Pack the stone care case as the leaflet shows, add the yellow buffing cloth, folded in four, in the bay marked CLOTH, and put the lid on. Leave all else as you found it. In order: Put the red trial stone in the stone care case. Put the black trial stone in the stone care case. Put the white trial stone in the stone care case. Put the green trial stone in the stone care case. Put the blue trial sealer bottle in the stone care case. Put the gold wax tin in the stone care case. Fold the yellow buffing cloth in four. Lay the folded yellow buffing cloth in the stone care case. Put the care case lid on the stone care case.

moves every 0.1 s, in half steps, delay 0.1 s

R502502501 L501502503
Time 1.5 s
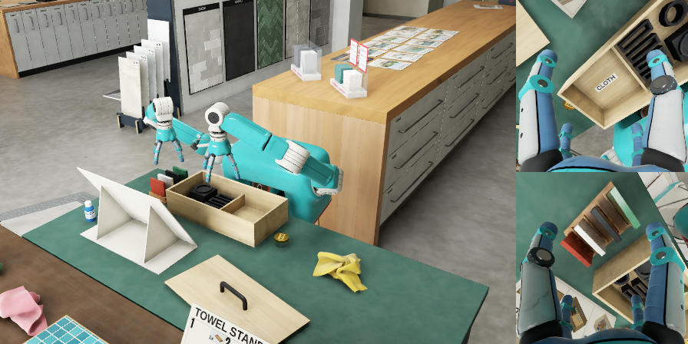C526 R406713717500600501584500445126t500427623i572500623m500572623r428500623e385695778 L464697647501600500416501555126t500573623i573500623m500427623r427500623e527678633

L502502501
hold
R499502502e500494504 L502502501e503494499
Re502488507 Le503490497
hold
R502504501e503486508 L500504500e504490495
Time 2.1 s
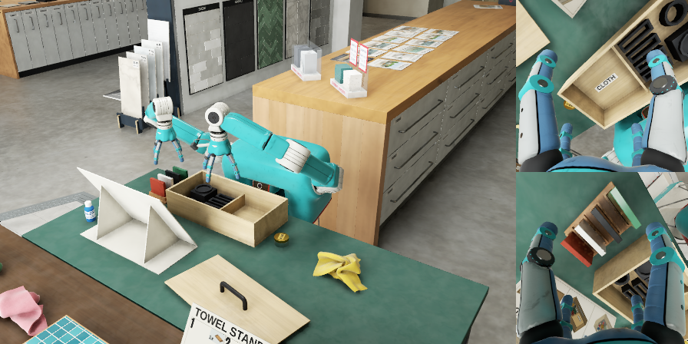C526 R406713718500600501584500445126t500427623i572500623m500572623r428500623e385694779 L464697647501600500416501555126t500573623i573500623m500427623r427500623e527677632

Re505480510 Le504486495
Re504476512 Le507482494
Re504476512 Le505484493
Re504474512 Le507480494
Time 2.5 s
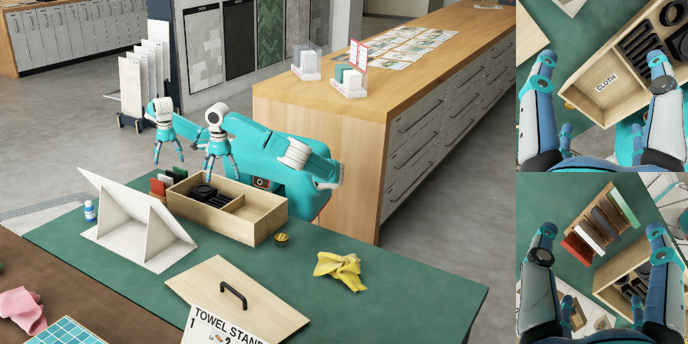C526 R406713718500600501584500446126t500427623i572500623m500572623r428500623e385690781 L464697647501600500416501555126t500573623i573500623m500427623r427500623e528674631

Re504472512 L501504503e507480494
Re504468512 Le507478494
R499504502e504466512 Le505478491
Re504464512 Le507476492
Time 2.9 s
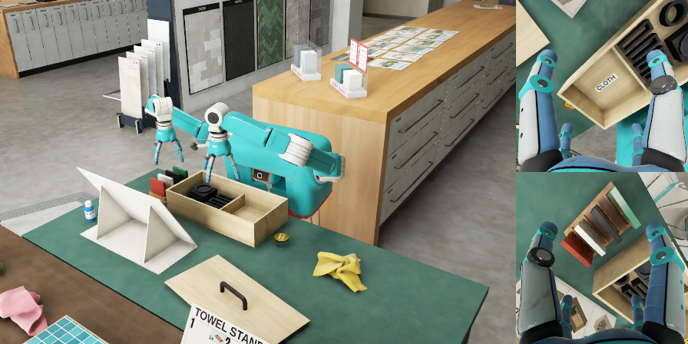C526 R406713718500600501584500446126t500427623i572500623m500572623r428500623e386684783 L464697647501600500416501555126t500573623i573500623m500427623r427500623e530670629

Re505464510 Le507474494
Re503464508 Le507476494
Re502464507 Le505476493
Re502460507 Le505474493
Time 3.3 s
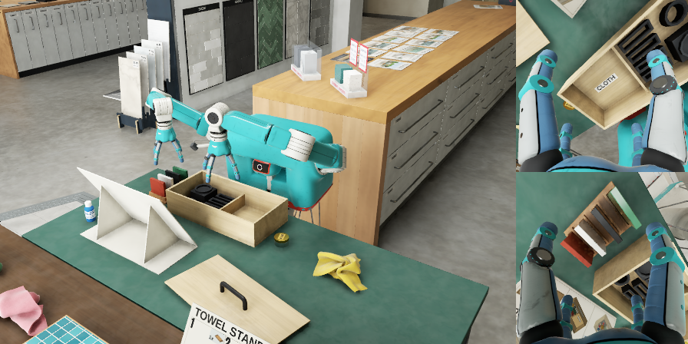C526 R406714718500600501584500446126t500427623i572500623m500572623r428500623e387676786 L464697647501600500416501555126t500573623i573500623m500427623r427500623e531665628

R500502500499500502500e502458505 Le504472495
Re502460505 Le504474495
Re501464503 Le504476495
Re499466502 Le504476495
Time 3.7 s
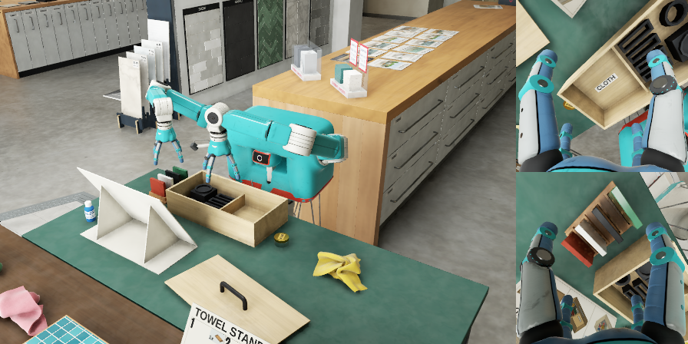C526 R406714717500600500584500446126t500427623i572500623m500572623r428500623e387668787 L464698647501600500416501555126t500573623i573500623m500427623r427500623e532659626

Re499464502 Le501474496
Re500462500 Le501474496
Re500462500 Le501476496
Re498464499 Le501476496
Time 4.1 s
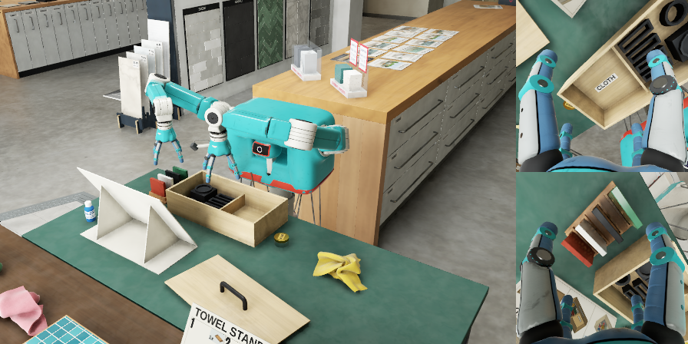C526 R406714717500600500584500446126t500427623i572500623m500572623r428500623e387660788 L464698647501600500417501555126t500573623i573500623m500427623r427500623e532654625

Re497464497 Le501474496
Re497462497 L500500500e501474496
R499502502e498462495 Le501474498
Re496466494 Le501476498
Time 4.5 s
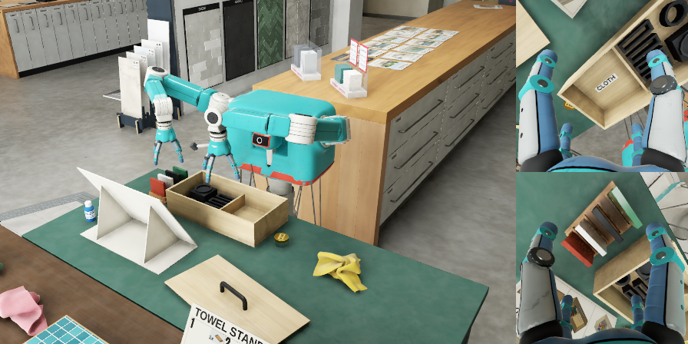C526 R406714717500600500584500446126t500427623i572500623m500572623r428500623e387653787 L464697647501600500417501555126t500573623i573500623m500427623r427500623e533649625

Re496468494 Le501476498
Re496472494 Le499480497
Re496476494 Le499484497
hold
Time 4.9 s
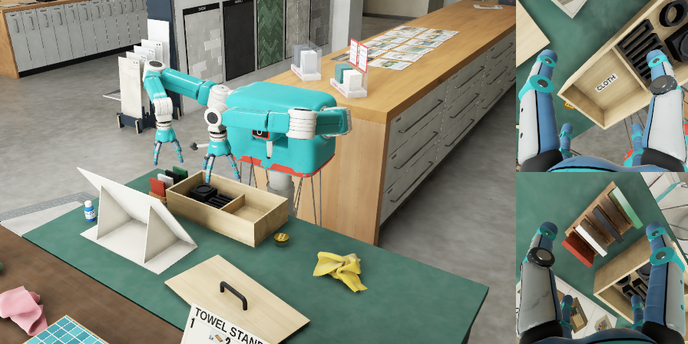C526 R406714717500600500584500446126t500427623i572500623m500572623r428500623e386646786 L464697647501600500417501555126t500573623i573500623m500427623r427500623e533645624

Re498482495 L501500503e500486500
Le500486500
hold
R501500503e499490497 Le500494500
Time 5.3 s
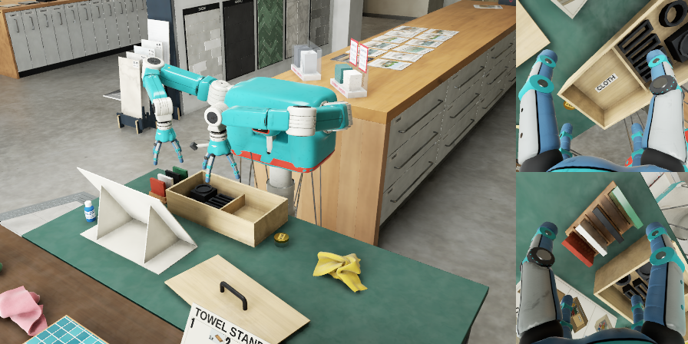C526 R406714717500600500584500446126t500427623i572500623m500572623r428500623e385642785 L464697647501600500417501555126t500573623i573500623m500427623r427500623e533642624

Re500488500
hold
hold
hold
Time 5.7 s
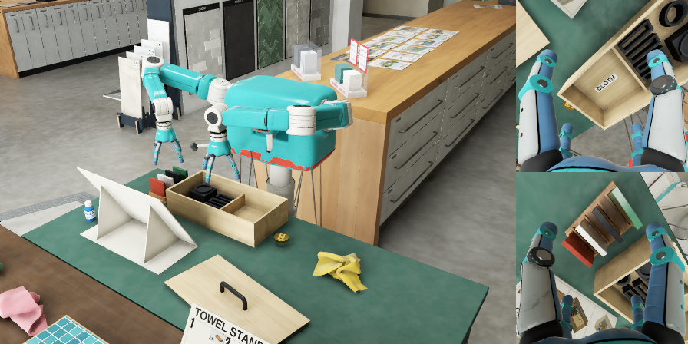C526 R406713718500600500584500446126t500427623i572500623m500572623r428500623e385641784 L464698647501600500417501555126t500573623i573500623m500427623r427500623e532641623

hold
Ri503500499r497500499
Ri510500495r490500495
Ri517500491r483500491
Ri514500492r486500492
Ri511500493r489500493
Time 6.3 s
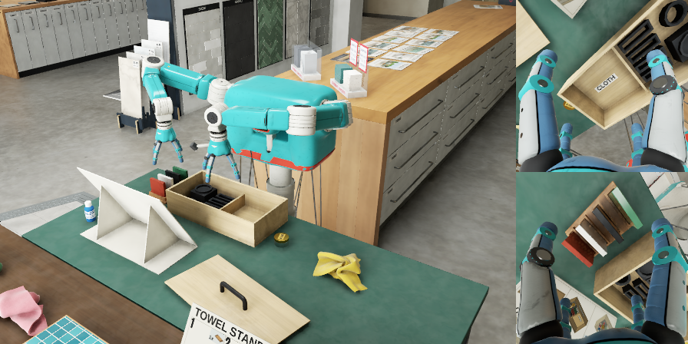C526 R406713718500600500584500446126t500427623i581500619m500572623r419500619e385641784 L464697647501600500417501555126t500573623i573500623m500427623r427500623e532641623

Ri507500494r493500494
Ri507500494r493500494
Ri503500497r496500497
R502502501502500501500t500502500i505500496m500499500r495500496
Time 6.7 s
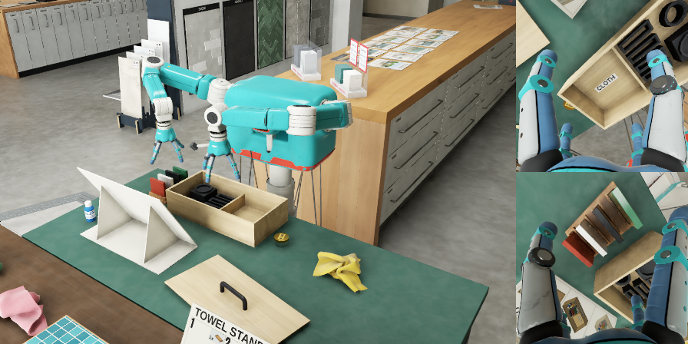C526 R406713718500600500584500446126t500427623i592500612m500572623r408500612e385641784 L464697647501600500417501555126t500573623i573500623m500427623r427500623e532641623

R501500498502494501500t500510500m500490500 L510500497
R500498496500486500500t500512500m500488500 L521502491
R500494489500470500500t500511500m500489500 L540502481
R498490484502452501500t500508499m500490499 L559502469
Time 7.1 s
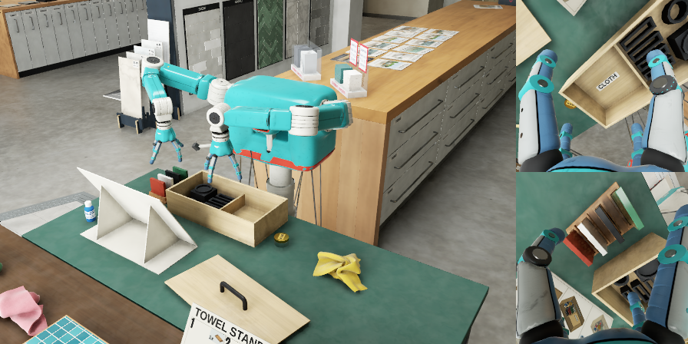C526 R406713717500600501588500452111t500438623i595500610m500562624r405500609e385641784 L467697646501600500417501555126t500573623i573500623m500427623r427500623e534641622

R495488479503438503500t500506500m500489500 L578504459
R497486475503432503500t500505500m500489500 L589504453
R497486475502430501500t500505500m500488500 L592504452
R495484474502428501500t500506500m500489500e497492475 L594502451
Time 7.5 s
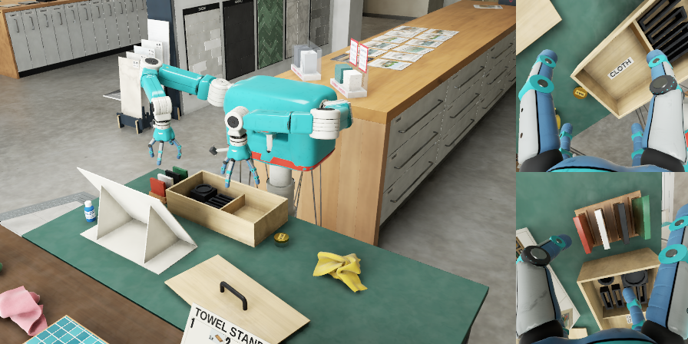C526 R405710712498600502600502496091t500446623i596500609m500550623r404500609e384641779 L484698637500600500417501555126t500573623i573500623m500427623r427500623e550641615

R495484474504426501500t500508500m500489500e497490473 L594504451
R497484475504426501500t500508500m500488500 L594504451
R497486475504428501500t500508500m500488500 L594504451500500500500e603494501
R495486474502428501500t500507500m500487500 L592502450
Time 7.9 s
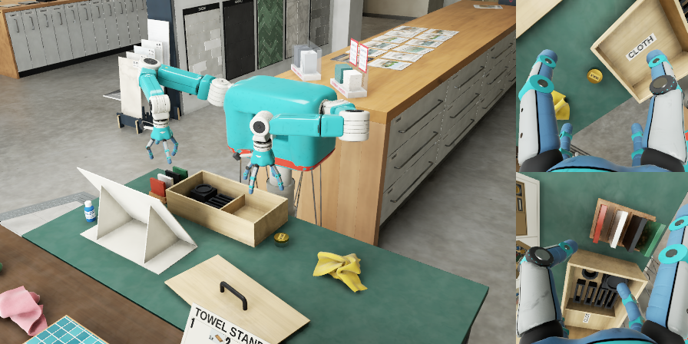C526 R404706706496600503588502548069t500455623i596500609m500537624r404500609e383640773 L504698626500600500417500555126t500573623i573500623m500427623r427500623e572642612

R494486476502428501500t500511500m500487500 L592504452
R494486476501426503500t500512500m500488500 L593504453
R495484474501426503500t500512500m500494500 L589504453
R497486475504428501500t500513500m500495500 L581504458
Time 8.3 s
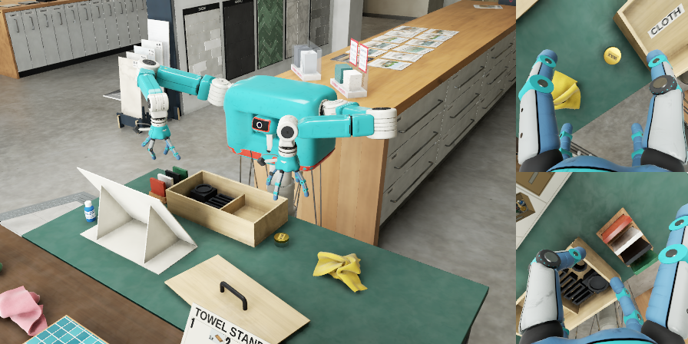C526 R402703700494600501550502587043t500467623i596500609m500523624r404500609e382640769 L524699616500600500417500555126t500573623i573500623m500427623r427500623e594642615

R494486476504428501500t500508500m500497499 L559504469
R494486476502426501500t500509496i499500500m500485493r501500500e502492484 L538502480
R494486476502426501500t500504500i501500499m500499500r499500499 L519502490
R495484474501428503500t500508497i500500499m500490495r500500499 L508500497
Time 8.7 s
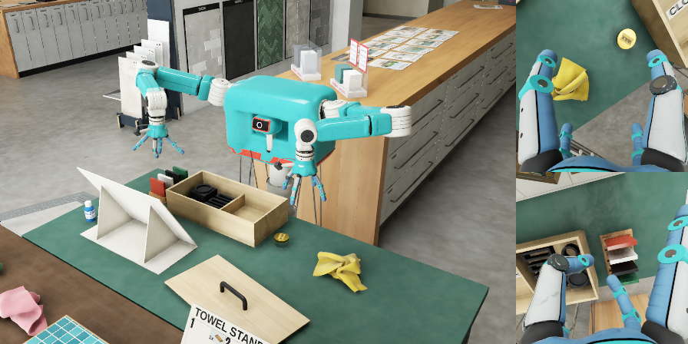C526 R401700695493600499499500600022t500479622i594500610m500514621r406500610e382640764 L535699610500600500417500555126t500573623i573500623m500427623r427500623e607642620

R495486474501428503500t500497502m500506503
R494486476500428500500t500499501i503500497r497500497
R494486476498426499500t500498502i502500498r498500498
R494484476497426501500i502500498r498500498
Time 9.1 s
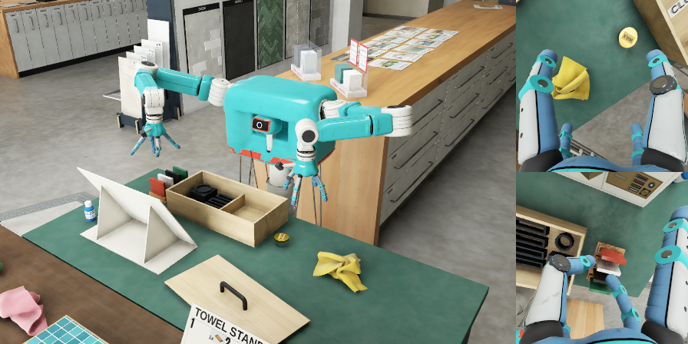C526 R400696689494600496448500585024t500479623i593500612m500517623r407500612e382640761 L536699609500600500417500555126t500573623i573500623m500427623r427500623e607642620

R494486476497428501500
R494486476498428499500i502500498r496500496e502494488
R494486476498426499500i502500498e502494488
R495484474498426499500i502500498
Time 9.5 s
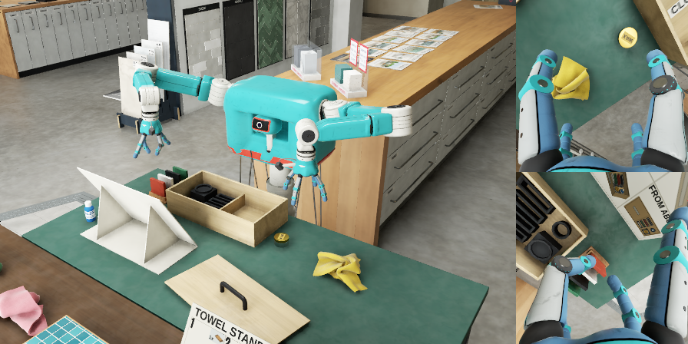C526 R398693683497600492411501546025t500480623i591500613m500519623r408500612e382640759 L536699609500600500417500555126t500573623i573500623m500427623r427500623e607642620

R495486474498428499500
R492486476497428501500
R494486476497426501500i504500497
R494486476498426499500
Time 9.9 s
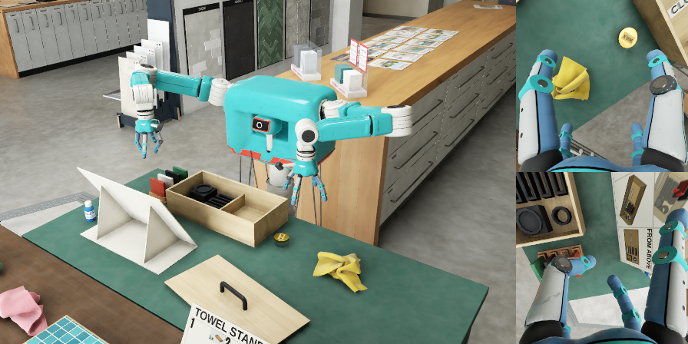C526 R397689678502599490400502494026t500480623i590500614m500519623r408500612e382641755 L536699609500600500417500555126t500573623i573500623m500427623r427500623e607642620

R495486474498428499500
R494486476498428499500i503500497
R494486476497426501500i503500497
R495486474497426501500i503500497 L501502503
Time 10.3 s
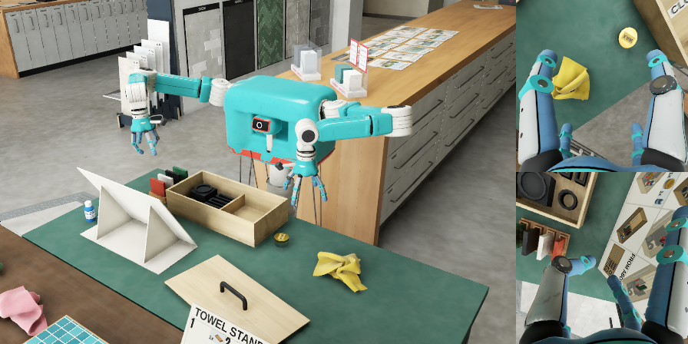C526 R396686672508599491418502443026t500480623i593500611m500519623r408500612e383643749 L536699609500600500417500555126t500573623i573500623m500427623r427500623e607642620

R496486477498432499500
R495488479498438499500i503500497e509496471
R498490484497450501500i503500497r498500498
R500494489497466501500
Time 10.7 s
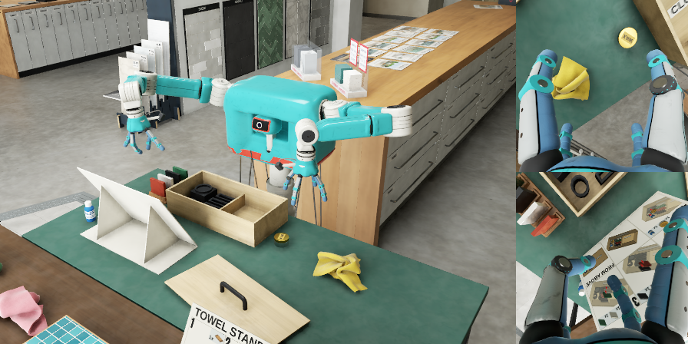C526 R395683667512599494453501411026t500480623i593500612m500519623r408500612e384643742 L535699610500600500417500555126t500573623i573500623m500427623r427500623e607642620

R500498496500484500500r496500496
Ri505500495
hold
hold
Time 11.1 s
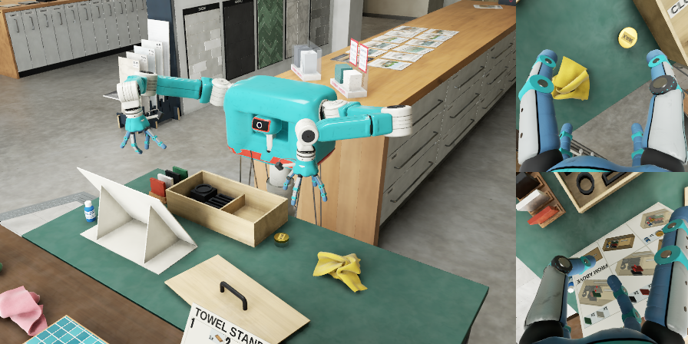C526 R395682666512599496464501407026t500480623i593500611m500519623r408500612e385643740 L536699610500600500417500555126t500573623i573500623m500427623r427500623e607642620

Ri503500497
Ri503500497
R501502503
hold
L501502503
R501502503
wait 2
B497500494
B491500479
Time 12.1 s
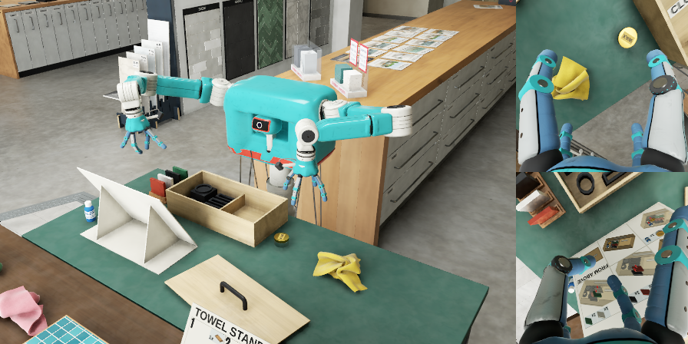C526 R395682666512599496463500407026t500480623i593500612m500519623r408500612e385643740 L536699610500600500417500555126t500573623i573500623m500427623r427500623e607642620

B485500460
R503498510 L502500507 B480500446
L499500502 B477498437
R499502502 L498502499 B477497434
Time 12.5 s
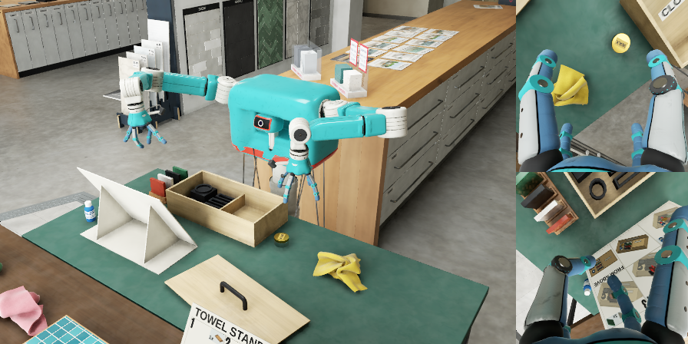C526 R394682682512599495455500411026t500480623i593500612m500519623r408500612e391643756 L529699613500600500422500562126t500573623i573500623m500427623r427500623e601642617

B479496435
B484494444
B491492460
hold
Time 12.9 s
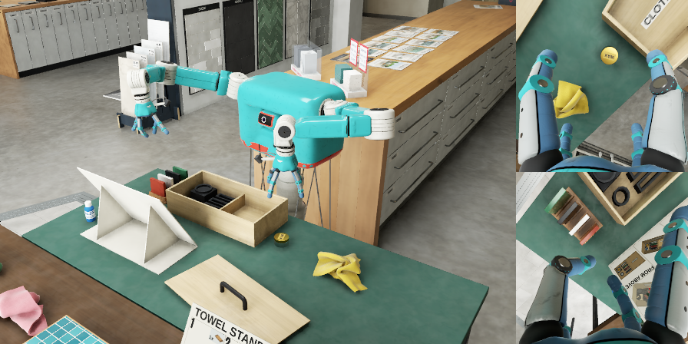C526 R394682706511599493444500417026t500480623i593500612m500519623r408500612e400643780 L519699619500600500431500572126t500573623i573500623m500427623r427500623e591642613

R500504496 L499504497
R503502497 L504502500
R506498500
hold
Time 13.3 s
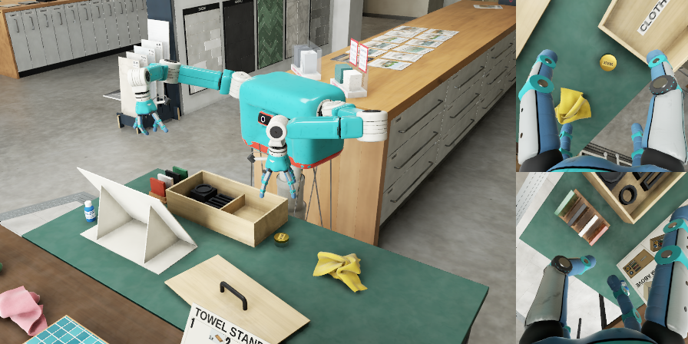C526 R393682711511599493441501420026t500480623i593500612m500519623r408500612e403643785 L514699620501600500434500575126t500573623i573500623m500427623r427500623e587642611

hold
R500516500 B500500500
R502530501
R504554501
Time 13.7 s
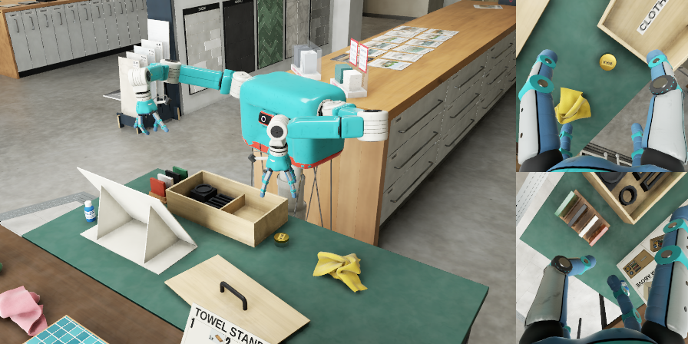C526 R393683711511599493441501420026t500480623i593500612m500519623r408500612e403644785 L515699620501600500434500575126t500573623i573500623m500427623r427500623e587642612

R501580496
R500600494 L501502498
R502606494
R503608497
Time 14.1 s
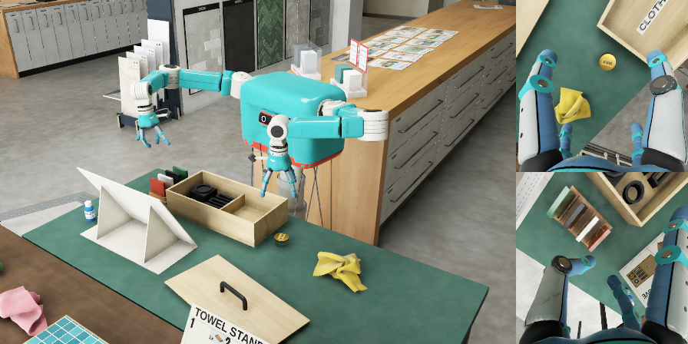C526 R394699710511599493440501420026t500480623i593500612m500519623r408500612e402651786 L515699620501600500434500575126t500573623i573500623m500427623r427500623e587642612

R503610497
R501604496497498501500
R501590496
R503564499e500524494
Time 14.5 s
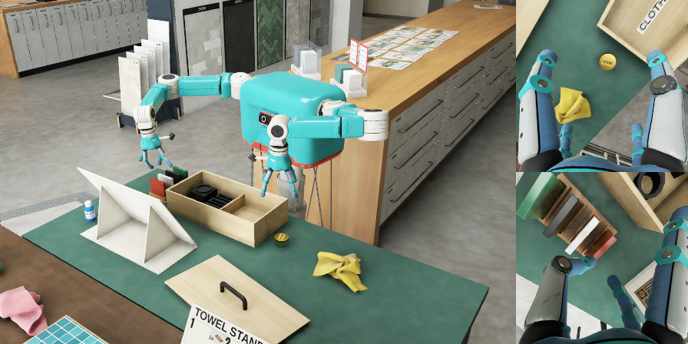C526 R394721709511599492441500419026t500480623i593500612m500519623r408500612e401662785 L515699620500600500434500575126t500573623i573500623m500427623r427500623e587642612

R503540499500500500500e501510496
R503518499
R502508501
hold
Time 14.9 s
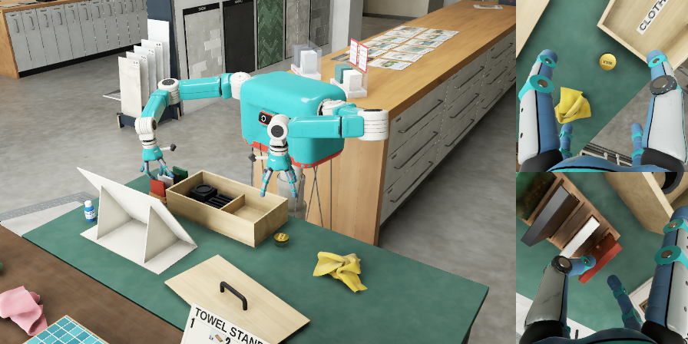C526 R394731708511599492441500419026t500480623i593500612m500519623r408500612e401666783 L515699620500600500434500575126t500573623i573500623m500427623r427500623e587642611

hold
R503522503t500505500m500495500
R504540506
R504536506t500506500m500494500
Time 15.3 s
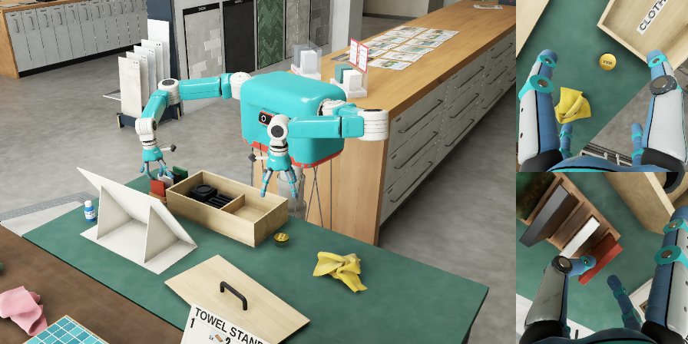C526 R394733708511599491441500419024t500481623i593500612m500519623r408500612e401667783 L515699620500600500434500575126t500573623i573500623m500427623r427500623e587642612

R502518501t500506500m500494500
R502508501t500506500m500494500
R501504503t500506500m500494500 L499502502
Rt500503499m500498499 L499502502
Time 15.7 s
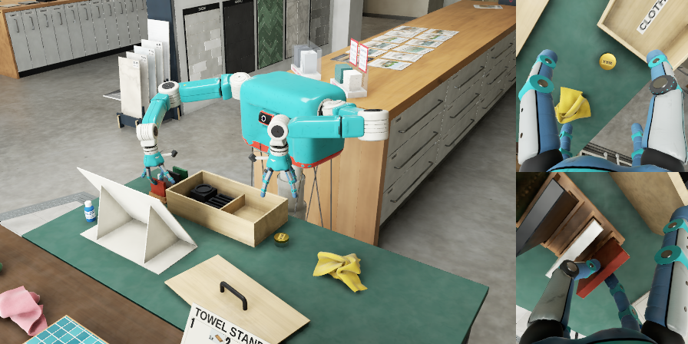C526 R395738709511599492441500419010t500489624i593500612m500512624r408500612e401669783 L515699620500600500434500575126t500573623i573500623m500427623r427500623e587642612

R501502503t500509495i502500498m500486492r497500498
Rt500516489i499500500m500475482r499500500
R501500503t500521484i497500502m500468474r503500502
R502488501t500520485i496500503m500469476r506500505
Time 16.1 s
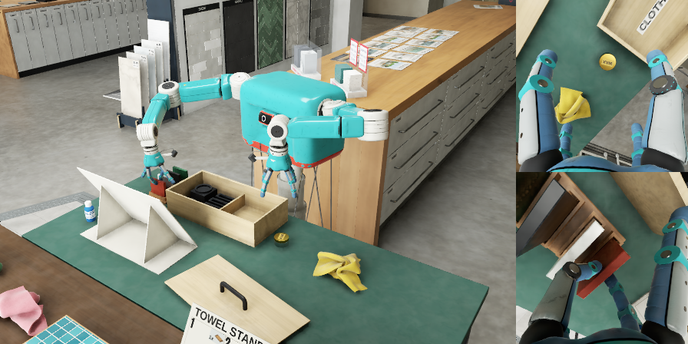C526 R395738709511599492441500419007t500491623i591500613m500511623r406500611e401669783 L515699620500600500434500575126t500573623i573500623m500427623r427500623e587642612

R502472501t500520486i497500502r506500504
R501448498r503500502
R502428501i499500500r502500501
R504412500r505500503
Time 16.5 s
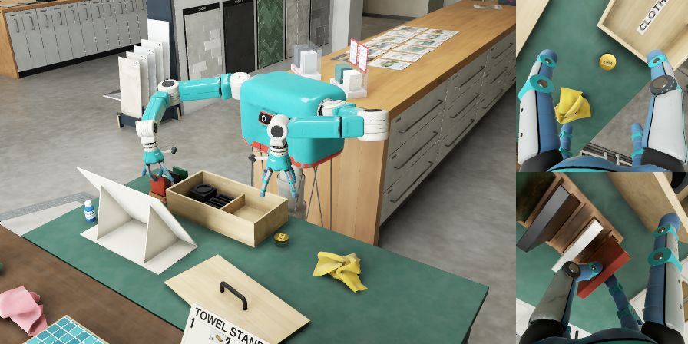C526 R395732709511599492441500419006t500491622i584500618m500510623r414500617e401666784 L515699620501600500434500575126t500573623i573500623m500427623r427500623e587642612

R510408495
R533424481
R561450466r504500502
R581476452
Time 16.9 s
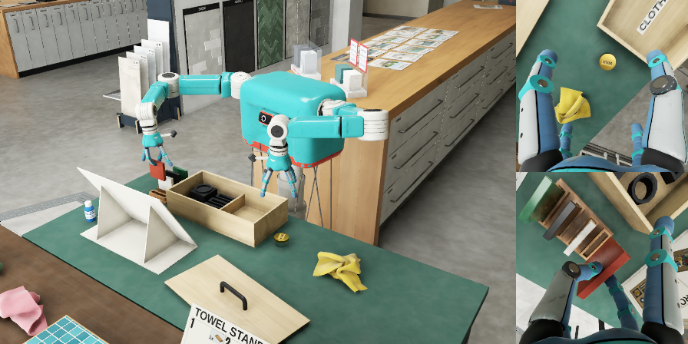C526 R398714707511599492441500419006t500491622i581500620m500510623r418500619e401658784 L515699620501600500434500575126t500573623i573500623m500427623r427500623e587642612

R589492449
R594500446r503500501e510494442
R594500446e512494440
R594500446m500469476r503500501e517492434
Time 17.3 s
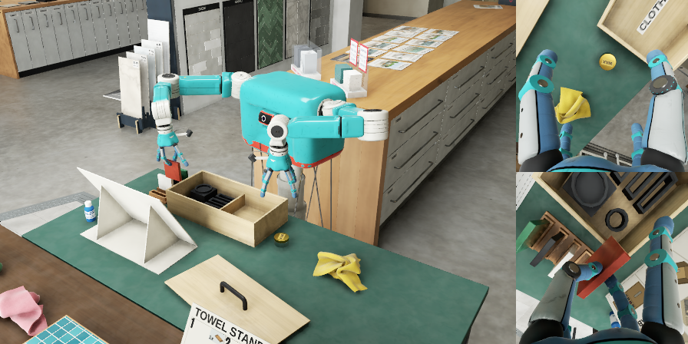C526 R416711697511599492441500419006t500491622i581500620m500510623r421500621e402657774 L515699620501600500434500575126t500573623i573500623m500427623r427500623e587642612

R594500446
R594500446
R593500448
R585500452
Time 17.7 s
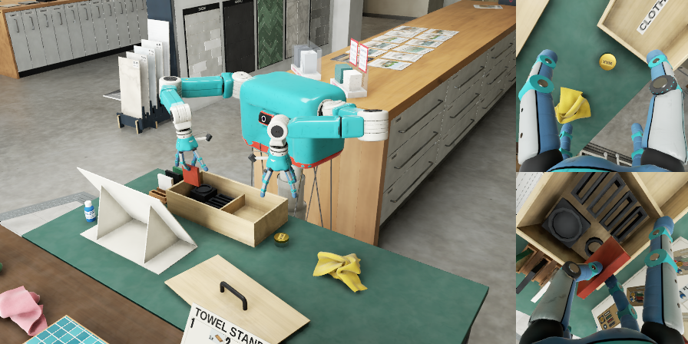C526 R436711686511599492441500419006t500491622i581500620m500510623r424500621e407656759 L515699620501600500434500575126t500573623i573500623m500427623r427500623e587642612

R576500459
R555500470
R535500481
hold
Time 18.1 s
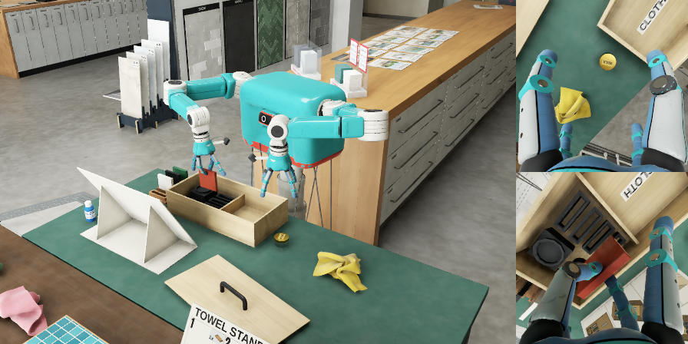C526 R452711677511599492441500419006t500491622i581500620m500510623r424500621e414656746 L515699620500600500434500575126t500573623i573500623m500427623r427500623e587642612

R504500500
hold
hold
R501508503503500503500
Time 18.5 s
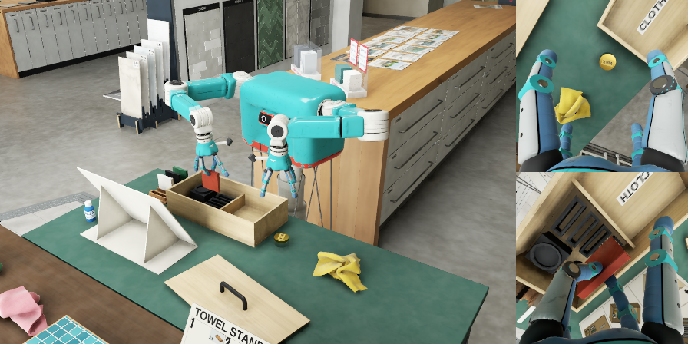C526 R454711676511599492441500419006t500491622i581500620m500510623r424500621e415656745 L515699620500600500434500575126t500573623i573500623m500427623r427500623e587642612

R501518503505500508500
R503536503509502514500
R503552503514502518500
R504562501512500518500
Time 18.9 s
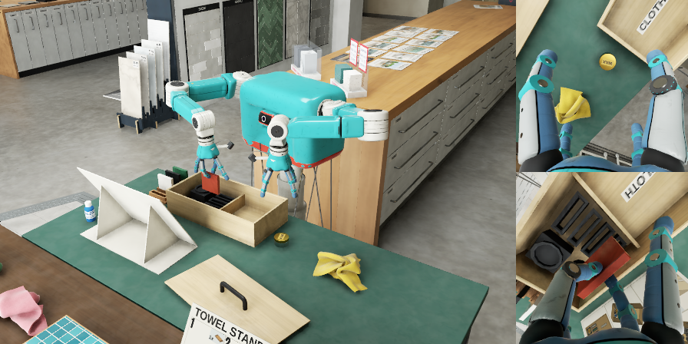C526 R454715676505600496441500419006t500491622i581500620m500510623r424500621e416657742 L515699620500600500434500575126t500573623i573500623m500427623r427500623e587642612

R504560500509500514500
R504546501507500509500
R504530501
R504524500501500503500
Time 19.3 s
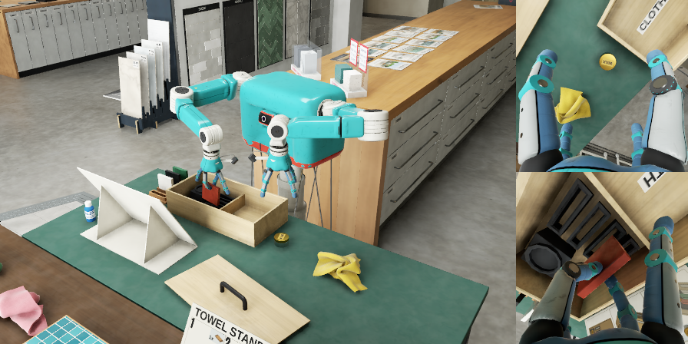C526 R454727676495600504441500419006t500491622i581500620m500510623r424500621e421661736 L515699620501600500434500575126t500573623i573500623m500427623r427500623e587642612

R505524498
R508518495
R512508492
R514502492498500499500
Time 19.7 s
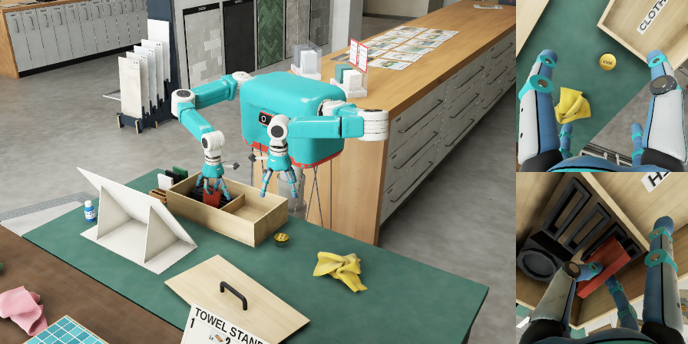C526 R455732676494600505441500419006t500491622i581500620m500510623r424500621e423664735 L515699620500600500434500575126t500573623i573500623m500427623r427500623e587642612

R511500494495500496500
R501504503490500487500
R489510511485500479500
R484518513485500479500
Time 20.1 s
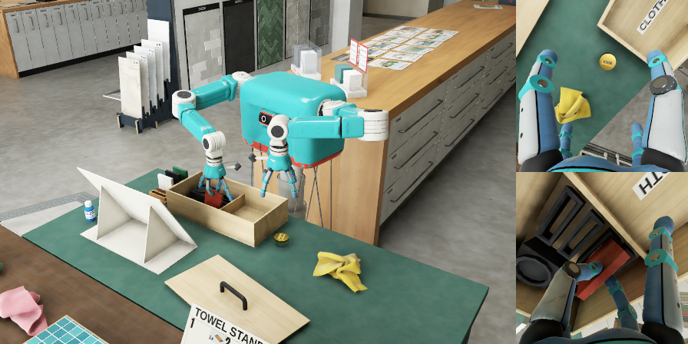C526 R457733674498600501441500420006t500491622i581500620m500510623r424500621e422665736 L515699620500600500434500575126t500573623i573500623m500427623r427500623e587642612

R487522512487500484500
R493522508493500491500
R499516504
R499510502
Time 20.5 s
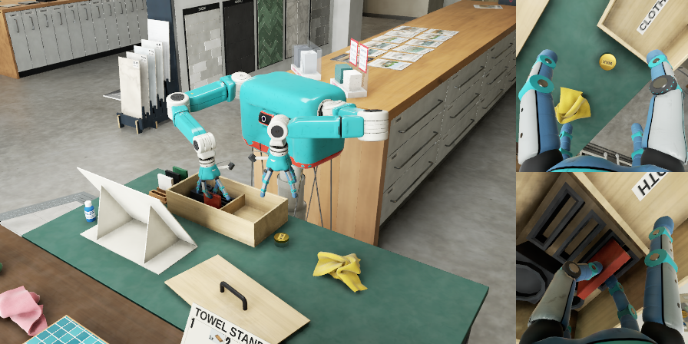C526 R454737676511599492441500420006t500491622i581500620m500510623r424500621e416670744 L515699620500600500434500575126t500573623i573500623m500427623r427500623e587642612

hold
hold
hold
Rt500510494i502500499m500482489
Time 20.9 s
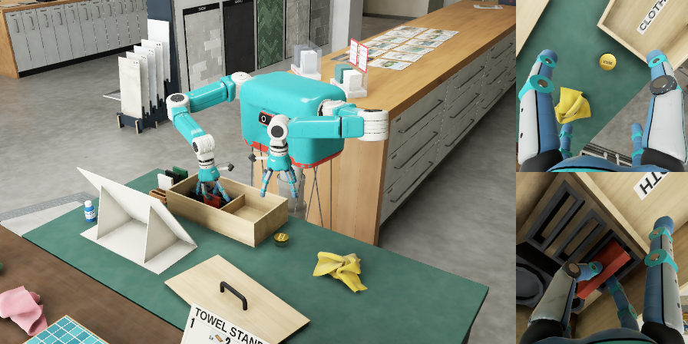C526 R454738676511599492441500420006t500491622i581500620m500510623r424500621e416671744 L515699620500600500434500575126t500573623i573500623m500427623r427500623e587642612

R502498501t500501500i501500500m500499500
R502496501t500499500m500501500
R502494501t500498500m500503500
R502486501t500497499m500503499
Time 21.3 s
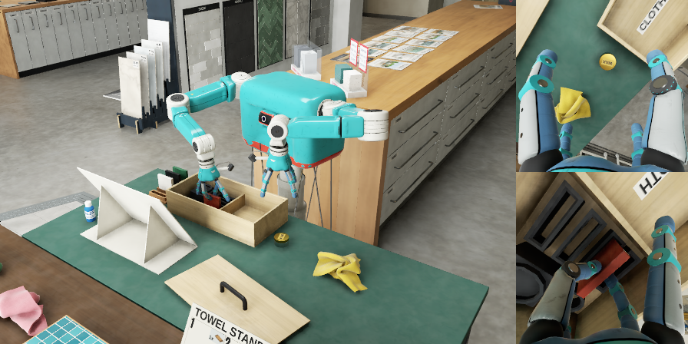C526 R454738676511599492441500420009t500489623i581500620m500512624r424500621e416671744 L515699620500600500434500575126t500573623i573500623m500427623r427500623e587642612

R502478501t500492499i504500497m500507499r494500497
R502464501i509500494r487500493
R499454504t500494500i511500492r486500492
R490460513t500498501r487500491
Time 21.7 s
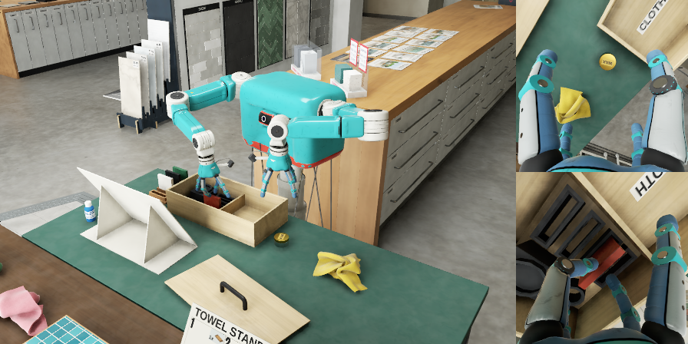C526 R454733676511599492441500420021t500483622i584500618m500517623r419500619e415668744 L515699620500600500434500575126t500573623i573500623m500427623r427500623e587642612

R479474526t500499501i505500496r491500493
R461486545r494500495
R445496564r496500497
R434500575i503500497
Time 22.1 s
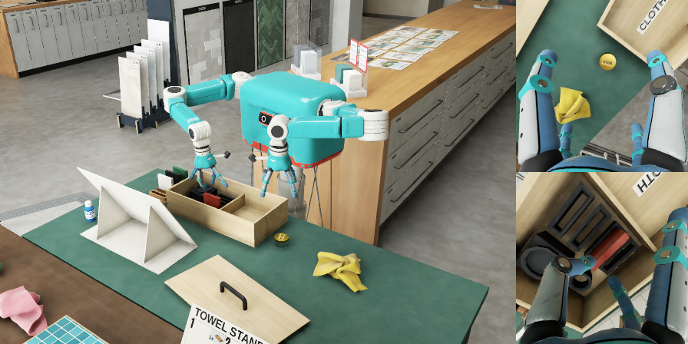C526 R449726681511599492441500420026t500480623i592500613m500520623r406500610e411664750 L515699620500600500434500575126t500573623i573500623m500427623r427500623e587642612

R431502578i503500497
R432502581i503500497
R432502581
R432502581500498500500e484480590
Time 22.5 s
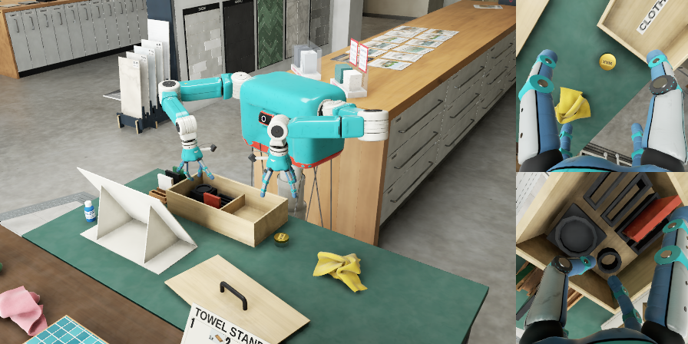C526 R434726698511599492441500420026t500480623i592500612m500520623r404500609e403662769 L515699620500600500434500575126t500573623i573500623m500427623r427500623e587642612

R430502580e491482591
R430500580e496486588
R433502579
R440510571
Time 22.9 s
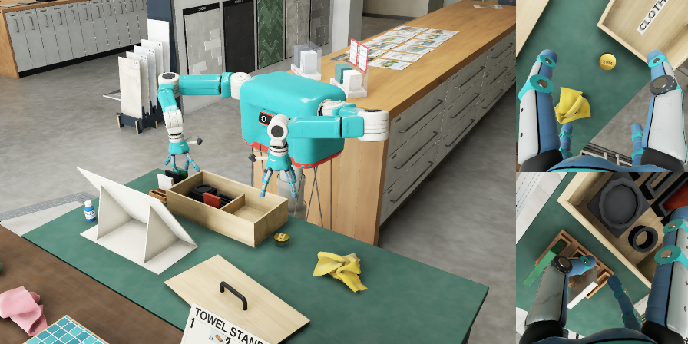C526 R419726714511599492441500419026t500480623i592500612m500520623r404500609e401659789 L515699620500600500434500575126t500573623i573500623m500427623r427500623e587642612

R449518560
R468522537
R487524516
R498518506
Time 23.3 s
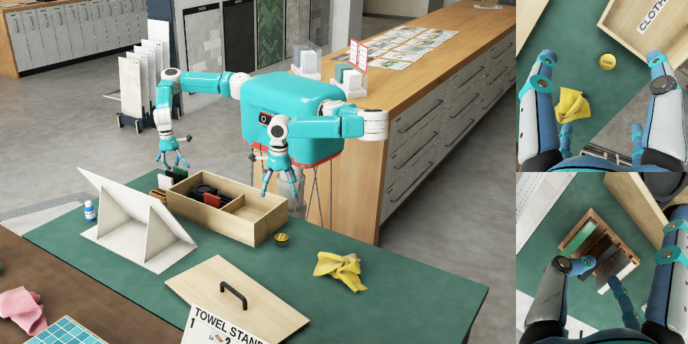C526 R408729726511599492441500419026t500480623i592500612m500520623r404500609e402659801 L515699620500600500434500575126t500573623i573500623m500427623r427500623e587642612

hold
hold
hold
R502522501t500505500m500496500
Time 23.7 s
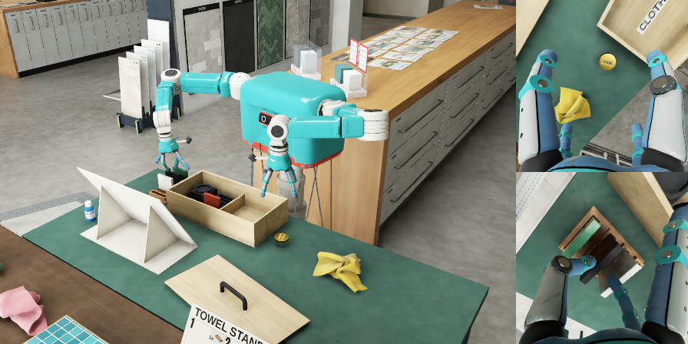C526 R408731727511599492441500419026t500480623i592500612m500520623r404500609e402660802 L515699620500600500434500575126t500573623i573500623m500427623r427500623e587642612

R504542501
R504540501t500505500m500496500
R502522501t500505500m500495500
R502508501t500505500m500495500
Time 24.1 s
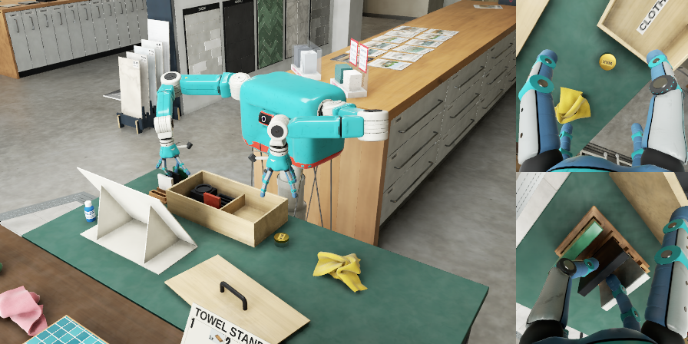C526 R408737727511599492441500419017t500486623i592500612m500516623r404500609e401663801 L515699620501600500434500575126t500573623i573500623m500427623r427500623e587642612

Rt500505500m500495500
Rt500505500m500495500
Rt500503500m500499500
Rt500508495i503500498m500487493r501500501
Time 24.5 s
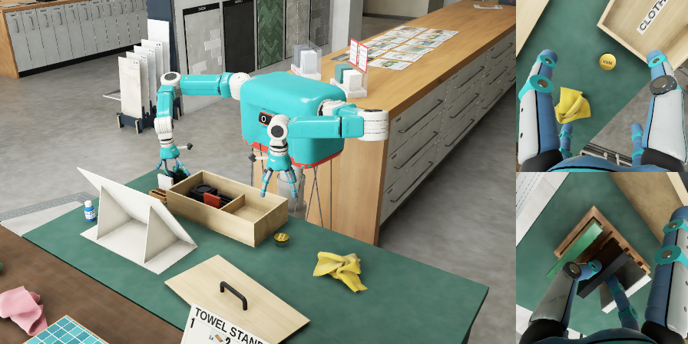C526 R408737727511599492441500419009t500490624i593500612m500513624r404500609e401664801 L515699620500600500434500575126t500573623i573500623m500427623r427500623e587642612

R502500501t500516489i500500499m500476483r503500503
R502490501t500521484i497500502m500469475r506500505
R500472500t500520485i495500504m500470477r507500505
R500448500i495500504r506500504
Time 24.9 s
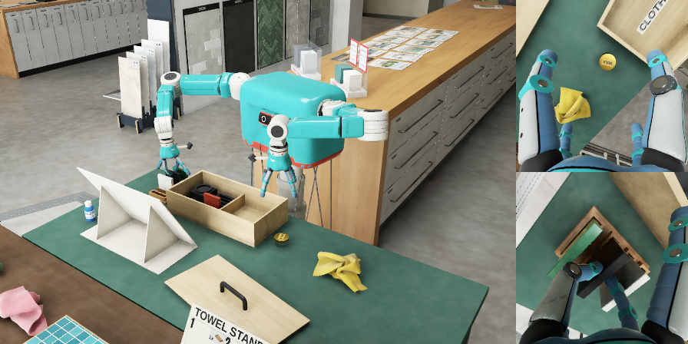C526 R408736727511599492441500419006t500492622i591500612m500511622r408500612e401663801 L515699620501600500434500575126t500573623i573500623m500427623r427500623e587642612

R503426499i494500504r505500504
R504410495i494500504r506500504e504450506
R509406488i494500504
R526426465i494500503
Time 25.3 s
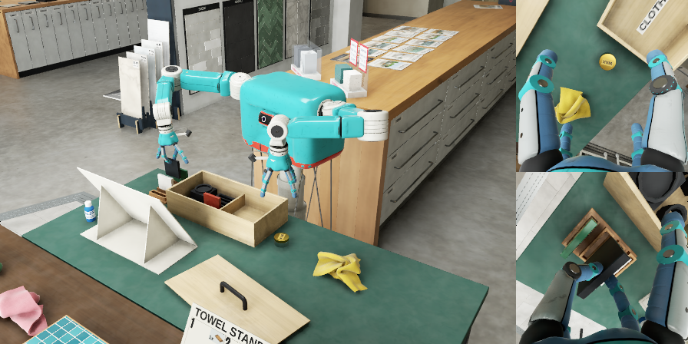C526 R408720726511599492441500419006t500492622i585500617m500511622r415500617e402656802 L515699620501600500434500575126t500573623i573500623m500427623r427500623e587642612

R544456437498500499500i495500503r504500502
R553480418t500519487i496500502r505500502
R559494409i496500502r505500502
R561500408497500501500r505500502
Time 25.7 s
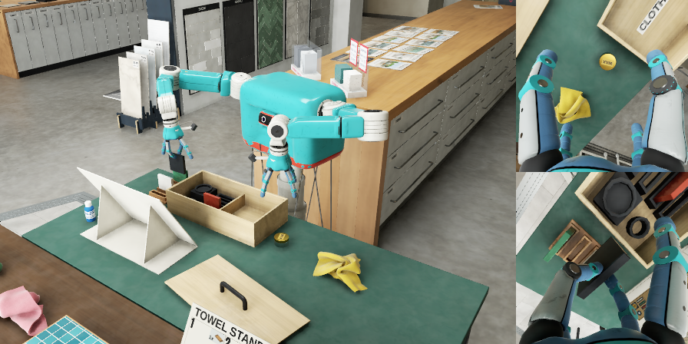C526 R418711712511599491441499419006t500492622i579500620m500511623r421500620e401653791 L515699620500600500434500575126t500573623i573500623m500427623r427500623e587642612

R561500408e511500399
R561500408497500503500i498500501e518494404
R561500408
R561500408
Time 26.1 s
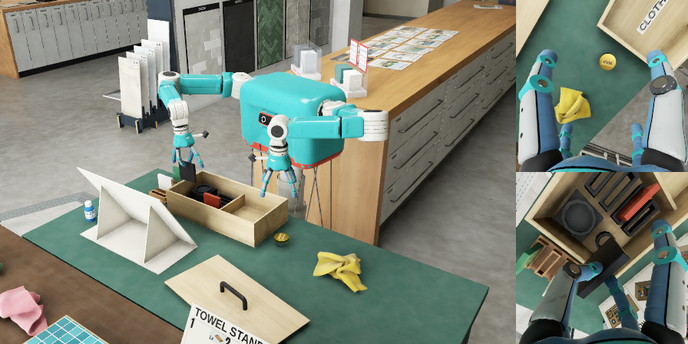C526 R431711692510599490441498419006t500492622i577500622m500511622r424500621e404653770 L515699620501600500434500575126t500573623i573500623m500427623r427500623e587642612

R561498410497500501500
R558500417
R550498427497500501500
R535500447
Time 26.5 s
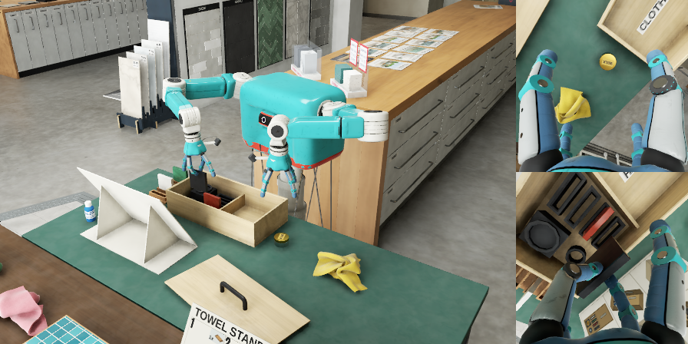C526 R443711674509599490441497419006t500492622i576500622m500511622r424500621e412654750 L515699620500600500434500575126t500573623i573500623m500427623r427500623e587643612

R523500468497500501500
R511500487
hold
hold
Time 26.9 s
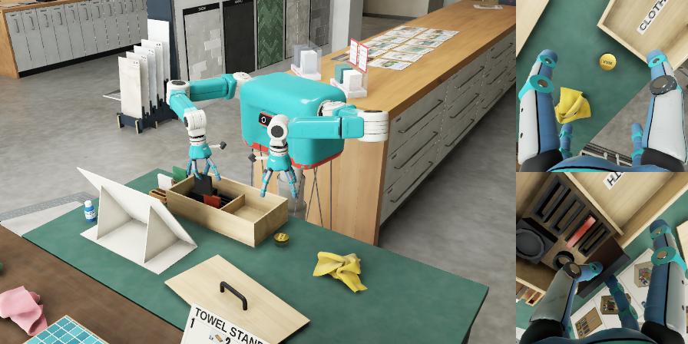C526 R448711668509599489441496419006t500492622i576500622m500511622r424500621e417655742 L515699620500600500434500575126t500573623i573500623m500427623r427500623e587643612

R501508503502500505500
R501520503506500511500
R504538501514500518500
R506552502517500522500
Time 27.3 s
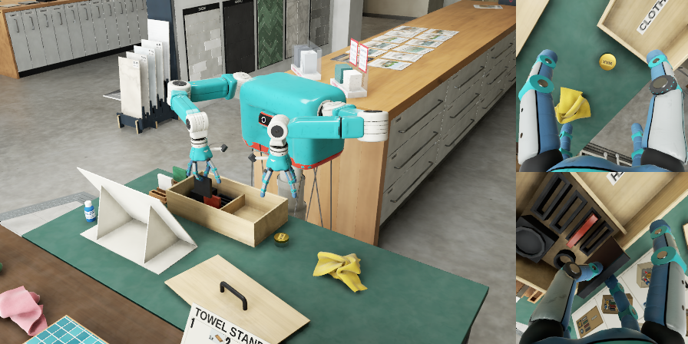C526 R447714668503600492442495419006t500492622i576500622m500511622r424500621e418655740 L515699620500600500434500575126t500573623i573500623m500427623r427500623e587643612

R508562501516500519500
R504560500511500515500
R504546500506500511500
R504532501
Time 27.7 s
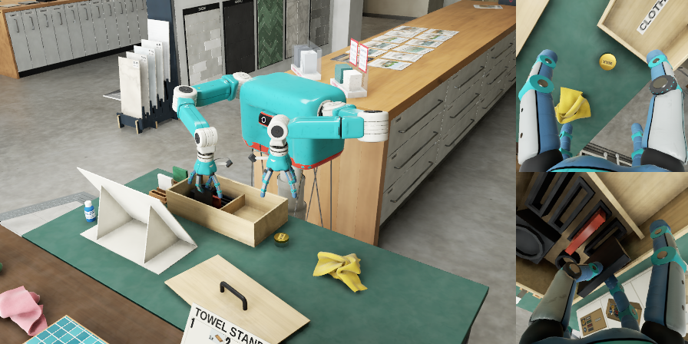C526 R448727668490599502442496418006t500492622i576500622m500511622r424500621e425659733 L515699620501600500434500575126t500573623i573500623m500427623r427500623e587643612

R504526500
R505526498
R508516495
R511506494
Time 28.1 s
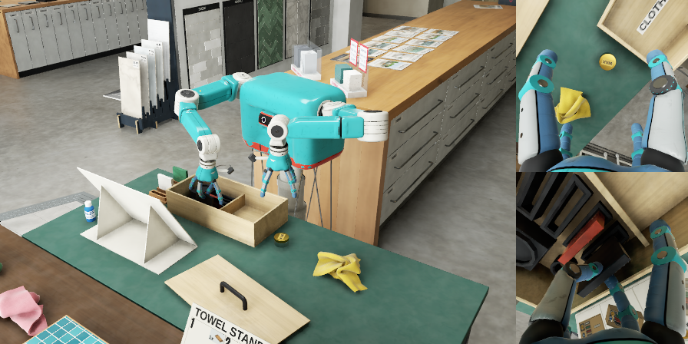C526 R449732667489599503442496418006t500492622i576500622m500511622r424500621e426662731 L515699620500600500434500575126t500573623i573500623m500427623r427500623e587643612

R514500492
R513500494497500497500
R501504503490500487500
R487510510485500479500
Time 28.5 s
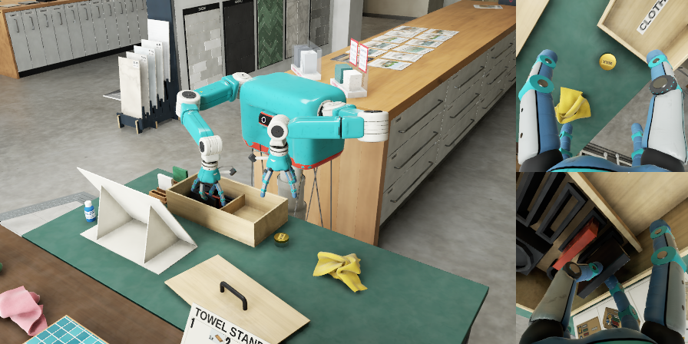C526 R451732666491600501442496418006t500492622i576500622m500511622r424500621e428663730 L515699620500600500434500575126t500573623i573500623m500427623r427500623e587643612

R484518513485500479500
R487522512487500484500
R493520508
R497514503
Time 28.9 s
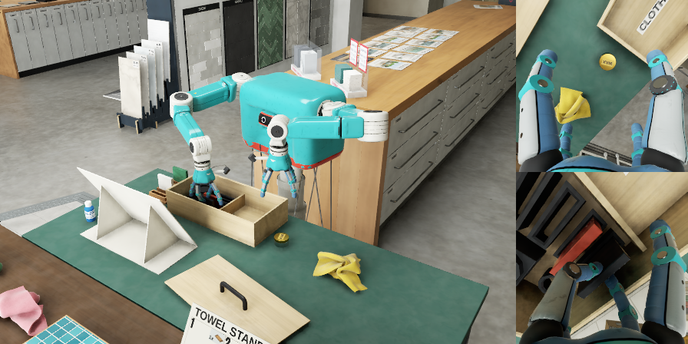C526 R448736668505600491441496419006t500492622i576500622m500511622r424500621e420667738 L515699620500600500434500575126t500573623i573500623m500427623r427500623e587643612

R501506503500500500500
hold
hold
Rm500470477
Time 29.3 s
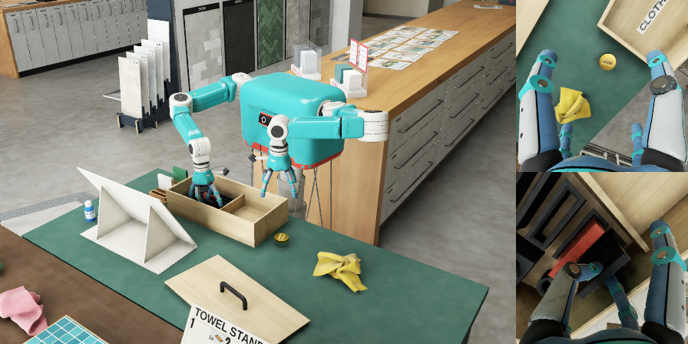C526 R448737668505599491442496419006t500492622i576500622m500511622r424500621e419668739 L515699620500600500434500575126t500573623i573500623m500427623r427500623e587643612

R502502501t500515491m500476484
Rt500505497m500491495
R502498501t500499500m500501500
Rt500498500m500502500
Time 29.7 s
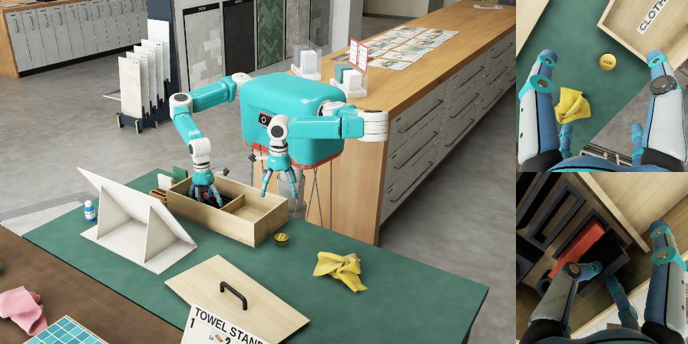C526 R448738668505599491442496419007t500491623i576500622m500512623r424500621e419669739 L515699620500600500434500575126t500573623i573500623m500427623r427500623e587643612

R500496500t500498500m500503500
R499494502t500498499
R501490503t500497499i501500499r499500499
R501482503m500501500
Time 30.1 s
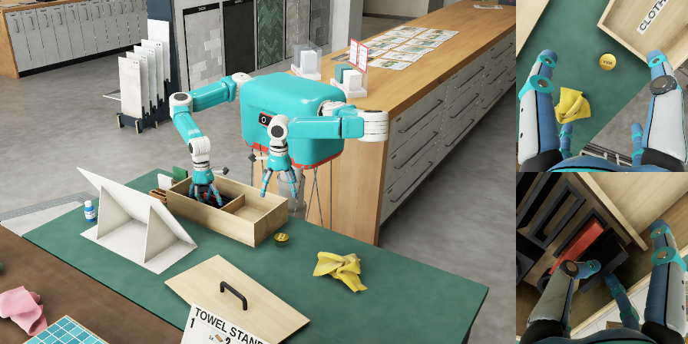C526 R448736668505599491442495419013t500488623i576500622m500515623r424500621e419668739 L515699620500600500434500575126t500573623i573500623m500427623r427500623e587643612

R502478501
R502484501t500499501i509500495r490500495
R502494501t500499501i512500494r488500494
Rt500498501i515500491r485500491
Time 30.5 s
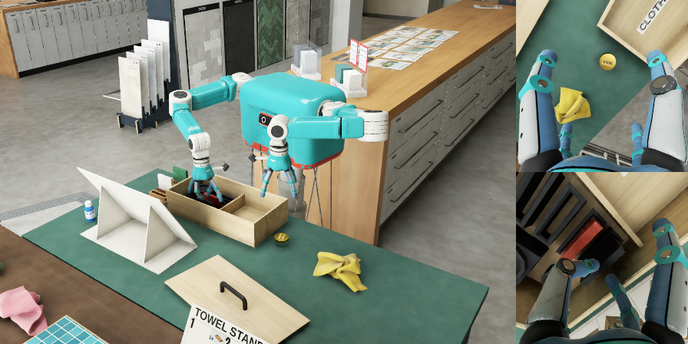C526 R448732668505599491442495419016t500486623i580500619m500515623r419500619e419666739 L515699620500600500434500575126t500573623i573500623m500427623r427500623e587643612

Ri512500492r489500492
R502500501t500495500i506500495m500504500r492500494
R502490501i503500497
R499478502i503500497r497500498
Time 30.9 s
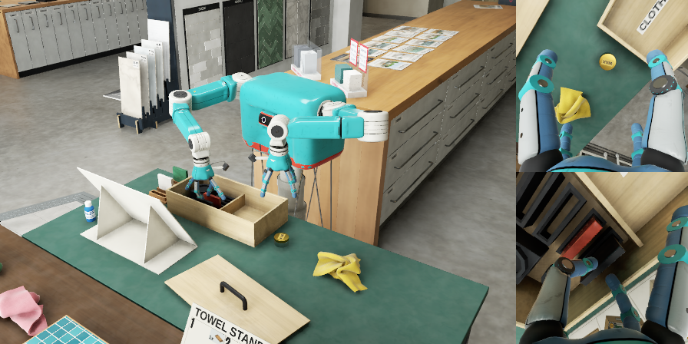C526 R448732668505599491442496419021t500482623i593500611m500517623r405500610e419665739 L515699620500600500434500575126t500573623i573500623m500427623r427500623e587643612

R495472509
R486474518501500498500
R468484537
R450494558
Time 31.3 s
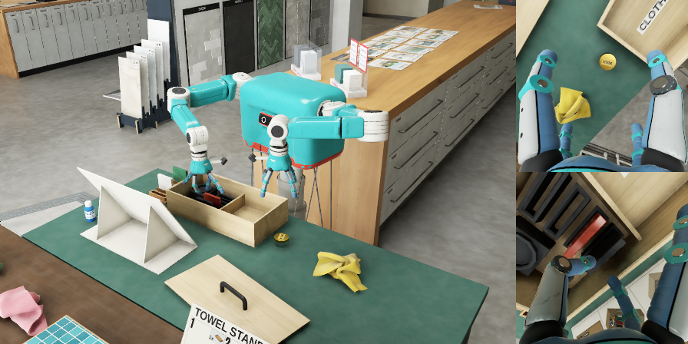C526 R446726670505599491442496419025t500480623i596500609m500519623r404500608e417662741 L515699620500600500434500575126t500573623i573500623m500427623r427500623e587643612

R436500572499500497500
R430502580500500496500
R430502582
R427502583501500498500e469490591
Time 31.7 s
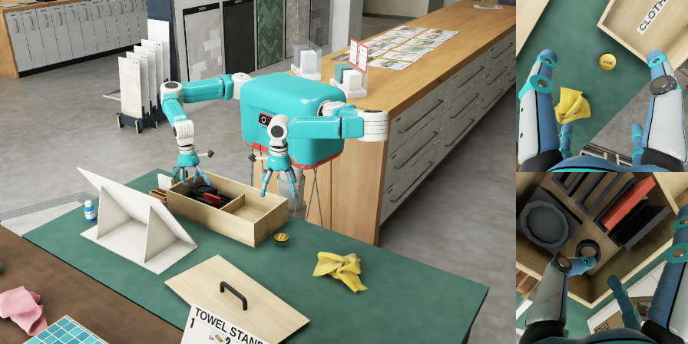C526 R432726686508599491441497419025t500480623i596500609m500519623r404500609e408661757 L515699620500600500434500575126t500573623i573500623m500427623r427500623e587643612

R428502581501500496500e476486585
R427502583
R429504584
R430498580501500498500
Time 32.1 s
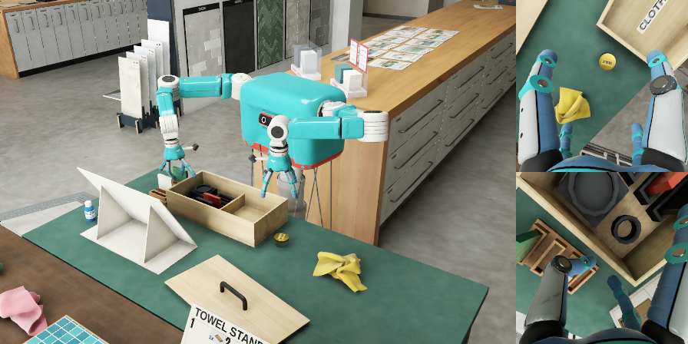C526 R416726703509599491441498419025t500480623i596500609m500519623r404500609e402660776 L515699620501600500434500575126t500573623i573500623m500427623r427500623e587643612

R436508576501500496500
R445516564
R465524540
R485526518
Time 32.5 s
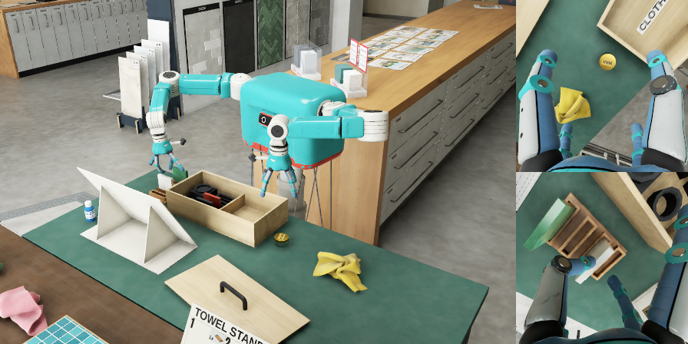C526 R402728717511599491441500419025t500480623i596500609m500519623r404500609e401660791 L515699620500600500434500575126t500573623i573500623m500427623r427500623e587643612

R498518506
hold
hold
hold
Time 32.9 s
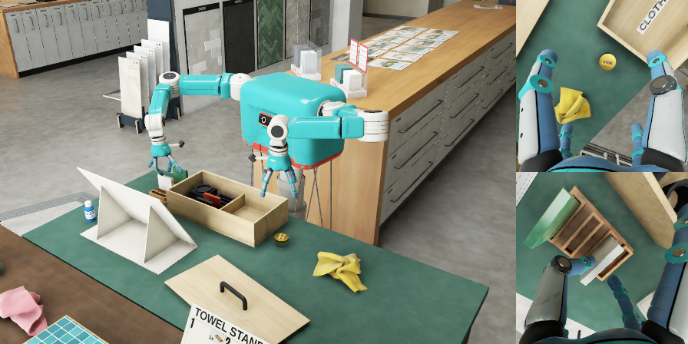C526 R401731718511599492441500419025t500480623i596500609m500519623r404500609e401661793 L515699620500600500434500575126t500573623i573500623m500427623r427500623e587643612

R500522500t500505500m500495500
R500540500
R499538502t500505500m500495500
R499520502t500505500m500495500
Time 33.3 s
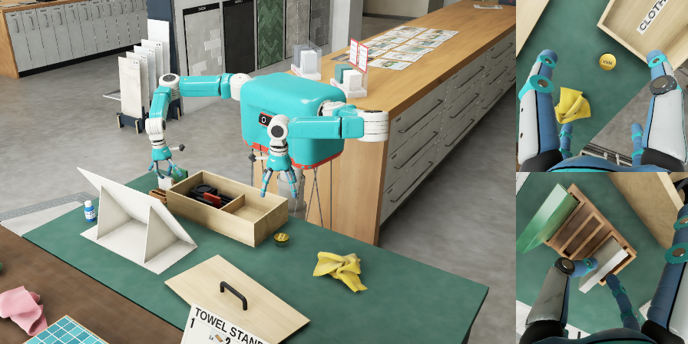C526 R401736718511599492441500419018t500484623i596500609m500516623r404500609e401663792 L515699620500600500434500575126t500573623i573500623m500427623r427500623e587643612

R502508501t500505500m500495500
Rt500505500m500495500
Rt500505500m500494500
Rt500504498m500493497
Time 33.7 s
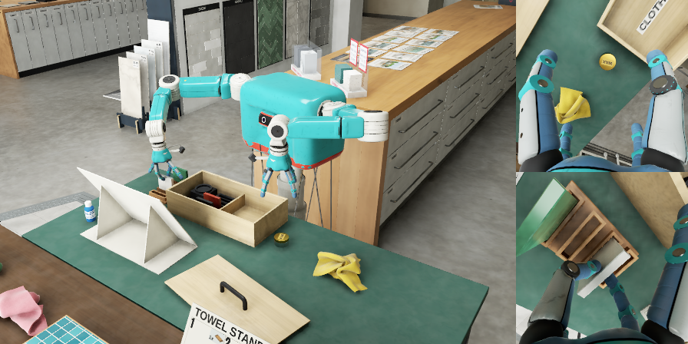C526 R401738718511599492441500419009t500489624i596500609m500512624r404500609e401665792 L515699620500600500434500575126t500573623i573500623m500427623r427500623e587643612

Rt500512493i497500503m500481488r502500502
R502500501t500519486i495500504m500471477r505500504
R502490501t500521485i495500504m500470476r507500506
R502472501t500522485i495500504
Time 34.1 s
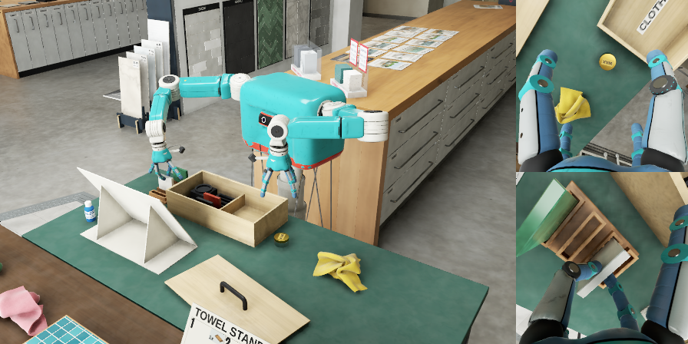C526 R401737718511599492441500419006t500490623i593500611m500510623r407500611e401665792 L515699620501600500434500575126t500573623i573500623m500427623r427500623e587643612

R500448500i495500504m500470477r505500504
R500426500i494500504r505500504
R504410500i494500504
R514404497501500498500i494500504r503500502
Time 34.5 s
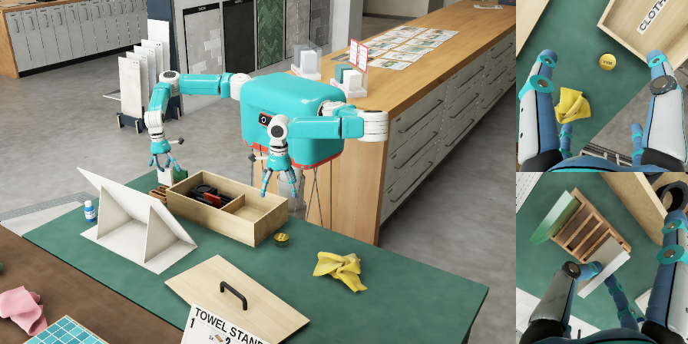C526 R401725718511599492441500419006t500491623i587500616m500510623r413500616e401660793 L515699620501600500434500575126t500573623i573500623m500427623r427500623e587643612

R540426485i494500503
R568454473i494500503e502470477
R591480464r502500501
R601492462501500498500i495500502
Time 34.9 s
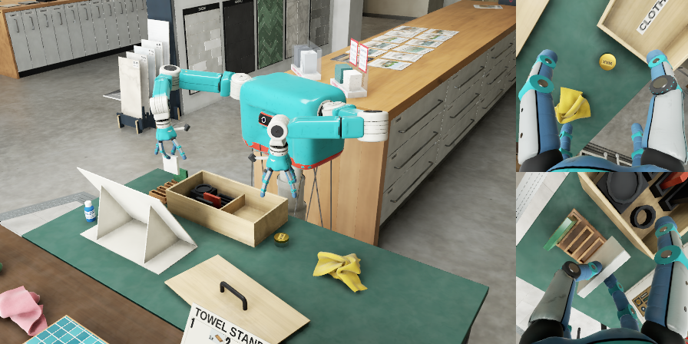C526 R411711714512599492441500419006t500491623i580500620m500510623r415500618e401652792 L515699620501600500434500575126t500573623i573500623m500427623r427500623e587643612

R603500461
R601500460501500498500r503500502
R603500461503500499500
R603498461e515490422
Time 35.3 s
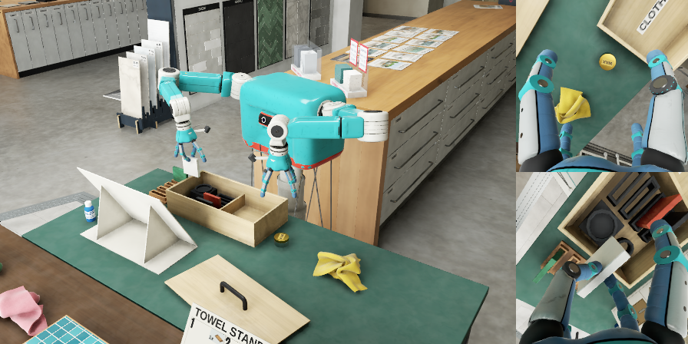C526 R433711706513599493441502419006t500491623i576500621m500510623r418500619e402652780 L515699620501600500434500575126t500573623i573500623m500427623r427500623e587643612

R603498461501500498500r501500500e520488422
R602498462r499500499
R595500464501500498500
R585500469501500498500r502500501
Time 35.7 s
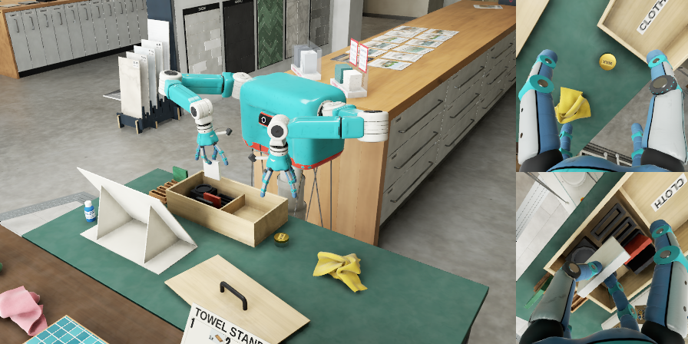C526 R455711698513599495441504419006t500491623i576500621m500510623r419500620e406650763 L515699620500600500434500575126t500573623i573500623m500427623r427500623e587643612

R562498479
R537500487
R517500496
hold
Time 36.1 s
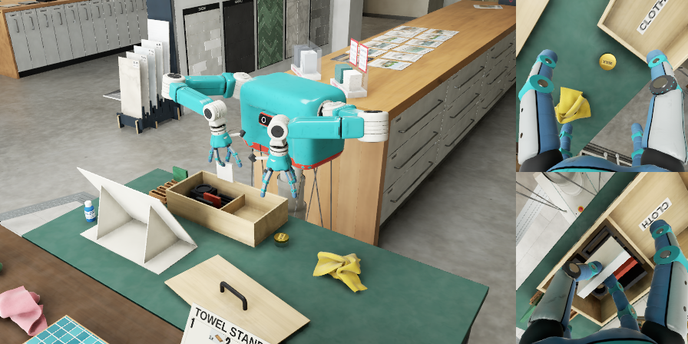C526 R466711694514599495441504419006t500491623i576500621m500510623r421500621e411651752 L515699620500600500434500575126t500573623i573500623m500427623r427500623e587643612

hold
R500500500
R500502500
R499510502503500503500
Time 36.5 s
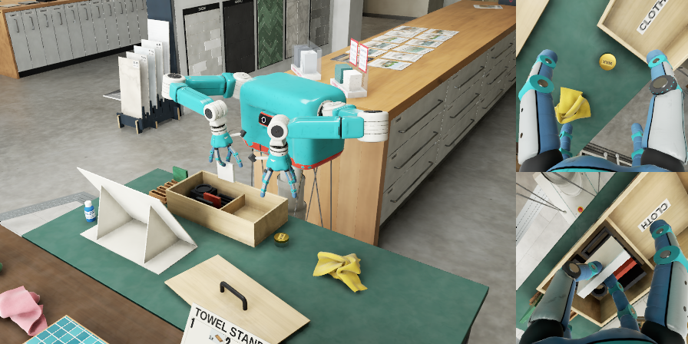C526 R467711694514599495441504419006t500491623i576500621m500510623r421500621e412651751 L515699620500600500434500575126t500573623i573500623m500427623r427500623e587643612

R499520502505500508500
R500538500511500515500
R500556500514500518500
R502564501514500518500
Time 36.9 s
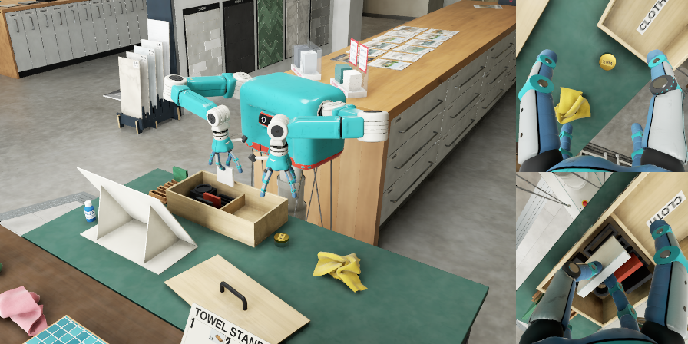C526 R466717694506600501441504419006t500491623i576500621m500510623r421500621e413651748 L515699620500600500434500575126t500573623i573500623m500427623r427500623e587643612

R504562500510502513500
R504546500505500508500
R503530499502500505500
R503526499
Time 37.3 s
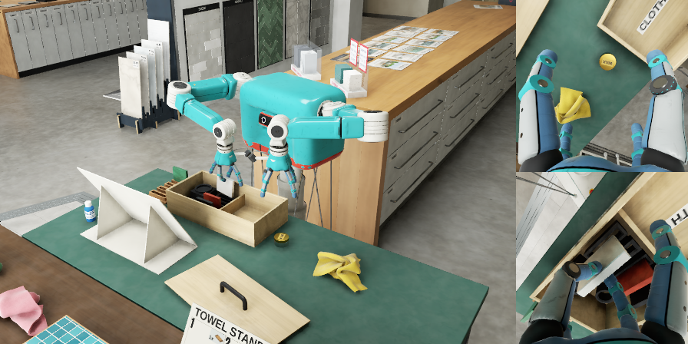C526 R466728694497600507440504420006t500491623i576500621m500510623r421500621e418656740 L515699620501600500434500575126t500573623i573500623m500427623r427500623e587643612

R504526500
R510518497
R514508492
R514502491
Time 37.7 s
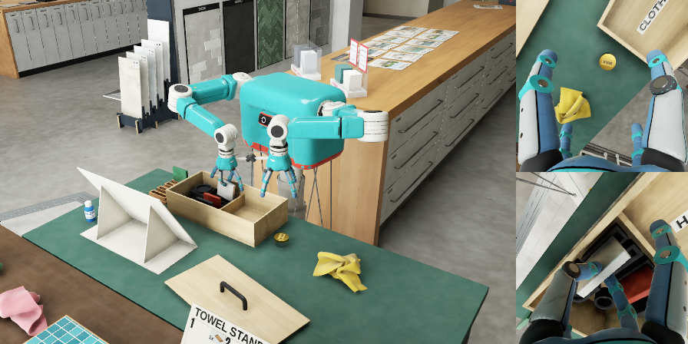C526 R467732693497600508440504420006t500491623i576500621m500510623r421500621e419659739 L515699620501600500434500575126t500573623i573500623m500427623r427500623e587643612

R511500494497500497500
R499504502490500487500
R489512511484500481500
R484518513484500481500
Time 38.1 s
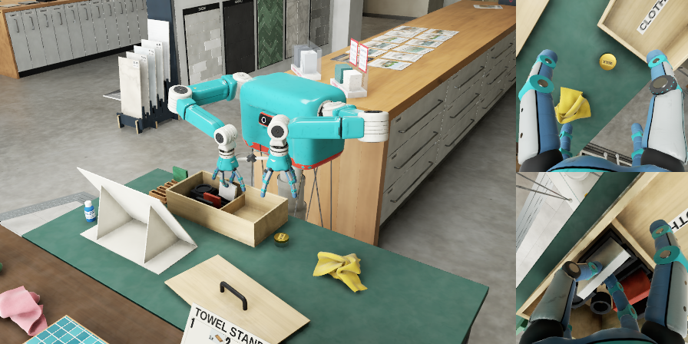C526 R468733692503600503440504420006t500491623i576500621m500510623r421500621e419661739 L515699620500600500434500575126t500573623i573500623m500427623r427500623e587643612

R487522512487500484500e473518541
R493518508493500491500e483512528
R496514505e494504510
R499508502
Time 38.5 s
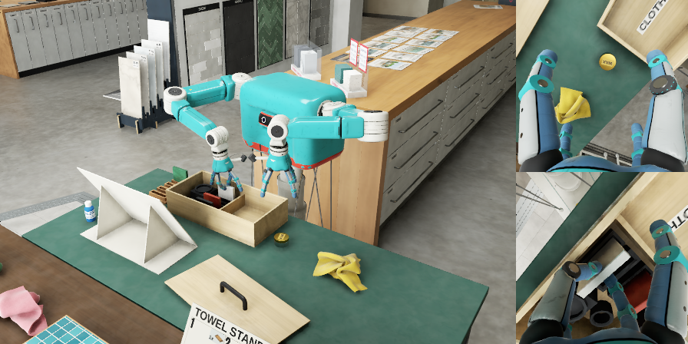C526 R466737694513599495441504420006t500491623i576500621m500510623r421500621e412665748 L515699620500600500434500575126t500573623i573500623m500427623r427500623e587643612

hold
hold
hold
Rt500511493m500483490
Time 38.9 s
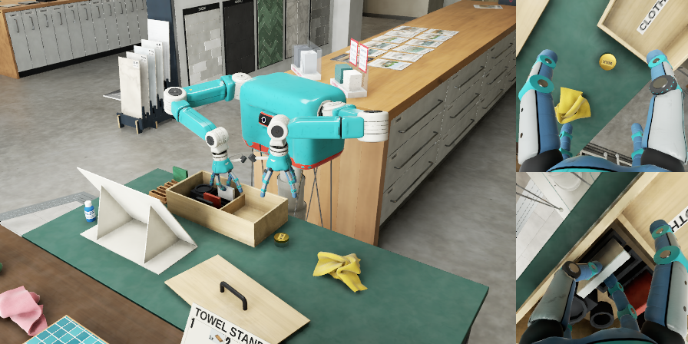C526 R466738694513599496441504420006t500491623i576500621m500510623r421500621e412665748 L515699620500600500434500575126t500573623i573500623m500427623r427500623e587643612

R502498501t500499500m500499500
Rt500498500m500501500
R502496501t500498500m500503500
R501494503t500498499m500503499
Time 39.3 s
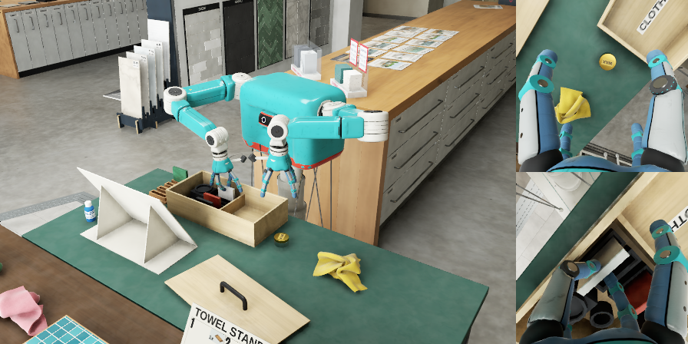C526 R466737694513599496441504420010t500488623i576500621m500512624r421500621e412665748 L515699620500600500434500575126t500573623i573500623m500427623r427500623e587643612

R501490503t500497499i501500499m500504499r499500499
R500484500t500498500
R500478500i504500498m500502500r497500498
R502484501i511500495r491500494
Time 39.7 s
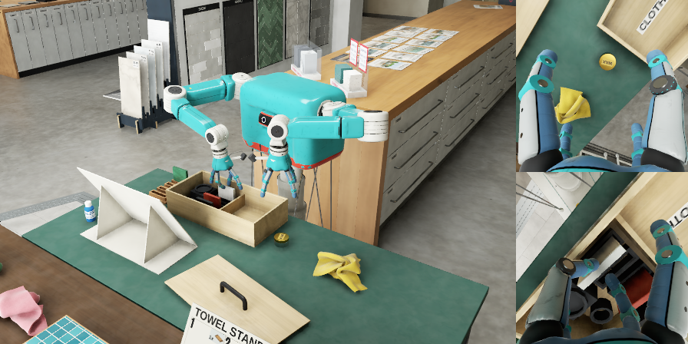C526 R466734694513599496441504420016t500485623i576500621m500515623r421500620e412663748 L515699620500600500434500575126t500573623i573500623m500427623r427500623e587643612

Rt500499500i515500492r489500493
Ri513500492r490500493
Ri510500493r492500495
R499500502t500496500i506500495m500504500r494500496
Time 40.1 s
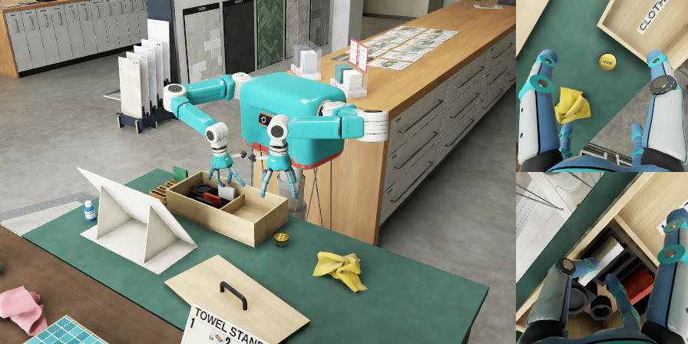C526 R466733694513599496441504420017t500485623i591500613m500515623r410500613e412662749 L515699620500600500434500575126t500573623i573500623m500427623r427500623e587643612

R499490502r495500496
R499478502i502500498
R496472505
R488472515i501500499r498500498
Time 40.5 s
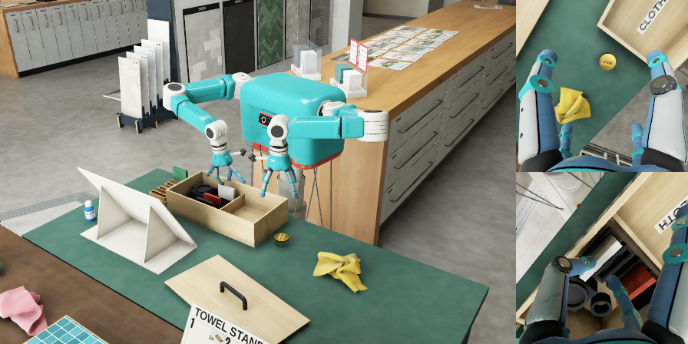C526 R466729694513599496441504420025t500481623i595500609m500519623r406500610e412661749 L515699620500600500434500575126t500573623i573500623m500427623r427500623e587643612

R466482532
R445494547r497500497
R429500561498500499500
R423502567
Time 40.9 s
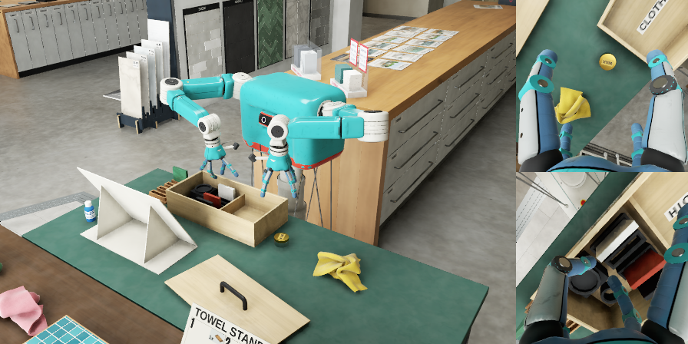C526 R457726702513599495441504420025t500481623i596500609m500519623r406500610e407658758 L515699620500600500434500575126t500573623i573500623m500427623r427500623e587643612

R419502570499500502500r498500498
R419502571e484480601
R419502571499500502500
R419500570
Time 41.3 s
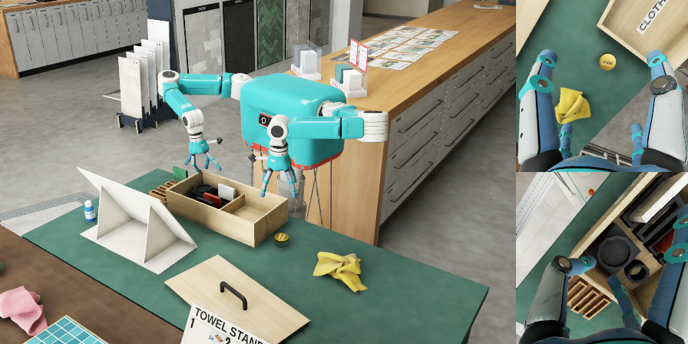C526 R439726716512599494441502420025t500481623i596500609m500519623r406500611e402656779 L515699620500600500434500575126t500573623i573500623m500427623r427500623e587643612

R419500570499498502500
R419504570
R426510564497500501500r498500498
R439516553e513490561
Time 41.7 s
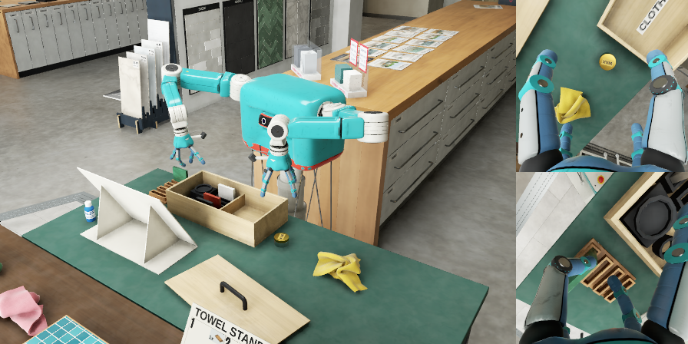C526 R422726730512599493441501419025t500481623i596500609m500519623r406500611e402654800 L515699620500600500434500575126t500573623i573500623m500427623r427500623e587643612

R463522535e507496531
R486524514 L502502501
R496520505r498500498
hold
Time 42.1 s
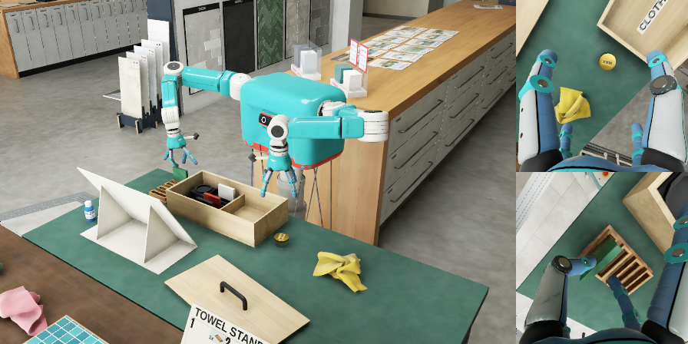C526 R415730736512599492441500419025t500481623i596500609m500519623r407500612e404654809 L515699620501600500434500575126t500573623i573500623m500427623r427500623e587643612

hold
Rr498500498
R503504499t500504500m500496500r496500496
R503524499
R501544498t500505500m500496500
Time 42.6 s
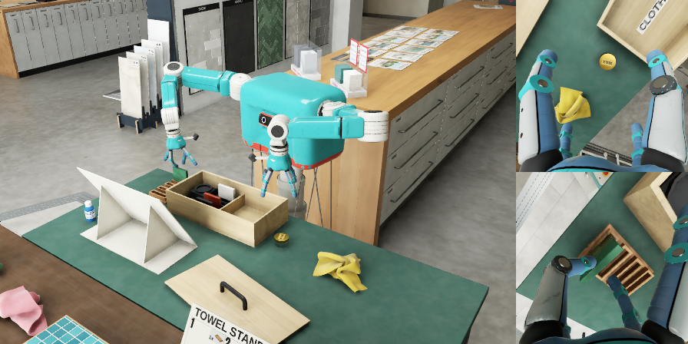C526 R414731736512599492441500419024t500481623i596500609m500519623r408500613e404654808 L515699620500600500434500575126t500573623i573500623m500427623r427500623e587643612

R500540500502502501500t500505500m500495500
R500522500t500504500m500495500
R502510501t500505500m500495500
Rt500505500m500495500
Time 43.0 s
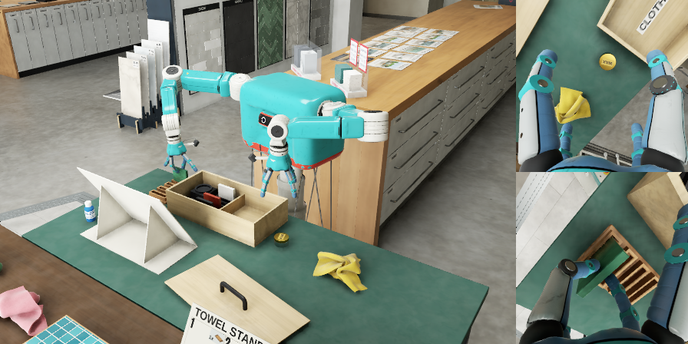C526 R414738735511599492440501420013t500488623i596500609m500514623r408500612e403658806 L515699620500600500434500575126t500573623i573500623m500427623r427500623e587643612

Rt500501500m500498500
Rt500507495i498500502m500487493r497500497
Rt500515489i495500504m500476483r499500500
R502500501t500521485m500470476r502500502
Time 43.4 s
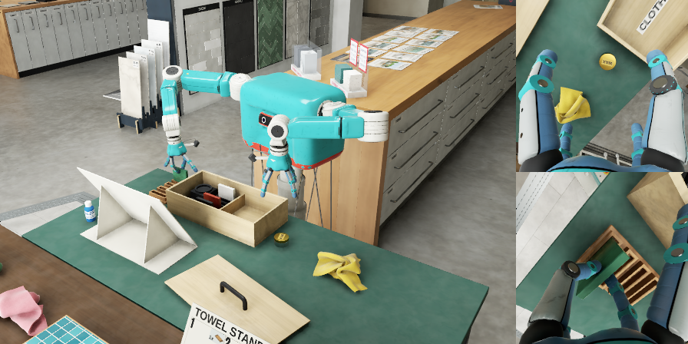C526 R415738735511599492440501420008t500490623i595500609m500511623r408500612e403658806 L515699620500600500434500575126t500573623i573500623m500427623r427500623e587643612

R502488501t500520486i495500504m500472477r504500503
R502472501i495500504m500472478r505500504
R500450500i495500504r505500504
R502430501i494500504r504500503
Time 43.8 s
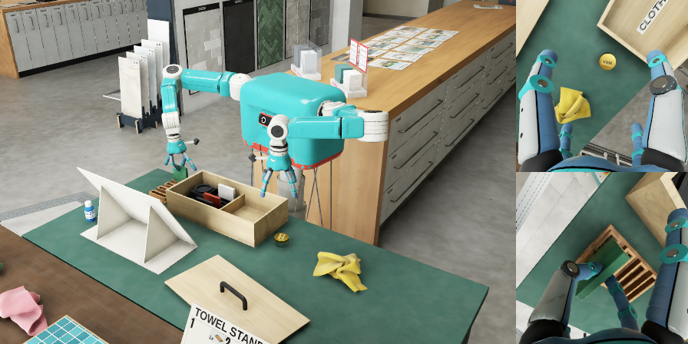C526 R415734735511599492440501420006t500491622i589500614m500510622r412500615e403657807 L515699620501600500434500575126t500573623i573500623m500427623r427500623e587643612

R503412499i494500504
R509406493498500499500i494500504
R528422472i494500503e503462482
R547450452
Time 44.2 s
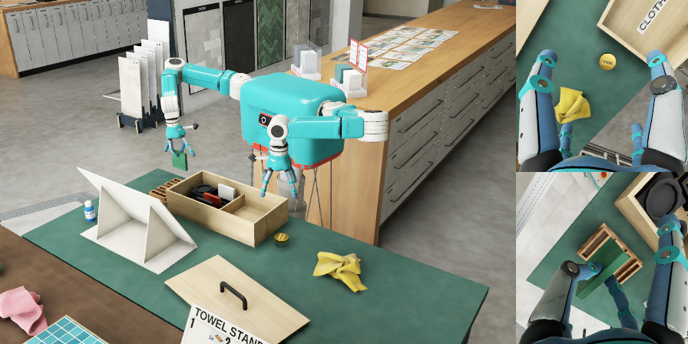C526 R416716734511599491440500420006t500491622i583500619m500510622r415500617e405650810 L515699620500600500434500575126t500573623i573500623m500427623r427500623e587643612

R561476431
R569492422i496500502
R572498419
R573500421
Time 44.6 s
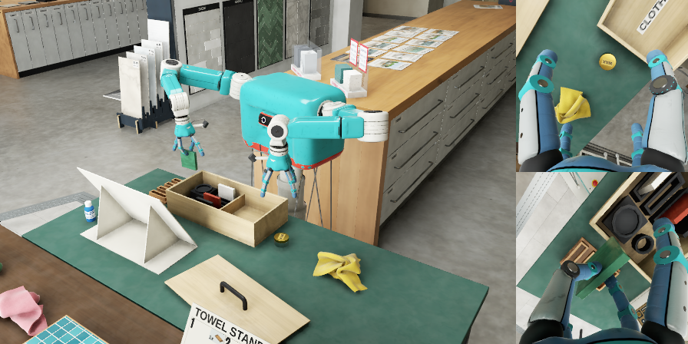C526 R429711719511599492441500420006t500491622i578500621m500510622r415500617e403647795 L515699620501600500434500575126t500573623i573500623m500427623r427500623e587643612

R573500421e507494398
R573500421
R574500419498498499500
R573500421
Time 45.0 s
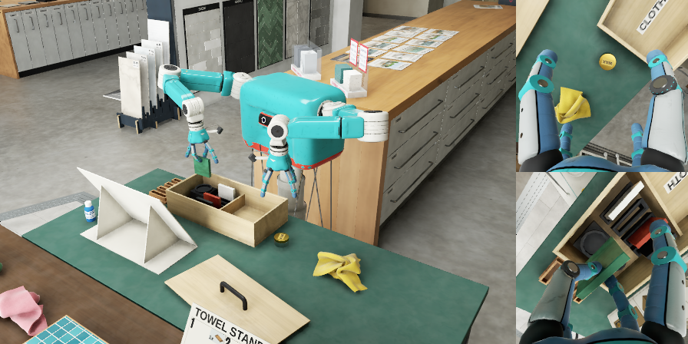C526 R445711703511599493441501420006t500491622i576500622m500510622r415500617e404647773 L515699620500600500434500575126t500573623i573500623m500427623r427500623e587643612

R569500428
R559498437
R543500456
R527500474
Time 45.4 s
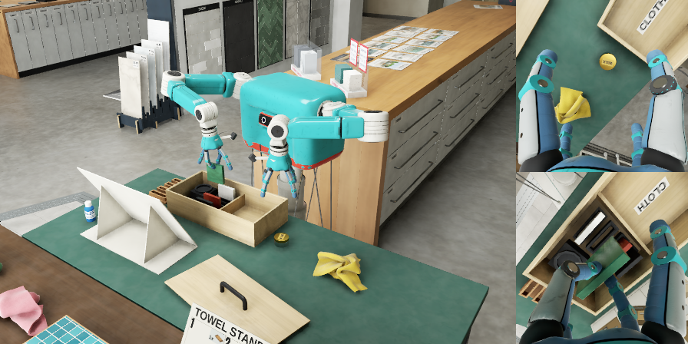C526 R458711688511599492441500419006t500491622i576500622m500510622r415500617e411648753 L515699620500600500434500575126t500573623i573500623m500427623r427500623e587643612

R513500490
hold
hold
R499508502502500505500
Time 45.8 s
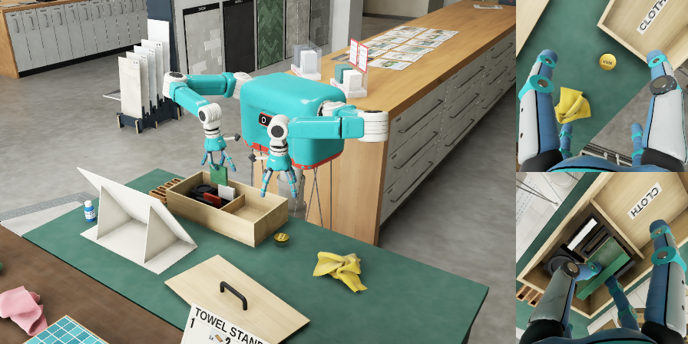C526 R461711686511599492441500419006t500491622i576500622m500510622r415500617e413649749 L515699620500600500434500575126t500573623i573500623m500427623r427500623e587643612

R500520500509500510500
R502538501514500518500
R502554501517500524500e534500451
R504564500515500521500
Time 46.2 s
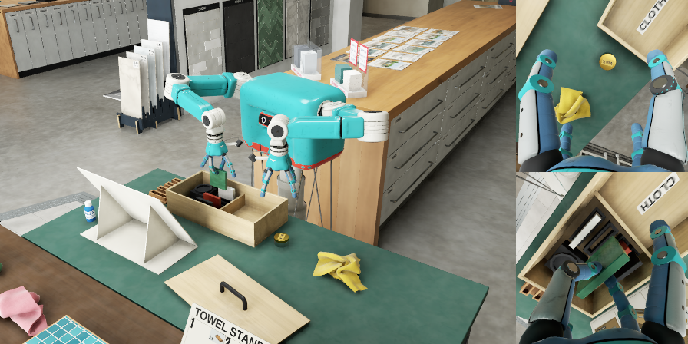C526 R460717686501600499441500419006t500491622i576500622m500510622r415500617e416649745 L515699620500600500434500575126t500573623i573500623m500427623r427500623e587643612

R504562500511500515500
R504548501507500509500
R503530499502500505500
R504524500
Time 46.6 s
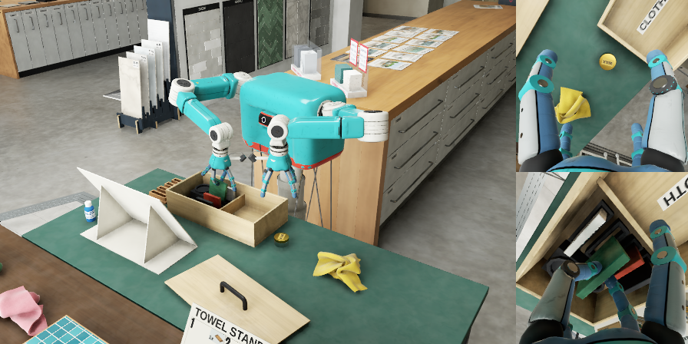C526 R460728686491599507441500419006t500491622i576500622m500510622r415500617e422653737 L515699620501600500434500575126t500573623i573500623m500427623r427500623e587643612

R505524498
R508518495
R514508492
R514502492498500499500
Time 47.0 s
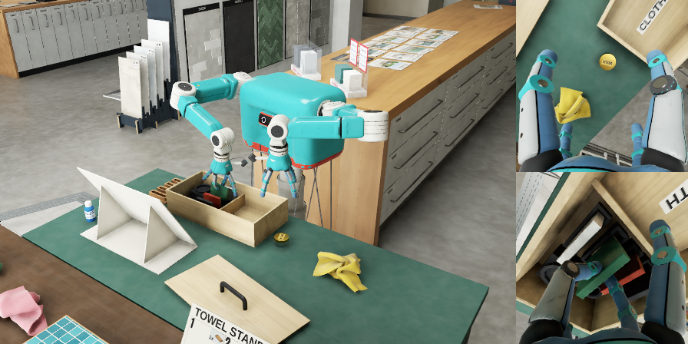C526 R461732685491599507441500419006t500491622i576500622m500510622r415500617e423656735 L515699620501600500434500575126t500573623i573500623m500427623r427500623e587643612

R511500494497500497500
R499504502490500487500
R489510511484500481500
R483518515485500479500
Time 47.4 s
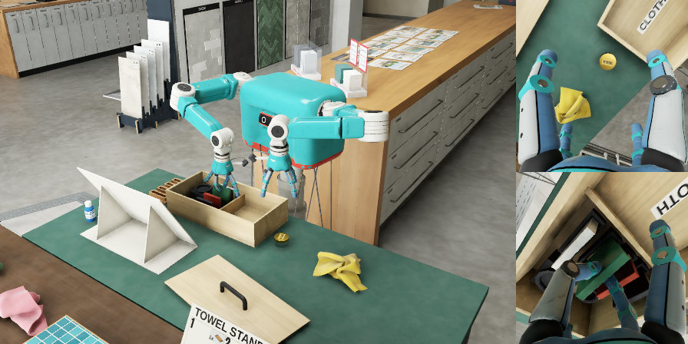C526 R463733684497600502441500419006t500491622i576500622m500510622r415500617e422657736 L515699620500600500434500575126t500573623i573500623m500427623r427500623e587643612

R487522512489500483500
R493522506493500491500
R499516504
R499510502
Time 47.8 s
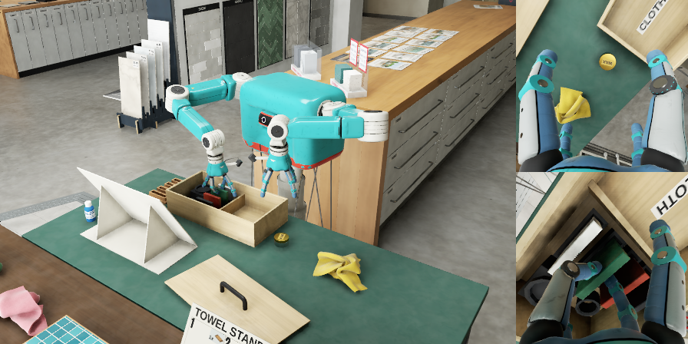C526 R460737686508600495441500419006t500491622i576500622m500510622r415500617e415662744 L515699620500600500434500575126t500573623i573500623m500427623r427500623e587643612

hold
hold
hold
Rt500510494m500485491 L510498491t500492500i491500500m500509500r509500500
R501498503t500501500m500499500 L519496478500502500500t500488500i488500500m500512500r512500500
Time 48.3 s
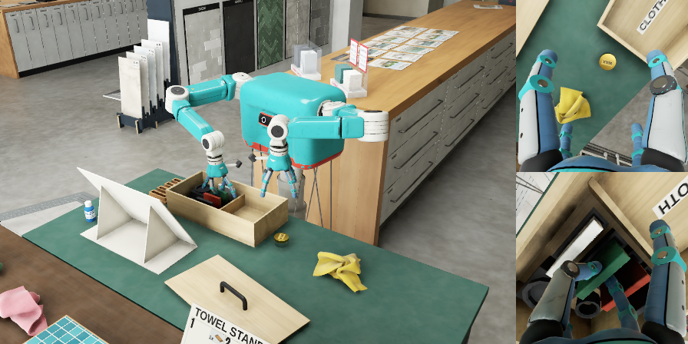C526 R460738686508600495441500419006t500491622i576500622m500510622r415500617e415663744 L515699620500600500434500575126t500573623i573500623m500427623r427500623e587643612

R502496501t500499500m500501500 L536490456500504500500t500489500i489500500m500511500r511500500
R502494501t500497500m500502500 L552486439500506500500t500491499i490500499m500510499r510500499
R502486501t500497499m500503499 L562482423500508500500t500494500i489500500m500511500r511500500
R501474503t500493499i506500497m500506499r497500498 L567480416498508499500t500495500i489500500m500511500r511500500
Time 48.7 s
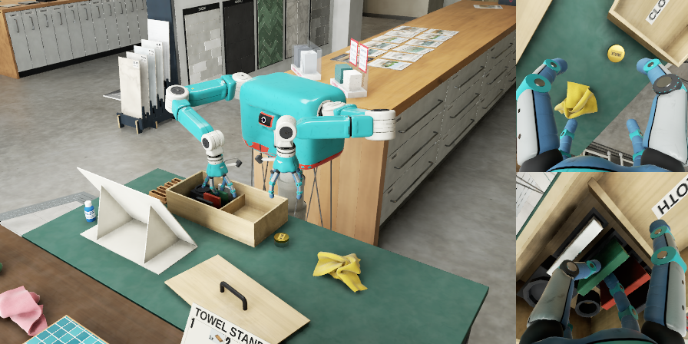C526 R460737686508600495441500419011t500488623i576500622m500512623r415500617e415662744 L522697611500600500436500577105t500560623i559500623m500441623r441500623e594642614

R501460503t500494500i512500493m500507500r495500496 L570478413497508501500t500495500i488500500m500512500r512500500
R499450504t500495501i516500490 L570480413500508500500t500493500i488500500m500512500r512500500
R486450518i511500493 L570480413500508500500t500492500i488500500m500512500r512500500
R468458537502500501500i509500493r491500493 L568480413498508499500t500492500i488500500m500512500r512500500
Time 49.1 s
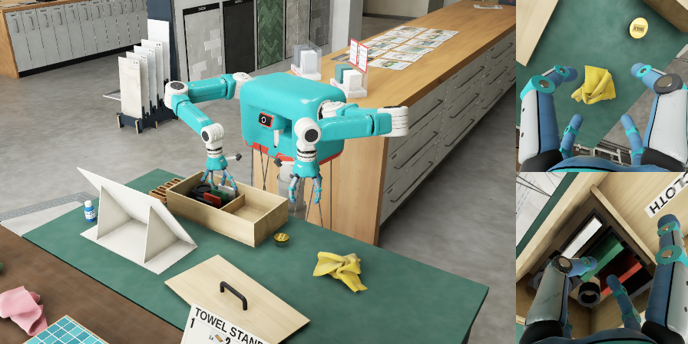C526 R460729686507600494441500419023t500482622i585500617m500518623r413500616e414657745 L536692593500600500440500580085t500553623i546500623m500454623r454500623e605641618

R448464557503500503500i506500495 L567478415498508499500t500492500i488500500m500512500r512500500
R437464570e466464583 L569478415498508499500t500492500i493500500m500507500r510500500
R430464576503500503500r497500497e468464593 L569480415498508499500t500488500i495500500m500505500r505500500
R429464578i502500499r498500498e477466594 L567480415498510499500t500488500i496500500m500504500r504500500
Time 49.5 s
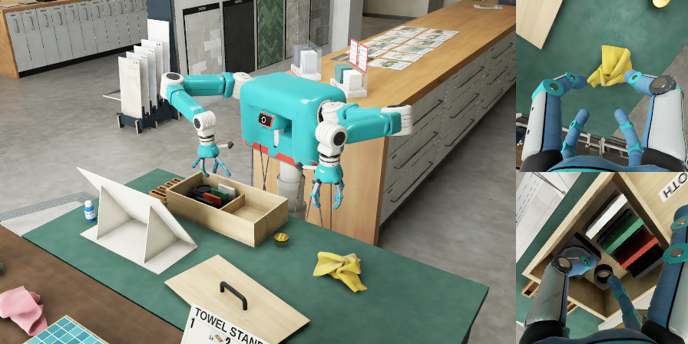C526 R450720697506600495441500419025t500481623i595500610m500520623r406500611e408650758 L551687574500600500445500584062t500543623i533500623m500467623r468500623e608641620

R429464578503500503500r498500498 L563482419500508500500t500496500
R428466580503500503500 L555484429500506500500t500493498i485500496m500515496r514500496
R428464580503500503500 L541488449498506499500t500496500i499500500m500501500r501500500e476496491
R429464578503500503500i501500499r497500497 L527492470t500491498i490500497m500510497r510500497
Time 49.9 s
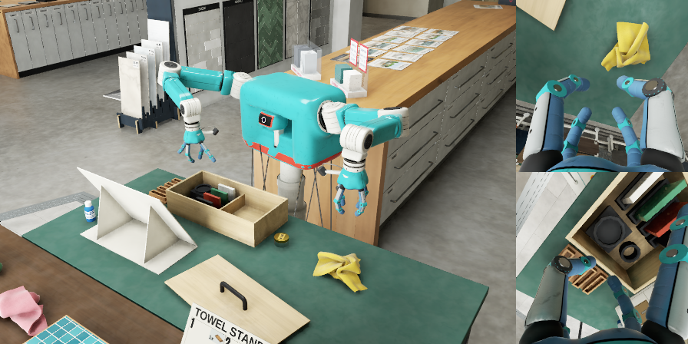C526 R434712713504600497441500419026t500481623i596500609m500520623r406500611e403644780 L565683557500600501450499586047t500533623i527500623m500473623r473500623e603643617

R428464580503500503500r497500497 L514496486t500499501i506500502m500494502r494500502
R431466578505500504500 Li505500501m500495501r495500501
R435468574r498500498
R441470563e520484570
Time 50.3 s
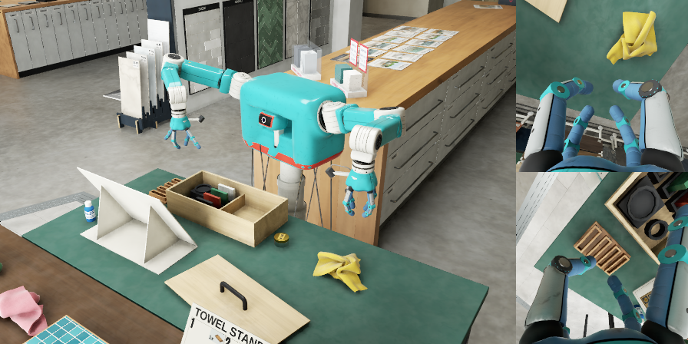C526 R418704729501600499441500419026t500481623i595500610m500520623r406500610e405641801 L568682553500600500451500587040t500528623i526500623m500474623r475500623e601642616

R458478548501500503500
R474488529
R489496513502500501500r498500498
hold
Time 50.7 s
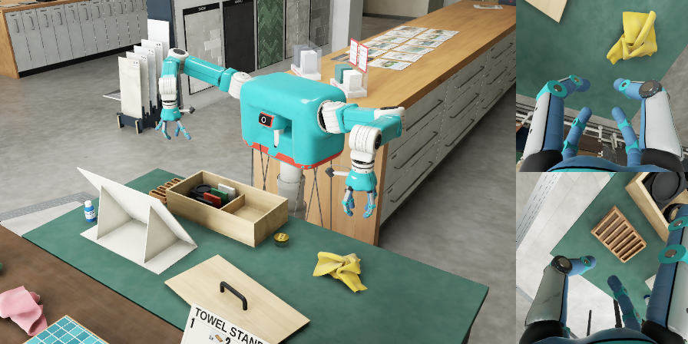C526 R408699739500600499441499419026t500481623i595500610m500520623r406500611e408639812 L568682553500600500451500587044t500529623i529500623m500471623r472500623e601642616

hold
Rr498500498
hold
B500500497
Rr498500498 B501500490
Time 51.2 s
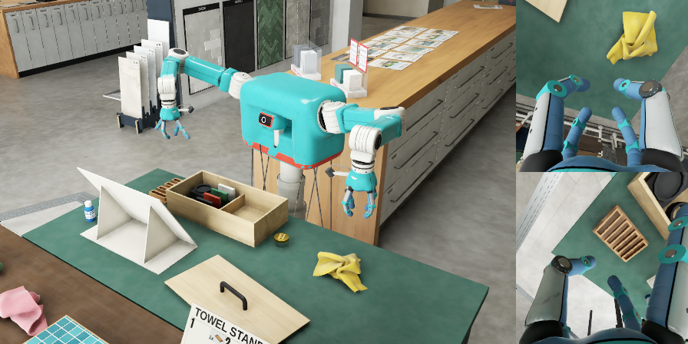C526 R408699739500600500441500419026t500481623i595500610m500520623r408500612e408639812 L568682553500600500451500587044t500529623i529500623m500471623r472500623e601642617

B501500481
Rr498500498 B501500473
R502500505r498500498 L499502502 B501499467
R500502504 B502498461
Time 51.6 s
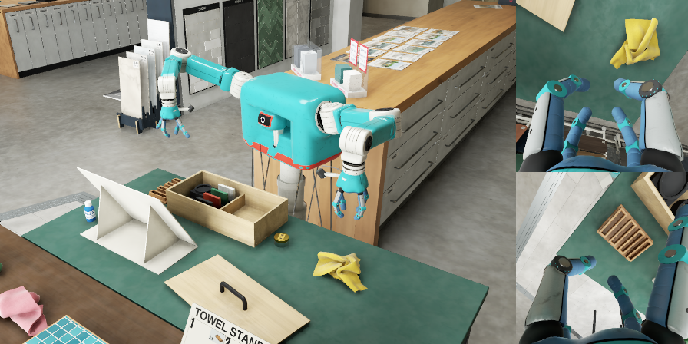C526 R408699744500600500438500422026t500481623i595500610m500520623r409500613e411639817 L560682551500600500455500589044t500529623i529500623m500471623r472500623e596642613

Rr497500497 B502496455
B502496450
L499500502 B503494444
B503492440
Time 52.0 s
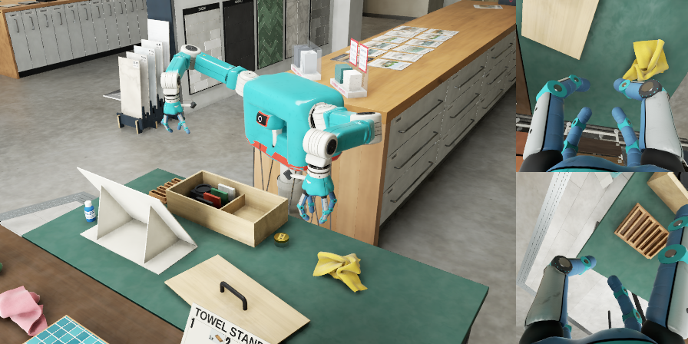C526 R409699759500600500428500431026t500481623i595500610m500520623r410500614e422639831 L534682547500600500467500594044t500529623i529500623m500471623r472500623e578642604

L497502501500502500500 B503491437
B504489432
R504500501 L502502501 B505487428
B506485427
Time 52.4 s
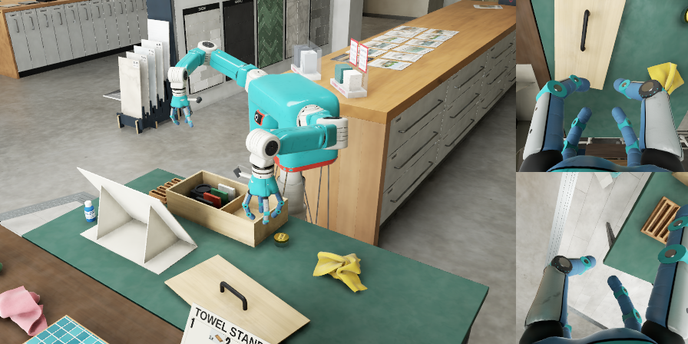C526 R414699781500600500416500446026t500481623i595500610m500520623r410500614e441639849 L496682549500600500487500599044t500529623i529500623m500471623r472500623e549642596

R499502502 L497502501 B504483420
B503480416
B504476417
B504473419
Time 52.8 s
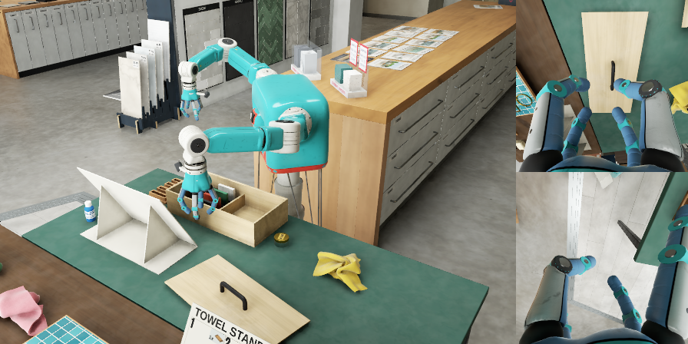C526 R424699803500600500406500467026t500481623i595500610m500520623r410500614e466639863 L449682559500600500510500599044t500529623i529500623m500471623r472500623e513642592

R497504501 B503469422
B504466429
B505464436
L503502499 B505461439
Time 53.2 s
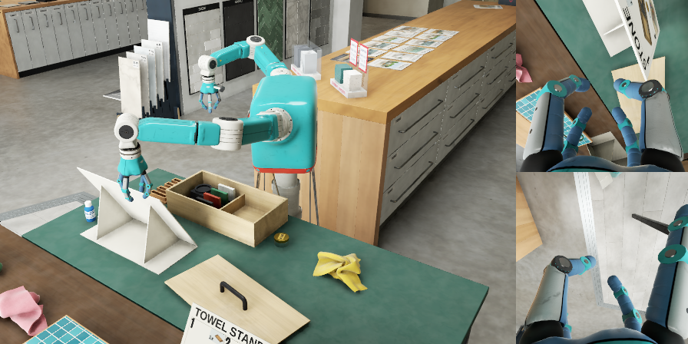C526 R443699828500600500400500494026t500481623i595500610m500520623r410500614e499639873 L400682585500600500537500593044t500529623i529500623m500471623r472500623e470642600

B505458442
L501502503 B504456444
B503454448
B503451452
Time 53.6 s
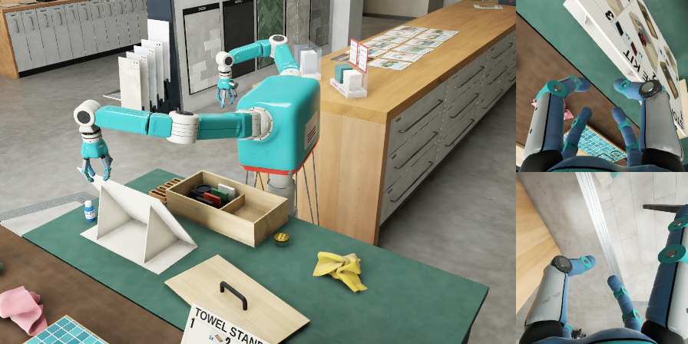C526 R462699843500600500401500517026t500481623i595500610m500520623r410500614e527639875 L364682617500600500557500582044t500529623i529500623m500471623r472500623e436642615

R500502500 B502449458
B501447462
L503502499 B501445468
B500443475
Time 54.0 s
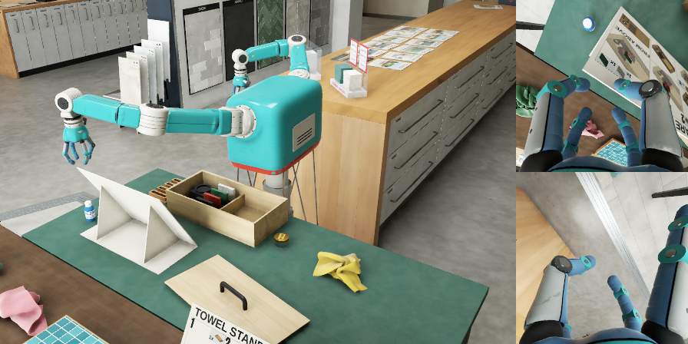C526 R479699853500600500407500536026t500481623i595500610m500520623r410500614e549639871 L341682650500600500572500569044t500529623i529500623m500471623r472500623e411642634

L501502498 B499442481
B499440486
B499439489
R501500498 L503500497 B498438494
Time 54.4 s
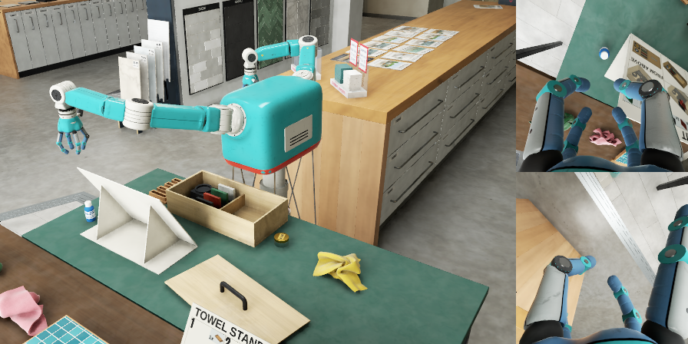C526 R490699857500600500411500546026t500481623i595500610m500520623r410500614e561639867 L330682670500600500579500561044t500529623i529500623m500471623r472500623e398642646

B498438491
hold
L502502507500500500500
hold
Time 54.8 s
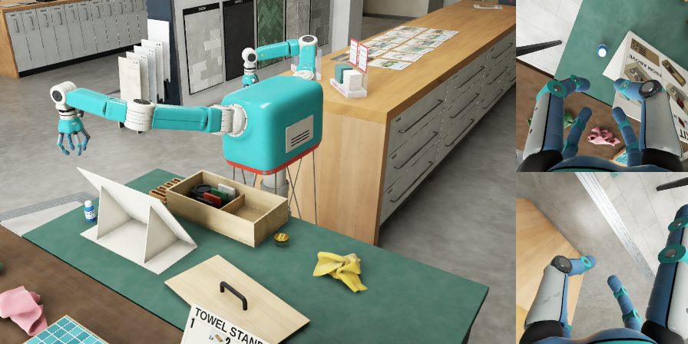C526 R490699855500600500411500545026t500481623i595500610m500520623r410500614e561639867 L332682667500600500579500562044t500529623i529500623m500471623r472500623e399642645

L498504499
hold
R503500497 L505500493
hold
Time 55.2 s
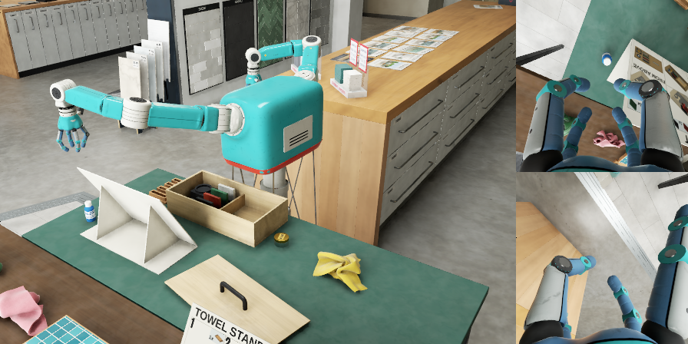C526 R492699857500600500412500547026t500481623i595500610m500520623r410500614e565639866 L329682673500600500580500560044t500529623i529500623m500471623r472500623e397642648

hold
hold
hold
L503514499 B500500501
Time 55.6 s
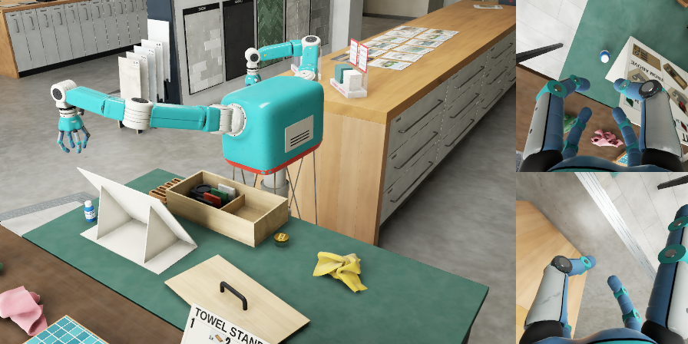C526 R492699856500600500412500547026t500481623i595500610m500520623r410500614e564639866 L330682671500600500580500561044t500529623i529500623m500471623r472500623e398642647

L503532497
R505498498 L509560499
R490502498500498500500 L508584479500494500500
R487504499500498500500 L506606485
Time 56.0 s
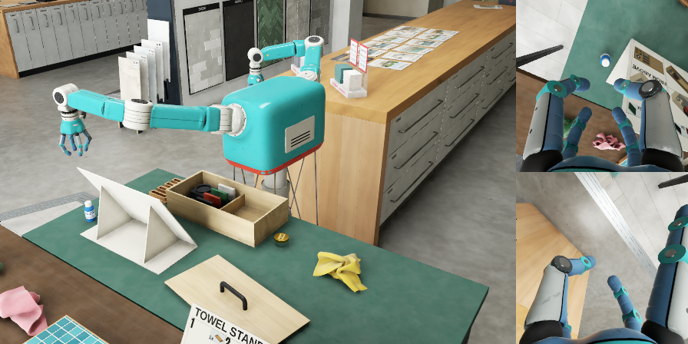C526 R494699856500600500412500548026t500481623i595500610m500520623r410500614e566639865 L331688672500600500580500560044t500529623i529500623m500471623r471500623e398643646

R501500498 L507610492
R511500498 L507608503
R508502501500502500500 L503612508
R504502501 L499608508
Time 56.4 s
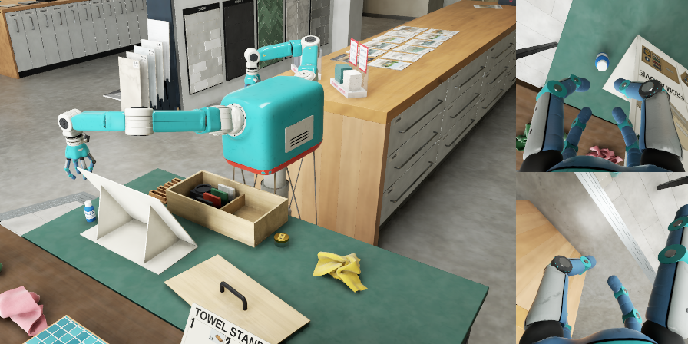C526 R492699856500600500411500546026t500481623i595500610m500520623r410500614e563639866 L332711669500600500578500562044t500529623i529500623m500471623r472500623e399648642

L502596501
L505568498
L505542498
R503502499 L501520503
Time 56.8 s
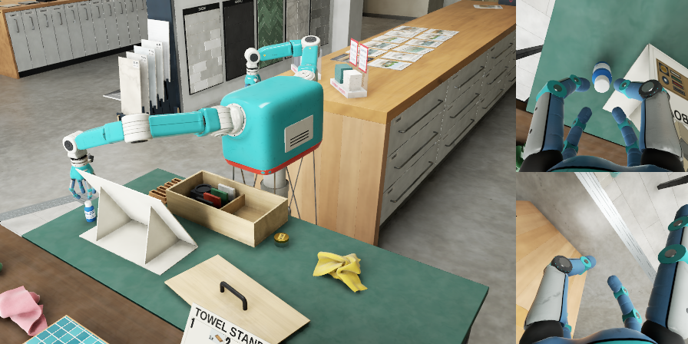C526 R492699856500600500412500547026t500481623i595500610m500520623r410500614e564639866 L333731670501600500578500562044t500529623i529500623m500471623r472500623e396655644

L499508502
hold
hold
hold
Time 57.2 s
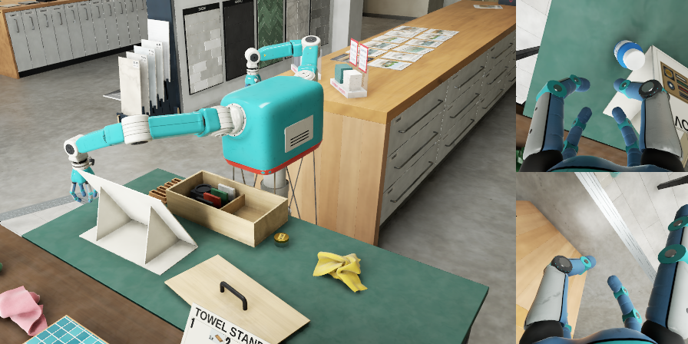C526 R492699856500600500412500547026t500481623i595500610m500520623r410500614e564639866 L333733670500600500578500562044t500529623i529500623m500471623r472500623e396656644

L494500510500494500500
L489498522499484502500
L491498535500472500500
L500500543500460500500e490496520
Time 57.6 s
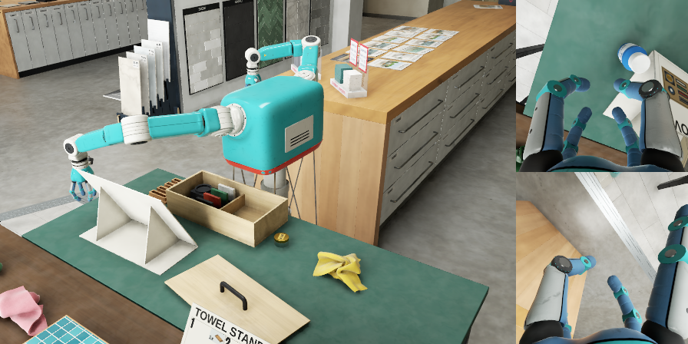C526 R492699856500600500412500547026t500481623i595500610m500520623r410500614e564639866 L331733672500600500575500566044t500529623i529500623m500471623r472500623e395656646

L518500548502450501500e496486509
L538500540502446501500
L550502520500456500500
L555504502500472500500
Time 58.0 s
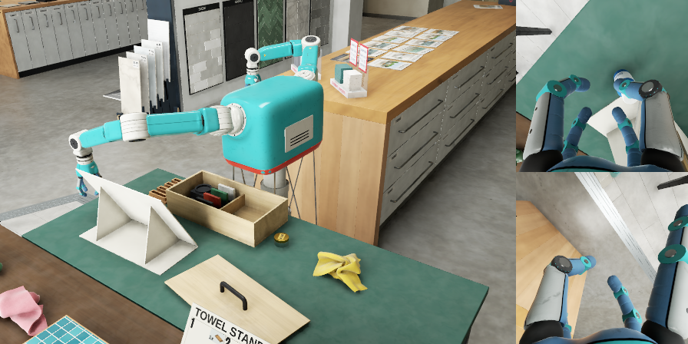C526 R492699856500600500412500547026t500481623i595500610m500520623r410500614e564639866 L334733682500600500548500587044t500529623i529500623m500471623r472500623e394654648

L547504490500486500500
L533504487
L517504489
hold
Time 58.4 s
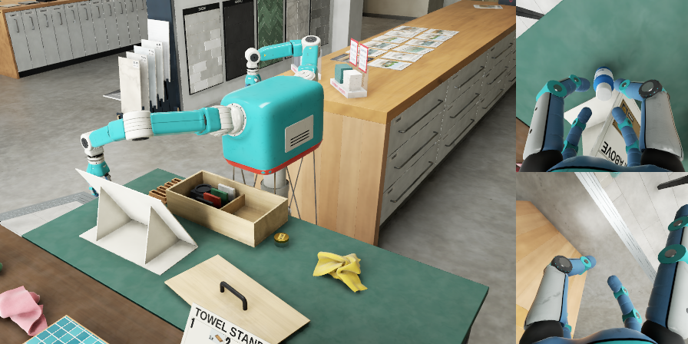C526 R492699856500600500412500547026t500481623i595500610m500520623r410500614e564639866 L344733681499600500536501593044t500529623i529500623m500471623r472500623e398651642

hold
hold
R501502496 L500522500t500494500i495500500m500505500r505500500
R500504494 L498538499
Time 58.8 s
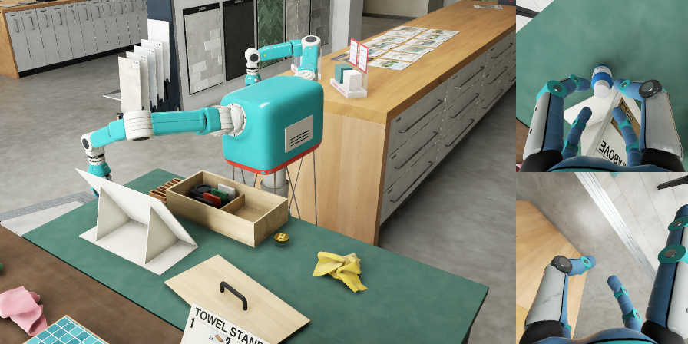C526 R492699856500600500412500547026t500481623i595500610m500520623r410500614e564639866 L344733680499600500536501593044t500529623i529500623m500471623r472500623e399651642

L498536499t500494500i495500500m500505500r505500500
L500520500t500494500i495500500m500505500r505500500
Lt500495500i495500500m500505500r505500500
Lt500494500i495500500m500505500r505500500
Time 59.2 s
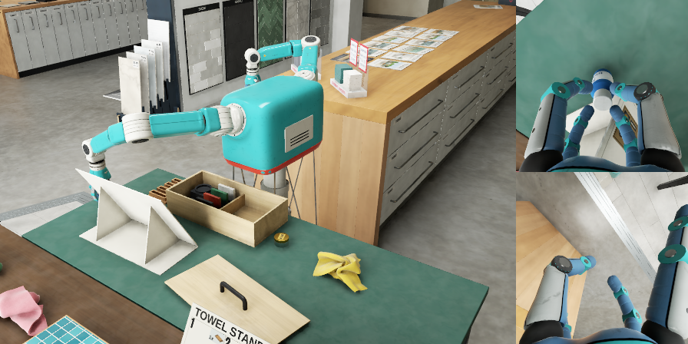C526 R492699856500600500412500547026t500481623i595500610m500520623r410500614e564639866 L344740681500600500537500593032t500522623i524500623m500476623r477500623e397653643

L500502500t500494500i495500500m500505500r505500500
Lt500494500i495500500m500505500r505500500
Li495500500m500505500r505500500
L501502498t500500499i495500500m500500499r500500499
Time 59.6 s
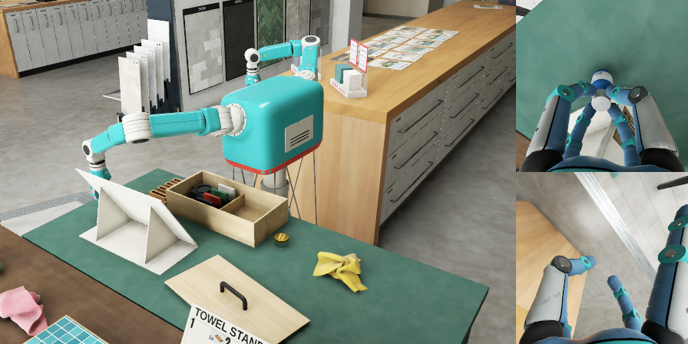C526 R492699856500600500412500547026t500481623i595500610m500520623r410500614e564639866 L344740681499600500537500593021t500515624i518500623m500481624r482500624e397654643

Lt500498499i498500500m500503499r502500499
L501500498t500491496i490500495m500512495r512500495
L501490498t500485493i483500490m500520490r520500490
L502474501i483500490m500520490
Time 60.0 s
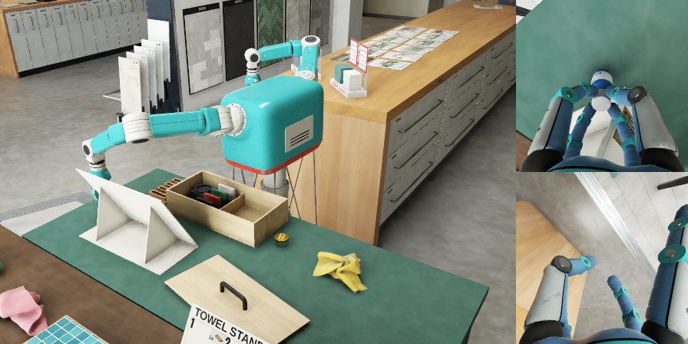C526 R492699856500600500412500547026t500481623i595500610m500520623r410500614e564639866 L344740680499600500537500593020t500515624i516500624m500482624r482500623e397653643

L502446501
L502422501
L507408505500498500500t500485492i482500490m500521489r521500489
L514406514501494498500t500484491i480500488m500524487r523500487
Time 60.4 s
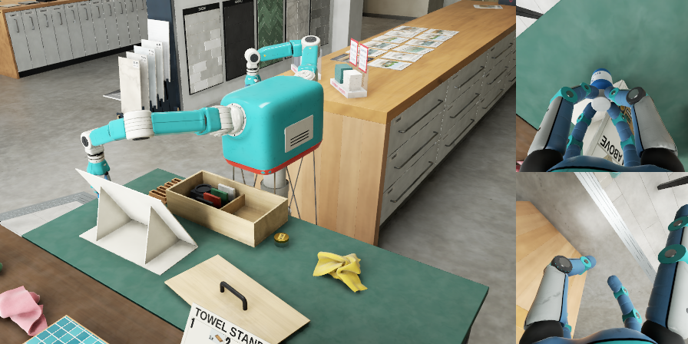C526 R492699856500600500412500547026t500481623i595500610m500520623r410500614e564639866 L344729681499600500537501593018t500514623i515500623m500482623r483500623e400650641

L532428538501488498500t500482490i477500486m500526485r525500485
L551456563500480500500
L562476578500476500500
L566484584501474498500
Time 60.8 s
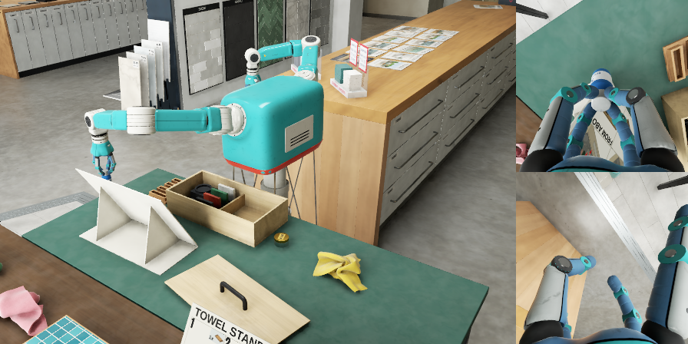C526 R492699856500600500412500547026t500481623i595500610m500520623r410500614e564639866 L350713689499600500528500596017t500513623i515500623m500483623r484500623e402645639

L567490586501472498500
L568490584501472498500e482492530
L568490584501472498500e477496538
L566490584500472500500e474500544
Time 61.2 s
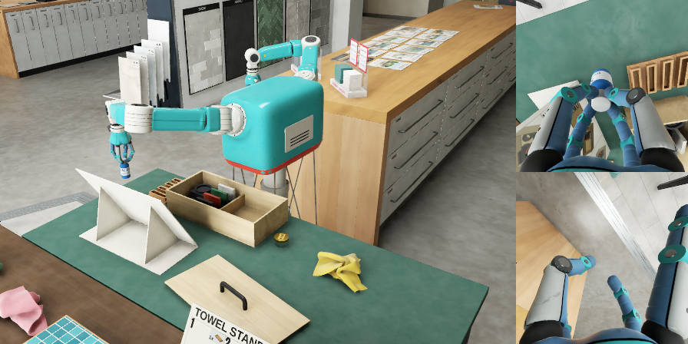C526 R492699856500600500412500547026t500481623i595500610m500520623r410500614e564639866 L364710707500600500509500600017t500513623i515500623m500483623r484500623e399645644

R499502497 L563492576500474500500e476498546
L555492568501478498500e477496547
L541494550501484498500e482502536
L525498529503488499500e490504520
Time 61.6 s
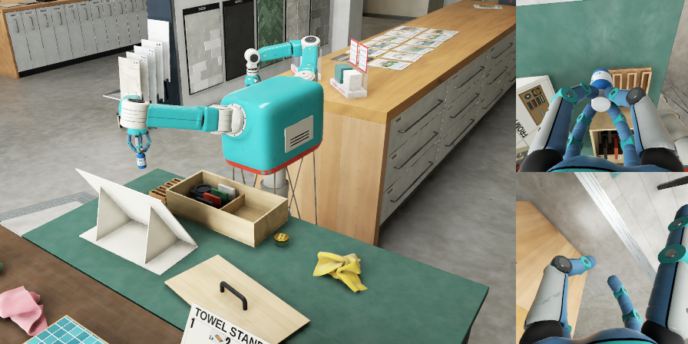C526 R492699855500600500412500547026t500481623i595500610m500520623r410500614e563639866 L377708724500600500490500600017t500513623i515500623m500483623r484500623e393644654

L513500511e496500509
hold
L502500501500500500500
hold
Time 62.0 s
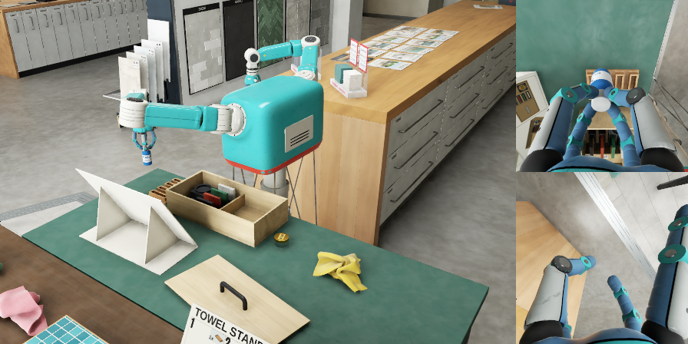C526 R492699855500600500412500547026t500481623i595500610m500520623r410500614e563639866 L380707728500600501485500599017t500513623i515500623m500483623r484500623e392645656

hold
B493500499
B482500499
B470500499
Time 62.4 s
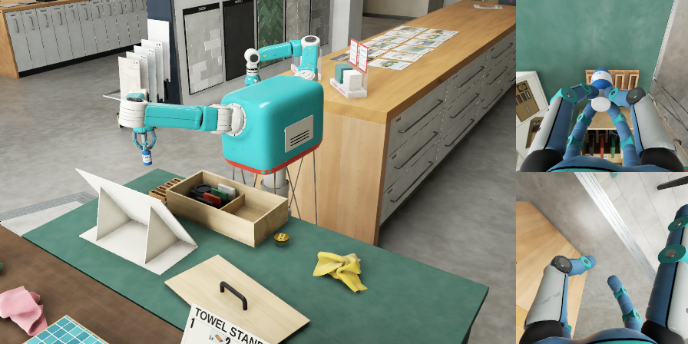C526 R492700855500600500411500547026t500481623i595500610m500520623r410500614e564639866 L381708728501600500485500599017t500513623i515500623m500483623r484500623e393645656

B458500496
B448501495
B441501494
B437501494
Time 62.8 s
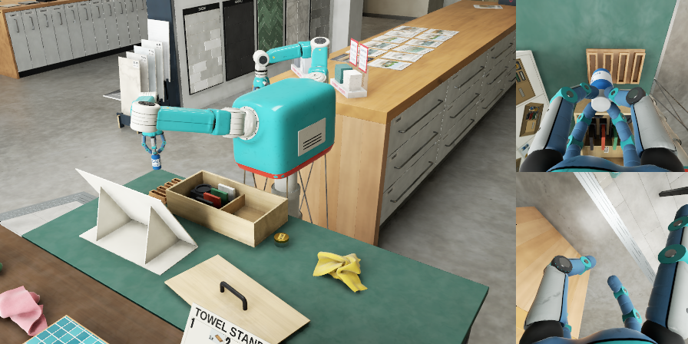C526 R505699844500600500411500546026t500481623i595500610m500520623r410500614e577639855 L394707716500600500484500599017t500513623i515500623m500483623r484500623e407645644

B437501495
Lm499526485 B438502495
Lm499526485 B442502495
Lm499526485 B451502496
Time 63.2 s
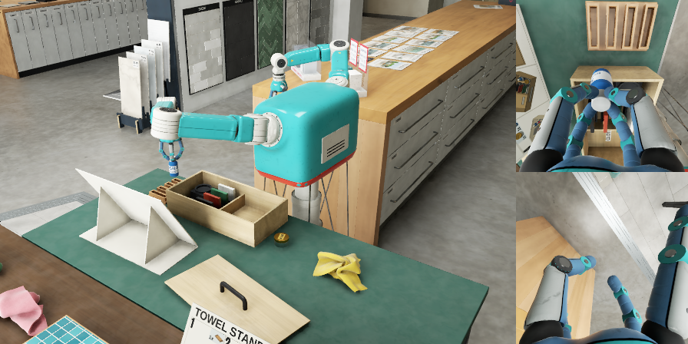C526 R526699827500600500411500546026t500481623i595500610m500520623r410500614e597639838 L415707699500600500485500599017t500513623i515500623m500483623r484500623e427645628

Lm499526485 B461502497
Lm499526485 B472502499
Lm499526485 B485502501
Lm499526485
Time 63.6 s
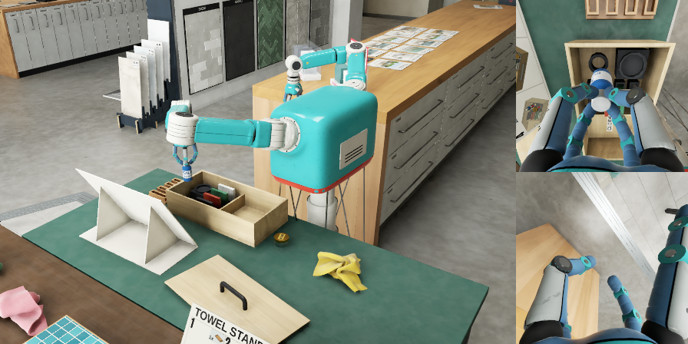C526 R540699816500600500412500547026t500481623i595500610m500520623r410500614e612639827 L428707689500600501485499599017t500513623i515500623m500483623r484500623e439645618

Lm499526485
Lm498526485
Lm498526485
Lm498526485
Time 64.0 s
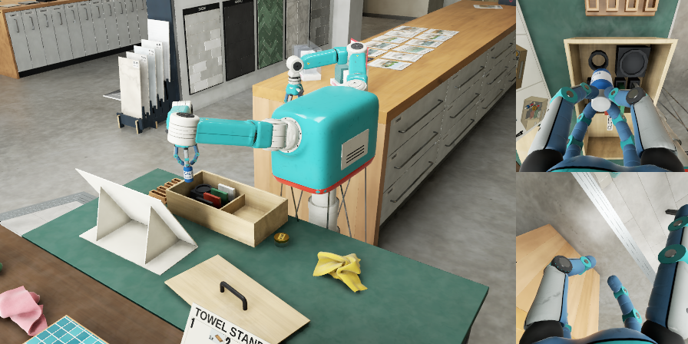C526 R541700815500600500412500547026t500481623i595500610m500520623r410500614e613639826 L429707688500600500485500599017t500513623i515500623m500483623r484500623e440645617

Lm498526485
Lm498526485
Lm498526485
Lm498526485
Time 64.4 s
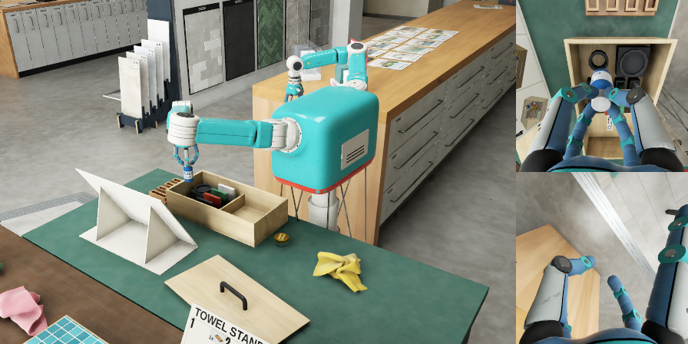C526 R541699815500600500412500547026t500481623i595500610m500520623r410500614e613639826 L429707688500600500485500599017t500513623i515500623m500483623r484500623e440645617

Lm498526485 B500500500
L499506497m498526485
L494514493m498526485
L490520492i477499486m498526485
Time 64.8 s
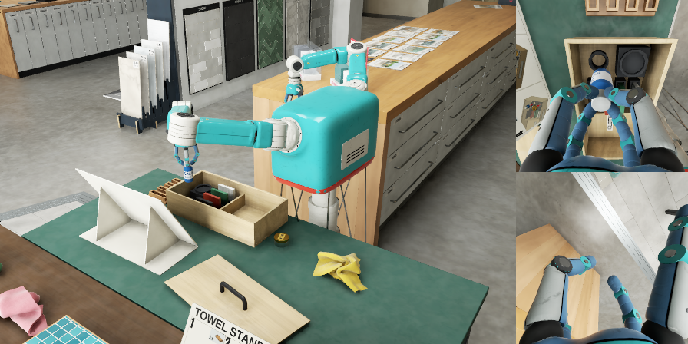C526 R541699815500600500412500547026t500481623i595500610m500520623r410500614e612639826 L429708688500600500485500599017t500513623i515500623m500483623r484500623e440645617

L490522492i477499486m498526485
L494516493i477499486m498526485r524499486
L499508497499500502500i477499486m498526485r524499486
L501502498i477499486m498526485r524499486
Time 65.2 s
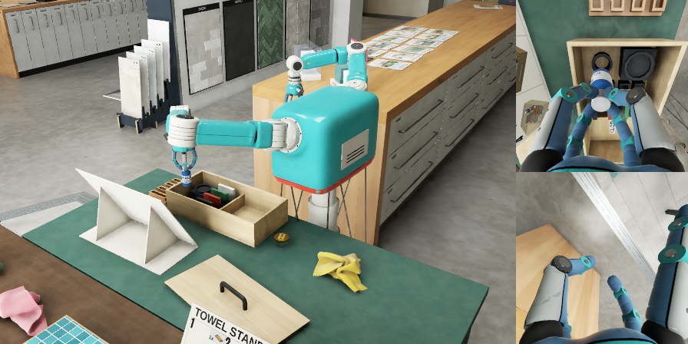C526 R541699815500600500412500547026t500481623i595500610m500520623r410500614e612639826 L427711687500600500485500599017t500513623i515500623m500483623r484500623e440646616

Li477499486m498526485r524499486
Li477499486m498526485r524499486
L502510501i477499486m498526485r524499486
L502522501i477499486m498526485r524499486
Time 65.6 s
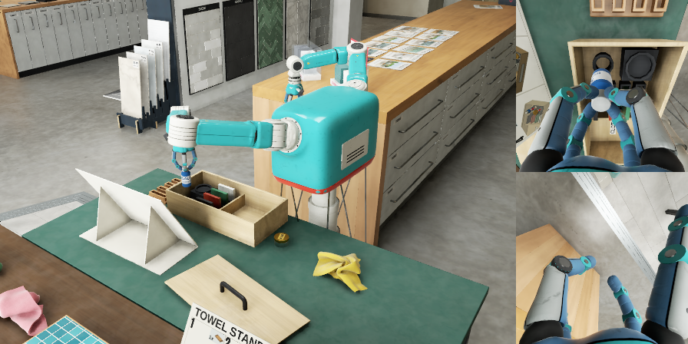C526 R541699815500600500412500547026t500481623i595500610m500520623r410500614e612639826 L426712687500600500485500599017t500513623i515500623m500483623r484500623e440646616

L502546501i477499486m498526485r524499486
L502570501i477499486m498526485r524499486
L502576501t499483490i477499486m498526485r524499486
L502570501t499483490i477499486m498526485r524499486
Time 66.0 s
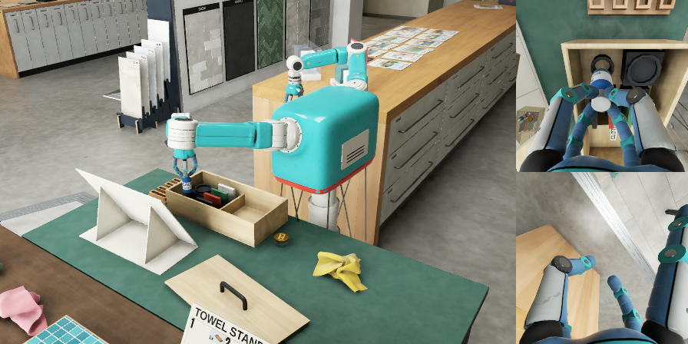C526 R541699815500600500412500547026t500481623i595500610m500520623r410500614e612639826 L427721687500600500485500599017t500513623i515500623m500483623r484500623e439650617

L500558500t499483490i477499486m498526485r524499486
L501550498t499483490i477499486m498526485r524499486
L501542498t499483490i477499486m498526485r524499486
L503532499t499483490i477499486m498526485r524499486
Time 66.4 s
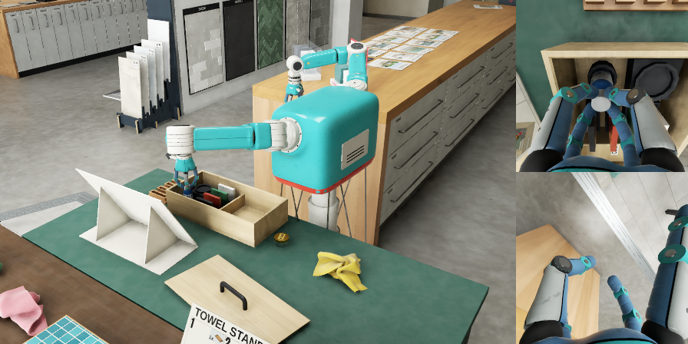C526 R541699815500600500412500547026t500481623i595500610m500520623r410500614e612639826 L427734687500600500485500599017t500513623i515500623m500483623r484500623e437655620

L503520499t499483490i477499485m497526484r524499485
Lt499483490i477499485m497526484r524499485
L501504498t499483490i477499486m497525485r524499486
Lt499483490i477499486m497525485r524499486
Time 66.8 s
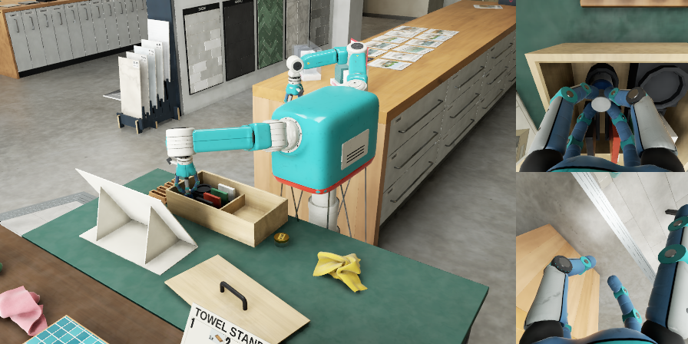C526 R541699815500600500412500547026t500481623i595500610m500520623r410500614e612639826 L427738687500600500485500599017t500513623i515500623m500483623r484500623e436657620

Lt499483490i477499486m497525485r524499486
Rt500495502i499500500m500504502r497500498 Lt499483490i477499486m497525485r524499486
Rt500481505i493500505m500519505r503500502 Lt499483490i477499486m497525485r524499486
Rt500463504i485500510m500538504r511500507 Lt499483490i477499486m497525485r524499486
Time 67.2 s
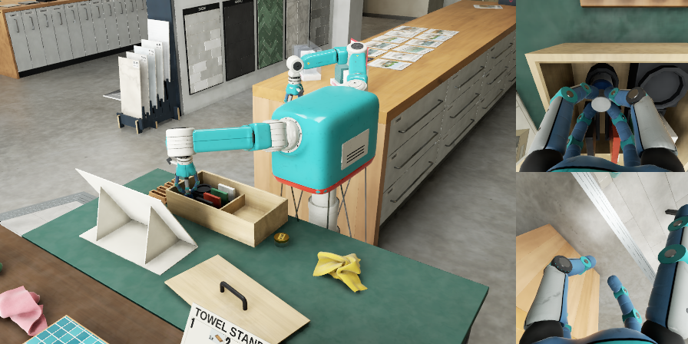C526 R541699815500600500412500547027t500480623i595500610m500520623r410500614e612639826 L427738687500600500485500599017t500513623i515500623m500483623r484500623e436657620

Rt500456499i482500510m500546499r516500509 Lt499483490i477499486m497525485r524499486
Ri486500507m500537495r514500507 Lt499483490i477499486m497525485r524499486
Rt500480495i493500502m500521495 Lt499483490i477499486m497525485r524499486
Ri499500499 Lt499483490i477499486m497525485r524499486
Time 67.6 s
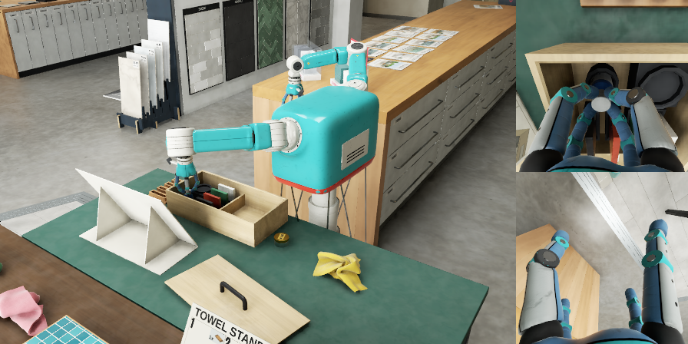C526 R541699815500600500412500547115t500436626i574500624m500564626r423500622e612639826 L427738687500600500485500599017t500513623i515500623m500483623r484500623e436657620

Ri502500498 Lt499483490i477499486m497525485r524499486
Rt500501499i502500497m500500499r503500500 Lt499484491i479499487m498523487r522499487
R493506495500504500500t500511500i494500497m500491500r511500500 Lt500493496i490499495m499511495r511499495
R483512489500512500500t500512500i491500497m500489500r512500500 L501502498t500501500i501500500m500499500r499500500
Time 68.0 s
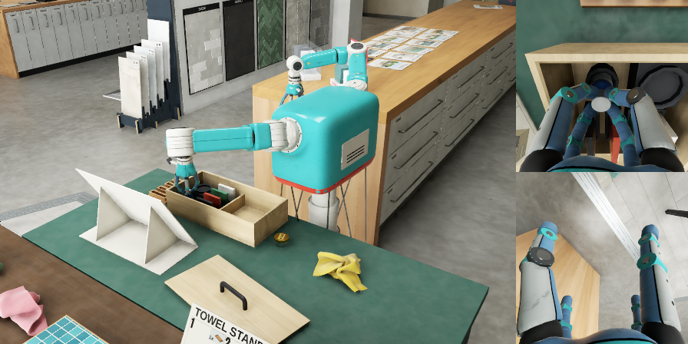C526 R541699815500600500412500547126t500428623i569500626m500572623r428500623e612639826 L427738687500600500485500599017t500513623i515500623m500483623r484500623e436657620

R461524479500524500500t500511500m500489500r512500500 Lt500502500i502500500m500498500r498500500
R439534468500536500500t500508500i492500499m500490500r511500500 L501500498t500503500i502500500m500497500r497500500
R425544462500544500500t500506500i489500500m500490500r512500500 L501492498t500503500i503500500m500497500r497500500
R416550457500550500500t500505500i489500500m500489500r512500500 L500482500t500511500i509500500m500491500r491500500
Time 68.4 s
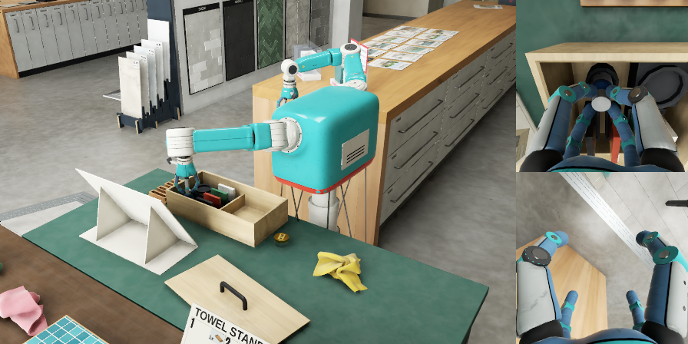C526 R533704811500600500421500561104t500442623i559500623m500559624r442500623e603641828 L427738687500600500485500599022t500516624i517500623m500480623r481500623e436657620

R413550453499554502500t500505500i489500500m500490500r510500500e397518494 L500464500t500511500i510500500r491500500e503476497
R411550453501554503500t500506500i496500500m500496500r505500500e398516486 L503448499m500495500r494500500
R416548457501552503500t500507500i496500500m500496500r504500500 L509432504m500498500r497500500
R423546460500548500500t500508500i497500500m500496500 L519422512
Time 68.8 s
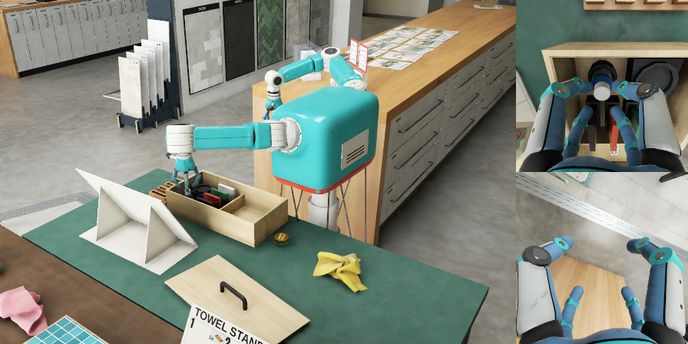C526 R514714802500600500449500586086t500448624i547500623m500548624r454500623e581645826 L427730687500600500485500599041t500527624i526500623m500473623r473500623e437653619

R441534469500536500500t500500499i493500499m500493499r507500499 L529416520
R463522479501524503500t500497500i499500500m500500499r501500500 L533414521
R483512489501512503500t500501500i498500500m500498500r501500500 L533420521499500497500
Rt500510499i490500499m500490499r509500499 L531428519
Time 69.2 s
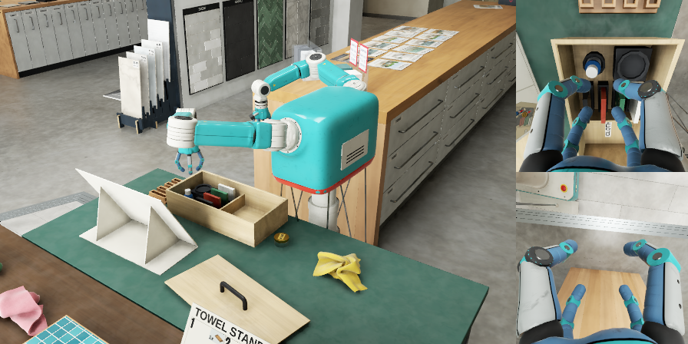C526 R501721795500600500475500597078t500452623i543500623m500543623r459500623e566650822 L432713691499600500485500599042t500528624i527500623m500473623r472500623e438647619

Rt500505500i501500500m500500501r498500500 L522448515e502474511
Ri502500500m500502500r497500500 L514468508
L507484503
hold
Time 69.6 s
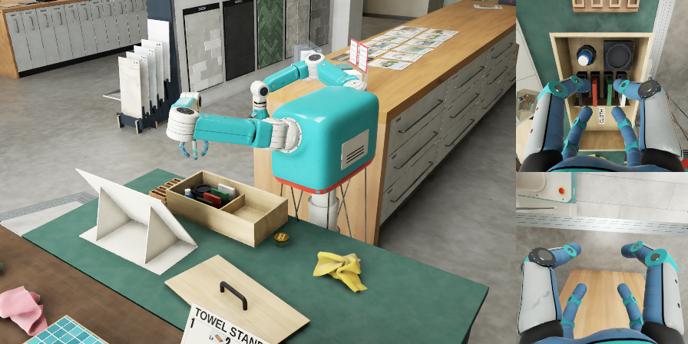C526 R501722794500600500476500597070t500458623i541500623m500541623r459500623e565650822 L436700694500600500485500599042t500528624i527500623m500472623r472500623e439642622

hold
Ri501500500
B496500504
B487500513
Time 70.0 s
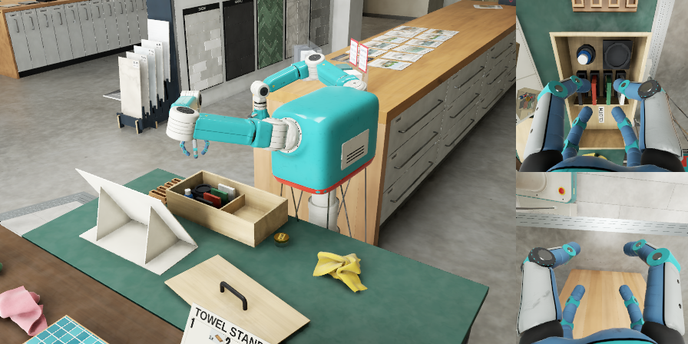C526 R501722794500600500476500597073t500457623i543500623m500544623r457500623e566650822 L436700694500600500485500599042t500528624i527500623m500472623r472500623e439642622

B476499527
R505498493 L507498492 B464499542
B454499553
R501500496 B446499563
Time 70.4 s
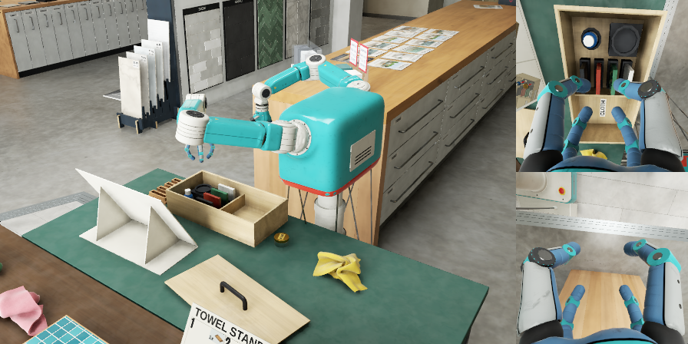C526 R503722785500600500471500596074t500457623i543500623m500544623r457500623e567650816 L444700682501600500480501598042t500528624i527500623m500472623r472500623e451642610

B440500572
L501502496 B436500580
B434500588
R501502498 B435501590
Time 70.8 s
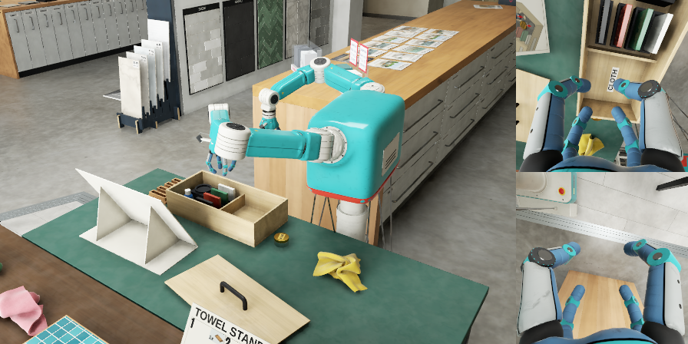C526 R511722762500600500458500591074t500457623i543500623m500544623r457500623e569650802 L469700651501600500466500594042t500528624i527500623m500472623r472500623e485642581

B439502588
B444503586
B452504580
B462505571
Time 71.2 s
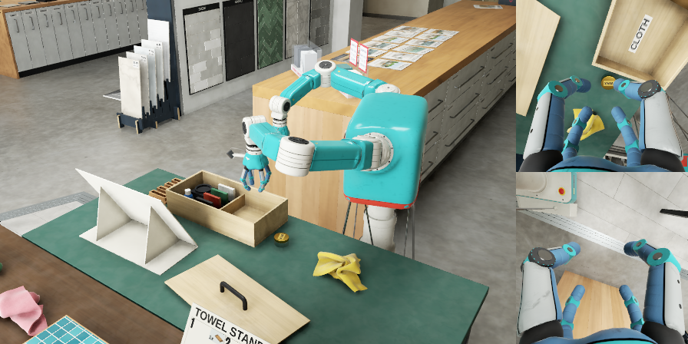C526 R522722738500600500443500582074t500457623i543500623m500544623r457500623e572650787 L499700621500600500450500587042t500528624i527500623m500472623r472500623e527642554

B472506561
L497504503 B484507549
B495506538
R500502500 B499505532
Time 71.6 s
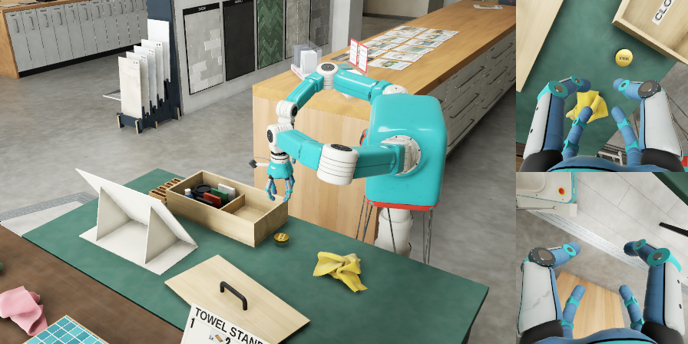C526 R527722724500600500435500576074t500457623i543500623m500544623r457500623e572650778 L516700606500600500442500581042t500528624i527500623m500472623r472500623e551642542

L506498502 B500505530
R512496502 B501506533
L509498499 B502507539
B502508548
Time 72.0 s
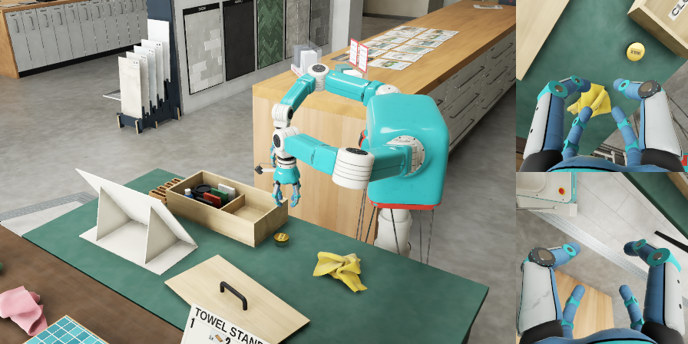C526 R523722716500600500429500570074t500457623i543500623m500544623r457500623e564650774 L521700597501600500435500576042t500528624i527500623m500472623r472500623e562642536

R503502499 B503509555
B503511560
B503513563
R502502501 L502502501 B502515567
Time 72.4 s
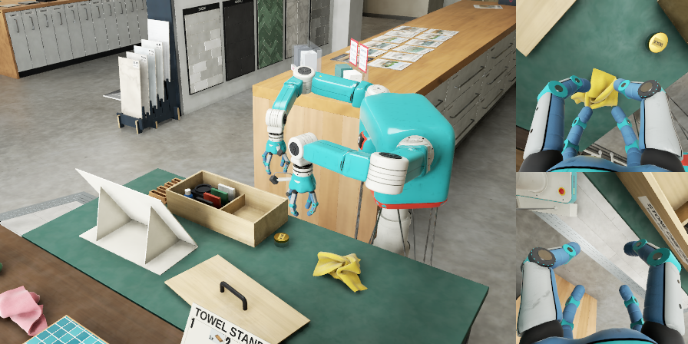C526 R515722700500600500418500558074t500457623i543500623m500544623r457500623e547650764 L533700582500600500424500565042t500528624i527500623m500472623r472500623e584642529

L501502498 B503517572
B502520573
B502522575
R496504499 B502523578
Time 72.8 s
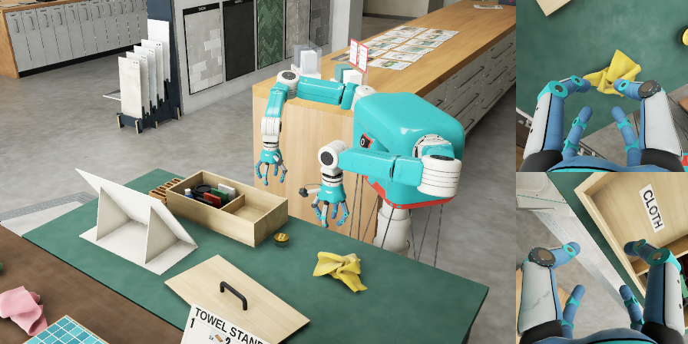C526 R510721676500600500408500539074t500457623i543500623m500544623r457500623e526650745 L552699565500600500412500547042t500528624i527500623m500472623r472500623e612642524

B502526575
B501530565
B501532564
L500502500 B501534561
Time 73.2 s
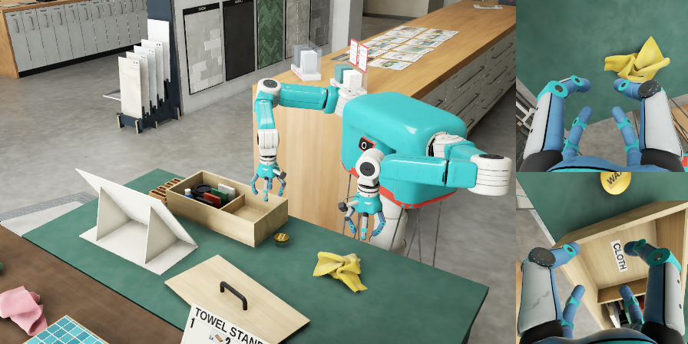C526 R508722648500600500401500515074t500457623i543500623m500544623r457500623e506650719 L576700551500600500403500524042t500528624i527500623m500472623r472500623e644642526

B500537553
B499540542
B499542540
B499544533
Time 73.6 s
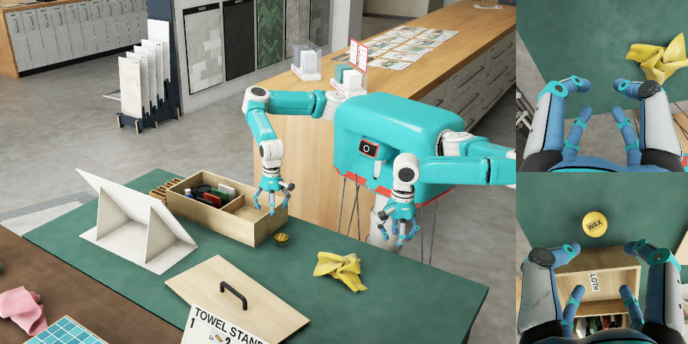C526 R511722626500600500400500495074t500457623i543500623m500544623r457500623e495650694 L597700545500600500400500504042t500528624i527500623m500472623r472500623e669642534

L501504498 B498546521
R499502504 L497502501 B497547510
B496548510
B496549507
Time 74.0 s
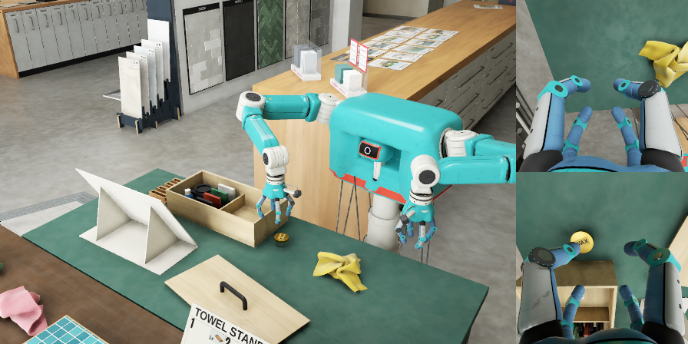C526 R513722615500600500401500485074t500457623i543500623m500544623r457500623e491650682 L607700542500600501400500494042t500528624i527500623m500472623r472500623e680642538

hold
hold
hold
hold
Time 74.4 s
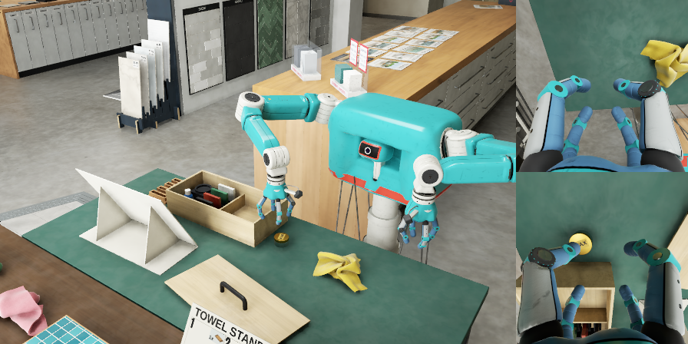C526 R513722613500600500401500484074t500457623i543500623m500544623r457500623e491650680 L608700542500600500400500493042t500528624i527500623m500472623r472500623e681642539

hold
R506506511 B500500500
R514510525
R519518540
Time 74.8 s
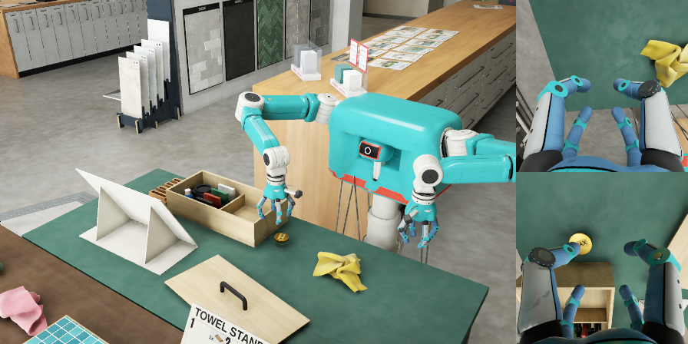C526 R513722615500600500401500485074t500457623i544500623m500544623r457500623e490650681 L607700541500600500400500494042t500528624i527500623m500472623r472500623e679642538

R534528545 L513500501500498500500
R532548538 L518498505
R515576527 L503502503
R501590513 L492504499500502500500
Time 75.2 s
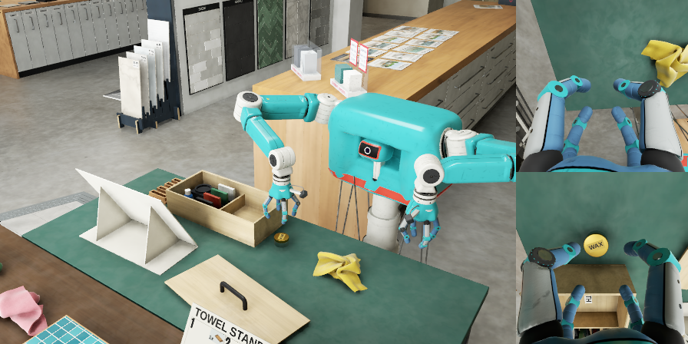C526 R519728623500600500401500484074t500457623i544500623m500544623r457500623e489653685 L609699542500600500400500492042t500528624i527500623m500472623r472500623e681642539

R502588507
R502566505 L501500503
R502542505 L501500503
R499520502 L497502501
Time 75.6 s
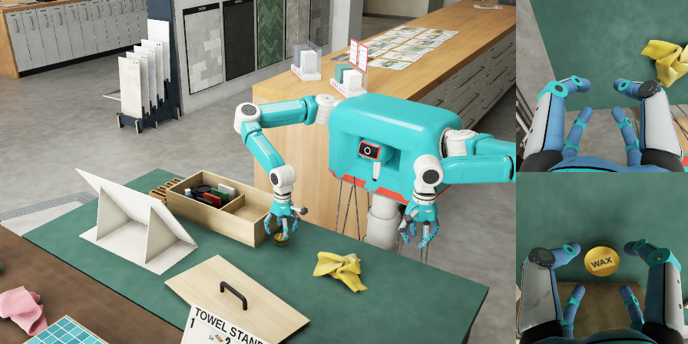C526 R520745624500600500401500484074t500457623i544500623m500544623r457500623e488663683 L609700542500600500400500493042t500528624i527500623m500472623r472500623e681642539

R500508500 L498502499
hold
hold
R501516503500502500500t500504500i496500500m500496500r504500500 L502500505
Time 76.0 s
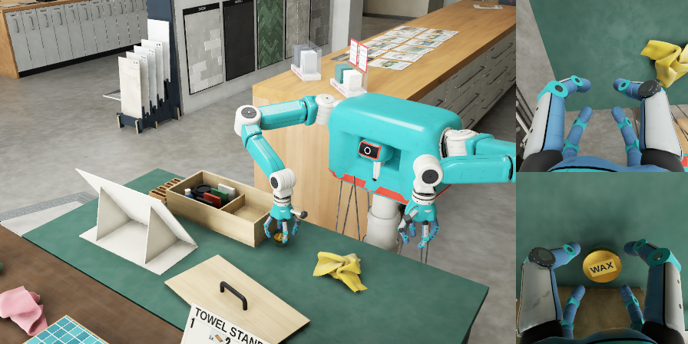C526 R519748625500600500401500484074t500457623i544500623m500544623r457500623e489664683 L608700542500600501400500493042t500528624i527500623m500472623r472500623e681642539

R499530502t500505500i495500500m500495500r505500500 L504500506
R501528503t500505500i495500500m500495500r505500500
R501516503t500505500i495500500m500495500r505500500
R501508503t500505500i495500500m500495500r505500500 L501502503
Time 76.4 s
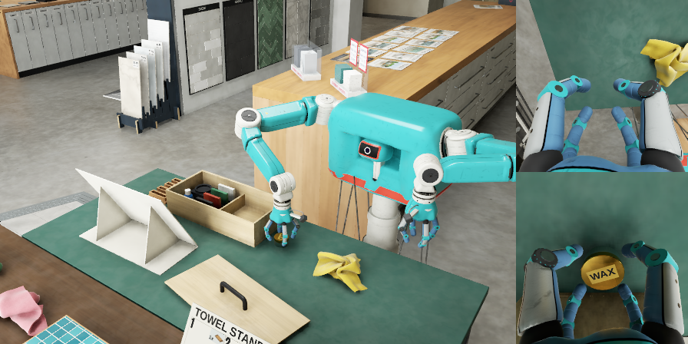C526 R519752625500600500401500485065t500461623i540500623m500540623r460500623e489667682 L608699542500600500400500493042t500528624i527500623m500472623r472500623e681642539

R500504500t500505500i495500500m500495500r505500500
R500502500t500506500i495500500m500495500r505500500
Rt500506500i495500500m500495500r505500500
Rt500506500i495500500m500495500r505500500
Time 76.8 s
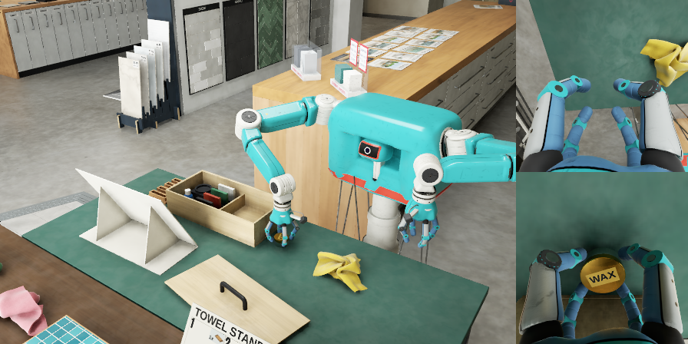C526 R519753625500600500401500485054t500467623i534500623m500535623r466500623e489668682 L608699543500600500400500493042t500528624i527500623m500472623r472500623e681642539

Rt500501500i495500500m500499500r505500500
Rt500504499i495500499m500495499r504500499
R502500501t500511496i486500495m500485495r514500495
R502488501t500518493i477500491m500476491r522500491e501484496
R502470501t500519492i475500489m500474489r525500490
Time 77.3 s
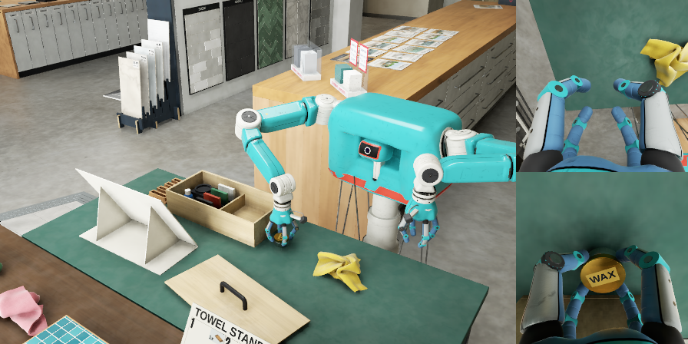C526 R519753625500600500401500485049t500470623i531500623m500533623r469500623e489667682 L608700543500600500400500493042t500528624i527500623m500472623r472500623e681642539

R500442500
R499416502i476500490m500475490
R499398504
R491400512
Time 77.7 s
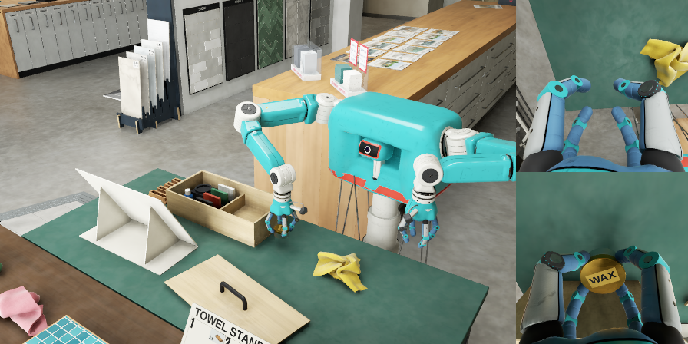C526 R519741625500600500401500485047t500471623i530500623m500532623r470500622e488659684 L608700543500600501400500493042t500528624i527500623m500472623r472500623e681642539

R465426534
R440456556
R422478568
R415492574e496482593
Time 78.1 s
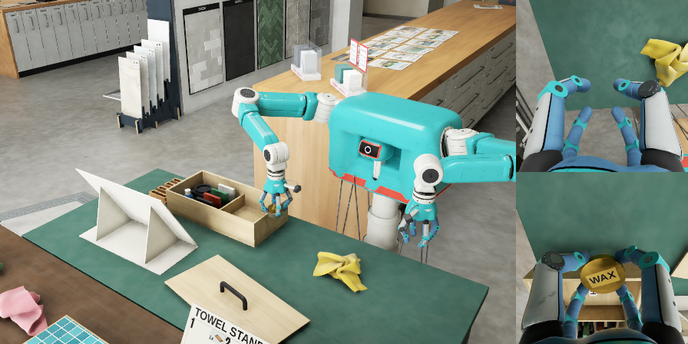C526 R512725631500600500401500485047t500471623i530500623m500532623r470500622e486650696 L608700543500600501400500493042t500528624i527500623m500472623r472500623e681642539

R415496576
R414496578
R414496578
R414498578502500501500
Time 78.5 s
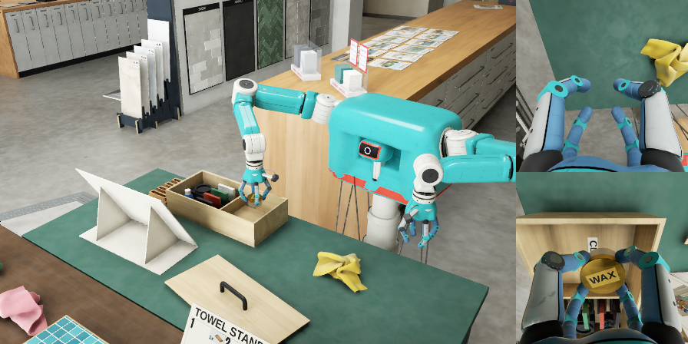C526 R493723646500600500401500485047t500471623i530500623m500532623r470500622e486647716 L608700543500600501400500493042t500528624i527500623m500472623r472500623e681642539

R415498576
R415498576
R415496576
R415496576e515494540
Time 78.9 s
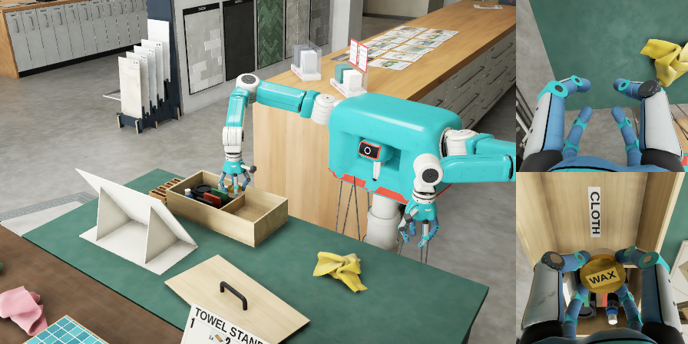C526 R474722662500600500401500485047t500471623i530500623m500532623r470500622e488647730 L608699543500600500400500493042t500528624i527500623m500472623r472500623e681642539

R417496577e514490531
R417496577
R417496577
R417498575
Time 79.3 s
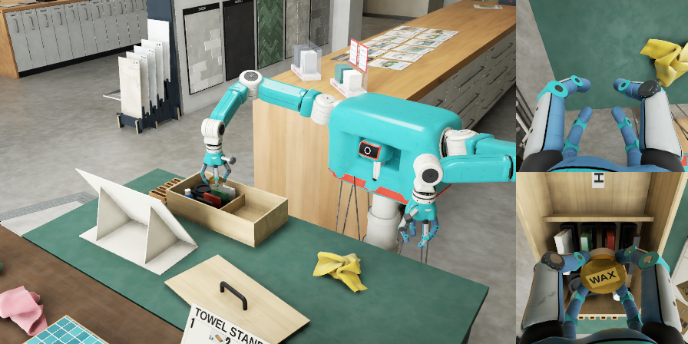C526 R456721678500600500401500485047t500471623i530500623m500532623r470500622e491646738 L608700543500600500400500493042t500528624i527500623m500472623r472500623e681642539

R421498570
R430498563
R450498547
R469500529
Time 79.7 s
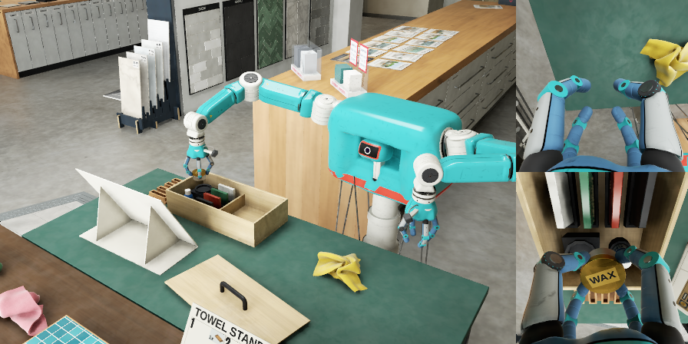C526 R438721692500600500401500485047t500471623i530500623m500532623r470500622e491649739 L608699543500600500400500493042t500528624i527500623m500472623r472500623e681642539

R487500512
R497500503
hold
hold
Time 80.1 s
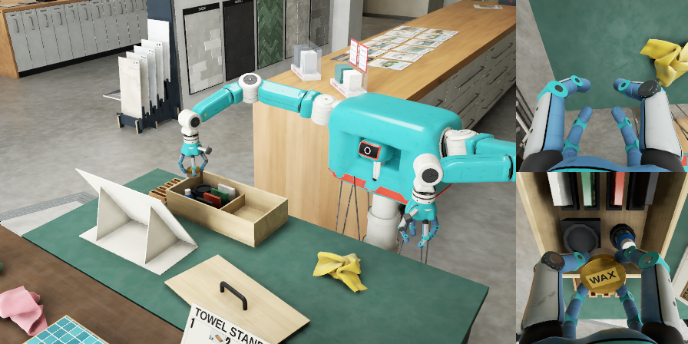C526 R434720696500600500401500485047t500471623i530500623m500532623r470500622e491650738 L608700543500600500400500493042t500528624i527500623m500472623r472500623e681642539

R499500502 L501502503 B495501500
B484501500
B472500504
B468499511
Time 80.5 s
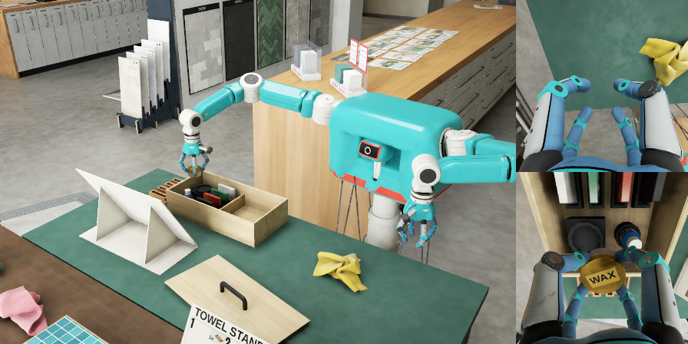C526 R435721701500600500401500486047t500471623i530500623m500532623r470500622e494650742 L608700544501600501400501495042t500528624i527500623m500472623r472500623e681642540

B477499512
hold
L491508490500500500500
hold
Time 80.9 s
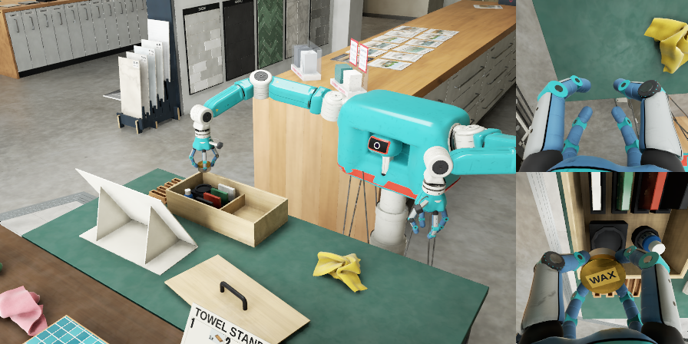C526 R443720705499600499401499485047t500471623i530500623m500532623r470500622e500650746 L618699552500600500400500493042t500528624i527500623m500472623r472500623e690642547

R504500506 L504498506
hold
hold
hold
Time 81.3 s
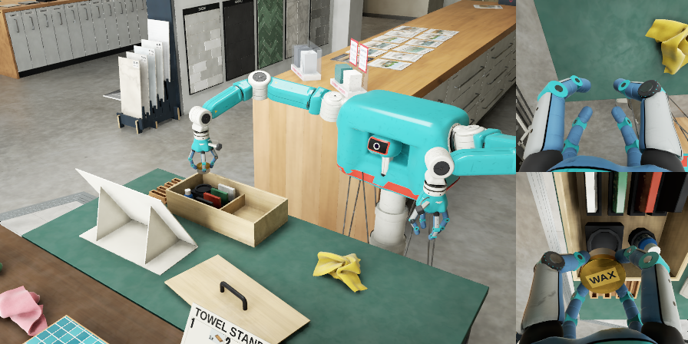C526 R443720704499600500401499484047t500471623i530500623m500532623r470500622e500650746 L619699552500600500400500492042t500528624i527500623m500472623r472500623e691642548

hold
hold
hold
R500508500 B500500500
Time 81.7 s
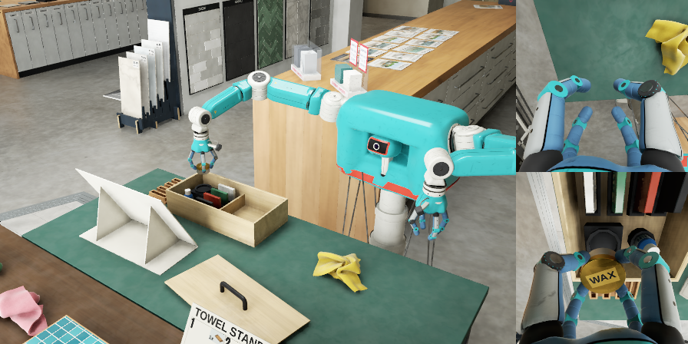C526 R443720704500600500401500484047t500471623i530500623m500532623r470500622e500650746 L618699551500600500400500492042t500528624i527500623m500472623r472500623e691642548

R498514499
R499518502
R499516502
hold
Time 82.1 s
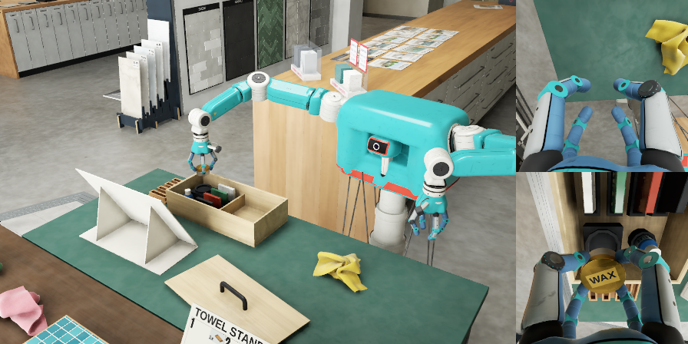C526 R442723704500600500401500484047t500471623i530500623m500532623r470500622e499651745 L618699551500600500400500492042t500528624i527500623m500472623r472500623e691642548

R500504500
hold
hold
R500512500
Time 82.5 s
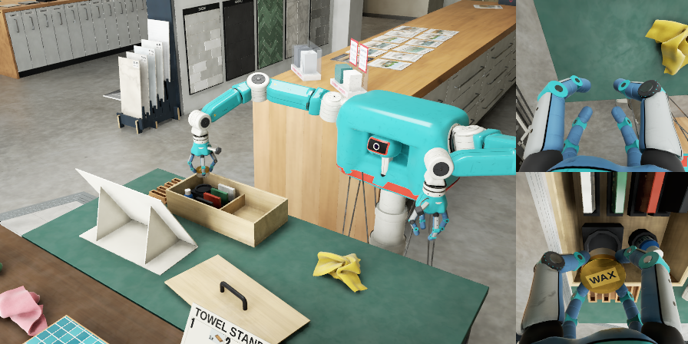C526 R442724704500600500401500484047t500471623i530500623m500532623r470500622e499651745 L618699551500600500400500492042t500528624i527500623m500472623r472500623e691642548

R500526500
R501548503
R501562503
R502558501
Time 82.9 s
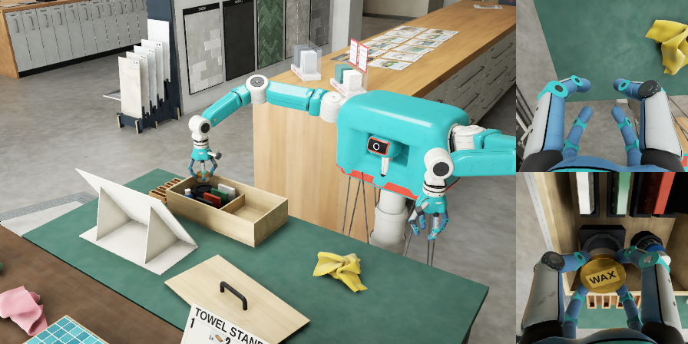C526 R442731704500600500401500484047t500471623i530500623m500532623r470500622e498653744 L618699551500600500400500492042t500528624i527500623m500472623r472500623e691642548

R500544500
R499532502
R502524501
R502514501
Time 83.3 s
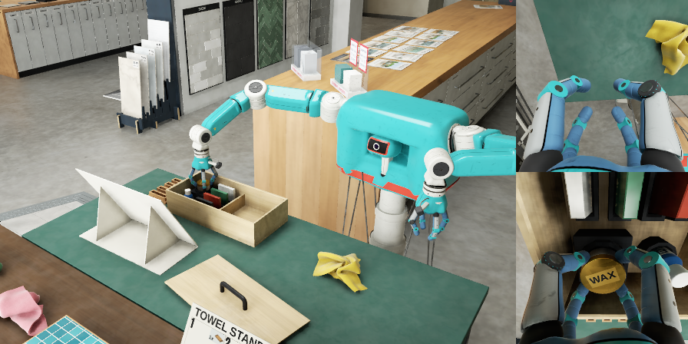C526 R442740704500600500401500484047t500471623i530500623m500532623r470500622e497658742 L618699551500600500400500492042t500528624i527500623m500472623r472500623e691642548

hold
hold
hold
Rt500509497i487501496m500487496r513501496 L494506510500498500500t500497499i498500499m500503499r503500499
R502498501t500501500i499500500m500499500r501500500 L483512521500494500500t500491497i490500497m500511496r511500496
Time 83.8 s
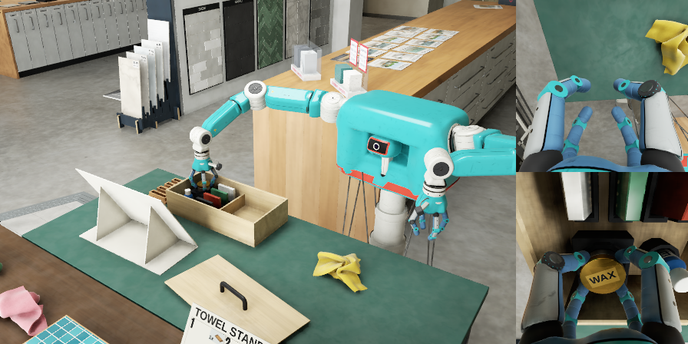C526 R442741704500600500401500484047t500471623i530500623m500532623r470500622e497659742 L618699551500600500400500492042t500528624i527500623m500472623r472500623e691642548

R500498500t500498500i501500500m500501500r499500500 L465522540500488500500t500497499i498500499m500503499r503500499
R500496500t500497500i502500500m500502500r498500500 L449532555500484500500t500493498i490500497m500510497r510500497
R500486500t500497500i503500500m500503500r497500500 L437538570500480500500t500501501i502500502m500497502r498500502
R502472501t500492500i508500500m500508500r492500500 L432540575500478500500t500496499i495500499m500505499r505500499
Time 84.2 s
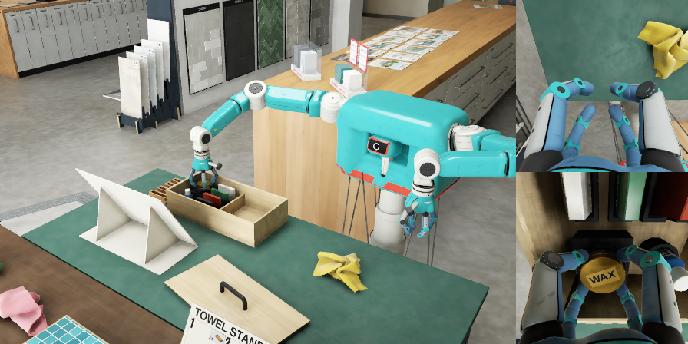C526 R442740704500600500401500484052t500469623i533500623m500534623r468500623e497658742 L611704559500600500401500485030t500522622i522500621m500479621r479500621e682644545

R502452501t500492500r492500500 L431540578500478500500t500503501i504500502m500495502r495500502e398516497
R503440497500502500500m500504500r494500500 L431542578502478501500e397514505
R518446481500506500500t500497500 L431542578502478501500
R537464459500512500500 L432540575500478500500t500501501r498500501
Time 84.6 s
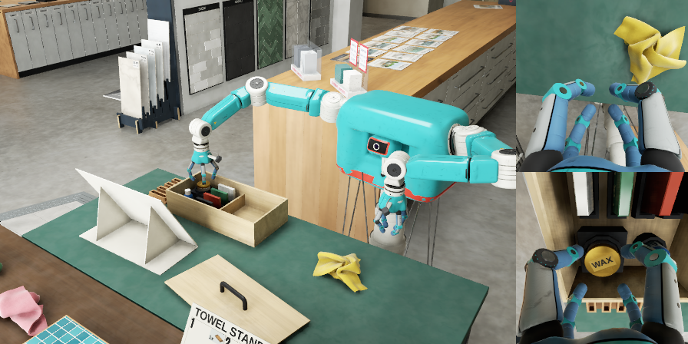C526 R442731703499600500401499485066t500461623i539500623m500540623r460500623e498654744 L596712575500600500405500469031t500522622i522500622m500478622r478500622e661648544

R555482436500518500500 L437538570499480502500
R567494421500522500500e499482487 L443534564499482502500
R574498415500522500500 L459526546500486500500
R574498415498524499500 L474516529500490500500
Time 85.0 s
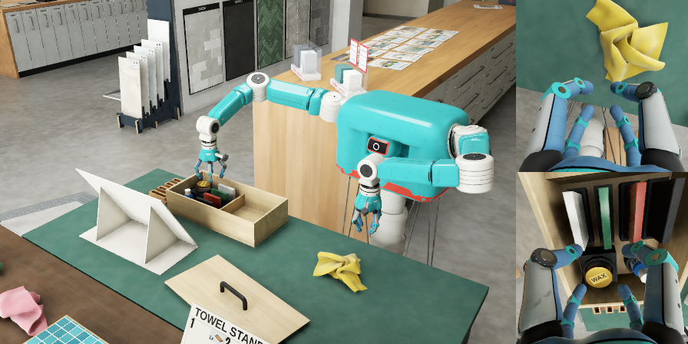C526 R453726691499600500400499497067t500460623i540500623m500540623r460500623e499650744 L582720589500600500411500455034t500524623i524500623m500476623r476500623e640653549

R573498417498524499500 L489508513
R574498415500524500500 L498502506
R574498415500524500500
R574500415498524499500e489494446
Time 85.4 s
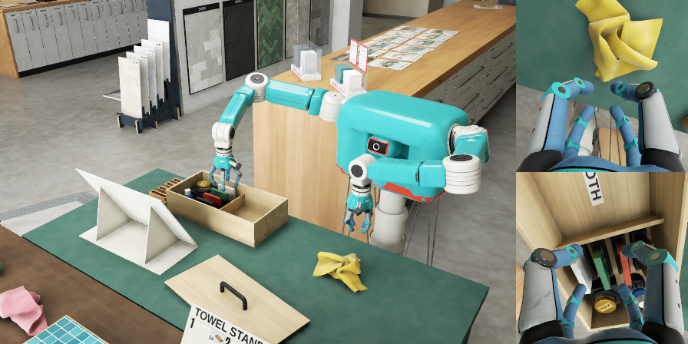C526 R469725673499600500401499514067t500460623i540500623m500540623r460500623e497649737 L578722593501600500413500451034t500523623i524500623m500476623r476500623e635654551

R573500417498524499500
R574498415500524500500
R576498416500524500500
R574498415498524499500 L502502501
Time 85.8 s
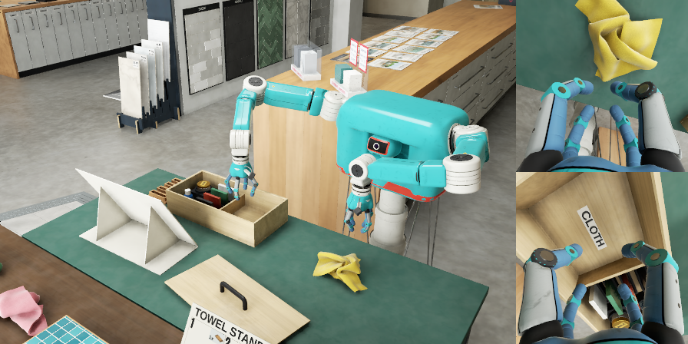C526 R485724655500600500405499531067t500460623i540500623m500540623r460500623e495649724 L578722593500600500413500451034t500523623i524500623m500476623r476500623e635654551

R574498415498524499500e502496422
R576498416498524499500
R575498417500524500500
R573498417500524500500
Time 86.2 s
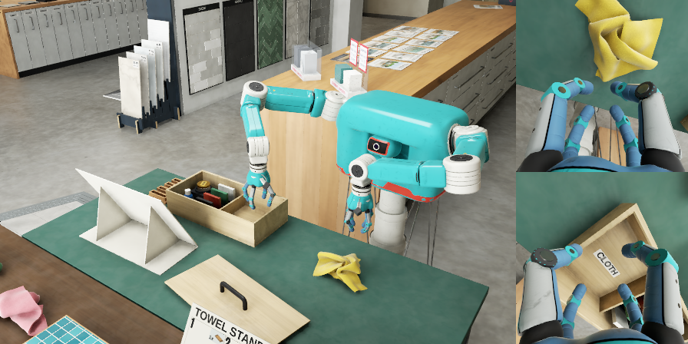C526 R501724637500600500412500547067t500460623i540500623m500540623r460500623e495649707 L578722593500600500413500451034t500523623i524500623m500476623r476500623e635654551

R574498415498524499500
R576498416498524499500
R575498417500524500500e537500409
R575498417500524500500e545496410
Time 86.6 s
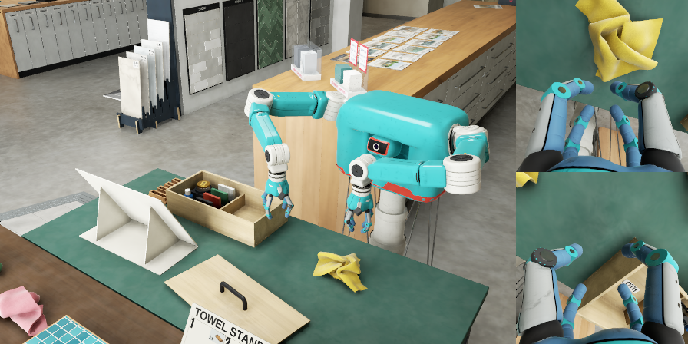C526 R517723620500600500422500562067t500460623i540500623m500540623r460500623e500650688 L578722593500600500413500451034t500523623i524500623m500476623r476500623e635654551

R575498417498522499500
R575500417498522499500
R573498417500524500500
R575498417500524500500
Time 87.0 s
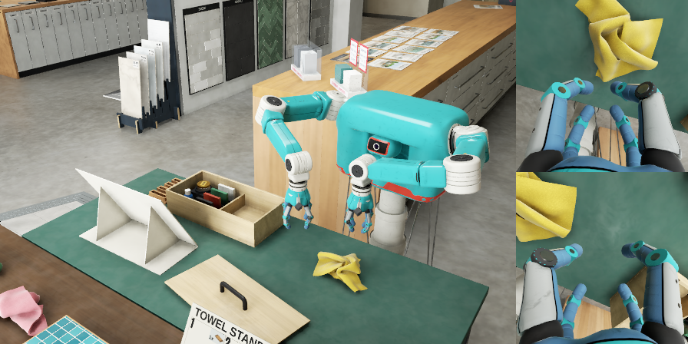C526 R533722602500600500433500575067t500460623i540500623m500540623r460500623e511651669 L578722593500600500413500451034t500523623i524500623m500476623r476500623e635654551

R570498424497522501500
R560498433497518501500
R544498453498514499500
R529500470500508500500
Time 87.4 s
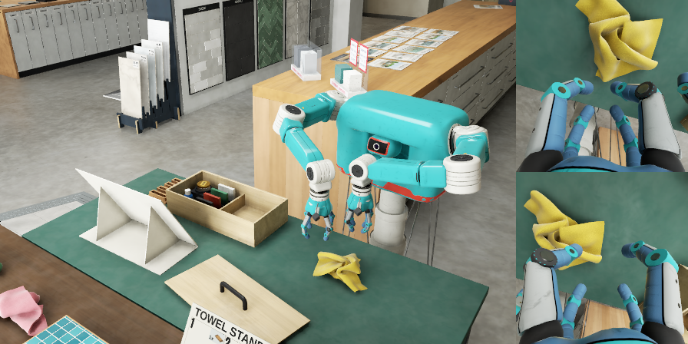C526 R547722586500600500446500584067t500460623i540500623m500540623r460500623e527654654 L578722593500600500413500451034t500523623i524500623m500476623r476500623e635654551

R513502488
R505502498
hold
hold
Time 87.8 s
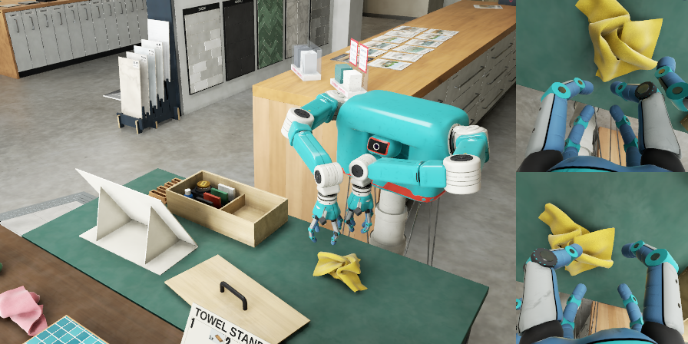C526 R551722582500600501450500586067t500460623i540500623m500540623r460500623e532655650 L578722593500600500413500451034t500523623i524500623m500476623r476500623e635654551

L499512502
L499528504
L496552505
L494572504
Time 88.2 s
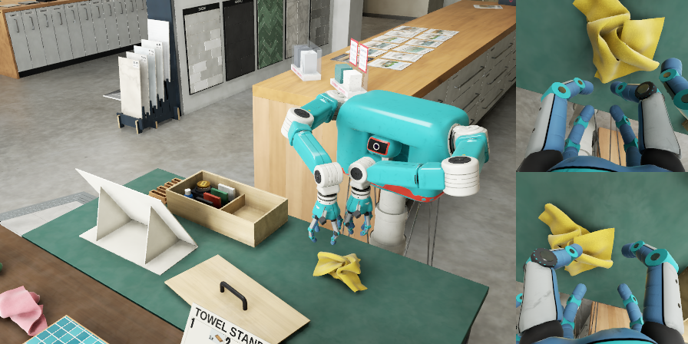C526 R551722582500600500449500586067t500460623i540500623m500540623r460500623e532655650 L578726594500600500413500451034t500523623i524500623m500476623r476500623e635656551

L492590503
L495598502
L499592504501500503500
L499578502
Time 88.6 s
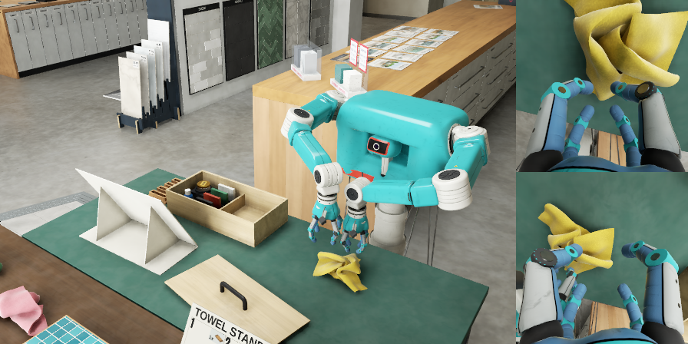C526 R551722582500600500449500586067t500460623i540500623m500540623r460500623e532655650 L576745594501600500413500451034t500523623i524500623m500476623r476500623e631667553

L500556500
L502540501
L502526501e497506503
L502520501
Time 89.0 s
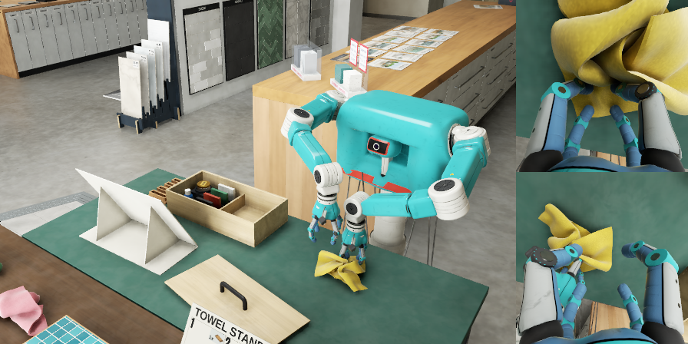C526 R551722582500600500449500586067t500460623i540500623m500540623r460500623e532655650 L576756594500600500413500451034t500523623i524500623m500476623r476500623e631675554

hold
Lt500501500
L502510501
Li501500501
R500502500t500504500i496500500m500496500r504500500 L502508501
R500510500t500512500i488500500m500488500r512500500 L502496501
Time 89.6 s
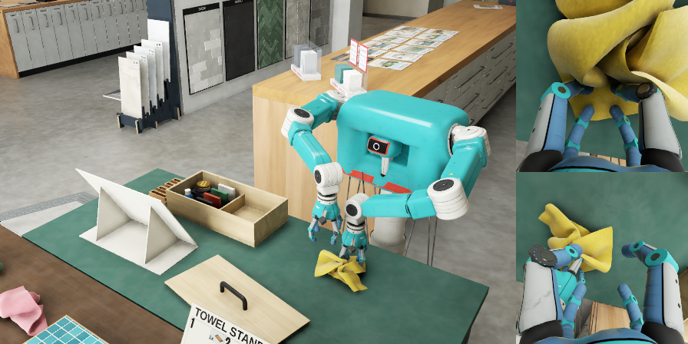C526 R551722582500600500449500586067t500460623i540500623m500540623r460500623e532655650 L576756594499600500413499451033t500523623i523500623m500476623r477500623e630675554

R500522500500502500500t500512500m500488500 L503482503t500501501r499500500
R499540502t500512500i488500500m500488500r512500500 L515462510
R500554504t500503499i496500499m500496499r504500499 L528454515
R500560504t500509497i488500496m500488496r512500496 L530462516
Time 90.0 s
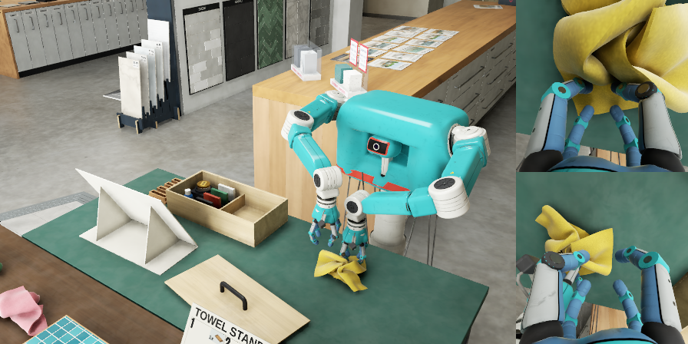C526 R551726581500600500450500587044t500472623i529500623m500529623r471500623e532658650 L577752595500600500413500451035t500524624i524500624m500476623r476500623e631673553

R499560504t500502500i498500500m500498500r501500500 L525476514t500499499
R499546504t500507498i491500497m500491497r509500497 L516490508
R501530503t500499501i501500502m500501502r499500502
R502514501t500503499i495500499m500495499r505500499 Lr501500500
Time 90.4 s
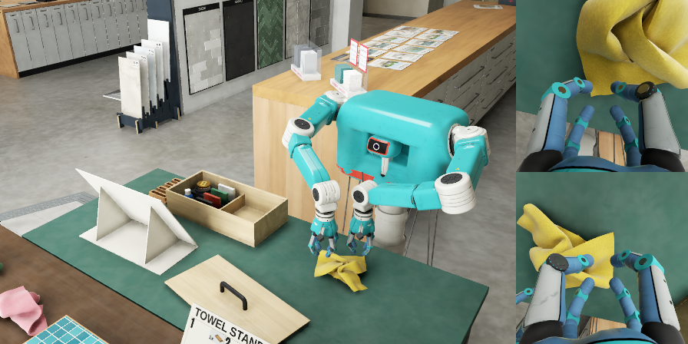C526 R551738582500600500450500587031t500478622i523500622m500523622r477500622e532665649 L582746597499600500413499451034t500524623i524500624m500476623r476500623e634669552

Rt500497501i503500502m500503502r497500502
Rt500498501
hold
R501502503 Lt500502500m500499500r499500500
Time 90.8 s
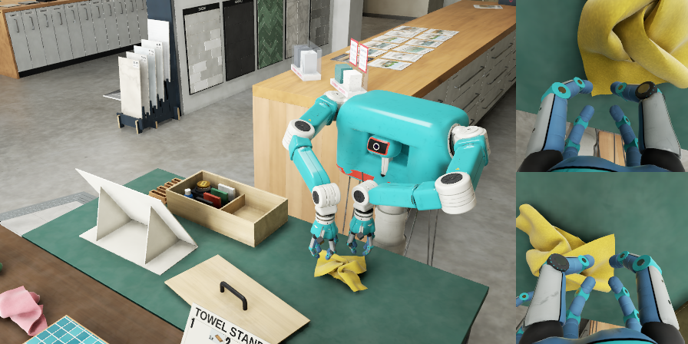C526 R551739582500600500450500587031t500477622i522500622m500522622r478500622e533666649 L582747597499600500413500451034t500523623i524500624m500476623r476500623e634669552

R502514501498496499500 L498506499500496500500
R502530501500494500500 L496512499500492500500
R504554501499490502500 L493522497500486500500
R504568500499486502500 L493532497498482499500
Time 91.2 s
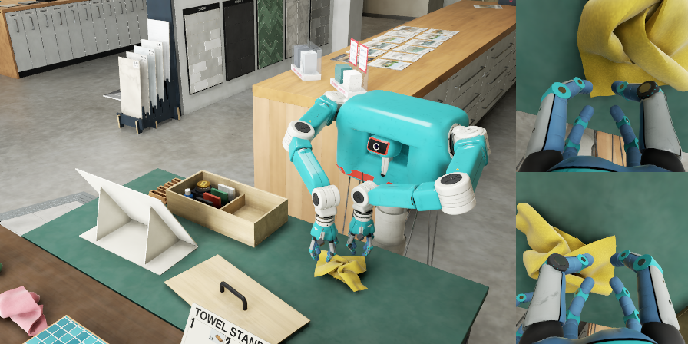C526 R551742582500600500448500586033t500477623i523500623m500523623r476500623e533668649 L582748597500600500414500449037t500525623i524500624m500475623r476500623e633670552

R504562500500490500500 L494536498498486499500
R502546501 L498534499
R502532501 L500530500
R502522501 L501524503
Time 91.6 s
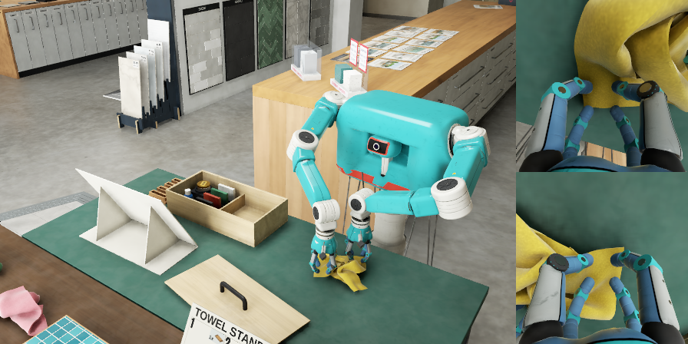C526 R551754582500600500443500582033t500477623i523500623m500523623r476500623e537676648 L580754596500600500419500441037t500525623i524500624m500475623r476500623e632674553

R499514502 L501512503
L502508501i501500500
Rt500499501r498500502
Lr499500500
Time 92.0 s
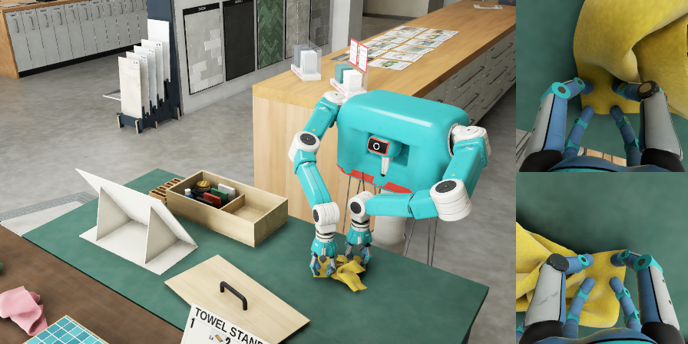C526 R552756582500600499443501582033t500477623i523500623m500523623r477500622e538677648 L580756596500600499419499441036t500525623i524500623m500475623r476500623e632676554

Rt500498501
Rt500503501i497500501m500497501r501500502 Lt500497501i497500501m500503501r503500501
R499512502t500504500i496500500m500496500r503500501 L502508501t500496500i496500500m500504500
R499510502t500505500i495500500m500495500 L500510500t500495500r504500500
Rt500505500i494500500m500494500r504500501 Lt500495500i495500500m500505500r505500500
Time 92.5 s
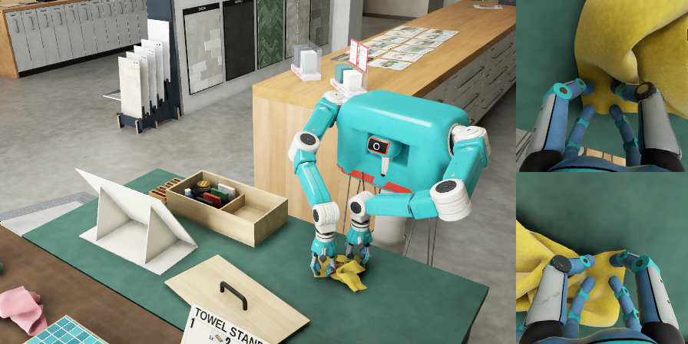C526 R552756582501600499443501582027t500480623i521500623m500521623r479500622e537677648 L580756597500600499419499441031t500522623i522500623m500478623r478500623e632676554

Rt500505500i495500500m500495500 Lt500495500r505500500
Rt500505500i495500500m500494500r503500501 Lt500495500
Rt500505500i494500500m500494500r498500501 Lt500495500i496500500m500504500r504500500
Rt500505500i494500499m500494499 Lt500495500r504500500
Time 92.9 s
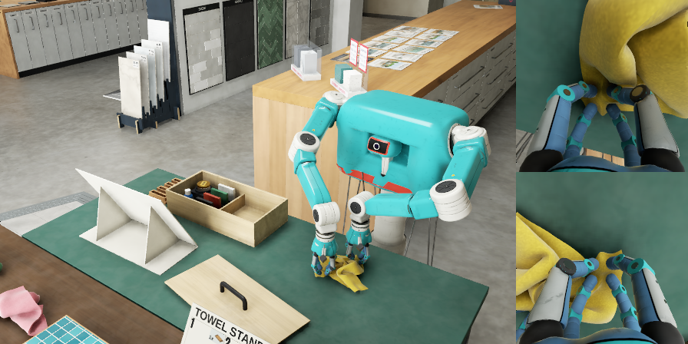C526 R552756582501600500443501582016t500486623i516500624m500516624r482500623e538677648 L580756597500600499419499441021t500516623i517500623m500482623r483500623e632676554

Rt500504500i494500499m500494499 Lt500495501i496500501m500504501r504500501
Rt500504500i494500499m500494499 Lt500496501i497500501m500503501r504500501
Rt500504500i494500500m500495500r498500501 L504510500501500498500t500495500i496500500m500504500r504500500
Rt500504500m500495500 L504510500t500494499i495500500m500505500r505500500
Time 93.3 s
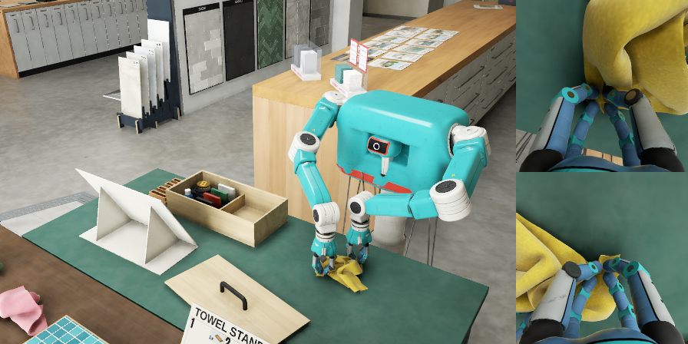C526 R552756582500600500443501582006t500491623i511500623m500510623r481500622e538677648 L580756597499600499419499441011t500511624i514500623m500486623r488500623e632676554

Rt500505500i494500500m500494500 Lt500499499i495500500m500505500r505500500
Rt500505500i498500499m500493499 Li495500500m500505500r505500500
Rt500506500m500498499 Li499500499m500506499r506500499
Rt500506497i491500496m500491496r504500499 Lt500494498i494500497m500506497r506500497
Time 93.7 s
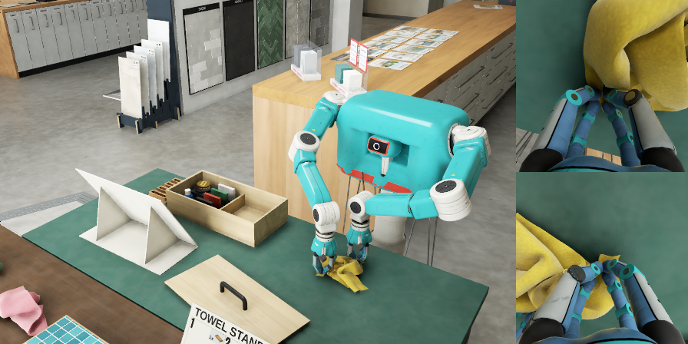C526 R551755582500600499443500582002t500493625i509500624m500509625r480500623e538677648 L580756597500600500419500441009t500511624i510500624m500489624r491500624e632676554

R499512502t500514491i479500488m500479487r516500493 L503510499t500486493i484500490m500517490r516500490
R499500504t500520485i471500480m500469478r526500486 L503498499t500480487i475500482m500526481r525500481
R499484502t500522484i471500477m500467475r524500485 L503482499t500478485i473500479m500528478r528500478
R500454500m500471477r516500489 L500454500t500479486i473500480m500527479r527500479
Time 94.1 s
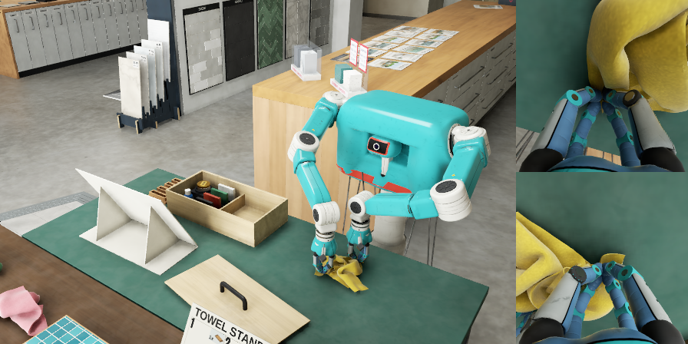C526 R551755582500600500443500582000t500495624i505500623m500505623r492500618e537677648 L580756596500600500419500441005t500509623i509500622m500491623r493500623e632676553

R504434501 L501436503m500527480
R501442503r515500490 L501442503e502456494
R502462501 L502462501
R500482500 L500482500
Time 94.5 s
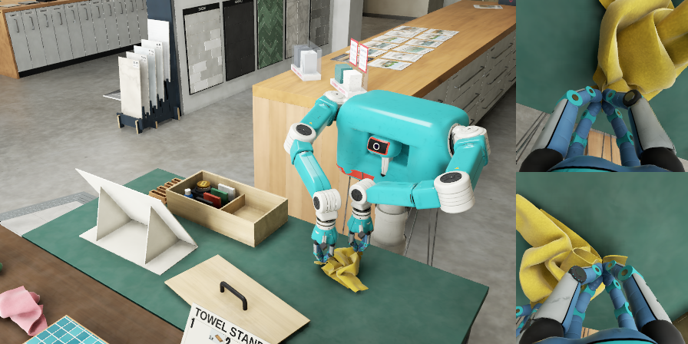C526 R551744582500600500443500582000t500495624i505500623m500505623r492500618e534669649 L580744596500600500419500441005t500509623i508500622m500491623r493500623e633669552

L502496501
hold
hold
hold
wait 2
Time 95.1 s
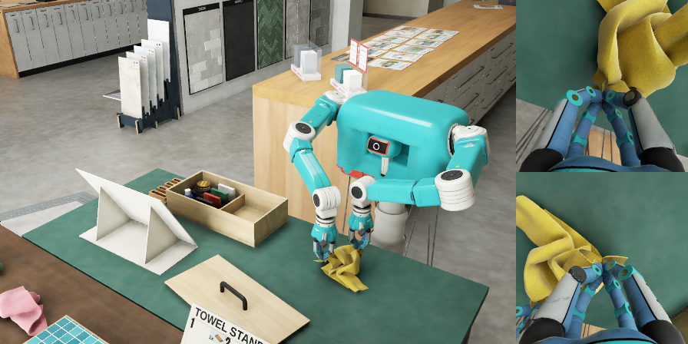C526 R551742582500600500443500582000t500495624i505500623m500505623r492500618e533668649 L580742596500600500419500441005t500509623i508500622m500491623r493500623e633667552

R502500501
hold
hold
hold
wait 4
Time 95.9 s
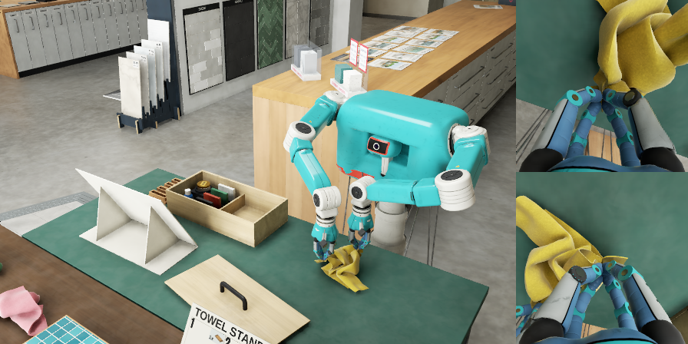C526 R551742582500600500443500582000t500495624i505500623m500505623r492500618e533668649 L580742596500600500419500441005t500509623i508500622m500491623r493500623e633667552

hold
hold
hold
hold
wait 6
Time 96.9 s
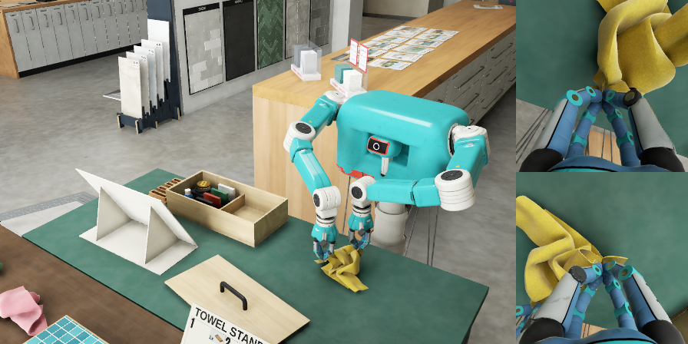C526 R551742582500600500443500582000t500495624i505500623m500505623r492500618e533668649 L580742596500600500419500441005t500509623i508500622m500491623r493500623e633667552

hold
hold
hold
hold
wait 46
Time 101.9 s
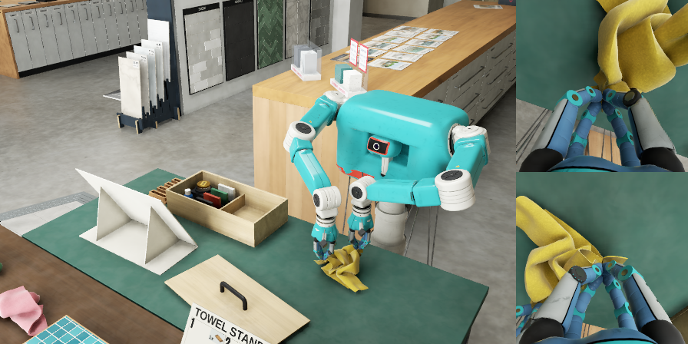C526 R551742582500600500443500582000t500495624i505500623m500505623r492500618e533668649 L580742596500600500419500441005t500509623i508500622m500491623r493500623e633667552

hold
hold
hold
hold
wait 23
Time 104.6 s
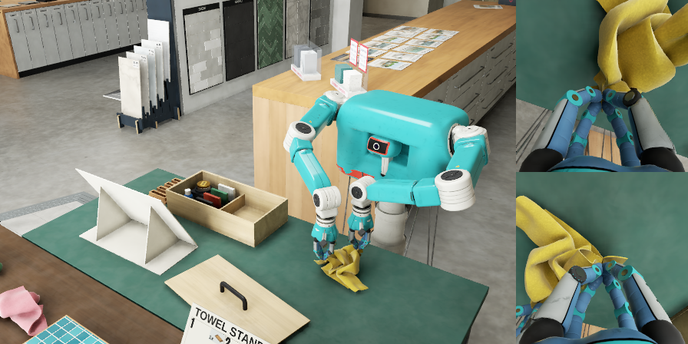C526 R551742582500600500443500582000t500495624i505500623m500505623r492500618e533668649 L580742596500600500419500441005t500509623i508500622m500491622r493500623e633667552

hold
hold
hold
hold
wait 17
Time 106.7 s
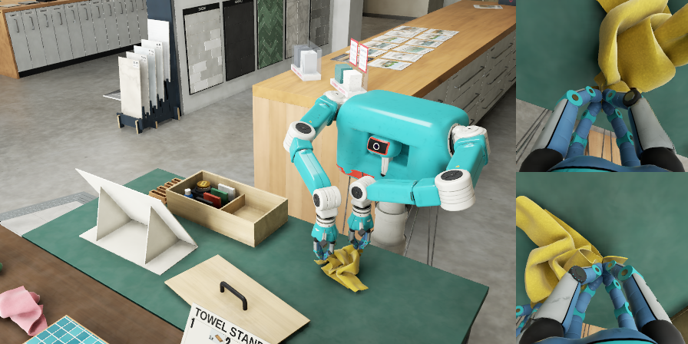C526 R551742582500600500443500582000t500495624i505500623m500505623r492500618e533668649 L580742596500600500419500441004t500509623i508500622m500491622r493500623e633667552

hold
hold
hold
hold
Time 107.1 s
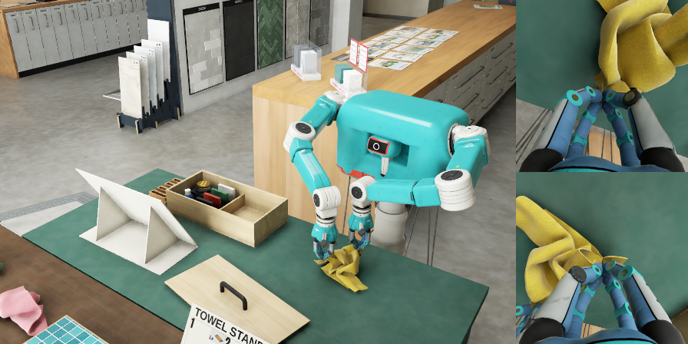C526 R551742582500600500443500582000t500495624i505500623m500505623r492500618e533668649 L580742596500600500419500441004t500509623i508500622m500491622r493500623e633667552

hold
hold
hold
hold
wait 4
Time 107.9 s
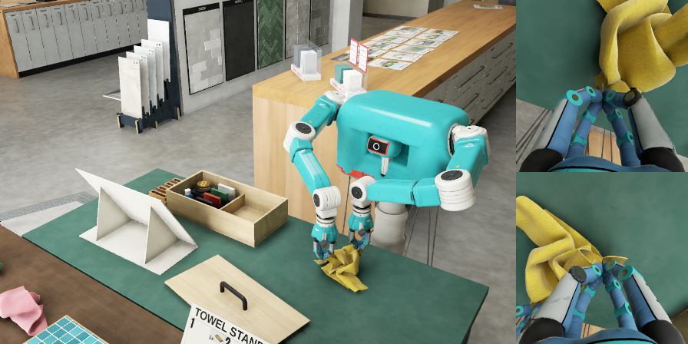C526 R551742582500600500443500582000t500495624i505500623m500505623r492500618e533668649 L580742596500600500419500441004t500509623i508500622m500491622r493500623e633667552

hold
hold
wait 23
R502494501 L502492501
R502482501 L502482501
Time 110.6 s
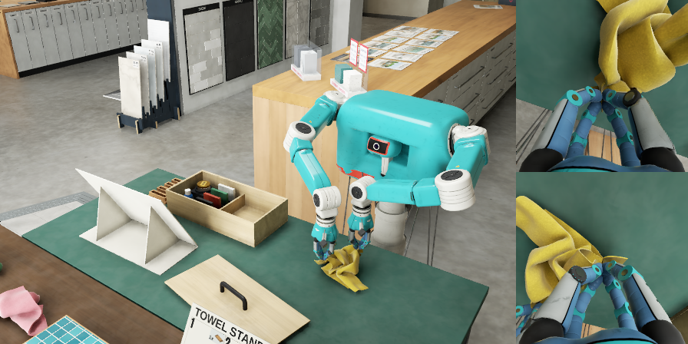C526 R551742582500600500443500582000t500495624i505500623m500505623r492500618e533668649 L580742596500600500419500441004t500509623i508500622m500491622r493500623e633667552

R501466503 L500468500
R501456503 L501458503
R502462501 L501462503
R502476501 L501476503
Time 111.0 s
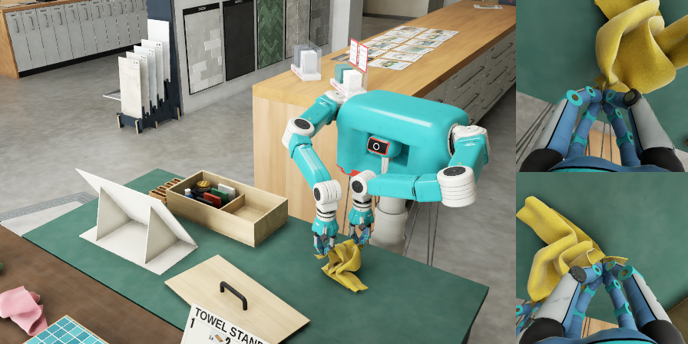C526 R551736582500600500443500582000t500495624i505500623m500505623r493500618e532664650 L580736596500600500419500441004t500509623i508500622m500491622r493500623e634663551

R502490501 L502490501
hold
L502500501
hold
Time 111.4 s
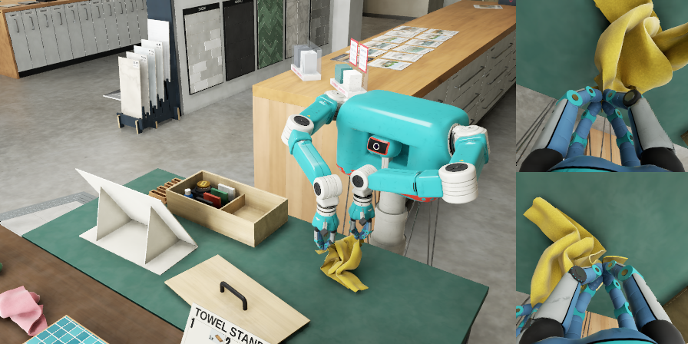C526 R551732582500600500443500582000t500495624i505500623m500505623r493500618e532662650 L580733596500600500419500441004t500509623i508500622m500491622r493500623e634661551

hold
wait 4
R499494508500508500500 L504494506500502500500
R497484518500520500500 L510486508500506500500
R495470535498538499500 L518472515499510502500
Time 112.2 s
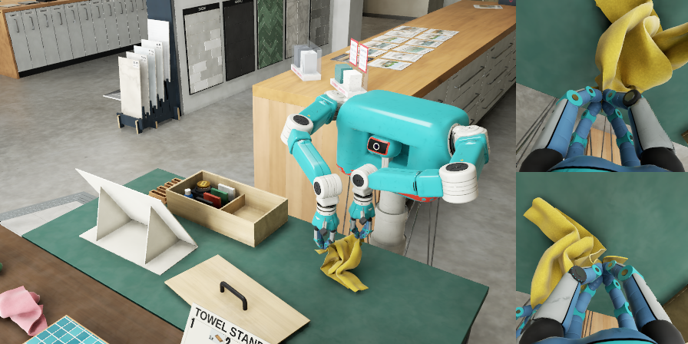C526 R551731583500600500446500584000t500495624i506500623m500505623r493500618e531661650 L581731597500600500419500442004t500509623i508500622m500491622r493500623e634661551

R495458547498554499500 L524460520499512502500
R492450559500566500500 L530450522500516500500
R494446566500572500500e458434548 L532446523500518500500
R495444569500576500500e463432552 L531446520500518500500
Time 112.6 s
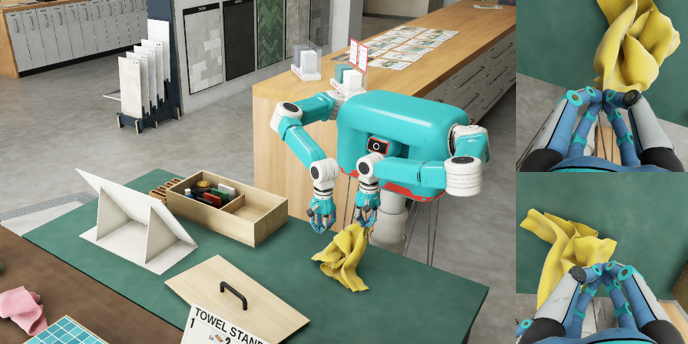C526 R549722593500600499485501599000t500496624i506500623m500505623r493500618e522652657 L586722601500600500413500451004t500509623i508500622m500491622r493500623e636655550

R496444571501576498500e468432554 L527444519500516500500
R499446575501576498500e471438558 L526446516501516498500
R501444575501576498500e477438560 L524444516500518500500
R505444577501574498500 L523446513500518500500
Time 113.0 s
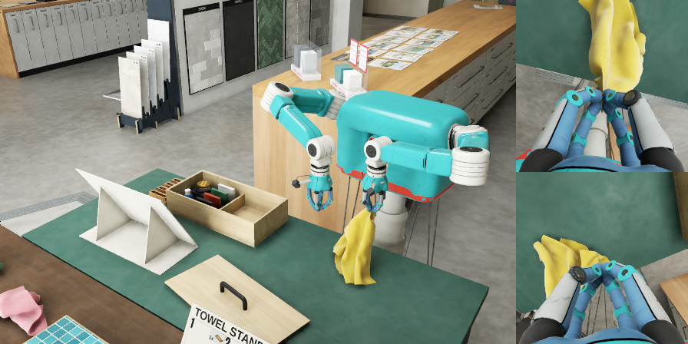C526 R548710609500600499540501592000t500496624i506500623m500505623r493500618e515638669 L592710604500600500408500462004t500509623i508500622m500491622r493500623e639648550

R506444578500574500500t500515490i478500485m500479485r508500495 L520444510500518500500
R509446581501576498500t500508495i488500493m500488493r499500501 L515446510500518500500
R511446582501576498500t500504497i494500497m500495497r493500503 L512446509500518500500e512462507
R513448578503570499500t500504497i494500497 L508448507500516500500
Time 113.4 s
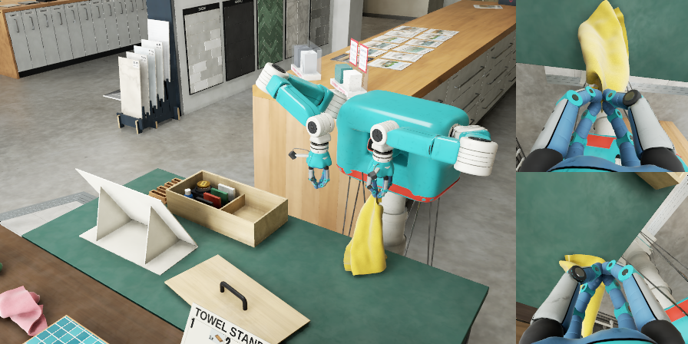C526 R549698626500600499582500557000t500495624i506500624m500506624r492500619e511625683 L595698606500600500403500475004t500509623i508500622m500492622r493500623e642641551

R514454570503562499500i494500497 L507454505500514500500
R512468552500546500500m500494496 L505468504500510500500
R507480533500530500500 L503480503500506500500
R503492514503514499500t500504497
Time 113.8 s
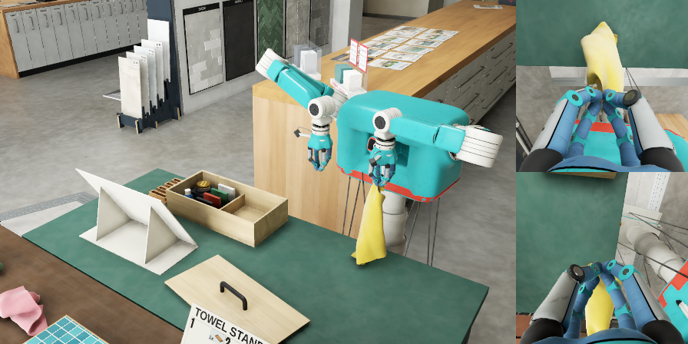C526 R551689639500600499598500520000t500494624i507500624m500506624r486500621e512616696 L596689607499600500401499483004t500509623i508500622m500492622r493500623e644635552

Ri494500497
R502502501500500500500
Rm500495497
Rt500501500i499500500m500499500r499500502 L501500503
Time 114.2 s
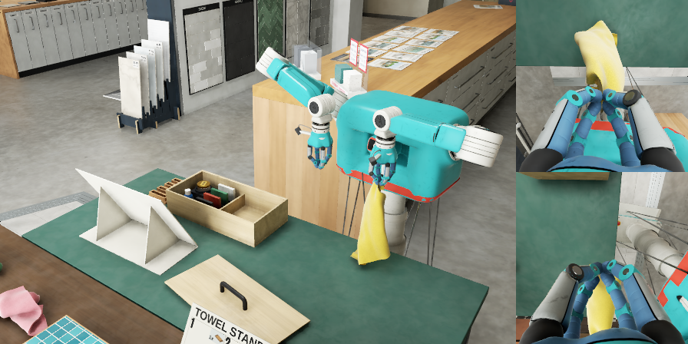C526 R551688640500600500599500516000t500494623i507500624m500506623r486500621e512615698 L596688607500600500401500484004t500509623i508500622m500492622r493500623e644635552

Rr501500502
hold
Rt500502499i498500499r504500501
Rr505500500
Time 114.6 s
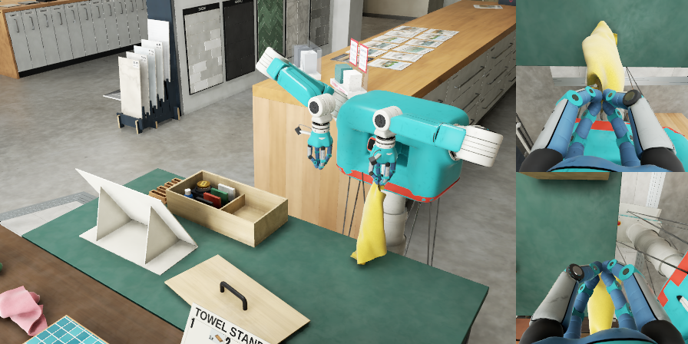C526 R551688640500600500599500516001t500493624i508500625m500507624r486500623e512615698 L596688607500600500401500484004t500509623i508500622m500492622r493500623e644635552

Rr505500500
Rt500499499i500500499m500500499r506500500
Rr506500500
Rr507500499
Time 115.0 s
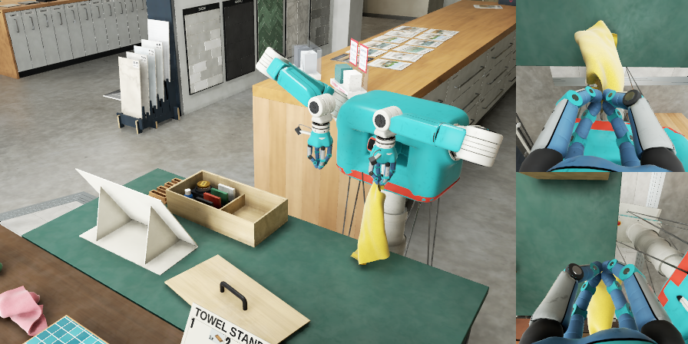C526 R551688640500600500599500516002t500492624i509500624m500508624r491500624e512615698 L596688607500600500401500484004t500509623i508500622m500492622r493500623e644635552

Rt500504497i494500496m500494496r507500496
Rt500511493i483500489m500483489r517500488
Rt500512492i481500487m500481487r519500486
Rt500504497i493500496m500492495r508500495
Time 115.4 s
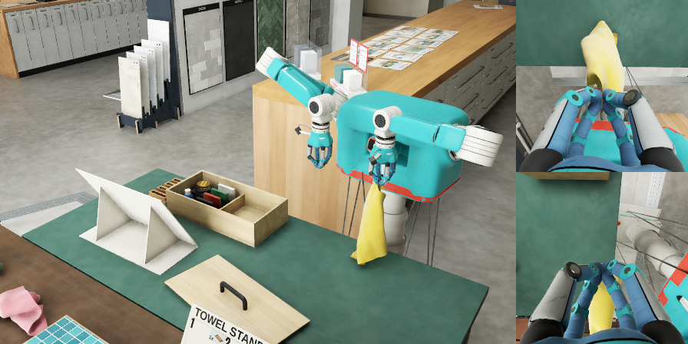C526 R551688640500600500599500516000t500493622i506500622m500507622r494500623e512615698 L596688607500600500401500484004t500509623i508500622m500492622r493500623e644635552

Rt500501499i497500499m500497498r503500498
Rt500501499i498500499
hold
hold
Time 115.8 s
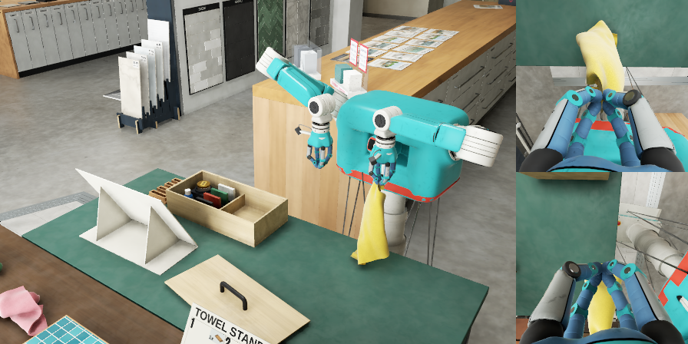C526 R551688640500600500599500516002t500492622i507500623m500508622r493500623e512615698 L596688607500600500401500484004t500509623i508500622m500492622r493500623e644635552

hold
hold
Ri496500498
hold
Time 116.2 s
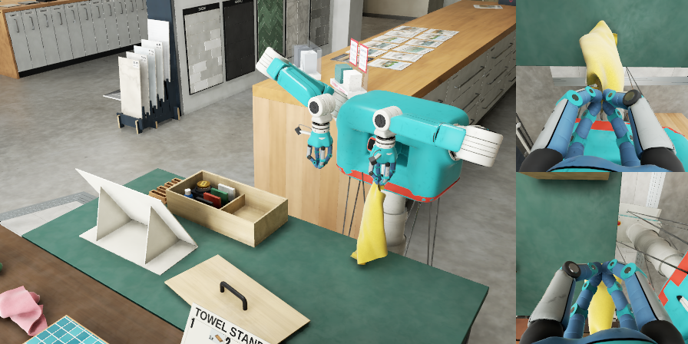C526 R551688640500600500599500516002t500492622i508500623m500508622r493500623e512615698 L596688607500600500401500484004t500509623i508500622m500492622r493500623e644635552

hold
hold
hold
hold
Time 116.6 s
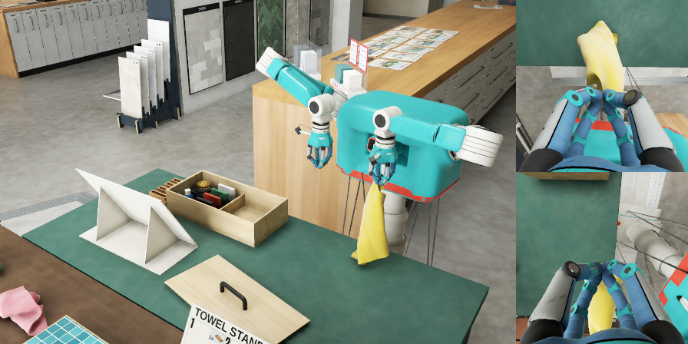C526 R551688640500600500599500516002t500492622i507500623m500508622r493500623e512615698 L596688607500600500401500484004t500509623i508500622m500492622r493500623e644635552

hold
hold
hold
hold
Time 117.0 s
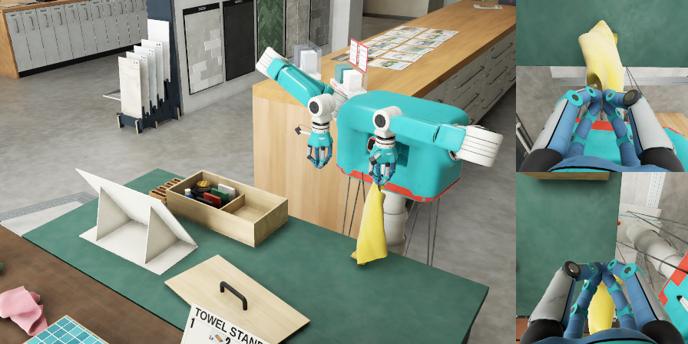C526 R551688640500600500599500516002t500492622i507500623m500508622r493500623e512615698 L596688607500600500401500484004t500509623i508500622m500492622r493500623e644635552

hold
hold
hold
hold
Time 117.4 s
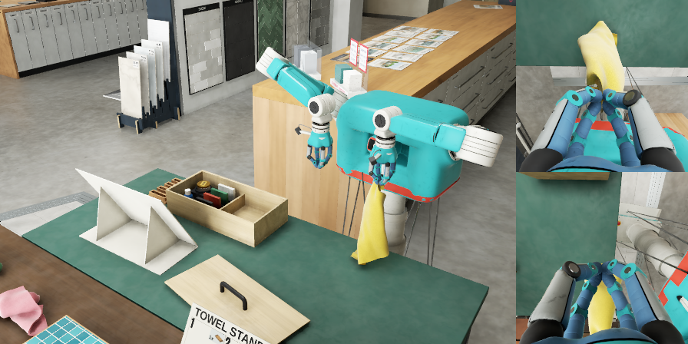C526 R551688640500600500599500516002t500492622i507500623m500508622r493500623e512615698 L596688607500600500401500484004t500509623i508500622m500492622r493500623e644635552

hold
hold
hold
hold
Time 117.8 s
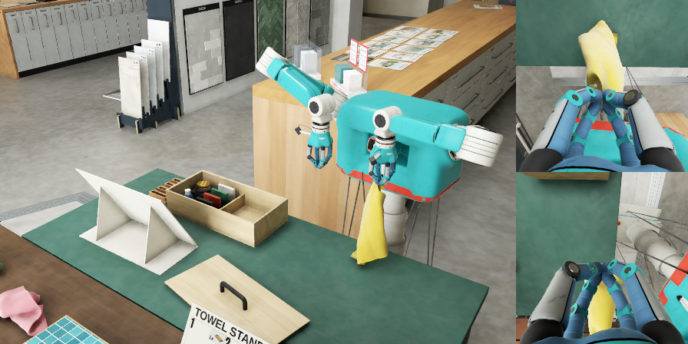C526 R551688640500600500599500516002t500492622i507500623m500508622r493500623e512615698 L596688607500600500401500484004t500509623i508500622m500492622r493500623e644635552

hold
hold
hold
R503508493t500502499m500496498 L506494496
R507518483t500497500i501500499m500502499r499500498 L513482490
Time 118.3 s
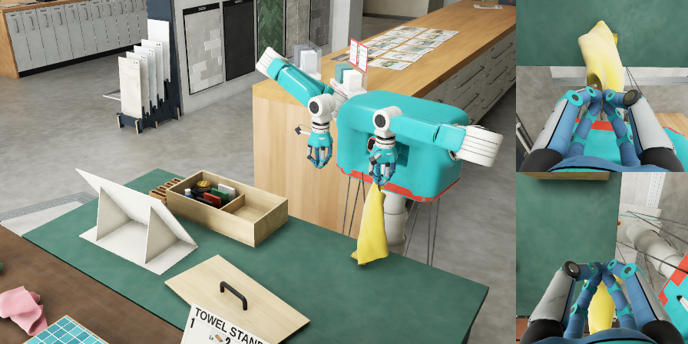C526 R551688640500600500599500516002t500492622i507500623m500508622r493500623e512615698 L596688607500600500401500484004t500509623i508500622m500492622r493500623e644635552

R508526475t500488501i511500501m500512501r490500500 L522466481500498500500
R510532469t500483501i518500501m500518501r484500500 L530452473
R511536466r485500501 L534444468500496500500
R511536466 L537442465
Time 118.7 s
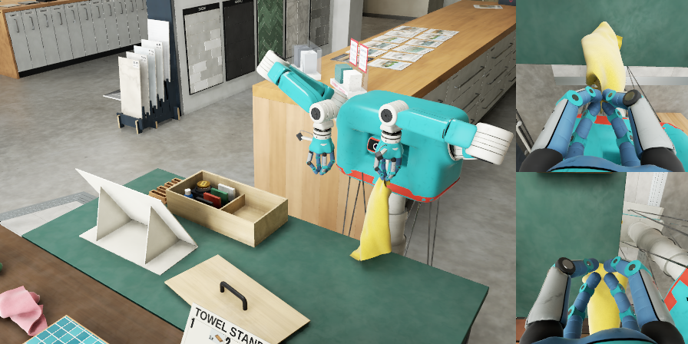C526 R552693635500600500599500516021t500482623i515500623m500516623r486500622e513617691 L600681603500600500401500483004t500509623i508500622m500492622r493500623e651632551

R508530473t500498500i504500500m500504500e511506466 L542446465498496499500
R505522481500502500500m500501500e511502476 L545454462498496499500
R504510491e507502488 L547464460500496500500
Rt500501500m500499500 L551472457i474500481
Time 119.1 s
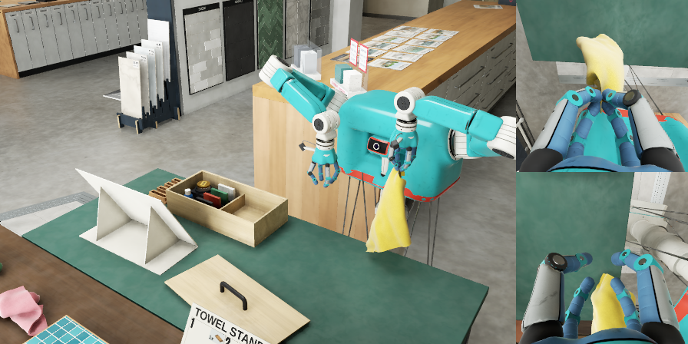C526 R554699629500600500599500516037t500475623i525500623m500525623r476500623e515619684 L609669595500600500402500480004t500509623i508500622m500492622r493500623e665628550

R502500501 L551476457501498498500
Rt500501500i499500500 L551482457499498497500
Rm500499500 L551486457498496499500
L547488460
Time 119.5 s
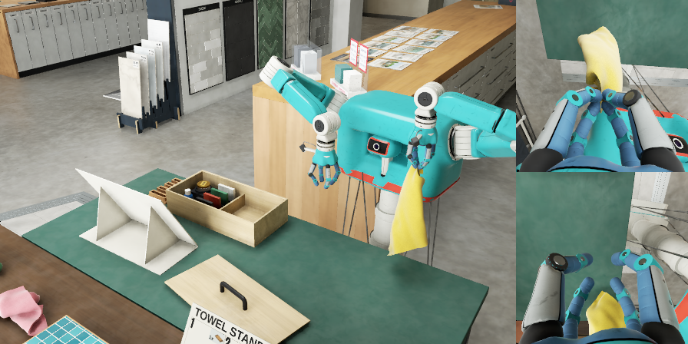C526 R554699628500600500599500515035t500476623i525500623m500525623r476500623e515620683 L619664586500600500402500478004t500509623i508500622m500492622r493500623e680629550

L538490470
L524494482
L512500492
hold
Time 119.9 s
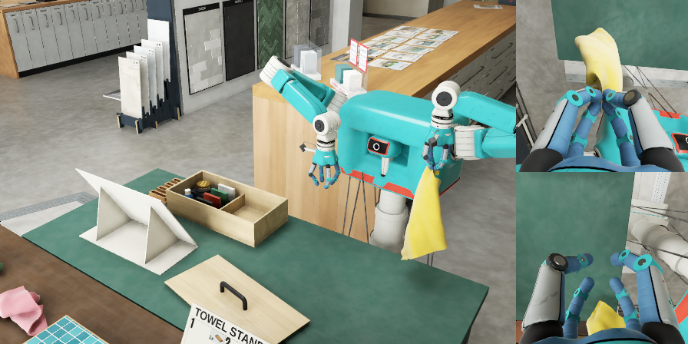C526 R554699628500600500599500516035t500476623i524500623m500524623r476500623e515619683 L627661579500600500403500476004t500509623i508500622m500492622r493500623e691631552

L502502501
hold
hold
hold
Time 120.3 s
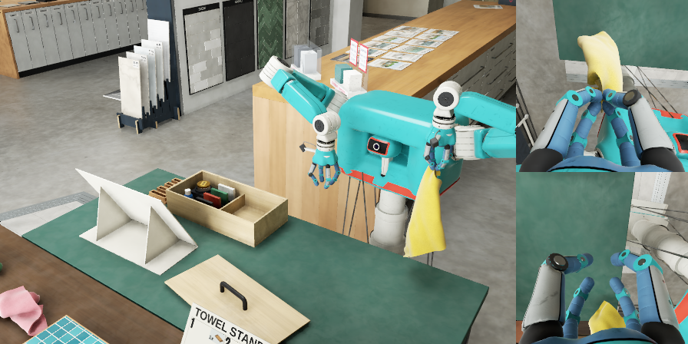C526 R554699628500600500599500515035t500476623i524500623m500524623r476500623e515619683 L628661579500600500403500477004t500509623i508500622m500492622r493500623e692631552

hold
hold
hold
hold
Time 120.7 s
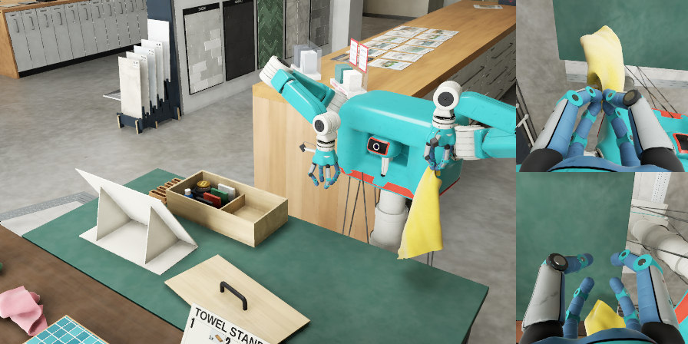C526 R554699628500600500599500515035t500476623i524500623m500524623r476500623e515619683 L628661579500600500403500477004t500509623i508500622m500492622r493500623e692631552

hold
hold
hold
hold
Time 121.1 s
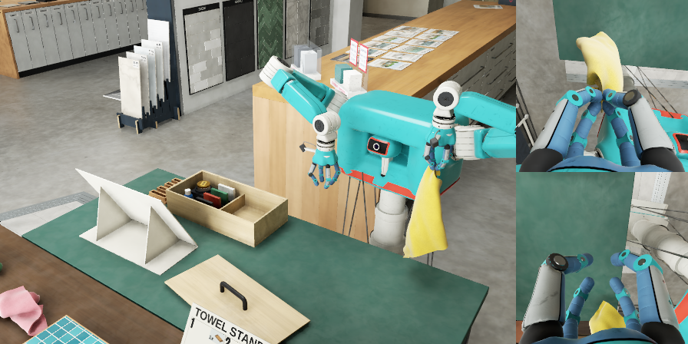C526 R554699628500600500599500515035t500476623i524500623m500524623r476500623e515619683 L628661579500600500403500477004t500509623i508500622m500492622r493500623e692631552

hold
hold
hold
hold
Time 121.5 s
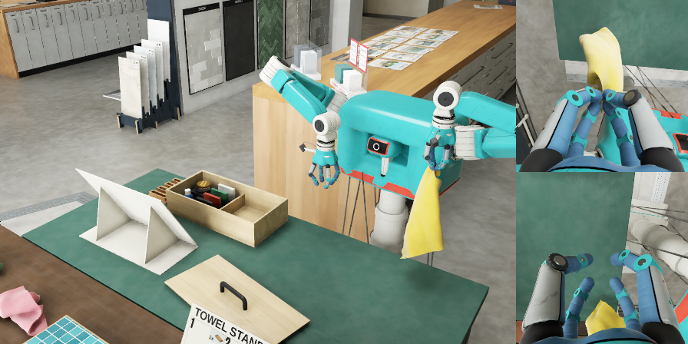C526 R554699628500600500599500515035t500476623i524500623m500524623r476500623e515619683 L628661579500600500403500477004t500509623i508500622m500492622r493500623e692631552

hold
hold
hold
hold
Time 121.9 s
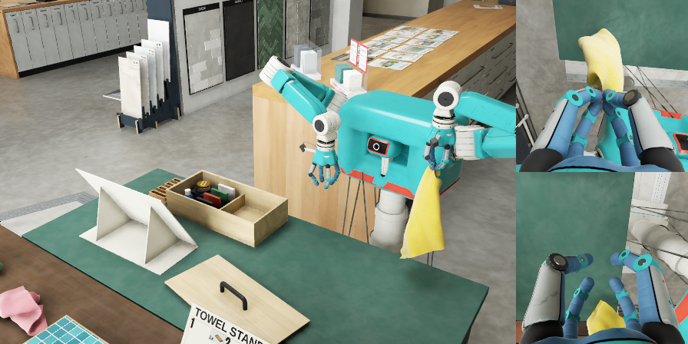C526 R554699628500600500599500515035t500476623i524500623m500524623r476500623e515619683 L628661579500600500403500477004t500509623i508500622m500492622r493500623e692631552

hold
hold
hold
hold
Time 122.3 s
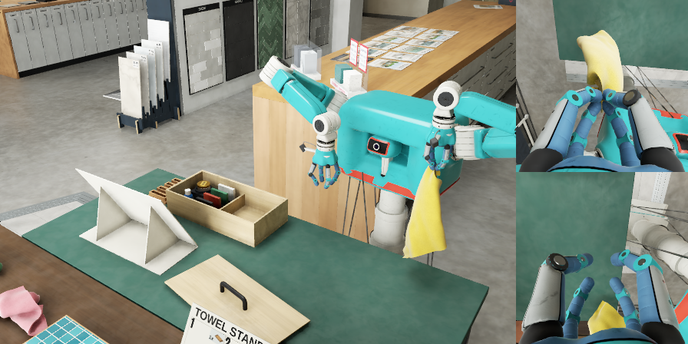C526 R554699628500600500599500515035t500476623i524500623m500524623r476500623e515619683 L628661579500600500403500477004t500509623i508500622m500492622r493500623e692631552

hold
hold
hold
hold
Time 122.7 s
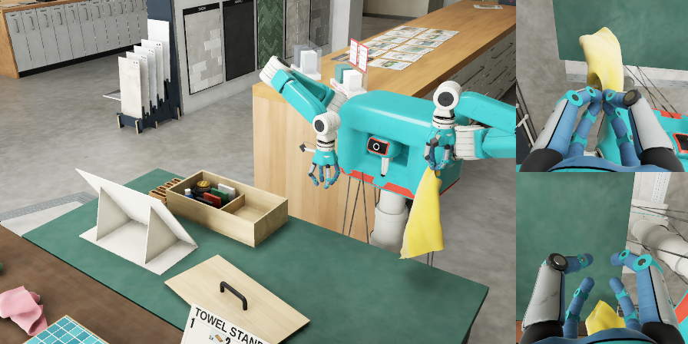C526 R554699628500600500599500515035t500476623i524500623m500524623r476500623e515619683 L628661579500600500403500477004t500509623i508500622m500492622r493500623e692631552

hold
hold
hold
hold
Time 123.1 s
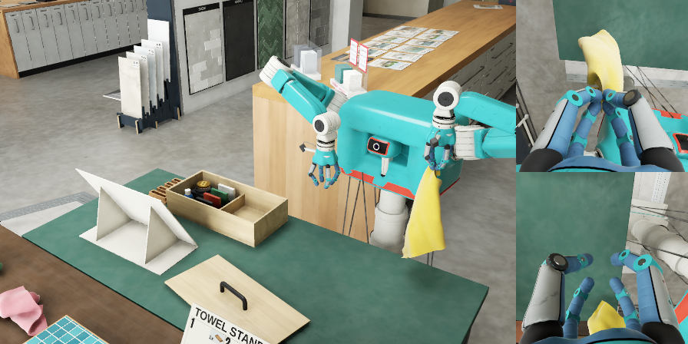C526 R554699628500600500599500515035t500476623i524500623m500524623r476500623e515619683 L628661579500600500403500477004t500509623i508500622m500492622r493500623e692631552

hold
hold
hold
hold
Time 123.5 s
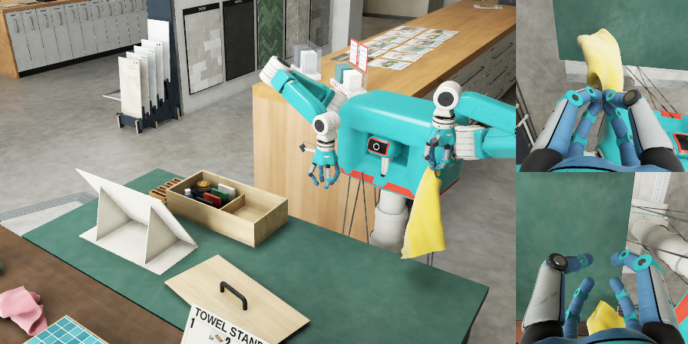C526 R554699628500600500599500515035t500476623i524500623m500524623r476500623e515619683 L628661579500600500403500477004t500509623i508500622m500492622r493500623e692631552

hold
hold
hold
hold
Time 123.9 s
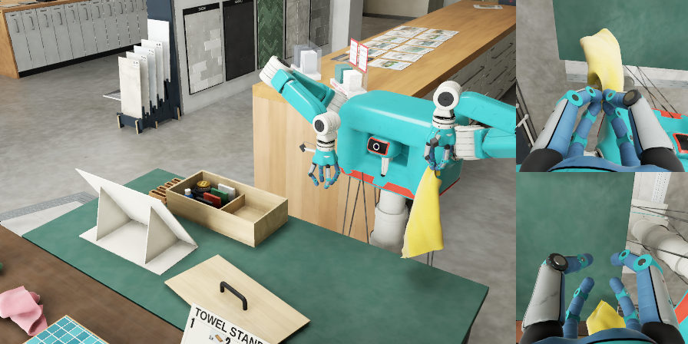C526 R554699628500600500599500515035t500476623i524500623m500524623r476500623e515619683 L628661579500600500403500477004t500509623i508500622m500492622r493500623e692631552

hold
hold
hold
hold
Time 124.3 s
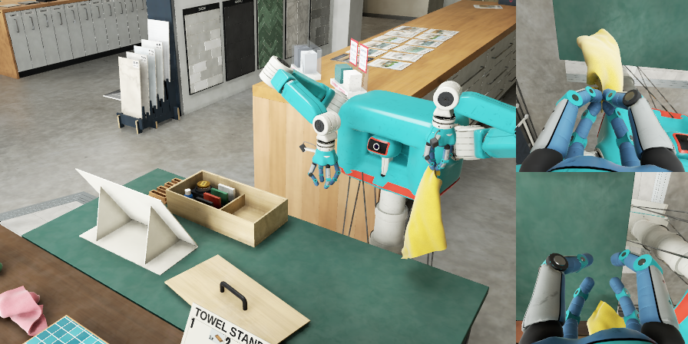C526 R554699628500600500599500515035t500476623i524500623m500524623r476500623e515619683 L628661579500600500403500477004t500509623i508500622m500492622r493500623e692631552

hold
hold
hold
hold
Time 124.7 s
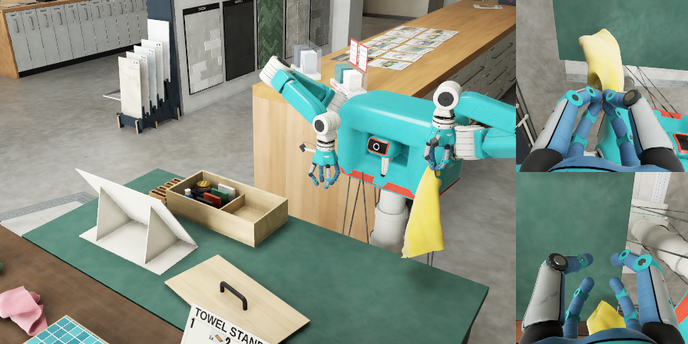C526 R554699628500600500599500515035t500476623i524500623m500524623r476500623e515619683 L628661579500600500403500477004t500509623i508500622m500492622r493500623e692631552

hold
hold
hold
hold
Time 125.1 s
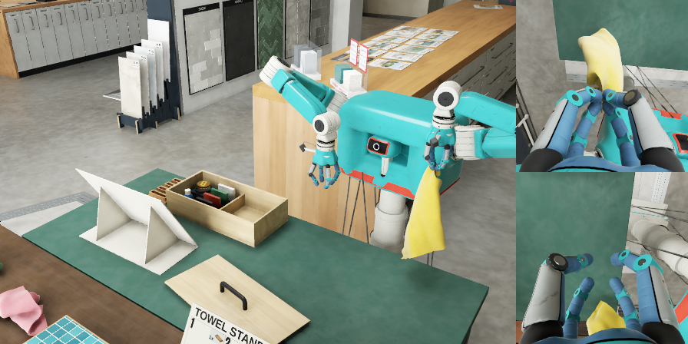C526 R554699628500600500599500515035t500476623i524500623m500524623r476500623e515619683 L628661579500600500403500477004t500509623i508500622m500492622r493500623e692631552

hold
hold
hold
hold
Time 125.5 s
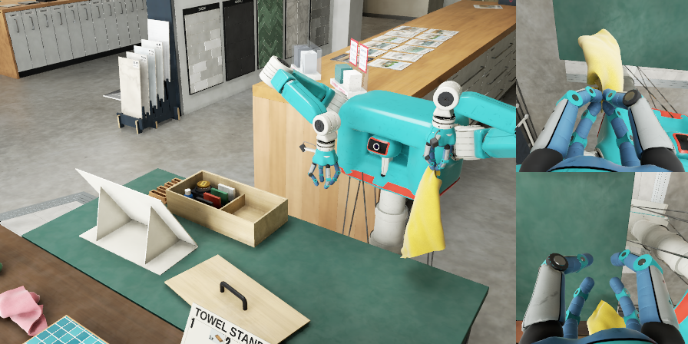C526 R554699628500600500599500515035t500476623i524500623m500524623r476500623e515619683 L628661579500600500403500477004t500509623i508500622m500492622r493500623e692631552

hold
hold
hold
hold
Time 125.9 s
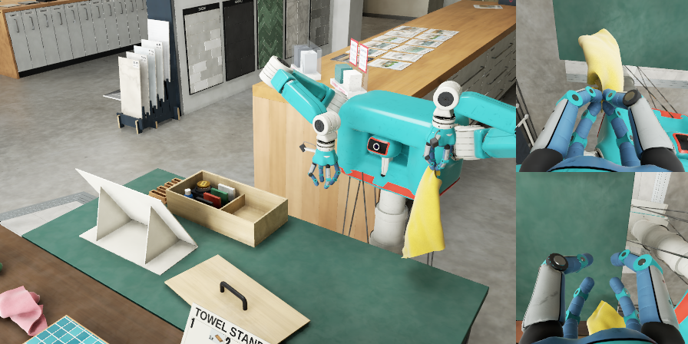C526 R554699628500600500599500515035t500476623i524500623m500524623r476500623e515619683 L628661579500600500403500477004t500509623i508500622m500492622r493500623e692631552

hold
hold
hold
hold
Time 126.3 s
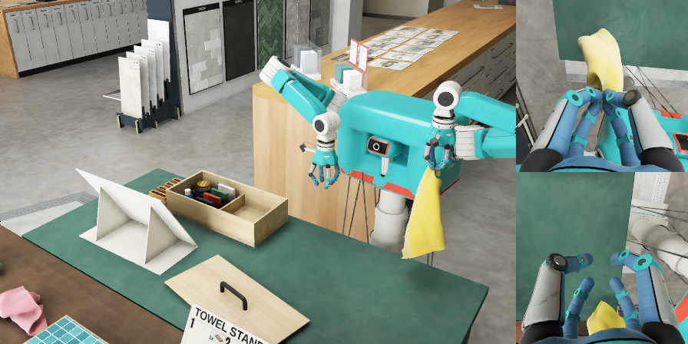C526 R554699628500600500599500515035t500476623i524500623m500524623r476500623e515619683 L628661579500600500403500477004t500509623i508500622m500492622r493500623e692631552

hold
hold
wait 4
L496512500
L490526498e496500499
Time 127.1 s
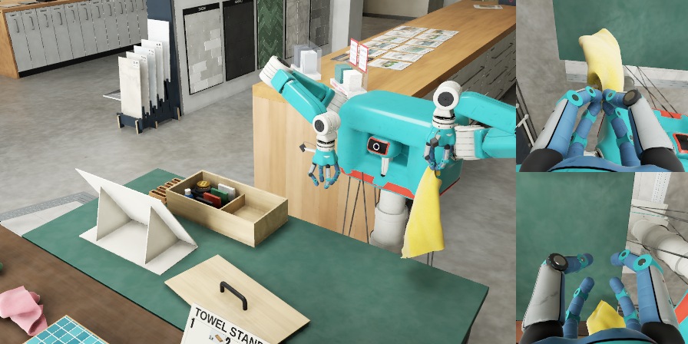C526 R554699628500600500599500515035t500476623i524500623m500524623r476500623e515619683 L628661579500600500403500477004t500509623i508500622m500492622r493500623e692631552

L480550497
L472570495500502500500
L464586494
L460594493499502502500
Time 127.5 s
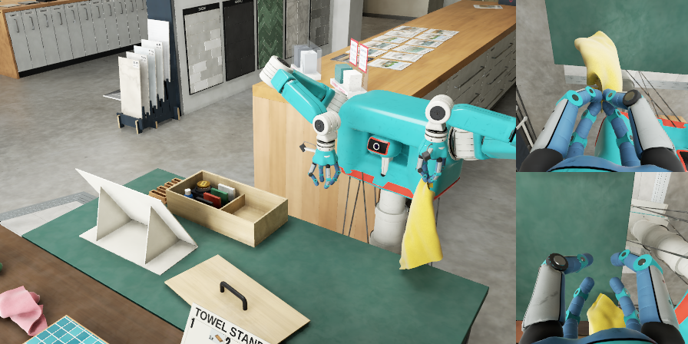C526 R554699628500600500599500515035t500476623i524500623m500524623r476500623e515619683 L623673578501600500403501477004t500509623i508500622m500492622r493500623e689633550

L458596492499504502500
L460596493
L458596492
L454594491499502502500e454544486
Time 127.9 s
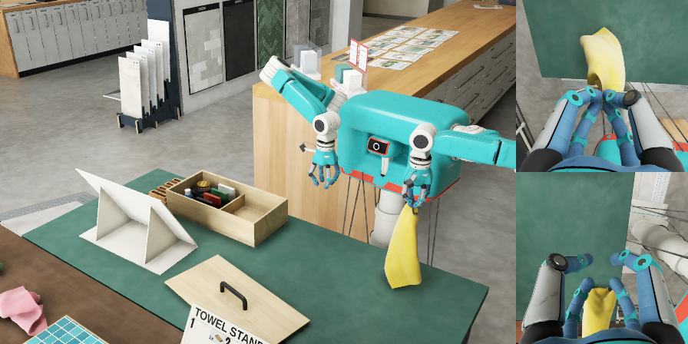C526 R554699628500600500599500515035t500476623i524500623m500524623r476500623e515619683 L614694576500600500402500479004t500509623i508500622m500492622r493500623e680642546

L444584489499504504500e450538489
L432574487498502506500
L420562484497502507500
L414552484496502509500
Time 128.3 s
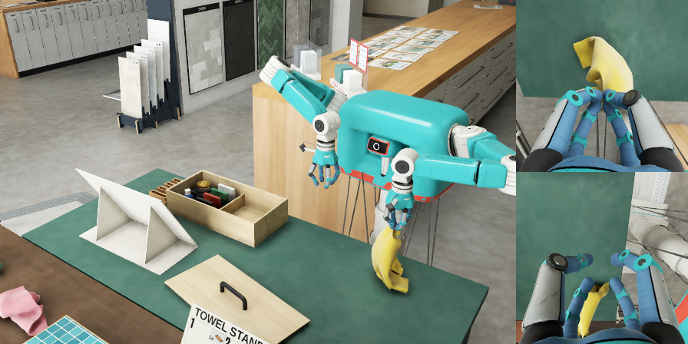C526 R554699628500600500599500515035t500476623i524500623m500524623r476500623e515619683 L600711573498600499402498481004t500509623i508500622m500492622r493500623e669652543

L410544482496502511500
L408540482496500511500
L406540483495500513500
L406540483493502512500
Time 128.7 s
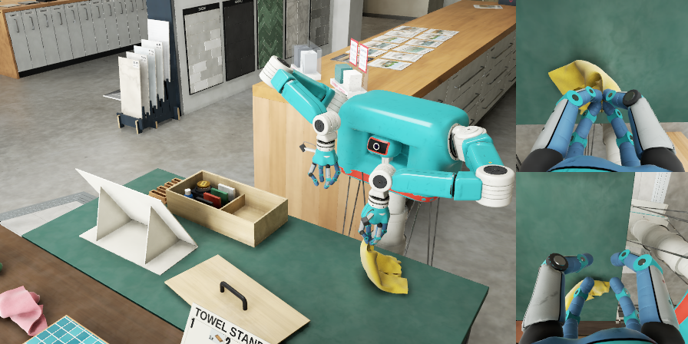C526 R554699628500600500599500515035t500476623i524500623m500524623r476500623e515619683 L581720569491600497402491482004t500509623i508500622m500492622r493500623e655660544

L410542482494502510500
L412542483496500511500
L412544483495500513500
L414546484495500513500
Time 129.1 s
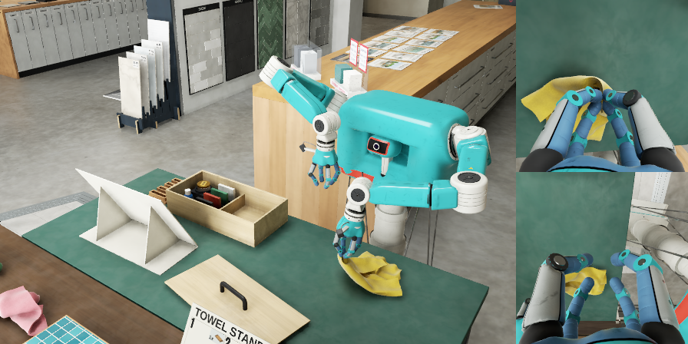C526 R554699628500600500599500515035t500476623i524500623m500524623r476500623e515619683 L561729565484598493403483483004t500509623i508500622m500492622r493500623e641667548

L414546484495500513500
L414548484495500513500
L417548483495500513500
L417546483495500513500
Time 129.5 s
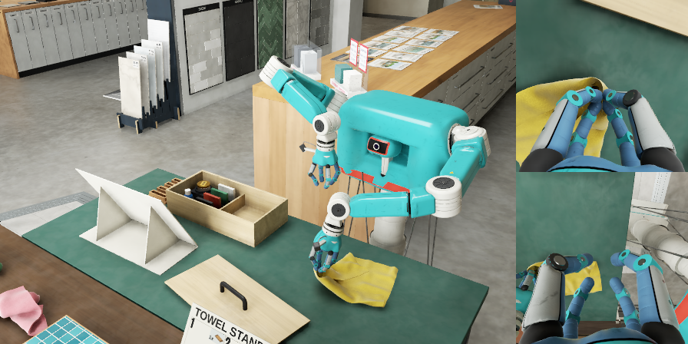C526 R554699628500600500599500515035t500476623i524500623m500524623r476500623e515619683 L542740561476596490405474484004t500509623i508500622m500492623r493500623e628674556

L420544484495500513500
L428540487496500511500
L448528491496500509500
L468516494
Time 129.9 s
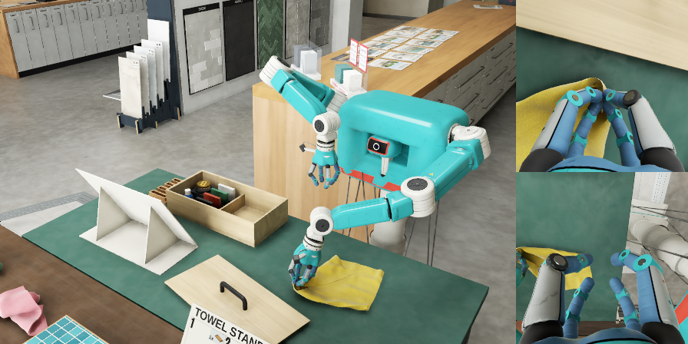C526 R554699628500600500599500515035t500476623i524500623m500524623r476500623e515619683 L526749557469594487407467485004t500509623i508500622m500492623r493500623e615681569

L484508496
hold
hold
L502500501497500501500
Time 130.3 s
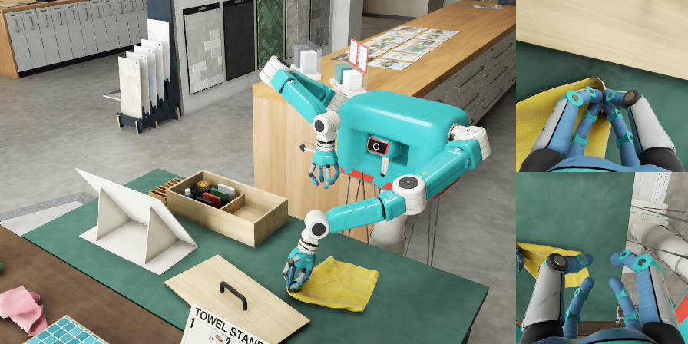C526 R554699628500600500599500515035t500476623i524500623m500524623r476500623e515619683 L523750556467594487407465485004t500509623i508500622m500492623r493500623e610683575

L502500501
hold
R502504501t500498500i502500500m500502500r498500500
R503508493 L502498501504500501500
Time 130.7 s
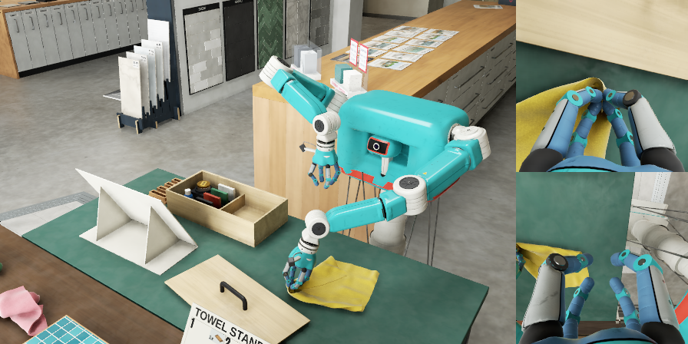C526 R554699628500600500599500515035t500476623i524500623m500524623r476500623e515619683 L523750556467593486408465485004t500509623i508500622m500492623r493500623e610683574

R504518478t500499500 L506496502506500500500
R508532458 L511496500511502500500
R510544442 L514492501515502499500
R512552430 L519490501518502498500
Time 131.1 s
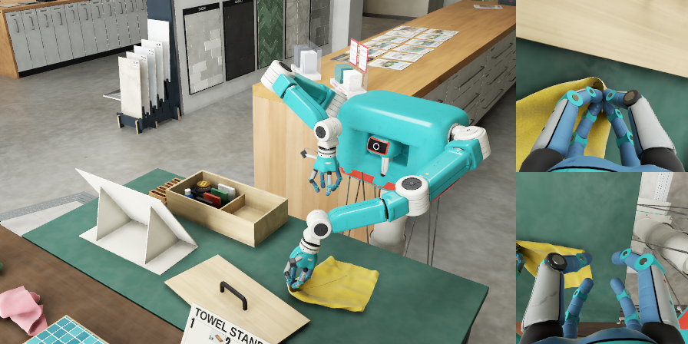C526 R555704622500600500599500515038t500474623i526500623m500526623r474500623e516622678 L524749557467594492407466484004t500509623i508500622m500492623r493500623e612683573

R514556426 L518488503520504499500
R514558426 L519488501519504501500
R513560428 L518488503517504500500
R512564432 L514492501515502499500
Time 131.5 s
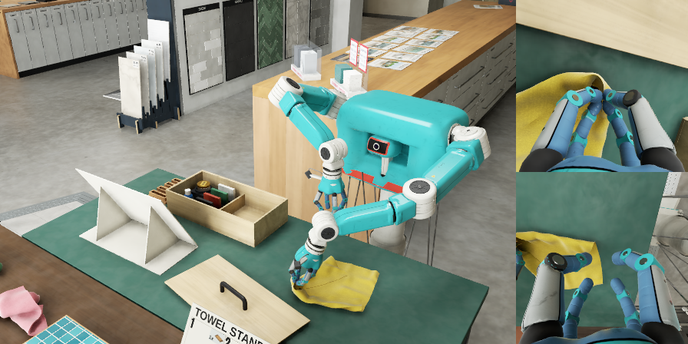C526 R558716606500600500599500516038t500475623i526500623m500526623r474500623e522632664 L528746557467594505407468481004t500509623i508500622m500492623r493500623e615683568

R511566438 L510494502513502501500
R509568448 L508496501
R508564456499500502500 L506498500503502499500
R507550471
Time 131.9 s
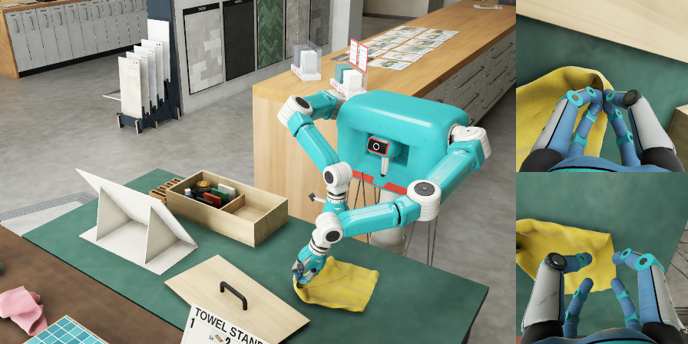C526 R560730593500600500599500516038t500475623i526500623m500526623r474500623e530646653 L530745557467593513407470480004t500509623i508500622m500492623r493500623e618683566

R504534484
R502516494
R503506499
hold
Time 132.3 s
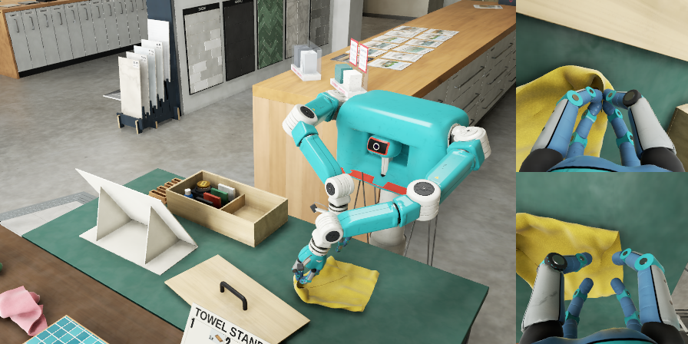C526 R561736589500600500599500516038t500475623i526500623m500526623r474500623e534653649 L530745557467594513406470481004t500509623i508500622m500492623r493500623e617683566

hold
R497510501
R492522503
R490542505
R490560505
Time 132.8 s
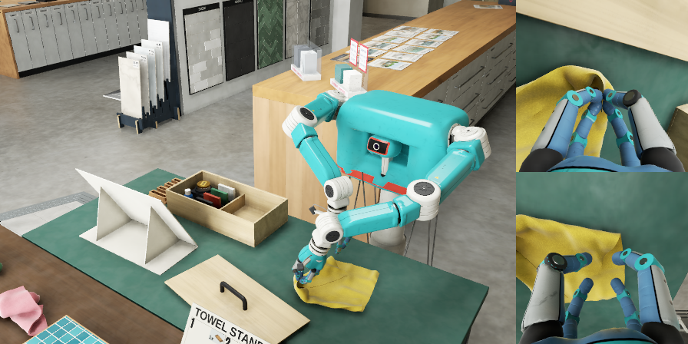C526 R560739589500600500599500516038t500475623i526500623m500526623r474500623e534654649 L530745557467594513406470481004t500509623i508500622m500492623r493500623e617683567

R495568502
R499564502
R502550501
R502534501
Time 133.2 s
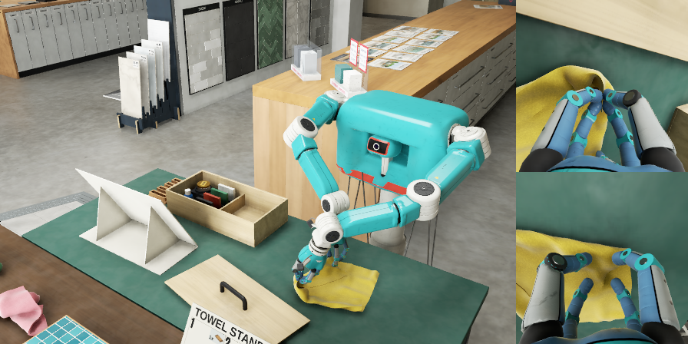C526 R559752590500600500599500516038t500475623i526500623m500526623r474500623e534663648 L530745557467594513406470481004t500509623i508500622m500492623r493500623e617683567

R502522501
R501518503
hold
R501508503
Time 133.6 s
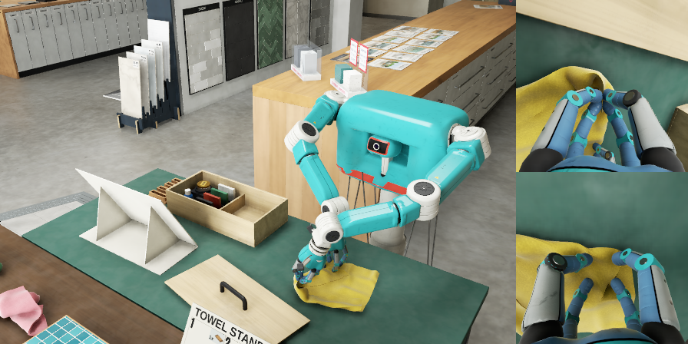C526 R559756590500600500599500516037t500476622i525500623m500526623r474500623e536667648 L530745557467594513406470481004t500509623i508500622m500492623r493500623e617683567

hold
Rt500498501 L499502502
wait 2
Rt500497501
Rt500497502
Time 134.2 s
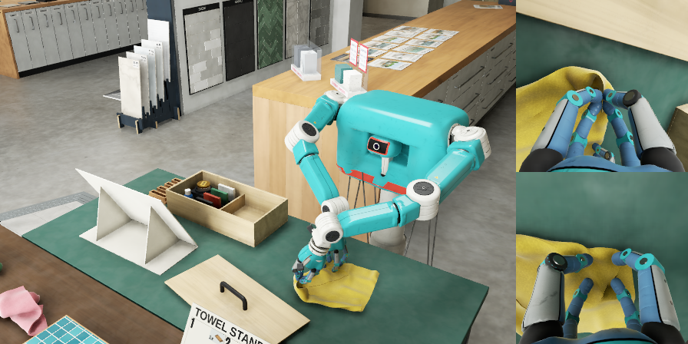C526 R559756590500600500599501516037t500476622i525500623m500526623r474500623e536667648 L530745558467594513407470481004t500509623i508500622m500492623r493500623e617683567

Rt500499501i499500500m500498500r501500500
Rt500503501i496500500m500495500r505500500
R501510503t500504500
Rt500504500i496500500m500495500r505500500
Rt500505500i496500501m500495500r505500500
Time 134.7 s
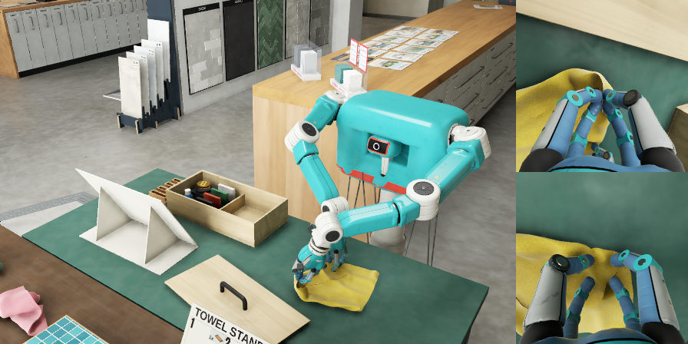C526 R559756590500600500599500516030t500479623i522500622m500522623r478500623e536667648 L530745558467594513406470481004t500509623i508500622m500492623r493500623e617683567

Rt500504500m500495500
Rt500505500i496500501m500495500r505500500
Rt500505500i495500500m500494500r505500500
Rt500505500i500500501m500494499r505500500
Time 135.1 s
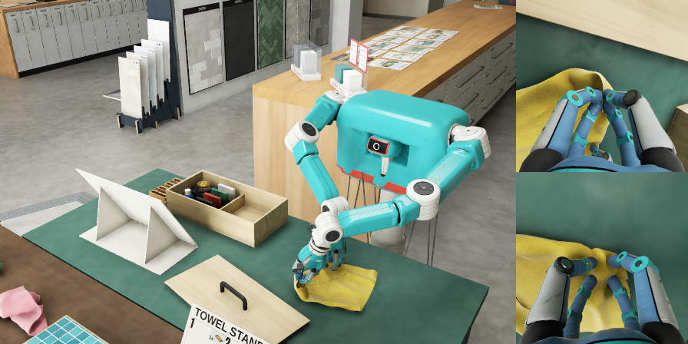C526 R559756590500600500599500516022t500484623i520500623m500519624r482500623e536667648 L530745558467594513407470481004t500509623i508500622m500492623r493500623e617683567

Rt500505500i501500500m500493499r505500500
Rt500506500m500498499r506500500
Rt500506500r506500500
Rt500506499r501500499
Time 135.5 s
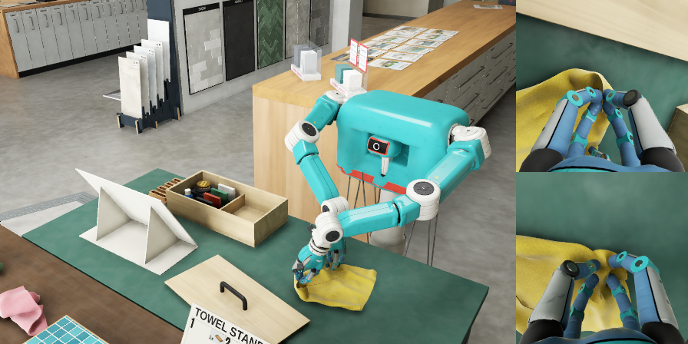C526 R559756589500600500599500516014t500489624i521500623m500516624r485500624e536667648 L530745558467594513407470481004t500509623i508500622m500492623r493500623e617683567

Rt500507499r501500499
Rt500506499
Rt500502499i498500500m500497499r504500499
R501510503t500509494i486500494m500485493r516500492
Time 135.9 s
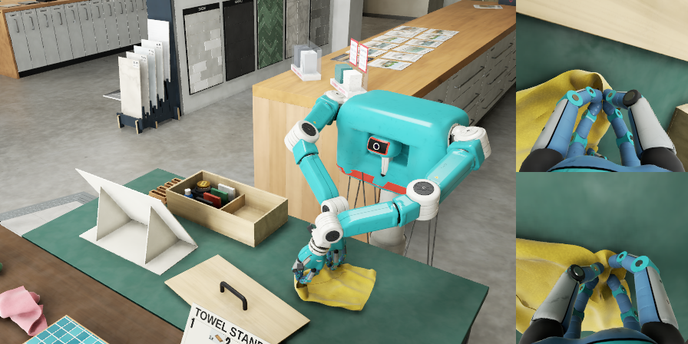C526 R559756589500600499599500516009t500495623i520500623m500517623r485500624e535667648 L530745558467594513407470481004t500509623i508500622m500492623r493500623e617683567

R501502503t500515489i476500487m500475485r526500484
R501490503t500518487i473500484m500472482r529500480
R501468503i479500486m500476484
R503448499
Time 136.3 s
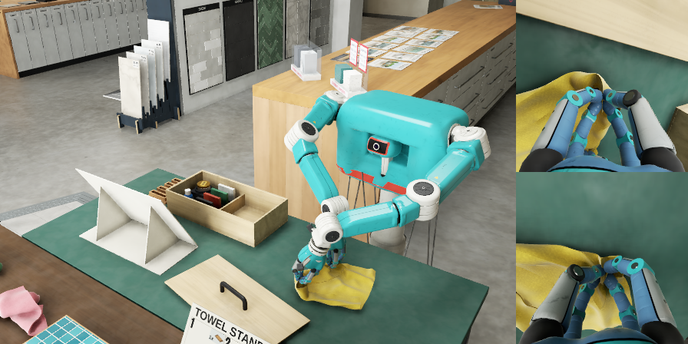C526 R559754590500600500599500516000t500497621i512500620m500510621r489500622e535666648 L530745558468594513406470481004t500509623i508500622m500492623r493500623e617683567

R503450499
R503462499i480500487
R501480503
hold
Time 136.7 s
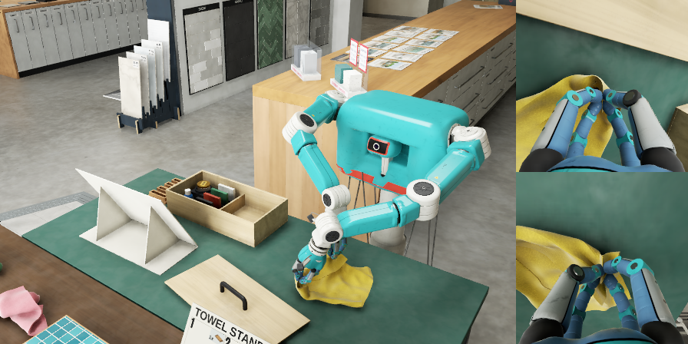C526 R559745590500600500599500516000t500496622i511500620m500510621r489500622e534659649 L530745557467594513406470481004t500509623i508500622m500492623r493500623e617683567

hold
L502502501
hold
R503496503500496500500 L506494500
R505490508500492500500 L513482501499498497500
R509478516500484500500 L526460499497498492500
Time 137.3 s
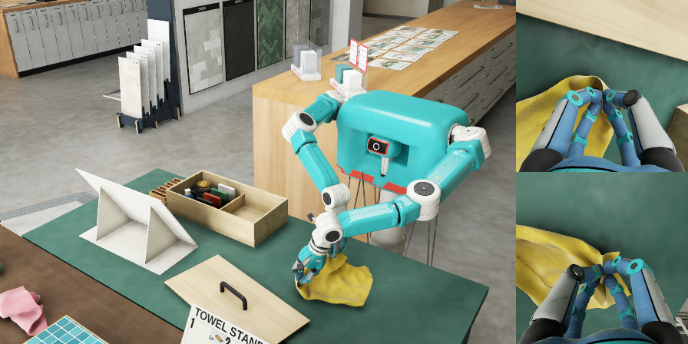C526 R559744590500600500599500517000t500496622i511500620m500510621r489500622e533658649 L530744558467594513406470481004t500509623i508500622m500492623r493500623e618683566

R512466524500476500500 L537438499495500490500
R514456529500470500500 L548424499494502487500
R515454534500468500500 L553418501495502485500
R513454537500464500500 L558418505496500483500
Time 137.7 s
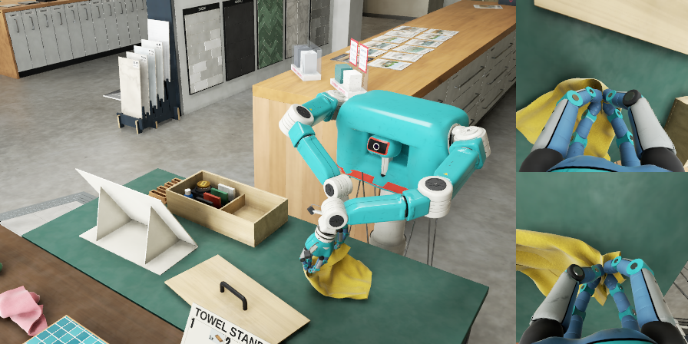C526 R561737594500600500595500533001t500496622i512500620m500510621r489500622e530652651 L538732557474596510405476481004t500509623i508500622m500492623r493500623e624675559

R508452540500462500500 L560420510496500483500
R505454543500460500500 L565422515495502485500
R502454544500458500500 L568422518495502485500
R500456545500456500500 L570426525495502485500
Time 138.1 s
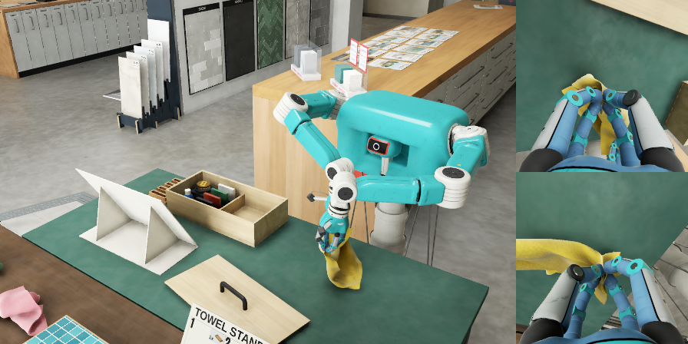C526 R563727603500600500582500557001t500496622i512500620m500510621r489500622e525643657 L551715559485599506402487482004t500509623i508500622m500492622r493500623e631664553

R499458547500456500500 L569430533497502486500
R497464546502456501500 L570438542498502489500
R495468545502456501500 L572446552497502492500
R495470545501456498500 L574452559497500492500
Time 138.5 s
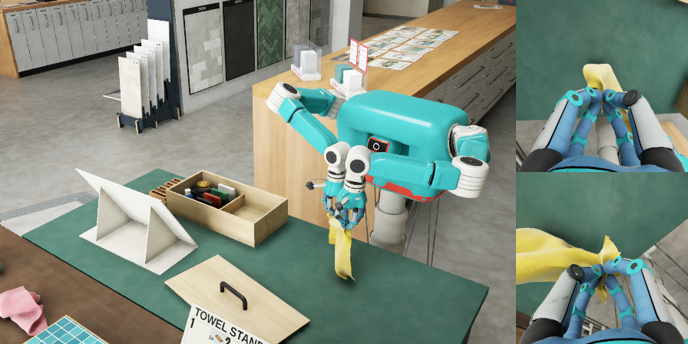C526 R562718612500600500559501581001t500496622i511500620m500510621r489500622e520636664 L565700565495600503401495484004t500509623i508500622m500492622r493500623e639655549

R495472545500456500500 L573456560497500492500
R495478541500458500500 L567464565498500495500
R496484537502458501500 L564472568499500497500
R496490533502460501500 L561482569
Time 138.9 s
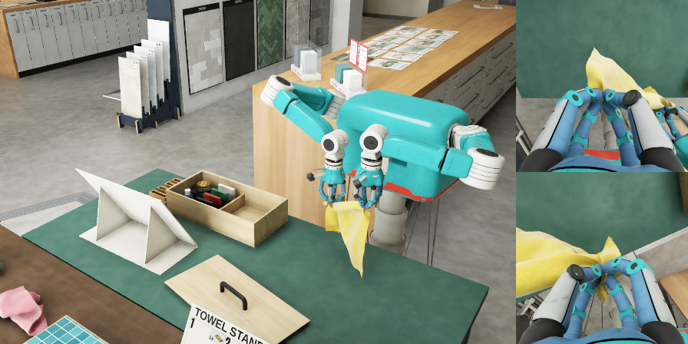C526 R560712621500600499530501595001t500496622i511500620m500510621r490500622e515633672 L581690578499600500401499484004t500509623i508500622m500492622r493500623e647648547

R497496529500460500500 L560488573501500498500e512474502
R496500526500462500500 L556492571
R497500525500462500500 L553494568501500498500
R497498518500470500500 L543496555
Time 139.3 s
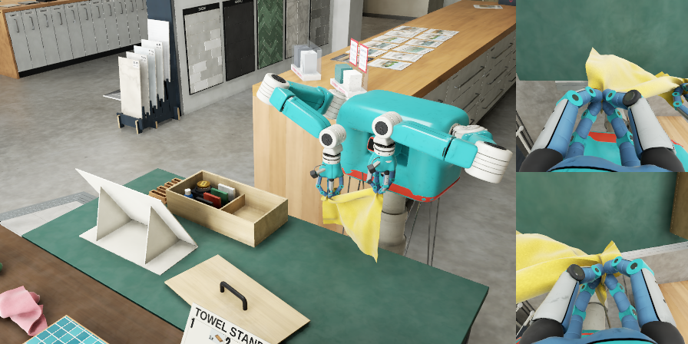C526 R559710628500600500501500600001t500496622i511500620m500510621r490500622e511632677 L593687593499600500401499484004t500509623i508500622m500492622r493500623e650643548

R499500513500480500500 L530498539
R501502509502490501500 L515500521
R500502504502496501500
Re504492501
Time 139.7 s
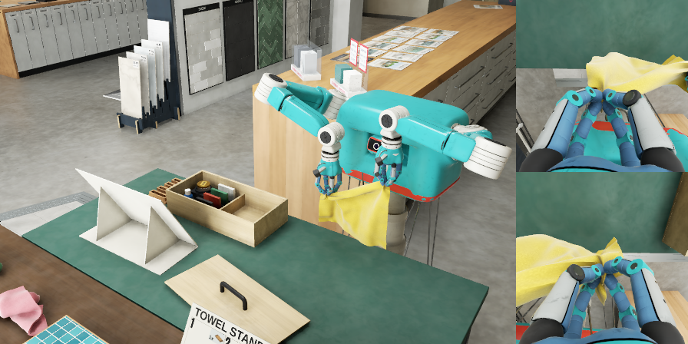C526 R559710631500600500484500599001t500496622i511500620m500510621r490500622e510633679 L599686601500600500401500484004t500509623i508500622m500492622r493500623e649641548

L502500501
hold
hold
L502502501
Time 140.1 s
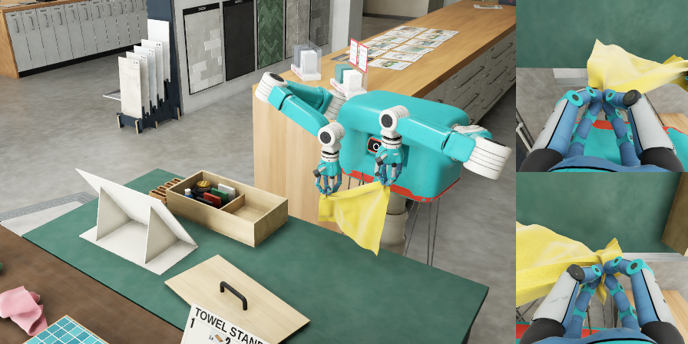C526 R559710631500600501484500599001t500496622i511500620m500510621r490500622e510632679 L599686601500600500401500484004t500509623i508500622m500492622r493500623e649641548

hold
hold
hold
hold
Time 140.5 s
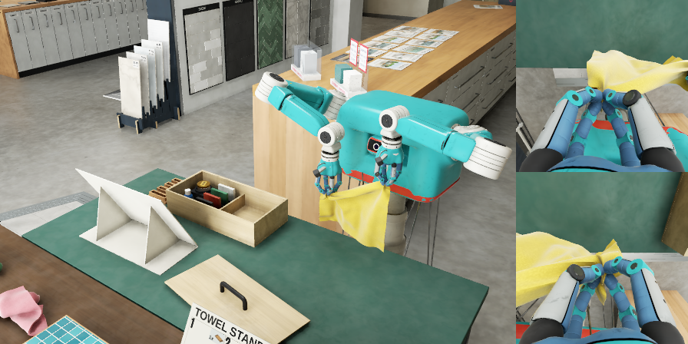C526 R559710631500600500484500599001t500496622i511500620m500510621r490500622e510632679 L600686601500600500401500484004t500509623i508500622m500492622r493500623e649641548

hold
hold
hold
hold
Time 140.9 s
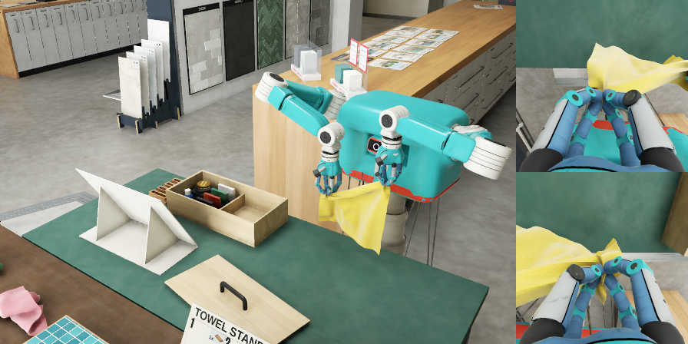C526 R559710631500600500484500599001t500496622i511500620m500510621r490500622e510632679 L600686601500600500401500484004t500509623i508500622m500492622r493500623e649641548

hold
hold
hold
hold
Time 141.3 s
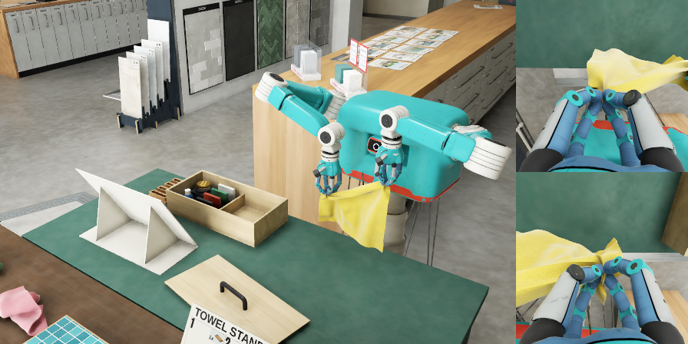C526 R559710631500600500484500599001t500496622i511500620m500510621r490500622e510632679 L600686601500600500401500484004t500509623i508500622m500492622r493500623e649641548

hold
hold
hold
hold
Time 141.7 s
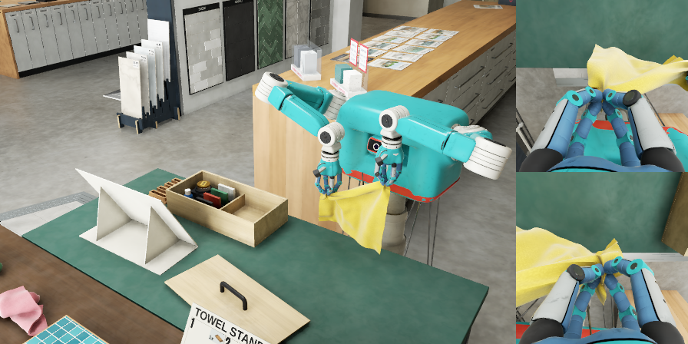C526 R559710631500600500484500599001t500496622i511500620m500510621r490500622e510632679 L600686601500600500401500484004t500509623i508500622m500492622r493500623e649641548

hold
hold
hold
hold
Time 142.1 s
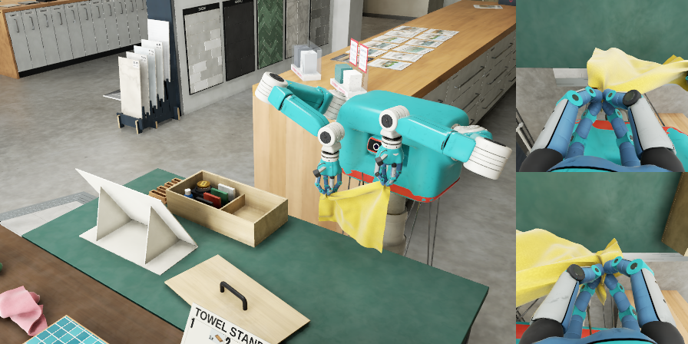C526 R559710631500600500484500599001t500496622i511500620m500510621r490500622e510632679 L600686601500600500401500484004t500509623i508500622m500492622r493500623e649641548

hold
hold
hold
hold
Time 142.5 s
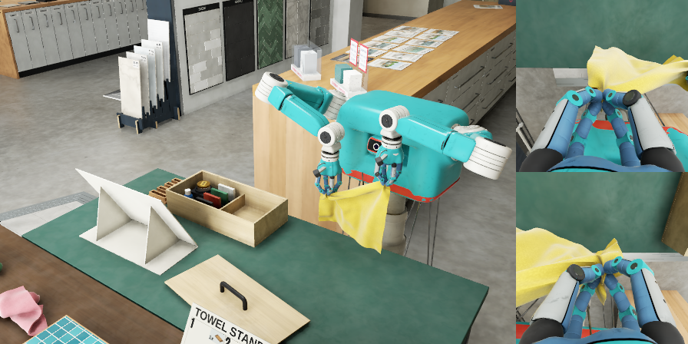C526 R559710631500600500484500599001t500496622i511500620m500510621r490500622e510632679 L600686601500600500401500484004t500509623i508500622m500492622r493500623e649641548

hold
R500512496500506500500 L499510497
R495524490500516500500 L497520492
R490542481500532500500 L491538484
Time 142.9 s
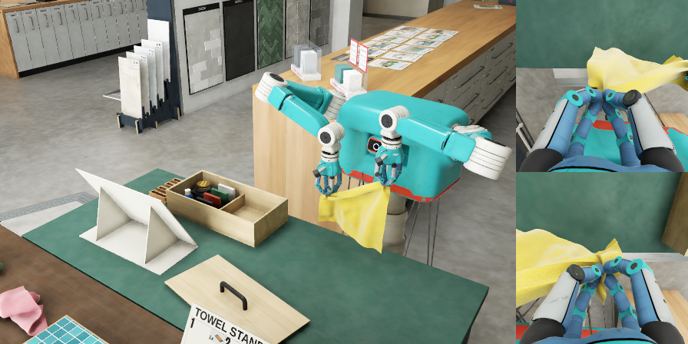C526 R559710630500600500486500599001t500496622i511500620m500510621r490500622e510632678 L599686601500600500401500484004t500509623i508500622m500492622r493500623e649642548

R485556473499544502500 L488552476
R483566466499548502500 L483562468
R480568462498546499500 L477566459
R480560462498534499500 L472564451
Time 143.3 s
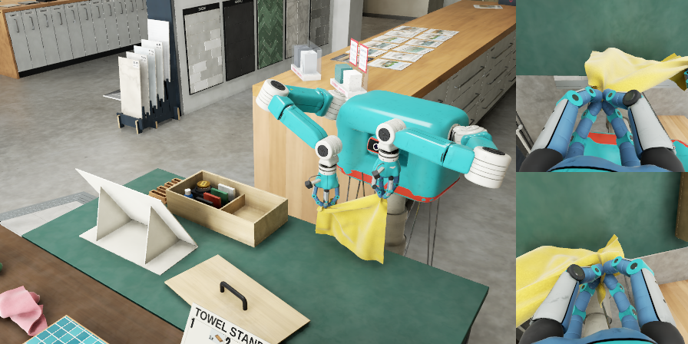C526 R556721624500600500515500599001t500496622i511500620m500510621r490500622e511639673 L597696596500600500401500484004t500509623i508500622m500492622r493500623e650648546

R480550464500522500500 L468562445
R481544465500516500500 L467560442
R481542465499512502500 L465558441
R481542467499510502500 L465556441
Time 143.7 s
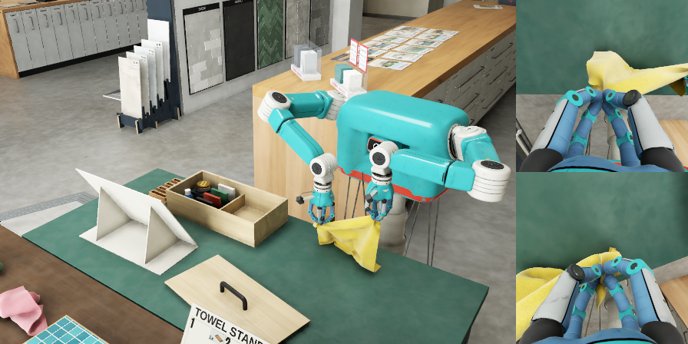C526 R552732616501600500534500594001t500496622i511500620m500510621r490500622e512647668 L590710584500600501401500484004t500509623i508500622m500492622r493500623e651657545

R481542467500510500500 L465558441
R481540467500510500500 L465556441e493522502
R483536468498508499500 L465556441
R483532468498506499500 L464556443
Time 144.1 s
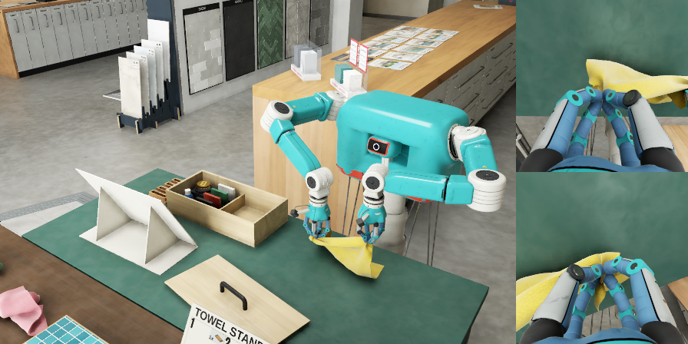C526 R548741608500600501541499591001t500496622i511500620m500510621r490500622e515655664 L582722571500600501401500484004t500509623i508500622m500492622r493500623e650664545

R483528468 L465556446
R484524470499502502500 L463554445
R483522472 L463556445
R483522472 L465554448
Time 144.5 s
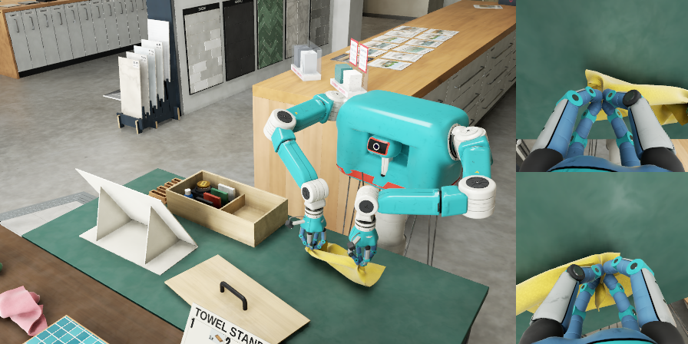C526 R544747601500600500543500590001t500496622i511500620m500510621r489500622e518661660 L574734559500600501401501484004t500509623i508500622m500492622r493500623e645670547

R484522470 L465554448
R485522473500500500500 L465552448
R486520475 L467548453
R490514481 L475536465
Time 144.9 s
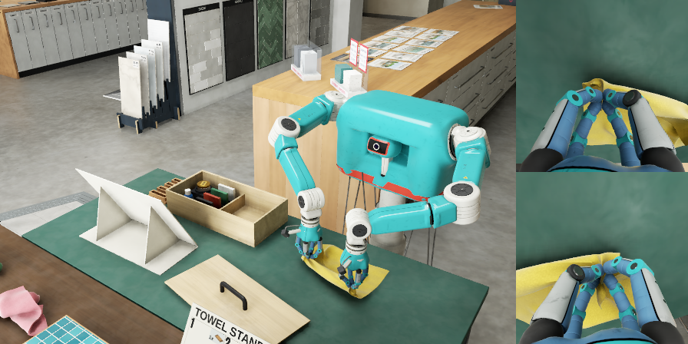C526 R540751594500600500544500590001t500496622i511500620m500510621r489500622e521667657 L567745547500600501401501484004t500509623i508500622m500492622r493500623e637677551

R494510489 L485524477
L495512490
R500502500
L502500501497500501500
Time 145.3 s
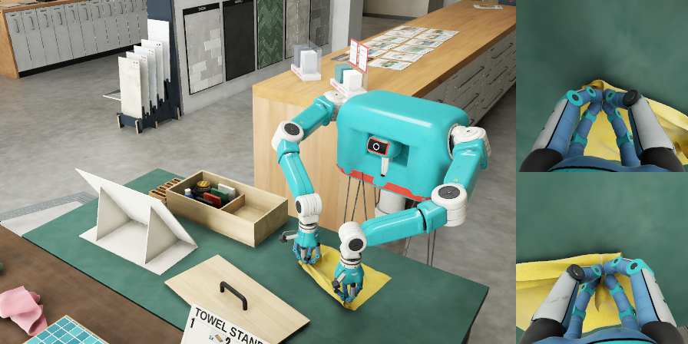C526 R539753591500600500543500590001t500496622i511500620m500510621r489500622e524670656 L563751542500600501401500484004t500509623i508500622m500492622r493500623e632680554

hold
hold
Rt500517488m500478485r526500482 Li475500481m500525481r526500480
R499500502t500509492i488500492m500485490r517500488 L500498500t500488491i484500488m500517487r517500487
R499498502t500492499i502500500m500501499r500500497 Lt500503498i502500498m500499497r498500497
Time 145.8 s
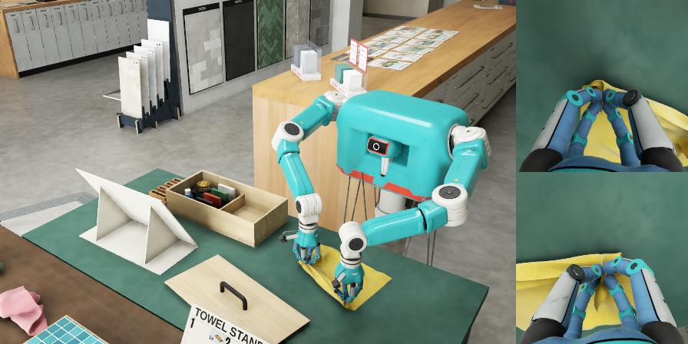C526 R539753591500600500543500590001t500496622i511500620m500510621r489500622e524670656 L563751542500600500401500484004t500509623i508500622m500492622r493500623e632680554

R502496501t500481501i512500503m500513502r488500501 L501496503t500514500i515500501m500485501r485500501
R502486501t500479502i514500504m500516503r485500502 L501486503t500516500i517500501m500483501r483500501
R502474501m500515503r485500502 L502474501t500514501i516500502m500484502r483500502
R501456503t500494500i506500501m500507501r493500500 L502456501t500505501i508500501m500492501r492500501
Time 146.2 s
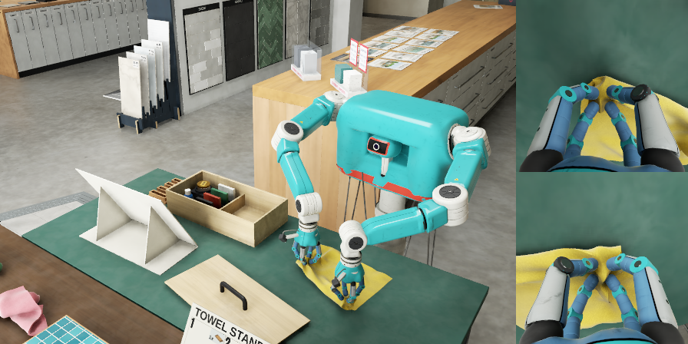C526 R538752591500600500544500590025t500480623i519500622m500519622r481500622e523669656 L563749542500600500401500484025t500520623i518500622m500482622r482500622e633679554

R503444503500502500500t500499500i502500500r498500500 L503444503500496500500m500498500
R510446508500510500500t500501500 L514448514500484500500t500499500i500500501
R517460517500522500500m500499500 L529460526500468500500r501500500
R525474525500532500500 L543476538502450501500i499500500
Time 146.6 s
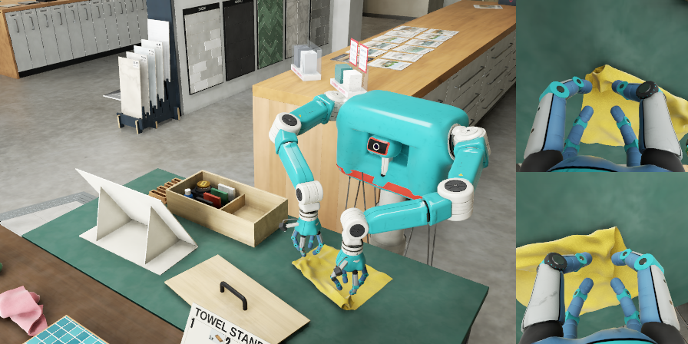C526 R539741592500600500546500589037t500475623i525500623m500525623r474500623e521662657 L564739543500600500402500479037t500525624i526500623m500475623r474500623e635674551

R530484529500540500500 L553490546503436499500
R532492534500544500500e494466510 L560498551501430498500
R532492534498546499500e494466510 L559496553501428498500
R532492534498546499500e496466509 L559496553502428501500
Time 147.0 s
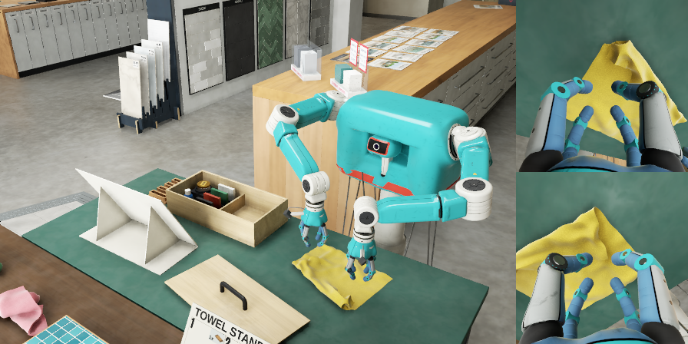C526 R544737598500600500569500573036t500475623i525500623m500525623r475500623e519655659 L574735552500600500420500440037t500525623i525500623m500475623r475500623e646671547

R532492534501546498500e496472509 L559496553502428501500
R534492535501546498500 L560496551503428499500
R532492534500546500500 L558496550501428498500
R531494531500542500500 L555496547501434498500
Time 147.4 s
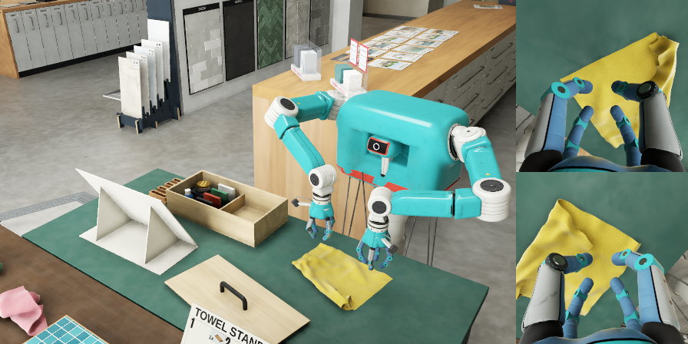C526 R551735605500600499589500545036t500475623i525500623m500525623r475500623e518649661 L586734563500600500461500408037t500525623i525500623m500475623r475500623e656670544

R528494528500538500500 L548498542501442498500
R520496521500528500500 L535500531503458499500
R510498513500518500500 L521500519500474500500
R504500506 L512500509500486500500
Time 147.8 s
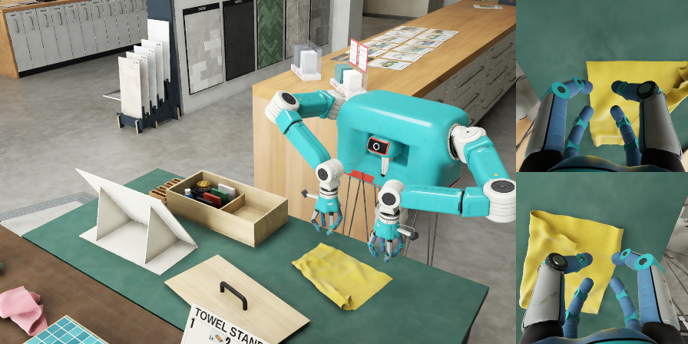C526 R556733611500600499598500519036t500475623i525500623m500525623r475500623e519644662 L596733572500600500501500400037t500525623i525500623m500475623r475500623e662671543

hold
hold
hold
R500512506500504500500 L497512501500504500500
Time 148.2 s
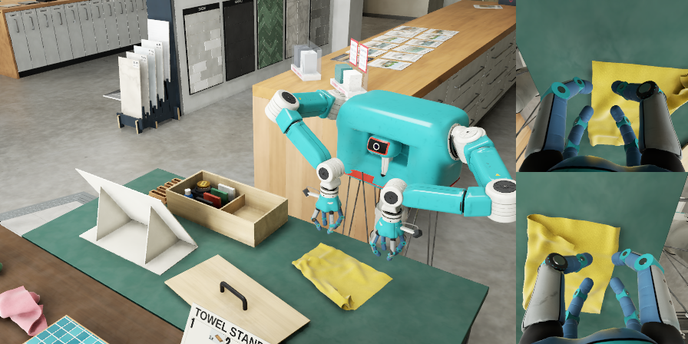C526 R557733612500600500599500516036t500475623i525500623m500525623r475500623e519644662 L598733573500600500508500400037t500525623i525500623m500475623r475500623e663671543

R498526510500510500500 L496528500500508500500
R495548513500514500500 L494550500500510500500
R494566515500514500500 L494570498500510500500
R496576509500510500500 L496578499
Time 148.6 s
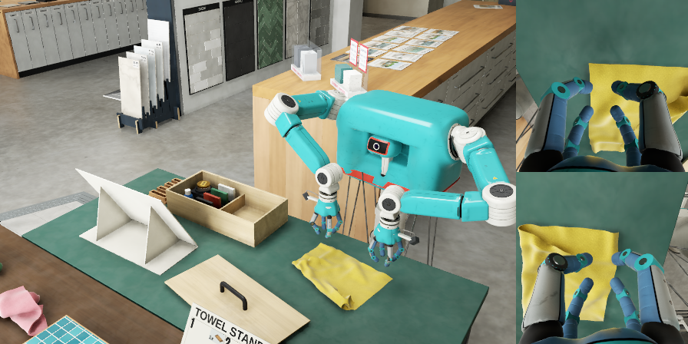C526 R556740614500600500600500508036t500475623i525500623m500525623r475500623e519646662 L596740572500600500502500400037t500525623i525500623m500475623r475500623e662674543

R500574504 L500572500e495534507
R501556503 L499554502e493524506
R501538503 L502538501e497512503
R500526500 L502526501e499508502
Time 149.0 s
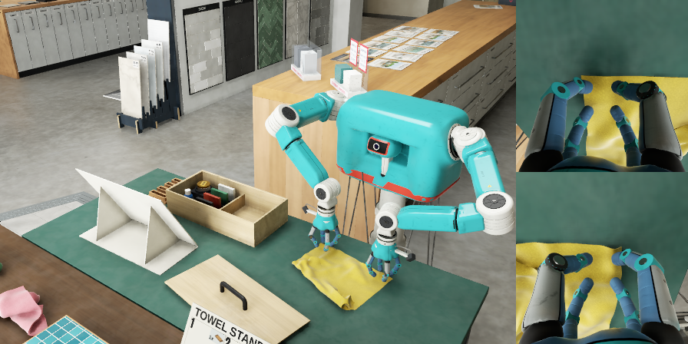C526 R555754615500600500600500505036t500475623i525500623m500525623r475500623e519656659 L596754572500600500500500400037t500525623i525500623m500475623r475500623e661681545

R502520501 L502520501
hold
R499508502 L502508501
hold
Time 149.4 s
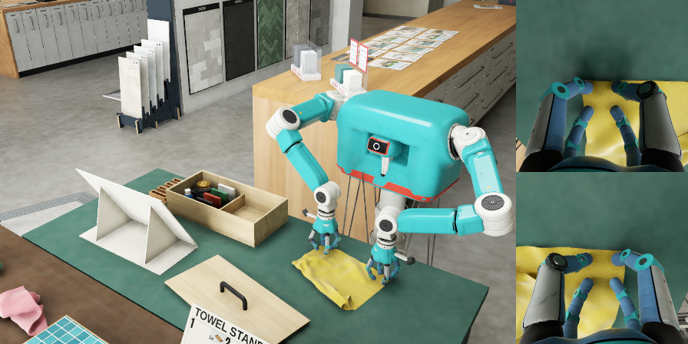C526 R556756615500600500600500505035t500475623i525500623m500524623r475500623e520658659 L596756572500600500500500400036t500525623i524500623m500475623r475500623e660683545

Rm500501501
Rt500504500i497500501m500497501r504500500 Lt500496500i497500500m500503500r504500500
Ri496500500m500496500r505500500 L502510501i496500500m500504500r505500500
R499510502t500504500r505500500 Lt500496500r505500500
Rt500504500i496500500m500496500r505500500 L502510501t500496500i496500500m500504500r505500500
Rt500504500i496500500m500496500r505500500 Lt500496501i497500501m500504501r505500501
Rt500504500r505500500 Lt500496501i497500501
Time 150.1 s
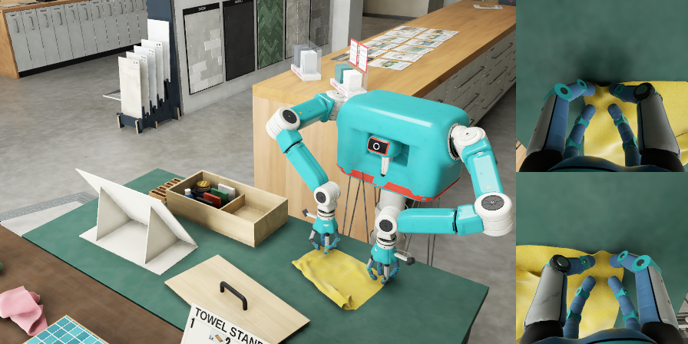C526 R556756615500600500600500505027t500480623i521500623m500520623r479500623e520658659 L596757572500600500500500400028t500520623i520500622m500479622r480500623e660683545

Rt500504500i496500500m500496500r505500500 Lt500495500i496500500m500504500r505500500
Rt500504501i497500501r505500500 Lt500495500i495500500m500505500r506500500
R499510502t500504501i497500501m500497501r505500500 Lt500495500i495500500m500505500r506500499
Rt500504500i496500501m500496501r505500500 Lt500495500i495500500m500505500r506500499
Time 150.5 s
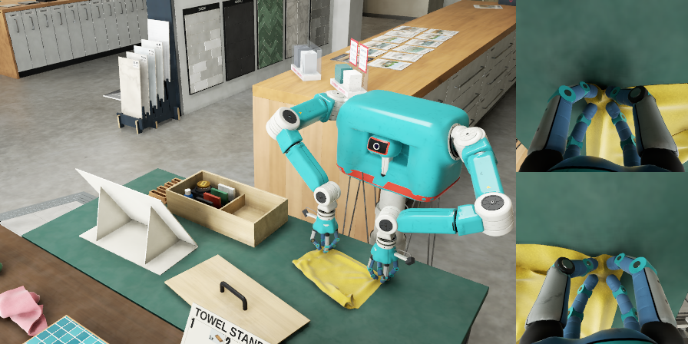C526 R556756615500600499600500505019t500485623i517500623m500517623r484500623e520658659 L596756572499600500500500400019t500514623i516500623m500482623r484500624e660683545

Rt500505500i495500500r506500500 Lt500495500i495500500m500506500r501500500
Rt500506500i494500500m500494500r506500500 Lt500495500i495500500m500501500r499500500
Rt500505500i495500500m500499500r506500500 Lt500495500i495500500
Rt500506500i495500500r502500499 Lt500494500i494500500
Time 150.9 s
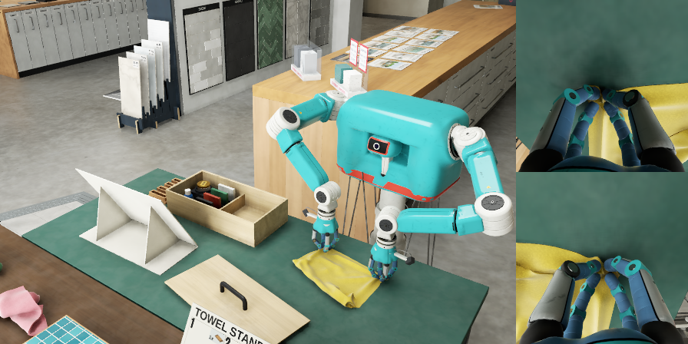C526 R556756614500600499600500505011t500490624i512500623m500514624r489500624e520658659 L596756573500600500500500400011t500509624i512500623m500485624r487500624e660683545

Rt500502499i494500499 Lt500495497i493500497m500508497r507500497
Ri493500500 Lt500487492i482500489m500520490r519500490
R499510504t500507496i492500495m500492496r510500495 L503512499t500480486i472500480m500529482r528500482
R497500501t500515492i482500488m500481490r521500488 L503500499t500479485i471500478m500529480r528500480
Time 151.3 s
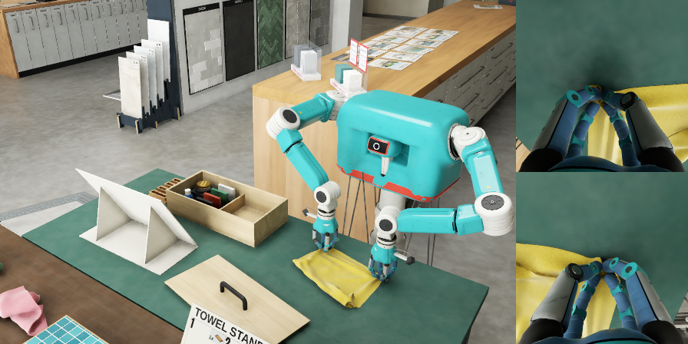C526 R556756615500600499600500505009t500491624i510500624m500514623r488500624e520658659 L596756572500600500500500400007t500507624i510500623m500487623r489500622e660683545

R497484501t500522486i473500479m500474482r530500479 L503482499
R499454502t500522485i472500478m500475482r530500477 L504456500m500527481r524500482
R501434503i473500479r529500478 L504436500t500481487
R499442502 L504444501
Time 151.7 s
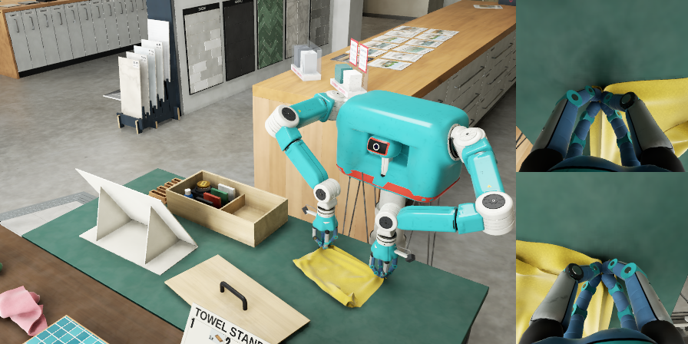C526 R556752615500600500600500505002t500493623i508500623m500509621r491500623e519655660 L596752572500600500500500400003t500505622i510500623m500489622r494500621e661681545

R499462502m500477483 L503462499
R499482502 L503482499
hold
L502498501
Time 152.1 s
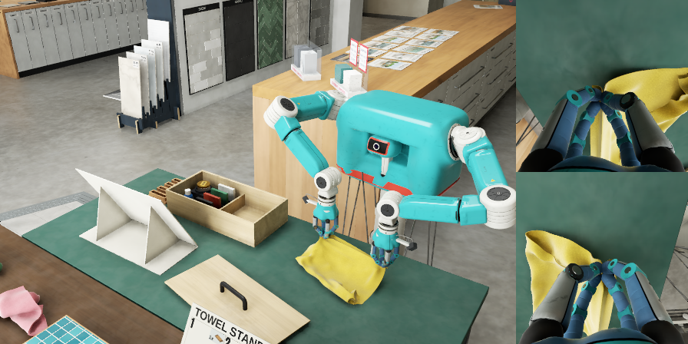C526 R555742614500600500600500505002t500493623i508500623m500509621r491500623e518649662 L596743572500600500500500400003t500505623i510500623m500489622r494500621e661676544

hold
hold
R500492506 L502492505
R499480513500498500500e496478509 L503480514
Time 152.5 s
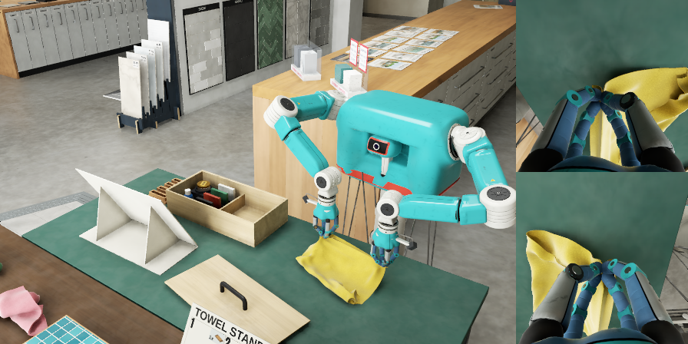C526 R556742615500600500600500505002t500493623i508500623m500509621r491500623e518649662 L596743572500600500500500400003t500505623i510500623m500489622r494500621e661676544

R497462520e493462519 L503460525500498500500
R495446528500498500500 L505444536500494500500
R497430535500496500500 L503430546500494500500
R496420539500494500500 L502422555500494500500
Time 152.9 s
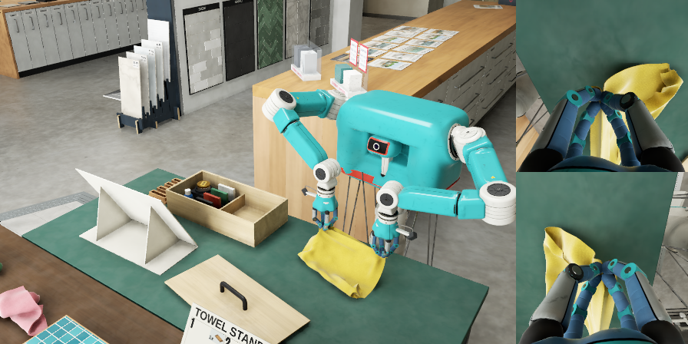C526 R555735618500600500600500507002t500493623i508500623m500508621r491500623e516642666 L596735577500600500502500400003t500505623i510500623m500489622r494500621e660672543

R496418539 L502416556500494500500
R497418540502496501500 L504416557500492500500
R497418540502494501500 L504418557501492498500e462446509
R495416541500494500500 L504418557501494498500
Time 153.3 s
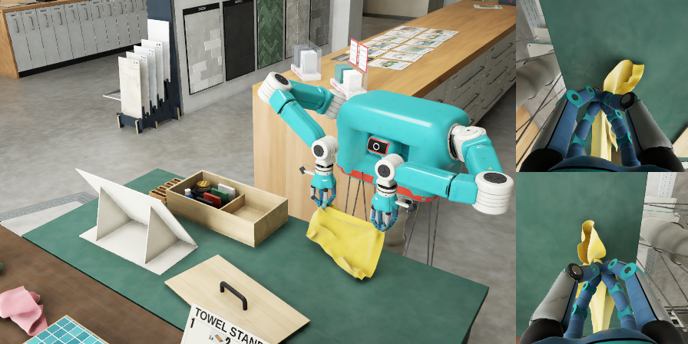C526 R554717626500600500600500510002t500493623i508500623m500508621r492500623e513630676 L596717589499600500507500400003t500505623i509500623m500489622r494500621e654664544

R495418541500496500500 L502418556500494500500
R496420539500496500500 L502420556500494500500
R497426535500496500500 L502426550500494500500
R498438532503496499500 L503436542500494500500
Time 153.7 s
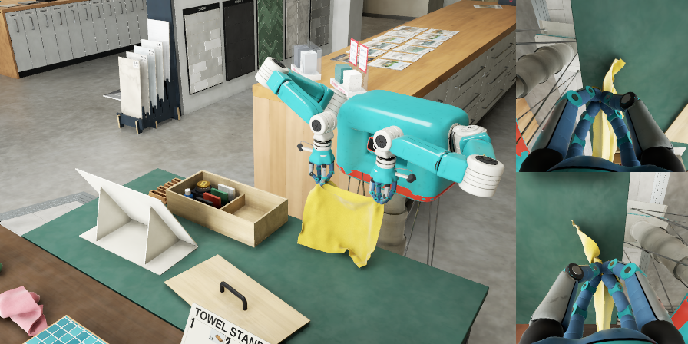C526 R552699635500600499599500514002t500493623i508500623m500508621r492500623e511620689 L596699600500600500512500401003t500505623i509500623m500489622r494500621e645652547

R500456523 L503456531
R499474513500498500500 L501474520501498498500
R500488506 L501488509
hold
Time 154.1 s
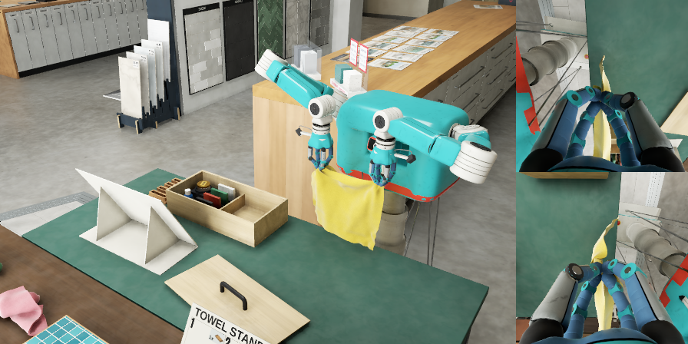C526 R552689639500600500599500516002t500493623i508500623m500508621r492500623e511616697 L596688607500600500515500401003t500505623i509500623m500489622r494500621e640645550

hold
hold
R502502501
hold
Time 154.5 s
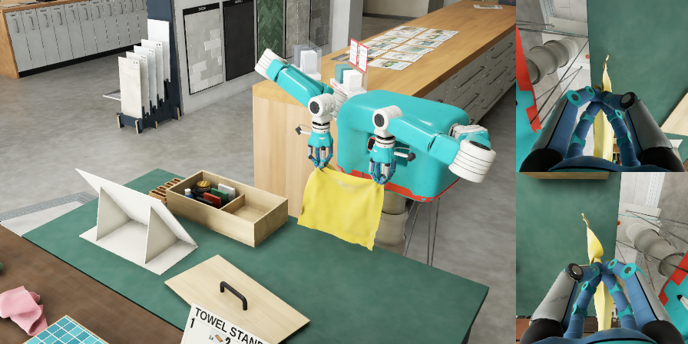C526 R551688640500600500599500516002t500493623i508500623m500508621r492500623e511616697 L596688607500600500515500401003t500505623i509500623m500489622r494500621e640644551

hold
hold
hold
hold
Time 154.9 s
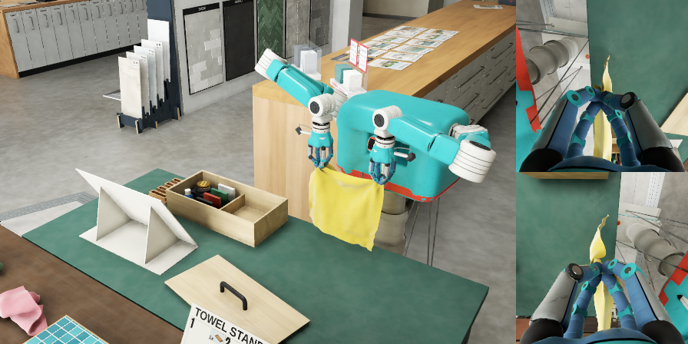C526 R552688640500600500599500516002t500493623i508500623m500508621r492500623e511616697 L596688607500600500515500401003t500505623i509500623m500489622r494500621e640644551

hold
hold
hold
hold
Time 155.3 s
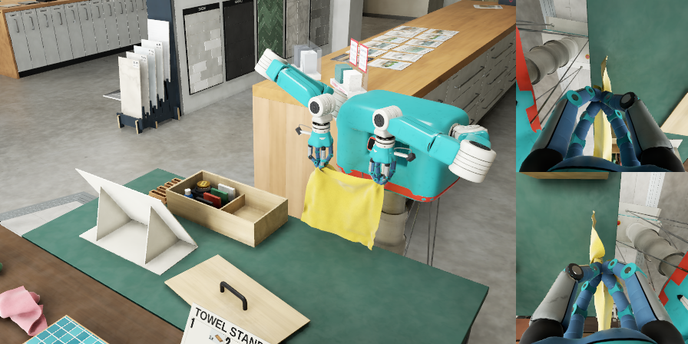C526 R552688640500600500599500516002t500493623i508500623m500508621r492500623e511616697 L596688607500600500515500401003t500505623i509500623m500489622r494500621e640644551

hold
hold
hold
hold
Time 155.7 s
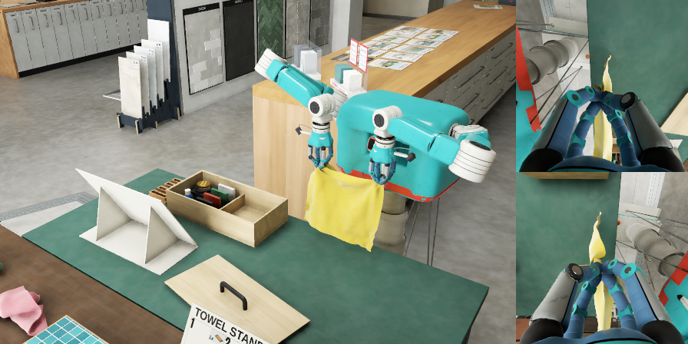C526 R552688640500600500599500516002t500493623i508500623m500508621r492500623e511616697 L596688607500600500515500401003t500505623i509500623m500489622r494500621e640644551

hold
hold
hold
hold
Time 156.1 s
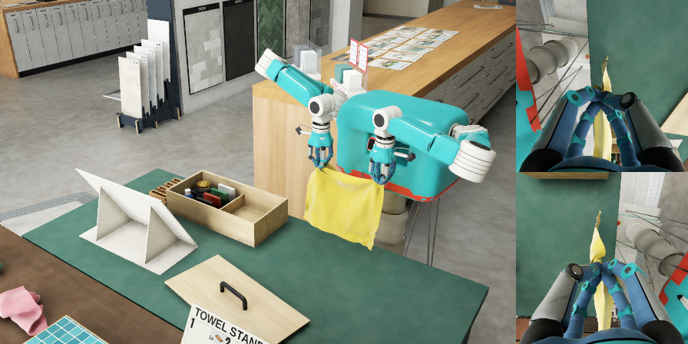C526 R552688640500600500599500516002t500493623i508500623m500508621r492500623e511616697 L596688607500600500515500401003t500505623i509500623m500489622r494500621e640644551

hold
hold
hold
hold
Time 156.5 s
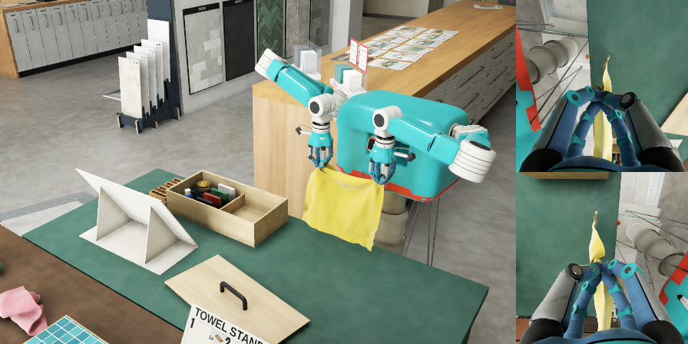C526 R552688640500600500599500516002t500493623i508500623m500508621r492500623e511616697 L596688607500600500515500401003t500505623i509500623m500489622r494500621e640644551

hold
hold
R501514498 L500514500
R497532497e502504490 L497532497
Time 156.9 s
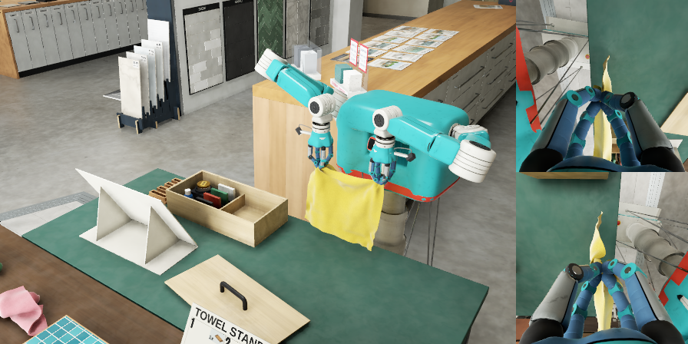C526 R552688640500600500599500516002t500493623i508500623m500508621r492500623e511616697 L596688607500600500515500401003t500505623i509500623m500489622r494500621e640644551

R493556491e497516480 L493556491
R489574485 L489574485
R480580473 L480580475
R471576463 L471576463
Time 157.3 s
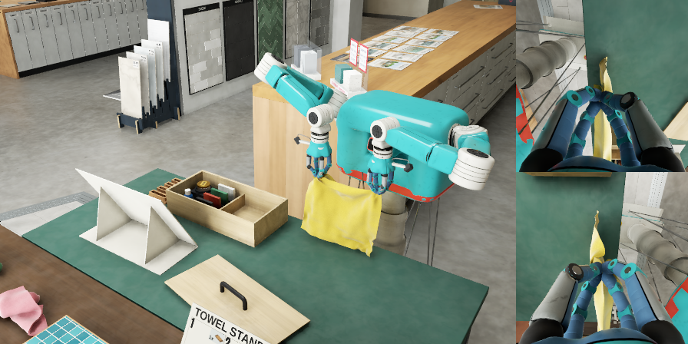C526 R550699638500600500599500516002t500493623i508500623m500508621r492500623e510620693 L595698605501600500515500401003t500505623i509500623m500489622r494500621e640651549

R465568452 L465566452
R459560445 L462558444
R456556442499500502500 L457554440
R456554442 L455554440
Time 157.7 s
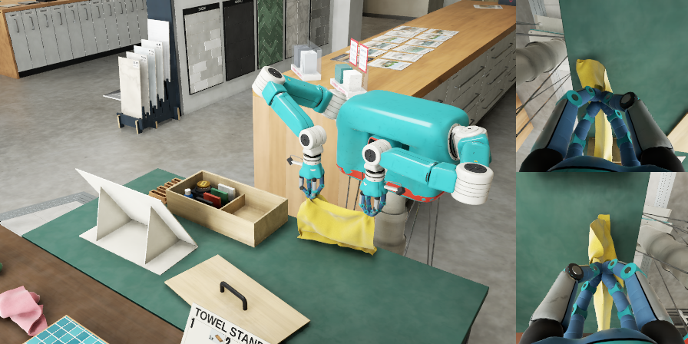C526 R543713627501600500599499516002t500493623i508500623m500508621r492500623e508630684 L588713595501600500515500401003t500505623i509500623m500489622r494500621e642661548

R456554442 L457554440499500502500
R456554442500500500500 L457552440
R456554442 L457552440
R456552442 L457552440
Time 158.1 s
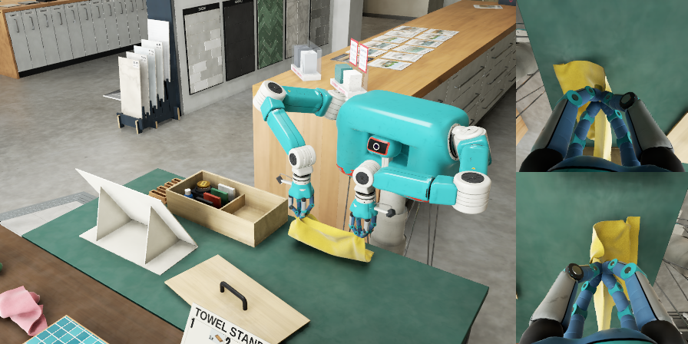C526 R533724614501600500599499516002t500493623i508500623m500508621r492500623e509641676 L578724582501600500515500401003t500505623i509500623m500489622r494500621e642667548

R457550445 L458552443
R459548450 L461548446
R470538462 L470536461
R482524476 L480522475
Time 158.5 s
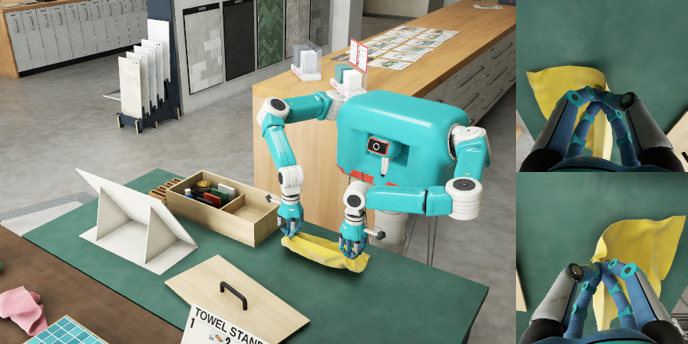C526 R524735602501600500599499516002t500493623i508500623m500508621r492500623e512653667 L569735570501600500515500401003t500505623i509500623m500489622r494500621e638673550

R492510488 L492512488
R499504497
hold
hold
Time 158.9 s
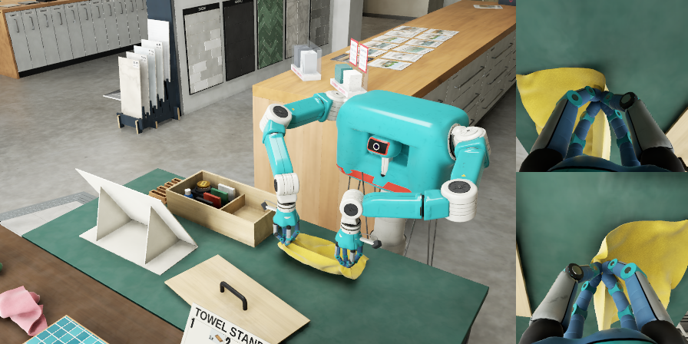C526 R522738598501600500599499516002t500493623i508500623m500508621r492500623e514657665 L566738566500600500515500401003t500505623i509500623m500489622r494500621e636675551

hold
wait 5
R506502511 L506502511
R515504523 L515504523
R527508541 L526508542
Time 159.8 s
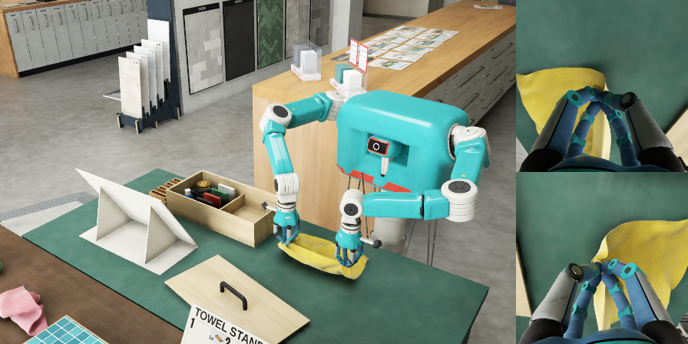C526 R522738599500600500599500516002t500493623i508500623m500508621r492500623e513657665 L566738567500600500515500401003t500505623i509500623m500489622r494500621e637675551

R538510556 L536512557
R545514567e484472524 L541516565
R546518569 L544518569
R547524567 L546524569
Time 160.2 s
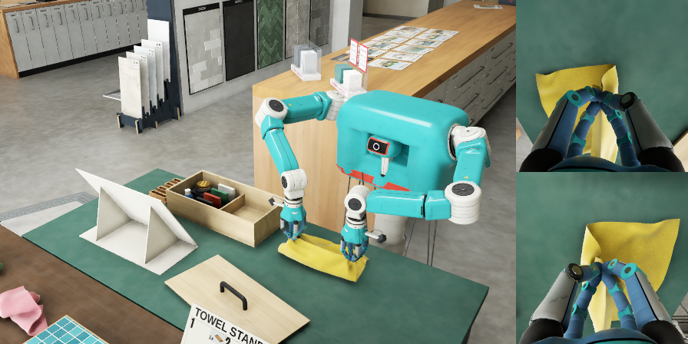C526 R529740610500600500599500516002t500493623i508500623m500508621r492500623e510652670 L573740577500600500515500401003t500505623i509500623m500489622r494500621e639676550

R548528566500502500500 L549530568e506516500
R548532564 L548532566e501516503
R548534559 L545534560
R538536547 L537534549
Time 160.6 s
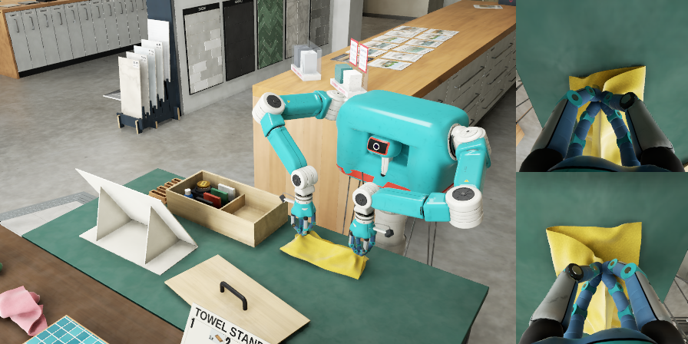C526 R539746624500600500599500515002t500493623i508500623m500508621r492500623e507650674 L583746592500600500515500401003t500505623i509500623m500489622r494500621e641680550

R526534532 L524532533
R508530512 L508530512
R497528497 L499528497
R490522487 L490522487
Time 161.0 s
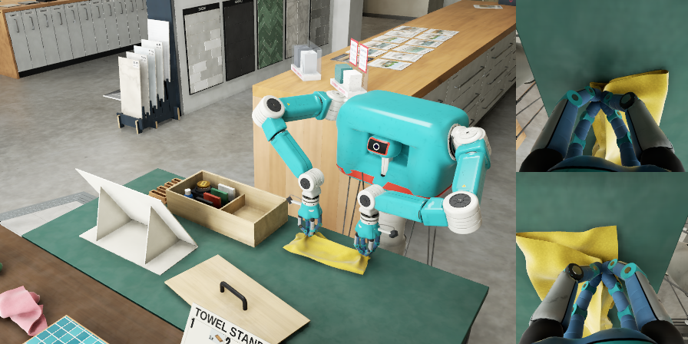C526 R544752631501600500599499515002t500493623i508500623m500508621r492500623e507653673 L588752599500600500515500401003t500505623i509500623m500489622r494500621e641685551

R490514487 L491516486
R495508492 L493510491
R499504497499500502500 Li472500479m500526482r522500483
R500502500
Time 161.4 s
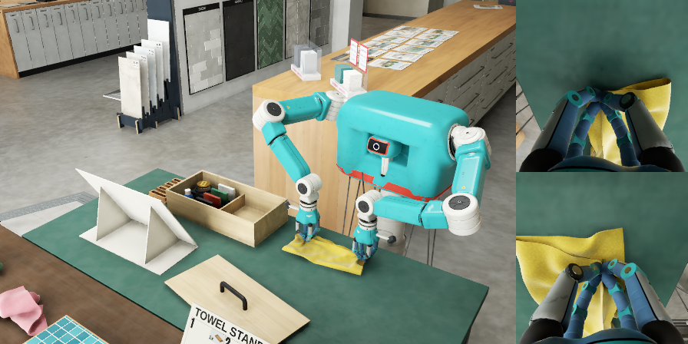C526 R542756629501600500599499515002t500493623i508500623m500508621r492500623e508656672 L586755597500600500515500401002t500505623i509500623m500489622r494500621e641686551

hold
Rt500520486i474500480m500477484r528500479
Rt500511491i483500487m500486490r518500487 Lt500491492i482500487m500517489r513500490
R500500500t500494498i503500497m500504499r498500497 L503502499t500508499i502500497m500498498r494500500
R500498500t500481500i518500500m500518502r483500500 L503500499t500517500i517500500m500485501r480500502
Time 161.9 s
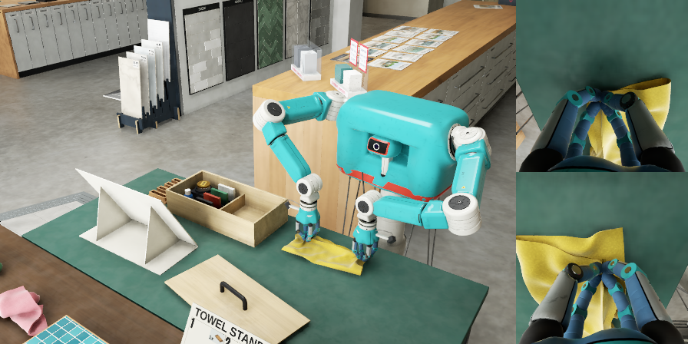C526 R542755629500600500599500515003t500492623i508500622m500509621r491500623e508656672 L586755597500600500515500401003t500506622i509500623m500489622r494500620e641686552

R502496501t500479501i520500501m500520503r480500501 L500496500t500522501i519500501m500482502r477500503
R502486501t500483501i518500502m500518503 L499486502t500518501i517500502r480500503
R502474501t500494500i509500501m500508501r491500501 L499474502t500509501i508500501m500492501r491500501
R504456501i502500500r497500500e502460507 L500456500t500502500m500498500
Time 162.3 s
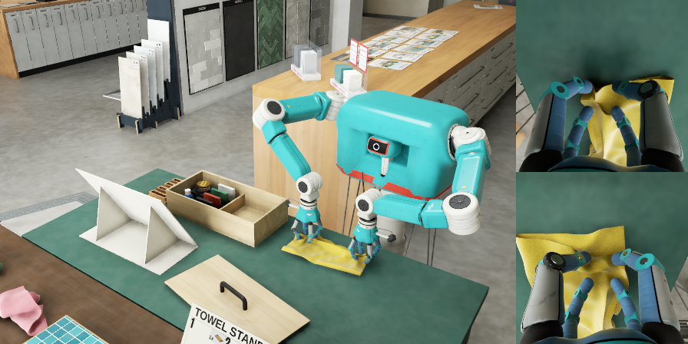C526 R542753629500600500599500515042t500472623i527500623m500527623r473500623e508654673 L586753596500600500515500401041t500528623i527500623m500473623r473500623e641686551

R506444502t500501500 L494442498500506500500
R517446507 L476446489502524501500t500499500
R532460512 L456462481502544501500
R541472510497500501500 L438472476502560501500
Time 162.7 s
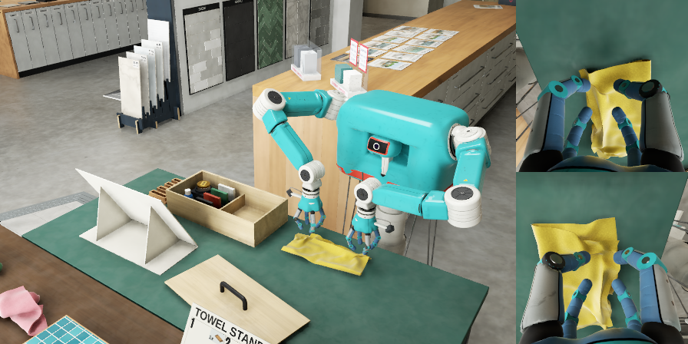C526 R544742630500600500599500515043t500472623i528500623m500528623r472500623e508646674 L582742595500600501504501400042t500528623i528500623m500472623r472500623e640679550

R547480505497500503500 L429478479502568501500
R550482498 L428480487504572501500
R549480489497500501500 L431480495504572501500
R542480480497500501500 L435480503504572501500
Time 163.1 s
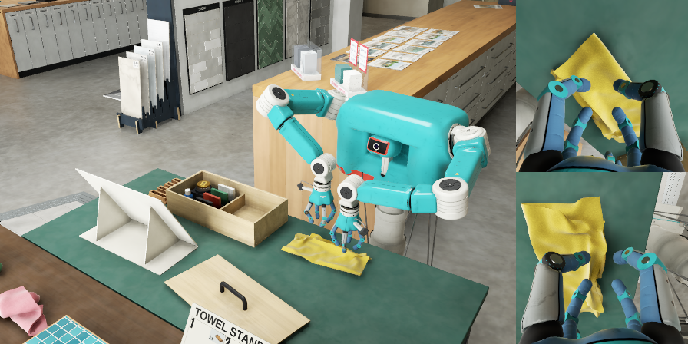C526 R554737630498600498599502515043t500472623i528500623m500528623r472500623e511642671 L568737591501600503455503411042t500528623i528500623m500472623r472500623e632674553

R538480474497500501500 L439480508501572503500
R529480468497500501500 L447480516501574503500
R524480464497500501500 L453480521502572501500
R516482463497500503500 L461482523502566501500
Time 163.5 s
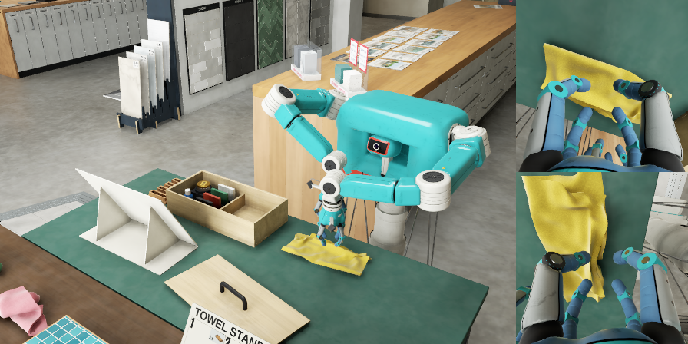C526 R561733624497600496599503515043t500472623i528500623m500528623r472500623e516640666 L555733592502600505416505446042t500528623i528500623m500472623r472500623e621672560

R511484466 L470486523504560501500
R508490475 L481490516501544503500
R504494484 L489494511501526503500
L495496507500512500500
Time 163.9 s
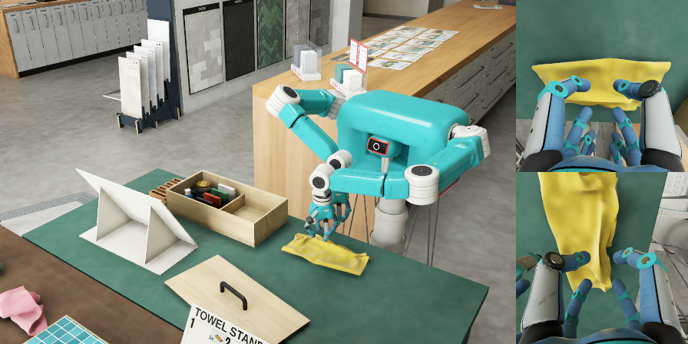C526 R563730618496600495599505515043t500472623i528500623m500528623r472500623e520639663 L549730596504600505402505481042t500528623i528500623m500472623r472500623e614670566

R503500499 L499498504500504500500
R502502501
hold
R500504500 L503504499
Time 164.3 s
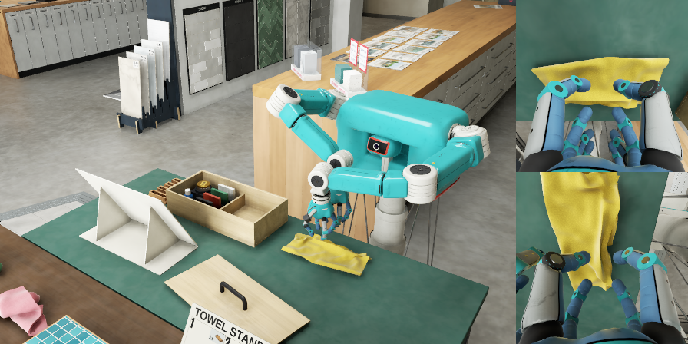C526 R563729617496600495599505515043t500472623i528500623m500528623r472500623e520639662 L548729597504600506401505485042t500528623i528500623m500472623r472500623e614670567

R501514498500498500500e507500494 L504514500
R502528494 L509530499
R503554486497498501500 L515556499500498500500
R502578484497496501500 L518580498500496500500
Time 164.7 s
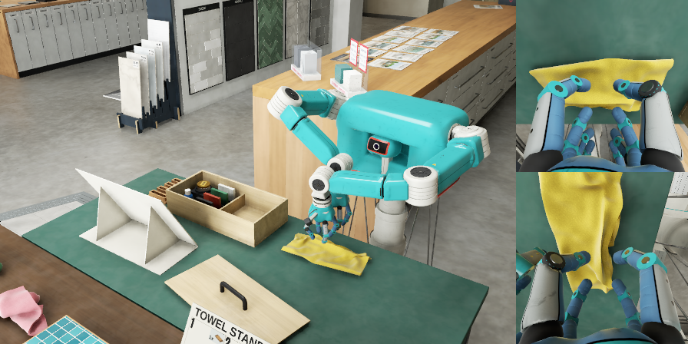C526 R563733616496600495599505516043t500472623i528500623m500528623r472500623e521640661 L550733596504600506401505484042t500528623i528500623m500472623r472500623e614671567

R502588488 L513590499
R501586496 L506586500
R500568500 L503568503
R500546500 L503546503
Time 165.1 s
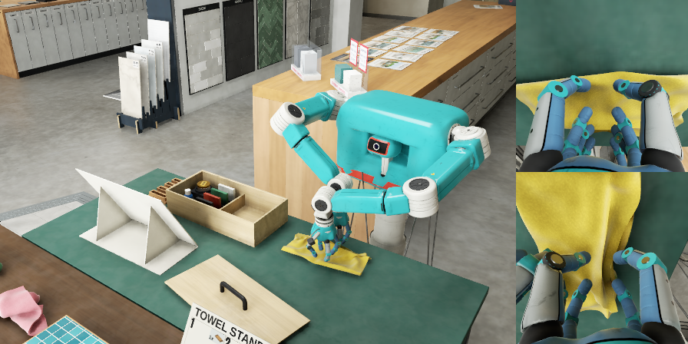C526 R564751614496600494598505518042t500473623i528500623m500528623r472500623e523653656 L552751596504600506402505483042t500528623i528500623m500472623r472500623e616681567

R498530499 L501530503
R500522500r501500500 L501522503
L500514504r500500501
Ri501500501m500501501
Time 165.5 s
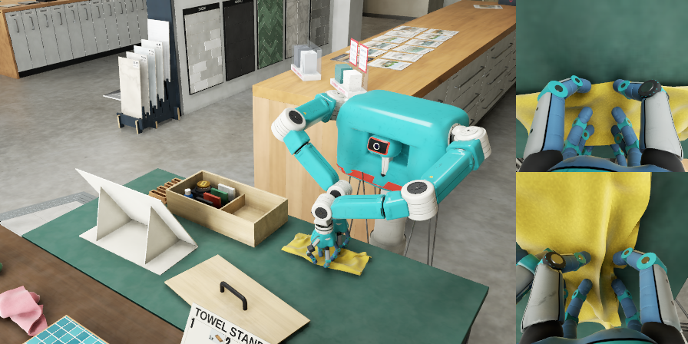C526 R564756614496600493598505518041t500472623i526500622m500527622r472500623e524658655 L552756596504600505402504483041t500527623i527500623m500473623r472500623e616685569

hold
R497510501i502500502r499500500
Rm500502502
Rt500504501i499500502m500498502r504500500 Lt500498501i498500501m500504500r506500500
R497512501t500504500i497500501m500497501r505500500 Lt500497501i497500501
R497514501t500505500m500496501 L501512503t500496500i497500501m500504500r507500499
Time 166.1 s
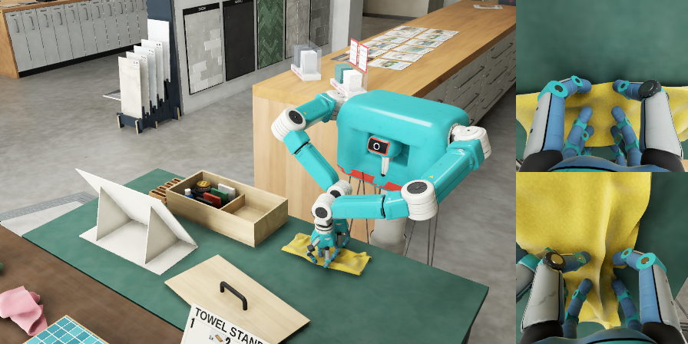C526 R564756614496600494598505518040t500473623i526500622m500526623r473500623e524658655 L552756596503600505402504483040t500526623i526500622m500473623r473500624e616685569

Rt500506500i497500501m500496501r505500500 Lt500496500i497500501m500505500r507500499
Ri497500501m500497501r505500500 Lt500496500i496500500m500505500r506500499
Rt500505500m500497501r505500500 L504510501t500496501i497500501m500505500r505500500
Rt500506500i497500501m500497501r506500500 Lt500496501i497500501m500505500r505500500
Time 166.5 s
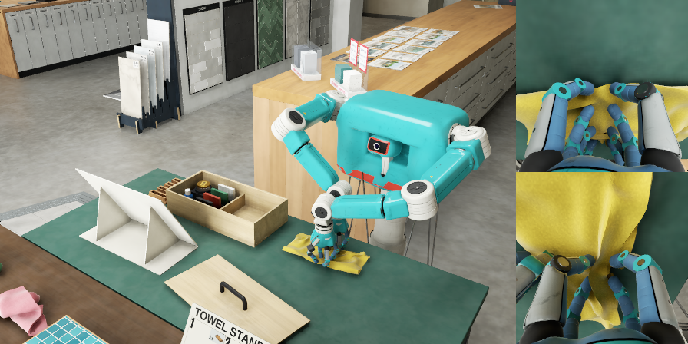C526 R564756613496600494598505518027t500480624i521500622m500520622r478500623e524658655 L551756596503600505402504483031t500521623i522500622m500477623r481500623e615685569

Rt500506499m500497501r506500499 Lt500496501i497500501m500505500r505500500
Rt500507499i497500501m500497501r507500499 Lt500495500i496500500m500506500r506500500
Ri497500501m500496501r507500499 Lt500494499i495500500m500507499r506500499
Rt500501499i496500500m500496500r502500499 Lt500494499i495500500m500502499r507500499
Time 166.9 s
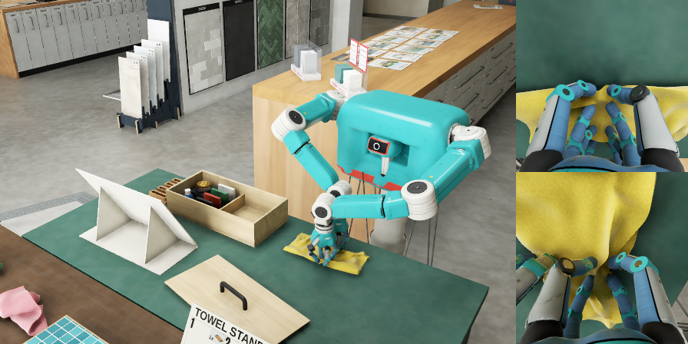C526 R564756613496600493598505518020t500484624i519500623m500517623r481500624e524658655 L552756596503600505402504483024t500517624i519500623m500479624r485500624e616685569

Ri496500500m500495500 L501512498t500495500i495500500r507500499
Ri501500500m500495500 Lt500495500i495500500r503500499
Rt500502499i499500500m500499500r504500499 Lt500496500i495500500r501500499
Rt500510496i489500495m500489494r514500494 Lt500500499i494500500
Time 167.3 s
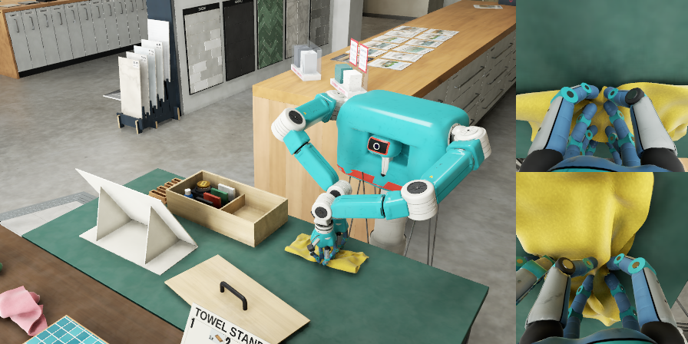C526 R564756613496600493598505518017t500483624i517500623m500513623r481500624e524658655 L552756597503600506402504483018t500512624i514500623m500481623r488500624e616685569

Rt500517491i479500488m500480487r524500487 Li496500500
Rt500521488i473500483m500474482r529500481 Lt500491495i489500494m500511495r513500493
Ri478500486m500477484 Lt500484492i480500487m500522489r524500486
R502508505r525500483 L503510499t500479487i474500480m500528482r531500478
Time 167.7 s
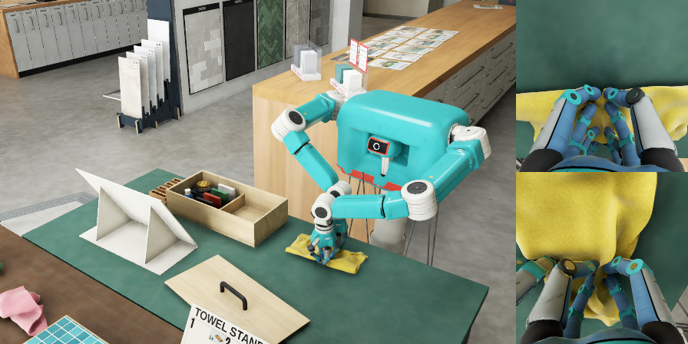C526 R563756613496600493598505518008t500488622i511500620m500510621r486500622e524658655 L552756596503600506402504483016t500511623i511500623m500482623r487500624e616685569

R502500505 L501500498m500523485r529500480
R502486505 L499488497i475500482
R503464503 L499466497m500518488
R505446504r523500484 L501446498
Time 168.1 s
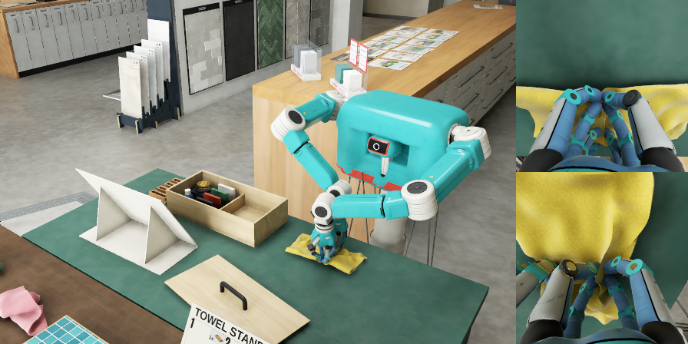C526 R563755613496600493598505518004t500491620i511500620m500508620r488500621e524657655 L552755597504600506402505483003t500507622i510500622m500490619r491500622e616684569

R505452504 L501450498r526500481
R503468503 L500466500
R501486503 L498482499
hold
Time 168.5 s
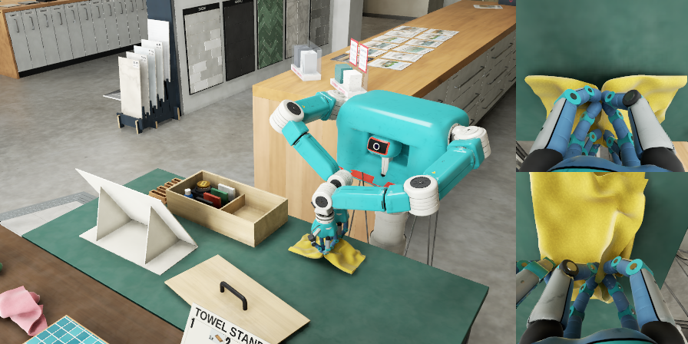C526 R564746613496600493598505517003t500491620i511500620m500508620r489500621e523651657 L552746597504600506402505483003t500507621i510500622m500490619r491500622e616679566

hold
hold
hold
R503490503e504484500 L500488500
R503474503 L500472500
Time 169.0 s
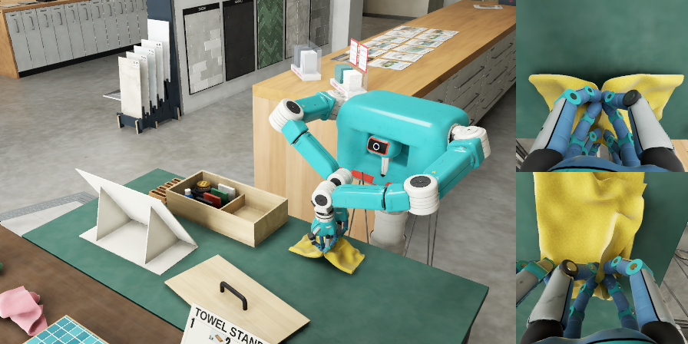C526 R563745613496600494598505518003t500491620i511500620m500508620r489500621e523650657 L552745596504600506402505483003t500507621i510500622m500490619r491500622e616678566

R503450503 L501448498
R504432501 L501428498
R506420500500498500500 L505416498500498500500
R513416501500494500500 L515412495500494500500
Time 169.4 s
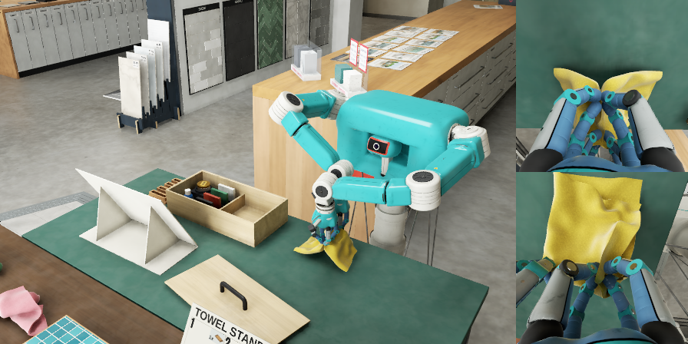C526 R564735613496600494598505517003t500491620i511500620m500508620r489500621e522643659 L552735596504600506402505483003t500507621i510500622m500490619r491500622e616673565

R533426498503484499500 L540424490500482500500
R553444495503472499500 L569440484500472500500
R568464490500464500500 L591460475500464500500
R575476490500458500500 L603472473500458500500
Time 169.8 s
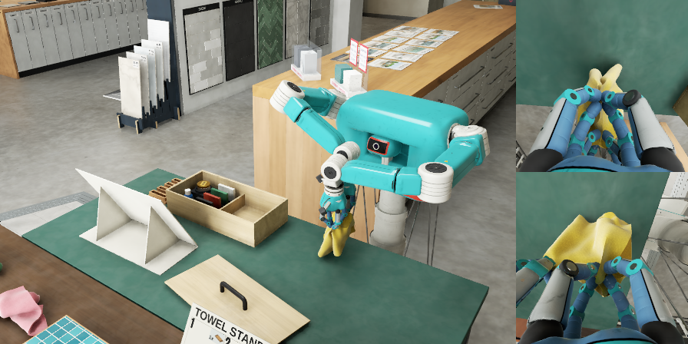C526 R570719613497600494596505529003t500491620i511500620m500508620r489500621e524635661 L560720595503600506404505471003t500507621i510500622m500491619r491500622e623664558

R577482489500458500500 L606478477501456498500
R577484489500458500500 L605480478501456498500
R571486489500460500500 L599484478499460497500
R562488490500466500500 L589484481498464499500
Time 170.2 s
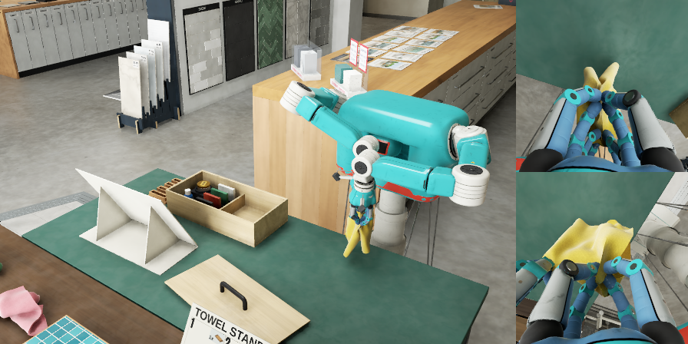C526 R585714610499600493582505557003t500491620i511500620m500508620r489500621e533634655 L581715590501600507418505444003t500507621i510500622m500491619r491500622e643661547

R546492492500476500500 L565488487500474500500
R529496496500484500500 L542494492501484498500
R511498498500492500500 L519498496501492498500
hold
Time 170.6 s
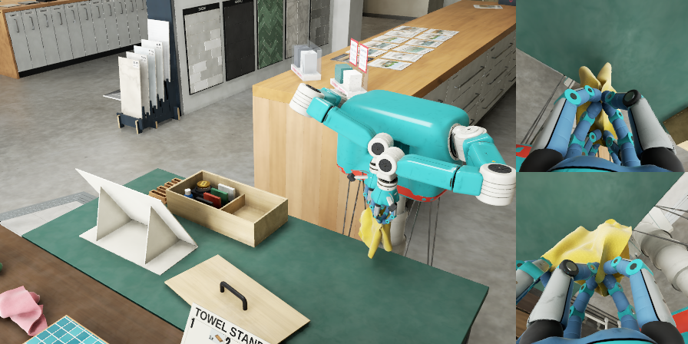C526 R596712608500600493570505571003t500491620i511500620m500508620r489500621e539634651 L595712587499600507430505429003t500507621i510500622m500491619r491500622e656658544

hold
hold
hold
hold
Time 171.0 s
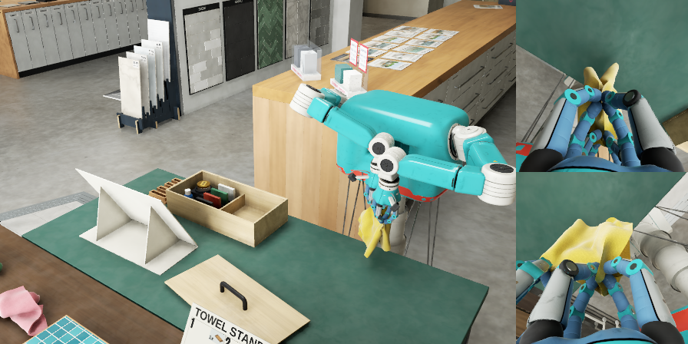C526 R596712608500600493569505572003t500491620i511500620m500508620r489500621e540635651 L596712587500600508431505428003t500507621i510500622m500491619r491500622e657658543

hold
hold
B500500497
B498500488
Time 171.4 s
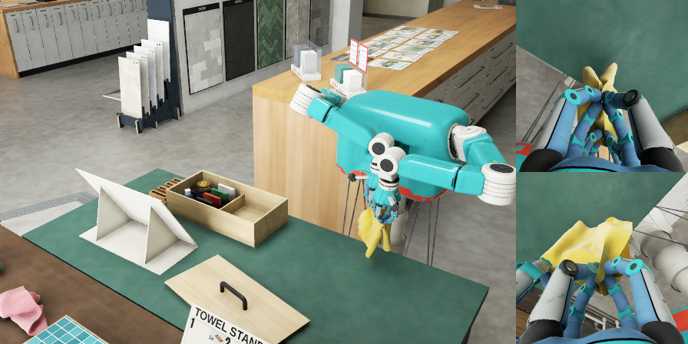C526 R596712608500600493569505572003t500491620i511500620m500508620r489500621e540635651 L596712587500600507431505428003t500507621i510500622m500491619r491500622e657658543

B495500474
B493500459
L501500503 B492499447
R499502502 B490497437
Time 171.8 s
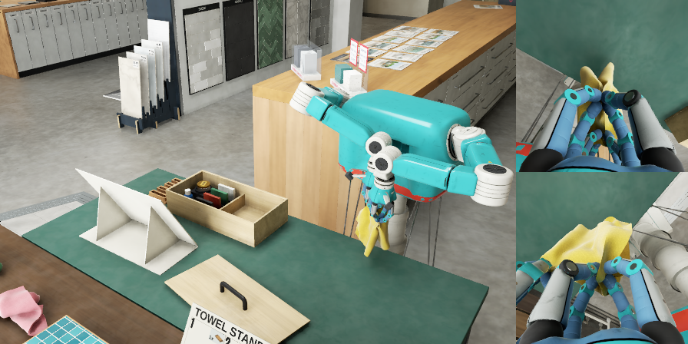C526 R593712611500600493574505567003t500491620i511500620m500508620r489500621e540635657 L592712590500600507426505432003t500507621i510500622m500491619r491500622e650658543

B488496428
R501502503 L501502503 B488494421
B488492416
L503500508 B486492406
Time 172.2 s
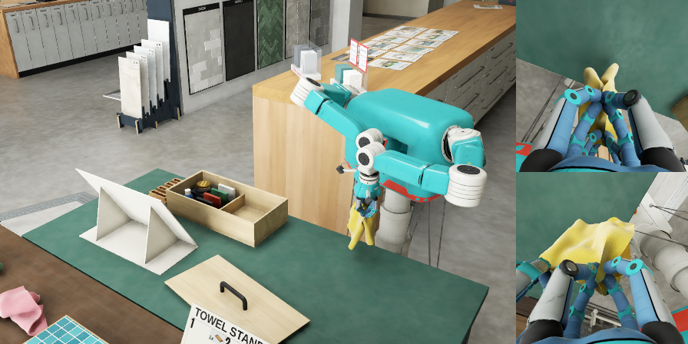C526 R587712618499600494583505555003t500491620i511500620m500508620r489500621e542634673 L582712597501600508417505445003t500507621i510500622m500491619r491500622e633658542

R518494515 B487489407
B491485422
B494482434
B497482446
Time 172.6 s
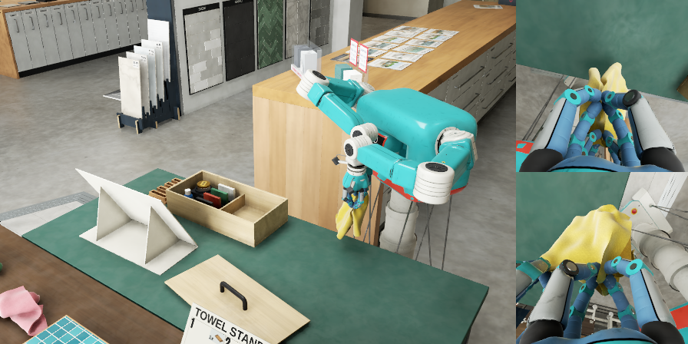C526 R585711631496600493592506538003t500491620i511500620m500507620r489500621e549634691 L577710611501600506408504462003t500507621i510500622m500491619r491500622e613658545

L482508502499500497500 B500485472
R511500494 L509500493 B505484488
L511498494 B517483493
B531482495
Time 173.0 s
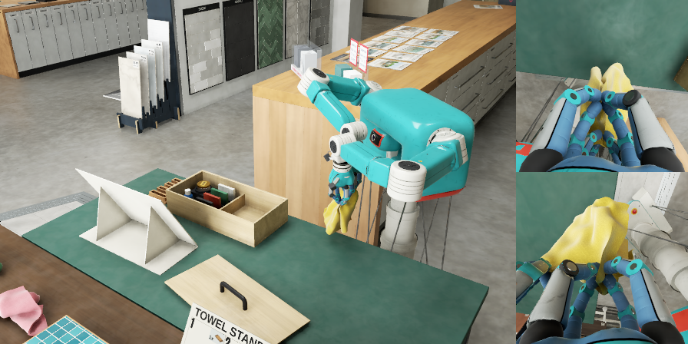C526 R578712637496600494596505527002t500491620i511500620m500507620r489500621e550635702 L567712618503600506404505473003t500507621i510500622m500491619r491500622e596658550

B544485499
R498504493 B553486495
B557486492
B554486494
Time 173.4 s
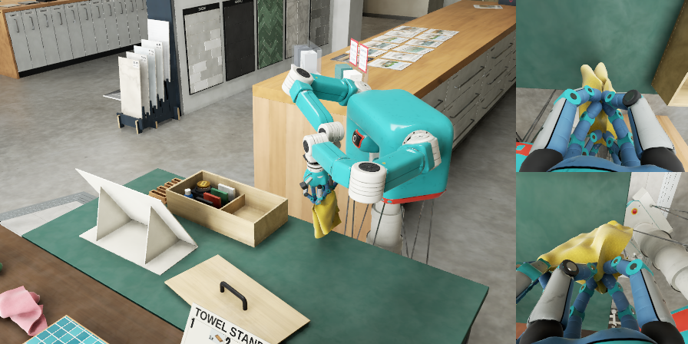C526 R555713637497600495598504519002t500492620i511500620m500507620r489500621e536634705 L543712620505600506402506481003t500507621i510500622m500491619r491500622e570658550

B546485501
B534485508
B519485513
hold
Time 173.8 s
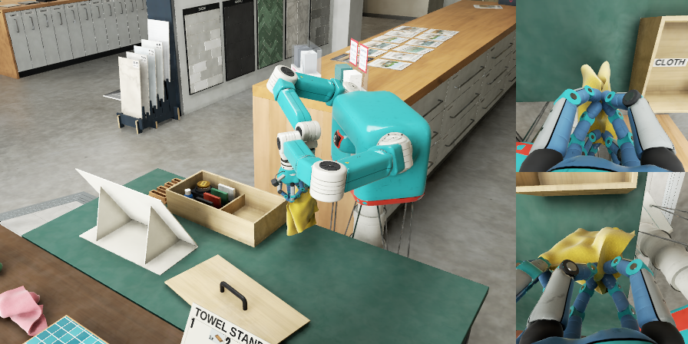C526 R536712639496600495599505513002t500492620i511500620m500507620r489500621e519634708 L522712622504600506401505487003t500507622i510500622m500491619r491500622e543658550

hold
hold
hold
L489508500
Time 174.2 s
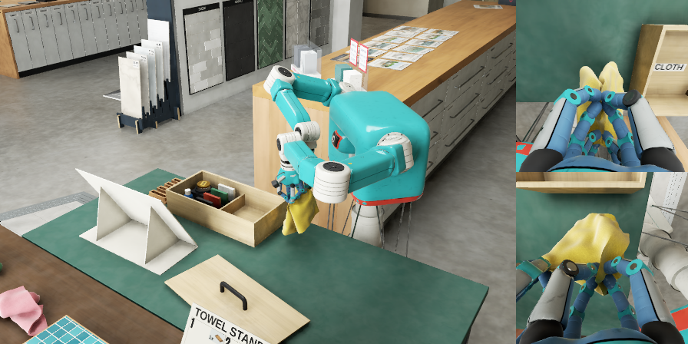C526 R537711637495600494599506516002t500492620i511500620m500507620r489500621e517634705 L524711620503600506401504484003t500507622i510500622m500491619r491500622e546658549

hold
hold
hold
hold
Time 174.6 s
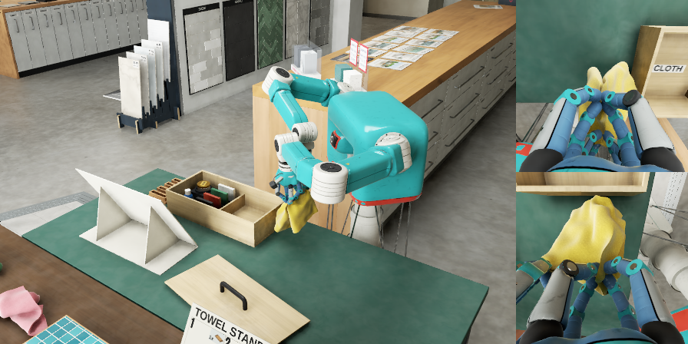C526 R536712637496600494599505516002t500492620i511500620m500507620r489500621e516635705 L523712620504600506401505484003t500507622i510500622m500491619r491500622e546658549

B500500500
hold
hold
hold
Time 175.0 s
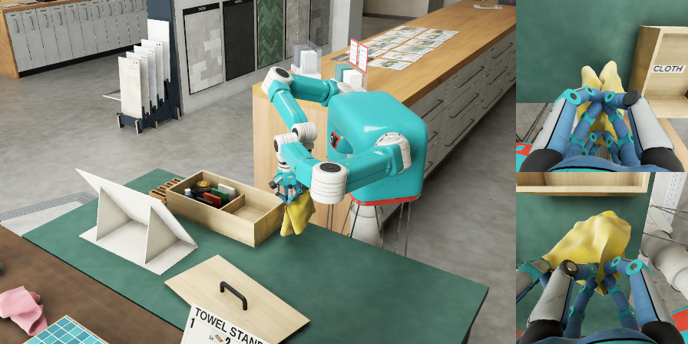C526 R536712637496600494599505516002t500492620i511500620m500507620r489500621e516635705 L523712620504600506401505484003t500507622i510500622m500491619r491500622e545658549

hold
hold
hold
hold
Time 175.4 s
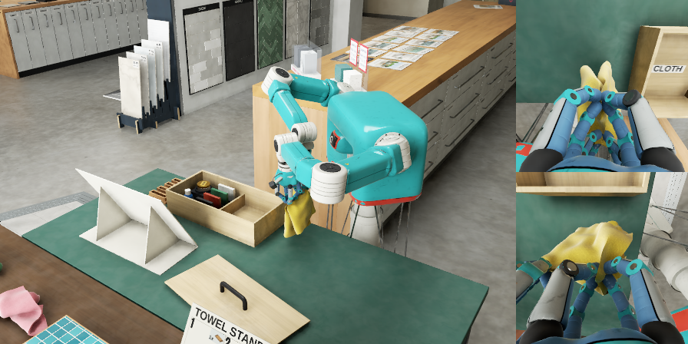C526 R536712637496600494599505516002t500492620i511500620m500507620r489500621e516635705 L523712620504600506401505484003t500507622i510500622m500491619r491500622e545658549

hold
hold
hold
hold
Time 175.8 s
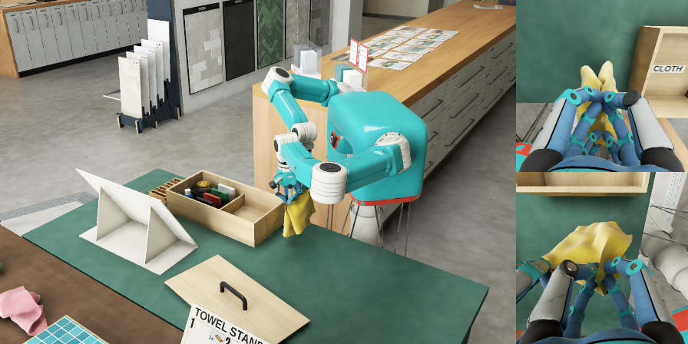C526 R536712637496600494599505516002t500492620i511500620m500507620r489500621e516635705 L523712620504600506401505484003t500507622i510500622m500491619r491500622e545658549

hold
hold
hold
hold
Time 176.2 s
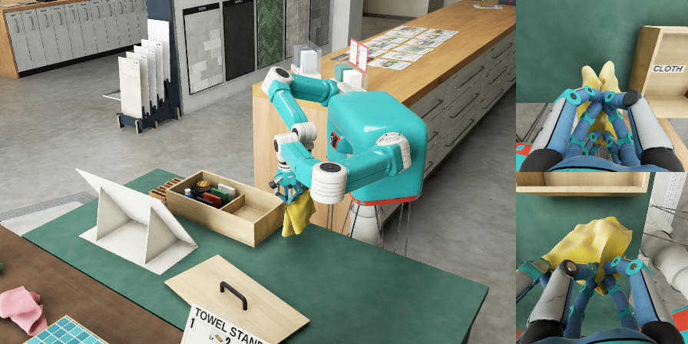C526 R536712637496600494599505516002t500492620i511500620m500507620r489500621e516635705 L523712620504600506401505484003t500507622i510500622m500491619r491500622e545658549

hold
hold
hold
hold
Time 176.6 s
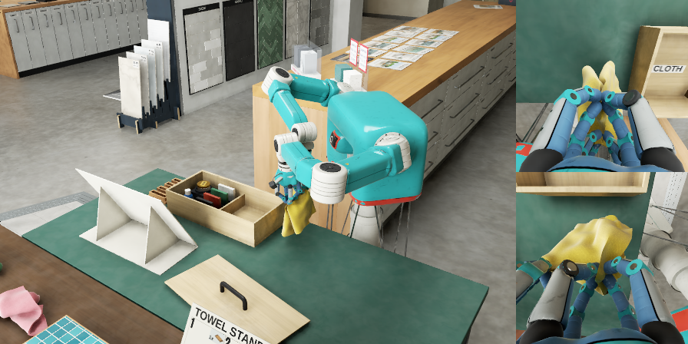C526 R536712637496600494599505516002t500492620i511500620m500507620r489500621e516635705 L523712620504600506401505484003t500507622i510500622m500491619r491500622e545658549

hold
hold
hold
hold
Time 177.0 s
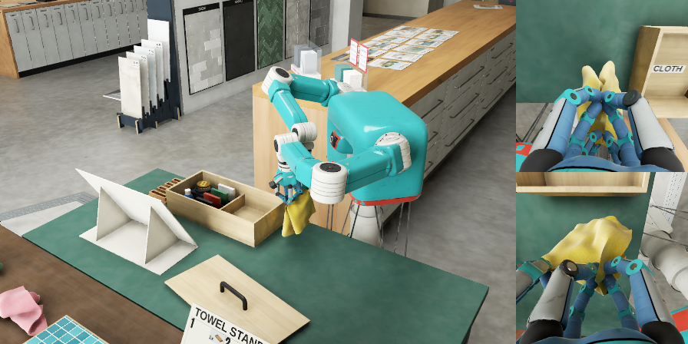C526 R536712637496600494599505516002t500492620i511500620m500507620r489500621e516635705 L523712620504600506401505484003t500507622i510500622m500491619r491500622e545658549

hold
hold
hold
hold
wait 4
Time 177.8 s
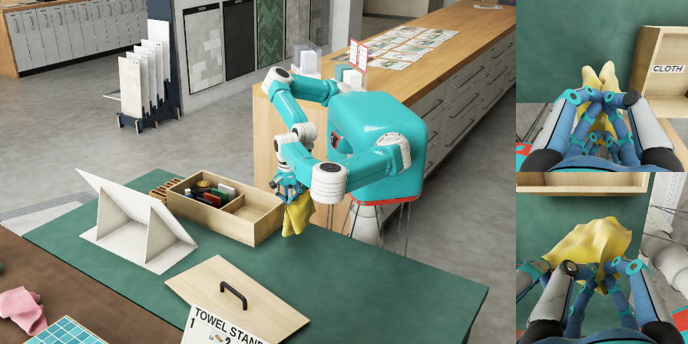C526 R536712637496600494599505516002t500492620i511500620m500507620r489500621e516635705 L523712620504600506401505484003t500507622i510500622m500491619r491500622e545658549

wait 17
Lt500484489
hold
hold
hold
hold
hold
hold
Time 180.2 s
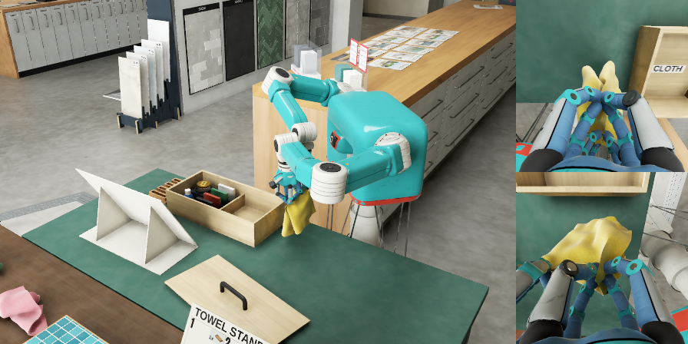C526 R536712637496600494599505516002t500492620i511500620m500507620r489500621e516635705 L523712620504600506401505484002t500506621i509500622m500491619r491500622e545658549

hold
hold
hold
hold
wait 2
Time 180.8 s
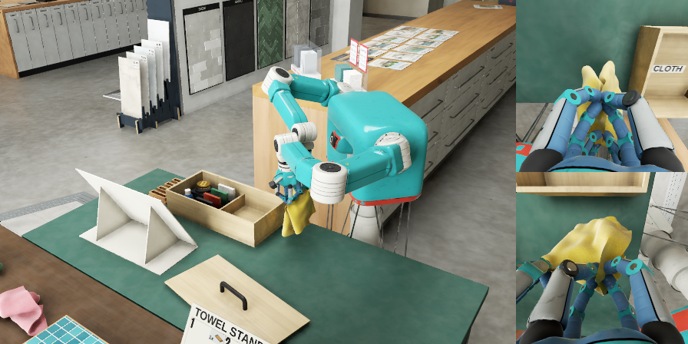C526 R536712637496600494599505516002t500492620i511500620m500507620r489500621e516635705 L523712620504600506401505484002t500506621i509500622m500491619r491500622e545658549

hold
hold
Li480500485
hold
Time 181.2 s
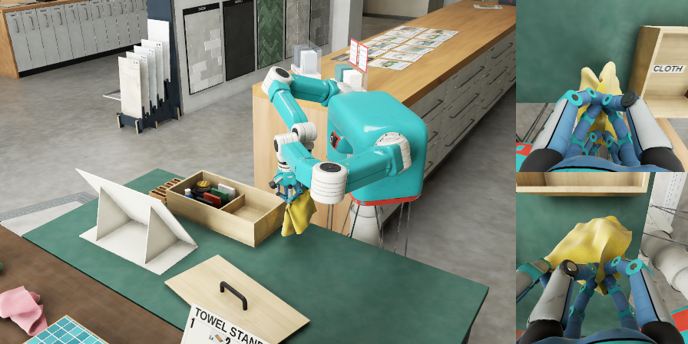C526 R536712637496600494599505516002t500492620i511500620m500507620r489500621e516635705 L523712620504600506401505484000t500502619i506500620m500491619r491500622e545658549

hold
hold
hold
hold
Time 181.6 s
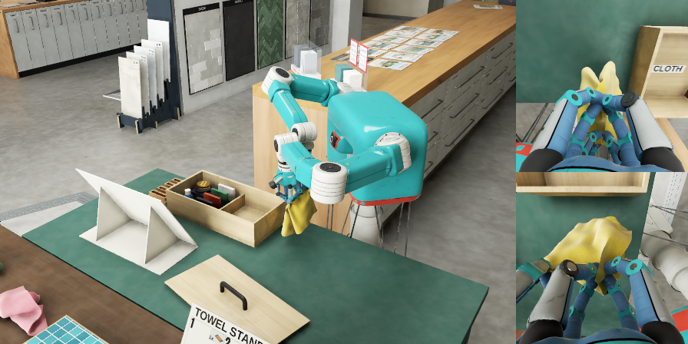C526 R536712637496600494599505516002t500492620i511500620m500507620r489500621e516635705 L523712620504600506401505484000t500502619i507500620m500491619r491500622e545658549

hold
R500502500 L500502500
R491504501 L491504501
R477508504500502500500 L480508503
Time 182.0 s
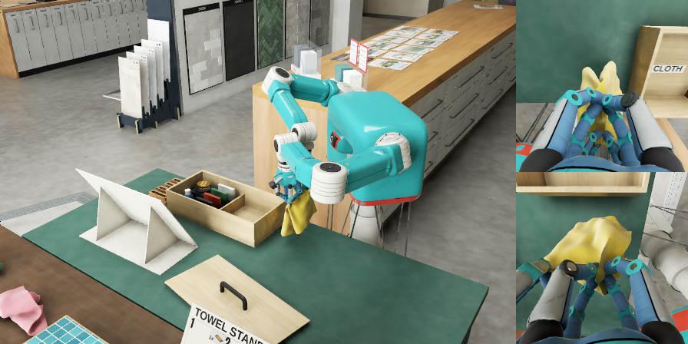C526 R535712637496600494599505516002t500492620i511500620m500507620r489500621e516635705 L523712620504600506401505484000t500502619i507500620m500491619r491500622e545658549

R454514512 L457514511500502500500
R438518521500502500500 L437520523
R427526538 L427526538t500489492
R424532552 L427532551
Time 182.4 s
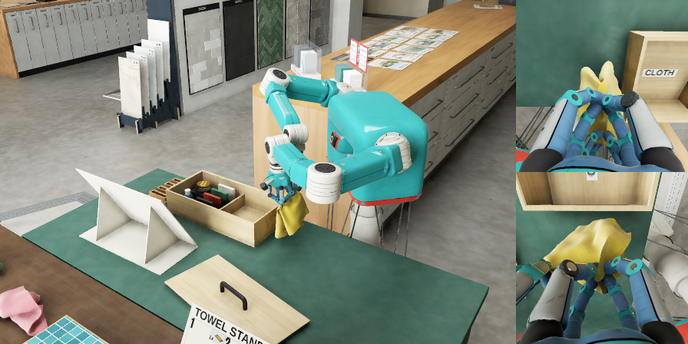C526 R527714639496600495599505515002t500492620i511500620m500507620r489500621e514637709 L514714622504600506401505485000t500502619i507500620m500491619r491500622e542660553

R426542557501500503500 L427540555501500503500
R431548557502500505500 L432548555502500505500
R435556552502500505500 L435554552504500506500
R437560551505502504500 L436558550504500506500
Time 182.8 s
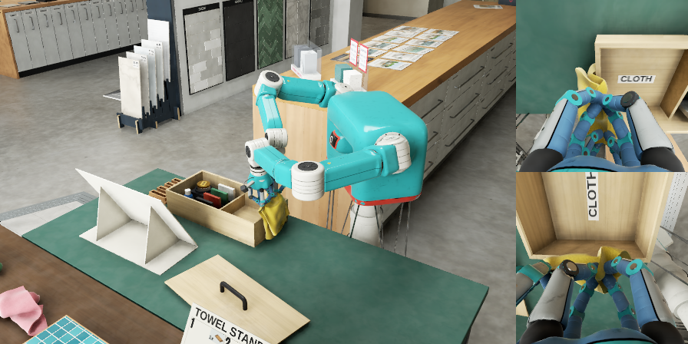C526 R510722650495600495599506515002t500492620i511500620m500507620r489500621e508643720 L498723633504600506401505485000t500502619i507500620m500491619r491500622e533666567

R439564552505502504500 L438562549504500506500
R440564550504500506500 L440566545504500506500
R443566549504500506500 L442566544504500506500
R444566545504500506500 L445566543502500507500
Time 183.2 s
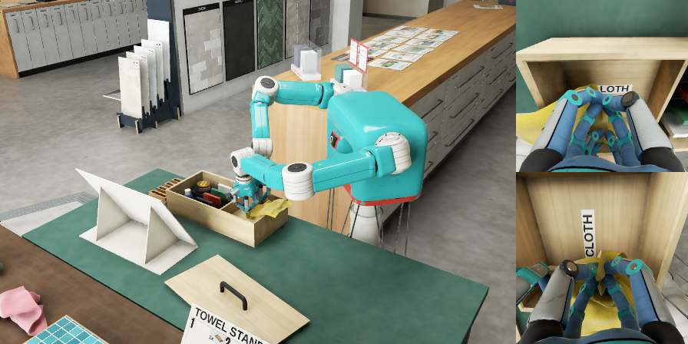C526 R497735660492600498599508514002t500492620i511500620m500507620r489500621e505650726 L484736644501600509401502485000t500502619i507500620m500491619r491500622e528674581

R453562538 L451560537502498505500
R465552529501500503500 L463552529
R479540522 L476540518501500503500
R487526512 L487528512
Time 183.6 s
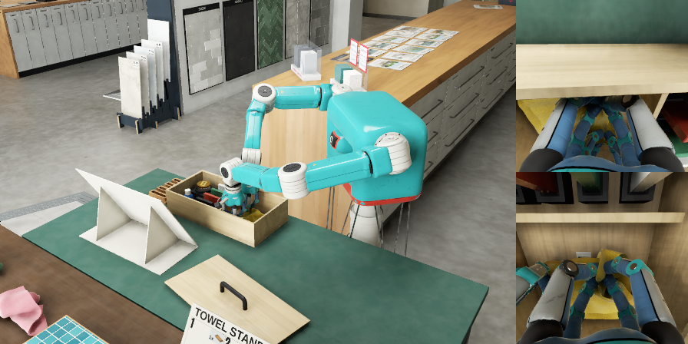C526 R486748668490599500598510515002t500492620i511500620m500507620r489500621e504659730 L474748651498599511401500485000t500502619i507500620m500491619r491500622e527681597

R494514504 L494514504
R500506500
hold
hold
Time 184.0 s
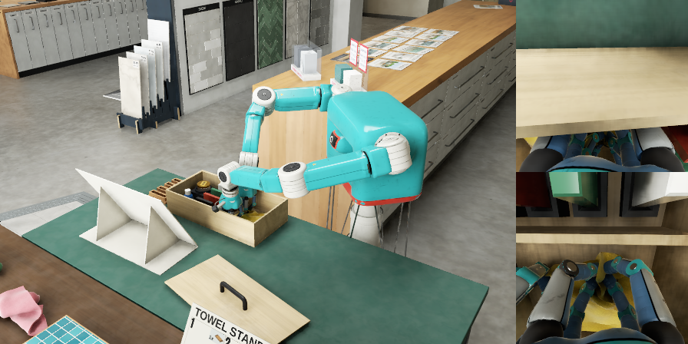C526 R484752670489599499598511515002t500492620i511500620m500507620r489500621e504661730 L471752653498599511401499485000t500502619i507500620m500491619r492500622e527683601

R502502501
hold
hold
hold
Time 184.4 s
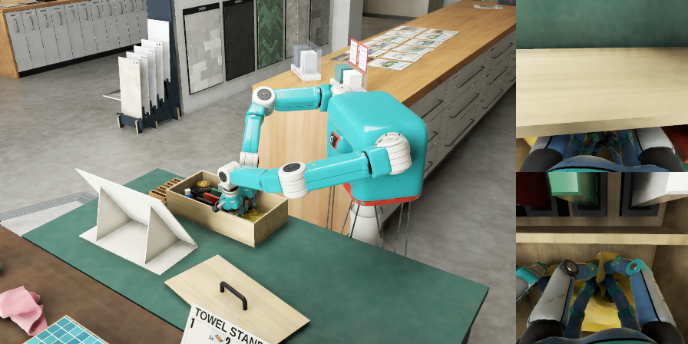C526 R484752670489599499598511515002t500492620i511500620m500507620r489500621e504661730 L471752653497599511401499485000t500502619i507500620m500491619r492500622e527683601

hold
hold
hold
hold
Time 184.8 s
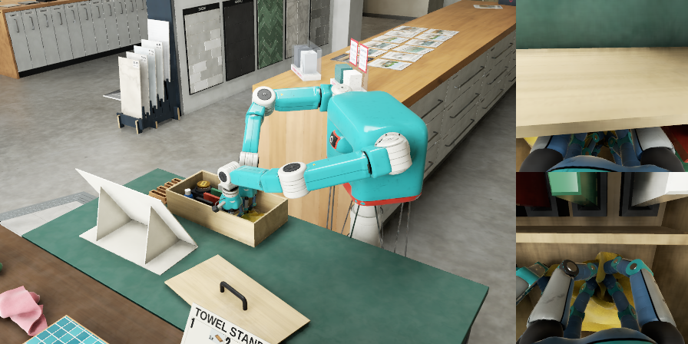C526 R484752670489599500598511515002t500492620i511500620m500507620r489500621e504661730 L471752653497599511401499485000t500502619i507500620m500491619r492500622e527683601

hold
hold
hold
hold
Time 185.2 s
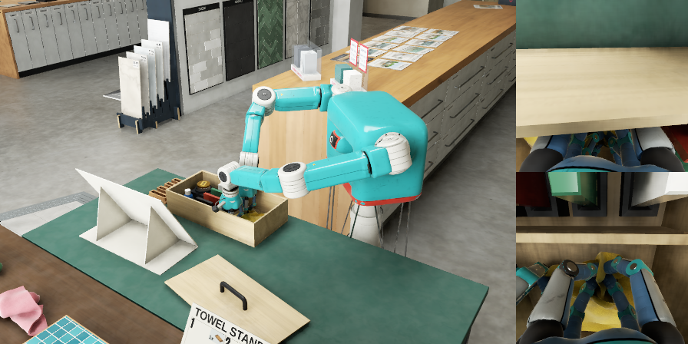C526 R484752670489599500598511515002t500492620i511500620m500507620r489500621e504661730 L471752653497599511401499485000t500502619i507500620m500491619r492500622e527683601

hold
hold
hold
hold
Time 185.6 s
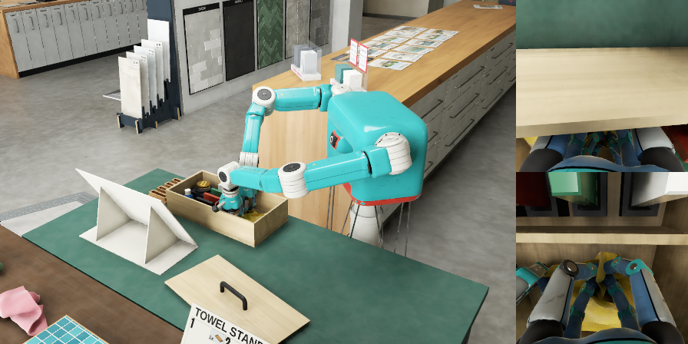C526 R484752670489599499598511515002t500492620i511500620m500507620r489500621e504661730 L471752653497599511401499485000t500502619i507500620m500491619r492500622e527683601

hold
hold
hold
hold
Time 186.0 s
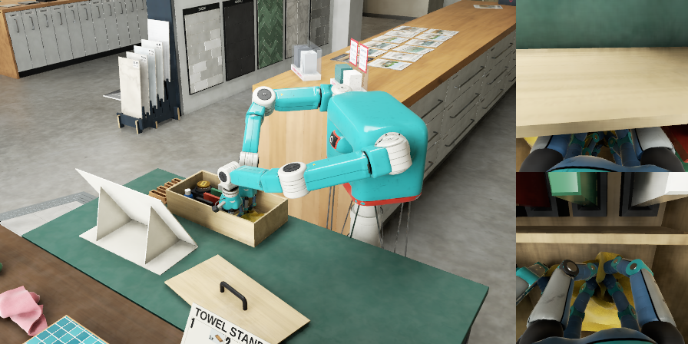C526 R484752670489599499598511515002t500492620i511500620m500507620r489500621e504661730 L471752653497599511401499485000t500502619i507500620m500491619r492500622e527683601

hold
hold
hold
hold
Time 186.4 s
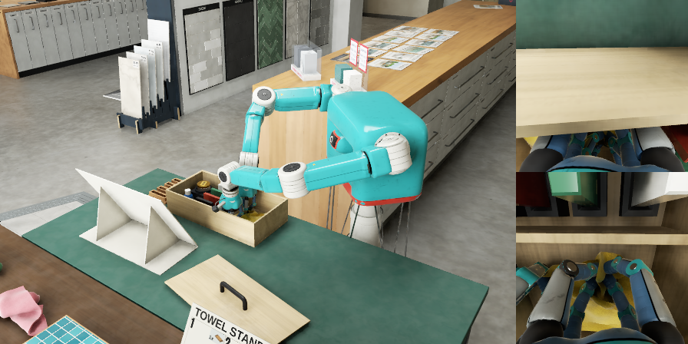C526 R484752670489599499598511515002t500492620i511500620m500507620r489500621e504661730 L471752653497599511401499485000t500502619i507500620m500491619r492500622e527683601

hold
hold
hold
hold
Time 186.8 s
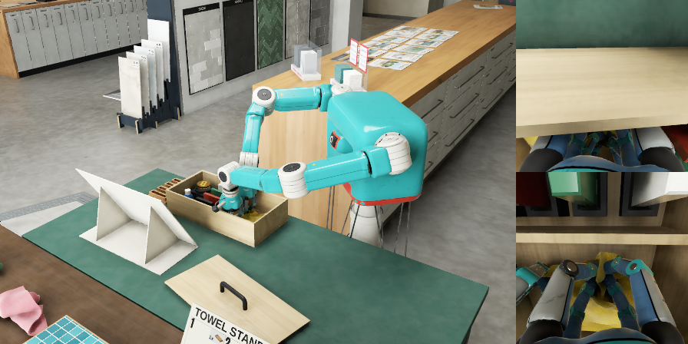C526 R484752670489599500598511515002t500492620i511500620m500507620r489500621e504661730 L471752653497599511401499485000t500502619i507500620m500491619r492500622e527683601

hold
hold
hold
hold
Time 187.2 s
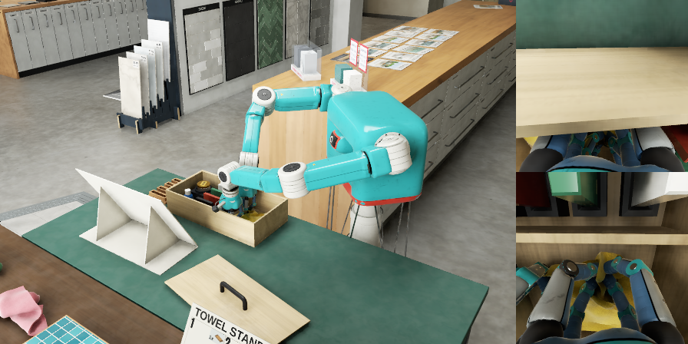C526 R484752670489599500598511515002t500492620i511500620m500507620r489500621e504661730 L471752653497599511401499485000t500502619i507500620m500491619r492500622e527683601

hold
hold
hold
hold
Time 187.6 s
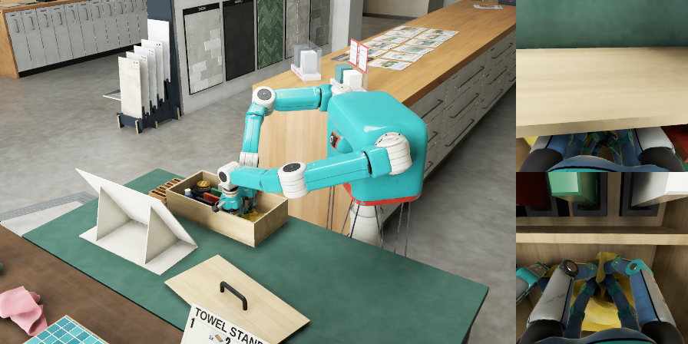C526 R484752670489599500598511515002t500492620i511500620m500507620r489500621e504661730 L471752653497599511401499485000t500502619i507500620m500491619r492500622e527683601

hold
hold
hold
hold
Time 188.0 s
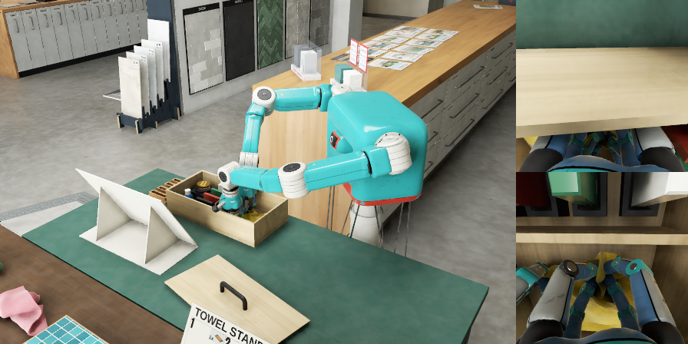C526 R484752670489599500598511515002t500492620i511500620m500507620r489500621e504661730 L471752653497599511401499485000t500502619i507500620m500491619r492500622e527683601

hold
hold
hold
hold
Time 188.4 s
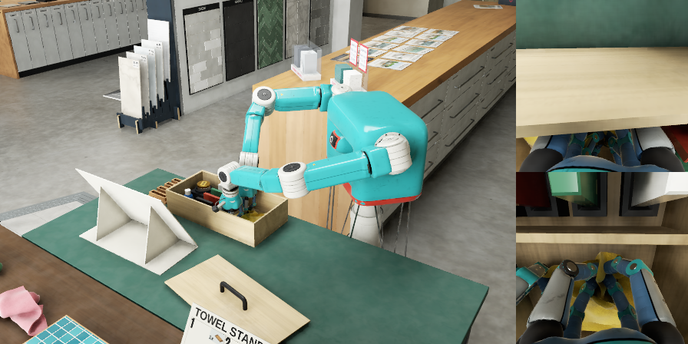C526 R484752670489599500598511515002t500492620i511500620m500507620r489500621e504661730 L471752653497599511401499485000t500502619i507500620m500491619r492500622e527683601

hold
hold
hold
hold
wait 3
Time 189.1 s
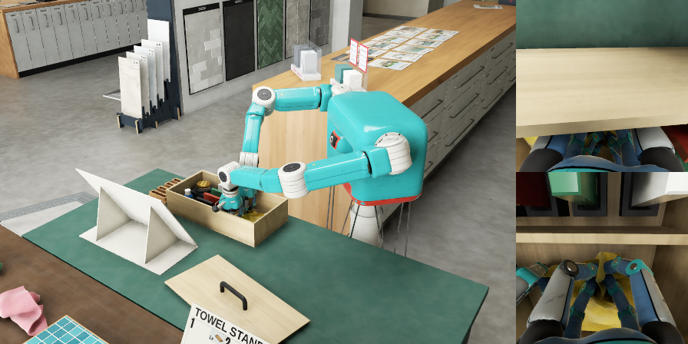C526 R484752670489599500598511515002t500492620i511500620m500507620r489500621e504661730 L471752653497599511401499485000t500502619i507500620m500491619r492500622e527683601

Lm500518488
hold
hold
hold
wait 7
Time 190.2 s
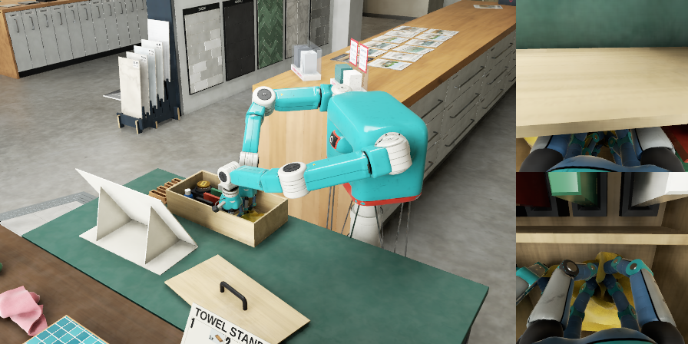C526 R484752670489599500598511515002t500492620i511500620m500507620r489500621e504661730 L471752653497599511401499485000t500502619i507500620m500491619r492500622e527683601

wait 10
R502500501t500513492i480500487m500481487r521500486 L502500501t500490493i480500485m500517489r524500483
Rt500505497i488500494m500491494r512500493 Lt500498498i490500493m500509495r513500491
R500498500t500494501i502500501m500505501r499500500 L502498501t500511503i505500501m500496502r497500499
R500496500t500489503i508500503m500512503r492500502 L502496501t500517504i512500502m500490504r489500501
R502488501t500488503i509500503m500513503r491500502 L500488500m500489504r488500501
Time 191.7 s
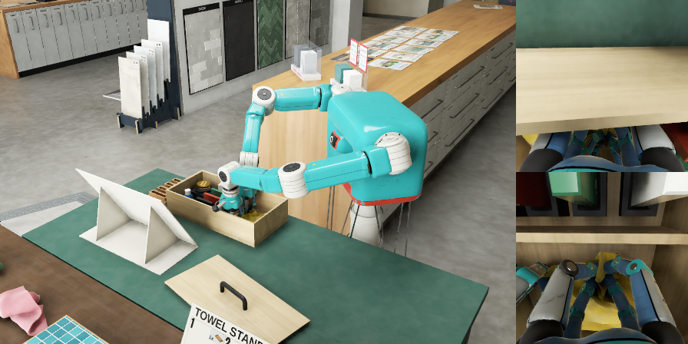C526 R484751670489599500598511515004t500491620i512500621m500508620r488500621e504661730 L472751653497599511401499485001t500505620i508500621m500490619r491500622e527683601

R502476501t500493502r492500502 L500476500i509500502m500491503r490500502
R503458499m500504501r496500501 L502458501m500496501r496500501
R503444499i501500500 L502446501
R503438499t500501500 L502440501
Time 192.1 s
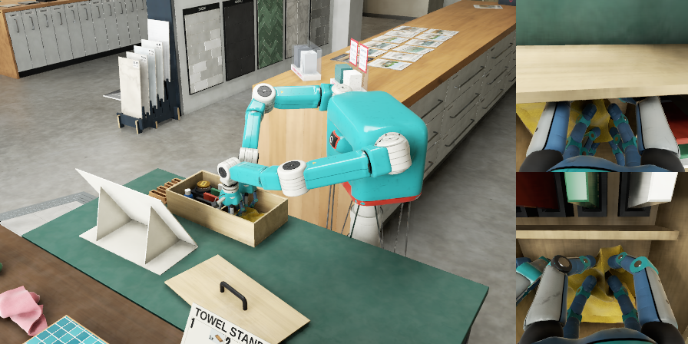C526 R484746670489599500598511515027t500480623i520500623m500520623r480500623e504658732 L471746653497599511401499485026t500519623i519500623m500480623r480500623e526680599

R502438501e505452508 L502438501
R502436501 L502438501
R501438503 L503438497
R504448519 L511446487496498499500
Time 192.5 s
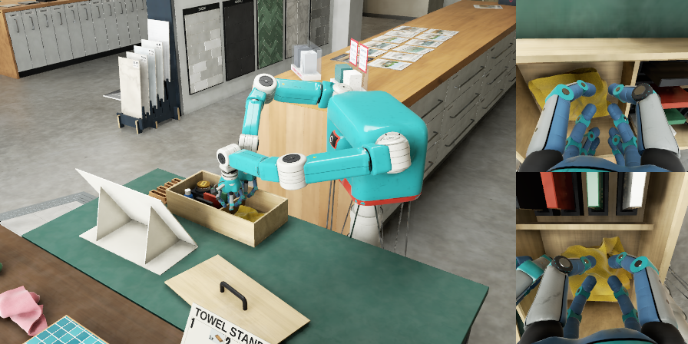C526 R484732670489599500598511514026t500481623i520500623m500520623r480500623e505648734 L471733653497599511401499485026t500520623i520500623m500480623r480500623e525673597

R508456540501500498500 L521458474493494497500
R513460565499500497500 L531468458488490498500
R519464584500500496500 L539478449486490497500
R519466595500500496500 L532486457489492496500
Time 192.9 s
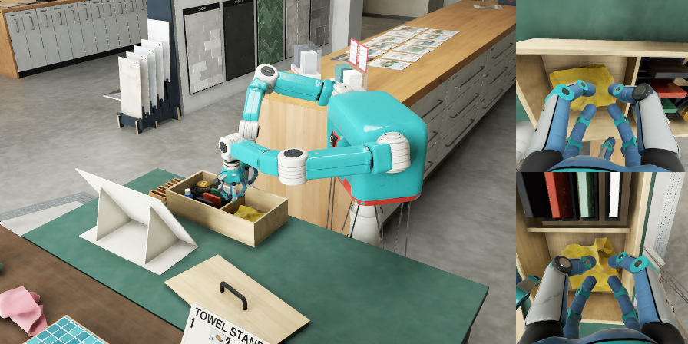C526 R485722678490599499598510515026t500481623i520500623m500520623r480500623e506641743 L475723647498600506402499481026t500520623i520500623m500480623r480500623e525666591

R518466597502500494500 L522492472493494497500
R518466597502500494500 L511496487
R518466597
R520464598500500496500
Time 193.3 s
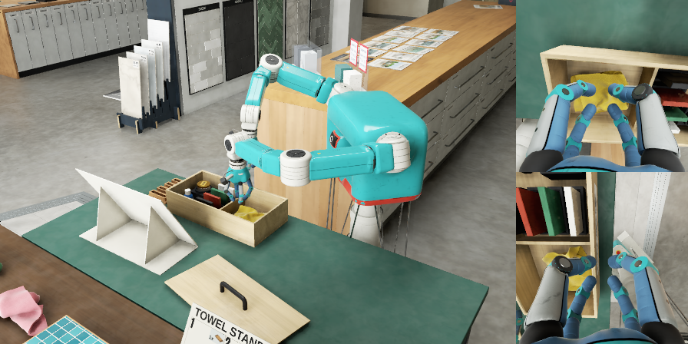C526 R489714698493600500599507515026t500481623i520500623m500520623r480500623e512635763 L480721641500600500403500477026t500520623i520500623m500480623r480500623e526664584

R520464598500500494500e557480584
R520466598502500494500e560482577
R519466595502500494500e564488574
R517468588
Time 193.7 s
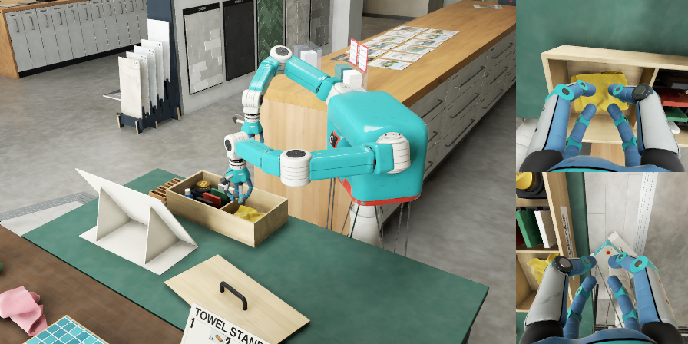C526 R492706719496600500599503515026t500481623i520500623m500520623r480500623e524632782 L480720641500600500403500477026t500520623i520500623m500480623r480500623e526664584

R515474579500500496500
R513482556
R509488533501500498500
R505494515
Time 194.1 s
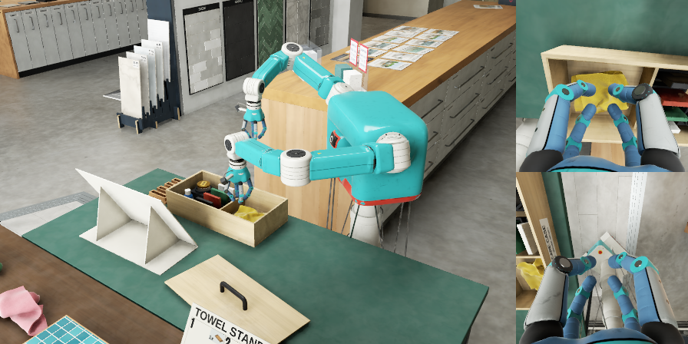C526 R495700735499600499599501514026t500481623i520500623m500520623r480500623e536632794 L480720641500600500403500477026t500520623i520500623m500480623r480500623e526664584

hold
hold
hold
B504500495
B514500483
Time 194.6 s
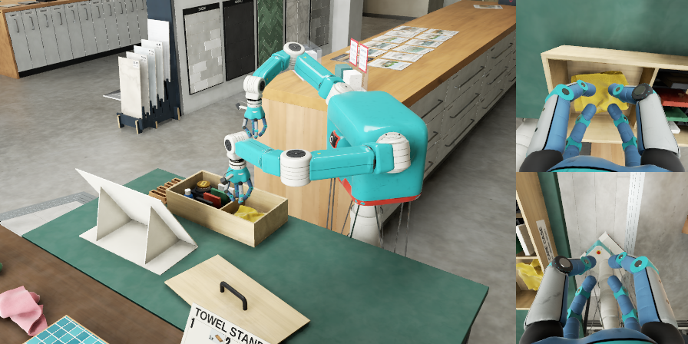C526 R495699737500600500599500515026t500481623i520500623m500520623r480500623e537632795 L480720641500600500403500477026t500520623i520500623m500480623r480500623e526664584

B523499468
R497506503 L497506503 B525499464
L499504504 B518498476
R504500500
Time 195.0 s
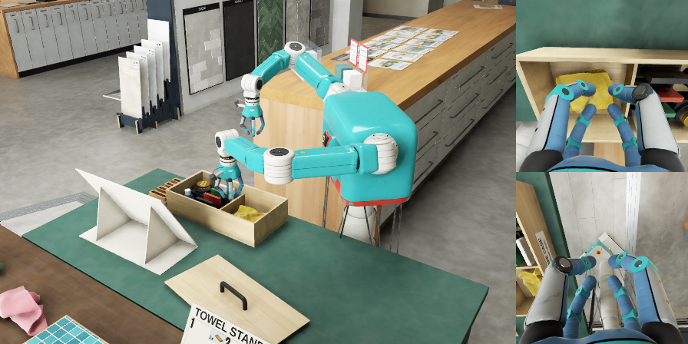C526 R492700744500600500600500507026t500481623i520500623m500520623r480500623e539632799 L470721649500600500401500485026t500520623i520500623m500480623r480500623e512664589

hold
R505498498 L507496498
hold
L498504499
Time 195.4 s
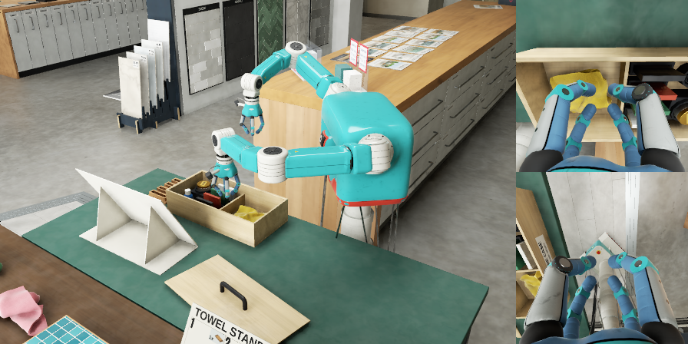C526 R492699745499600500600501506026t500481623i520500623m500520623r480500623e539632799 L468720650500600500401500486026t500520623i520500623m500480623r480500623e509664590

hold
hold
R504500501500500500500
hold
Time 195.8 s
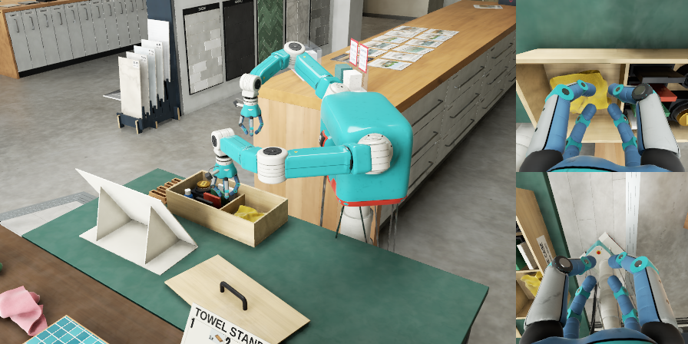C526 R491699744499600500600501506026t500481623i520500623m500520623r480500623e538632799 L468720649500600500401500485026t500520623i520500623m500480623r480500623e509664589

L500502500
L507506505 B500500500
L513514511
L523530524501500503500
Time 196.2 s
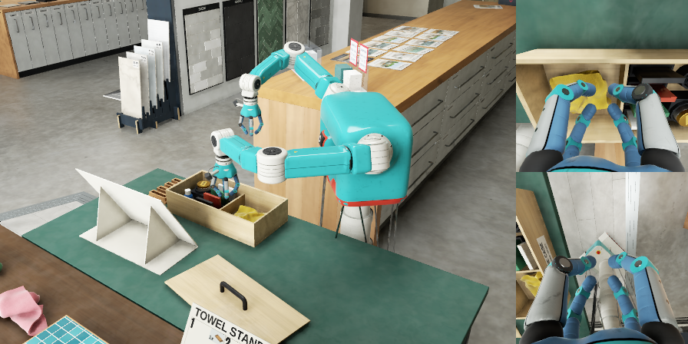C526 R491699744500600500600500506026t500481623i520500623m500520623r480500623e538632799 L468721650500600500401500485026t500520623i520500623m500480623r480500623e509664590

L537548538504500506500
L548560549504500506500
L553566553505500504500
L544570547505500504500
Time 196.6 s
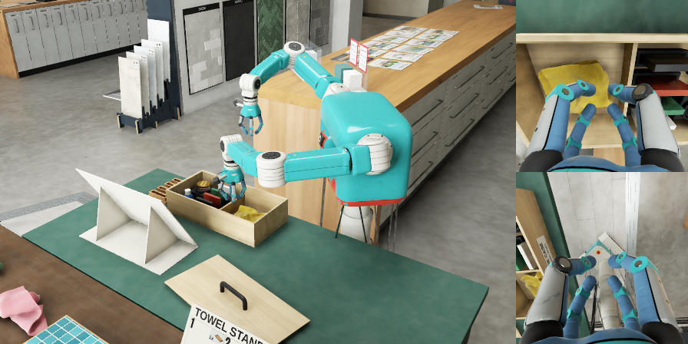C526 R491699744500600500600500506026t500481623i520500623m500520623r480500623e538632799 L475730657497600502401497485026t500520623i520500623m500480623r480500623e509669592

L531572531
L519564518501500503500
L510550508
L505538504
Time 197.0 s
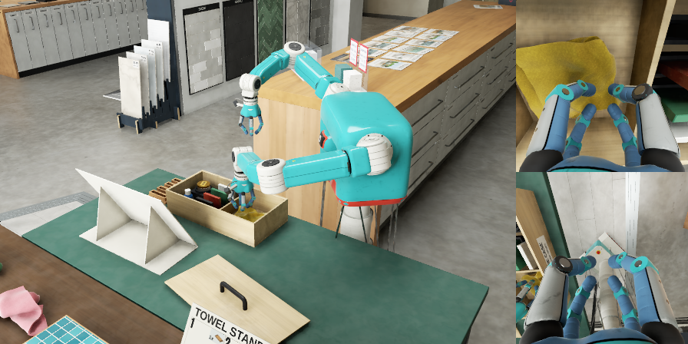C526 R491699744500600500600500506026t500481623i520500623m500520623r480500623e538632799 L482744665495600504401495485026t500520623i520500623m500480623r480500623e510678596

L504534501
L504516501
L501482503
L499450497500500500500
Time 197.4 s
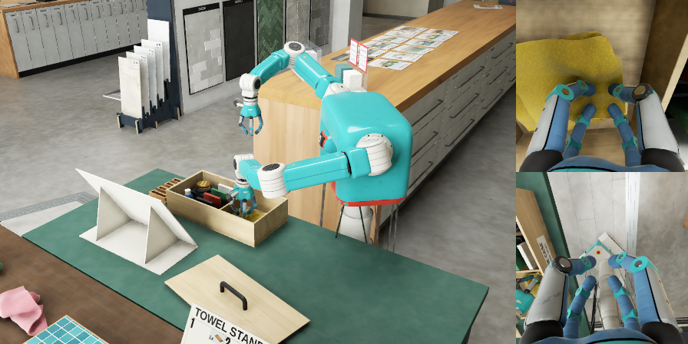C526 R491699744500600500600500506026t500481623i520500623m500520623r480500623e538632799 L482750665494600504401495485026t500520623i520500623m500480623r480500623e510681597

L501430487499500497500
L500420477496500494500
L498416471494500493500
L497428473494500493500
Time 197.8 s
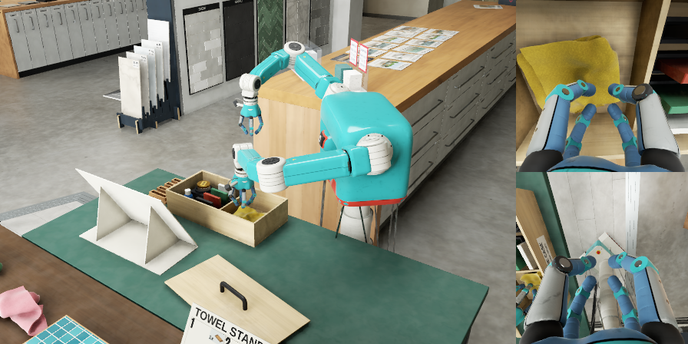C526 R491699744500600500600500506026t500481623i520500623m500520623r480500623e538632799 L482737663496600503401497485026t500520623i520500623m500480623r480500623e509673594

L499450480
L501474487499500497500
L500490494
hold
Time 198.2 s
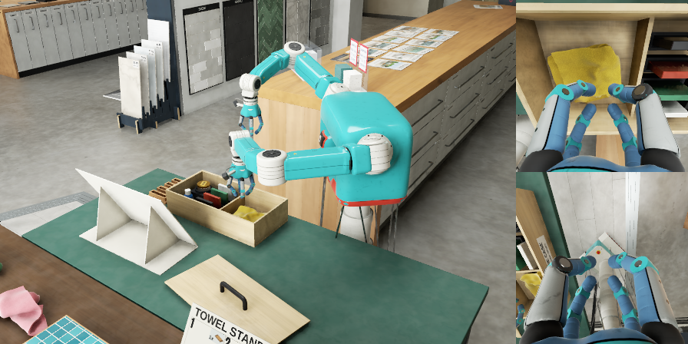C526 R491699745500600500600500506026t500481623i520500623m500520623r480500623e538632799 L482725658500600500401500485026t500520623i520500623m500480623r480500623e509667591

hold
L501502487500502500500t500504500i505500500m500496500r496500500
L499502470t500507500i507500500m500493500r493500500
L496502443500502500500m500494500
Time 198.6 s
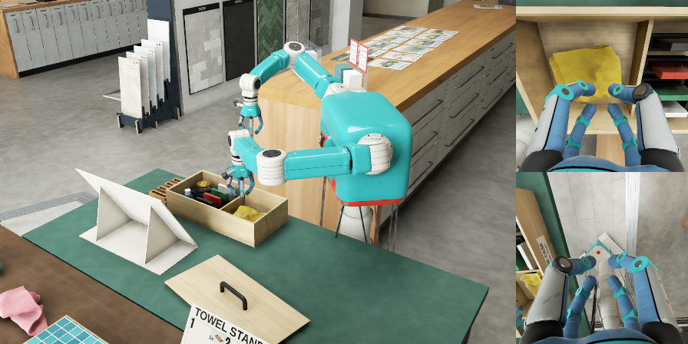C526 R491699745500600500600500506026t500481623i520500623m500520623r480500623e538632799 L481725657500600500401500486028t500520623i520500623m500479623r480500623e509666590

L497502419500504500500
L496502400500506500500
L495504391500506500500
L494504388500506500500
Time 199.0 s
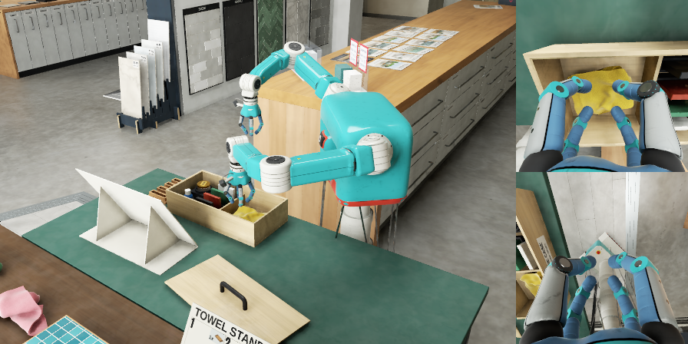C526 R491699745500600500600500506026t500481623i520500623m500520623r480500623e538632799 L480725641500600500401500489039t500526623i526500623m500474623r474500623e512666576

L494502388498506499500
L494502388498506499500
L494502388500506500500
L494502388500504500500
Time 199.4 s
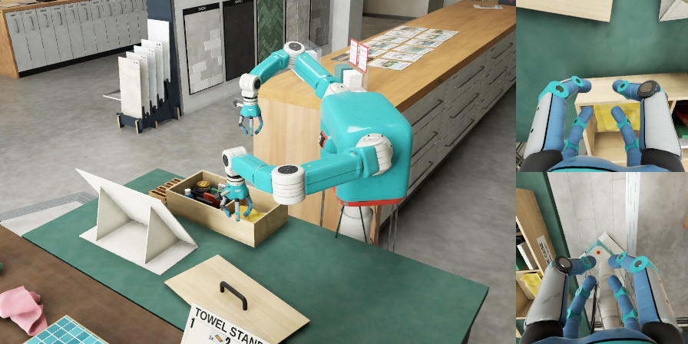C526 R491699744500600500600500506026t500481623i520500623m500520623r480500623e538632799 L479725617500600500400500493040t500527623i526500623m500473623r473500623e521665558

L492502388500504500500
L492502388499506502500
L494502388499506502500
L494502388498506499500
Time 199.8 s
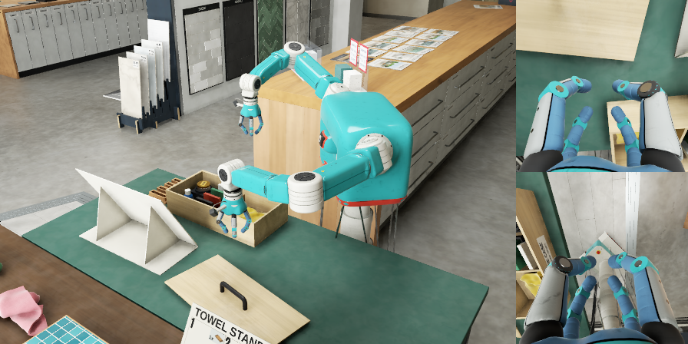C526 R491699745500600500600500506026t500481623i520500623m500520623r480500623e538632799 L477726593500600500400500497040t500527623i526500623m500473623r473500623e531664545

L494502388498506499500
L492502388500506500500
L494504388500506500500
L494506388499506502500
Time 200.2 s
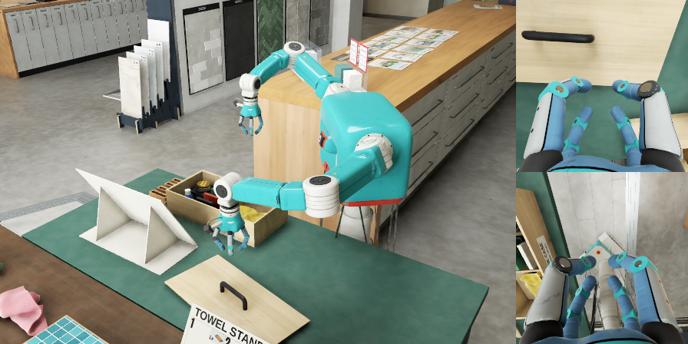C526 R491699745500600500600500506026t500481623i520500623m500520623r480500623e538632799 L476726569500600500400500501040t500527623i526500623m500473623r473500623e541662537

L494512395
L494534421500504500500
L497554447
L500554477
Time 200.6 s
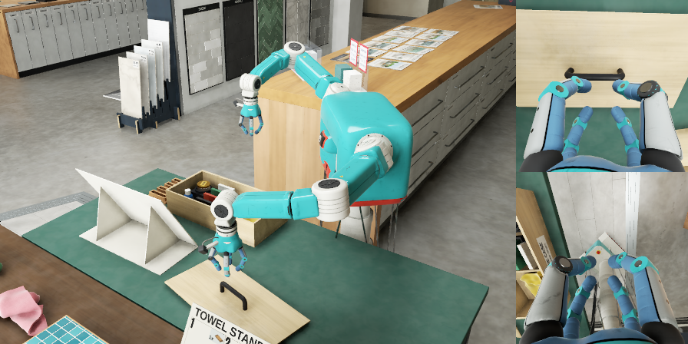C526 R491699744500600500600500506026t500481623i520500623m500520623r480500623e538632799 L475729548500600501400500505040t500527623i526500623m500473623r473500623e545663534

L501538492
L502520501e495502502
Le497496501
hold
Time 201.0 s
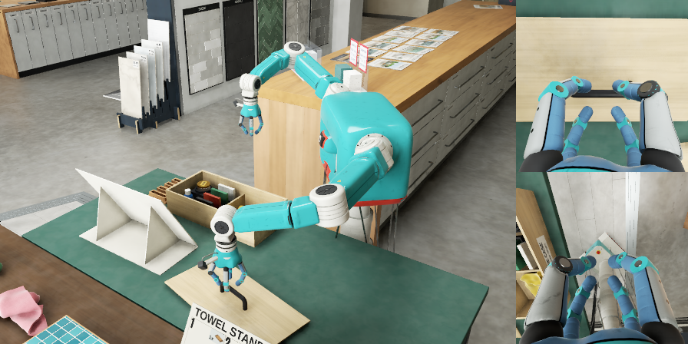C526 R491699744500600500600500506026t500481623i520500623m500520623r480500623e538632799 L475738544500600501400500505040t500527623i526500623m500473623r473500623e544667534

hold
L508504501
L514504503
L516502504497502501500
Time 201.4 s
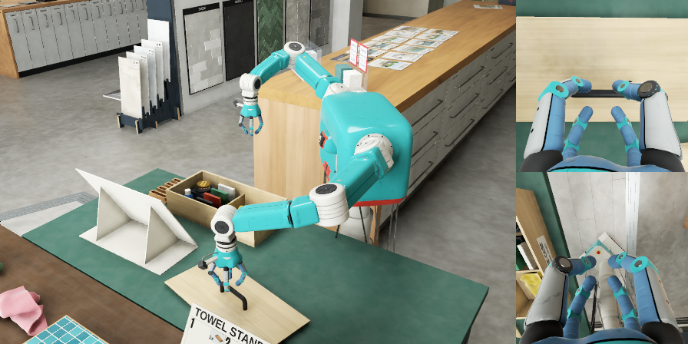C526 R491699744500600500600500506026t500481623i520500623m500520623r480500623e538632799 L475738545500600500400500505040t500527623i526500623m500473623r473500623e545667534

L515502506
hold
L504502500
hold
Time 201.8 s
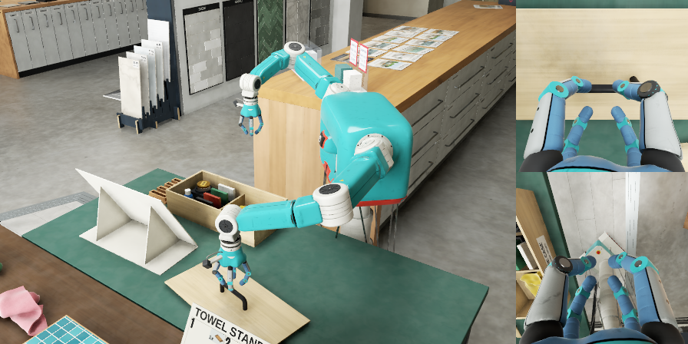C526 R491699745500600500600500506026t500481623i520500623m500520623r480500623e538632799 L478738546500600499400500506040t500527623i526500623m500473623r473500623e547666533

hold
L501518503t500496500i496500500m500504500r504500500
L501534503t500495500i495500500m500505500r505500500
L502540501503500499500t500495500r505500500
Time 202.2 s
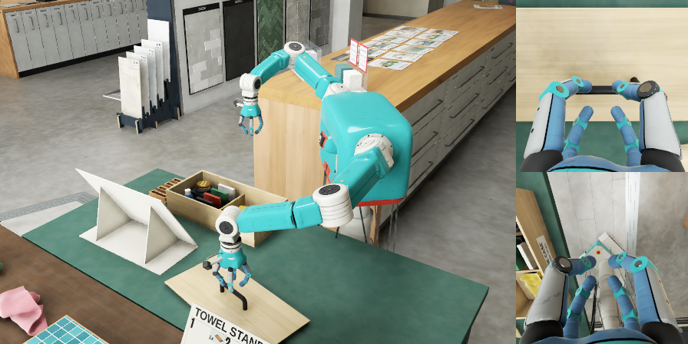C526 R491699745500600500600500506026t500481623i520500623m500520623r480500623e538632799 L478740546500600499400500506036t500525623i525500623m500475623r475500623e547667533

L501534498t500495500i495500500m500505500r505500500
L500522500500500500500t500495500i495500500m500505500r505500500
L502512501t500495500i495500500m500505500r505500500
Lt500495500i495500500m500499500r499500500
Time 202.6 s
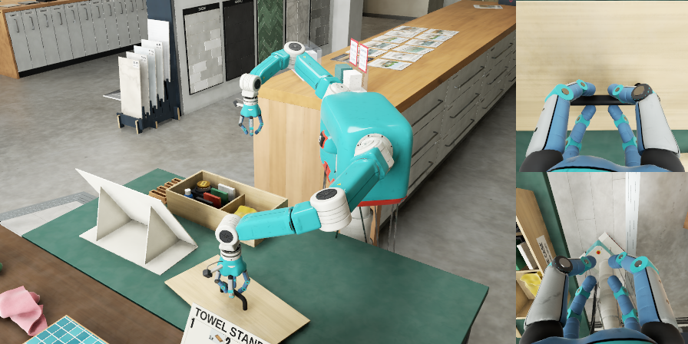C526 R491699745500600500600500506026t500481623i520500623m500520623r480500623e538632799 L478746546500600500400500506025t500518623i519500623m500480623r480500623e546670534

Lt500495500i495500500m500499500r499500500
Lt500495500i495500500
Lt500495500i495500500
Lt500498500i494500500
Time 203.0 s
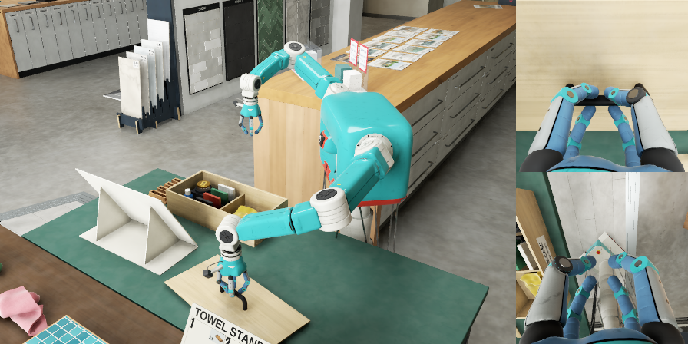C526 R491699745500600500600500506026t500481623i520500623m500520623r480500623e538632799 L478746546500600500400500506020t500513623i514500623m500479623r479500623e546670534

L501504498t500501500i494500500
Lt500494497i493500496m500508497r508500497
Lt500483490i478500485m500524487r524500487
Lt500474482i467500471m500536475r536500475
L500502500t500475480i465500467m500538470r538500470
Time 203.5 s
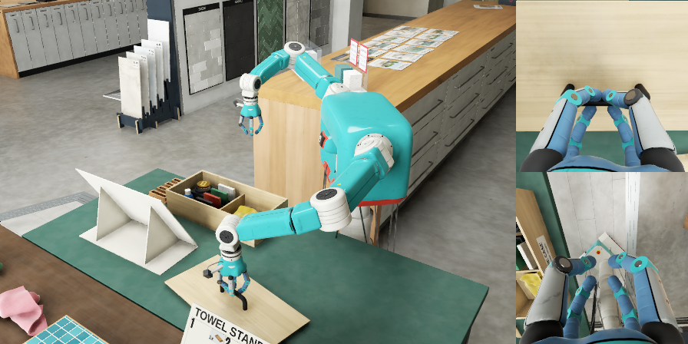C526 R491699745500600500600500506026t500481623i520500623m500520623r480500623e538632799 L478746546500600500400500506014t500508622i509500623m500481623r481500623e546670534

L500490500t500476482
L500474500t500478483i467500471m500535474r535500474
L500442500t500481487i472500477m500531480r531500480
L503416503t500479484i469500473m500534476r534500476
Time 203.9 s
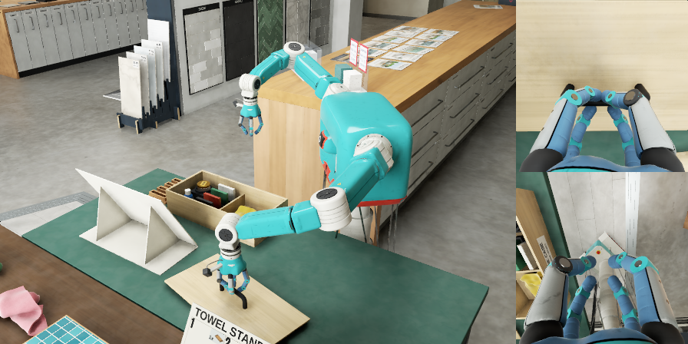C526 R491699744500600500600500506026t500481623i520500623m500520623r480500623e538632799 L478743545501600500400501506014t500508621i509500623m500481623r481500623e546669533

L503394503t500477482i467500469m500536472r536500472
L507392509t500476480i465500467m500538470r538500470
L527414530500498500500
L547444555t500476481
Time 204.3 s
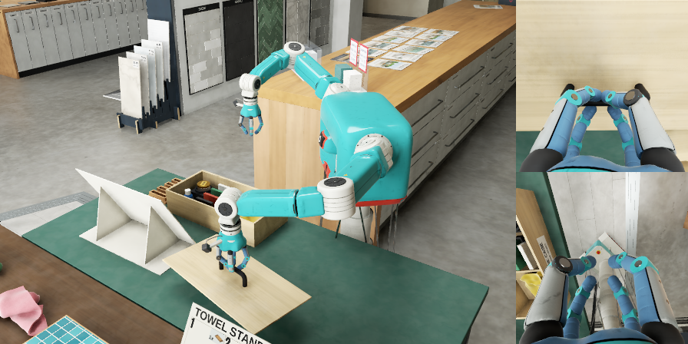C526 R491699744500600500600500506026t500481623i520500623m500520623r480500623e538632799 L479722547500600500400500506014t500508621i509500622m500481623r481500623e549660532

L564472574500496500500
L571490583502496501500e528476489
L573498588502496501500
L570498589500496500500
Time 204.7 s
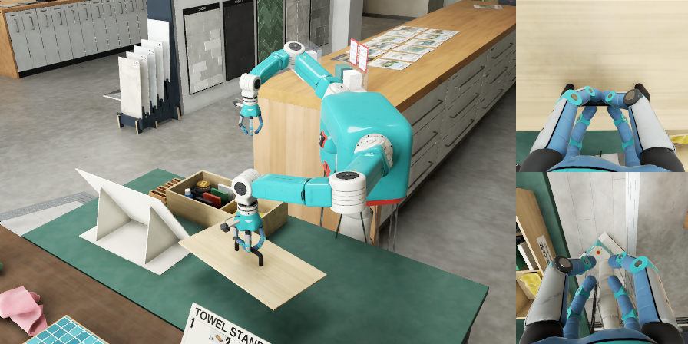C526 R491699744500600500600500506026t500481623i520500623m500520623r480500623e538632799 L492717563500600500400500503014t500508621i509500622m500481623r481500623e555655529

L559500596501494498500
L542500602503494499500
L518498608503496499500
L496498610500496500500
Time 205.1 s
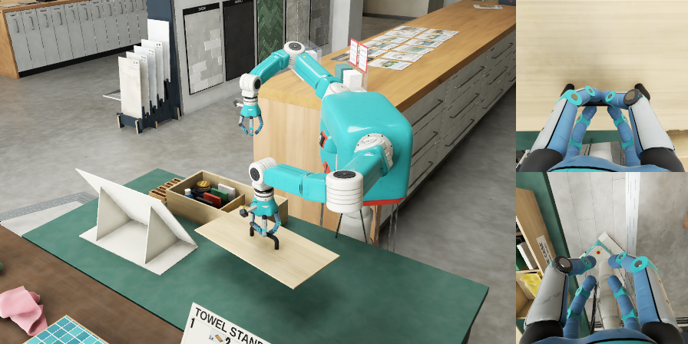C526 R491699744500600500600500506026t500481623i520500623m500520623r480500623e538632799 L502718584500600500400500499014t500508621i509500622m500481623r481500623e553655530

L477498609500494500500e410516560
L466498605e411514570
L458498602502496501500e415512576
L456498603502496501500e423508584
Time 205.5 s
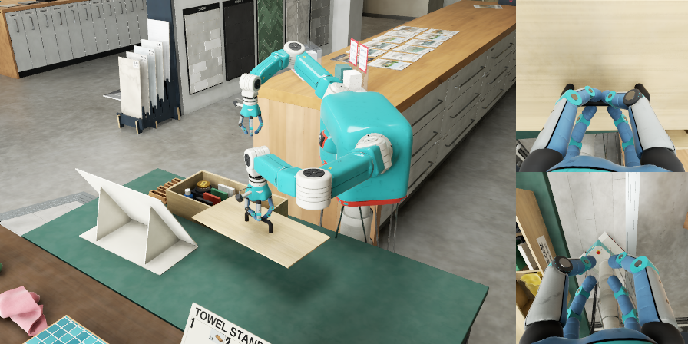C526 R491699744500600500600500506026t500481623i520500623m500520623r480500623e538632799 L496718606500600500400500496014t500508621i509500622m500481623r481500623e535659542

L454498602500496500500
L454496602500496500500
L457498601502496501500
L457498601502496501500
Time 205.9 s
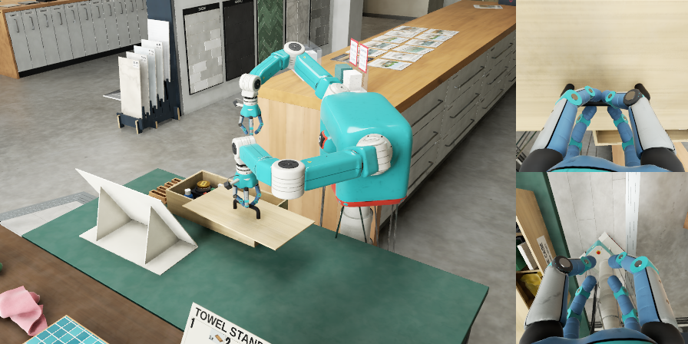C526 R491699744500600500600500506026t500481623i520500623m500520623r480500623e538632799 L486718628501600500400501493013t500508621i509500622m500481623r481500623e519661561

L457498601502496501500
L456496603501496503500
L457498601499496502500
L457498599500496500500
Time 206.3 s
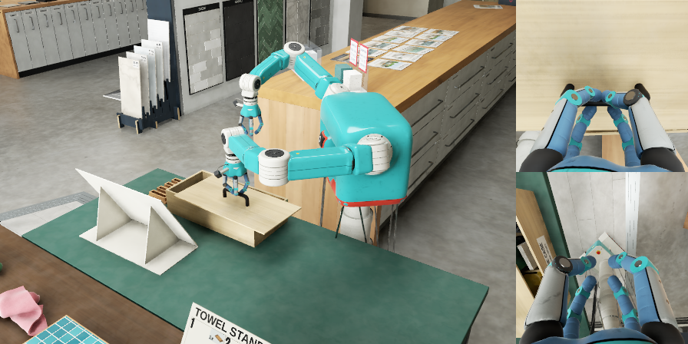C526 R491699745500600500600500506026t500481623i520500623m500520623r480500623e538632799 L476718650500600500401500489013t500508621i509500622m500481623r481500623e510662583

L459498594502496501500
L463496584501496503500
L472496560
L484496537
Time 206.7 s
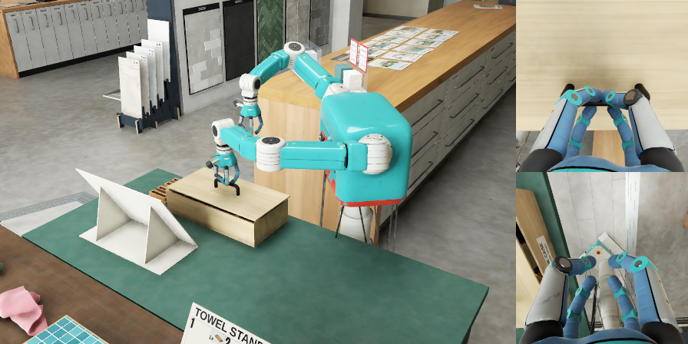C526 R491699745500600500600500506026t500481623i520500623m500520623r480500623e538632799 L467718669501600500401501486013t500508621i509500622m500481623r481500623e508663607

L492498514502498501500
hold
hold
L503496499
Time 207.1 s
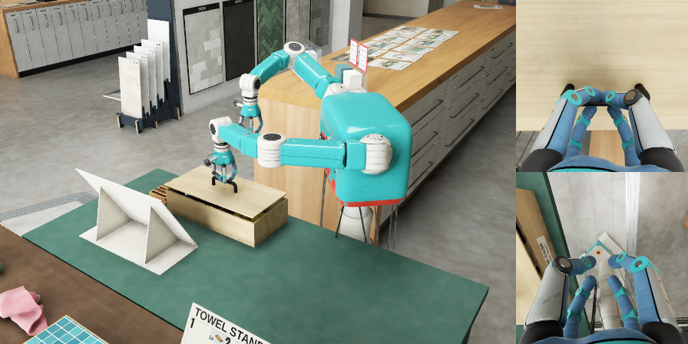C526 R491699744500600500600500506026t500481623i520500623m500520623r480500623e538632799 L465718672501600500401501486013t500508621i509500622m500481623r481500623e509663614

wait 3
L503496499
hold
hold
L505502498
L508508495504500501500
L506514496
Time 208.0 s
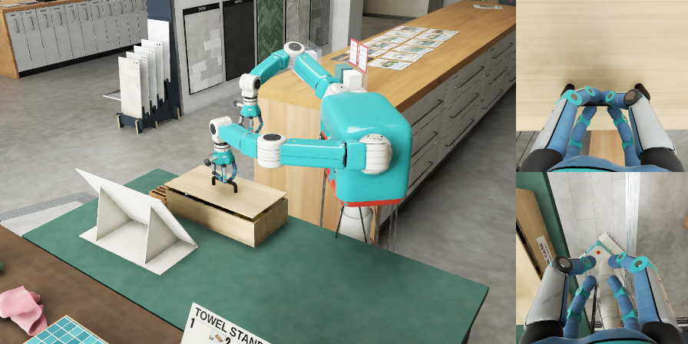C526 R491699745500600500600500506026t500481623i520500623m500520623r480500623e538632799 L466718672500600500401500486013t500508621i509500622m500481623r481500623e509663614

L503516499
L504516501
L504512501
L503506499
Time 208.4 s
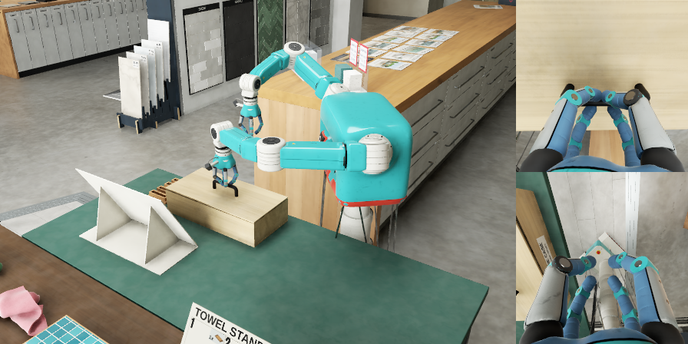C526 R491699745500600500600500506026t500481623i520500623m500520623r480500623e538632799 L466722671500600502401500486013t500508621i509500622m500481623r481500623e509665612

hold
hold
hold
L503504499499500502500i466500468m500537471r537500471
L503502499t500486489i476500480m500528481r528500481
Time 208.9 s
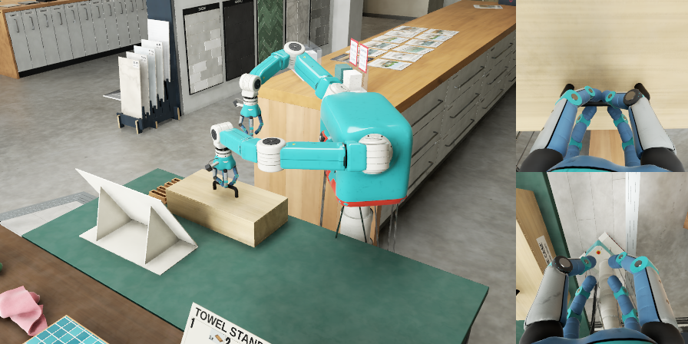C526 R491699745500600500600500506026t500481623i520500623m500520623r480500623e538632799 L466723671500600502401500486013t500508621i509500622m500481623r481500623e509666612

Lt500507499i501500496m500506495r506500495
L503498499t500521501i521500500m500489500r489500500
L503488499t500522502i524500501m500486501r485500501
L501476498500500500500t500522502i523500502m500483502r483500502
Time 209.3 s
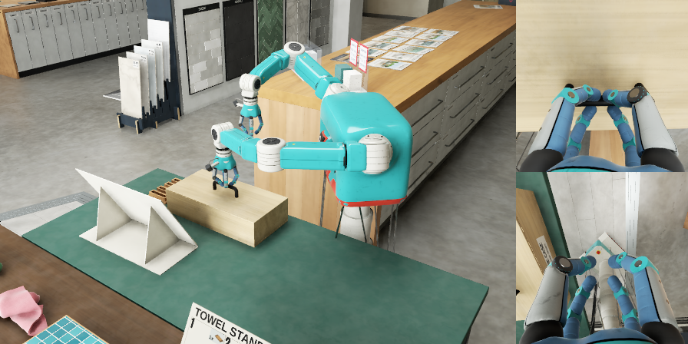C526 R491699745500600500600500506026t500481623i520500623m500520623r480500623e538632799 L466723672499600502401500486020t500514621i513500621m500481621r481500621e509665612

L502460501t500510501i511500501m500491501r492500501
L504446500t500503500i503500500m500497500r498500500
L514434486t500499500m500501500
L527432470i499500500
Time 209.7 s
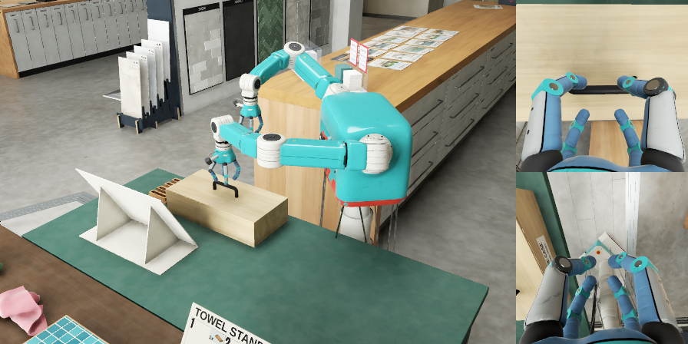C526 R491699745500600500600500506026t500481623i520500623m500520623r480500623e538632799 L466714671499600502401500486054t500534623i533500623m500466623r467500623e509661611

L534434462
L534442462
L526458471
L517474483
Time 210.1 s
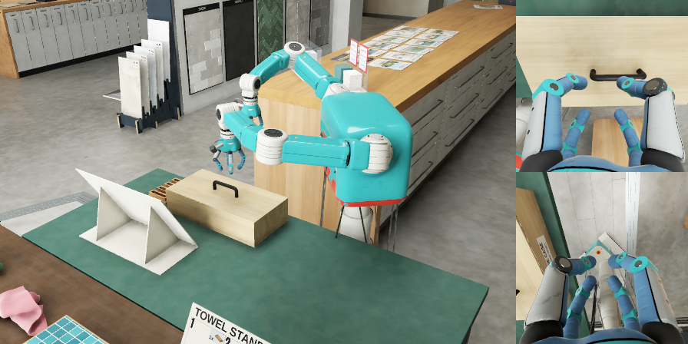C526 R491699744500600500600500506026t500481623i520500623m500520623r480500623e538632799 L472701664499600502401499486052t500533623i533500623m500467623r467500623e509653600

L509490493
hold
hold
hold
hold
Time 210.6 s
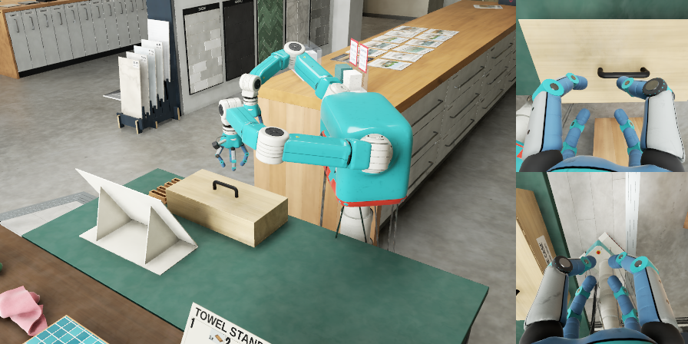C526 R491699745500600500600500506026t500481623i520500623m500520623r480500623e538632799 L474697662499600502401500486052t500533623i533500623m500468623r467500623e509651597

hold
L502504501
hold
hold
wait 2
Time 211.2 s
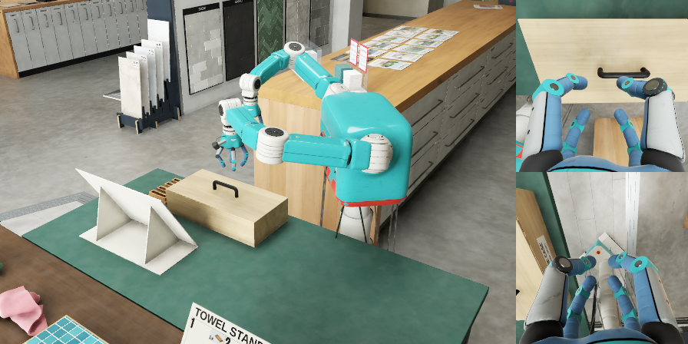C526 R491699745500600500600500506026t500481623i520500623m500520623r480500623e538632799 L474697662499600502401500486052t500533623i533500623m500468623r467500623e509651597

hold
hold
hold
hold
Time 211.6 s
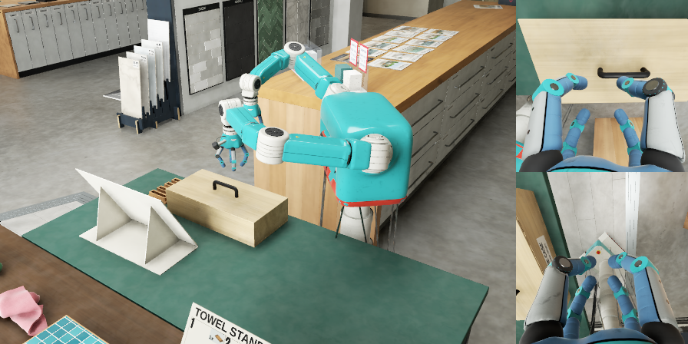C526 R491699745500600500600500506026t500481623i520500623m500520623r480500623e538632799 L474697662499600502401500486052t500533623i533500623m500468623r467500623e509651597

hold
hold
hold
hold
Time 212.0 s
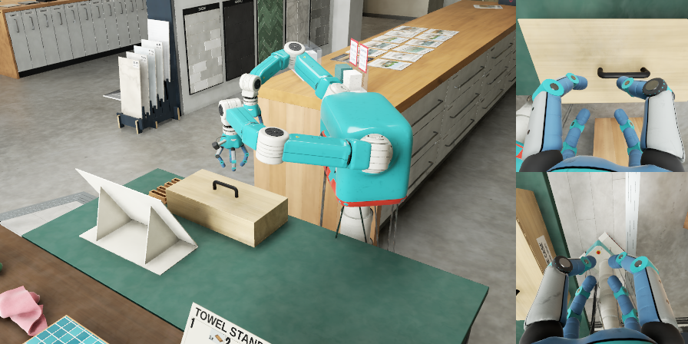C526 R491699745500600500600500506026t500481623i520500623m500520623r480500623e538632799 L474697662499600502401500486052t500533623i533500623m500468623r467500623e509651597

done
